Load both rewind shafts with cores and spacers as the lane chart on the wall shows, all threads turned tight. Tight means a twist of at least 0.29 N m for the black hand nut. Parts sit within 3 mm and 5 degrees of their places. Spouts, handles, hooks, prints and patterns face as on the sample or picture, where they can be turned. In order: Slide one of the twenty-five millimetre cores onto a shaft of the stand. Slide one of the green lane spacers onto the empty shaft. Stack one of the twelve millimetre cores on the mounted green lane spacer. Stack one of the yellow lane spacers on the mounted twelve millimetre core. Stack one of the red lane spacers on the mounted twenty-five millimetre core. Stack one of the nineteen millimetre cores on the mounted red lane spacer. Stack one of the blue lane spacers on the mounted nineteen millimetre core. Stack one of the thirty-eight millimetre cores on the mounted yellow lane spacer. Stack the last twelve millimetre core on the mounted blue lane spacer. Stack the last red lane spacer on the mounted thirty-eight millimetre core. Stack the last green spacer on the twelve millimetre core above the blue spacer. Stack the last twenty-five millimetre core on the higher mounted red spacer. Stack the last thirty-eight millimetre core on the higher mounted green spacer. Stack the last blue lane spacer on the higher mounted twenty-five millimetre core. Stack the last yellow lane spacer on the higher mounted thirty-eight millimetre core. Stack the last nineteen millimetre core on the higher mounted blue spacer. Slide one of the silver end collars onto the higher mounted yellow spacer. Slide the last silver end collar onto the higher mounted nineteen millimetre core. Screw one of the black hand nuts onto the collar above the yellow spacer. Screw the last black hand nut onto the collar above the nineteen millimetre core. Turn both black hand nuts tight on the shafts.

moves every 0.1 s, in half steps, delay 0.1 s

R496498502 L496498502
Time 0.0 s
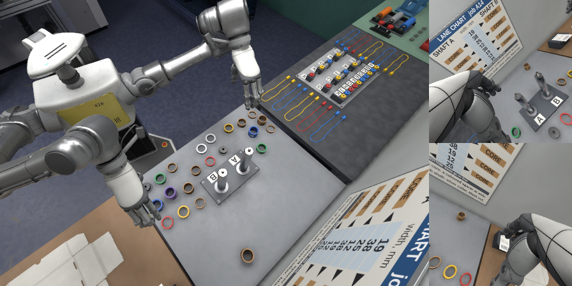C562 R452641279500600500547500412104t509490633i525612635m507613635r489613631e357610280 L522630366500600500453500588104t509510633i525388635m507387635r489387631e505642450

B498503500
B494509501
B487518503
B480528505
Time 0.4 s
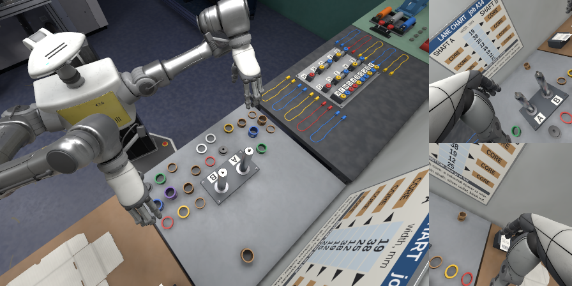C562 R453641281500600500547500412104t509490633i525612635m507613635r489613631e359610282 L523629368500600500453500588104t509510633i525388635m507387635r489387631e506642451

B474537506
B469543506
B465549507
B462553508
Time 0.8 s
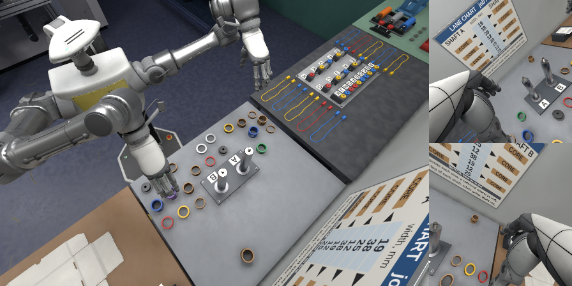C562 R465641302500600500548500413104t509490633i525612635m507613635r489613631e368610298 L533630390500600500452500588104t509510633i525388635m507387635r489387631e513642469

B461555508
B460556508
B461554508
B463552508
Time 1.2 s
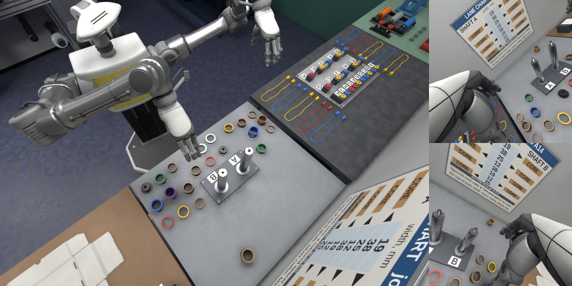C562 R480641330500600500550500414104t509490633i525612635m507613635r489613631e383610323 L546630419500600500450500586104t509510633i525388635m507387635r489387631e523642498

B467547508
B471542507
R496500496 B475534505
B481526504
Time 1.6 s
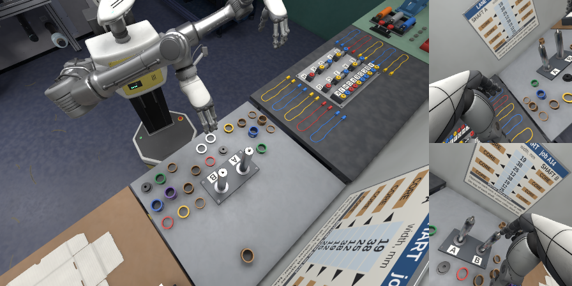C562 R493641355500600500552500415104t509490633i525612635m507613635r489613631e398610349 L557630446500600500448500585104t509510633i525388635m507387635r489387631e534641528

B488517503
B495508501
hold
hold
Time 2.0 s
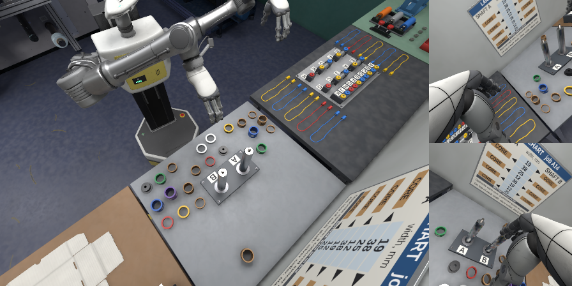C562 R496641361500600500553500415104t509490633i525612635m507613635r489613631e400610354 L559630452500600500447500585104t509510633i525388635m507387635r489387631e536641534

hold
hold
hold
L498498502
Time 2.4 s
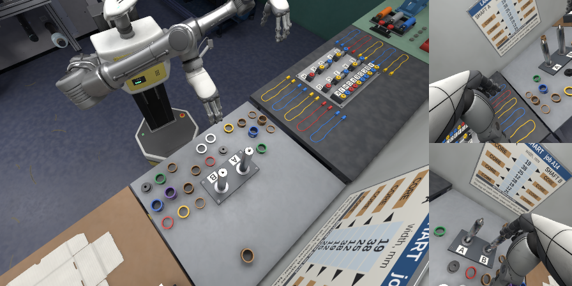C562 R495641360500600500553500415104t509490633i525612635m507613635r489613631e401610355 L559630452500600500447500585104t509510633i525388635m507387635r489387631e536642534

hold
hold
hold
hold
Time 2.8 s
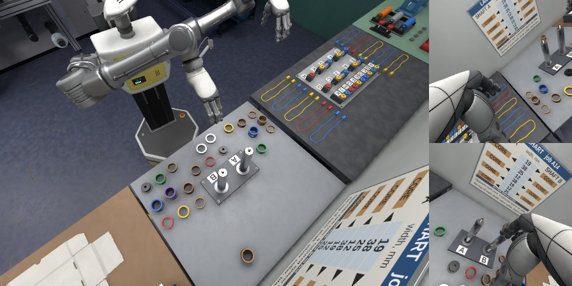C562 R495641360500600500553500415104t509490633i525612635m507613635r489613631e401610355 L559630452500600500447500585104t509510633i525388635m507387635r489387631e536642534

Lm500501500
Li498500500m499513501r500507501
Li495500500m498546486r499535497
Li493500500m499558464r499565471
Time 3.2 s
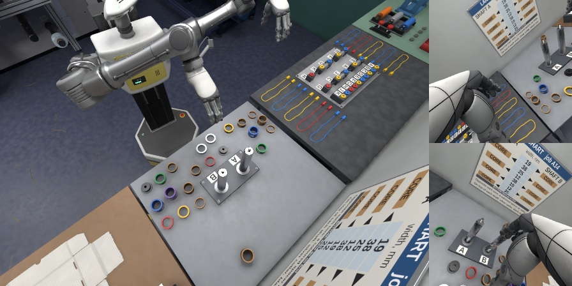C562 R495641360500600500553500415104t509490633i525612635m507613635r489613631e401610355 L559630452500600500447500585103t509510633i524387635m506395636r489391632e536642534

Li494500500m501548451r500559449
Li496500500m502522462r500533446
Lm501506482r501508471
Lm501502492r501501491
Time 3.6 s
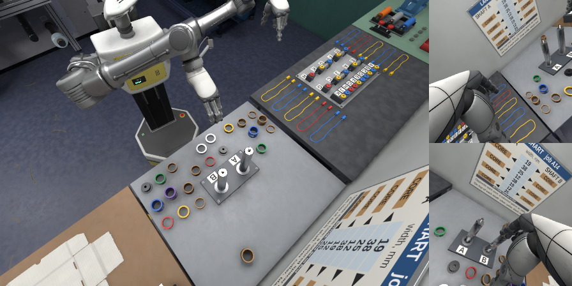C562 R495641360500600500553500415104t509490633i525612635m507613635r489613631e401610355 L559630452500600500447500585074t509510633i517388634m506452587r488457579e536642534

Lm500500495r501500495
Rm500499500
Ri498500500m499487501r500493501
Ri495500500m498454486r499465497
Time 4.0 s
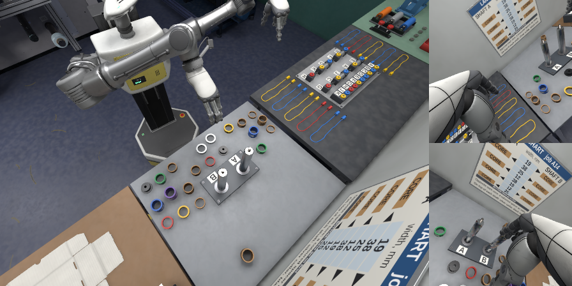C562 R495641360500600500553500415104t509490633i525612635m507612635r489613631e401610355 L559630452500600500447500585073t509510633i516390635m507453581r489457572e536642534

Ri493500499m499442464r500435471
Ri494500499m501452451r500441448
Rm502478462r503468445
Rm501494482
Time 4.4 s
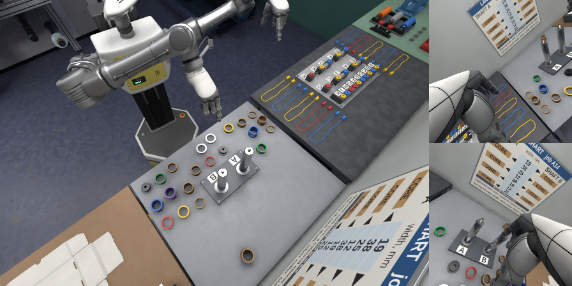C562 R495641360500600500553500415075t509490633i518612634m506550595r489545593e401610355 L559630452500600500447500585073t509510633i516390635m507453580r489457571e536642534

Ri499500500m501498492r500500488
Rm500500495r500500497
hold
R498500502502500498500m500500498
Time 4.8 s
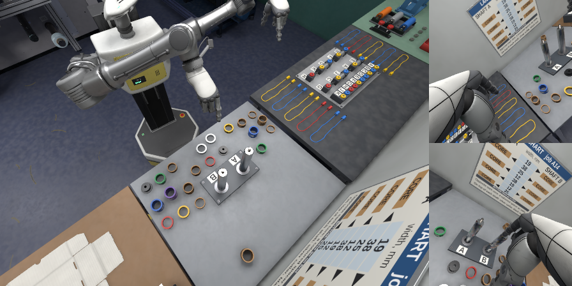C562 R495641360500600500553500415074t509490633i516612634m507547581r489544572e401610355 L559630452500600500447500585073t509510633i516390635m507453580r489457571e536642534

R500506508508500496500
R504514518516500494500e502514494
R508520530524500490500e500518490
R512524542534502484500e498524484
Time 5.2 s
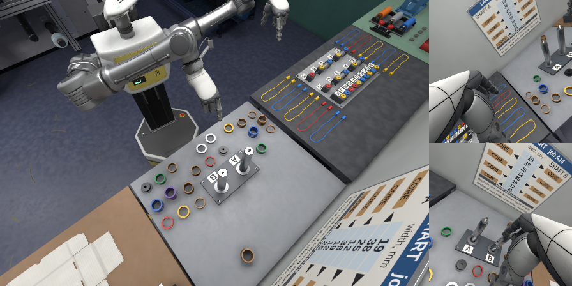C562 R497643363503600508553505415074t509490633i516612634m507547580r489544572e401612354 L559630452500600500447500585073t509510633i516390635m507453580r489457571e536642534

R514526552544504480500e496534478
R516524562556506480500e494542474
R516518570568510478500e492550470
R514506576580516478500e488556468
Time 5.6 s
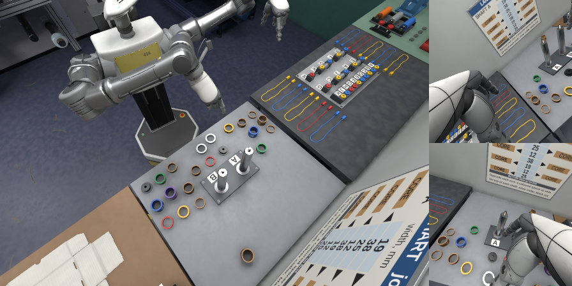C562 R502649378519587546551531420074t509490633i516612634m507547580r489544572e399620348 L559629452500600500447500585073t509510633i516390635m507453580r489457571e536642534

R512492576592522480500e484564466
R510472570604528484500e480572464
R506454552614532490500e478578464
R506438528624538498500e474584466
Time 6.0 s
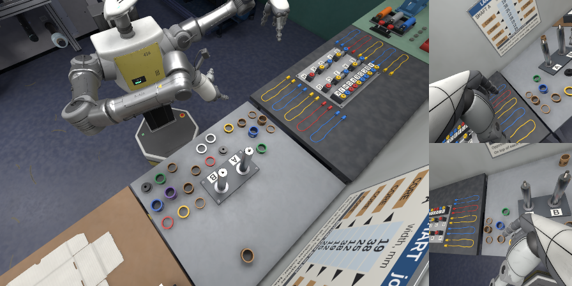C562 R505644393537544582545569443074t509490633i516612634m507547580r489544572e396629343 L559630452500600500447500585073t509510633i516390635m507453580r489457571e536642534

R506428496636542507500e472592468
R506426460646546517500e466596470
R506438418652548527500e462600474
R508462378658546535500e458602478
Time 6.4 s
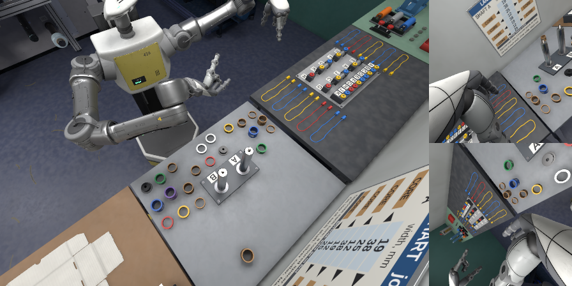C562 R509625386568460561529592528074t509490633i516612634m507547580r489544572e386650335 L559630452500600500447500585073t509510633i516390635m507453580r489457571e536642534

R507498346664544541500e452606484
R503544322670542549500e448604488
R495594316672540553500e446602494
R485642322672540555500
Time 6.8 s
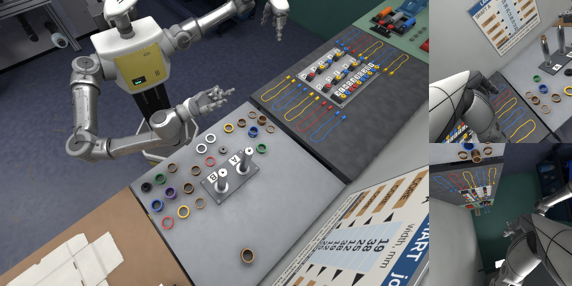C562 R511629353590457489526532591074t509490633i516612634m507547580r489544572e378665332 L559630452500600500447500585073t509510633i516390635m507453580r489457571e536642534

R467672340670538555500
R447676356662540549500
R427644370644542541500e438562508
R408608382628540534500e438542506
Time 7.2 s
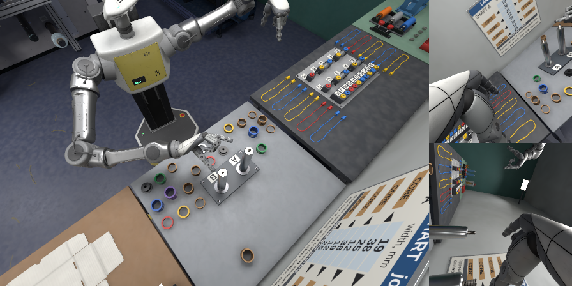C562 R501669316581540456559439553074t509490633i516612634m507547580r489544572e362685333 L559630452500600500447500585073t509510633i516390635m507453580r489457571e536642534

R392580400614538530500e436526504
R384564422600532528500e434514504
R378560444592526528500e430510506
R374560466586520528500e426500506
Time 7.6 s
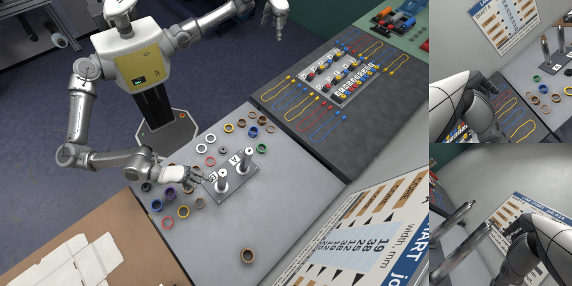C562 R481685301563576482576435494074t509490633i516612634m507547580r489544572e351689333 L559629452500600500447500585073t509510633i516390635m507453580r489457571e536642534

R374556488578516526500e424498508
R380548504570512524500e426494510
R388538516564508522500e432492512
R398526524558506520500e440488512
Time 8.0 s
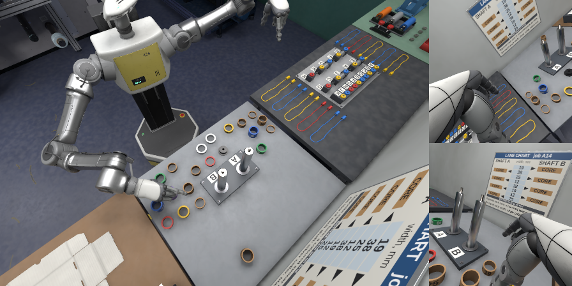C562 R455697301549584522582464456074t509490633i516612634m507547580r489544572e335689335 L559630452500600500447500585073t509510633i516390635m507453580r489457571e536642534

R410516530550502518500e448488512
R420510532544500516500e456488510
R432504530536498514500e466488508
R446498526530498512500e476490506
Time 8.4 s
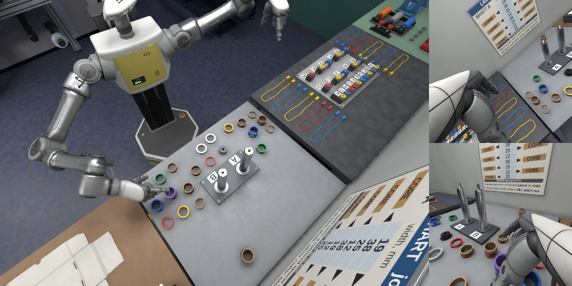C562 R436700309539576552584494446074t509490633i516612634m507547580r489544572e320687339 L559630452500600500447500585073t509510633i516390635m507453580r489457571e536642534

R458496522522498508500
R470496516516498506500
R484496510
R492498504
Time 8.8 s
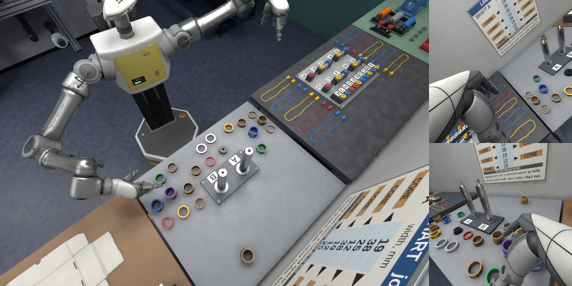C562 R429700312536571561584504446074t509490633i516612634m507547580r489544572e317686340 L559629452500600500447500585073t509510633i516390635m507453580r489457571e536642534

hold
hold
R500498502502500500500
hold
R498498500500500500500
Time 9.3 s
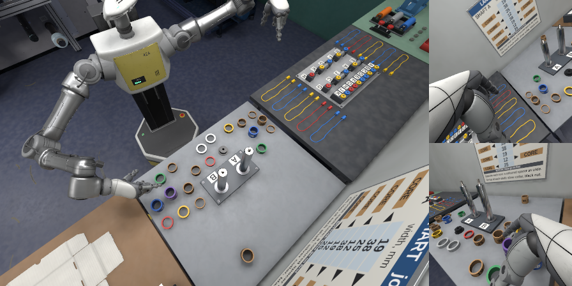C562 R429700313535570562584505447074t509490633i516612634m507547580r489544572e316685340 L559629452500600500447500585073t509510633i516390635m507453580r489457571e536642534

hold
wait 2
R498518502t501504501i500493502 L494516494t501496501i500502501
R498538502t501507501i500489502 L490536482498498504500t501493501i500505501
R498560502t502510501i500487501 L488562470494496508500t502490501i500509501
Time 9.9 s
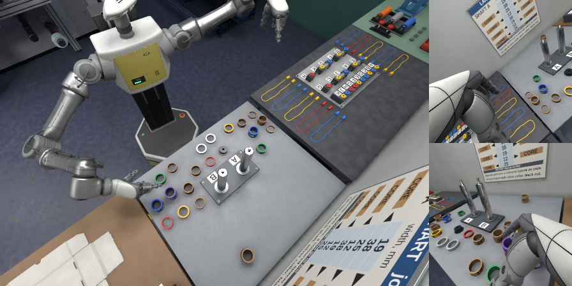C562 R429702313535571561585504447070t509492634i516609635m507547580r489544572e316686340 L559632451499600500447500585070t509508634i516391635m507453580r489457571e536643534

R498570502t502511500i500489500 L486580462488494514500t502489500i500510500
R498562504t502510500i500491500 L486592458486492518500t502490500i500510500
R498540502500500500500t502509500i500491500 L484594458484492520500t502491500i500509500
R496520502t502509500i500496500 L484596458482490522500t502491500i500509500
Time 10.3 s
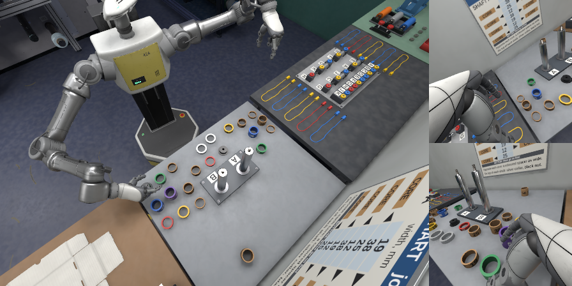C562 R429715313535570562585504447049t511505634i516594636m507547580r489544572e316693342 L556649442489599492443500582051t511495634i517403636m507453580r489457571e538655534

Rt501503500i500497500 L484596458482490524500t502491500i500509500
Rt501503500i500498500 L484596458482490524500t500497500i500502500m500500499
Rt501503500 L484596456480488524500t500502500m500501500
L484596456480488524500t500500499i500501500
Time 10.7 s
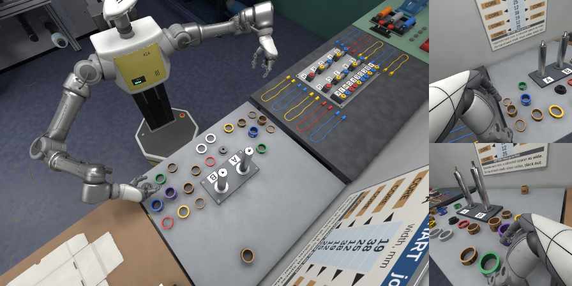C562 R429717313535570562585505447041t512511634i516589636m507547580r489544572e316694343 L552669432474594478437500578039t512487634i517411636m507453580r489457571e538673534

L484596458480488524500t501498500
Rt500501500i500496500r500500499 L484596458480490524500
Rt500499500i500499500 L484596458482490524500i500501499m500499500
Rt499500500i500498500 L482598456482490522500t500493500i500507499m500499498r500499498
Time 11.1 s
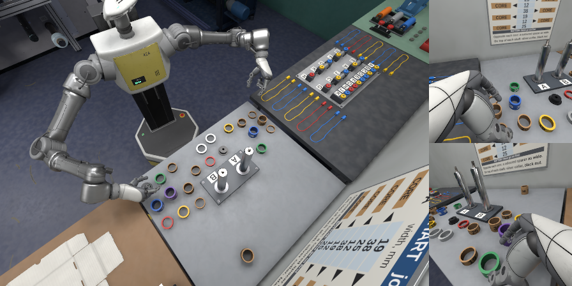C562 R429717313535571562585505447037t513514634i516587636m507547580r489544571e316694343 L549690422460584463431499572037t513486634i517413636m507454580r489457571e534693533

Ri500502500 L482596458484490520500t500499500i500501500m500499500r500499500
Rr500500501 L484590460486492516500i500502500
L486580462490492512500t500502500i500497500r500500501
L488560472494494508500
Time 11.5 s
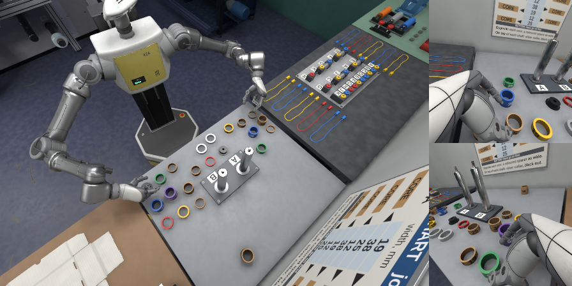C562 R429717313535571562585505447038t512513634i516588636m507547580r489544571e316694343 L545709412451573452427496568034t513484634i517416635m507452580r489456571e526711530

L490538482
L494518492498500500500
hold
L500498502
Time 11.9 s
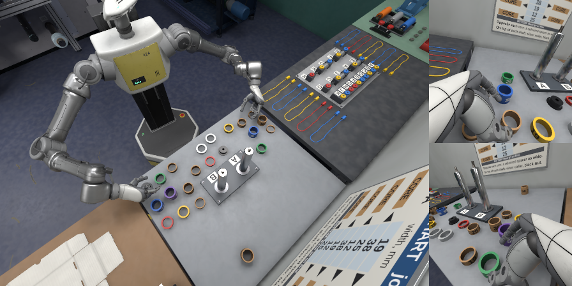C562 R429717313535570562585505447038t512513634i516588636m507547580r489544572e316694343 L544717408450570450426496567035t513484634i517414635m507452580r489456571e522718527

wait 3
L498496502
R498496504 L498496504
hold
hold
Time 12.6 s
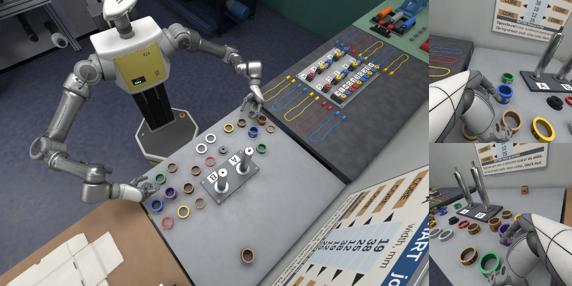C562 R429717313535570562585505447038t512513634i516588636m507547580r489544572e316694343 L544716409450571450426496567035t513484634i517414635m507452580r489456571e522718528

hold
L488518488
L480538478
L476546474
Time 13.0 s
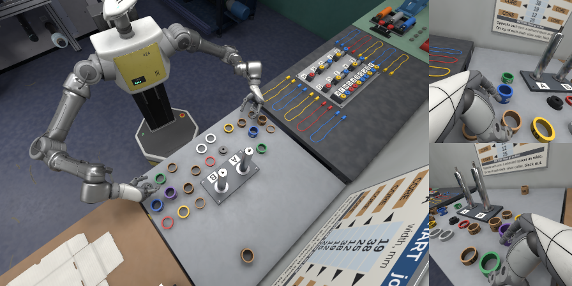C562 R428716313535570562585505447038t512513634i516588636m507547580r489544572e316694343 L543718408450571450426496567035t513484634i517414635m507452580r489456571e521719527

L478542476
L482530482
L488518488
L494508496
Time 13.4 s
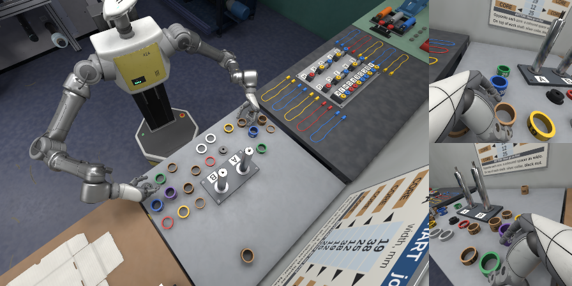C562 R429716313535570562585505447038t512513634i516588636m507547580r489544572e316694343 L539727403450571450426496567035t513484634i517414635m507452580r489456571e518725524

hold
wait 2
Lt501496500i500503500
Lt501493500i500507500
Lt502490500i500510500
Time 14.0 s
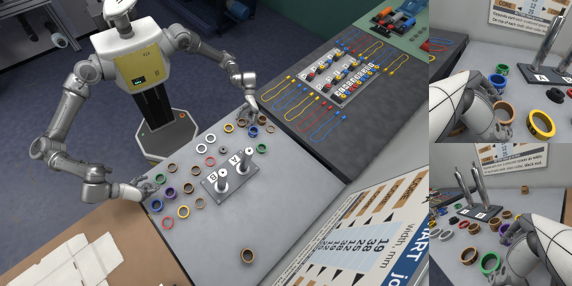C562 R428716313535570562585505447038t512513634i516588636m507547580r489544572e316694343 L538728402450571450426496567034t513484634i517414635m507452580r489456571e518726523

Lt500498500i499504500
Lt500496499i500504499m500501499r500500499
Lt500491498i501510498m500500496r500500497
Lt501486498i502513498
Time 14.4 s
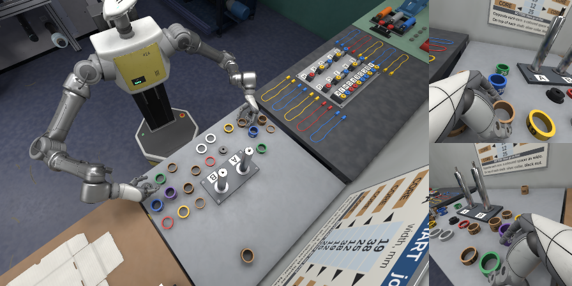C562 R428716313535570562585505447038t512513634i516588636m507547580r489544572e316694343 L538728402450571450426496567028t514480634i516419635m507453580r489456571e518726523

Lt500487498m500500496r500500497
L496488498t500485498i501514498m500500497r500500497
L492468494t501486497m500500497r500500497
L490446480t501486497m500500497r500500497
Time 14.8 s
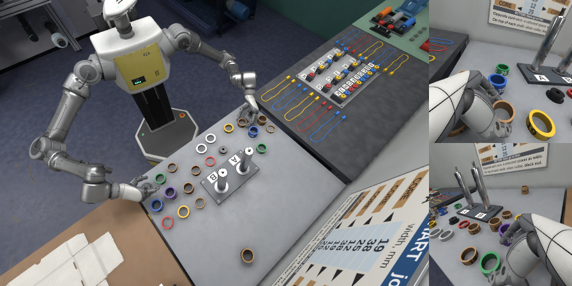C562 R429716313535570562585505447038t512513634i516588636m507547580r489544572e316694343 L538727402450571450426496567026t514478634i517420635m507453575r489456567e518726523

L490424460t501486497m500500497r500500497
L490414442t501486497i502515497m500500497r500499497
L490412430t500486497m500500497r500499497
L492414426t500486497m500500497
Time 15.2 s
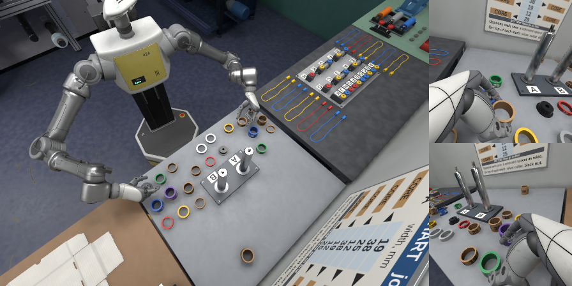C562 R428716313535571562585505447038t512513634i516588636m507547580r489544572e316694343 L536713394450571450426496567026t514478634i516420635m507453571r489456563e526721513

L494416426t500486497m500499497r500499498
L492416426t500486497
L492416426t500486497r499499499
L492416426t500486497
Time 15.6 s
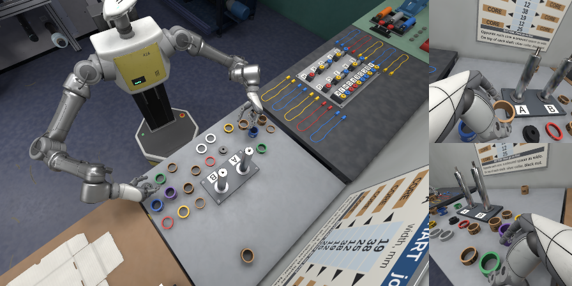C562 R429716313535571562585505447038t512513634i516588636m507547580r489544572e316694343 L535696378450571450426496567026t514478634i517420635m507452568r489454561e536712493

L492416426t500486498e516452396
L494416424t500486498
L494418424t500486498
L494422422t500485497
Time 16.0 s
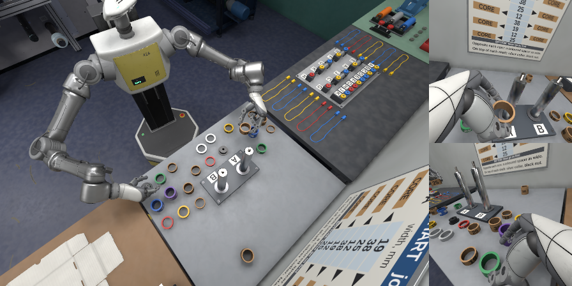C562 R428716313535571562585505447038t512513634i516588636m507547580r489544572e316694343 L534679362450571450426495568026t514478634i517420635m507452568r489454560e540701472

L496426418t500485497
L500436414t500485497
L504452414t500486497
L508480430t500486497
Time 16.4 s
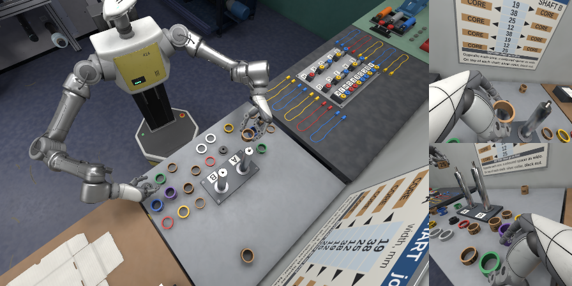C562 R428716313535570562585505447038t512513634i516588636m507547580r489544572e316694343 L533664344450571450427495568026t514478634i517420635m507452568r488454560e539688453

L508516458t500486497
L510536484t500486497
L508540502t500486497
L504530508498498500500t500486497
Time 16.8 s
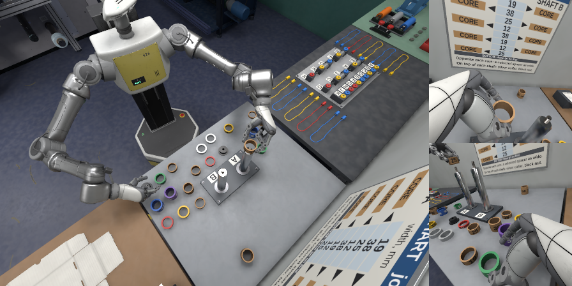C562 R428717313535570562585505447038t512513634i516588636m507547580r489544572e316694343 L534664333450571450426496568026t514478634i517420635m507452568r488454560e536685445

L500514506t500486497
Lt500486498
Lt500486498
Lt500486498
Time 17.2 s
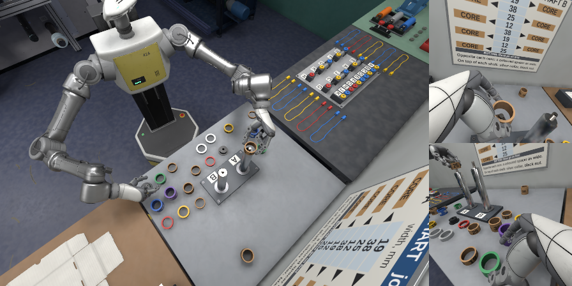C562 R428716313535570562585505447038t512513634i516588636m507547580r489544572e316694343 L535669334450570449426496567026t514478634i517420635m507452568r488454560e536689447

R504508508 L500504504t500485497
R514528520 L500514506t500485497
R520542528 L500522506t500486497
R520544532 L500524504t500486497
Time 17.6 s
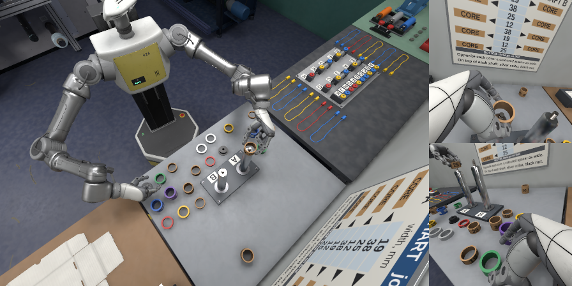C562 R430719315535570562585505447038t512513634i516588636m507547580r489544572e316695344 L535670334450571449426496567026t514478634i517420635m507452568r488454560e536690447

R516534526 L500524504t500486497
R510524520 L498524504t500486497
R506512512 L498536502t499486497
R502504506 L500554502t499486497
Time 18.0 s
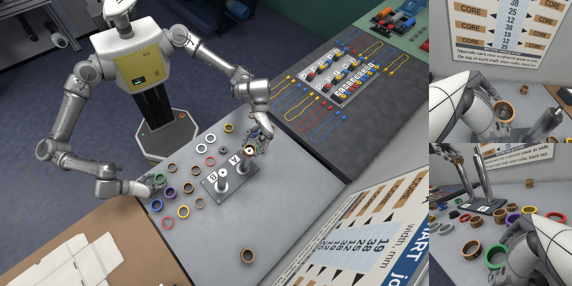C562 R433727320535570562585505447038t512513634i516588636m507547580r489544572e317700345 L535675334450570449426496567026t514478634i517420635m507452568r488454560e536693449

L500574502t499486497
L500592502t499486497
R500498502 L500602502t499486498
L500604502t499486498
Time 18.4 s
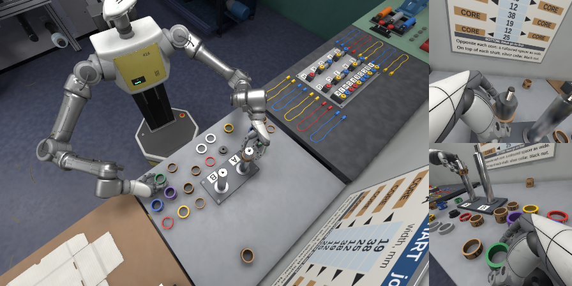C562 R433728320535570562585505447038t512513634i516588636m507547580r489544572e317700345 L535690334450571449426496567026t514478634i517420635m507452568r488454560e533702453

L500604504t499485498
L500602502t499485497
L500590502t499485497e480538516
L500568502t499485497
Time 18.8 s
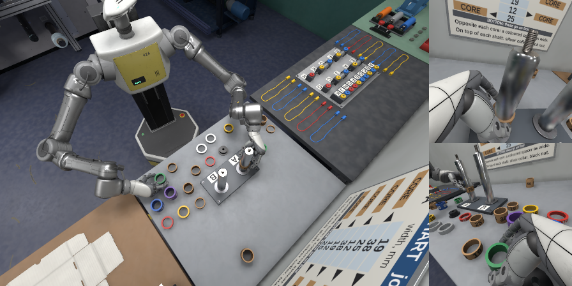C562 R433728320535570562585505447038t512513634i516588636m507547580r489544572e317700345 L535713334450570449426496567026t514479634i517420635m507452568r488454560e528714458

L500540504t499486497
Lt499486497
Lt499485497
Lt499485497
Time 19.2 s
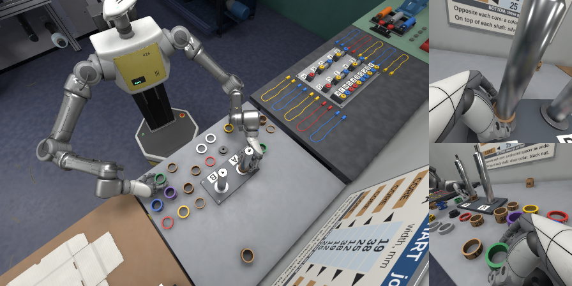C562 R433728320535570562585505447038t512513634i516588636m507547580r489544572e317700345 L535722334450570449426496567026t514478634i517420635m507452568r488454560e526718460

Lt499486497
Rt500501500i500497500 Lt500493499i501507499
Rt501505500i500493500 L502498504t500501500i500501500
Rt501508500i500490500 L508492512i500499500
Rt502509500i500495500 L518482526
R502488504t500499500 L528470548500494500500t500501500i500499500
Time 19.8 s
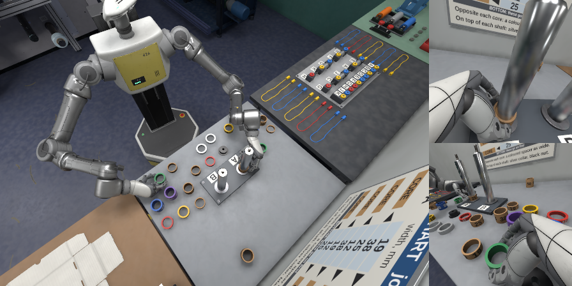C562 R433728320535570562585505447031t513517634i516582636m507547580r489544572e317700345 L536722336450571449426496567029t514480634i517419635m507452568r488454560e526718460

R508468504t500502500i501493499m500500499r500500499 L536464576500486500500m500500501
R520442504t500507499i501487498m500500497r500500497 L530470594500476500500t499504500i499495500m500501506r500502505
R536420504500502500500t500514498i501485497m500500496 L518486602500468500500m500502508r500501506
R554412502500504500500t501514497i501487497r500500497 L508498600500462500500m500502508r500500507
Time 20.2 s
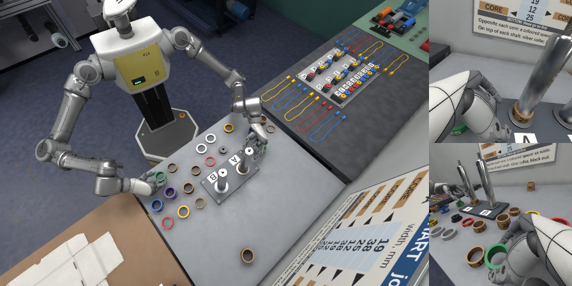C562 R436720320535570562585505447031t513516634i517579636m507547578r489544570e318698344 L543716351458571443418496557032t513482634i516416635m507452571r489455563e529718472

R568414500500504500500t501517497i501485497m500500497r500500497 L504502594500460500500i500499500m500500506r501501506
R576420496500506500500t501517497m500500497r500500497 L502502586500462502500t500501500m500499504
R580422496500506500500t501516498m500500497r500500497 L500502584500462502500m500499503r501502503
R582422496500506500500t501516498i502485497m500500497r500500497 L500502582500460500500e476528540
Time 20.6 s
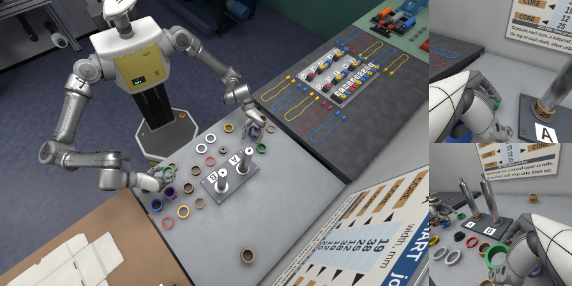C562 R451702320537570561583505444030t513517634i516579635m507547574r489544566e330691337 L545716370475570433405496531034t513484634i516414635m507453579r489456570e525727486

R580424496500508500500t501516498m500500497r500501497 L500502580502460500500r500500501e476524532
R580422496498508498500t501516498m500500497r500501497 L500502578502462500500e474524526
R580422498498508498500t501516498m500500497r500501497 L500502578500462500500e472524522
R580424498498508498500t501516498m500501497 L500502578500460500500e474522520
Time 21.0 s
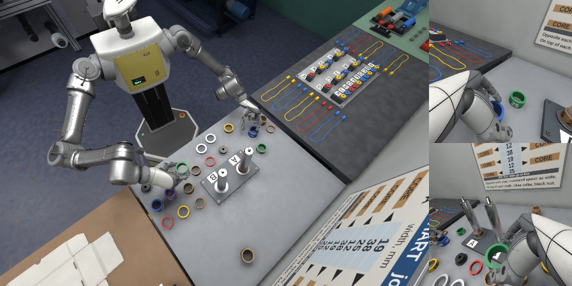C562 R471685318540570559580505440030t513517634i516579635m507547570r489545562e351681331 L546717389497570429400496500035t513484634i516414635m507453580r490457571e517734496

R580422496500508500500t501516498r500501498 L502502580502460500500
R580424494500506500500t501515498m500501499 L502502584502460500500
R584426492500506498500t501515498r500501499 L502502590500460502500
R586436488498508498500t501516498 L502504592500462502500e476514528
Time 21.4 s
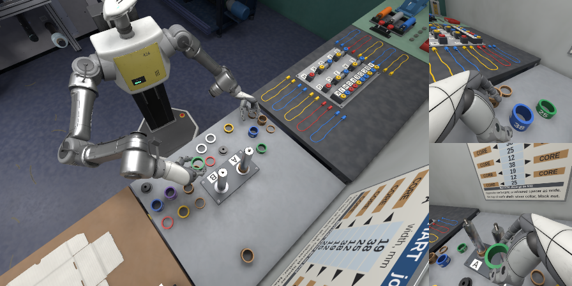C562 R489669317542570558577506437030t513517634i516579635m507548568r489546560e370670331 L548717407517570431404496472035t513484634i516414635m507453580r490457571e511738501

R588448480t501516497 L502504594502466500500e480510536
R580472474498506500500t501516497 L502502582502474500500e482506536
R562504472t501516498 L502500560502484500500e486504530
R536526476t500515498 L500500536e492500520
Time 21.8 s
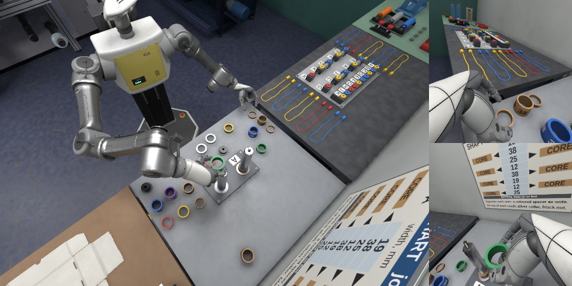C562 R504662313544571556575506434030t513517634i516579635m507548568r489546560e385662334 L549718422529570435411495455035t513484634i516414635m507453580r490457571e508740508

R512536486500504498500t500515498 L498500514e498500508
R496528492t500516498 Le502500498
R494514498t500516497
Rt500516498
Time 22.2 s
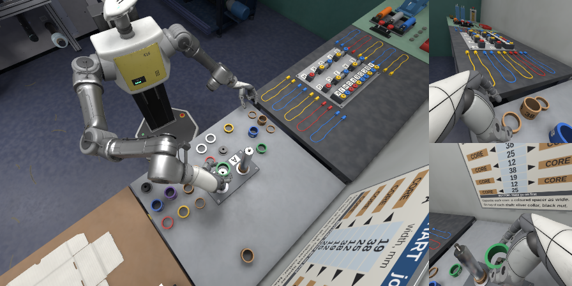C562 R507668310545570555574505433030t513517634i516579635m507548568r489546560e390663336 L549718425530571436412496454035t513484634i516414635m507453580r490457571e507740511

Rt500516498
Rt500515498 L498498502
Rt500516498
Rt500516497
R494498500t500516497 L496498500
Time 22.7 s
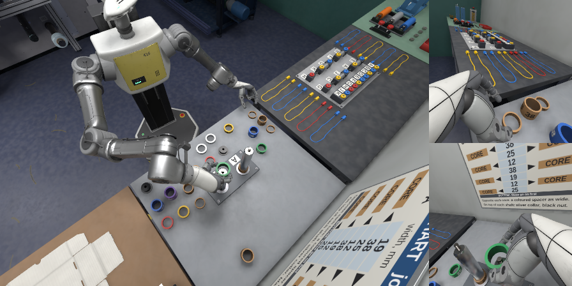C562 R508669310545570555574505433030t513517634i516579635m507548568r489546560e390664336 L550718425530571436412496453035t513484634i516414635m507453580r490457571e507740511

R494498500t500516497
R494498500t500515498
Rt500515498
Rt500515498
Rt500516498 L498500498
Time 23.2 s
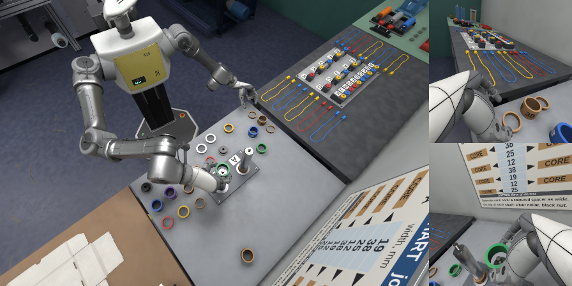C562 R507669310545570555574505433030t513517634i516579635m507548568r489546560e390664336 L549718425530571436412496453035t513484634i516414635m507453580r490457571e507740511

R498508502t500516498 L504516486
R498518502t500516498 L510534474
R498522502t500516497 L514542470e490508494
R498522502t500516497 L512540472e492506496
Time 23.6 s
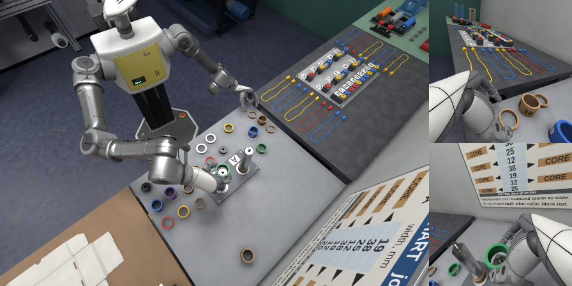C562 R507671310545570555574505433030t513517634i516579635m507548568r489546560e390665336 L551723421530571436412496453035t513484634i516414635m507453580r490457571e505741510

R496524502t500516497 L508530480e494504494
R496528502t500515498 L504518488e496504494
R496544502t500515498 L502506496e500502496
R496564502t500515498 Le502500496
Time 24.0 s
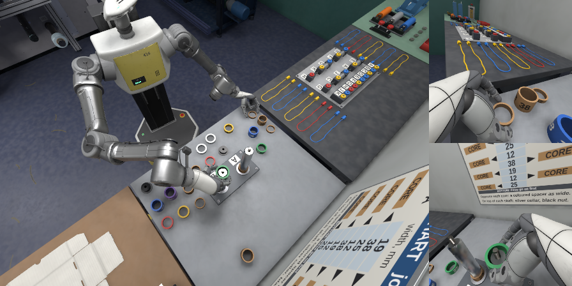C562 R507677310545570555574505433030t513517634i516579635m507548568r489546560e389668336 L553729417530571436412496453035t513484634i516414635m507453580r490457571e504742510

R496584502t500516498 L498498500
R496596500t500516498e494550508
R496602500t500516498e496552510
R496602500t500516498e500552512
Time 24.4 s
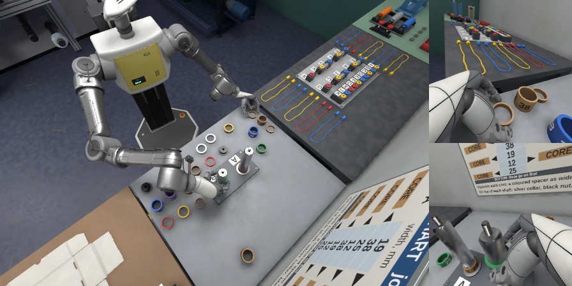C562 R507696310545570555574505433030t513517634i516579635m507548568r489546560e387678336 L553729417530571436412496453035t513484634i516414635m507453580r490457571e504742510

R496604502t500516497i502484497e502554516
R498598502t500516497
R496578502t500515498
R496554502t499515498
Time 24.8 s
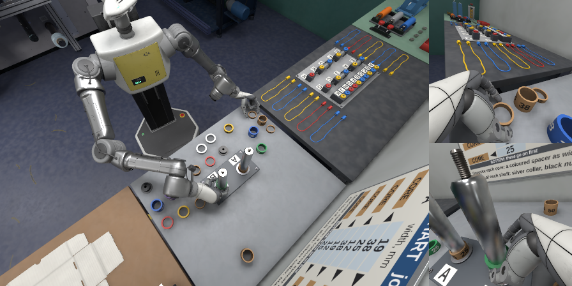C562 R507717310545570555574505433030t513517634i517579635m507548568r489546560e386689339 L553729417530571436412496453035t513484634i516414635m507453580r490457571e504742510

R498524502t499515498
Rt499516498
R496498500t499515498
R496498500t499516497
Rt499512498i501488498 Lt500499500i500502500
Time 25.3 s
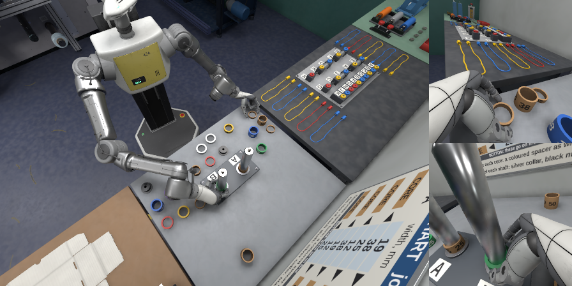C562 R507722310545570555574505433030t513517634i517579635m507548568r489546560e387693341 L553729417530571436412496453035t513484634i516414635m507453580r490457571e504742510

R496498500t500504500i500496500 Lt501496500i500505500
R492498496t500499500i500501500 Lt501492500i500508500
R482496486 Lt502490500i500510500
R468494472t500499500 L498494500t501495500i500501500
R448490458t500499500i500500499 L496476496t500498499i501505499
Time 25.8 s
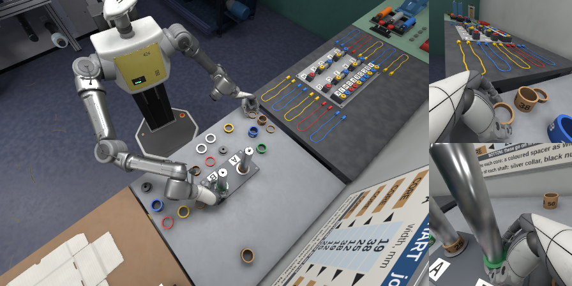C562 R506722309545570555574505433033t513516634i517581636m507548568r489546560e386693341 L553729418530571436412496453028t514480634i516419636m507453580r490457571e504742510

R430488448t500497500i500505500m500499504r500499503 L496454488t500493499i501511498m500500497r500500497
R418488444t500496500i500507500m500499507r500498506 L484434468500502500500t500488498i501516497e538486434
R414490444t500498500m500498508r500498508 L472424448500506500500t500487498i501513498m500500496r500500497e546480408
R412492446m500500507r500498507 L460424430500508500500t501484497i501514497m500500497r500500497e542478390
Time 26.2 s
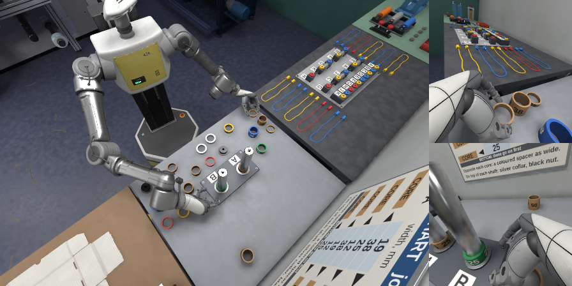C562 R493721298545570555574505433036t513514634i517585635m507547571r489545563e378691337 L552721414530571436411496454027t513480634i516421635m507453578r490456569e508740502

R414492448t500501500m500500505r500499505 L454432422500510500500t501484497i502514497m500500497r500500497e518486378
R422490454r500500503 L456442428500510500500t501484497m500500497r500500497e453518352
R432492460498498500500m500500502 L462454438500510500500t501485497m500500497r500500497e409534344
R438494464r500500501 L464460442500508500500t501485497m500500497r500499497e405522356
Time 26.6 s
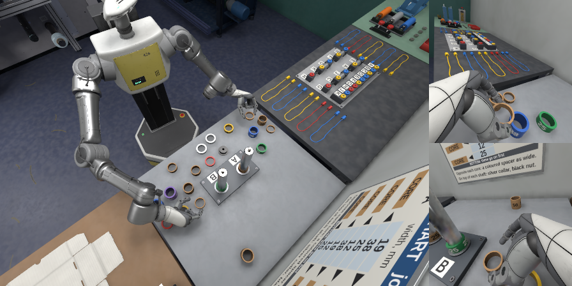C562 R474719286545570555574505433037t513514634i517587635m507547579r489543570e366689334 L543706398525571434408495461026t514479634i517422635m507453573r490456565e504741468

R436494462500500500500 L460452434500510500500t501485497i501515497m500500497r500499497e415498360
R436492462 L454444426500512498500t501485497m500500497e425478364
R448492470 L450440420500514498500t501485497m500499497r500499498e436464378
R466494482 L452438418500514500500t501485497e448454392
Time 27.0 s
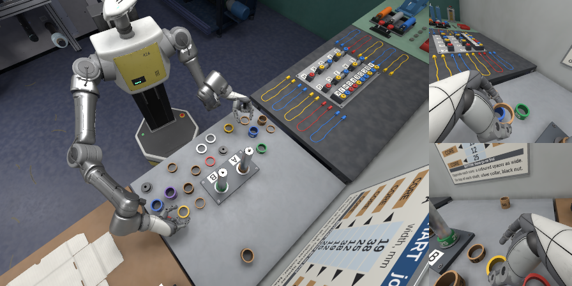C562 R463719278545570555574504433037t513514634i517587635m507547580r489543571e362688333 L535697385520571432406496467026t514479634i516422635m507453570r490455562e491739446

R484496494 L454438418498514500500t501485498r499499499e456448406
L454440418498514500500t501485498r499498499e464448420
L458438418498514500500t501485497
L462438416498514500500t501485497
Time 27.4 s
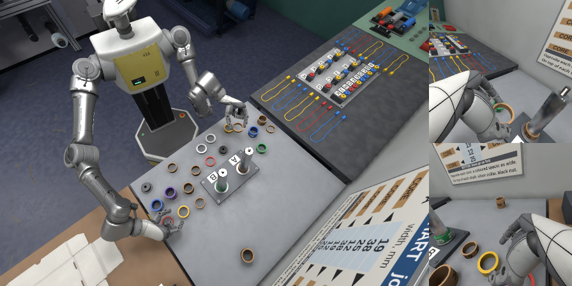C562 R458718276545570555574504433037t513514634i517587635m507547580r489543571e360687333 L525685367513571431403496477027t514480634i516422635m507452568r489454561e482729426

L470440412498516500500t501485497e500440446
L478442408498516500500t500485497e512438454
L484444404498514500500t500485497e512434456
L486446404498512500500t500485497
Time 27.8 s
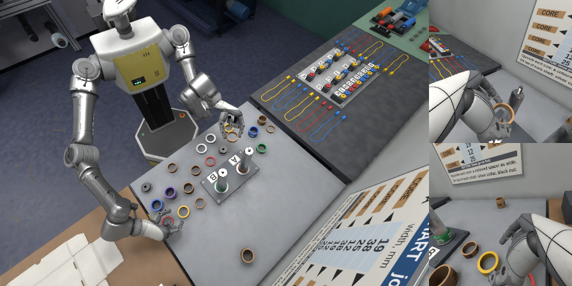C562 R458718276545570555574505433037t513514634i517587635m507547580r489543571e360687333 L518672347505571430401496488027t514479634i516422635m507452568r489453560e481716413

L484452402498512498500t500485497
L478460400498514498500t500485497e508438468
R500496504 L470472402498512500500t500485497e512444476
L468486412498510502500t500485497e502454480
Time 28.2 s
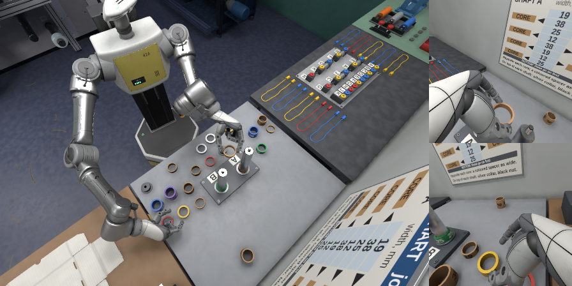C562 R458718276545570555574505433037t513514634i517587635m507547580r489543571e360687333 L513663326499572430400496497027t514479634i516422635m507452568r489453560e481701405

L476512438496508500500t500485497
L486536466496506500500t500485497
L498546490t500485497
L504540506t500485497
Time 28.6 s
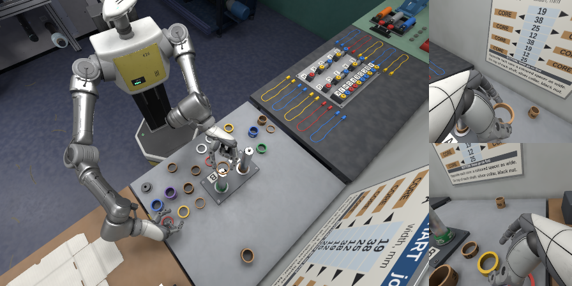C562 R458718276545570555574505433037t513514634i517587635m507547580r489543571e360687333 L507664311495571430400496503027t514479634i516422635m507452568r489453560e480697402

L504522508t500485497
L502506506t500485497
Lt500485497
Lt500485497
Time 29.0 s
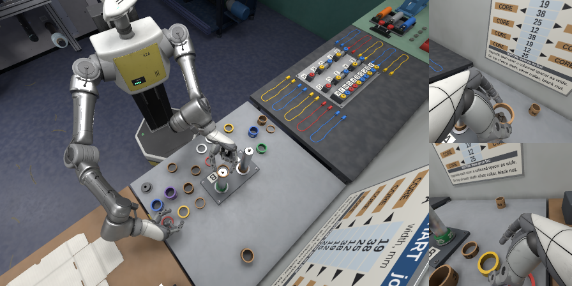C562 R458718276545570555574505433037t513514634i517587635m507547580r489543571e360687333 L508670311495571429400496503027t514479634i516422635m507452568r489453560e480701404

Lt500485497
Lt499485497i502515497
R502496504 L502498504t499485497
R504496506 L504498506t499485497
Lt500485497
R502498506 Lt500485498
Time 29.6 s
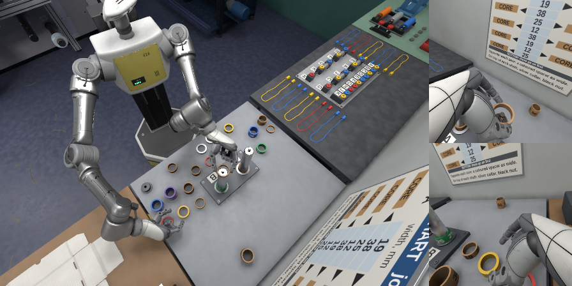C562 R459718276545570555574505433037t513514634i517587635m507547580r489543571e360687333 L508670312495571429400496503027t514479634i516422635m507452568r489453560e480702404

Lt500485498
Lt499485497
R502498504 L500500504t500485497
R510514514 L498508504t500485497e508506506
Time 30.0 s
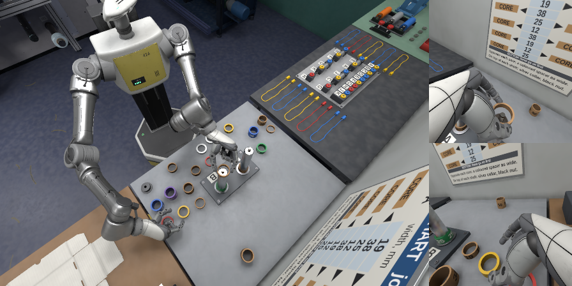C562 R459718276545570555574505433037t513514634i517587635m507547580r489543571e360687333 L508670312495571429400496503027t514479634i516422635m507452568r489453560e480702404

R518532524 L496518504t499485497e512510510
R522542530 L498522504t499485497e514514512
R522542530 L500522504t499485497e516512512
R518530524 L502524504t499485497e516512512
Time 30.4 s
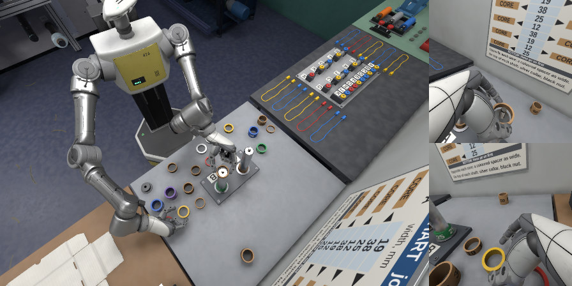C562 R462725280545570555574505433037t513514634i517587635m507547580r489543571e361691334 L508674312495571429400496503027t514479634i516422635m507452568r489453560e482704406

R510518516 L500526504t499485497e516514514
R504508510 L500538504t499485497e528518522
L500554502t499485497e542520530
L502570502t499485497e552524540
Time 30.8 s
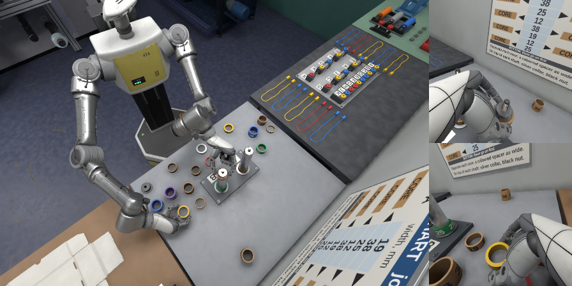C562 R464729282545570555574505433037t513514634i517587635m507547580r489543571e361694335 L508682312495571429400496503027t514479634i516421635m507452568r489453560e486707410

L502582504t499485498e556524546
L502588504t499485497e556520546
L502590504t499485497e536524542
L502588504t499485497e510534534
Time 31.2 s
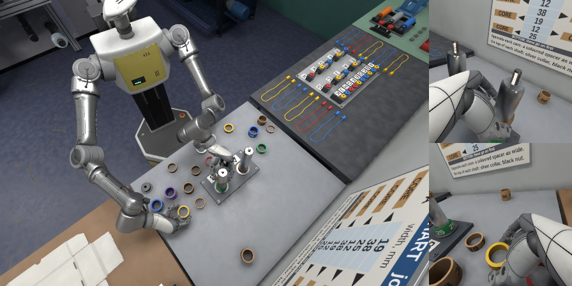C562 R464729282545570555574505433037t513514634i517587635m507547580r489543571e361694335 L508699312495571429400496503027t514479634i516422635m507452568r489453560e497712419

L500584504t499485497e494538530
L500570504t499485497e492532522
L500548502t499485497e494520514
L500524502t499485497
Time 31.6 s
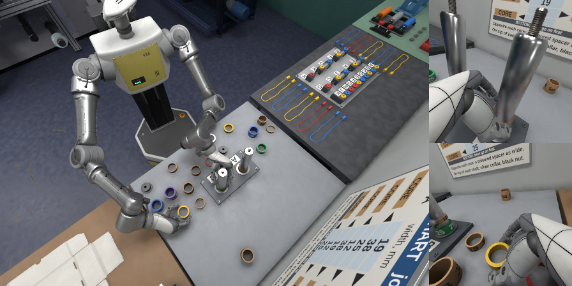C562 R464729282545570555574505433037t513514634i517587635m507547580r489543571e361694335 L508717312495571429400496503027t514479634i516422635m507452568r489453560e498721426

Lt499485497
L500498504t499485497
Lt499485497
Rt500499500i500499500 Lt499488498i501512498
Rt501503500i500495500 L500498504t500495499i501505499
Rt501506500i500492500 L500498508t500501500i500499500
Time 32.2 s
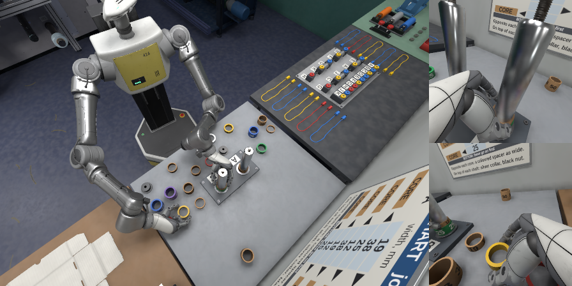C562 R464729282545570555574505433037t513514634i517587635m507547580r489543571e361694335 L508718312495571429400496503027t514479634i516422635m507452568r489453560e498721427

Rt502510500i500490500 L496502524
R502496504t502509500i500495500 L490504546t500501500
R506480508t500502500 L478504574500496500500t500501500i499500500
R510460512t500506499i501490498m500500497r500500497 L466502594500492500500t500503500i500497500m500501502r500501502e494542546
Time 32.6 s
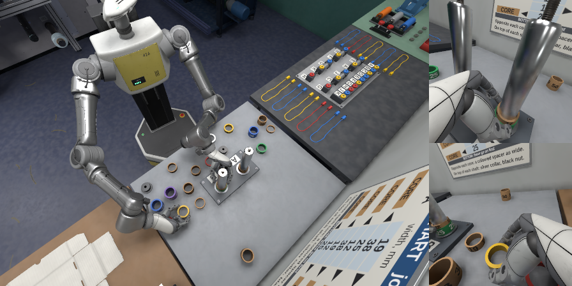C562 R464729282545570555574505433031t513518634i516582636m507547580r489543571e361694335 L507719317495571429400496503029t513481634i517420635m507452568r489453560e498724430

R516432518t500511498i501485497 L458498606500486500500t499506500i500493500m500501506r500503506e488542546
R524412522t500512498m500500496r500500497 L456496610500482500500i500493500m500500506r501503507e480540540
R532400526t501516498i501485498m500500497r500500497 L458496604500482500500m500500507r501502507e476538532
R536398530t501516498m500500497r500500497e518452486 L462498596502484500500t500501500m500500506r500501505e476532528
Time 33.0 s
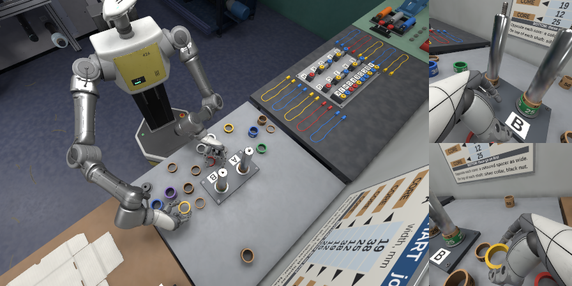C562 R468717285545571555574505433030t513517634i516580635m507547577r489543568e360690334 L499718337501570429400496494036t513485634i516414635m507453573r489456565e495733440

R538400530t501516498m500500497r500500497e522450488 L470498574502490502500m500501505r500500504e482522522
R538398530t501516497m500500497r500501497e528448490 L480496550
R540400530t500516498i502485497m500500497r500501497 L490498528502498500500m500500502
R540400530t500515498m500500497r500501497
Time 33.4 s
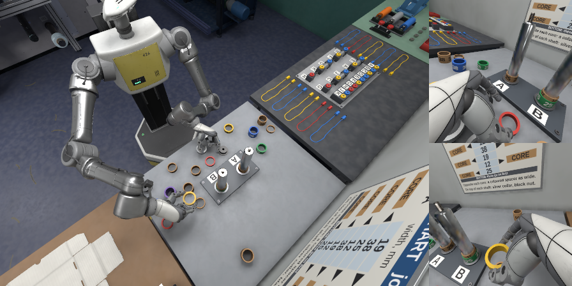C562 R476696291545571555574505433030t513517634i516580636m507547573r489544565e363679331 L493718353506570429401496487037t513486634i516413635m507453579r489456571e492739445

R542400532t500515498m500500497
R544402534t500515498m500501497r500501498
R554412540t500516497
R564422544t500516497r500501499
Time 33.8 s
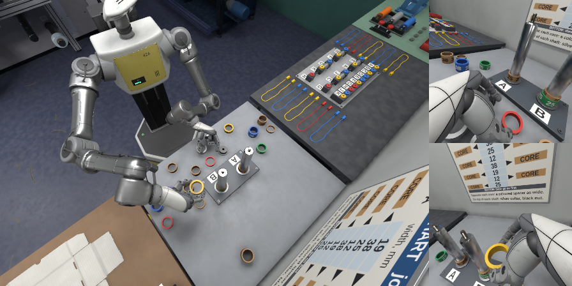C562 R484676297545571555574505433030t513517634i516580636m507547569r489545562e371669331 L493718354507571430401496486037t513486634i516413635m507453580r489456571e491739445

R576442548t500516497m500501499r500501499
R582464552t500515498
R574494546t500515498e558486520
R556518534t500515498
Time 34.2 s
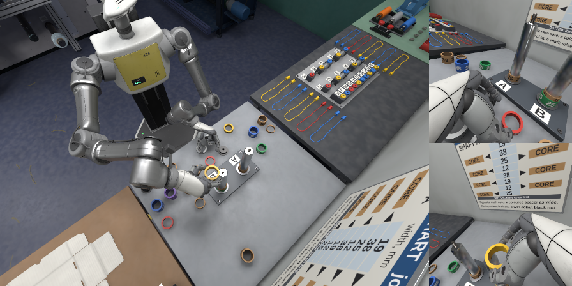C562 R500663306545571555574505433031t513517634i516580636m507549568r489546560e384661333 L493718354507571430401496486037t513486634i516413635m507453580r489456571e491739445

R530530518t500516498
R508532506t500516498
R496520500t500516498
Rt500516498
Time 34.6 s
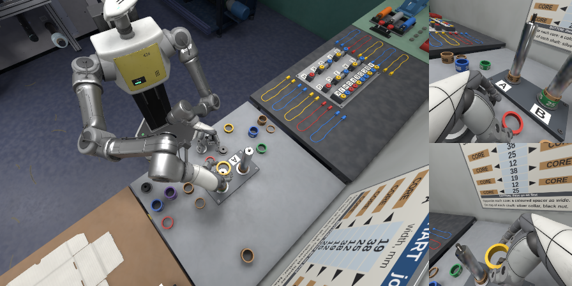C562 R508669311545571555574505433031t513517634i516580636m507549568r489546560e389662335 L493718354507571430401496486037t513486634i516413635m507453580r489456571e491739445

Rt500516498
Rt500516497
Rt500516497
R498500502t500516497
Rt500515498 L498498500
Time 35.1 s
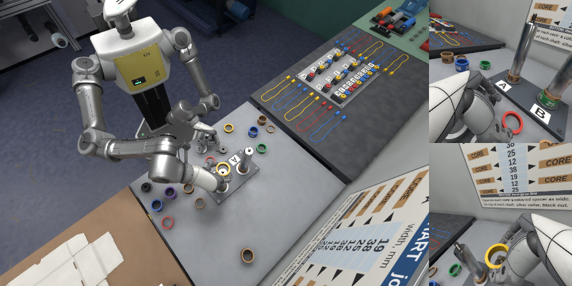C562 R508670310545570555574505433031t513517634i516580636m507549568r489546560e389663335 L493718354507571430401496486037t513486634i516413635m507453580r489456571e491739445

R496500502t500515498 L496498500
R496500502t500515498
Rt500516498
Rt500516498
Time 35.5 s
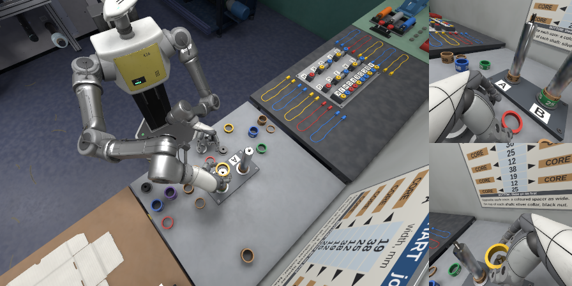C562 R507670310545570555574505433031t513517634i516580636m507549568r489546560e388663335 L493718354507571430401496486037t513486634i516413635m507453580r489456571e491739445

Rt500516498
R500500502t500516498 L500504496
R500510502t500516498 L502522482
R502518502t499516497 L504538470
R500522502t499516497 L504544468
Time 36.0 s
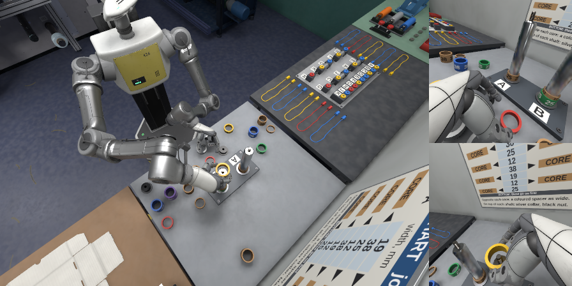C562 R507671310545570555574505433031t513517634i516580636m507549568r489546560e389664335 L493720352507571430401496486037t513486634i516413635m507453580r489456571e491739445

R498522502t499516497 L502538472
R498524502t499515498 L502528480e502498504
R498534502t499515498 L500516490
R500552502t499515498 L500504498
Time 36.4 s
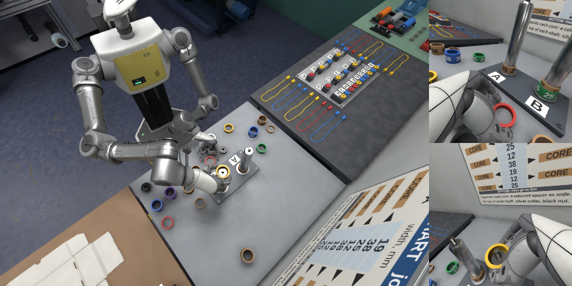C562 R507676310545570555574505433031t513517634i516580636m507549568r489546560e388667335 L494728346507571430401496486037t513486634i516413635m507453580r489456571e490740446

R498574502t499516498 L500500500
R498592502t499516498
R498606504t499516498
R500610504t499516497
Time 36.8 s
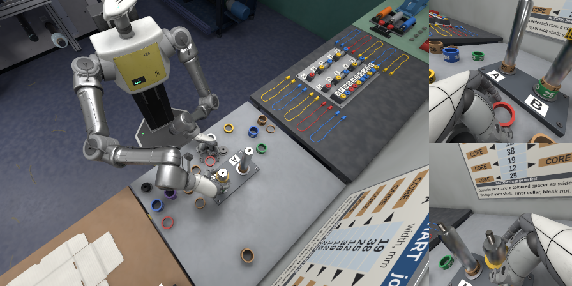C562 R507691310545571555574505433031t513517634i516579636m507549568r489546560e387676336 L494729345507571430401496486037t513486634i516413635m507453580r489456571e490740446

R500600502t499516497e502548514
R498576502t499516497
R498546502t499515498 Li500499500
R498518504t499515498
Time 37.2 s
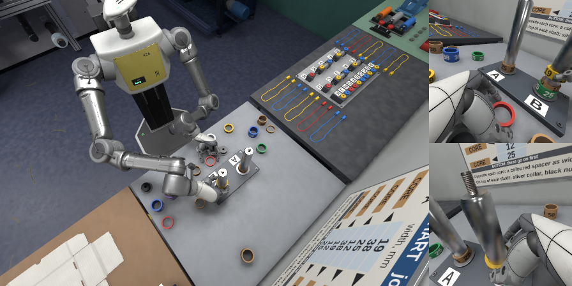C562 R508712310545570555574505433031t513517634i516580636m507549568r489546560e386687338 L494729345507571430401496486037t513486634i516413635m507453580r489456571e490740446

Rt499515498
R498498502t499516498
Rt499516498
Rt499510499i501491499 Lt500499500i500503500
R498498500t500502500i500498500 Lt501496500i500506500
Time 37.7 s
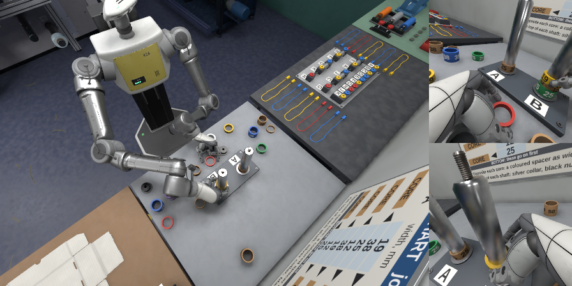C562 R507714310545570555574505433031t513517634i516579636m507549568r489546560e386688339 L494729345507571430401496486038t513486634i516412635m507453580r489456571e490740446

R490496496t500499500i500501500 Lt501492500i500510500
R474494492 Lt501491500i500510500
R452490488t500499500i500501500 L500490502t499502500i500501500
R424488496500502500500t500498500 L502470500t500497500i501506499m500500499r500500499
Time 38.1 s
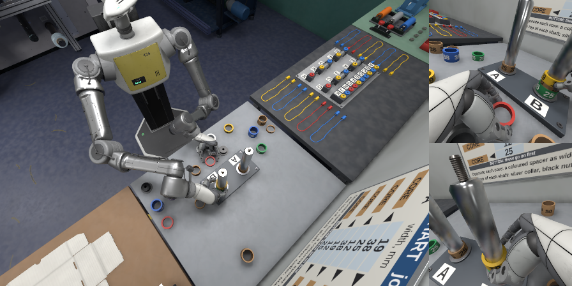C562 R504714308545571555574505433034t513516634i516583636m507549568r489546560e384688338 L494729345507571430401496486031t513482634i516418636m507453580r489456571e490740446

R404488508500504500500t499496500i500501500 L508442496500502500500t500491499i501511498m500500496r500500497
R396492526500506500500 L518414494500508500500t501486498i502513498e526464462
R398494536500506500500t500499500i500505500m500499505r500498505 L530394492498514500500t501486498i501512498m500500496r500500497e542452460
R402496542502508500500t500502500i500503500m500498508r500497507 L542390492500518500500t501484498i501514498m500500497r500500497e550444464
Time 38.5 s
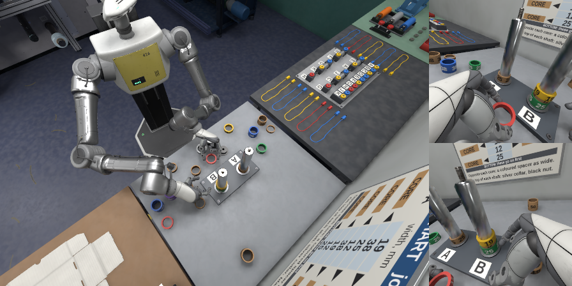C562 R485712311547571552571504430038t512512634i516584636m507549568r489546560e364692335 L496716344504571430401496490031t513483634i517420635m507453577r489456568e492736441

R402500544502508500500m500499509r500498509 L548390490500520500500t501484498m500500497r500500497e550442466
R400504546502508500500m500500507 L548390490500522500500t501485498m500500497r500500497e550438468
R400508544502508500500m500500505r500500504 L548390492500524500500t501485497i502515497m500500497r500499497e550436472
R402512544502508500500r500500502 L548388492498526498500t501485498m500500497r500499497e550432476
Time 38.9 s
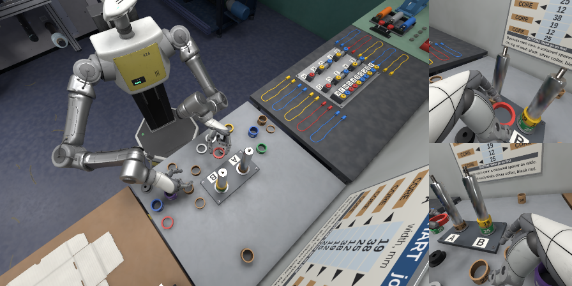C562 R464713319551571549566504425036t513515634i516587636m507547578r489544569e340697337 L506693341493571430400495506030t513482634i516419636m507453573r489456565e502724434

R406518544500506500500 L550390492498526498500t501485498m500500497r500499497e548430478
R414518540500506500500r500500501 L554394490498524500500t501485498m500500497e546426480
R426516534502504500500 L564404488500522500500t501484498m500499497r500499498
R446512526 L580424486500520500500t501484498
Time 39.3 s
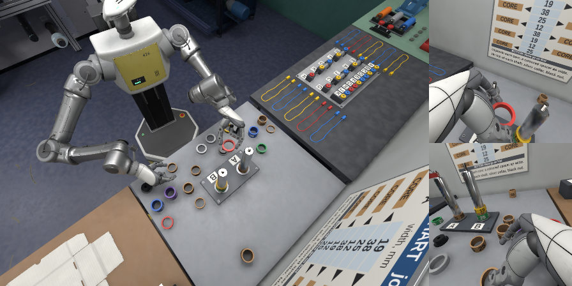C562 R445716327554571545561504421036t513515634i516587636m507547580r489543571e319700344 L516671339480571432403496524030t513483634i517420635m507453569r489455561e513709429

R468508516 L590454484498518500500t501484498r500499499
R488504508 L584496484498514500500t501484498
L566528486498510500500t501484497
L534542492t501484497
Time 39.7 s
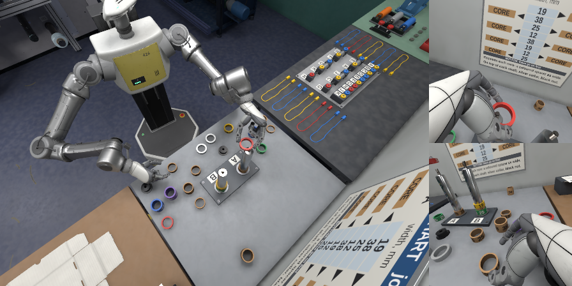C562 R439718330554570546561504421036t513515634i516587636m507547580r489543571e310699348 L532664335472571436407496536031t513483634i517420635m507452568r489454560e521698429

L508538498t501484498
Lt501485498
L498506502t501485498
Lt501484498
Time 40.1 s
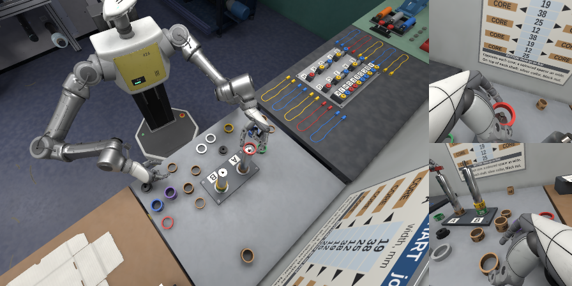C562 R439718330554570546561504421036t513515634i516587636m507547580r489543571e310699348 L535670334471571436407496537031t513483634i517420635m507452568r489454560e521702432

R500498502 L500500502t501484498
Lt501484498
Lt501484498
R500496502 Lt501484498
R502496502 Lt501484498
Lt501484497
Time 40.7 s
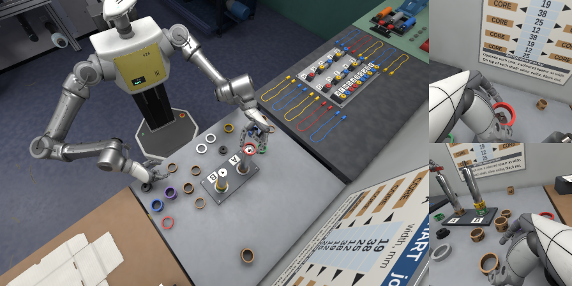C562 R439718330554570546562504421036t513515634i516587636m507547580r489543571e310699348 L535670334471571436407496537031t513483634i517420635m507452568r489454560e521702432

Lt501484497
Lt501484498
Rt500499500i500499500 Lt501485498
R508514510t500500499 L500508504
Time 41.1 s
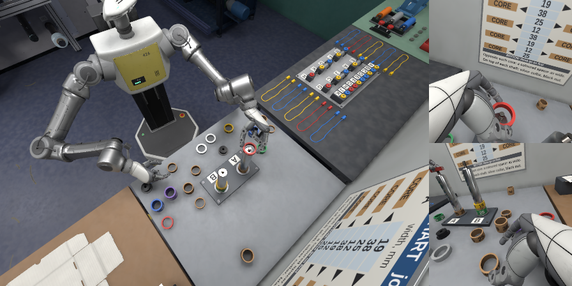C562 R439718330554570546562504421036t513515634i516587636m507547580r489543571e311699348 L535670334471571436407496537031t513483634i517420635m507452568r489454560e521702432

R520532520t500505499i501493499m500500499r500500499 L500518504t502484498
R528544524t500501500i500500499m500500501r499500500 L502524504
R528542524i500501500r500500501 L502522504
R522534520m500500501r500500501 L500522504
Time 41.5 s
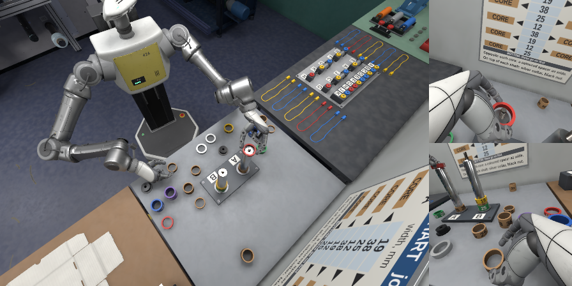C562 R443725333554570546562505421032t513517634i517584635m507547580r489543571e314704349 L535674334471571436407496537031t513483634i517420635m507452568r489454560e520705434

R514520514 L498526502
R506510508 L498538502
L500552502
L500570502e492540530
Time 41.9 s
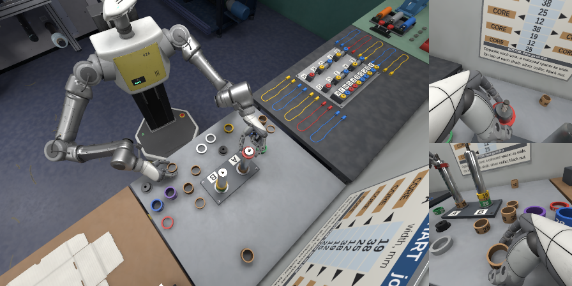C562 R446729335554570546562504421035t513515634i516586636m507547580r489543572e317710351 L535681334471571436407496537031t513483634i517420635m507452568r489454560e519709436

L500582502e488546534
L500588504
L500590504
L498590502
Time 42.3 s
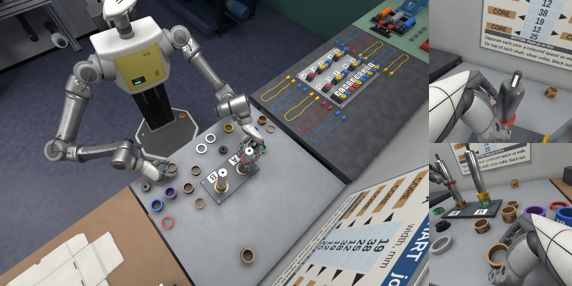C562 R446729335554570546561504421035t513515634i516586636m507547580r489543572e317710351 L535699334471571436407496537031t513483634i517420635m507452568r489454560e516719443

L500586502
L500570502
L500550502
L500526502
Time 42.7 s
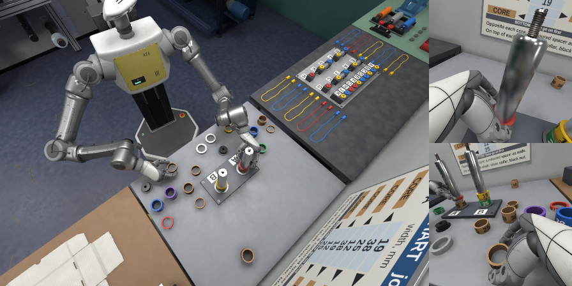C562 R446729335554570546561504421035t513515634i516586636m507547580r489543572e317710351 L535715334471571436407496537031t513483634i517420635m507452568r489454560e511728449

hold
hold
Rt500501500i500499500 L500500504t502487498i501512498
Rt501505500i500495500 L502500508t501495499i500505499
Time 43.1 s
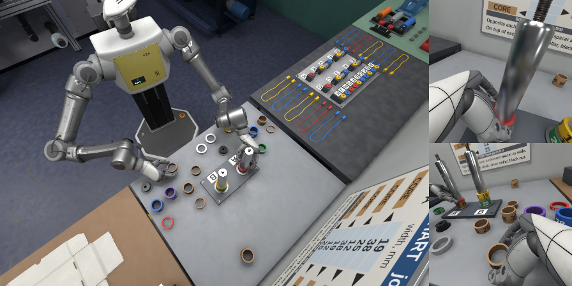C562 R446729335554570546561504421035t513515634i516586636m507547580r489543572e317710351 L535718334471571436407496537031t513483634i517420635m507452568r489454560e510729450

Rt501508500i500492500 L508498524t500501500i500499500
R500496502t502510500i500489500 L516496544500502500500
R508478502t501505500i500498500 L528492570500504500500e528504558
R518458502498502500500t500503499i501494499m500500499r500500499 L534490588500510500500t500503500i500496500m500501504r500501503
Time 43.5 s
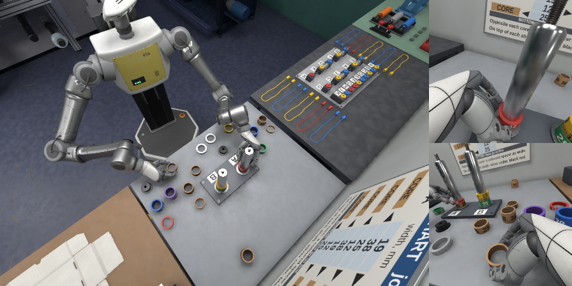C562 R446729335554570546561505421027t514521634i516581636m507547580r489543572e317710351 L537718340471571436408496538032t513483634i517419635m507452568r489454560e511730454

R538438502498506500500t500508498i501489497m500500497r500500497 L540490598500516500500t500504500i500493500m500502507r500502506
R556424500500510500500t501512497i502484496m500500496e566482464 L542490600500520500500t500503500m500502508r500503507
R574424498500514500500t500514497i501486497r500500497 L544490600500522500500m500500507r500502507
R586430498500516500500t501516498i501487498m500500497r500500497 L542490600500524502500m500499505r500501505
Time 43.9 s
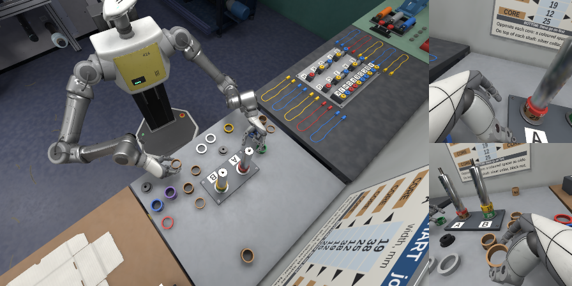C562 R457714334557571542556504417026t514520634i517578635m507547577r489543569e330706344 L546716363463571440413496550037t512487634i517412635m507454576r489457567e521730477

R590436500500520500500t501516498m500500497r500500497 L542488600500526502500m500499504
R590436500500522500500t501515498i502486498m500500497r500500497 L540488600500524500500r500500502
R588436500498522500500t501514497i502485497m500500497r500501497 L538488594500520500500
R586434500498522500500t500514498m500500497r500501497 L534490584500516500500
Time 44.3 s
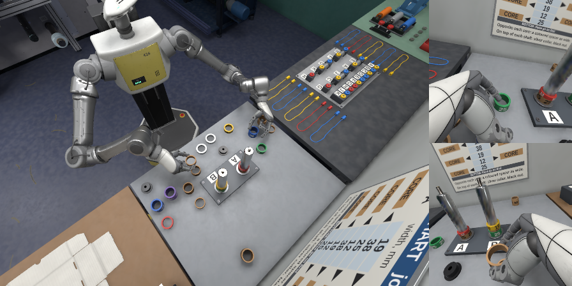C562 R474702334561571535545505411026t514521634i516579636m507547574r489544566e348705340 L554714381454571446422496562038t512487634i517412635m507453580r489457571e525726492

R584430502500524500500t500514498m500500497r500501497 L524492562500512500500
R582426502500524498500t500514497m500500497r500501497 L514494542
R578424502498524498500t501515497m500501497e608448502 L506496520
R574422504498524500500t501515497r500501498e604438506
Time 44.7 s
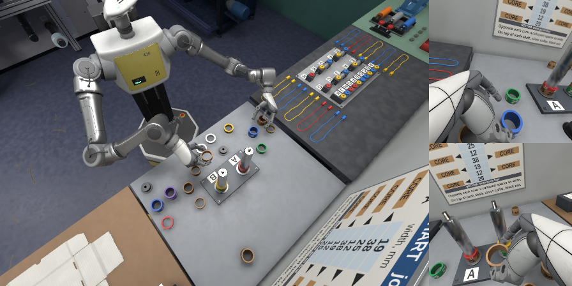C562 R495686333567571523528505404026t514521634i516579635m507547569r489545561e377695339 L559713393450571449426496567038t512487634i517412635m507453580r489457571e527722504

R572418504498524500500t501514497r500501499e602430510
R572418506500524498500t501514497m500501499
R576422506500524498500t501514497
R582428506498522500500t500514497r500501500
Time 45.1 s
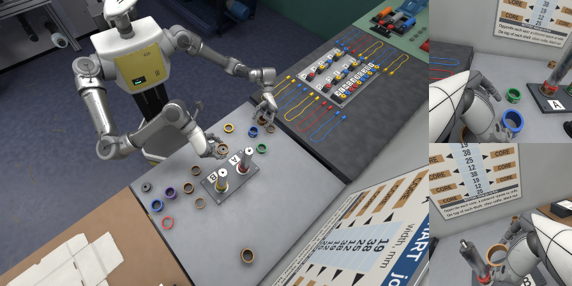C562 R509671334570571513514505401027t514521634i516579635m507548568r489546560e393684340 L559713393450571450426496567038t512487634i517412635m507453580r489457571e527722504

R590446504498520500500t500514498
R592468504500518498500t500514498
R578500502500514498500t500514498e568466548
R554528500498510498500t500515497
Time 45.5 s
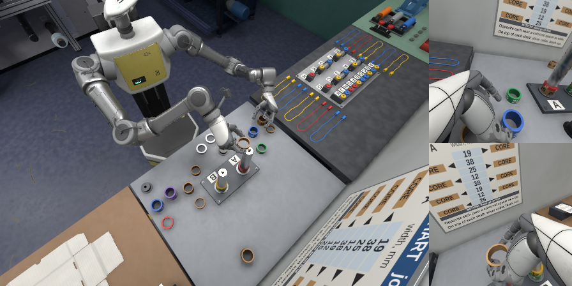C562 R529662334570571504500505400027t514520634i516578635m507549568r489547560e414670350 L559713393450571450426496567038t512487634i517412635m507453580r489457571e527722504

R524538496498506498500t500515497
R502536496t500515497
R494522498t500515497
Rt500515497
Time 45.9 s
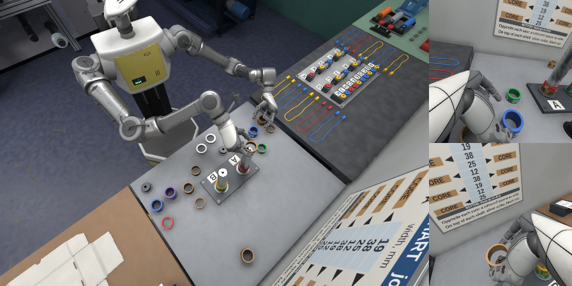C562 R534670333571571500496504400027t514521634i516579635m507549568r489547560e418672354 L559713393450571450426496567038t512487634i517412635m507453580r489457571e527722504

Rt500514497
Rt500514497
Rt500514497
Rt500515497
R494498500t500515498
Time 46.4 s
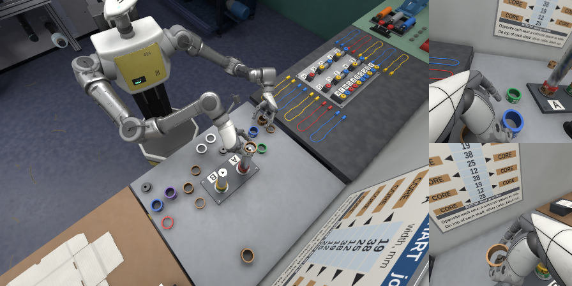C562 R534670333571571500496504400027t514521634i516578635m507549568r489547560e418672354 L559713393450571450426496567038t512487634i517412635m507453580r489457571e527722504

R494498500t500515498 L496496500
Rt500515498
R496498500t500515497
Rt500515497
Rt500515497
R496502502t500514497 L490508496
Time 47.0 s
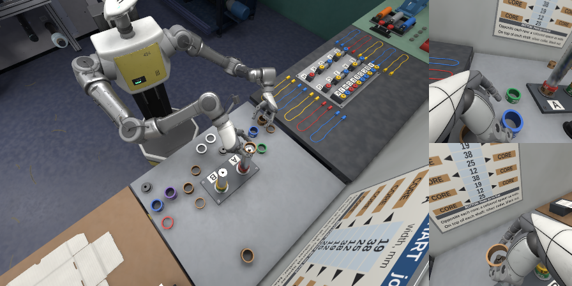C562 R533670333571571500496504400027t514521634i516579635m507549568r489547560e418672354 L558713393450571450426496567038t512487634i517412635m507453580r489457571e528722504

R496512502t500514497 L482528484
R496520502t500515497 L474540476
R496524500t500515497 L474542474
R496524500t500515497 L478536478
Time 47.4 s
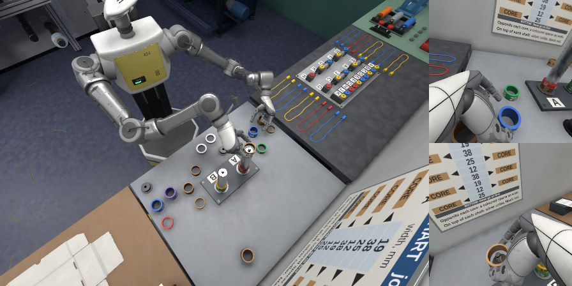C562 R533672333571571500496504400027t514521634i516579635m507549568r489547560e418674354 L556718390450571450426496567038t512487634i517412635m507453580r489457571e525725502

R498524502t500515497 L484524486
R498536502t500515497e496520502 L488512492
R496556500t500514497e492532502
R496576500t500514498e490544504
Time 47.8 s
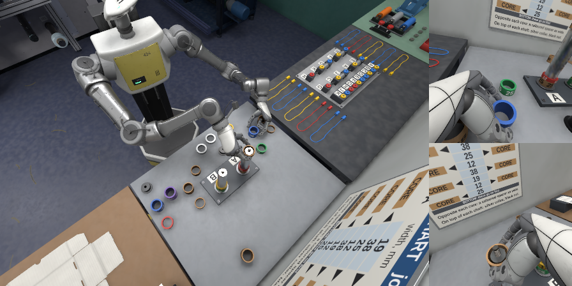C562 R533679333571571500496504400027t514521634i516579635m507549568r489547560e417678354 L553724387450571450426496567038t512487634i517412635m507453580r489457571e522728501

R496594500t500514498e488554508
R496604500t500514498e486560512
R496608502t500515497e488560516
R496596502t500515497e490552516
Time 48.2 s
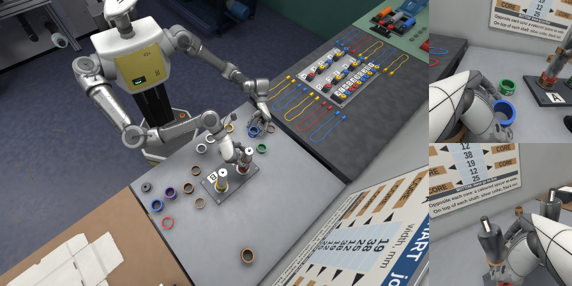C562 R533698333571571500496504400027t514521634i516578635m507549568r489547560e414689355 L552724387450571449426496567038t512487634i517412635m507453580r489457571e522728501

R496570502t500515497e494536512
R496540500t500514497e498518508
Rt500514497
Rt500514497
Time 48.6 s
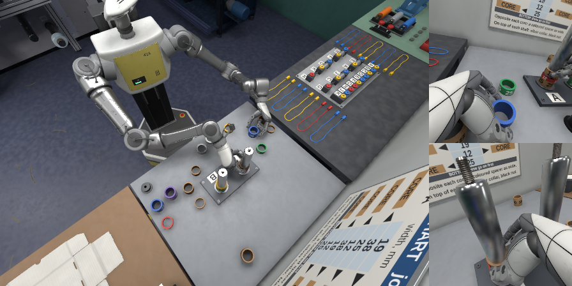C562 R533714333571571500496504400027t514521634i516579635m507549568r489547560e411697358 L552724387450571449426496567038t512487634i517412635m507453580r489457571e522728501

R496496502t500515497
Rt500514498
Rt500507499i501493499 Lt500499500i499503500
R494496500t500499500i500499500 Lt501495500i500507500
R482496502i500501500 Lt501492500i500510500
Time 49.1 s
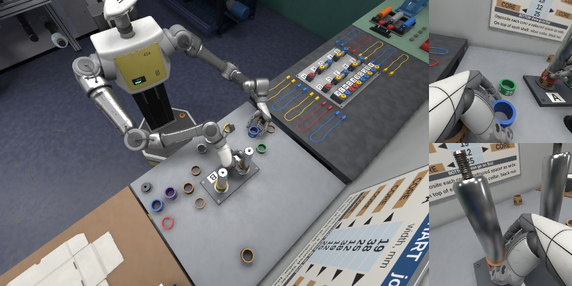C562 R533715333571571500496504400027t514520634i517579635m507549568r489547560e411697358 L552725387450571450426496567037t513486634i516414635m507453580r489457571e522728501

R462496504 Lt501491500i500505500
R436498504500496500500t500499500i500501500 L496488498t499502500i500501500
R408500504500488500500i500502500m500500501 L492470492t500497499i501506499m500500499r500499499
R392500506500480500500t499496500i500506500m500499506r500498505e392530450 L488444478t500492499i501512498m500500496r500500497
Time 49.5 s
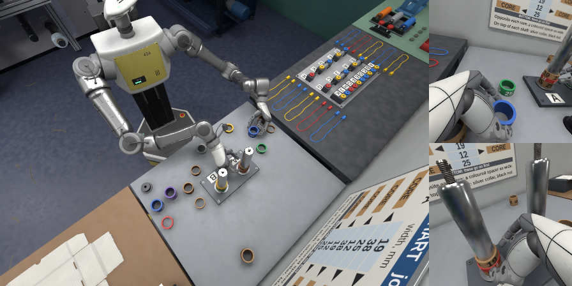C562 R521714334571571502500504400030t513519634i516581635m507549568r489547560e400703352 L552722386450571449426496567032t513484634i516418635m507453580r489457571e523727500

R384502506502470500500e376518446 L482422464t500487498i501514498
R388504502502464500500m500500506r500499506e368508451 L478410452t500487498i501512498m500500497r500500497
R392504494500460502500m500500506r500499506 L478406444t501484498i502514498m500500497r500500497
R400502478500458502500m500499506r500499505 L478406442t501484498m500500497r500500497
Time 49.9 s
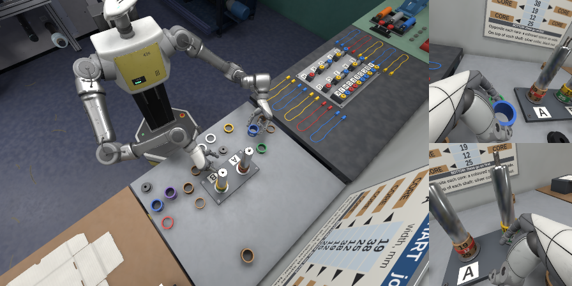C562 R501715335569570516519504402035t513516634i516586635m507548574r489545566e380706344 L549707378450571450426496567030t513483634i516420635m507453576r489457568e528723492

R412504456502458500500r500498504 L476408442t501484498m500500497r500500497
R428504434502460500500r500499502 L476408442t501485498i501515497m500500497r500499497
R442504416500460500500m500500501e426422464 L476408440t501485498m500500497r500499497
R448500406500460500500e446404464 L476406440t501485498m500500497r500499497
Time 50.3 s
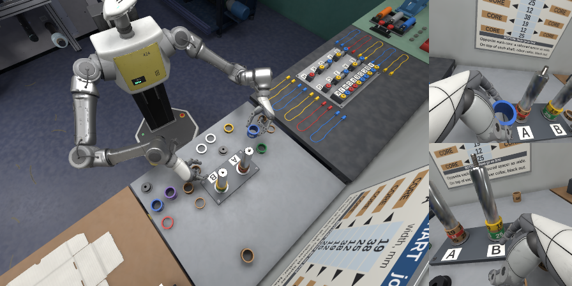C562 R483717324560571538550504413035t513515634i516586635m507547580r489543571e352696336 L544686364450571450426496567030t513483634i516420635m507453572r489456563e536709472

R442496400500460500500e462402470 L476406440t501485498m500500497
R434488408500464500500 L476408440t501485498m500499497r500499498
R424478428500472500500 L476410440t501485498
R430476452500480500500 L476418436t501485498m500499499r500498499
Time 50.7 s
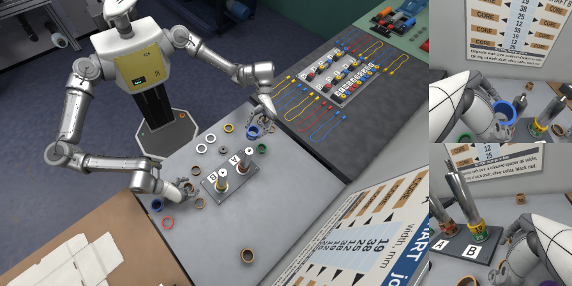C562 R472716307549571551568505427035t513515634i516586635m507547580r489543571e346682332 L540670352450571450426496567030t513483634i516420635m507452568r489455561e537699459

R446480470500488500500 L474430430t501485498
R468488484500494500500 L478462430t501485498
L486500440t501485498
L494530460t501485498
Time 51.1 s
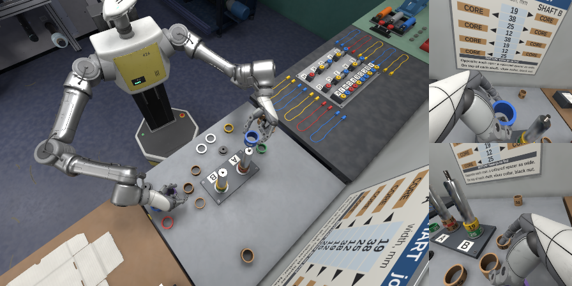C562 R462713302545570555574504433035t513515634i516586635m507547580r489543571e341677331 L535658337450571450426496567031t513483634i516420635m507452568r489453560e535686444

L498538486t501485498
L500528502t501485498
Lt501485498
R498498502 L498502502t501485498
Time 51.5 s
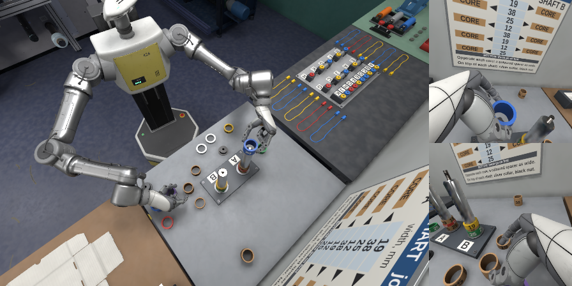C562 R462713302545571555574505433035t513515634i516586635m507547580r489543571e340677331 L535665334450571450426496567031t513483634i516420635m507452568r489453560e533689442

Lt501485498
L500500502t501485498
Lt501485498
Lt501485498
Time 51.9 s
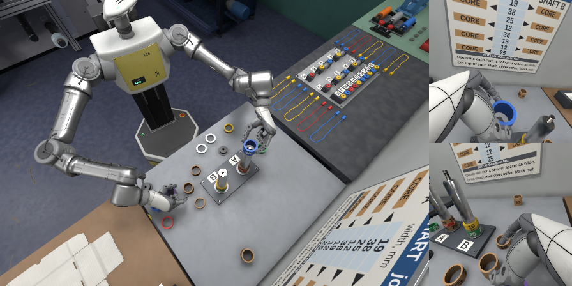C562 R462713302545571555574505433035t513515634i516586635m507547580r489543571e340677331 L535665334450571450426496567031t513483634i516420635m507452568r489453560e533690442

R502498504 L502498506t501485498
R502498504 Lt501485498
Lt501485498
Lt501485498
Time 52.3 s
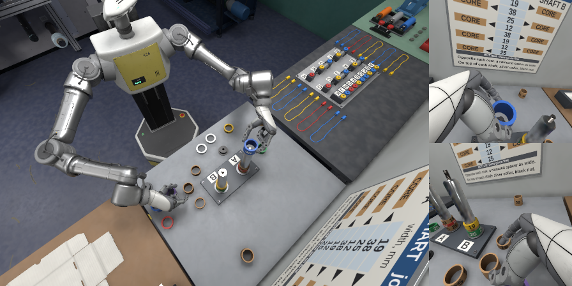C562 R463713302545571555574505433035t513515634i516586635m507547580r489543571e341677331 L535665334450571450426496567031t513483634i516420635m507452568r489453560e533690442

Lt501485498
R500498504 Lt501485498
R508514512 L498506502t501485498
R516532522 L498514500t501485498
R522544528 L498522500t501485498
R522542528 L498522500t501485498
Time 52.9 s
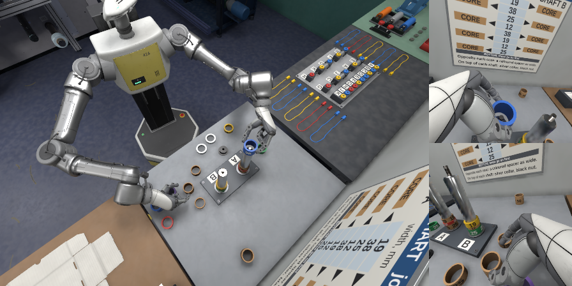C562 R464716304545571555574504433035t513515634i516586635m507547580r489543571e342679332 L535667334451571450426496567031t513483634i516420635m507452568r489453560e533691443

R516532522 L498524502t501485498
R510520516 L498526504t501485498
R504510508 L498538504t501485498
L498554502t501485498
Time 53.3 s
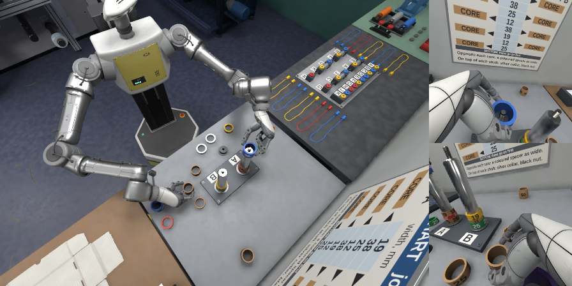C562 R468724308545571555574505433035t513515634i516586635m507547580r489543571e344683332 L535673334451571450426496567031t513483634i516420635m507452568r489453560e532695444

L500574502t501485498
L500586502t501485498
L498594502t501485498
L498592502t501485498
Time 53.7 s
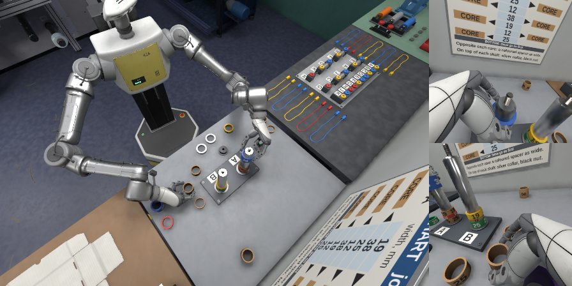C562 R468724308545571555574505433035t513515634i516586635m507547580r489543571e344684332 L535687334450571450426496567031t513483634i516420635m507452568r489453560e530704448

L500576502t501485498
L500554502t501485498
L498528502t501485498
Lt501485498
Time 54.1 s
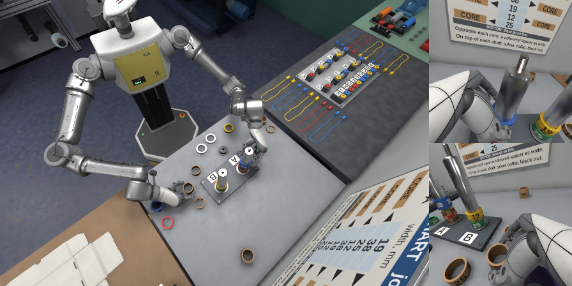C562 R468724308545571555574505433035t513515634i516586635m507547580r489543571e344684332 L535704334450571450426496567031t513483634i516420635m507452568r489453560e526713452

Lt500485497
Lt500485498
R500498504 Lt500485498
Lt500485498
L498498500t500485498
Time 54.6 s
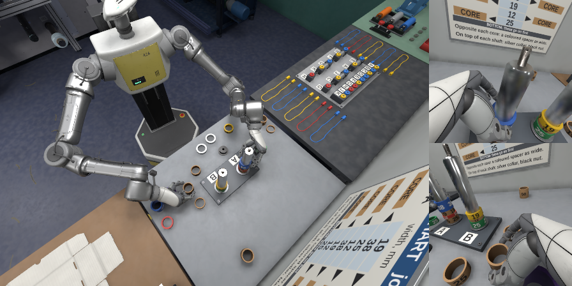C562 R468724308545571555574505433035t513515634i516586635m507547580r489543571e344684332 L535705334450571450426496567031t513483634i516420635m507452568r489453560e526714453

Lt500485498
Lt500485498
Lt500485498
Lt500485498
Lt500485498
Rt500502500i500497500 Lt500491499i501509499
Rt501505500i500494500 L500498504t500498500i500502500
Rt502508500i500491500 L506498510t500501500i500499500
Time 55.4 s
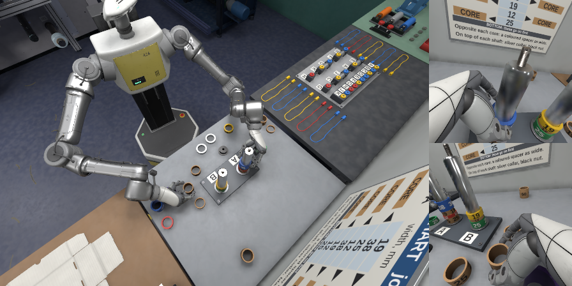C562 R468724308545571555574505433035t513515634i516585635m507547580r489543571e344684332 L535705334450571450426496567031t513483634i516420635m507452568r489453560e526714453

Rt502510500 L520502524
R502490502t500499500i500499500e506492498 L536506542500502500500t500501500i500499500
R510472502t500503500i501494499m500500499r500500499e514482494 L554510566502510498500t500501500
R520446502t500508498i501487497m500500496r500500497 L566512580504520494500t500503500i500494500m500501505r500502505
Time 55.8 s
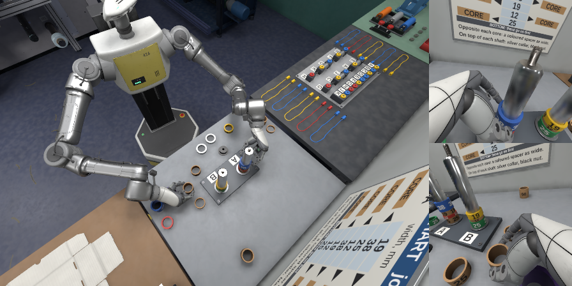C562 R468724308545570555574505433028t514520634i516581636m507547580r489543571e344683332 L539706338450571450426496567033t513484634i516419635m507452568r489453560e528714457

R530416502t500513498i501486497 L568512586506528490500t500502500m500501506
R536396502t501514498i501488498m500500496r500500497 L564510584506534488500t500501500m500500506r500501506
R538388504t501516498i501487498m500500497r500500497 L560510582506536486500t500499500m500500507r500501506
R538390506t501515498m500500497r500500497 L556510576508536488500m500500506r500501505
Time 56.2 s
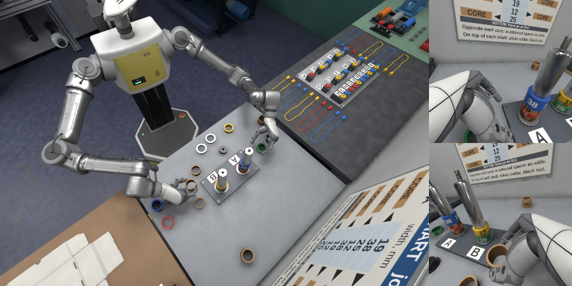C562 R474708308545571555574504433027t513519634i516578635m507547576r489543568e349675330 L553709355447576462440498580037t513486634i516413635m507452573r489455565e535709471

R538388506t501514497i502486497m500500497r500500497e546438494 L554508574508536488500m500501505r500501504
R536388506t500514497m500500497r500501497 L554508574508536486500
R536388506t500514497m500500497r500501497 L556510578508538486500
R538390506t500514497m500500497r500501497 L558510580508536486500
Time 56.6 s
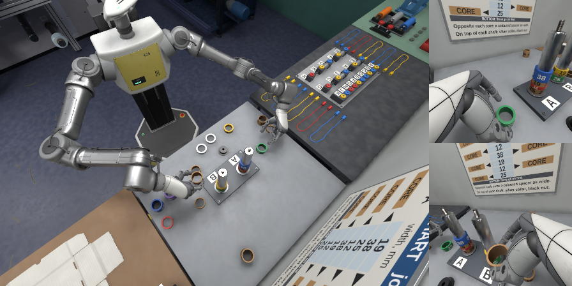C562 R483686309545571555574505433026t514520634i517578635m507547572r489544564e357663329 L565712372447582480462498593036t513485634i516413635m507453580r489456571e541701477

R544392506t500514498m500501497 L556510580506532488500
R552400506t500514498r500501498 L548508570504524492500
R568420506t501515498 L536506554504514494500
R576454506t501515498m500501499r500502499 L520504532
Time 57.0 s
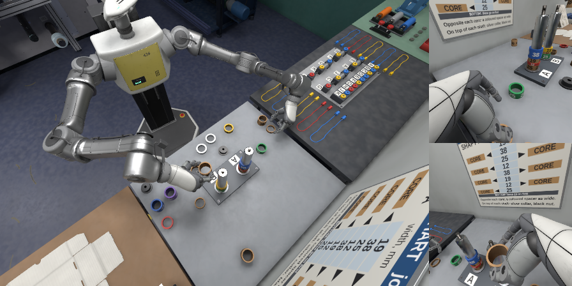C562 R493663310545571555574505433027t514520634i517578635m507548569r489545561e370651330 L577715389450587495484497599036t513485634i516413635m507453580r489456571e544694480

R568496504t501515497 L508500514
R550526502t501515497e558506518
R520540498t501515497e528516506
R500534498t501515498e508520500 L494496500
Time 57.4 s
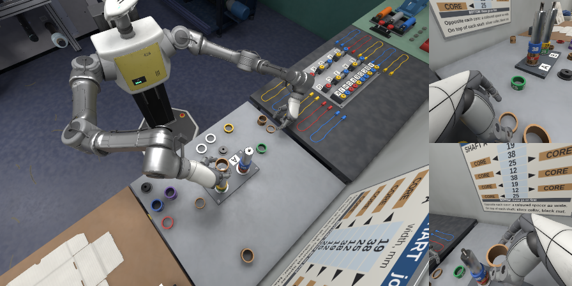C562 R507660311544571555574505433027t514520634i517578635m507549568r489547560e386648335 L580716393451587497486496599036t513485634i516413635m507453580r489456571e544692481

R492518500t501514498e500514500
Rt501514498
Rt501515497
Rt501515497
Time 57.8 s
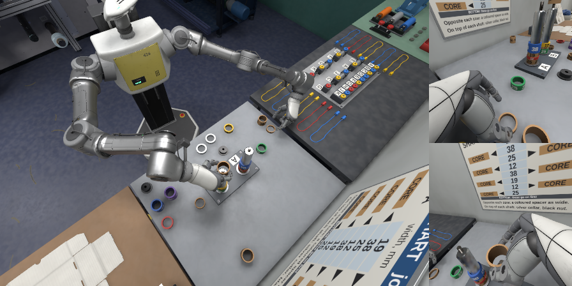C562 R508665310545571555574505433027t514520634i517578635m507549568r489547560e385650334 L580716393452587497486496599036t513485634i516413635m507453580r489456571e544692481

Rt501515497
Rt501515498
R492500500t501515498 L494496500
Rt501515498
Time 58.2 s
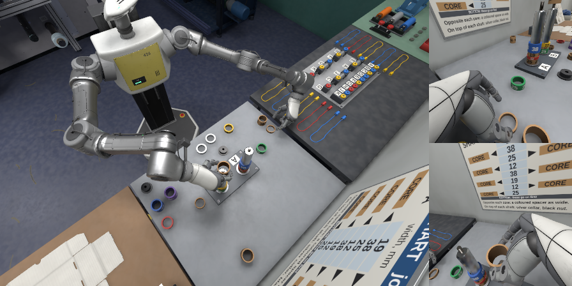C562 R508665310545571555574505433027t514520634i517578635m507549568r489547560e385650334 L580716393452587497486496599036t513485634i516413635m507453580r489456571e545692481

R494498500t501515497
Rt501515497
Rt501515497
Rt501515497 L496498500t500501500i500501500
R496504502t501515497 L494514500
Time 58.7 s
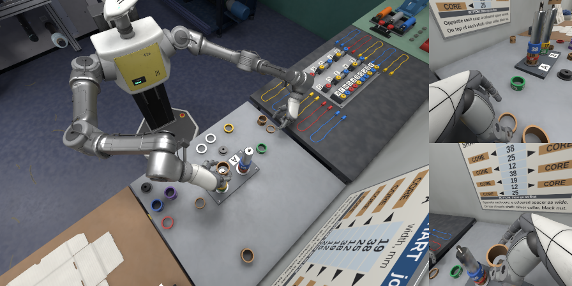C562 R507665310545571555574505433027t514520634i517578635m507549568r489547560e385650334 L580716393452587497486496599036t513485634i516413635m507453580r489456571e544692482

R496514502t501515498 L490538500t500496500i500506500m500500499r500500499
R496522500t501515498 L488552500t500499500i500501500m500500501r500500501
R498524502t501515498 L490550498t500497500i500503500m500499500r500501500
R496524502t501515497 L490540500t500501500i500497500m500500501r500500501
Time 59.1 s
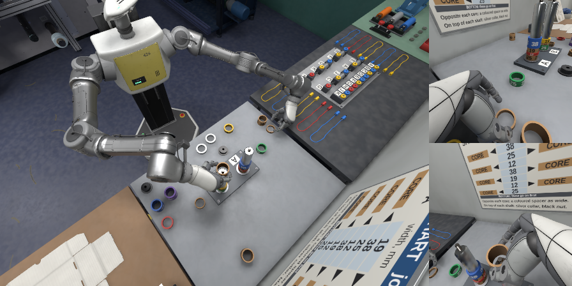C562 R507668310545571555574505433027t514520634i517578635m507549568r489547560e384652334 L579722393451587497486495599032t513484634i516417636m507453580r489456571e543696482

R496524502t501515497 L492526500i500498500
R496536500t501515497 L494510500
R496552502t501515497
R496572500t501515497
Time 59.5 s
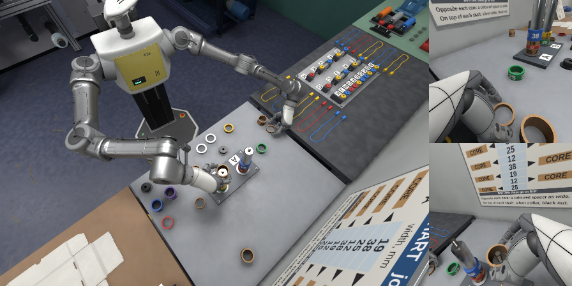C562 R507674310545571555574505433027t514520634i517578635m507549568r489547560e384656333 L578729392451587497486496599034t513484634i516414635m507453580r489456572e542699483

R496586502t501514498
R496594502t501514498e500552504
R496594502t501514498e502550506
R496578502t501514497e508542506
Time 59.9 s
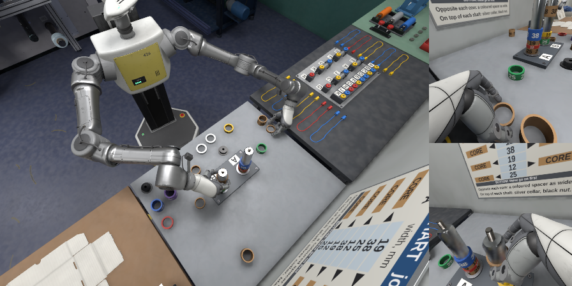C562 R507694310545571555574505433027t514520634i517579635m507549568r489547560e382668333 L578729392452587497486496599034t513484634i516414635m507453581r489456572e542699483

R496556502t501514497e508532506
R496528500t501514497 L496498502
R496510500t501514498
Rt501514498
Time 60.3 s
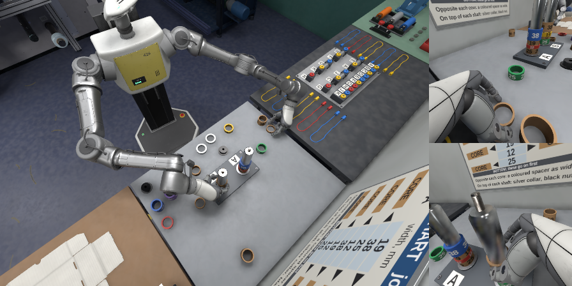C562 R507705310545571555574505433027t514521634i517579635m507549568r489547560e382672334 L578729392452587497486496599035t513484634i516414635m507453581r489456572e542699483

Rt501514498
Rt501513498i501487498 L498498500i500501500
Rt500506499i500494499 Lt501496500i500504500
R494498498t500499500i500501500 Lt501493500i500508500
R482500490 Lt502490500i500510500
R466504476 Lt500501500i500501500
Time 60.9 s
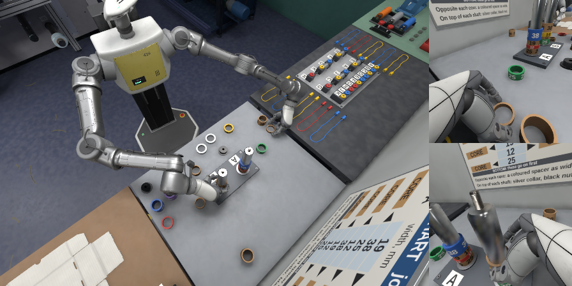C562 R507705310545571555574505433028t514520634i517579635m507549568r489547560e382672334 L578729392452587497486496599030t513481634i516417636m507453581r489456572e542699483

R442510460t500499500i500500499 L496482498t500496499i500505499m500500499r500500499
R420514446t500498500i500502500m500500501r500499501 L496462494t500491498i501511498m500500496r500500497
R406516440t499495500i499507500m500499506r500498505 L486434480t501486497i502514497
R404516438t499495500i499507501m500498508r500499506e452508492 L472414464t500487498i501513498m500500496r500500497
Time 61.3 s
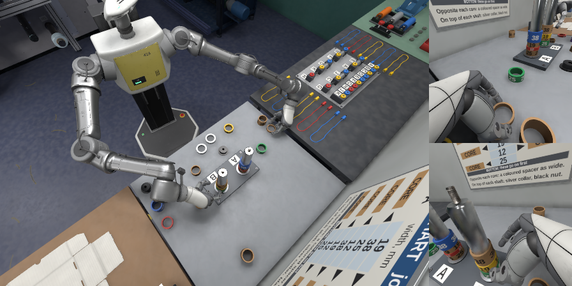C562 R496707302545571554574504433030t513519634i517581635m507549568r489546560e375675332 L578726392451587497486495599027t514480634i516420635m507453579r489456571e542698482

R404516438m500498508r500499506 L458408448500502500500t501486498i501514497m500500497r500500497
R402516438i500502500m500500506r500499506 L450412438t501486498m500500497r500500497
R402516438m500500504 L446418434t501486498m500500497r500500497
R402516438m500500503r500499503 L444418436t501486498m500500497r500500497
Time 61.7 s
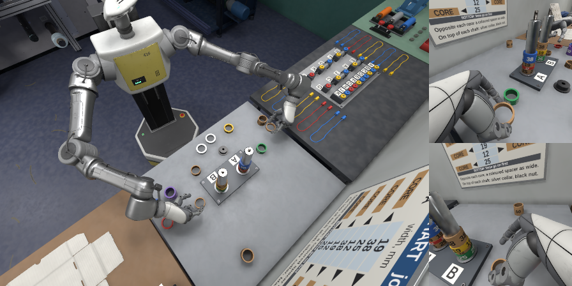C562 R477711289545571554574504433037t513514634i516587636m507547577r489544568e363677331 L570708382452587498487495599026t514479634i516421635m507453574r489456567e544692475

R404514438 L444418436t501486498m500500497r500499497
R404516438r500500501e490498500 L442418434t501486498m500500497r500499497
R408516442r500500501e498496500 L444418434t501486497m500500497r500499497
R412514444e510492500 L444420434t501486497m500499498r500499498
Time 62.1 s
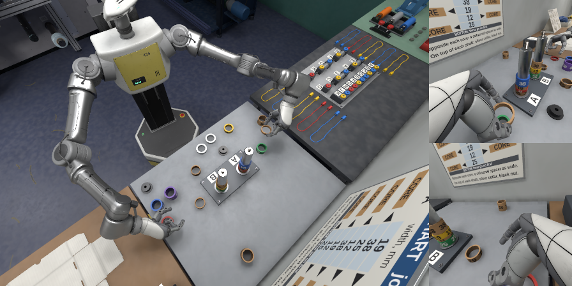C562 R457715275545570555574504433038t513513634i516588635m507547580r489544571e356678331 L559692368452587498487495599026t514479634i516421635m507453571r489456563e544685464

R430512458 L446420436t501486497m500499498
R452506472 L444420436t500486498m500499499r500498499
R474502488 L446422434t500486498m500499499
R490498498 L446426428t500486498
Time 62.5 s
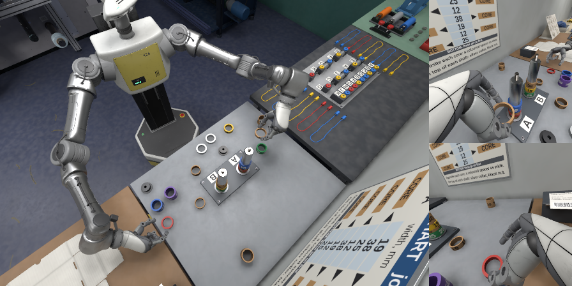C562 R442718265546570555574504433038t512513634i516588635m507547580r489544571e356677330 L548675353451587498487495599026t514479634i516421635m507452568r489454561e541675450

L448438424t500486498
L450452424498498500500t500486497
L462484440t500485497
L478518464t500485497
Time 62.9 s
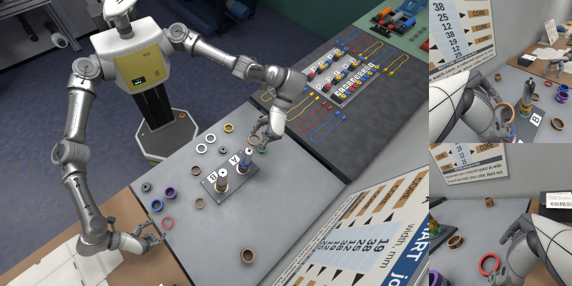C562 R441718264545570555574505433038t513513634i516588635m507547580r489544571e357677330 L537662337451587498487495599027t514479634i516421635m507451568r489453560e534664434

L492540488t500486498
L500542504t500486497
L502528510t500486497
Lt500486497
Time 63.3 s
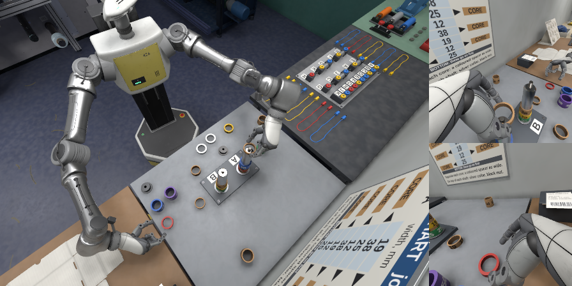C562 R441718264545571555574505433038t513513634i516588635m507547580r489544571e357677330 L534668332451587497486495599027t514479634i516421635m507451568r489453560e532667432

L500500504t500486498
Lt500486498
Lt500486498
Lt500485497
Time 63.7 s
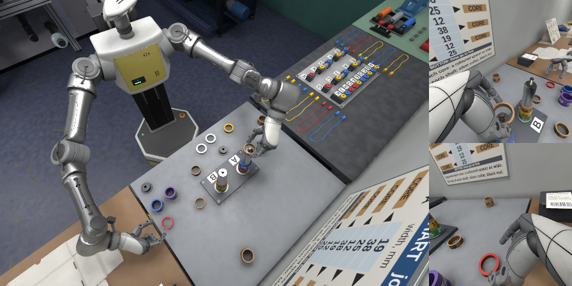C562 R441718264545571555574505433038t513513634i516588635m507547580r489544571e356677330 L534670333451587497486496599027t514479634i516421635m507451568r489453560e533669432

Lt500485497
R502496508 L500498506t499486497
R502494508 L502498506t499486497
R500496506 Lt499486497
Lt499486498
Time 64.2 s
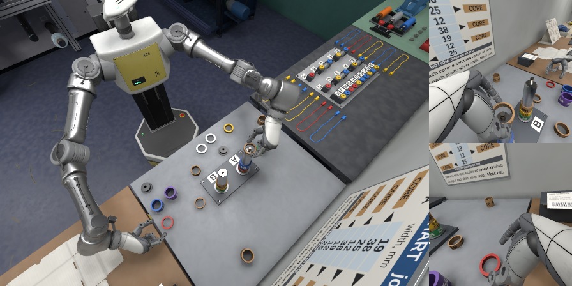C562 R441718265545571555574505433038t513513634i516588635m507547580r489544571e356677330 L535670333451587497486496599027t514479634i516421635m507451568r489453560e533669433

Lt499486498
Lt499486498
R506510512 L498506504t499485497
R516530524 L498516504t499485497
R522542530 L498524504t499485497
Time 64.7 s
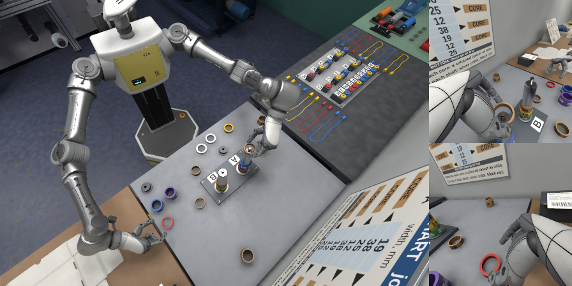C562 R442719265545571555574505433038t513513634i516588635m507547580r489544571e356677330 L535670333451587497486496599027t514479634i516421635m507451568r489453560e533669433

R522544528 L500524504t499486497
R516534524 L500524504t499486497i502514498
R512522518 L500524502t499486497
R506510512 L500522502498500510500t499486497
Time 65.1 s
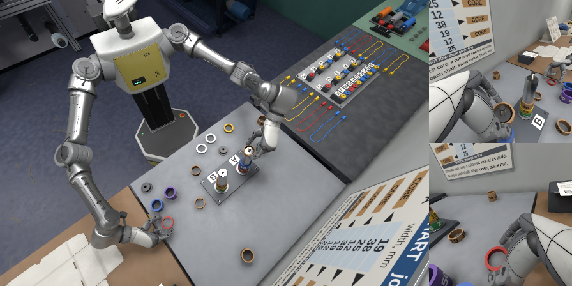C562 R446728270545571555574505433038t513513634i516588635m507547580r489544571e355683332 L535676333451587497486496599027t514479634i516421635m507451568r489453560e533673434

L502520504496500526500t499486497
L506520504496498536500t499486497
R498496502 L506520504496498538500t499486497
L502530504496498526500t499486497
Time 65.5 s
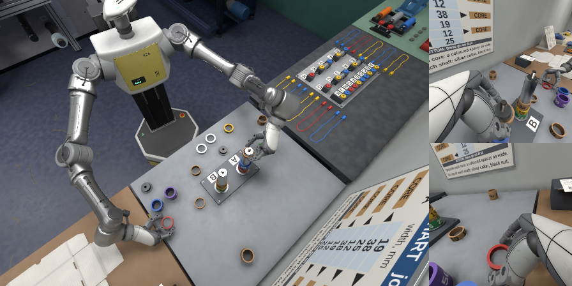C562 R447729271545571555574505433038t513513634i516588635m507547580r489544571e354685332 L535680333439579495487496599027t514479634i517421636m507451568r489453560e533677435

L500544504498500512500t499486498
L498562502t499486498
L498574502t499486498
L498570504t499486497
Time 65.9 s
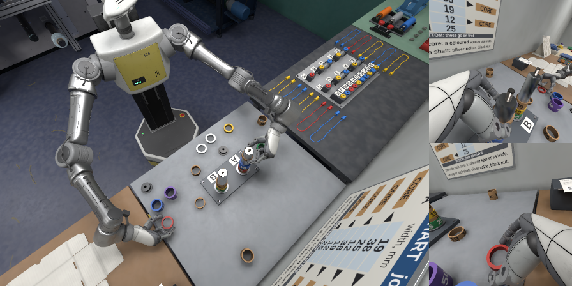C562 R447729271545571555574505433038t513513634i516588635m507547580r489544571e354684332 L535689333429570494487495599027t514479634i517421636m507451568r489453560e532684436

L498550502t499486497
L498526502t499486497
Lt499486497
Lt499486497
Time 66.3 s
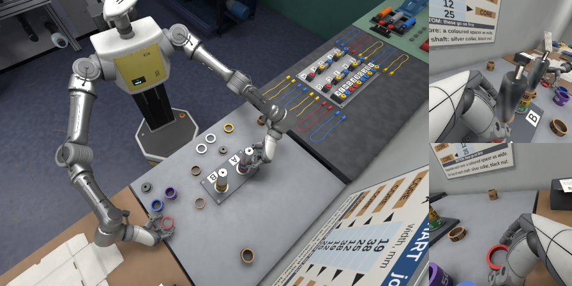C562 R447729271545571555574505433038t513513634i516588635m507547580r489544571e354684332 L535700333429570494487495599027t514479634i517421636m507451568r489453560e530690437

Lt499486498
Rt500499500i500499500 Lt498487498i501513497
Rt500502500i500496500 Lt499494499i500506499
Rt501506500i500492500 L502500504t500500499i500499500
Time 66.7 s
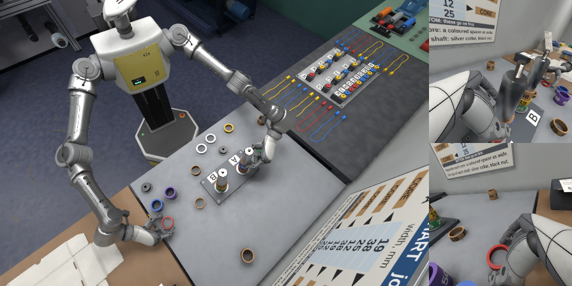C562 R447729271545571555574505433038t512513634i516587635m507547580r489544571e354684332 L535700333429571494487495599027t514479634i517421635m507451568r489453560e530690437

Rt502509500i500490500 L516506510t500501500
Rt502509500i500495500 L532516516i500499500
R504484506t499500500 L552528534500492500500t500501500
R510466508t500505499i501492498m500500498r500500498 L566536556500482500500t500502500i500499500e522524556
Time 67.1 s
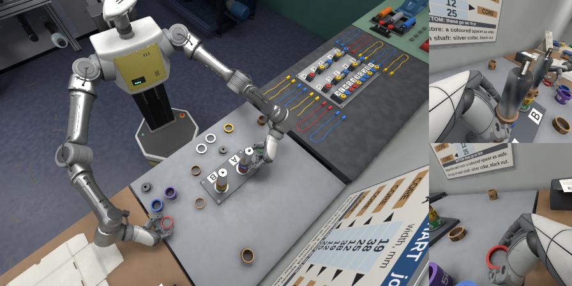C562 R447729271545570555574505433031t513517634i516582636m507547580r489544571e354684332 L539702335429571494487495599029t514480634i517418636m507451568r489453560e531689438

R520438516t500510498i502486497m500500496r500500497e502468492 L566536574498472500500t499505500i500494500m500501502r500501502
R532416526t500513498r500500497 L554530580498464500500t499506500i500493500m500501506r500502505
R544404534t501516498i501487498m500500497r500500497 L546526580500460500500t499504500m500502508r500501506
R552410540t501516498m500500497r500500497 L544522578500460500500i500498500m500501508r500501506
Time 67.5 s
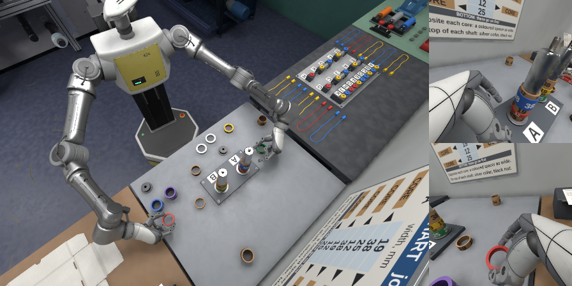C562 R451718274545571555574505433030t513517634i517579635m507547576r489544569e352679331 L552710347432571480468496595035t513484634i517414636m507452570r489454562e536699455

R556414540t501515498m500500497r500500497 L548522574500464500500m500500506r500501505
R558416542t501514498i502486498m500500497r500500497 L552522572500466500500m500500504r500502504
R558416544t501514498m500500497r500501497 L548516558500476502500r500501503
R556416546t500514498m500500497r500501497e532454496 L536510542500486500500
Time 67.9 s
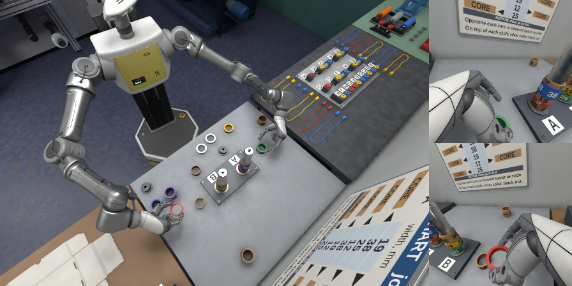C562 R463700282545571554574505433030t513518634i516580635m507547573r489544565e354671329 L563715362440571463444496582037t513486634i516412636m507453579r489456569e537707476

R556416544t501514498i501486497m500500497r500501497 L520504522500496500500m500500501r500500501
R556416544t501514498m500501497
R558418544t501514498r500501498
R560418544t501515498 L496498500
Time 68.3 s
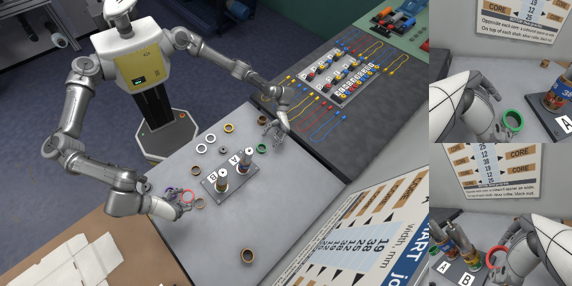C562 R476683291545571555574505433030t513517634i517580635m507547569r489545562e360661329 L569716368442571459439496579037t513486634i516412636m507453580r489456571e537708481

R566424548t501515498m500501499r500502499
R570434550t501515498
R578450552t501515498e570466516
R584466554t501515498
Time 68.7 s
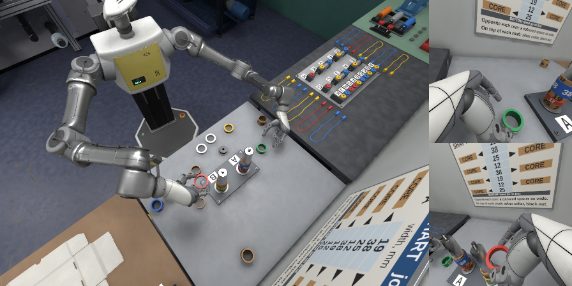C562 R490667300545571555574505433031t513517634i517580635m507549568r489547560e371653330 L568717368442571459439496579037t513486634i516412636m507453580r489456571e537708481

R576488546t501515498
R560512538t501515498
R532528520t501515498
R508534506t501515498
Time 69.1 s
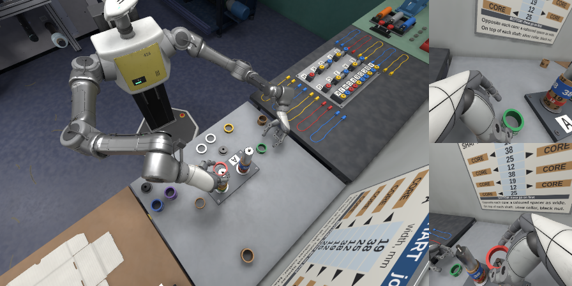C562 R506665310545571555574505433031t513517634i517579635m507549568r489547560e384650334 L569717368442571459439496579037t513486634i516412636m507453580r489456571e537708481

R494524500t501515498
Rt501515498
Rt501515498
hold
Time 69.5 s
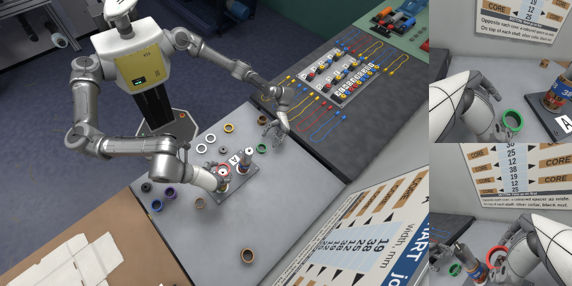C562 R507670311545571555574505433031t513517634i517579635m507549568r489547560e384653334 L568717368442571459439496579037t513486634i516412636m507453580r489456571e537708481

hold
hold
R496498500
R494500498 L496496498
R494500498
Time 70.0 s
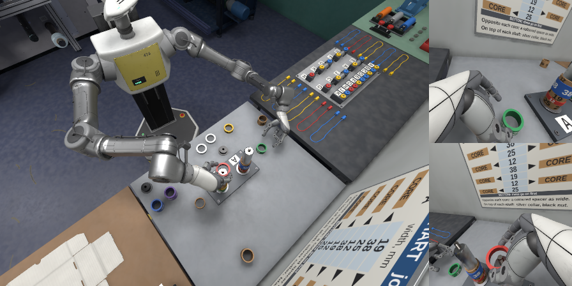C562 R508670311545571555574505433031t513517634i517579635m507549568r489547560e385653334 L568717368442571459439496579037t513486634i516412636m507453580r489456571e537708481

hold
L496498500
R496496502
R496498502
R496506502 L486512494
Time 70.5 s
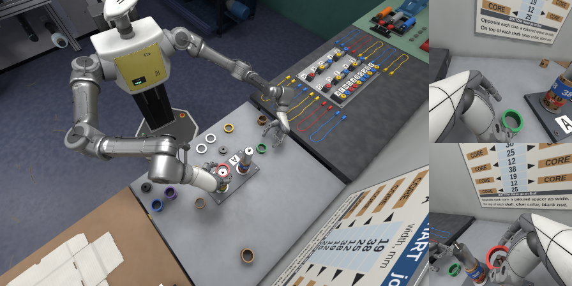C562 R507670310545571555574505433031t513517634i517579635m507549568r489547560e384653334 L568717367442571459439496579037t513486634i516412636m507453580r489456571e537708480

R496516502 L476532486
R496522500 L470542480
R496522500 L470542480
R496522502 L476532486
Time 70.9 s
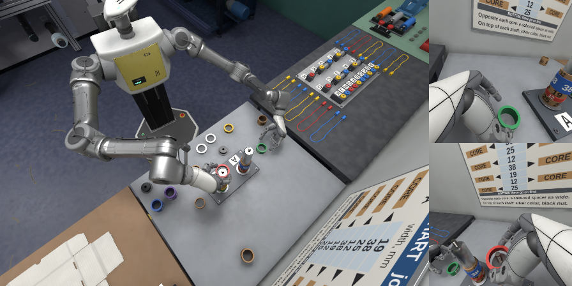C562 R507673310545571555574505433031t513517634i517579635m507549568r489547560e384655333 L565722365442571459439495579037t513486634i516412636m507453580r489456571e535712479

R496526502e506512500 L482520490
R498540502e504518502 L490508496
R496556502
R496576502
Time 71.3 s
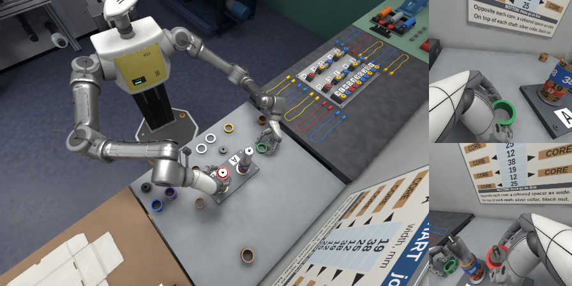C562 R507679310545571555574505433031t513517634i517580635m507549568r489547560e383658333 L561728362442571459439496579037t513486634i516412636m507453580r489456571e533715478

R496588500
R496578502
R496554502
R496528502
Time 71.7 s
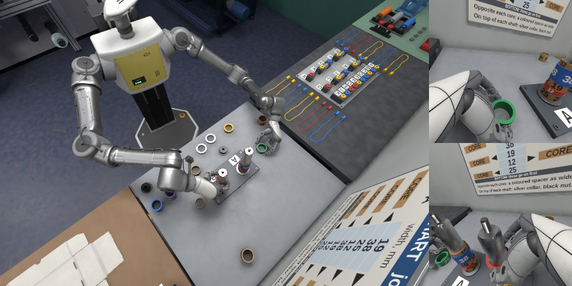C562 R507696310545571555574505433031t513518634i517580635m507549568r489547560e382668333 L561728362442571459439496579037t513486634i516412636m507453580r489456571e533715478

hold
hold
hold
R494498500t501509499i500491499 Lt500499501i500503500
R492498498t500501500i500499500 Lt501496501i500506500
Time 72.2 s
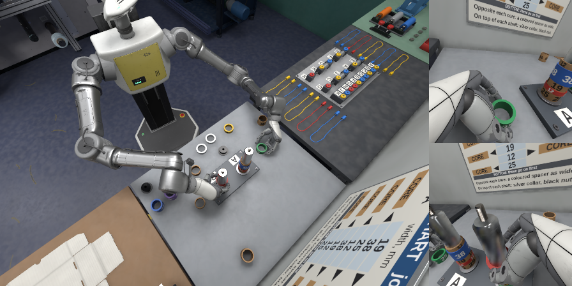C562 R507700310545571555574505433031t513518634i517580635m507549568r489547560e382670334 L561728362442571459439496579037t513486634i516412636m507453580r489456571e533715479

R478500492t500499500i500501500 Lt501492500i500509500
R460506488 L496494500t502491500
R436514488t500498500i500499500e446508488 L492476494t500503500i500501500
R420524494i500499500e430512486 L490452488t500498499i501506499m500500499r500500499
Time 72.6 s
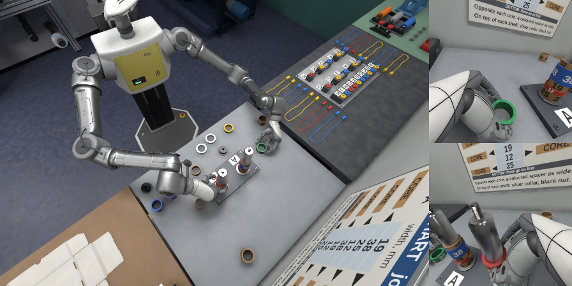C562 R504701308545571554574504433033t513517634i517584636m507549568r489547560e379671333 L561728362442571459439495579031t513482634i516417636m507453580r489456571e533715478

R414528516t499496500i500501500 L484422482t500492499i501512498m500500497r500500497
R418532536t500498500i500504500m500499505r500498504 L480400478t500486498i501514498m500500496
R424534552t500499500m500499506r500497507 L478388474t501486498i501512498r500500497
R426536556m500500506r500497507 L476388474t501484497i501515497m500500497r500500497
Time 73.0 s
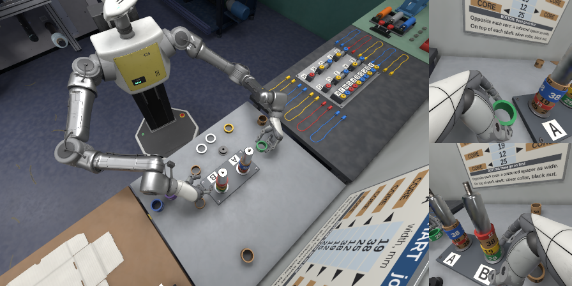C562 R487707311545571554574504432036t513514634i517585636m507548568r489546561e360674330 L558714359442571459439496579030t513483634i517420635m507453578r489456569e536709475

R432536554m500500507r500499506 L474388472t501484497m500500497r500500497
R440530546m500500506r500500504 L474388472t501484498m500500497r500500497
R456522536m500499505r500500503 L474386472t501485498m500500497r500499497
R472514524e476504504 L474388474t501485498m500500497r500499497
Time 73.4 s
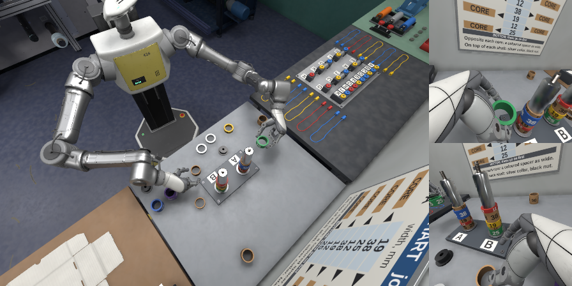C562 R473714321546571554574504432037t513514634i517586636m507548577r489544569e344679331 L554690353442571459439496579030t513482634i516420635m507453574r489456565e540698466

R486506514 L472390470t501484498m500500497r500499497
R494500506r500500501 L464398462t501484498m500500497
L450418450t501484498m500499497r500499498
L438442440t500485498
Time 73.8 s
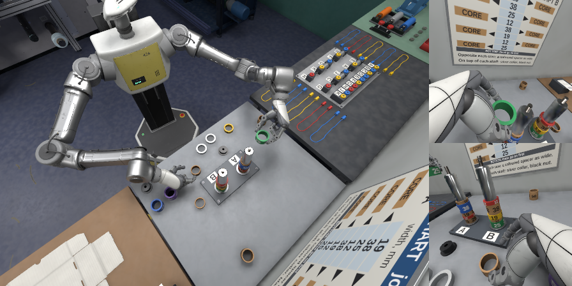C562 R470716325545571554574504433036t513514634i517586636m507547580r489544571e340679332 L548668346442571460439495579030t513482634i516420635m507453570r489455562e541685455

L440484444t500485497m500499499r499498499
Rm500500501 L450518458t500484497m500499499
L472536480t500484497
L488536496t500485498
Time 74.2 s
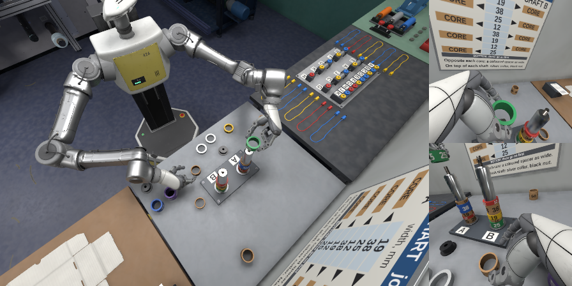C562 R469716324545571555574505433036t513514634i517586636m507547580r489544571e340679332 L536663334442571460439495579030t513482634i516420635m507452568r489453560e537682445

L498522504t500485498
L498508504t500485498i502515497
Lt500484498
Lt500484498
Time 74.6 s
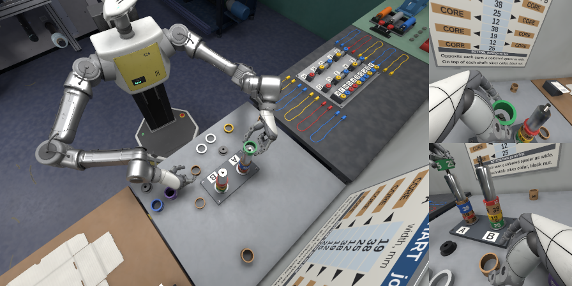C562 R469716324545571555574505433036t513514634i517586636m507547581r489544571e340679332 L535669333442571459439496579031t513483634i516420635m507451567r488453560e536686445

Lt500484498
Lt500485498
R500498502 Lt500485497
R502498504 L500498504t500484497
Lt500484497
Lt500485498
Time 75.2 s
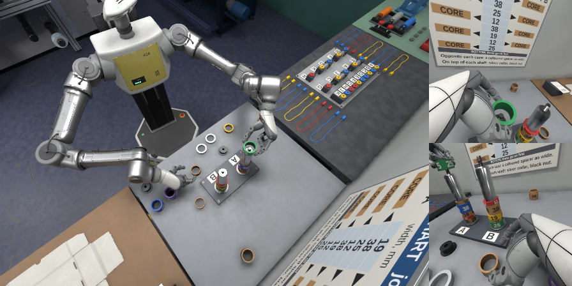C562 R470716324545571555574505433036t513514634i517586636m507547581r489544571e340679332 L535669334442571459439496579031t513483634i516420635m507451567r488453560e536686445

Lt500485498
Lt500485498
R504510508t500499500 L498502502t500484498
R514528518t500504500i500495500m500500499r500500499 L500512502t500484498
R522542526t500501500i499500500m499500500r500499500 L500520502t500484498
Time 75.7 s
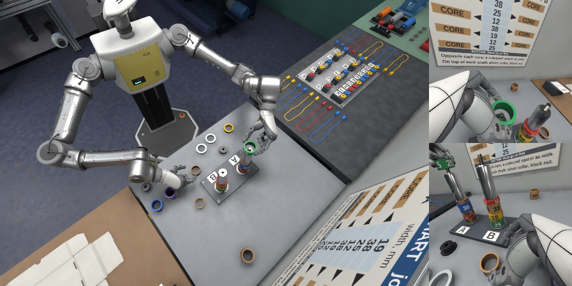C562 R470718325545571555574505433036t513514634i517586636m507547580r489544571e340680332 L535669334442571459439496579031t513483634i516420635m507451567r488453560e537686446

R524544528t500502500i500498500r500499500 L500524502t500485498
R518538524i500502500r500500501 L498524502t500485498
R512526516 L498524502t500484497
R506514510m501500500 L498532502t500484497
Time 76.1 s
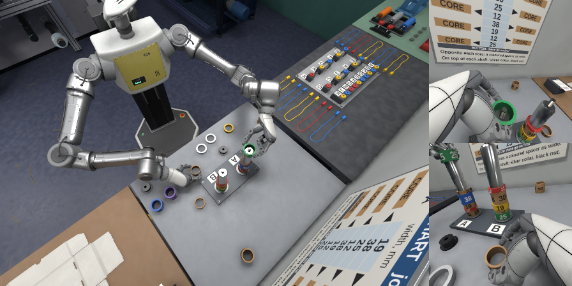C562 R475727330545571555574505433034t513516634i517585636m506547580r489543572e344687333 L535675334442571459439496579031t513483634i516420635m507451567r488453560e536689447

L498546502t500484497
Rt500499500 L498560502t499485498
L498574502t499485498
L498570502t499485498
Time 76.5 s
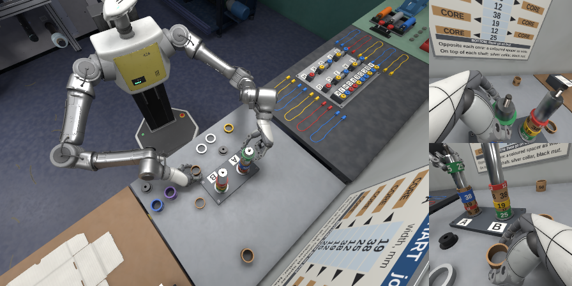C562 R476728331545571555574505433034t513516634i517585636m507547580r489543572e345689334 L535686334442571459439496579031t513483634i516420635m507451567r488453560e535695449

L498554502t499484498
L498530502t499484498
L498512502t499484498
Lt499484497
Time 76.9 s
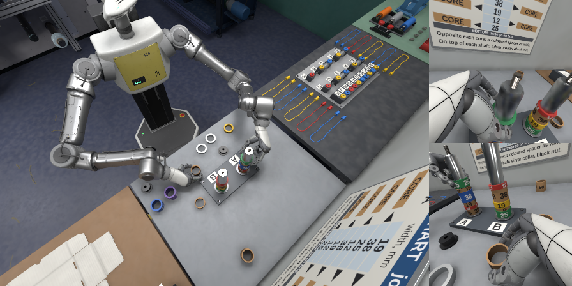C562 R476728331545571555574505433034t513516634i517585636m507547580r489543572e345689334 L535696334442571459439496579031t513483634i516420635m507451567r488453560e533702452

Lt499484497
Lt499484497
Rt501503500i500497500 L500496502t499492499i501508499
Rt501506500i500493500 L502496504t500500501i500501500
Rt502509500i500490500 L508500514t500501500i500499500
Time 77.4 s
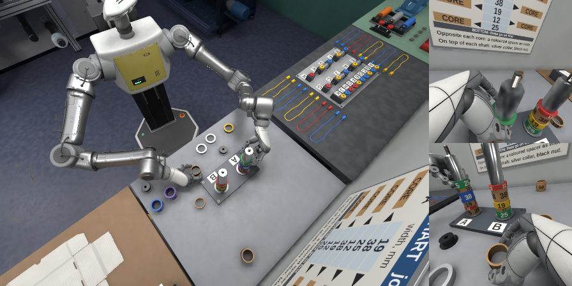C562 R476728331545571555574505433033t513517634i517584636m507547580r489543572e345689334 L535696334442571459439496579031t513483634i516420635m507451567r488453560e533702452

Rt502510500i500495500 L516504532
R502488502t500501499i500497499r500500499 L530508558500504500500t500501500i500499500
R506468498t500506499i501491498m500500498r500500497 L544514582500510500500
R514438492t500510498i501485497m500500496 L554520594500520500500t499504500i500496500m500501502r500501502
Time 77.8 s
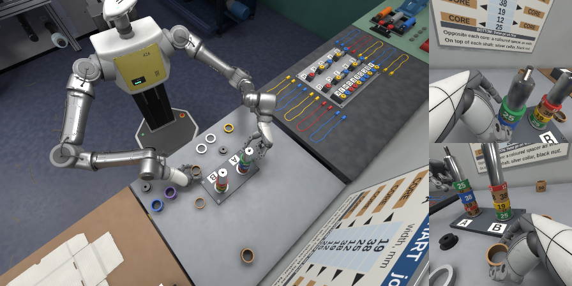C562 R476726331545570555574505433028t514520634i516581636m507547580r489543571e345689334 L540698342442571460440496580033t513484634i516418635m507451567r488453560e535703458

R522412486t500514498r500500497 L558522598500528500500t500501500m500501506r500502505
R526394480t501516497i501486497m500500496r500500497e534430482 L558522598500534500500i500496500m500502508r500501506
R526388478t501516497m500500497r500500497 L558524598500536502500m500501508r501501506
R526386478t501516497m500500497r500500497 L558522598500540502500m500500506r501501505
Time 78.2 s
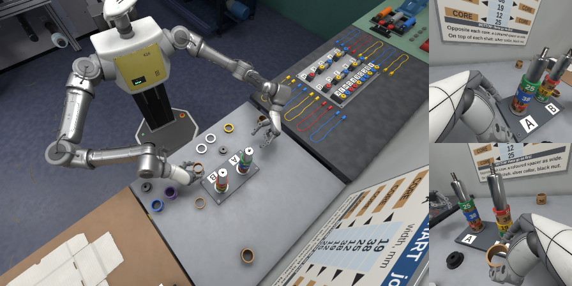C562 R481708327545571555574505433026t514520634i516578635m507547576r489544567e350679331 L552703363435571473458496591036t513486634i516414636m507453574r489455565e539702473

R526388478t501515497i502486497m500500497r500500497 L556522598500540500500m500499504r501502504
R528386478t500515497m500500497r500501497 L556520598500540498500m500500503r500501503
R528388480t500515497m500500497r500501497 L554522596502538500500m500500502
R530388478t500514497m500500497r500501497e552436502 L552520594502536500500r500500501e506474486
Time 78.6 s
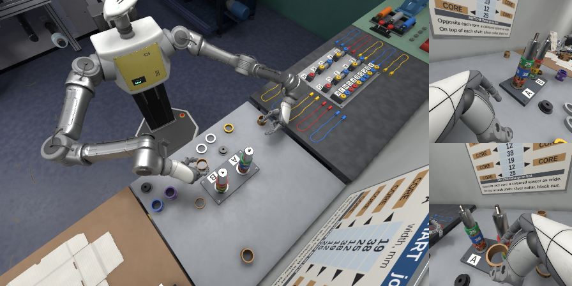C562 R488682322545571555574505433026t514521634i516579635m507547571r489544563e359662329 L566709386429571493487496599036t513486634i516413636m507453580r489456570e543695478

R532392476t500514497m500501497e558436506 L550520590502530500500e510464482
R544404472t500515498r500501498 L542516576502522500500e510460488
R562424468t500515498m500501498 L528510556502512498500
R568466466t500515498m500501499r500502499 L514508534502506498500
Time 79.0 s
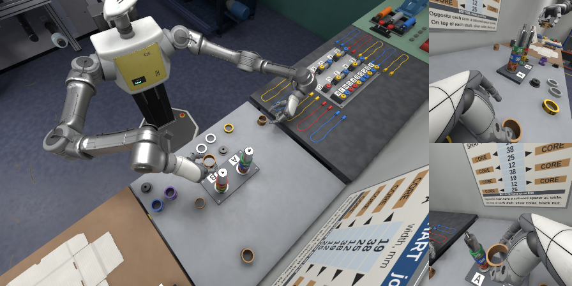C562 R496664317545570555574505433027t514520634i516578635m507548568r489545561e369652330 L574712402429570504502496600036t513486634i516413636m507453580r490456571e545691478

R562508468t500515497
R540534476t500515497
R512540486t500515497
R496532494t500515497
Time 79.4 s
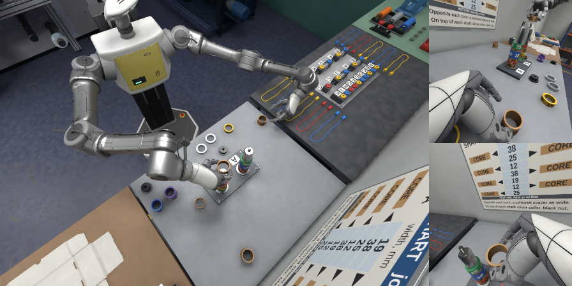C562 R508665311544570555574505433027t514521634i516579635m507549568r489547560e385650334 L576713404429571506504495600036t513486634i516413636m507453580r490456571e545689479

R492516500t500515497
Rt500515497
Rt500515497
Rt500515497
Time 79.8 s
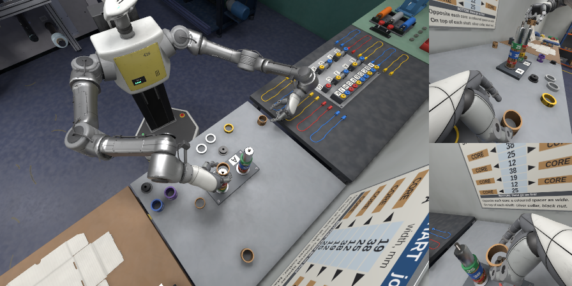C562 R507669310545571555574505433027t514521634i516579635m507549568r489547560e385653334 L576713404430571506504495600036t513486634i516413636m507453580r490456571e545689479

Rt500515497
Rt500515497
R494498500t500515497 L494496500
Rt500515497
Rt500515497
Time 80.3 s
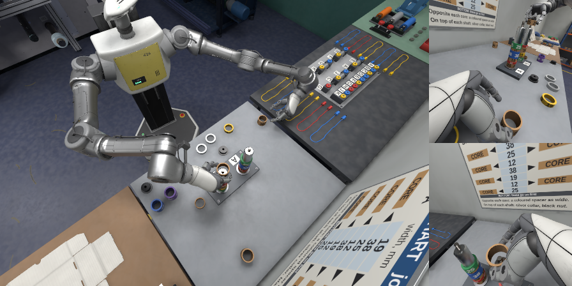C562 R507669310545571555574505433027t514521634i516579635m507549568r489547560e385653334 L576713404430571506504495600036t513486634i516413636m507453580r490456571e545689479

Rt500515497
Rt500515497
Rt500515497 L492500502i500501500
R496506502t500515497 L480516502i500502500
R494516502t499515497 L468534502t500495499i500507499m500500498r500500499
R496522502t499515497 L462544502t500499500i500501500m499500500r500500501
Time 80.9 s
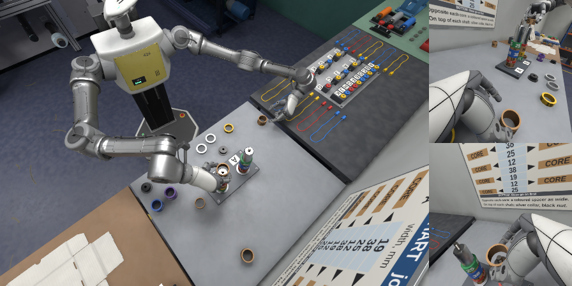C562 R507670310545571555574505433027t514521634i516579635m507549568r489547560e384654334 L573716404430571506504495600036t513486634i516414636m507453580r490456571e545691480

R496522500t499515497 L464540502t500496500i500503500r499500500
R496526502t499515497 L472530502t500501500i500496500m500500501r500500501
R496528502t499515497 L482518502t500501500
R496540502t499514497i502485497e504516500 L490508500
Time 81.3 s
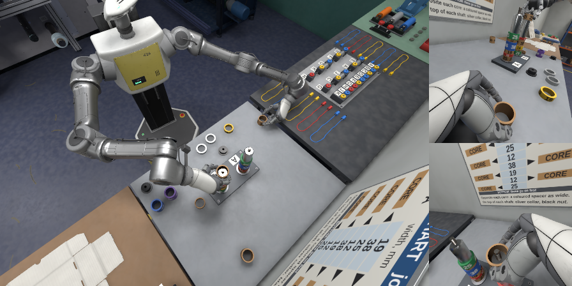C562 R507675310545571554574504433027t514521634i516579635m507549568r489547560e384657333 L567724404430571506504495600032t513483634i516416635m506453580r489456571e542699485

R496552500t499514497e500526502
R496568500t499514497e504540502
R496576502t499514498e502548504
R496564502t499514498e504538504
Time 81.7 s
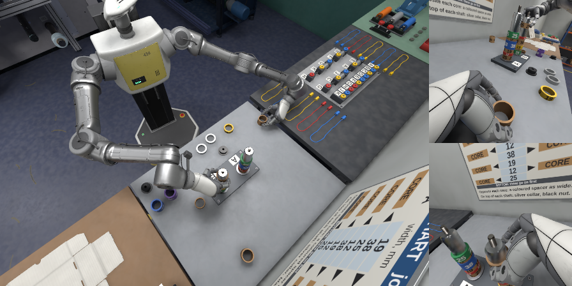C562 R507688310545571555574505433027t514521634i517579635m507549568r489547560e383662333 L567725404430571506504495600035t513484634i516414635m507453580r490456571e542700486

R496542502t499514498
R496520502t499514497 L496496502
Rt499514497
Rt499514497
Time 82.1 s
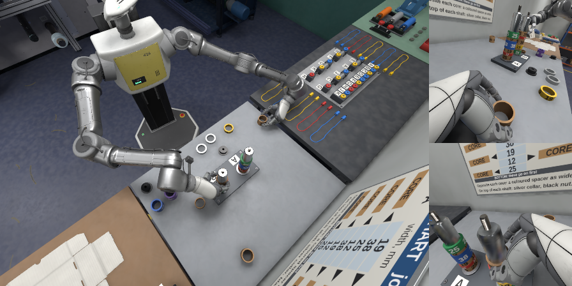C562 R507696310545571555574505433027t514521634i517579635m507549568r489547560e382668333 L567725404430571506504495600035t513484634i516414635m507453580r490456571e542700486

Rt499514497
Rt499511498i501489498 Lt500499500i500501500
R496498500t500504500i500496500 Lt501495500i500505500
R490498496t500499500i500501500 Lt501492500i500508500
R476500490 Lt502490500i500511500
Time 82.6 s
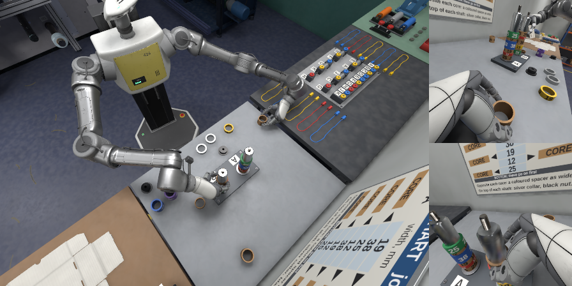C562 R507696310545571555574505433028t514520634i517580636m507549568r489547560e382668333 L567725404430571506504495600029t513481634i516418635m507453580r490456571e542700486

R458504484t500499500 L496494500t500499500i500502500
R434508474t500499500i500500499 L492476492t500494499i501507499m500500498r500500498
R414512468t499497500i500501500 L486454482t500489498i501512498m500500496r500500497
R402518466t499494500i500506500m500499504r500499503 L474432462t500487498i501512498r500500497
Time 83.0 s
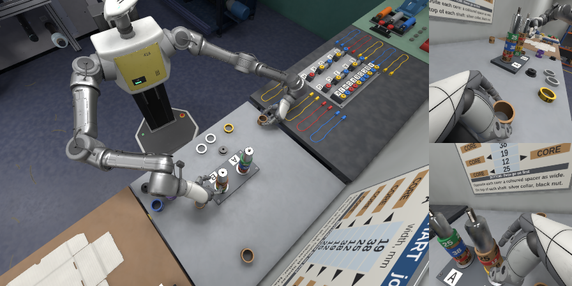C562 R497697305545571554574504433029t513519634i517581635m507549568r489547560e375669332 L566722403429571506504495600027t514480634i516419635m507453579r490456570e542699486

R398520466t499495500i499506500m500498507r500497506e424514492 L464420442500498500500t501485497i502515497m500500497r500500497
R398520468m500498508r500497507e424510496 L458416430500496500500t501485497m500500497r500500497
R398520468m500499508r500498507e430510498 L456418426498494500500t501485497m500500497r500500497
R400520468i500501500r500499505e434510502 L456420424498492500500t501486497m500500497r500500497
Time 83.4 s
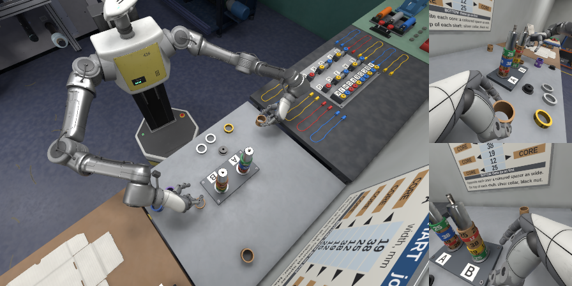C562 R476702298546571554574504432036t513514634i516587635m507547575r489544566e357672330 L559706391430571505502495600026t514478634i517420635m507453575r490456567e543695480

R400522468m500501504 L454420424t501486497m500500497r500499497
R400520468r500500502 L454420424500494500500t501486497m500500497r500499497
R398520468 L454422422500492500500t501486498m500500497r500499497
R398520470 L454422424498492500500t501486498m500500497
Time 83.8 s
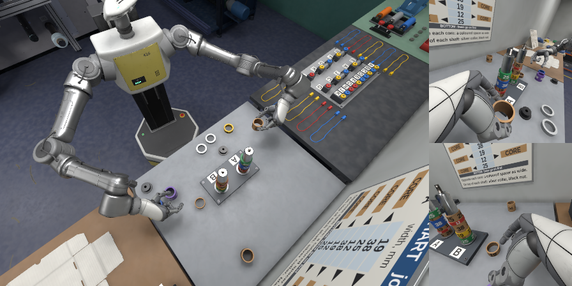C562 R453707290545571554574504433038t513514634i516588635m507547580r489543571e338675331 L549688372429571501497495600026t514478634i517420635m507453570r490455562e543687465

R402520470 L454422424498492500500t501486498m500499498r499499498
R408520472e460508510 L456420424498492500500t501485497m500499498
R418518474e466502510 L458422422500492500500t501485497m500499499r500498499
R438512482 L462424420500494500500t501485497
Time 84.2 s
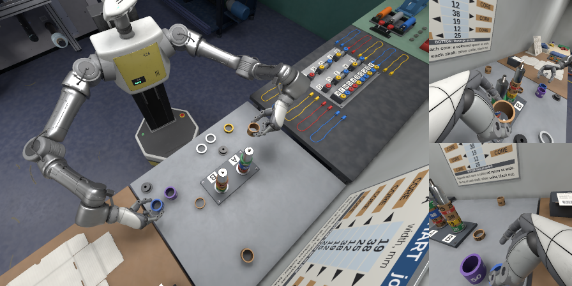C562 R436712285546570554574504433038t513514634i516588635m507547580r489543571e329676334 L541673357429571498492495600026t514479634i517420635m507452568r489454561e542681455

R458506488 L466430418498494500500t501486497
R480502496 L474438416498494500500t501486497
R494500500 L482452418498494500500t501486497
L492486440t501485498
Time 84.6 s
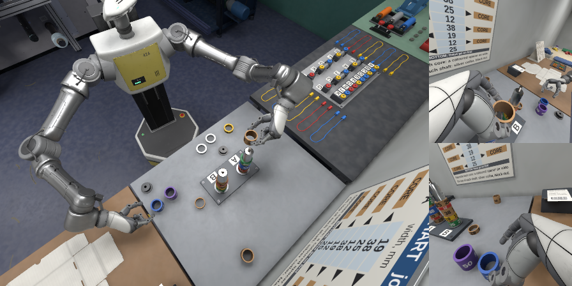C562 R428713282545570555574504433038t513514634i516588635m507547580r489543571e324677335 L534658337429570495488495599026t514479634i517420635m507452568r489453560e534665435

L500518466500496498500t501485498
L504536492t501486498
L504536506498498500500t501485497
L502524510t501485497
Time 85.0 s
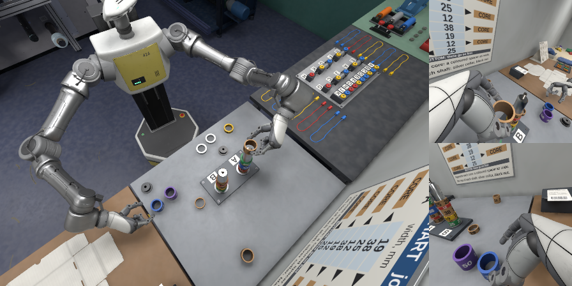C562 R428713282545570555574505433038t513514634i516588635m507547580r489543571e324677335 L534663332430571494487495599026t514479634i517420635m507452568r489453560e532665431

Lt502485497
Lt502486497
Lt502486497
L500498504t502486497
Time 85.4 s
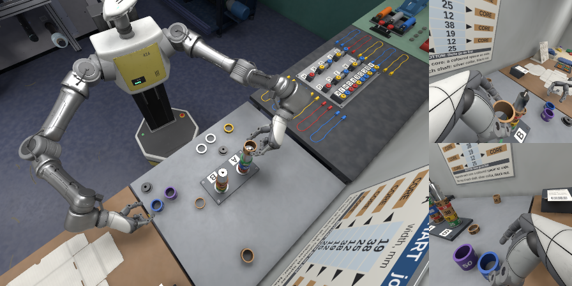C562 R428713282545571555574505433038t513514634i516588635m507547580r489543571e324677335 L535665333430571494487496599026t514479634i517420635m507452568r489453560e533668433

hold
R502496504 L502498506
R504496504 L504500506
hold
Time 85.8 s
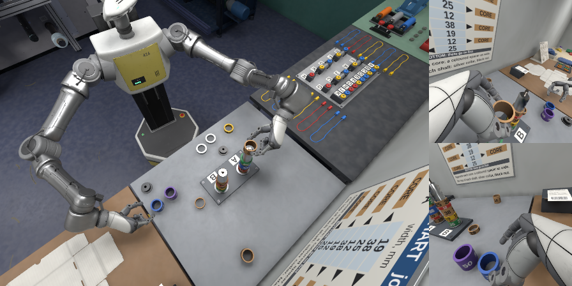C562 R428713282545571555574505433038t513514634i516588635m507547580r489543571e324677335 L535665333430571494487496599026t514479634i517420635m507452568r489453560e533668433

R502498504
hold
hold
R508516514 L498508508
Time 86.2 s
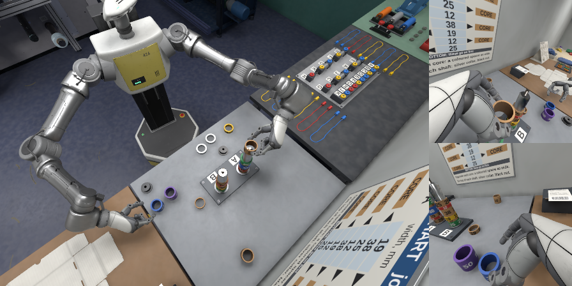C562 R429713282545571555574505433038t513514634i516588635m507547580r489543571e325677335 L535665333430571494487496599026t514479634i517420635m507452568r489453560e533668433

R518536524 L498518508
R524546530 L500524506
R522540528 L500522504
R516530522 L498524504
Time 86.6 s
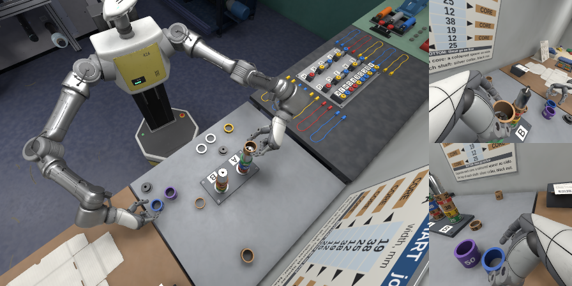C562 R432721286545571555574505433038t513514634i516588635m507547580r489543571e325680335 L535669334430571494486496599026t514479634i517420635m507452568r489453560e534671434

R508520514 L498528504
R504508508 L498546504
L500562504
L500560504
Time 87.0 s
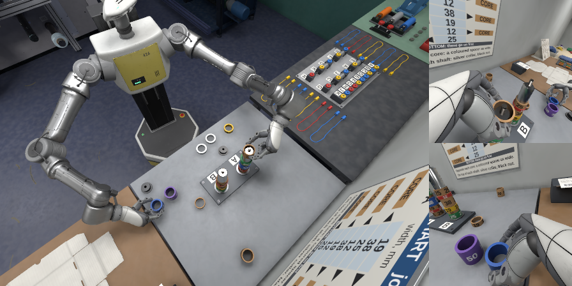C562 R434725289545570555574505433038t513514634i516588635m507547580r489543571e325683336 L535679334430571494487496599026t514478634i517420635m507452568r489453560e533678436

L500550504
L500526504
L500508504
hold
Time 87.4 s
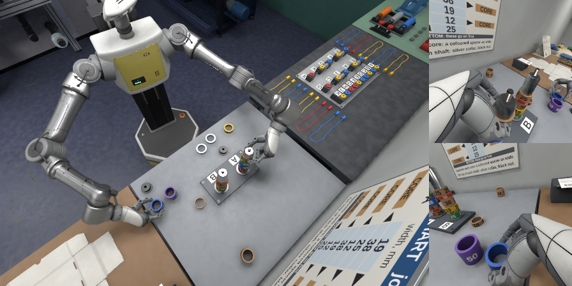C562 R434725289545571555574505433038t513514634i516588635m507547580r489543571e325683336 L535686334430571494487496599026t514478634i517420635m507452568r489453560e533682437

hold
Ri500498500 L502498504t501490499i500512498
Rt501503500i500495500 L506500504t500497500i500504500
Rt501507500i500491500 L520510510t500501500i500499500
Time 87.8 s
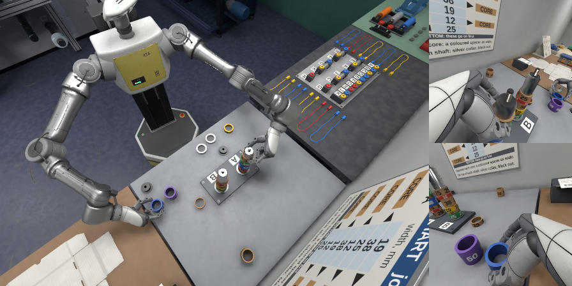C562 R434725289545570555574505433037t513514634i516587635m507547580r489543571e325683336 L535686334430571494487496599026t514478634i517419635m507452568r489453560e533682437

R502494504t502510500i500490500 L536522518
R506476502t501509500i500496500 L552540534t500501500i500499500
R510452502t500501500i501497500 L554550550t500502500
R520424506t499506499i501491499m500500497r500500497e514464488 L530548568t499505500i500496500m500501505r500502504e520536556
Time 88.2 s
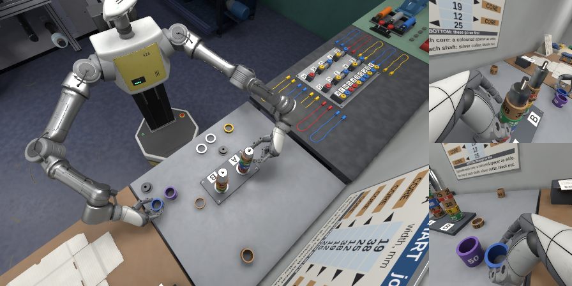C562 R435722289545570555574505433030t513519634i516583636m507547580r489543571e325682336 L544693338430571494486495599028t514479634i517418635m507452568r489453560e534682439

R534406512t500510498i502485497e522454484 L494540582t499507500i500495500m500502508r500503507e524554582
R548398520t500512498m500500496r500500497e532456484 L472538594m500501509r500503507
R558402524t501515498i502485497m500500497r500500497e540456484 L464538602i499497500m500500507r500501506
R566410526t501516498i501486498m500500497r500500497 L464540602r500500504
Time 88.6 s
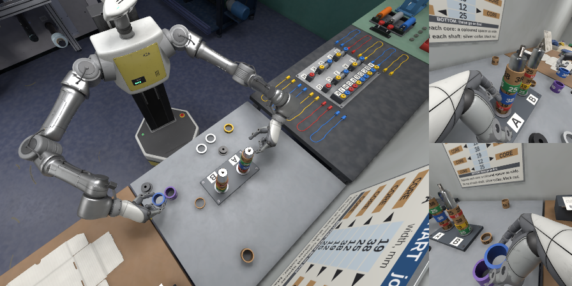C562 R443703291545571554574505433030t513517634i517580635m507547576r489543568e328673333 L543702356430571493486496599036t513485634i517413635m507453576r489456567e539693456

R572412528t501516498m500500497r500500497 L462540602m500500503r500500503
R576418530t501516498m500500497r500501497 L462538602
R580422530t501515498m500500497r500501497 L462538602
R582426532t501515498m500500497r500501497 L462536598r500500501
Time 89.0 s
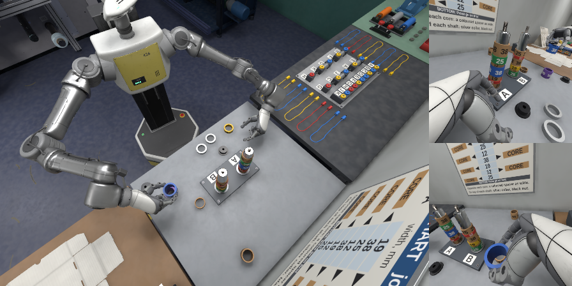C562 R461683297545571555574505433030t513518634i516580635m507548572r489544564e342663330 L534712379430571493486496599037t513486634i516412635m507453580r489456571e539707486

R584428532t501515498m500500497 L466534588
R584430530t501515498m500500497r500501498 L474526568
R586432530t501515498m500501498e584462502 L482516544
R588434530t501515498m500501498r500501499e590458506 L490506522
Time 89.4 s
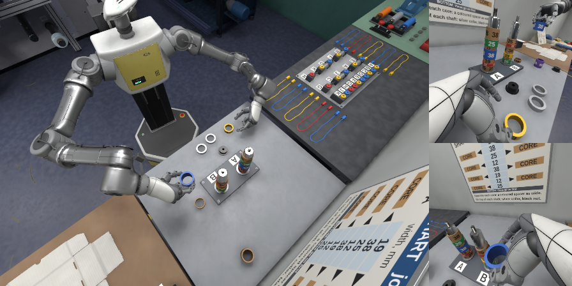C562 R477671303545571555574505433030t513518634i516580635m507548569r489545561e354658329 L529717393430571493486496599037t513486634i516412635m507453580r489456571e536710500

R590436530t501515498r500501499e594460512
R594448528t501515498e602468518
R594462526t501515498e602474524
R580494520t501515498e584492524
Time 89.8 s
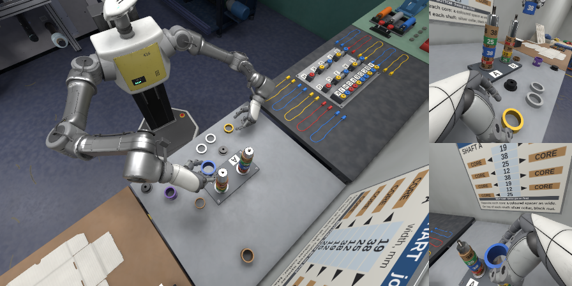C562 R497659309545571555574505433030t513518634i516580636m507549568r489546560e373649331 L529718395430571493486496599037t513486634i516412635m507453580r489456571e535711503

R560520510t501515498e564506520
R528536502t501515498
R504534498t501515498
R494522498t501515498
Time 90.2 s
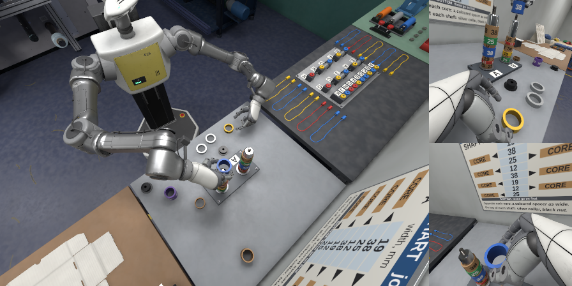C562 R508663311545571555574505433030t513518634i516580636m507549568r489546560e386649335 L529718395429571494487496599037t513486634i516412635m507453580r489456571e535711502

Rt501515498
Rt501515498
Rt501515498
Rt501515498
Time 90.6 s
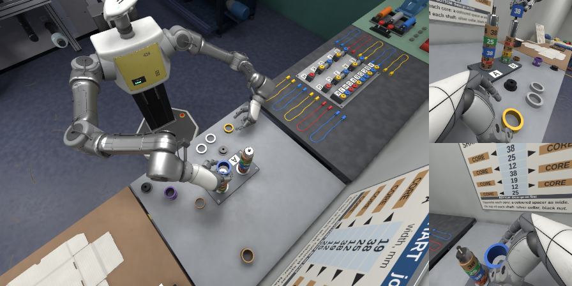C562 R508665310545571555574505433030t513518634i516580636m507549568r489546560e385650334 L529718395429571494487496599037t513486634i516412635m507453580r489456571e535711502

Rt501515498
R492498500t501515498 L496498498
R490498500t501515498 L494498496
Rt501515498
Rt501515498
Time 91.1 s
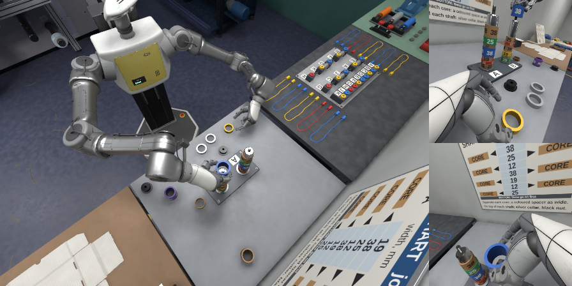C562 R507665310545571555574505433030t513518634i516580636m507549568r489546560e385651334 L528718394429571494487496599037t513486634i516412635m507453580r489456571e535711502

Rt501515498
Rt501515498
R496500500t501515498 L494502502
R498508500t501515498 L480518500
R500518500t501515498 L468536498
R500522500t501515498 L462542496
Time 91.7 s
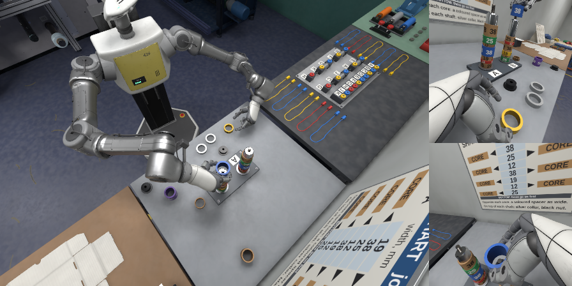C562 R507667310545571555574505433030t513518634i516580636m507549568r489546560e385652334 L526721394429571494487496599037t513486634i516412635m507453580r489456571e534713503

R498524500t501515498 L466538496
R496524502t501515498 L474528498
R496530502t501515498 L482518498
R496546502t501515498 L490508500
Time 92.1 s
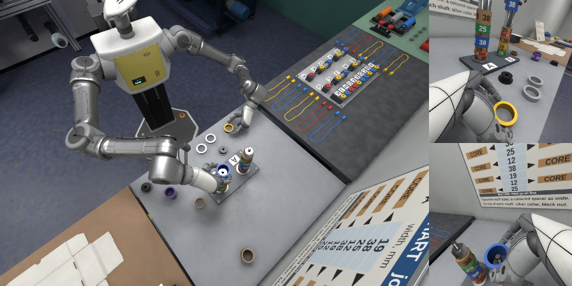C562 R507672310545571555574505433030t513518634i516580636m507549568r489546560e385654334 L521728393429571494487496599037t513486634i516412635m507453580r489456571e531717504

R496562502t501515498
R496560500t501515498
R498546502t501515498
R498524502t501515498
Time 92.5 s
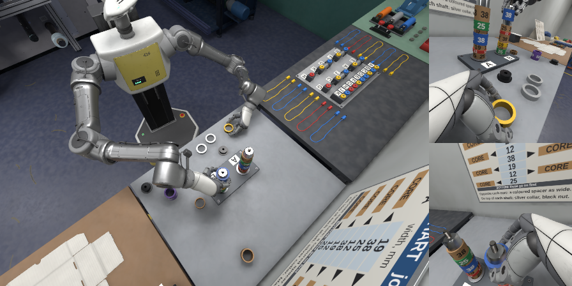C562 R507684310545571555574505433030t513518634i516580636m507549568r489546560e383663333 L520729393429571493486496599037t513486634i516412635m507453580r489456571e531718504

Rt501515498
Rt501515498
Rt501515498
Rt501511498i501490498 Li500502500
R496498500t500503500i500497500 Lt500496500i500506500
R492502496t500499500i500501500 Lt501493500i500509500
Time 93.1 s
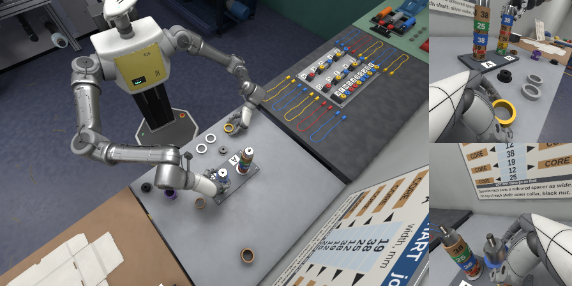C562 R507686310545571555574505433031t513518634i516580636m507549568r489546560e383663333 L520729393429571494487496599037t513486634i516412635m507453580r489456571e531718504

R482510488e496502498 Lt501490500i500510500
R470524478i500501500 L498492498t500496501i500502500
R456540464t500499500i500501500 L496476492t500498500i501505499m500500499r500500499
R442554454t499497500i500504500m500499502r500499502 L496454484t500493499i502511498m500500497r500500497
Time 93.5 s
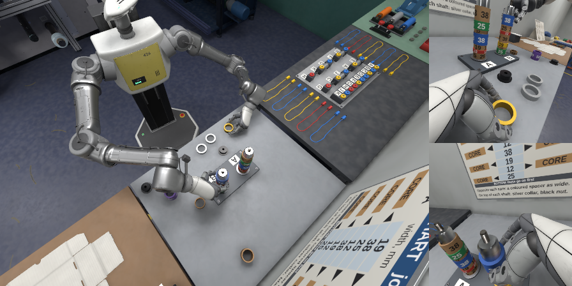C562 R504689307545571554574505433033t513516634i516581636m507549568r489546560e381664333 L520729393429571493487496599030t513482634i516418636m507453580r489456571e531718503

R434562450i500505500m500499506r500499505 L502430468500498500500t500488498i502515497m500500496
R432564452t500499500m500498508r500499507 L508412452500496500500t500487498i501513498r500500497
R432566452m500499508r500499506 L514406442500494500500t501484498i501515498m500500497r500500497
R434564454m499500506r500499506e474530500 L516406438500494500500t501484498m500500497r500500497e524458420
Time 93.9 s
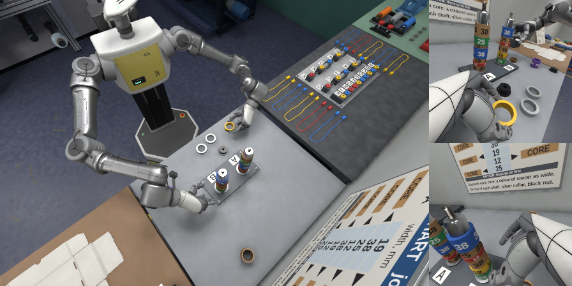C562 R492702297545571554574504433037t513514634i516586636m507547573r489545565e373672331 L521716386429571493485495599030t513483634i517420635m507453576r489456568e535712496

R436558458m499501504r500499504 L518406436498494500500t501485497m500500497r500500497e520456418
R444550464r500499503 L518406436498492500500t501485497m500500497r500500497e518452418
R458538474m500500502 L518406438500492498500t501485497m500500497r500499497
R474522484 L518408438500492498500t501485498m500500497r500499497
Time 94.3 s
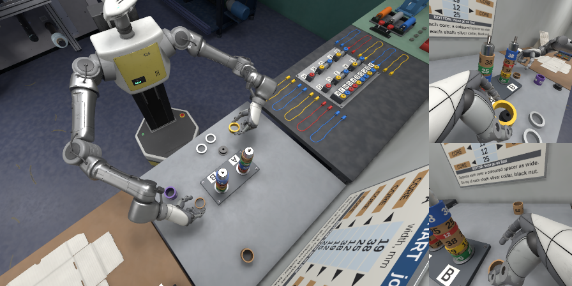C562 R479715288545571555574504433036t513514634i516587636m506547579r489544571e367678331 L525697373430570489481496598030t513482634i516420636m507453573r489456565e540702480

R486510494 L520406438498492500500t501485498m500500497
L520408436498492500500t501485498m500499497r500499498
L518410434498492500500t501485498
L518418428500492500500t501485498m500499499r500499499
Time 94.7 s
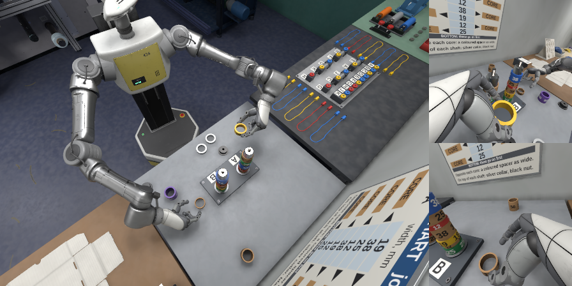C562 R476718285545570555574504433036t513514634i516587636m506547580r489543571e366680332 L529678359430570486476495597030t513482634i516420636m507453569r489455562e543689464

L518432418500492498500t501485498m500499499r499499499
L516452412498492498500t501485498
L510490420498494498500t501485498
L508520436t501485498
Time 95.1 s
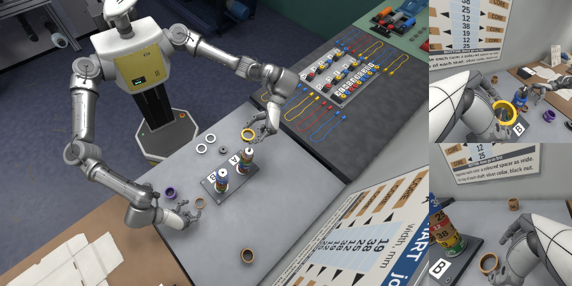C562 R476718285545571555574505433036t513514634i516587636m506547580r489543571e366679332 L534663342431570483472495596031t513482634i516420636m507451568r489454560e540675447

L504536466t501485498
L502536492498496500500t501485498
L500522504t501485498
Lt501485498
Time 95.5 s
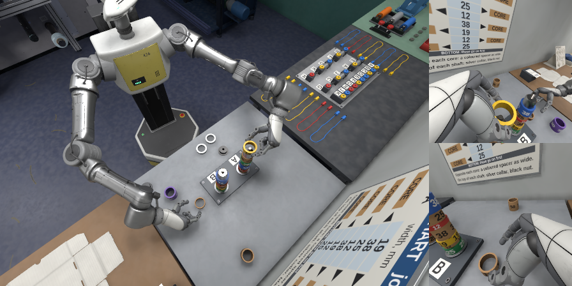C562 R476718285545571555574505433036t513514634i516587636m506547580r489543571e366679332 L535669333431570482470496595031t513482634i516420636m507451567r488454560e536676440

Lt501485498
L498500502t501485498
Lt501485498
Lt501485498
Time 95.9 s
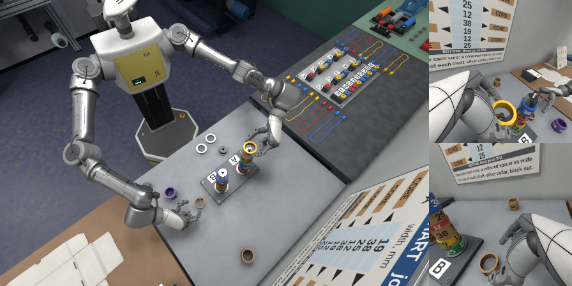C562 R476718285545571555574505433036t513514634i516587636m506547580r489543571e366679332 L535670333432570481469496595031t513482634i516420636m507451567r488454560e537677441

R500496504 L498500504t501485498
R500496504 L498500506t501485498
R500496504 Lt501485498
Lt501485498
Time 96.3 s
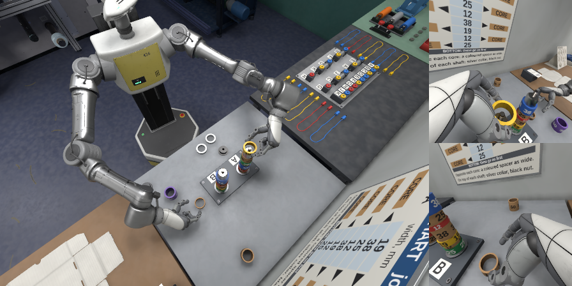C562 R476718285545571555574505433036t513514634i516587636m506547580r489543571e366679332 L535670334432570481469496595031t513482634i516420636m507451567r488454560e537677441

Lt501485498
Rt500499500 Lt501485498
R504510510i500499500 L498504500t501485498
R514530520t500504500i500494500m500500499r500500499 L500514500t501485498
R522544528t500501500i500499500m501500500r500500501 L500520500t501485498
R522546530t500502500i500498500m501500500r500500501 L500522502t501485498
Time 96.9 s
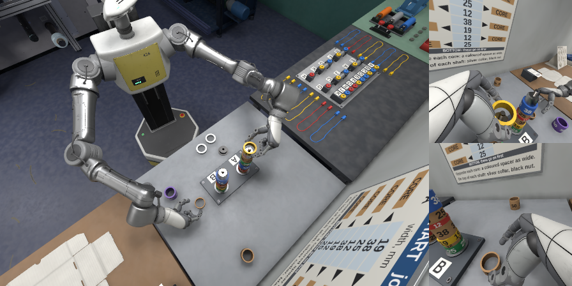C562 R478721287545571555574505433036t513514634i516585636m506547580r489543571e367681332 L535672333432570481469496595031t513482634i516420636m507451567r488454560e537678441

R516534524i500503500m500500501r500500501 L498522502t501485498
R510522518 L496524502t501485498
R504512510m499500500 L496526502
L498528502
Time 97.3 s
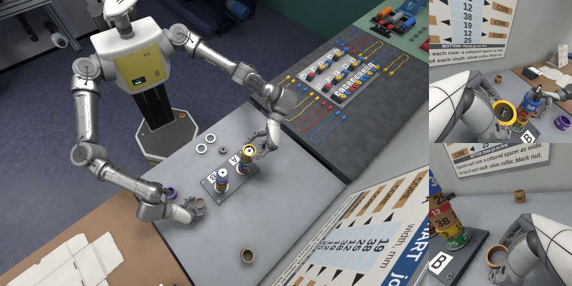C562 R482728292545571555574505433034t513516634i516585636m507547581r489543572e368686334 L535677333432570481469496595031t513483634i516420636m507451567r488454560e536681442

L498522502
R498498502
L498500502
hold
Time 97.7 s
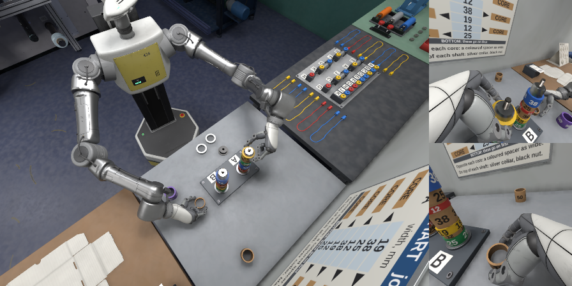C562 R482729292545571555574505433034t513516634i517586636m506547580r489543572e369686334 L535682333431570481469496595031t513483634i516420636m507451567r488454560e536684443

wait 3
Ri499501499
L498496500
hold
hold
Lt501485498i501514497
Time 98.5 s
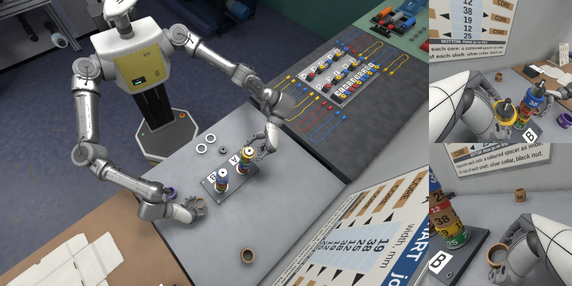C562 R482729292545571555574504433034t513516634i516586635m506547580r489543572e369686334 L536681333432570481469496595031t513483634i516420636m507451567r488454560e536684443

Rt500503500i500497501 Lt501493499i501507499
Rt501506500i500493501 L504498504t500501500i501500500
Rt501510500i500490501 L518494512i500499500
R500494504t500500499i500498500 L534490522
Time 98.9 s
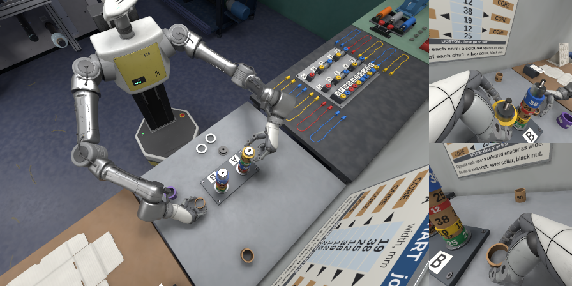C562 R482729292545571555574504433029t513520634i516583636m506547580r489543572e369686334 L536681333432570481469496595033t513484634i517419636m507451567r488454560e536684443

R504478506t500504499i501494499m500500499r500500499 L548488536500502500500t500501500i500499500
R510456510t500509498i501489498m501500497r500500497 L550486548t500502500i500496500m500501503r500501503
R516424514t501514498i502486497 L522488562500504500500t499505500i500492500m500501506r501502506
R520402518t501514498i501488498m500500496r500500497e512448490 L484492572t499505500i500492500m500500507r501503507
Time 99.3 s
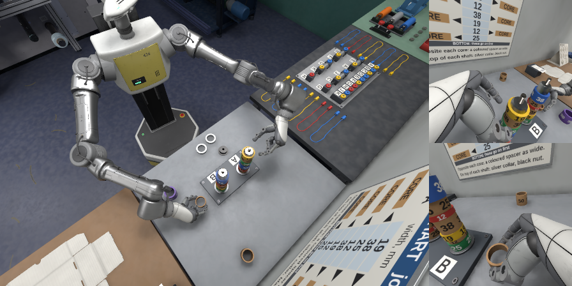C562 R484724293545571555574505433027t514521634i516580635m507547578r489543570e369684333 L546679341431570481470496595035t513485634i516417636m507452569r488454562e539681447

R520390520t501516497i501486497m500500497r500500497e512440490 L450496576500506500500t500503500i500495500m500500507r501502507
R518388520t501515498m500500497r500500497e514438492 L430504576502508500500t500499500m500500506r500501505
R518388520t501515498m500500497r500500497 L418516568502508500500t500499500m500501505
R520388522t501515498m500500497r500500497 L414526558500508500500r500500502
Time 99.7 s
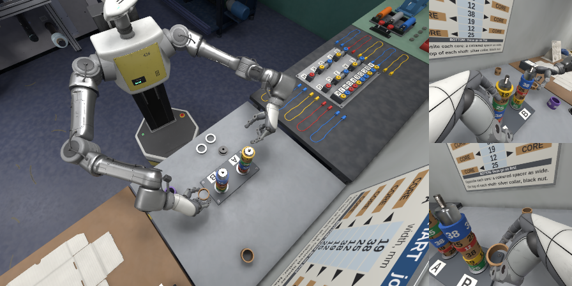C562 R489701297545571554574505433026t514521634i516579635m507547574r489543566e369672331 L535680357431571484474496596040t512488634i516411636m507452578r489457570e542688461

R518388522t501515497m500500497r500501497 L412542544500510502500
R518388522t501515497m500500497r500501497 L414556528502510502500m500500501
R522390524t501515497m500500497 L418570520502510502500
R530396528t501515497m500501497r500501498 L426576520500510502500
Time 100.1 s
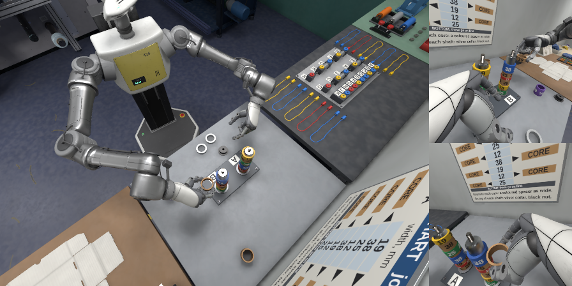C562 R493678301545571554574505433026t514522634i516580635m507547571r489544563e372660330 L518690365431571488479496598040t512488634i516411636m507453580r489457571e541698471

R546416536t501515497e554446514 L444582532500508500500
R558442540t501515497r500501499 L458584544500508500500
R554484538t501515497m500501499r499502499 L466582548
R542520530t501515497 L472574542500504500500
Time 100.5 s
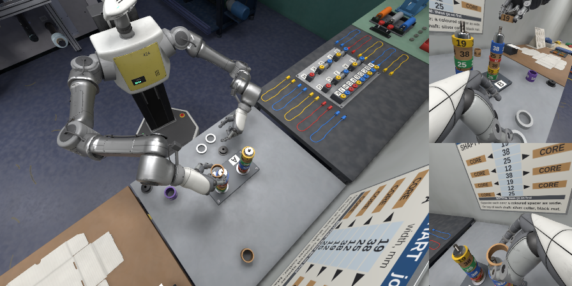C562 R503663308545571555574505433026t514522634i516580635m507548568r489545561e381650333 L507707372430571492485496599040t512488634i516411636m507453580r489457571e536709480

R520536514t501515497 L478554530500504500500
R500536504t501515497 L484534520
R492522500t500515497 L490514510
Rt500515497
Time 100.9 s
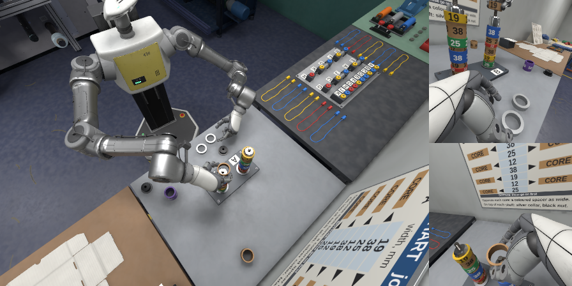C562 R507670311545571555574505433026t514522634i516580635m507549568r488547560e385653334 L504718378430571493486496599040t512488634i516411636m507453580r489457571e533716488

Rt500515497
Rt500515497
Rt500515497
Rt500515497
R494498500t500515497
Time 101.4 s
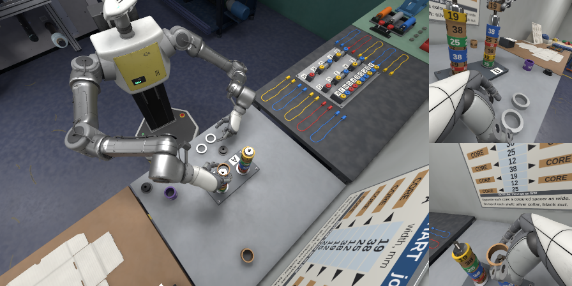C562 R508670311545571555574505433026t514522634i516580635m507549568r488547560e385654334 L504718378430571493487496599040t512488634i516411636m507453580r489457571e533716489

R494498498t500515497 L498498500
Rt500515497
Rt500515497
Rt500515497
Rt500515497
R496502502t500515497 L488510500
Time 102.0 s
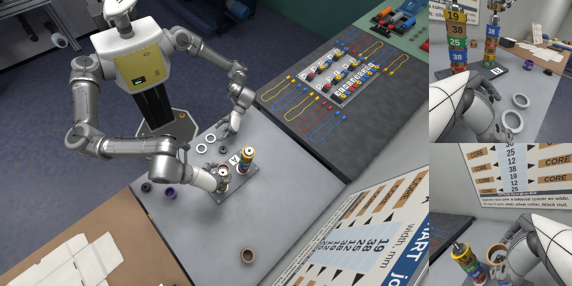C562 R507670310545571555574505433026t514522634i516580635m507549568r488547560e384654334 L504718378430571493487496599040t512488634i516411636m507453580r489457571e533716489

R496512504t500515497 L474528498
R496520504t500515497 L464540496
R496524502t500515497 L462542496
R496524500t500515497i502486498 L468536496
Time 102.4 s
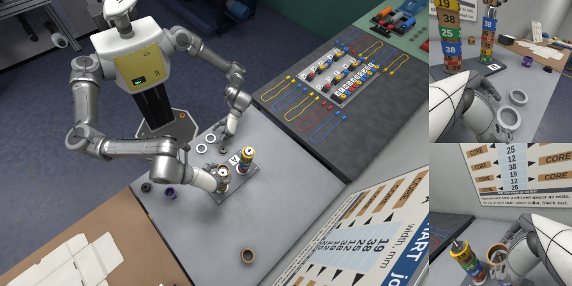C562 R507674310545571555574505433026t514522634i516580635m507549568r488547560e384656333 L498725377430571493487496599040t512488634i516411636m507453580r489457571e529721489

R496524502t500515497 L476526498
R496526502t500515497 L486514500
R496530502t500514497
R498524502t500514497
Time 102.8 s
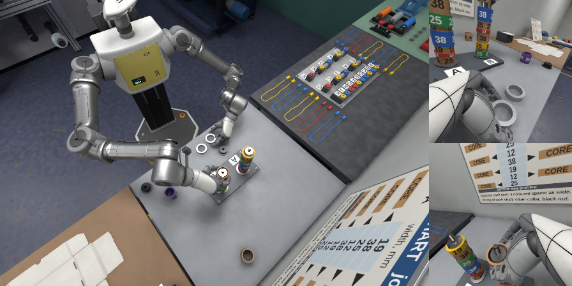C562 R507680310545571555574505433026t514522634i516580636m507549568r488547560e383660333 L495729377430571493487496599040t512488634i516410636m507453580r489457571e527724489

R498510502t500514497 L498498500
Rt500514497
Rt500514497
Rt500514497
R496498500t500507499i501493499 Lt500498500i500503500
R494498498t500500501i500500501 Lt501495500i500506500
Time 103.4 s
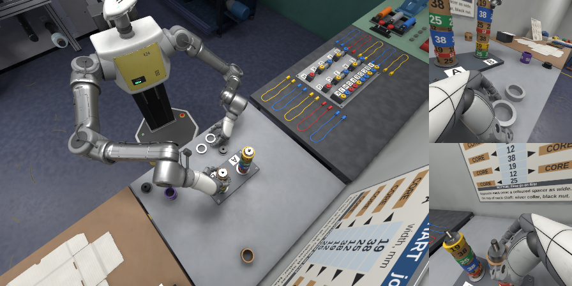C562 R507682311545571555574505433026t514522634i516580636m507549568r488547560e383661333 L495729377430571493487496599040t512488634i516411636m507453580r489457571e527724489

R486492492t500499500i500501500 Lt501492500i500510500
R472484486e488488496 Lt502491500i500510500e502500496
R454474480t500499499i500500499 Lt500503500i500501500
R436466478500496500500i500501500 Lt499498500i500506499m500500499r500500499
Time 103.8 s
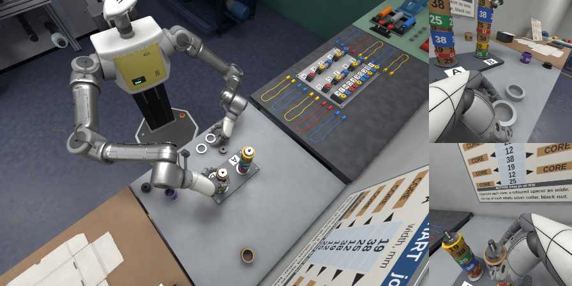C562 R504680308545571554574505433029t514521634i516582636m507549568r488547560e379659332 L495729377430571493487496599033t513484634i516417636m507453580r489457571e527723489

R426476498500492500500t499495500i500505500m500500501 L496488498t500491499i501511498m500500496r500500497
R424496534500490500500t499492500i500508500m500499506r500498505 L496470492t501485498i501514497
R426516566500488500500r500499505 L504444482t501485498i501512498m500500496r500500497
R432526582500484500500m500500506r501499506e420522494 L516420468500498500500t501483498i501514498m500500497r500500497
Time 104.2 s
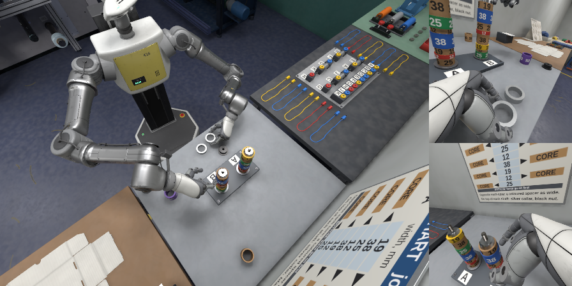C562 R491677309543571556576504436035t513516634i516586636m507548569r488546561e368659330 L495727376430571493486496599033t513485634i516419635m507453577r490457569e528723488

R444538586500482500500i500501500m500500506r501499506e436524498 L530406460500496500500t501484498m500500497r500500497
R460554586502480500500m500500506e460530500 L540402454500494500500t501484498m500500497r500500497
R480570580502480500500m500499505r500498504 L542406454500494500500t501485498m500500497r500499497
R498582572502480500500 L544406454500492500500t501485498m500500497r500499497
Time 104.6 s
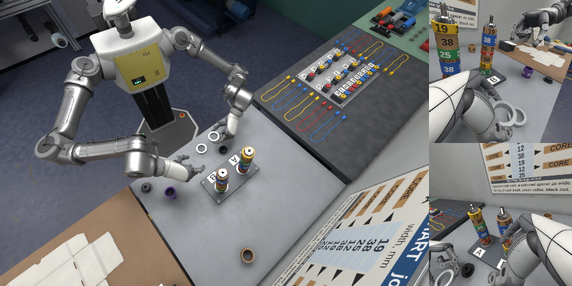C562 R479685326537571560583504445041t512512634i516590635m507548578r489544569e353664329 L500709368430571492484496599032t513484634i516418635m507453573r490457565e534713477

R506588568502482500500 L544406454500492498500t501485498m500500497r500499497
R504588570500484500500 L544406454498492498500t501485498m500500497r500499498
R500582568500486500500 L542406454498492500500t501485498m500499498
R496578566500486500500 L542408456498492500500t500485498m500499498r499499499
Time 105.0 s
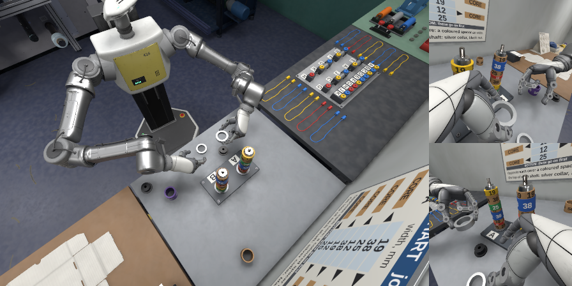C562 R479703341529571564590504456040t512512634i516590636m507547580r489543571e353674330 L510690358430571488479495598032t513484634i516418635m507453570r489455562e539700465

R496564554500490500500 L544408454500492500500t500485498m500499499r499498499
R496546538e502526506 L546410452500492498500t500485498
R496526522e504510502 L548420446498492498500t500485498
L556436440498492500500t500485498
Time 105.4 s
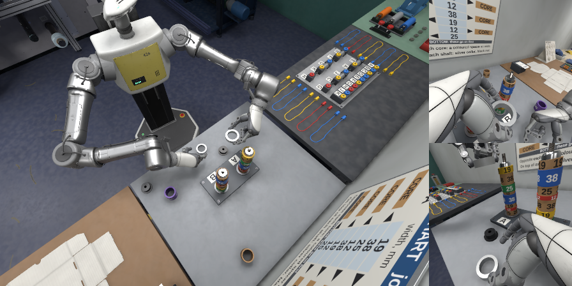C562 R479717352524571566592504462040t512512634i516590636m507547580r489543571e353683332 L521669346431571484474495596033t513484634i516418635m507452568r489453560e540681450

R498500504 L558468440500494500500t500485498
L554506448500494498500t500485498
L540534466t500485498
L522542486t500485498
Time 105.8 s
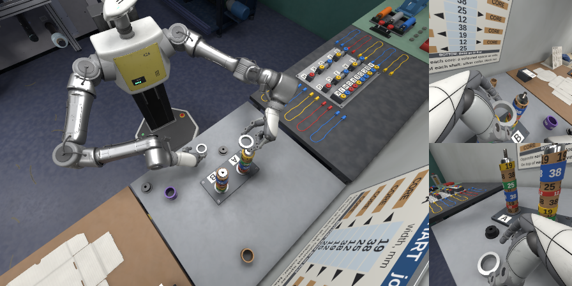C562 R478718353524571566592504462040t512512634i516590636m507547580r489543571e353683332 L532664335431570482471495596033t513484634i516418636m507452568r489453560e537674441

L506532500t500485498
L500514504t500485498
Lt500485498
Lt500485498
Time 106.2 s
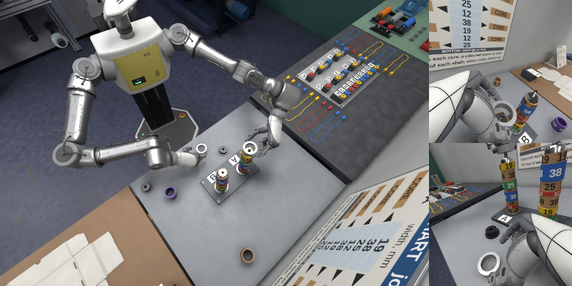C562 R479718353524571566592504462040t512512634i516590636m507547580r489543571e353683332 L535670333432571481470496595033t513484634i516418635m507452568r489453560e537676441

Lt500485498
Lt500485498
Lt499485498
R500498502 Lt499485498
Lt499485498
Lt499485498
Lt499485498
Lt499485498
R500502506 L498500502t499485498
R504518516 L498508502t499485498
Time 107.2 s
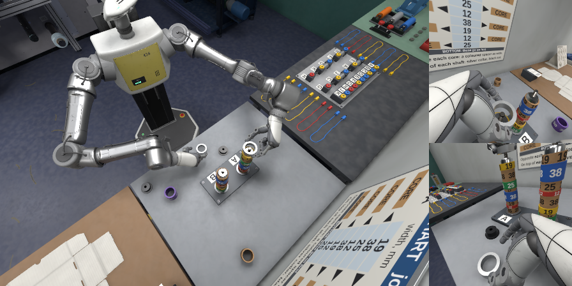C562 R479718353524571566592504462040t512512634i516590636m507547580r489543571e354683332 L535670333432571481469496595033t513484634i516418635m507452568r489453560e537676441

R508536530 L498518504t499485498
R512544534 L498524504t499485498
R512542534 L498522502t499485497i502515497
R508530524500500500500 L498516500t499485497
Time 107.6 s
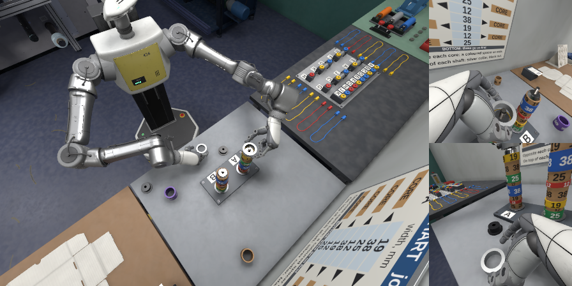C562 R481726358524571566592504462040t512512634i516590636m507547580r489543571e356689333 L535674333432571481469496595033t513484634i516418635m507452568r489453560e537679442

R502518518 L496514502t499485498
R500508508 L496508502t499485498
Lt499484498
R498500502 Lt499484498
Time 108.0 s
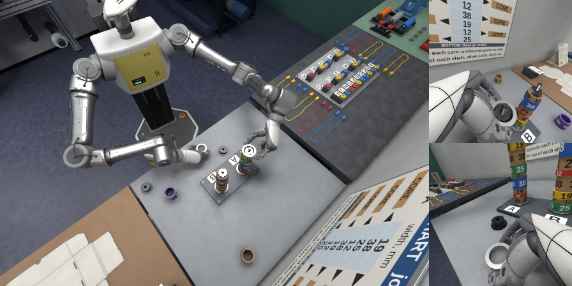C562 R482729361524571566592504462040t512512634i516590636m507547580r489543571e357691334 L535677333432571481469496595033t513484634i516419635m507452568r489453560e536681442

L498498502t499484498
Ri500498500 Lt499488499i501511499
Rt501504501i500495500 L500498502t499496500i500504500
Rt501507501i499491500 L504496504t500501500i500499500
Rt502510501i500489500 L516486512
Ri500495500 L532472520t500501500
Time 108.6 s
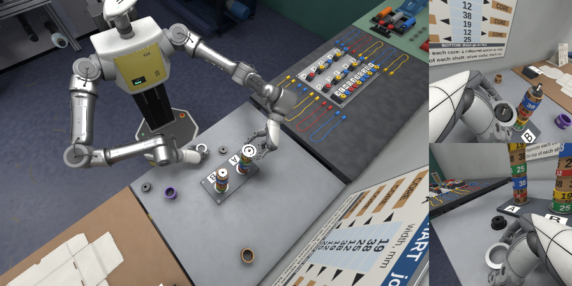C562 R482729361524571566592504462036t513514634i517586636m507547580r489543571e357691334 L536677334432571481470496595034t513485634i516418636m507452568r489453560e536681442

Rt499500499 L546454532502498494500t500501500i500500499
R498496500t500505499i501491499m500500497r500501498 L546448542504498490500t499503500i500496500m500500501r500501501
R496480496t500511498i501486498r500500497 L514454552506498484500i500494500m500501506r500502505
R498458488t500513498m500500496r500500497 L472474560508496478500t500501500m500502508r501503507
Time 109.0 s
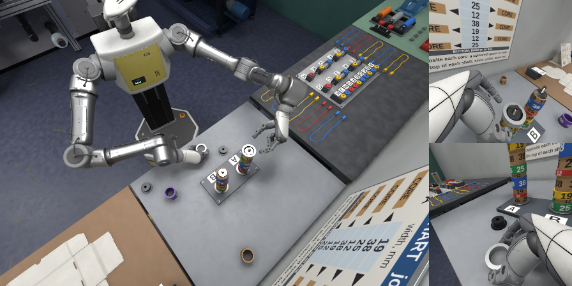C562 R482729361524571566592504462034t513515634i517583636m507547580r489543571e357691334 L545669339435573482468496595036t513486634i516416635m507452568r489453561e539674445

R502432472500502500500t501516498i501485497m500500497r500500497 L436504564510494472500m500502508r501503507
R508412458500506500500t501516498i501484497m500500497r500500497 L420534562512494468500m500500506r500501506
R514406448500510500500t501516498m500500497r500500497 L424562554514494466500m500499504r500500504
R518406444500512500500t501516498m500500497r500501497 L434578546514494464500m500499503
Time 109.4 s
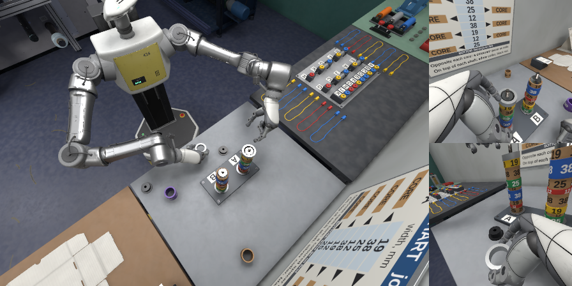C562 R483717355525571566592504460033t513516634i516581635m507547575r489544567e357684332 L535670352451586484463496593038t512487634i516412635m507454577r489457569e544677457

R522408442500512500500t501516498m500500497r500501497e524440490 L440588540514494464500
R522406442498514500500t501516498m500500497r500501497 L444594534514494464500
R520406444498514500500t501516498m500500497r500501497 L446598526514494466500
R520408444500516500500t501516498m500501497 L446600516514494468500
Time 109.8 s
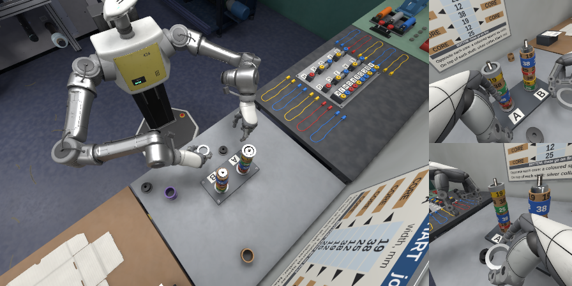C562 R488695341532571563587505451033t513515634i516581635m507547571r489545562e362669329 L523691362479597492457498590039t512487634i516412635m507453580r489456571e544686464

R520406444500516498500t501516498r500501499 L448598502512496472500
R520408444498516498500t501516498m500501498r500501499 L456590490510496476500
R522410442498514500500t500516498m500501499 L466568488506498484500
R528414440500514500500t500516498 L478544490
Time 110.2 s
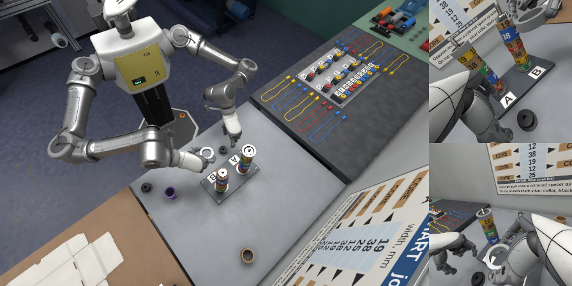C562 R493676329539571559581504442033t513515634i516581635m507548568r489546560e368658330 L514711362498600499453500588039t512487634i516412635m507453580r489456571e540694459

R538426436500514500500t500516498e562450512 L490520496
R546448436498512500500t500516498 L496506500500500500500
R548484442498510500500t500516498
R542520456498508498500t500516498
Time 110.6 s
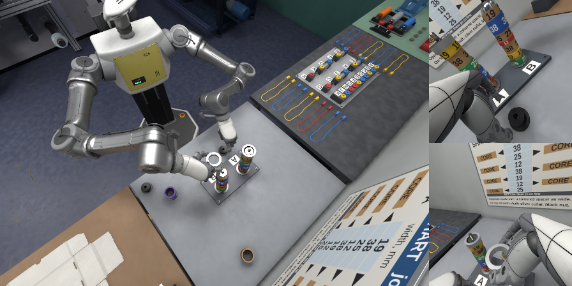C562 R501664317543571556577505436034t513515634i516581635m507549568r489546560e377651332 L513715361500600500453500588039t512487634i516412635m507453580r489456571e539695458

R526536476t500516498
R510536492t500516498 L498496502
R500522500t500516498
R498508504500502500500t500516498
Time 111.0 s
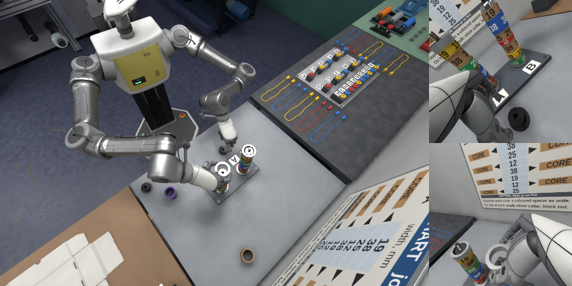C562 R507669310545571555575504433034t513515634i516581635m507549568r489546560e385653334 L513716361500600500453500588039t512487634i516412635m507453580r489456571e539695458

Rt500516498
Rt500516498
Rt500516498 L498502500i500502500
R498508500t499516498i502485497 L494520498t501497500i500505500
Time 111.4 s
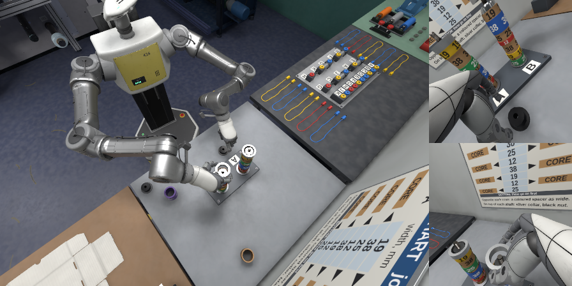C562 R508670311545571554574504433034t513515634i516581635m507549568r489546560e385654334 L513715361500600500453500588039t512487634i516412635m507453580r489456571e539696459

R498518500t499516498 L490538496
R498522502t499516498 L488546496
R498522502t500516498 L488542496t500498500
R496518502t499516498 L490532498
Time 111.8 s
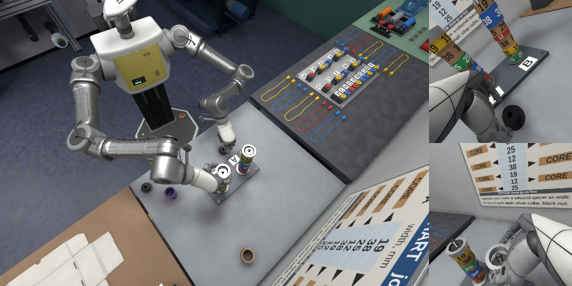C562 R508673310545571554574504433034t513515634i516581635m507549568r489546560e385656334 L511722360500600500453500588034t513485634i516416635m507453580r489456571e537699459

R496514502t499516498 L494520500t500498500
R498506502t499516498 Lt500501500i500502500
R498502504t499516498 Lt500496500i500507500m500500499r500500499
Rt499516498 L498498500t500499500i499500500m500500501r500500501
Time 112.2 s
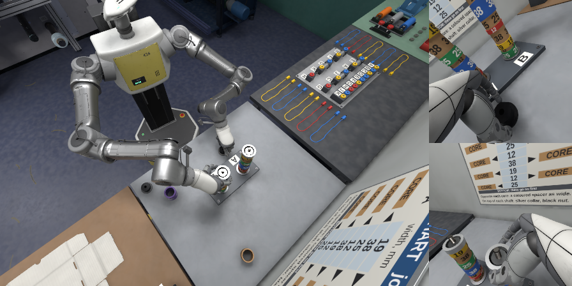C562 R508677310545571554574504433034t513515634i516581635m507549568r489546560e385658334 L510727360500600500453500588032t513483634i516417635m507453580r489456571e536702460

Rt499516498 Lt500495500i500503500m499500500r500501500
Rt499516498 Lt500500501i500496500m500500501r500500501
Rt499516498 L498498502t500501500
R496498500t500508499i501492499 Lt500499500i500503500
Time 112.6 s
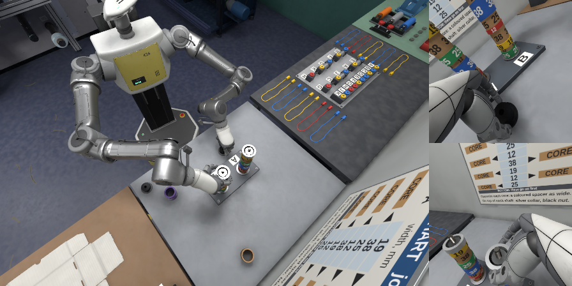C562 R508677310545571554574504433034t513515634i516581635m507549568r489546560e384658334 L510727359500600500453500588028t514480634i516420635m506453580r489457571e536702459

Rt500501500i500499500 Lt501494500i500508500
R486500496t500499500i500501500 Lt502491500i500512500
R468506490 Lt502489500i500505500
R442516484498500502500t500499500i500500499e452506486 L500488498t500499500i500501500
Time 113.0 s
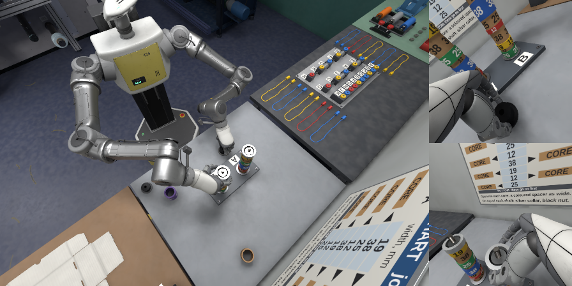C562 R507677310545571554574504433036t513514634i517583636m507549568r489546560e384658333 L510727360500600500453500588022t514477634i516424636m507453580r489457572e536702459

R418526484494500504500t500498500i500499500 L502472496t500494498i501506498m500500499r500500499
R404532490490498508500t499496500i500499500 L506446492t501490497i502514497m500500496r500500497
R398536500484498514500t500498500i500503500m500499502r500499502 L512416484t501486496i502515496
R398538506480498518500t500501500i500504500m500498507r500499506 L516402480t501486497m500500496r500500497e508440462
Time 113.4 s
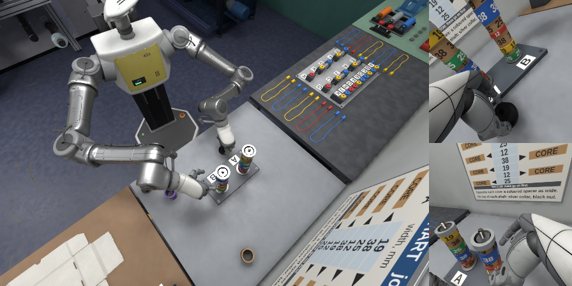C562 R492683307543574551574503433038t512513634i516584635m507549568r489546560e369660330 L511722358500600500453500588021t514476634i517425635m507453579r489456570e537700458

R400540508478500518500t500502500m500498508r500497507 L514396476t501485497i501514497m500500497r500500497e508432460
R400540508478498520500m500499508r500498507 L514394476t501485497m500500497r500500497
R400540510476498522500m500500506r500499505 L512394476t501485497m500500497r500500497
R402540510474498522500r500500504 L512396476t501485497m500500497r500499497
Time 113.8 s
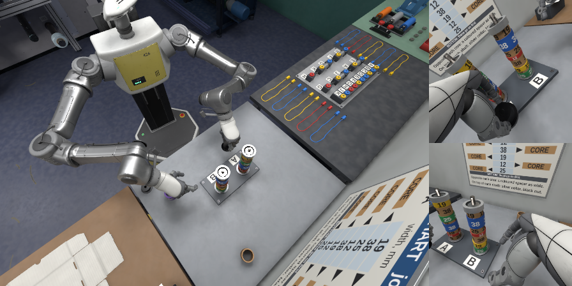C562 R471692307533586538574502432038t512513634i516588635m507546576r489543567e349659329 L515701353500600500453500588020t514476634i516426635m507453575r489456566e539687450

R402540510474498522500 L512396476t501485497m500500497r500499497
R402540508476498522500m500500501 L514396474t501485497m500500497r500499497
R402540508476500522500 L518398472t501485497m500500497r500499497
R402542510476500522500 L526406466t501485497m500499497
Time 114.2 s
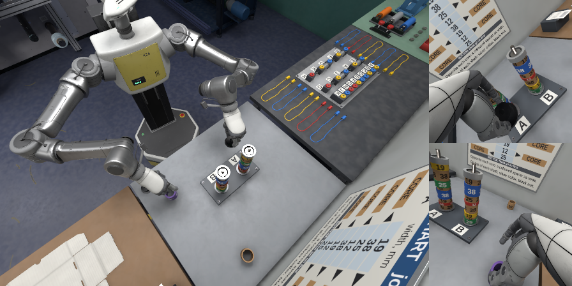C562 R447702308517597519574500432038t512513634i516588635m507547580r489543571e329658332 L518677347500600500453500588020t514476634i516425635m507453570r489455562e537670440

R402542510478498520500e434496520 L540416458t500485497r500499498
R406542508482498518500e436494522 L554440454t500486497r500499499
R412538508484498514500e440494524 L564468452t500486497
R428532508488500510500 L556498460t500486497
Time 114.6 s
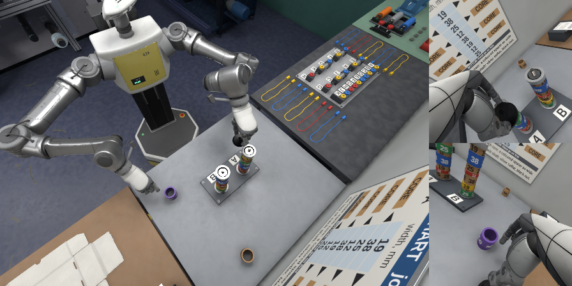C562 R429710309505600506574500433038t512513634i516588635m507547580r489543571e318657336 L526663339500600501454499589021t514475634i516425635m507452568r489454560e534660434

R448520504494500506500 L536514476t500486497
R470514504 L518520494t500486497
R490502502500500502500 Lt500486497
L504502504t500486497
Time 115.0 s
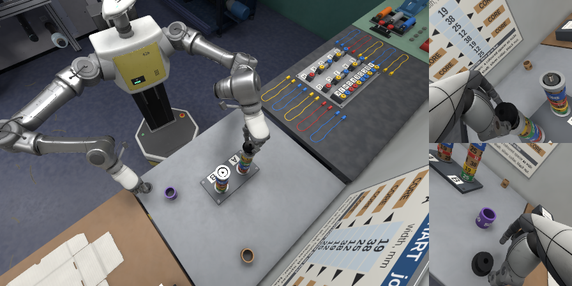C562 R417716309501600500574499433038t512513634i516588635m507547580r489543571e309657340 L534664333500600501453499588021t514476634i516425635m507452568r489454560e533658432

Lt500486497
R500498502 L500500502t500486497
Lt500486497
R500502504i500498500 Lt500486497
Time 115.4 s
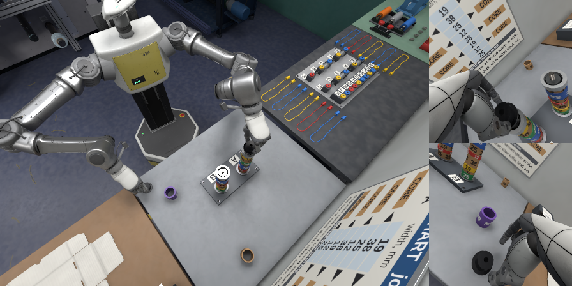C562 R417716309500600500574500433038t512513634i516588635m507547580r489543571e309657340 L534665333500600500453500588021t514476634i516425635m507452568r489454560e533659432

R502520506t501503500i500495500 L500502504t500486497
R504538510 L502506504t500486497
R506546510 L502510504t500486497
R506544510t500502500 L500510504t500486497
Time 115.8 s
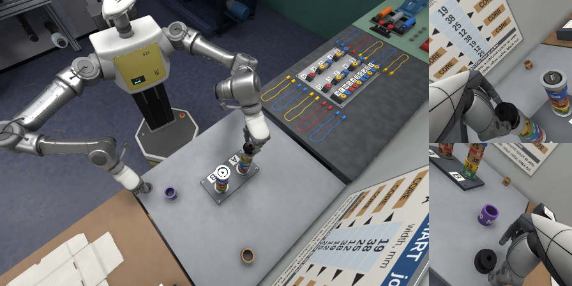C562 R417720310500600500574500433034t513515634i516584635m507547580r489543571e310659340 L534665333500600500453500588021t514476634i516425635m507452568r489454560e533659432

R504534508 L500510504t499486497
R502522506t500502500 L500510504t499486497
R500508504i500496500 L500510502t499486497
Rt500506499i500491499m500500498r500500498 L500508502t499486497i502515496
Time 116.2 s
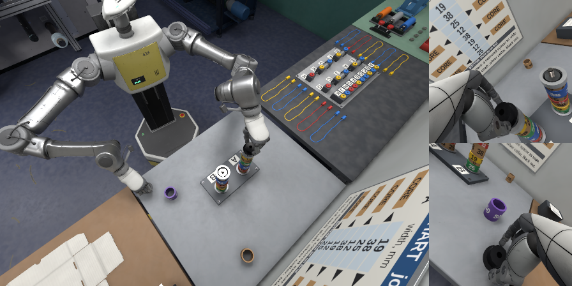C562 R418727311500600500574500433032t513517634i516583635m507547580r489543571e311665339 L534668333500600500453500588021t514476634i516425635m507452568r489454560e533661433

Rt500499500i499500500m500501500r500500501 L500504504t499486497
Rt500499500i500503500r500500501 L500502504t499485497i502514496
Rt500498500m500500502r500500501 Lt499485497
Lt499485497
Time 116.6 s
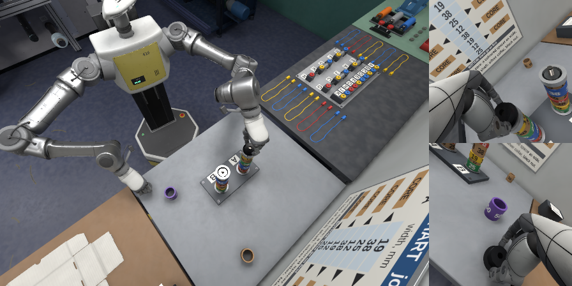C562 R418728311500600500574500433030t513518634i516581635m507547579r489543571e311665339 L534669333500600500453500588021t514476634i516426635m507452568r489454560e533662433

Ri500501500 Lt499485497
Lt499485497
Lt499485497
R502496502 Lt499485497
Lt499485497
Lt499485497
Lt499485497
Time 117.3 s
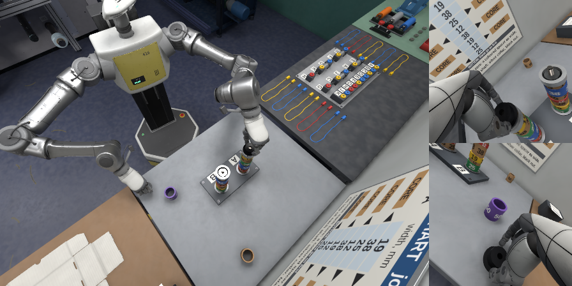C562 R418727311500600500574500433031t513518634i516583635m507547581r489543571e311665339 L534669333500600500453500588021t514476634i516426635m507452568r489454560e533662433

Lt499485497
R498500504 Lt499485497
R496500504 Lt499485497
R496498504 Lt499485497
Lt499485497
Lt499485497
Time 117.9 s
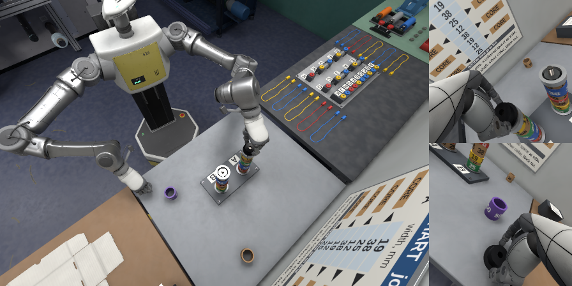C562 R418728311500600500574500433031t513518634i516583635m507547581r489543571e310665339 L534669333500600500453500588021t514476634i516426635m507452568r489454560e533662433

Lt499485497
Lt499485497
Rt500503500i500497500 Lt499485497
Rt501506500i500493500 Lt498485497
Rt502509500i500490500 Lt498485497
Rt502510500i500489500 Lt498485497
Rt500499500i500499500 Lt498485497
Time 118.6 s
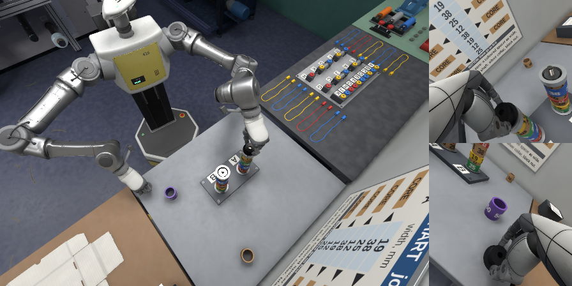C562 R418728311500600500574500433023t514523634i516577636m507547581r489543571e310665339 L534669333500600500453500588021t514476634i516426635m507452568r489454560e533662433

Rt500504499i501494498m500500498r500500499 Lt498485497
Rt500510498i502489497m500500496r500500497 Lt498485497
Rt501514497i502487497 Lt498485497
R504488502t500514497m500500496r500500497 Lt498485497
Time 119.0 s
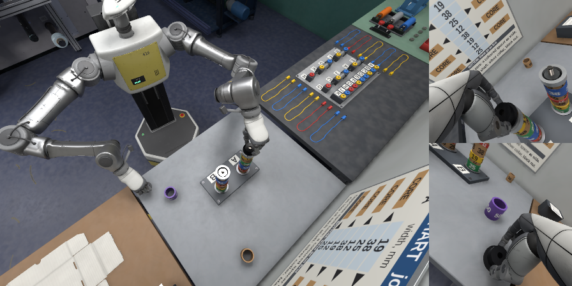C562 R418728311500600500574500433022t514523634i517576635m507547577r489543569e310665339 L534669333500600500453500588021t514476634i516426635m507452568r489454560e533662433

R510468498t501515497i501487497m500500497r500500497 Lt498485497
R528444496500498500500t501514497i501486497m500500497r500500497 Lt498485497
R552426496500494500500t501514497m500500497r500500497 Lt498485497
R572420500500490500500t501514497m500500497r500501497e564466472 Lt498485497
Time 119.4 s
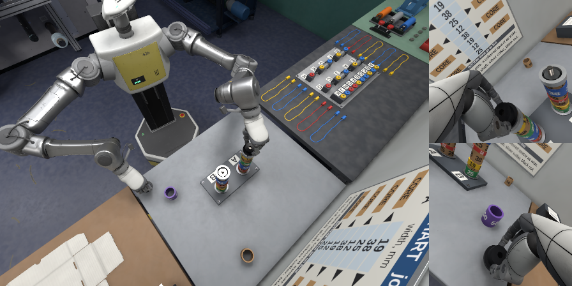C562 R422720311500600500575500434021t514524634i516576635m507547574r489543566e312662338 L534669333500600500453500588021t514476634i516426635m507452568r489454560e533662433

R584422502500486500500t501513497m500500497r500501497 Lt498485497
R590424504498484500500t501513498m500500497r500501497 Lt498485497
R594426504498484500500t501513498m500501497 Lt498485497
R592428504500482500500t501513498r500501498 Lt498485497
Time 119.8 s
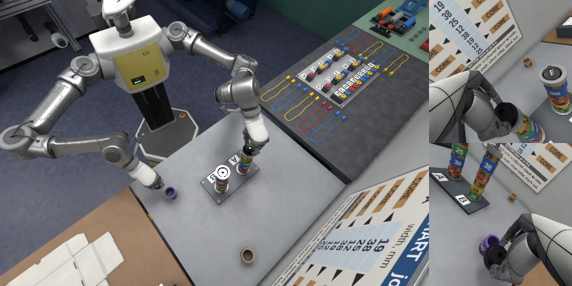C562 R442702310500600500582500443021t514524634i516576635m507547570r489545562e331654332 L534669333500600500453500588021t514476634i516426635m507452568r489454560e533662433

R592428504500482500500t501514497m500501498 Lt498485497
R590428504498482498500t501514497m500501499r500502499 Lt498485497
R592428506498480498500t501514497 Lt498485497
R590428504500480498500t501514497 Lt498485497
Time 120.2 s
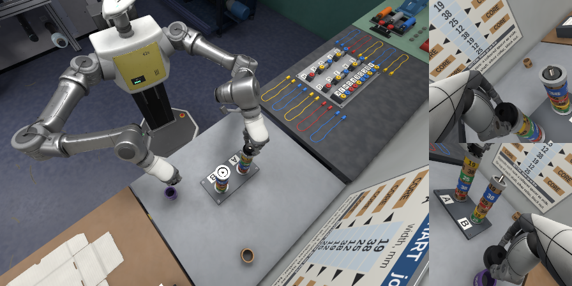C562 R461688311500600500589500455022t514524634i516576635m507548568r489547560e350648329 L534669333500600500453500588021t514476634i516426635m507452568r489454560e533662433

R590428504500482500500t501514497e600464506 Lt498485497
R590428504498482500500t501514497e602464512 Lt498485497
R592428504498482498500t501514497e604468518 Lt498485497
R594432504498484498500t501514497e608470526 Lt497485497
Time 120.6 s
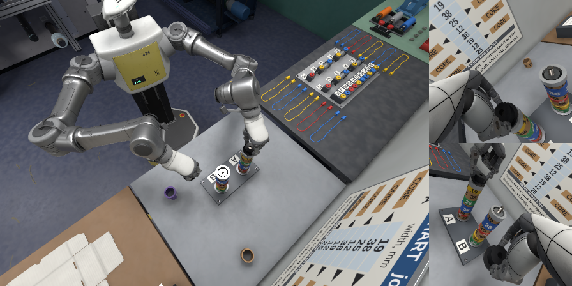C562 R478675311499600500594501466022t514524634i516576635m507549568r489547560e365642331 L534669333500600500453500588021t514476634i516426635m507452568r489454560e533662433

R594438504498486498500t501514497e616470534 Lt497485497
R596448502498486498500t501514497 Lt497485497
R596462500498488498500t501514497 Lt497485497
R578486500498492498500t501514497 Lt497485497
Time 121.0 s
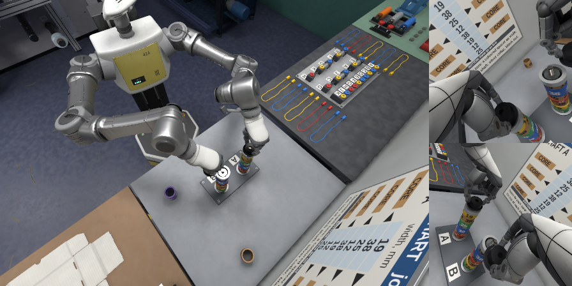C562 R499663311500600501597500477022t514524634i516576635m507549568r489547560e388635337 L534669333500600500453500588021t514476634i516426635m507452568r489454560e533662433

R548508504t501514497 Lt497485497
R520516502t501514497 Lt497485497i502514497
R502510500t500514497 Lt497485497
Rt500514497 Lt497485497
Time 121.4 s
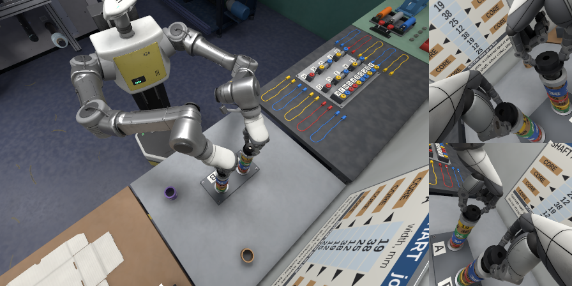C562 R508664312500600500598500479022t514524634i516576635m507549568r489547560e402635344 L534669333500600500453500588021t514476634i516426635m507452568r489454560e533662433

Rt500514497 Lt497485497
Rt500514497 Lt497485497
Rt500514497 Lt497485496
Rt500514497 Lt497485496
R496500502t500514497 Lt497485497
Rt500514497 Lt497486497
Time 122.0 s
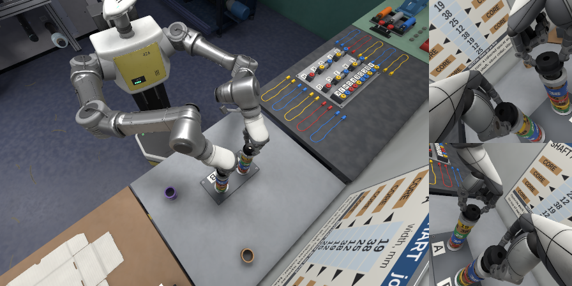C562 R508665311501600500598499479022t514524634i516576635m507549568r489547560e402636344 L534669333500600500453500588021t514476634i517426635m507452568r489454560e533662433

R496498502t500514497 Lt497486497
Rt500514497 Lt497485497
Rt500514497 Lt497485497
Rt500514497 Lt497485497
R496502502t500514497 Lt497485497
R496506502t500514497 Lt497485497
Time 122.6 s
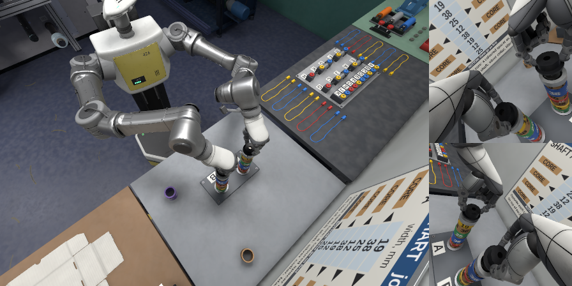C562 R508665311501600500598499479022t514524634i516576635m507549568r489547560e402636344 L534669333500600500453500588021t514476634i517426635m507452568r489454560e533662433

R496510502t500514497 Lt497485497
R498510502t500514497 Lt497485497
R498510502t500514497 Lt497485497
R498510504t500514497 Lt497485497
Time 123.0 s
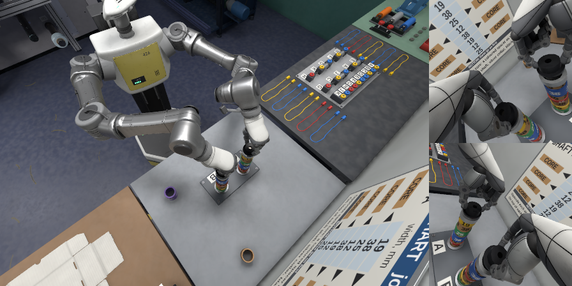C562 R508667311501600500598499479022t514524634i516576635m507549568r489547560e401637343 L534669333500600500453500588021t514476634i517426635m507452568r489454560e533662433

R498510502t500514497 Lt497485497
R498510502t500514497 Lt497485497
Rt500514497 Lt497485496
Rt500514497 Lt497485496
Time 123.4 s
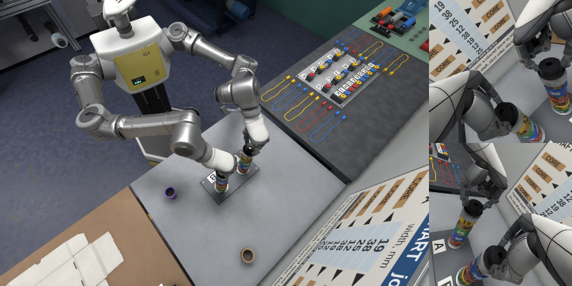C562 R508669311500600500598499479022t514524634i516575635m507549568r489547560e401638343 L534669333500600500453500588021t514476634i517426635m507452568r489454560e533662433

Rt499510498i501491498 Lt497485496
Rt499506499i501495499 Lt497486497
R494500502500498500500t499505499i500496499 L498498504t498489498i502511497
R480498502500488500500t500502500i500499500 L492496516t499496499i500504499
R466496498500478500500t500499500i500499500 L482496528t500501500i499500500
R454496474500476500500i501497500 L456496528i500502500
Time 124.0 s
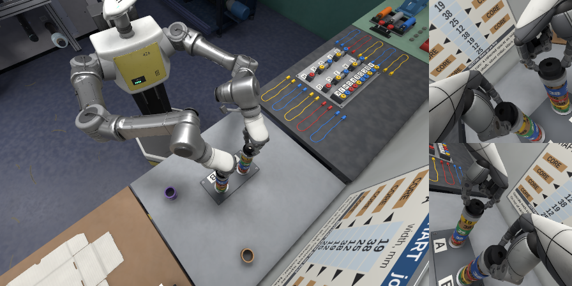C562 R507670312500600500598499482023t514525634i516579635m507549568r489547560e400639342 L534669334500600500453500588020t515474634i517423635m507452568r489454560e534663434

R446496454500480502500i501493499 L432496522t499505500i500507499
R440498454t500498500i501490499e486500492 L426498522i502514499
R442498478t499496500i501491499e468500486 L442498530t499504500
R462496518i500499500m500500501r500499501 L490496540t499504501i501508499m500501504r500501503
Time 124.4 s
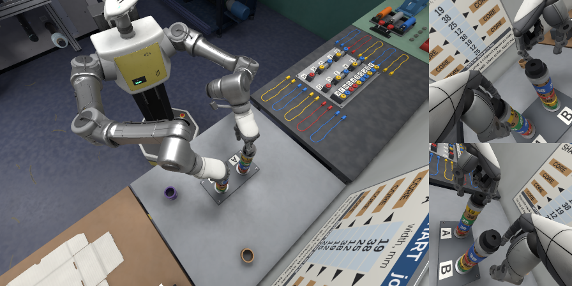C562 R498670304500600500600500496026t514523634i516581635m507549568r489547560e395639339 L525669338500600499453501588028t514477633i516414636m507452568r489454560e534664434

R490498552500498500500i500503500m500499506r500498505 L536498538i500498500m500501507r500502506
R518500572r500499506 L572500524t500501500i500495500m500502508r500502508
R536500576m500500506r500499506 L584502508m500500507r500502507
R546502562i500508501m500499506r500499505 L574502490i498490501m500500505r500501505
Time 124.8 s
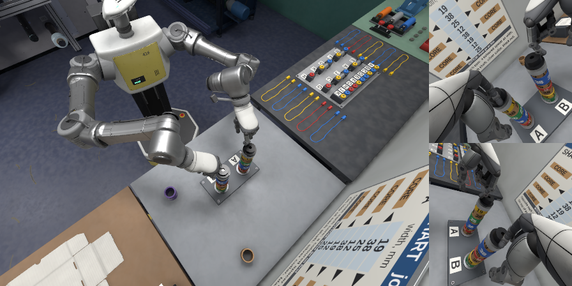C562 R494669312500600499600500496026t513519634i516575634m507548572r489545565e388640336 L528669345500600499454501589025t513481634i518427634m507453574r489456566e538666440

R548504528i499510501 L550506474i498486502m500499504r500500503
R530502484i500502500m500499504r500499503 L502502464i499494500
R504498454 L456496466i500499500r500500501
R476494432 L422492478i501502500
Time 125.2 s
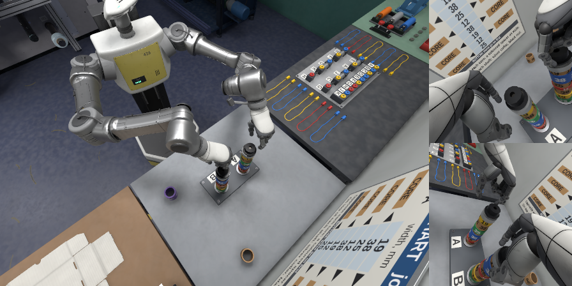C562 R504670318499600500600501497030t513519634i516584635m507547578r489544570e396639340 L539670341499600500453499588030t514480634i516416635m507453580r489456571e537664439

R458496424r500500501 L410494494e484500474
R444498438i498489500 L416496510i503512500
R440496470i499485500e468500482 L438496526i503521500
R460494516i500491500m500500501e464500484 L488496538i501517499
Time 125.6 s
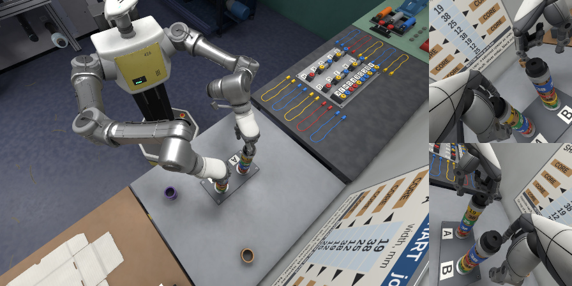C562 R499670304500600500600500497032t513519634i516587635m507547579r489544571e395640339 L525670338500600500453500588034t513481634i516408636m507453580r489457571e534664434

R490496554i500499500 L538498538i500503500
R520502574i500502500 L574502526i499497500
R536502576 L586502510
R546504560i500508501 L576502492i498490501
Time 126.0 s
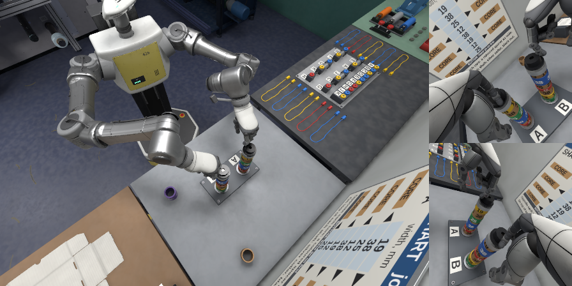C562 R494669312500600499600500496025t513519634i516575635m507546580r489544571e388640336 L528669345500600499454501589024t514481634i518427634m507453580r489457571e538665440

R548504528i500510501 L550504474i498486502
R530500484i500502500 L502502464i500495501
R504496454 L456496466i500499500
R476496432 L422494478i501502500
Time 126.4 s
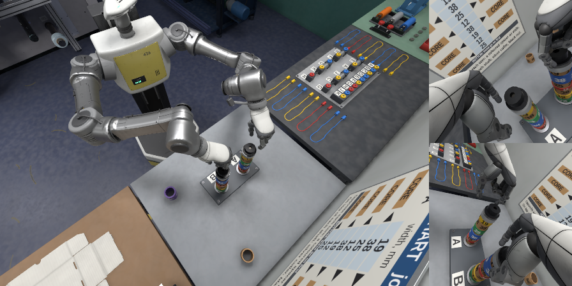C562 R504670318499600500600501497030t513519634i516584636m507547580r489544571e396639340 L539670341499600500453499588030t514480634i516416636m507453580r489457571e537664439

R456496422 L410496494
R444498436i499489499e482500492 L416496510i503512500
R442498470i500485499e468500484 L438496526i503521500
R460494518 L490494540i501516499
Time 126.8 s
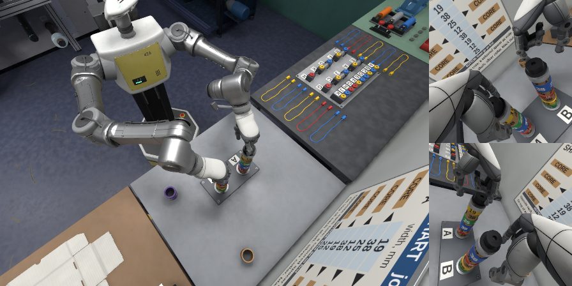C562 R499670304500600500600500497031t513519634i516586635m507547580r489544571e395640339 L525670338500600500453500588034t513481634i516409636m507453580r489457571e534665434

R490496554i500500501 L538498540i500502500
R520502574 L574502526i499497500
R536504576i500503500 L586502508
R546504560i500508501 L576500490i498490501
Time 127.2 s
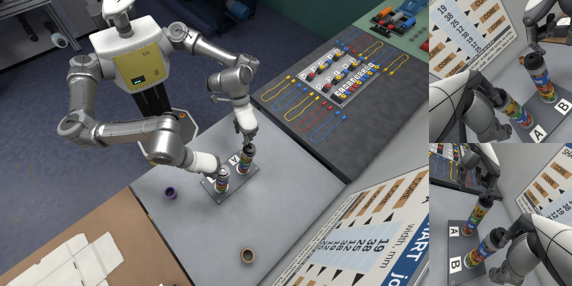C562 R494669312500600499600500496026t513519634i516575635m507547580r489544571e388640336 L528669345500600500454500589024t514481634i518427634m507453580r489457571e537666440

R548504528i499510500 L550506474i498486502
R530500486i500502500 L504502466i499494501
R504496454 L458496468i500499500
R476494432 L422494478i501502500
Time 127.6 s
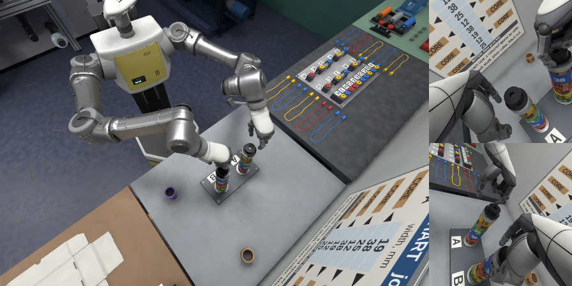C562 R504670316499600500600501497030t513519634i516583635m507547580r489544571e397640340 L538670340499600500453499588030t514480634i516416636m507453580r489457571e536665437

R458496422i499498500 L410496492e482502470
R444498438i498489500e482500492 L416496508i503512500e490502488
R440498470i500485499e462500484 L438496526i503521500
R460494518i500493499 L490494540i501516499
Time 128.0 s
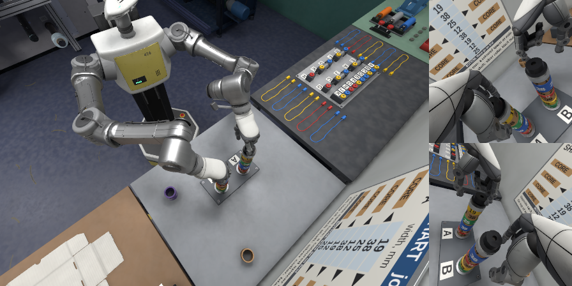C562 R499670304500600500600500497031t513519634i516586636m507547580r489544571e395640339 L525670338500600500453500588034t513481634i516409636m507453580r489457571e534665434

R490498554i501500500 L538498540i500502500
R520502574 L574502526i499497500
R536502576i500503501 L586502510
R546502558i500508501 L576502490i498490501
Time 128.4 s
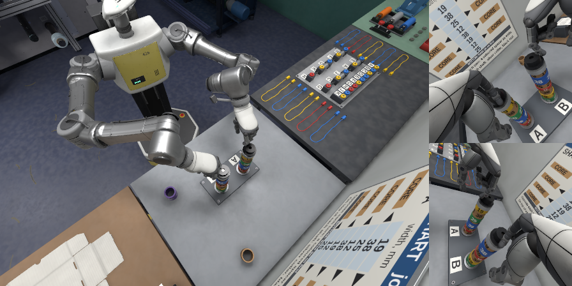C562 R494669312500600499600500496025t513519634i517575634m507547580r489544571e387640336 L528669345500600500454501589024t514481634i518427634m507453580r489457571e538666440

R548504528i499509501 L552506474i498487502
R530502486i500502500 L502502464i500495500
R504496454 L456494466i500499500
R476494432i500499500 L420492478i501502500
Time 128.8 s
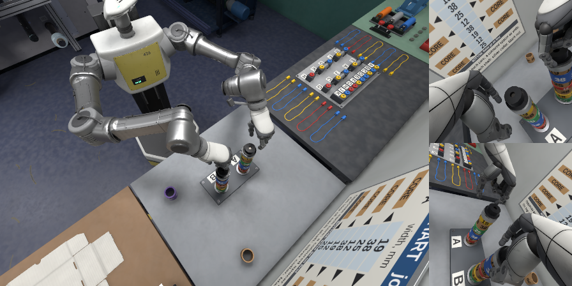C562 R504670318499600500600501497030t513519634i516583636m507547580r489544571e395640339 L539671341499600500453499588030t514480634i516416636m507453580r489457571e537665439

R458496424 L410496492
R444498438i498489499 L418496510i503512500
R440496470i499485499e464500484 L440496528i503521500
R460494516i500491499 L490494540i501515499
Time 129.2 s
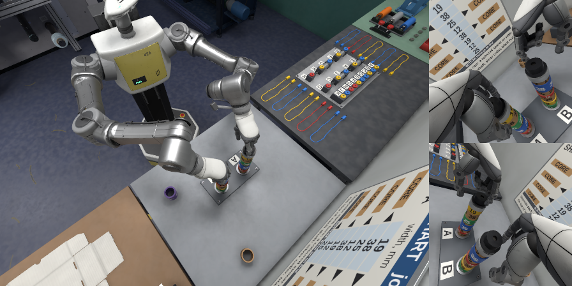C562 R499670304500600500600500497032t513519634i516587636m507547580r489544571e395640339 L525670338500600500453500588034t513481634i516409636m507453580r489457571e534666434

R490496554i500499500 L538498538i500502500
R520502574i501502500 L574502526i499497500
R536504576 L586502510
R546504560i500508501 L576502490i498490501
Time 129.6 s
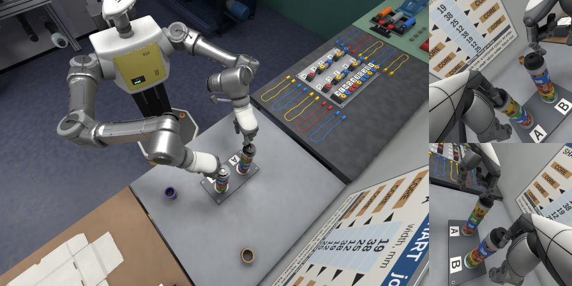C562 R494669312500600499600500496026t513519634i516575634m507547580r489544571e387640336 L528670345500600500454500589024t514481634i518427634m507453580r489457571e537667440

R548504532i499510502 L554506476i498487502
R528500512i500502501 L524502480i500495500
R504496506 L502494494i500499500
Li500502500
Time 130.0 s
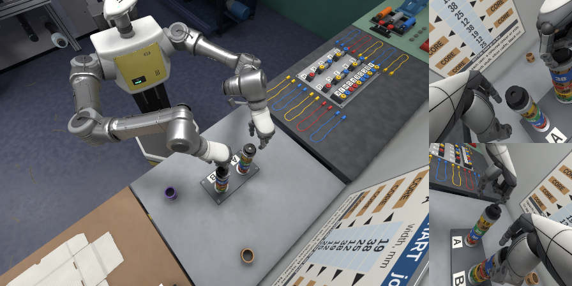C562 R504671320499600500600501497030t513519634i516584636m507547580r489544571e394640339 L541671342499600500453499589030t514480634i516416636m507453580r489457571e538665440

hold
Li500501500
R500500500
L498500498
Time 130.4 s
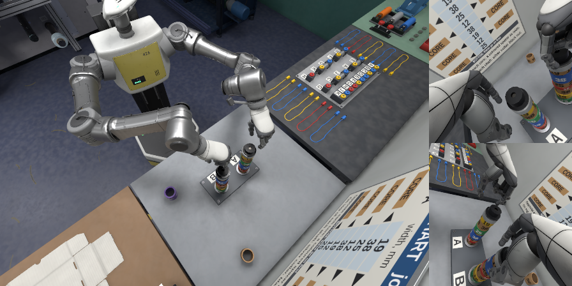C562 R503670320500600500600500497030t513519634i516583636m507547580r489544571e394640339 L540670342500600500453500588029t513481634i516418635m507453580r489457571e538665440

L498500498
hold
hold
hold
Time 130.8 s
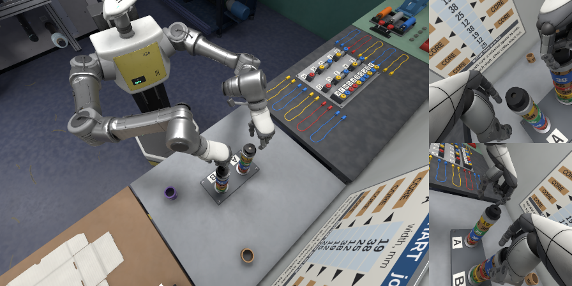C562 R503670320500600500600500497030t513519634i516583636m507547580r489544571e394640339 L541670341500600500453500588029t513481634i516418635m507453580r489457571e538665440

R498498474 L474496488
R496498446 L448496476e482494468
R480498428 L424498478e480494464
R460498420500502500500 L410498490
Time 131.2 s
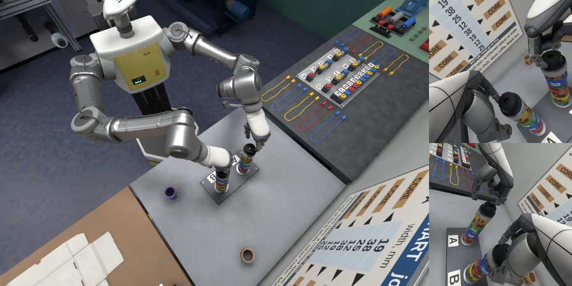C562 R504670312500600500600500497033t513519634i518590636m507547580r489544571e397640340 L534670338500600500452500588034t513481634i513408635m507453580r489457571e535665436

R444500436i498491499 L414498508i503511500
R440498468i499486499 L436496526i504521500
R460494518e464502484 L490494540i502516499
R490496556i500499500e472498490 L538496540i500502500
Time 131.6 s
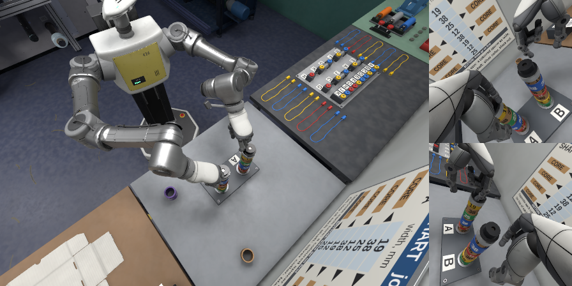C562 R494670303501600501600500496029t513519634i516581635m507547580r489544571e392640338 L521670340501600500453501588028t513481634i517420635m507453580r489457571e534666435

R518502576i500502500 L574502526i499497501
R536502576 L586502510
R546502558i500508501 L576502492i498489501
R550504528i500509501 L552506474i498485501
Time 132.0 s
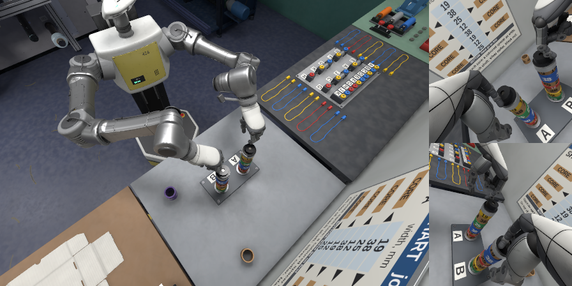C562 R497670318500600500600500496027t513519634i516578635m507547580r489544571e388640337 L535670345500600500454500589024t514480634i517427635m507453580r489457571e538666441

R532502486i500502500 L504502464i499493500
R504496454 L458496468i500499500
R474494432i500499500 L422492478i501502500
R456496424 L410494492
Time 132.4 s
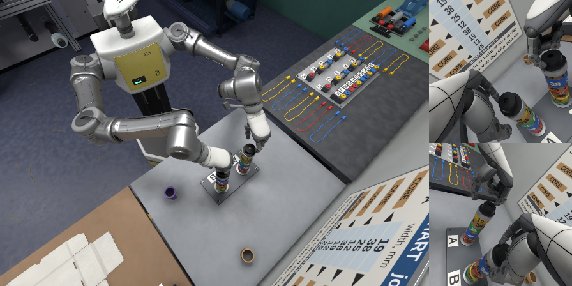C562 R504670314500600501600500497032t513519634i517588636m507547580r489544571e397640340 L535671338500600500453500588032t513481634i514412635m507453580r489457571e536665437

R446498438i499489500 L416496508i503512500
R442496470i500485500e468502484 L440496528i503520500
R460494518e460500484 L490494540i501515499
R490496554i500499500 L538498538i500502500
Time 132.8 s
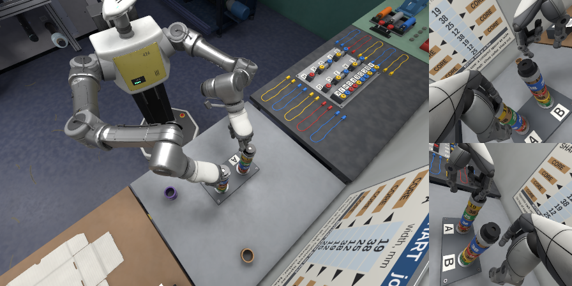C562 R494670303500600500600500496029t513519634i516581636m507547580r489544571e392640338 L521670340501600499453501588028t513481634i517420635m507453580r489457571e534667434

R518502574i500502500 L574502526i499497500e520496532
R536502576 L586500510i499495501e516486524
R546502560i500508501 L576502492i498489501
R550504528i499509501 L552506474i498486502
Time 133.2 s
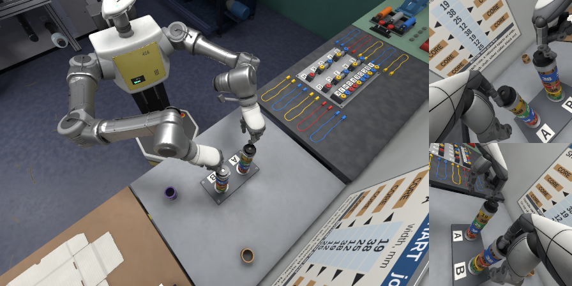C562 R497670318500600500600500496027t513519634i517579635m507547580r489544571e388639337 L535670345500600500453500589025t514480634i517427634m507453580r489457571e538666441

R530502486i500502500 L504504464
R504498452 L456496466i500499500
R476494432i500499500 L422492478i500502500
R458496424 L410494492
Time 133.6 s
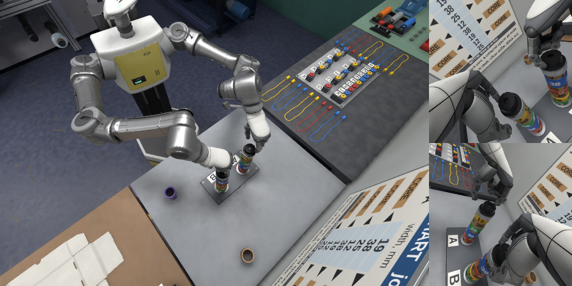C562 R504671314500600501600500497032t513519634i518588636m507547580r489544571e397639340 L535671338500600500453500588032t513481634i514412635m507453580r489457571e536665437

R444498438i498489499 L416496508i503512500
R440496470i500485499 L440496526i504520500
R460494516 L490494540i502515499
R490498554i501500500e474500490 L538498540i500502500
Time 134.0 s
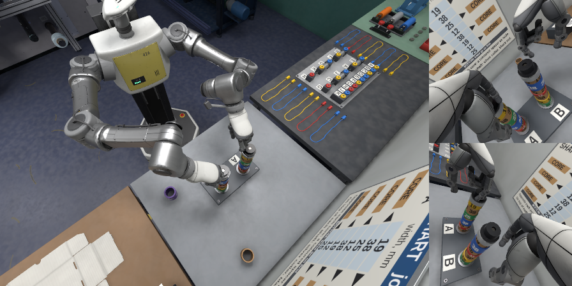C562 R494670303500600500600500496029t513519634i516580635m507547580r489544571e392640338 L521671340501600499453501588028t513481634i517420635m507453580r489457571e534667434

R520502574e492496500 L574502526i499497500
R536500576 L586500510
R546502558i499508501 L576502490i498489501
R548506528i499509501 L552506474i498486502
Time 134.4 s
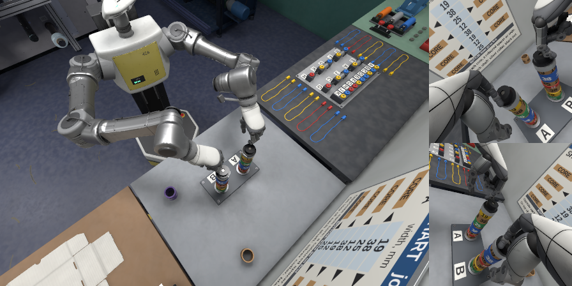C562 R499670319500600500600500496028t513519634i517580635m507547580r489544571e390640337 L537670344500600500453500589027t514480634i517422635m507453580r489457571e538667441

R530502486i499502500 L502502464i499494501
R504496454 L458496468i500500501
R476494432i500499500 L422494478i500502500
R458496422 L410496492e482500470
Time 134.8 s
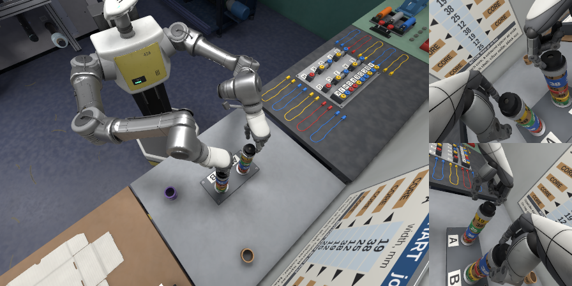C562 R504671314500600501600500497032t513519634i517588636m507547580r489544571e397640340 L535671338500600500453500588032t513481634i514412636m507453580r489457571e536666437

R444498436i499489500 L416498508i503512499
R440496468i500485500 L440496526i504520500
R462494518i500494500 L490494540i502516499
R490496554i501500500e472498490 L538496538i500502500
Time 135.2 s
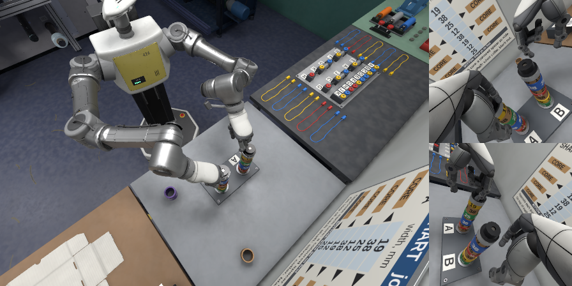C562 R494670303500600500600500496029t513519634i516580636m507547580r489544571e392641338 L521671340501600500453501588029t513481634i517419635m507453580r489457571e534667434

R518502574i500502500 L574502526i499497500
R536502578 L586502510i499495501
R548502562i500508501 L576502492i498489502
R550504532i500510501 L556506478i498485502
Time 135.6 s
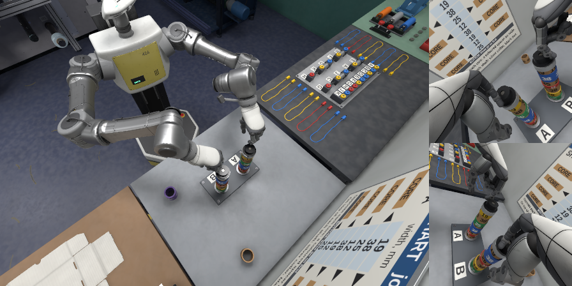C562 R497670318500600500600500496027t513519634i516578635m507547580r489544571e388640337 L535670345500600500454500589024t514480634i517427634m507453580r489457571e538667441

R528502512i500503500 L526502478i499494500
Ri500500499 Li500499500
R492494504i500498500 L492492502i500502500
hold
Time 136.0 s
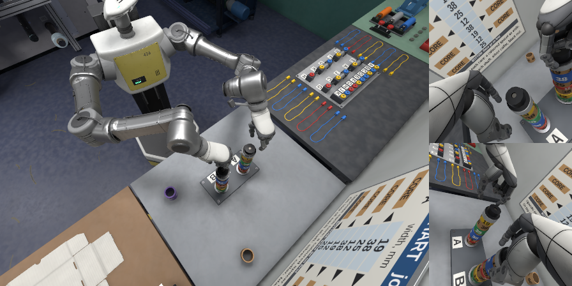C562 R503671320500600500600500496030t513519634i516583635m507547580r489544571e394640339 L541671341500600500453500589030t513481634i516416635m507453580r489457571e538666440

hold
hold
R498500500
R498498500
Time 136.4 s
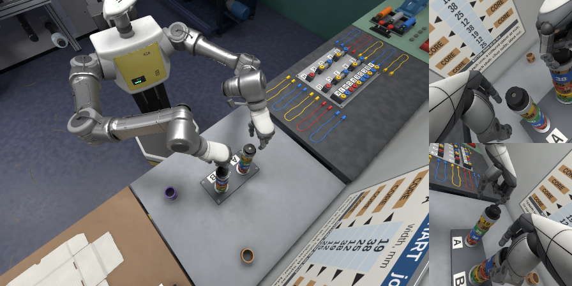C562 R503671320500600500600500496029t513519634i516582636m507547580r489544571e394640339 L541671342500600500453500588030t513481634i516417635m507453580r489457571e538666440

hold
hold
hold
R498498474 L474496486
R496498448 L448496474
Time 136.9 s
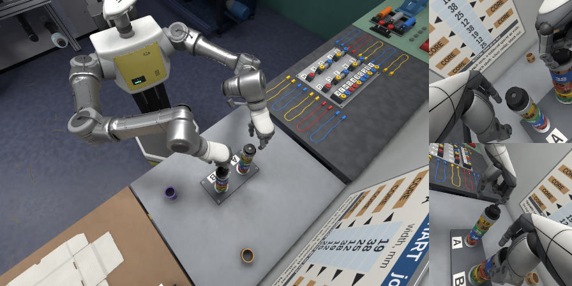C562 R504671320500600500600500496029t513519634i516582636m507547580r489544571e395640339 L541671342500600500453500588030t513481634i516417635m507453580r489457571e538666440

R480498428 L424498476
R460498420 L410498490i502501500
R442500434i498493499 L402498500i503507500
R434498462i499490499 L416498512i505520500
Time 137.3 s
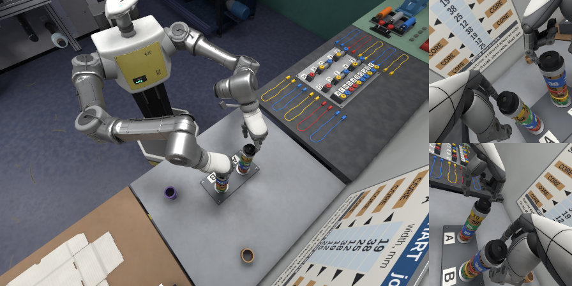C562 R504671309499600500600501497033t513519634i517590636m507547580r489544571e398640340 L532671340500600499450501587038t513481634i512401635m507453580r489457571e535666435

R450494514e460500484 L472494534i504530500
R488492560i500499500 L536494544i501509499
R526498582i500501500 L582502534i499499500e524494538
R544502578i500502500 L592504512i499495501
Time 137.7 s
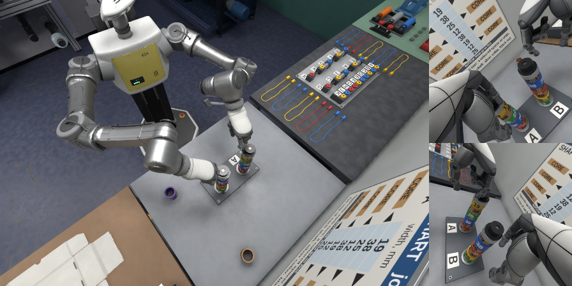C562 R492670307501600500600499496029t513519634i516580635m507547580r489544571e387640336 L523670343501600500453501588027t513481634i517423634m507453580r489457571e536668437

R548504558 L574502490i498490502
R546506526i500510502 L550504472i498487502
R526502484i500503500 L514500458i499496500
R502496454i500501500 L484496454i500500499
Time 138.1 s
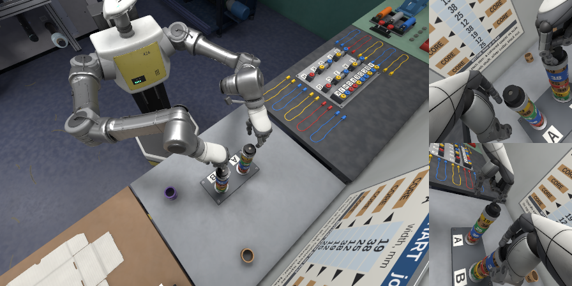C562 R503671319500600500600500496029t513519634i516582635m507547580r489544571e393640339 L540671342499600500453500588029t514480634i516418636m507453580r489457571e538666440

R476494432i500499500 L466494458i500501500
R458496422 L464496470
R446498436i499489499 L474498484
R446498468i500483499 Li500501500
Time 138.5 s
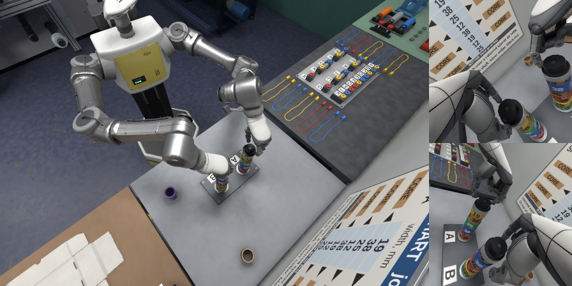C562 R501671307500600501600500497036t513519634i516595636m507547580r489544571e397640340 L536671334500600500453500588030t513481634i516417635m507453580r489457571e533664433

R462496516i500492499e462500482
R486496554i500499500
R514498576i500503501
R534500578
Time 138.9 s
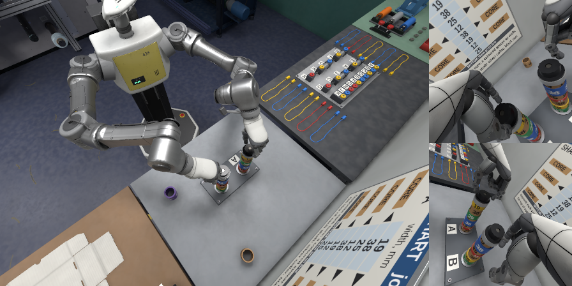C562 R494671308500600500600500496028t513519634i516579635m507547580r489544571e388640336 L534671333500600500453500588029t513481634i516418635m507453580r489457571e533664433

R548502562i500509501
R552504532i500511501
R546500496i500505500
R534496470i500501500
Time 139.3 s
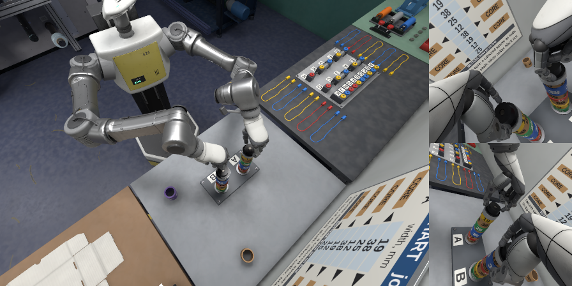C562 R502671319500600500600500496029t513519634i516583635m507547580r489544571e393640338 L535671333500600500453500588029t513481634i516418635m507453580r489457571e533664433

R518496460i500498500
R506498464
R498498478
hold
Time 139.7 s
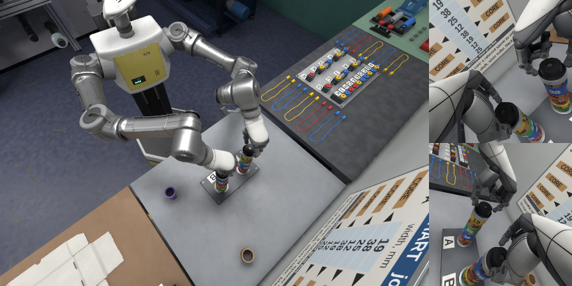C562 R508671312500600501600500496030t513519634i516583635m507547580r489544571e403640344 L535671333500600500453500588029t513481634i516418635m507453580r489457571e533664433

hold
hold
hold
hold
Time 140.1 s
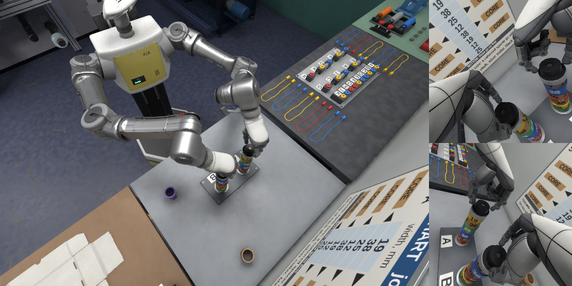C562 R508671311500600500600500496029t513519634i517582635m507547580r489544571e404640344 L535671333500600500453500588029t513481634i516418635m507453580r489457571e533664433

L496496502
R494496504
hold
R496496502
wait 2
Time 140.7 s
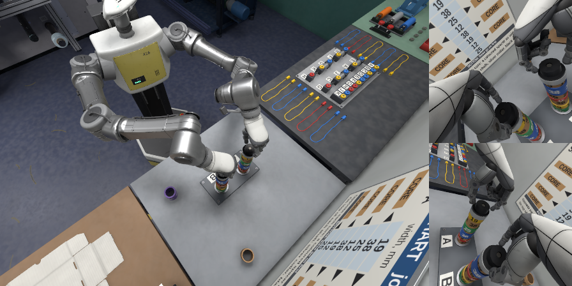C562 R508671311500600500600500496029t513519634i517582635m507547580r489544571e403640344 L534671333500600500453500588029t513481634i516418635m507453580r489457571e533664433

R480498504 L490496514
R464498500e468500482 L478496526
R454498476 L454496524
R450498454 L434498518i501506500
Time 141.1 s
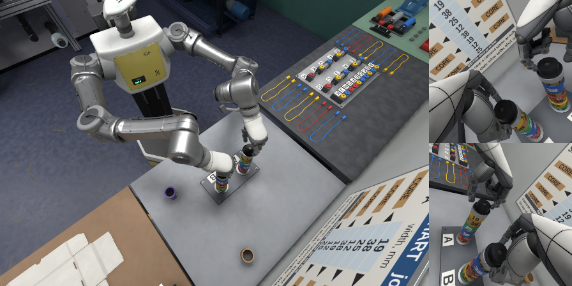C562 R505671311500600500600500496031t513519634i516586636m507547580r489544571e399640341 L533671336500600499453500588032t513481634i515413636m507453580r489457571e534665434

R444498454i499489499 L430498520i503515500
R442498474i500486499 L446498530i503520500
R462496518i500494500 L490496538i501514499
R490496554i500500501 L538498536i500501500
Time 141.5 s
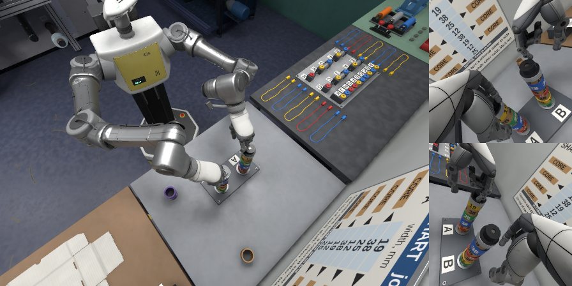C562 R495671303500600500600500496029t513519634i516581635m507547580r489544571e392640338 L521671340501600499453501588029t513481634i517419635m507453580r489457571e534668434

R518500574i500503500 L574500526i499496500
R536502576i500502500e518494508 L586500510
R546502558i500508501 L574502492i498490501
R550502530i500508501 L550504474i498487502
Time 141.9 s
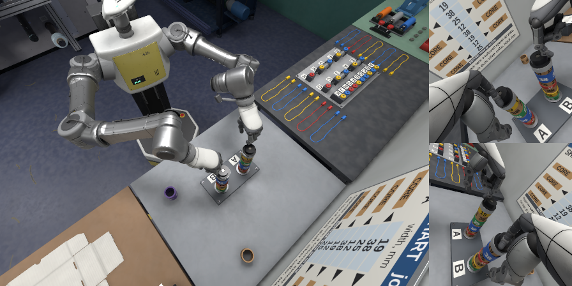C562 R496670316500600500600500496026t513519634i517576635m507547580r489544571e388640336 L533670345500600500454500589024t514480634i517428634m507453580r489457571e538668441

R542500494i500502500 L502502464i499495500
R530496470 L458496466i501500500
R516496460i500499500 L422494478i501502500
R506496464i500499500 L410496492
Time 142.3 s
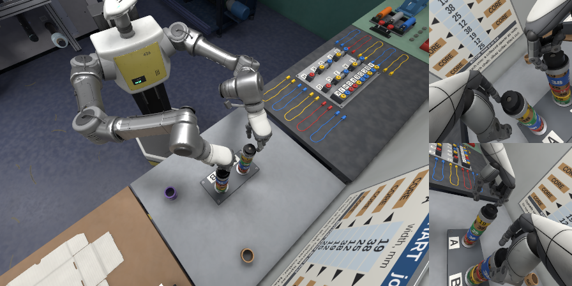C562 R506671316499600501600501496030t513519634i516583635m507547580r489544571e399639341 L536671339500600500453500588030t514480634i515415635m507453580r489457571e536666437

R498496480 L416496510i503512500e490504484
L440494528i503521500
R494496504 L490494538i501514499
L536500536i500502500
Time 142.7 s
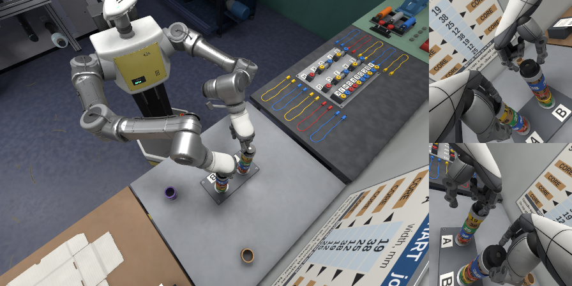C562 R507671311500600501600500496029t513519634i516582635m507547580r489544571e403639344 L522671340501600500453501588029t513481634i517418635m507453580r489457571e534667434

L570502524i499497500
L582500510
L572500492i498489501
L548502472i499486502
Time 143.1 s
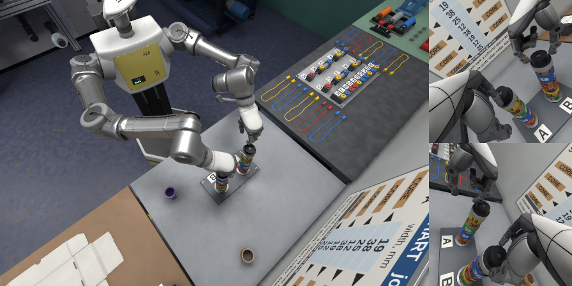C562 R508671311500600500600500496029t513519634i516582635m507547580r489544571e403639344 L533670345500600500454500589024t514480634i517428634m507453580r489457571e538667441

L514500458i500496500
L486496452
L468494458i500502500
L466496470
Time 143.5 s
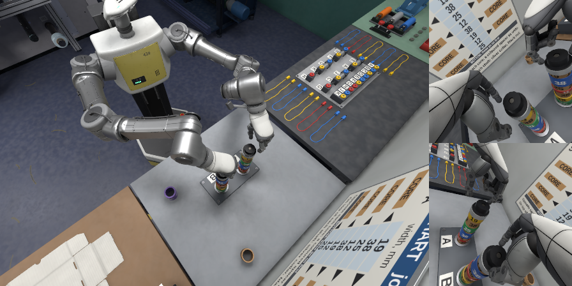C562 R508671311500600500600500496029t513519634i516582635m507547580r489544571e403639344 L539671337499600500453499589030t514480634i516417635m507453580r489457571e535665436

L478498486
hold
L496498502
hold
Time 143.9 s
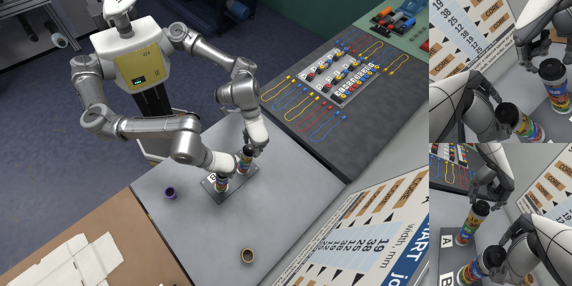C562 R508671311500600500600500496029t513519634i516582635m507547580r489544571e403639344 L535671333500600500453500588029t513481634i516418635m507453580r489457571e533665432

hold
hold
L490498514
L480496526
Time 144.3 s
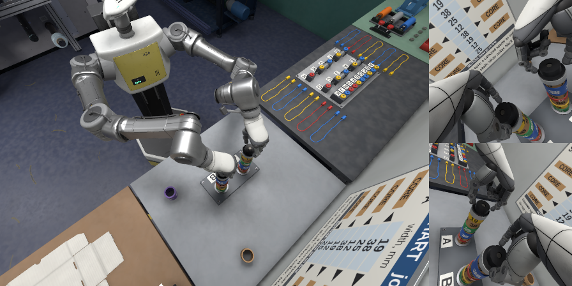C562 R508671311500600500600500496029t513519634i516582635m507547580r489544571e403639344 L534671333500600500453500588029t513481634i516418635m507453580r489457571e533665432

L456496524
L436498518
L432498522i501512500
L448496530i502518499
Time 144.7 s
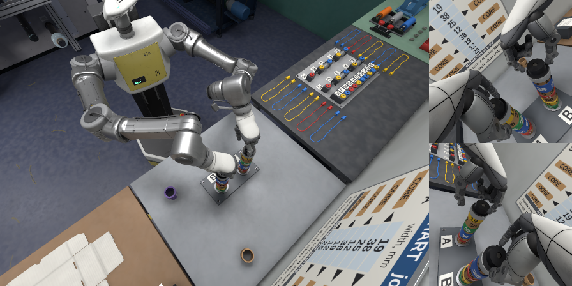C562 R508671311500600500600500496029t513519634i516582635m507547580r489544571e403639344 L525671337500600499453501588034t513481634i516409636m507453580r489457571e533667433

L494496536
L536498534i500501500e520498532
L570500524i499497501
L582498510i499496501
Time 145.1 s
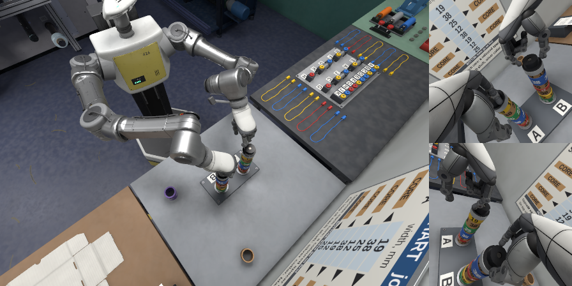C562 R508671311500600500600500496029t513519634i516582635m507547580r489544571e403639344 L527670344500600499453501588026t513481634i517424635m507453580r489457571e536668438

L572502492i498489501
L548502472i499486501
L500500464i500496500
L458496468i500501500
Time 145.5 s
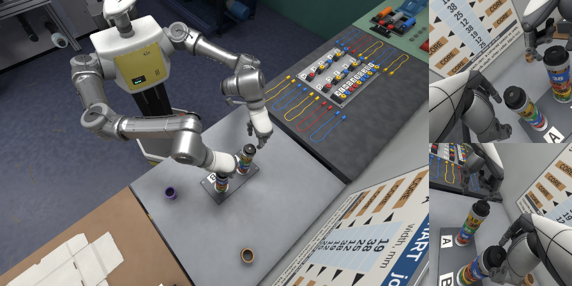C562 R508671311500600500600500496029t513519634i516582635m507547580r489544571e403639344 L540671341499600500453499588030t514480634i516416635m507453580r489457571e537667440

L424494480i500502500
L410496492
L416498508i503513500
L440496526i504522500
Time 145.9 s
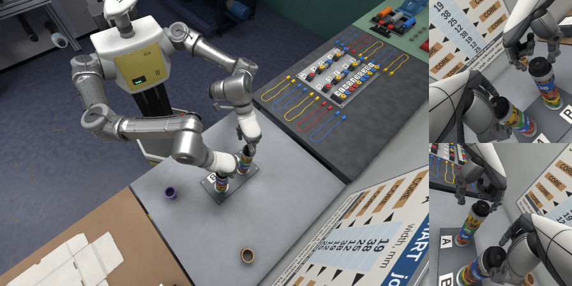C562 R508671311500600500600500496029t513519634i516582635m507547580r489544571e403639344 L526671337500600500453500588037t513481634i515402635m507453580r489457571e534667434

L490496538i502515499
L536498536i500502500
L570500524i499497500
L584500510i499495501
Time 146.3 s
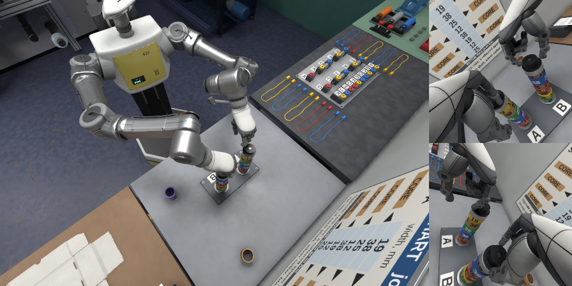C562 R507671311500600500600500496029t513519634i516582635m507547580r489544571e403639344 L526671344500600500453501588026t513481634i517424635m507453580r489457571e536669437

L574500492i498489501
L548502472i498486502
L512500458i500496500
L484496452i500500501
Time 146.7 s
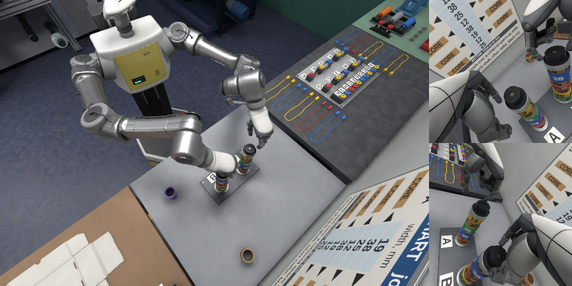C562 R508671311500600500600500496029t513519634i516582635m507547580r489544571e403639344 L540671340499600500453499588030t514480634i516416635m507453580r489457571e536667438

L468494458i500502500
L466496470
L478498486
hold
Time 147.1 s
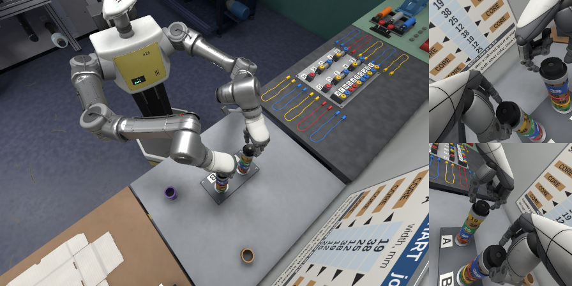C562 R508671311500600500600500496029t513519634i516582635m507547580r489544571e403639344 L535671333500600500453500588029t513481634i516418635m507453580r489457571e533665432

hold
hold
R496498502500502500500t500501500i500498500 L498498500500502500500t500499500i500502500
R496498502500504500500t501505500i500495500 L496498500500504500500t500496500i500505500
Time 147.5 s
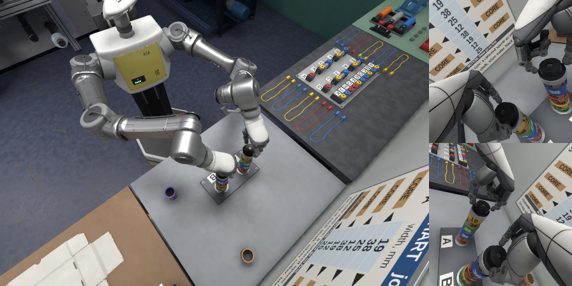C562 R508671311500600500600500496029t513519634i516582635m507547580r489544571e403639344 L534671333500600500453500589029t513481634i516418635m507453580r489457571e532666432

R496498502500506500500t501508500i500492500 L496496502500506500500t501492500i500509500
R496498502500510498500t502510500i500490500 L498496502500510500500t501490501i500511500
R496498502500516498500t502510500i500495500 L498498502500516500500t500498500i501503500
R496498500500522500500t500505499i501493499 L498498502500522500500t501484496i503516495m500500498r500500498e504496506
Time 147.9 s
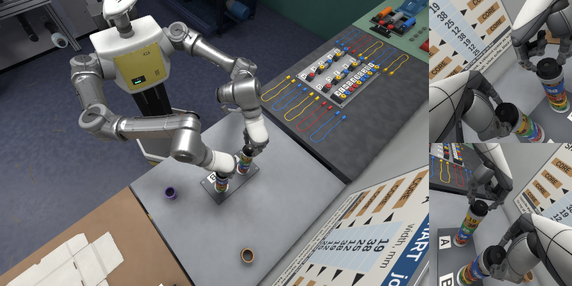C562 R508671311500600500599500490021t514525634i516576636m507547580r489544571e402639343 L534671333500600500459500591023t514477635i516424636m507453580r489457571e533665432

R496498502500530500500t501520494i503479493m500500497r500500497 L498498502500530500500t503469490i505530489m500500496r500500497
R498498502498536500500t503533488i505465486 L498498500500536500500t503466488i505533487r500500497
R496498502498540500500t504538486i505463484m500500496r500500497 L496496500500540500500t502474492i504526491m500500497r500500497
R496496504500538500500t504539485i504462484m500500497r500500497e502486506 L496496502498538500500t503467489i504531488m500500497r500500497
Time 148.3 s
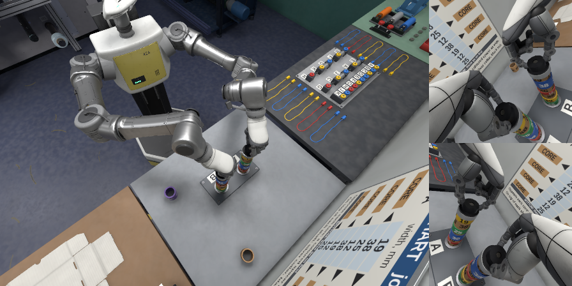C562 R508671311500600500595500468019t514526634i521574635m507547578r489544569e400638342 L534671333500600501480499598019t514475634i518426635m507453576r489457568e534665434

R498498504500530500500t504538485m500500497r500500497 L498496502498530500500t504464487i504535486m500500497r500500497
R496498502500492500500t505538485m500500497r500500497e510512502 L500498502500490500500t504462485i506536485m500500497r500500497
R496498500500482500500t505539485m500500497r500501497 Lt504463486m500500497r500499497
Rt505539485m500500497r500501497 L498498500t504463486m500500497r500499497
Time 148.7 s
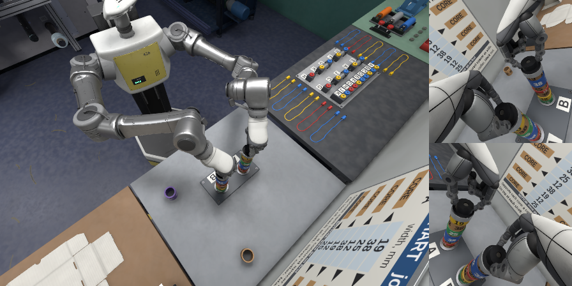C562 R508671311500600500593500464019t514526634i519574635m507547574r489544565e399637342 L534671333500600500486500599019t515474634i517426635m507453573r489457565e534665434

Rt505539485m500500497r500501497 Lt504463486m500500497r500499497
Rt505539485i504463484m500500497r500501497 Lt504463486m500500497r500499498
R496498500500508500500t505539485m500501497 Lt504463486m500499497
R496498500500516500500t506539485r500501498 Lt504463486r500498499
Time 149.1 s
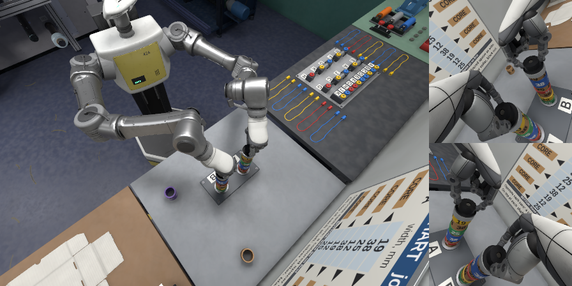C562 R508671311500600500593500464019t514525634i519574635m507547570r489545561e400638342 L534671333500600500485500599019t515474634i518426635m507452569r489455561e534665434

R496498500500526500500t506539485r500501499 Lt504463486
R496498500498536498500t506539485m500501499 Lt504463486
R496498500498544500500t506539485 Lt504463486
R496498500500546500500 Lt504463486
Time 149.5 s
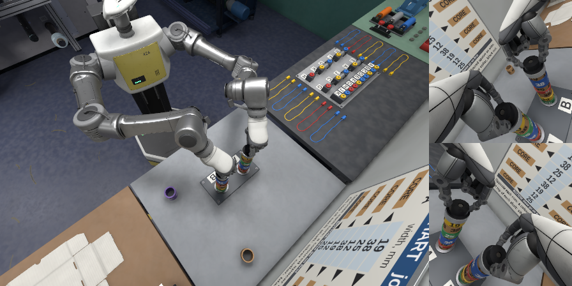C562 R508671311500600500586500449020t514525634i521574636m507548568r489546560e399637342 L534671333500600500485500599019t515474634i518426635m507451568r489453560e534665434

R494498494500546500500 Lt504463486
R490498492500544500500 Lt504463486i504537484
R488498492498544500500 Lt504463486
R488498490498546502500e528488522 Lt505463486
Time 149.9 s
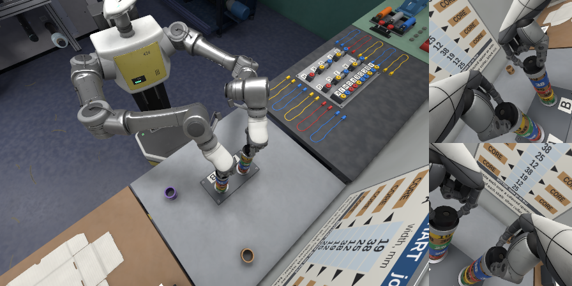C562 R509671312500600500567500426017t515527634i521572635m507549568r489546560e402636344 L534671333500600500485500599019t515474634i518426635m507451568r489453560e534665434

R486498488500540502500 Lt505463486
R484496488500526502500t504537485i501465484 Lt505463486
Rt503534486 Lt505463486
Rt504534486 Lt505463486
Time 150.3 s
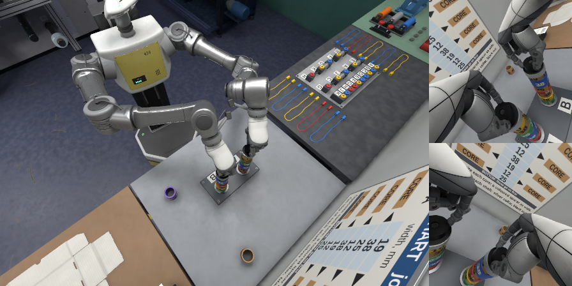C562 R510671313500600501551500414013t515530633i520571635m507549568r489546560e406634347 L534671333499600500485500599019t515474634i518426635m507451568r489453560e534665434

Rt503533487 Lt505463486
Rt502521493i501479492 Lt503477494i502523493
R478494484t500503499i500496499 L498496502t500496499i500504499
R472490484t500499500i500501500 L500486502t500501500i500499500
R458486484 L504468504
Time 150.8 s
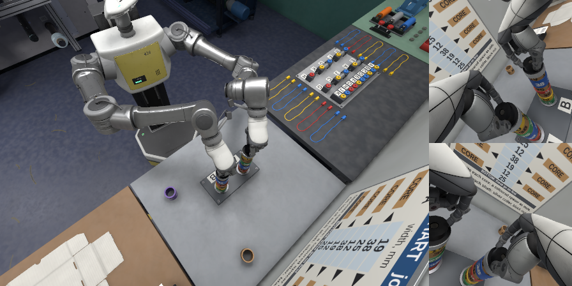C562 R509671313500600500551500414016t515529633i522573635m507549568r489546560e406634347 L534670333500600500485500599021t514475634i517424635m507451568r489453560e534664434

R436476482t500500499i499500500 L508452518t500501500
R410466484t500501500 L510444546i501500500
R404460498t499497500i499497499 L516452576t499505500i499495500m500501505r500502505
R406458502t498491501i498507500m500499505r500498504 L522470602t499507500i499491500m500501506
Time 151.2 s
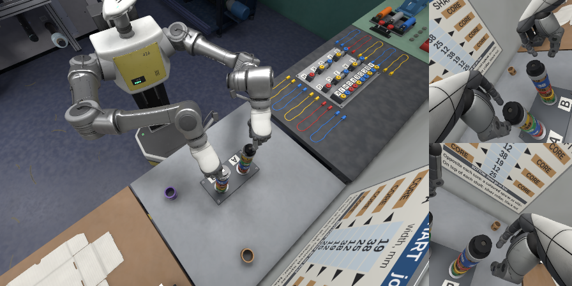C562 R495666309500600500549500413017t515528633i521573635m507549568r489546560e396632342 L536662338500600500486500599022t514476634i518424635m507452568r489453560e535660436

R412460500t498488500i497513500m500498508r500497507e418480476 L524486610t498510500i498488500m500500506r500501506
R414464496t498487500i497515500m500499509r500497507e422480482 L524488604t498509500i499490500m499500507r500501506
R424468496m500500507r500499506e436484488 L520482586m499500506r500501505
R442478498t499495501i498505500r500500505 L512482562i500498500m500501505r500501504
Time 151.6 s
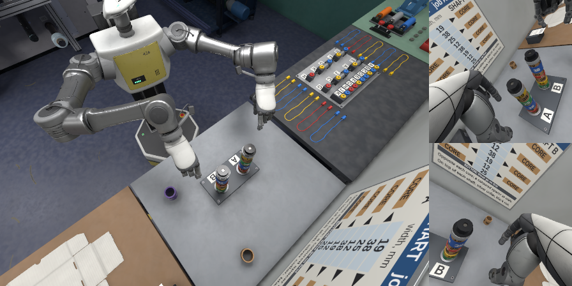C562 R478659309500600499549499413036t513515633i518588635m507547576r489543567e378627336 L542658361500600499485501599038t513486634i516411635m507452576r489456568e544662453

R464484498i499500500m500500503 L506486538502500500500
R484492500 L504494516
R496496500500500500500 L500498504m500500501
hold
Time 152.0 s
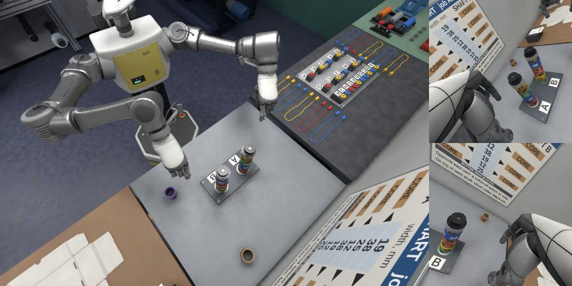C562 R472656308500600500549500413040t512512634i516590635m507547580r489543571e371626335 L544656367500600500485500599040t512488634i516410635m507453580r489456571e546661460

hold
R496498504
hold
hold
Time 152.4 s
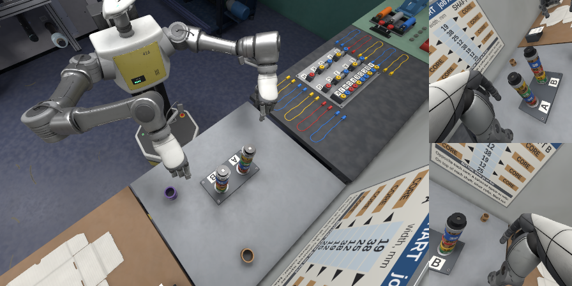C562 R472656309500600500549500413040t512512634i516589635m507547580r489543571e371626335 L543656367500600500486500599040t512488634i516410635m507453580r489456571e546661460

hold
hold
hold
L496496502
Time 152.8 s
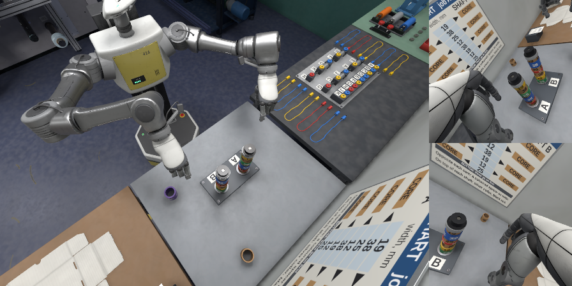C562 R472656308500600500549500413040t512512634i516589635m507547580r489543571e371626335 L544656367500600500485500599040t512488634i516410635m507453580r489456571e546661460

hold
hold
hold
hold
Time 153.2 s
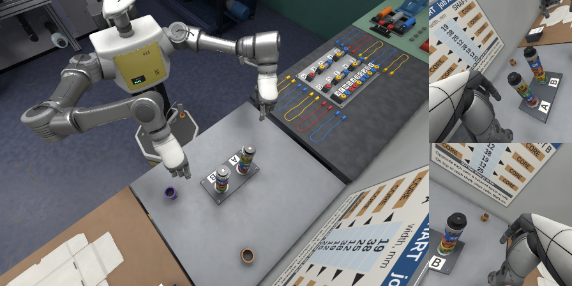C562 R472656309500600500549500413040t512512634i516589635m507547580r489543571e371626335 L543656367500600500486500599040t512488634i516410635m507453580r489456571e546661460

done
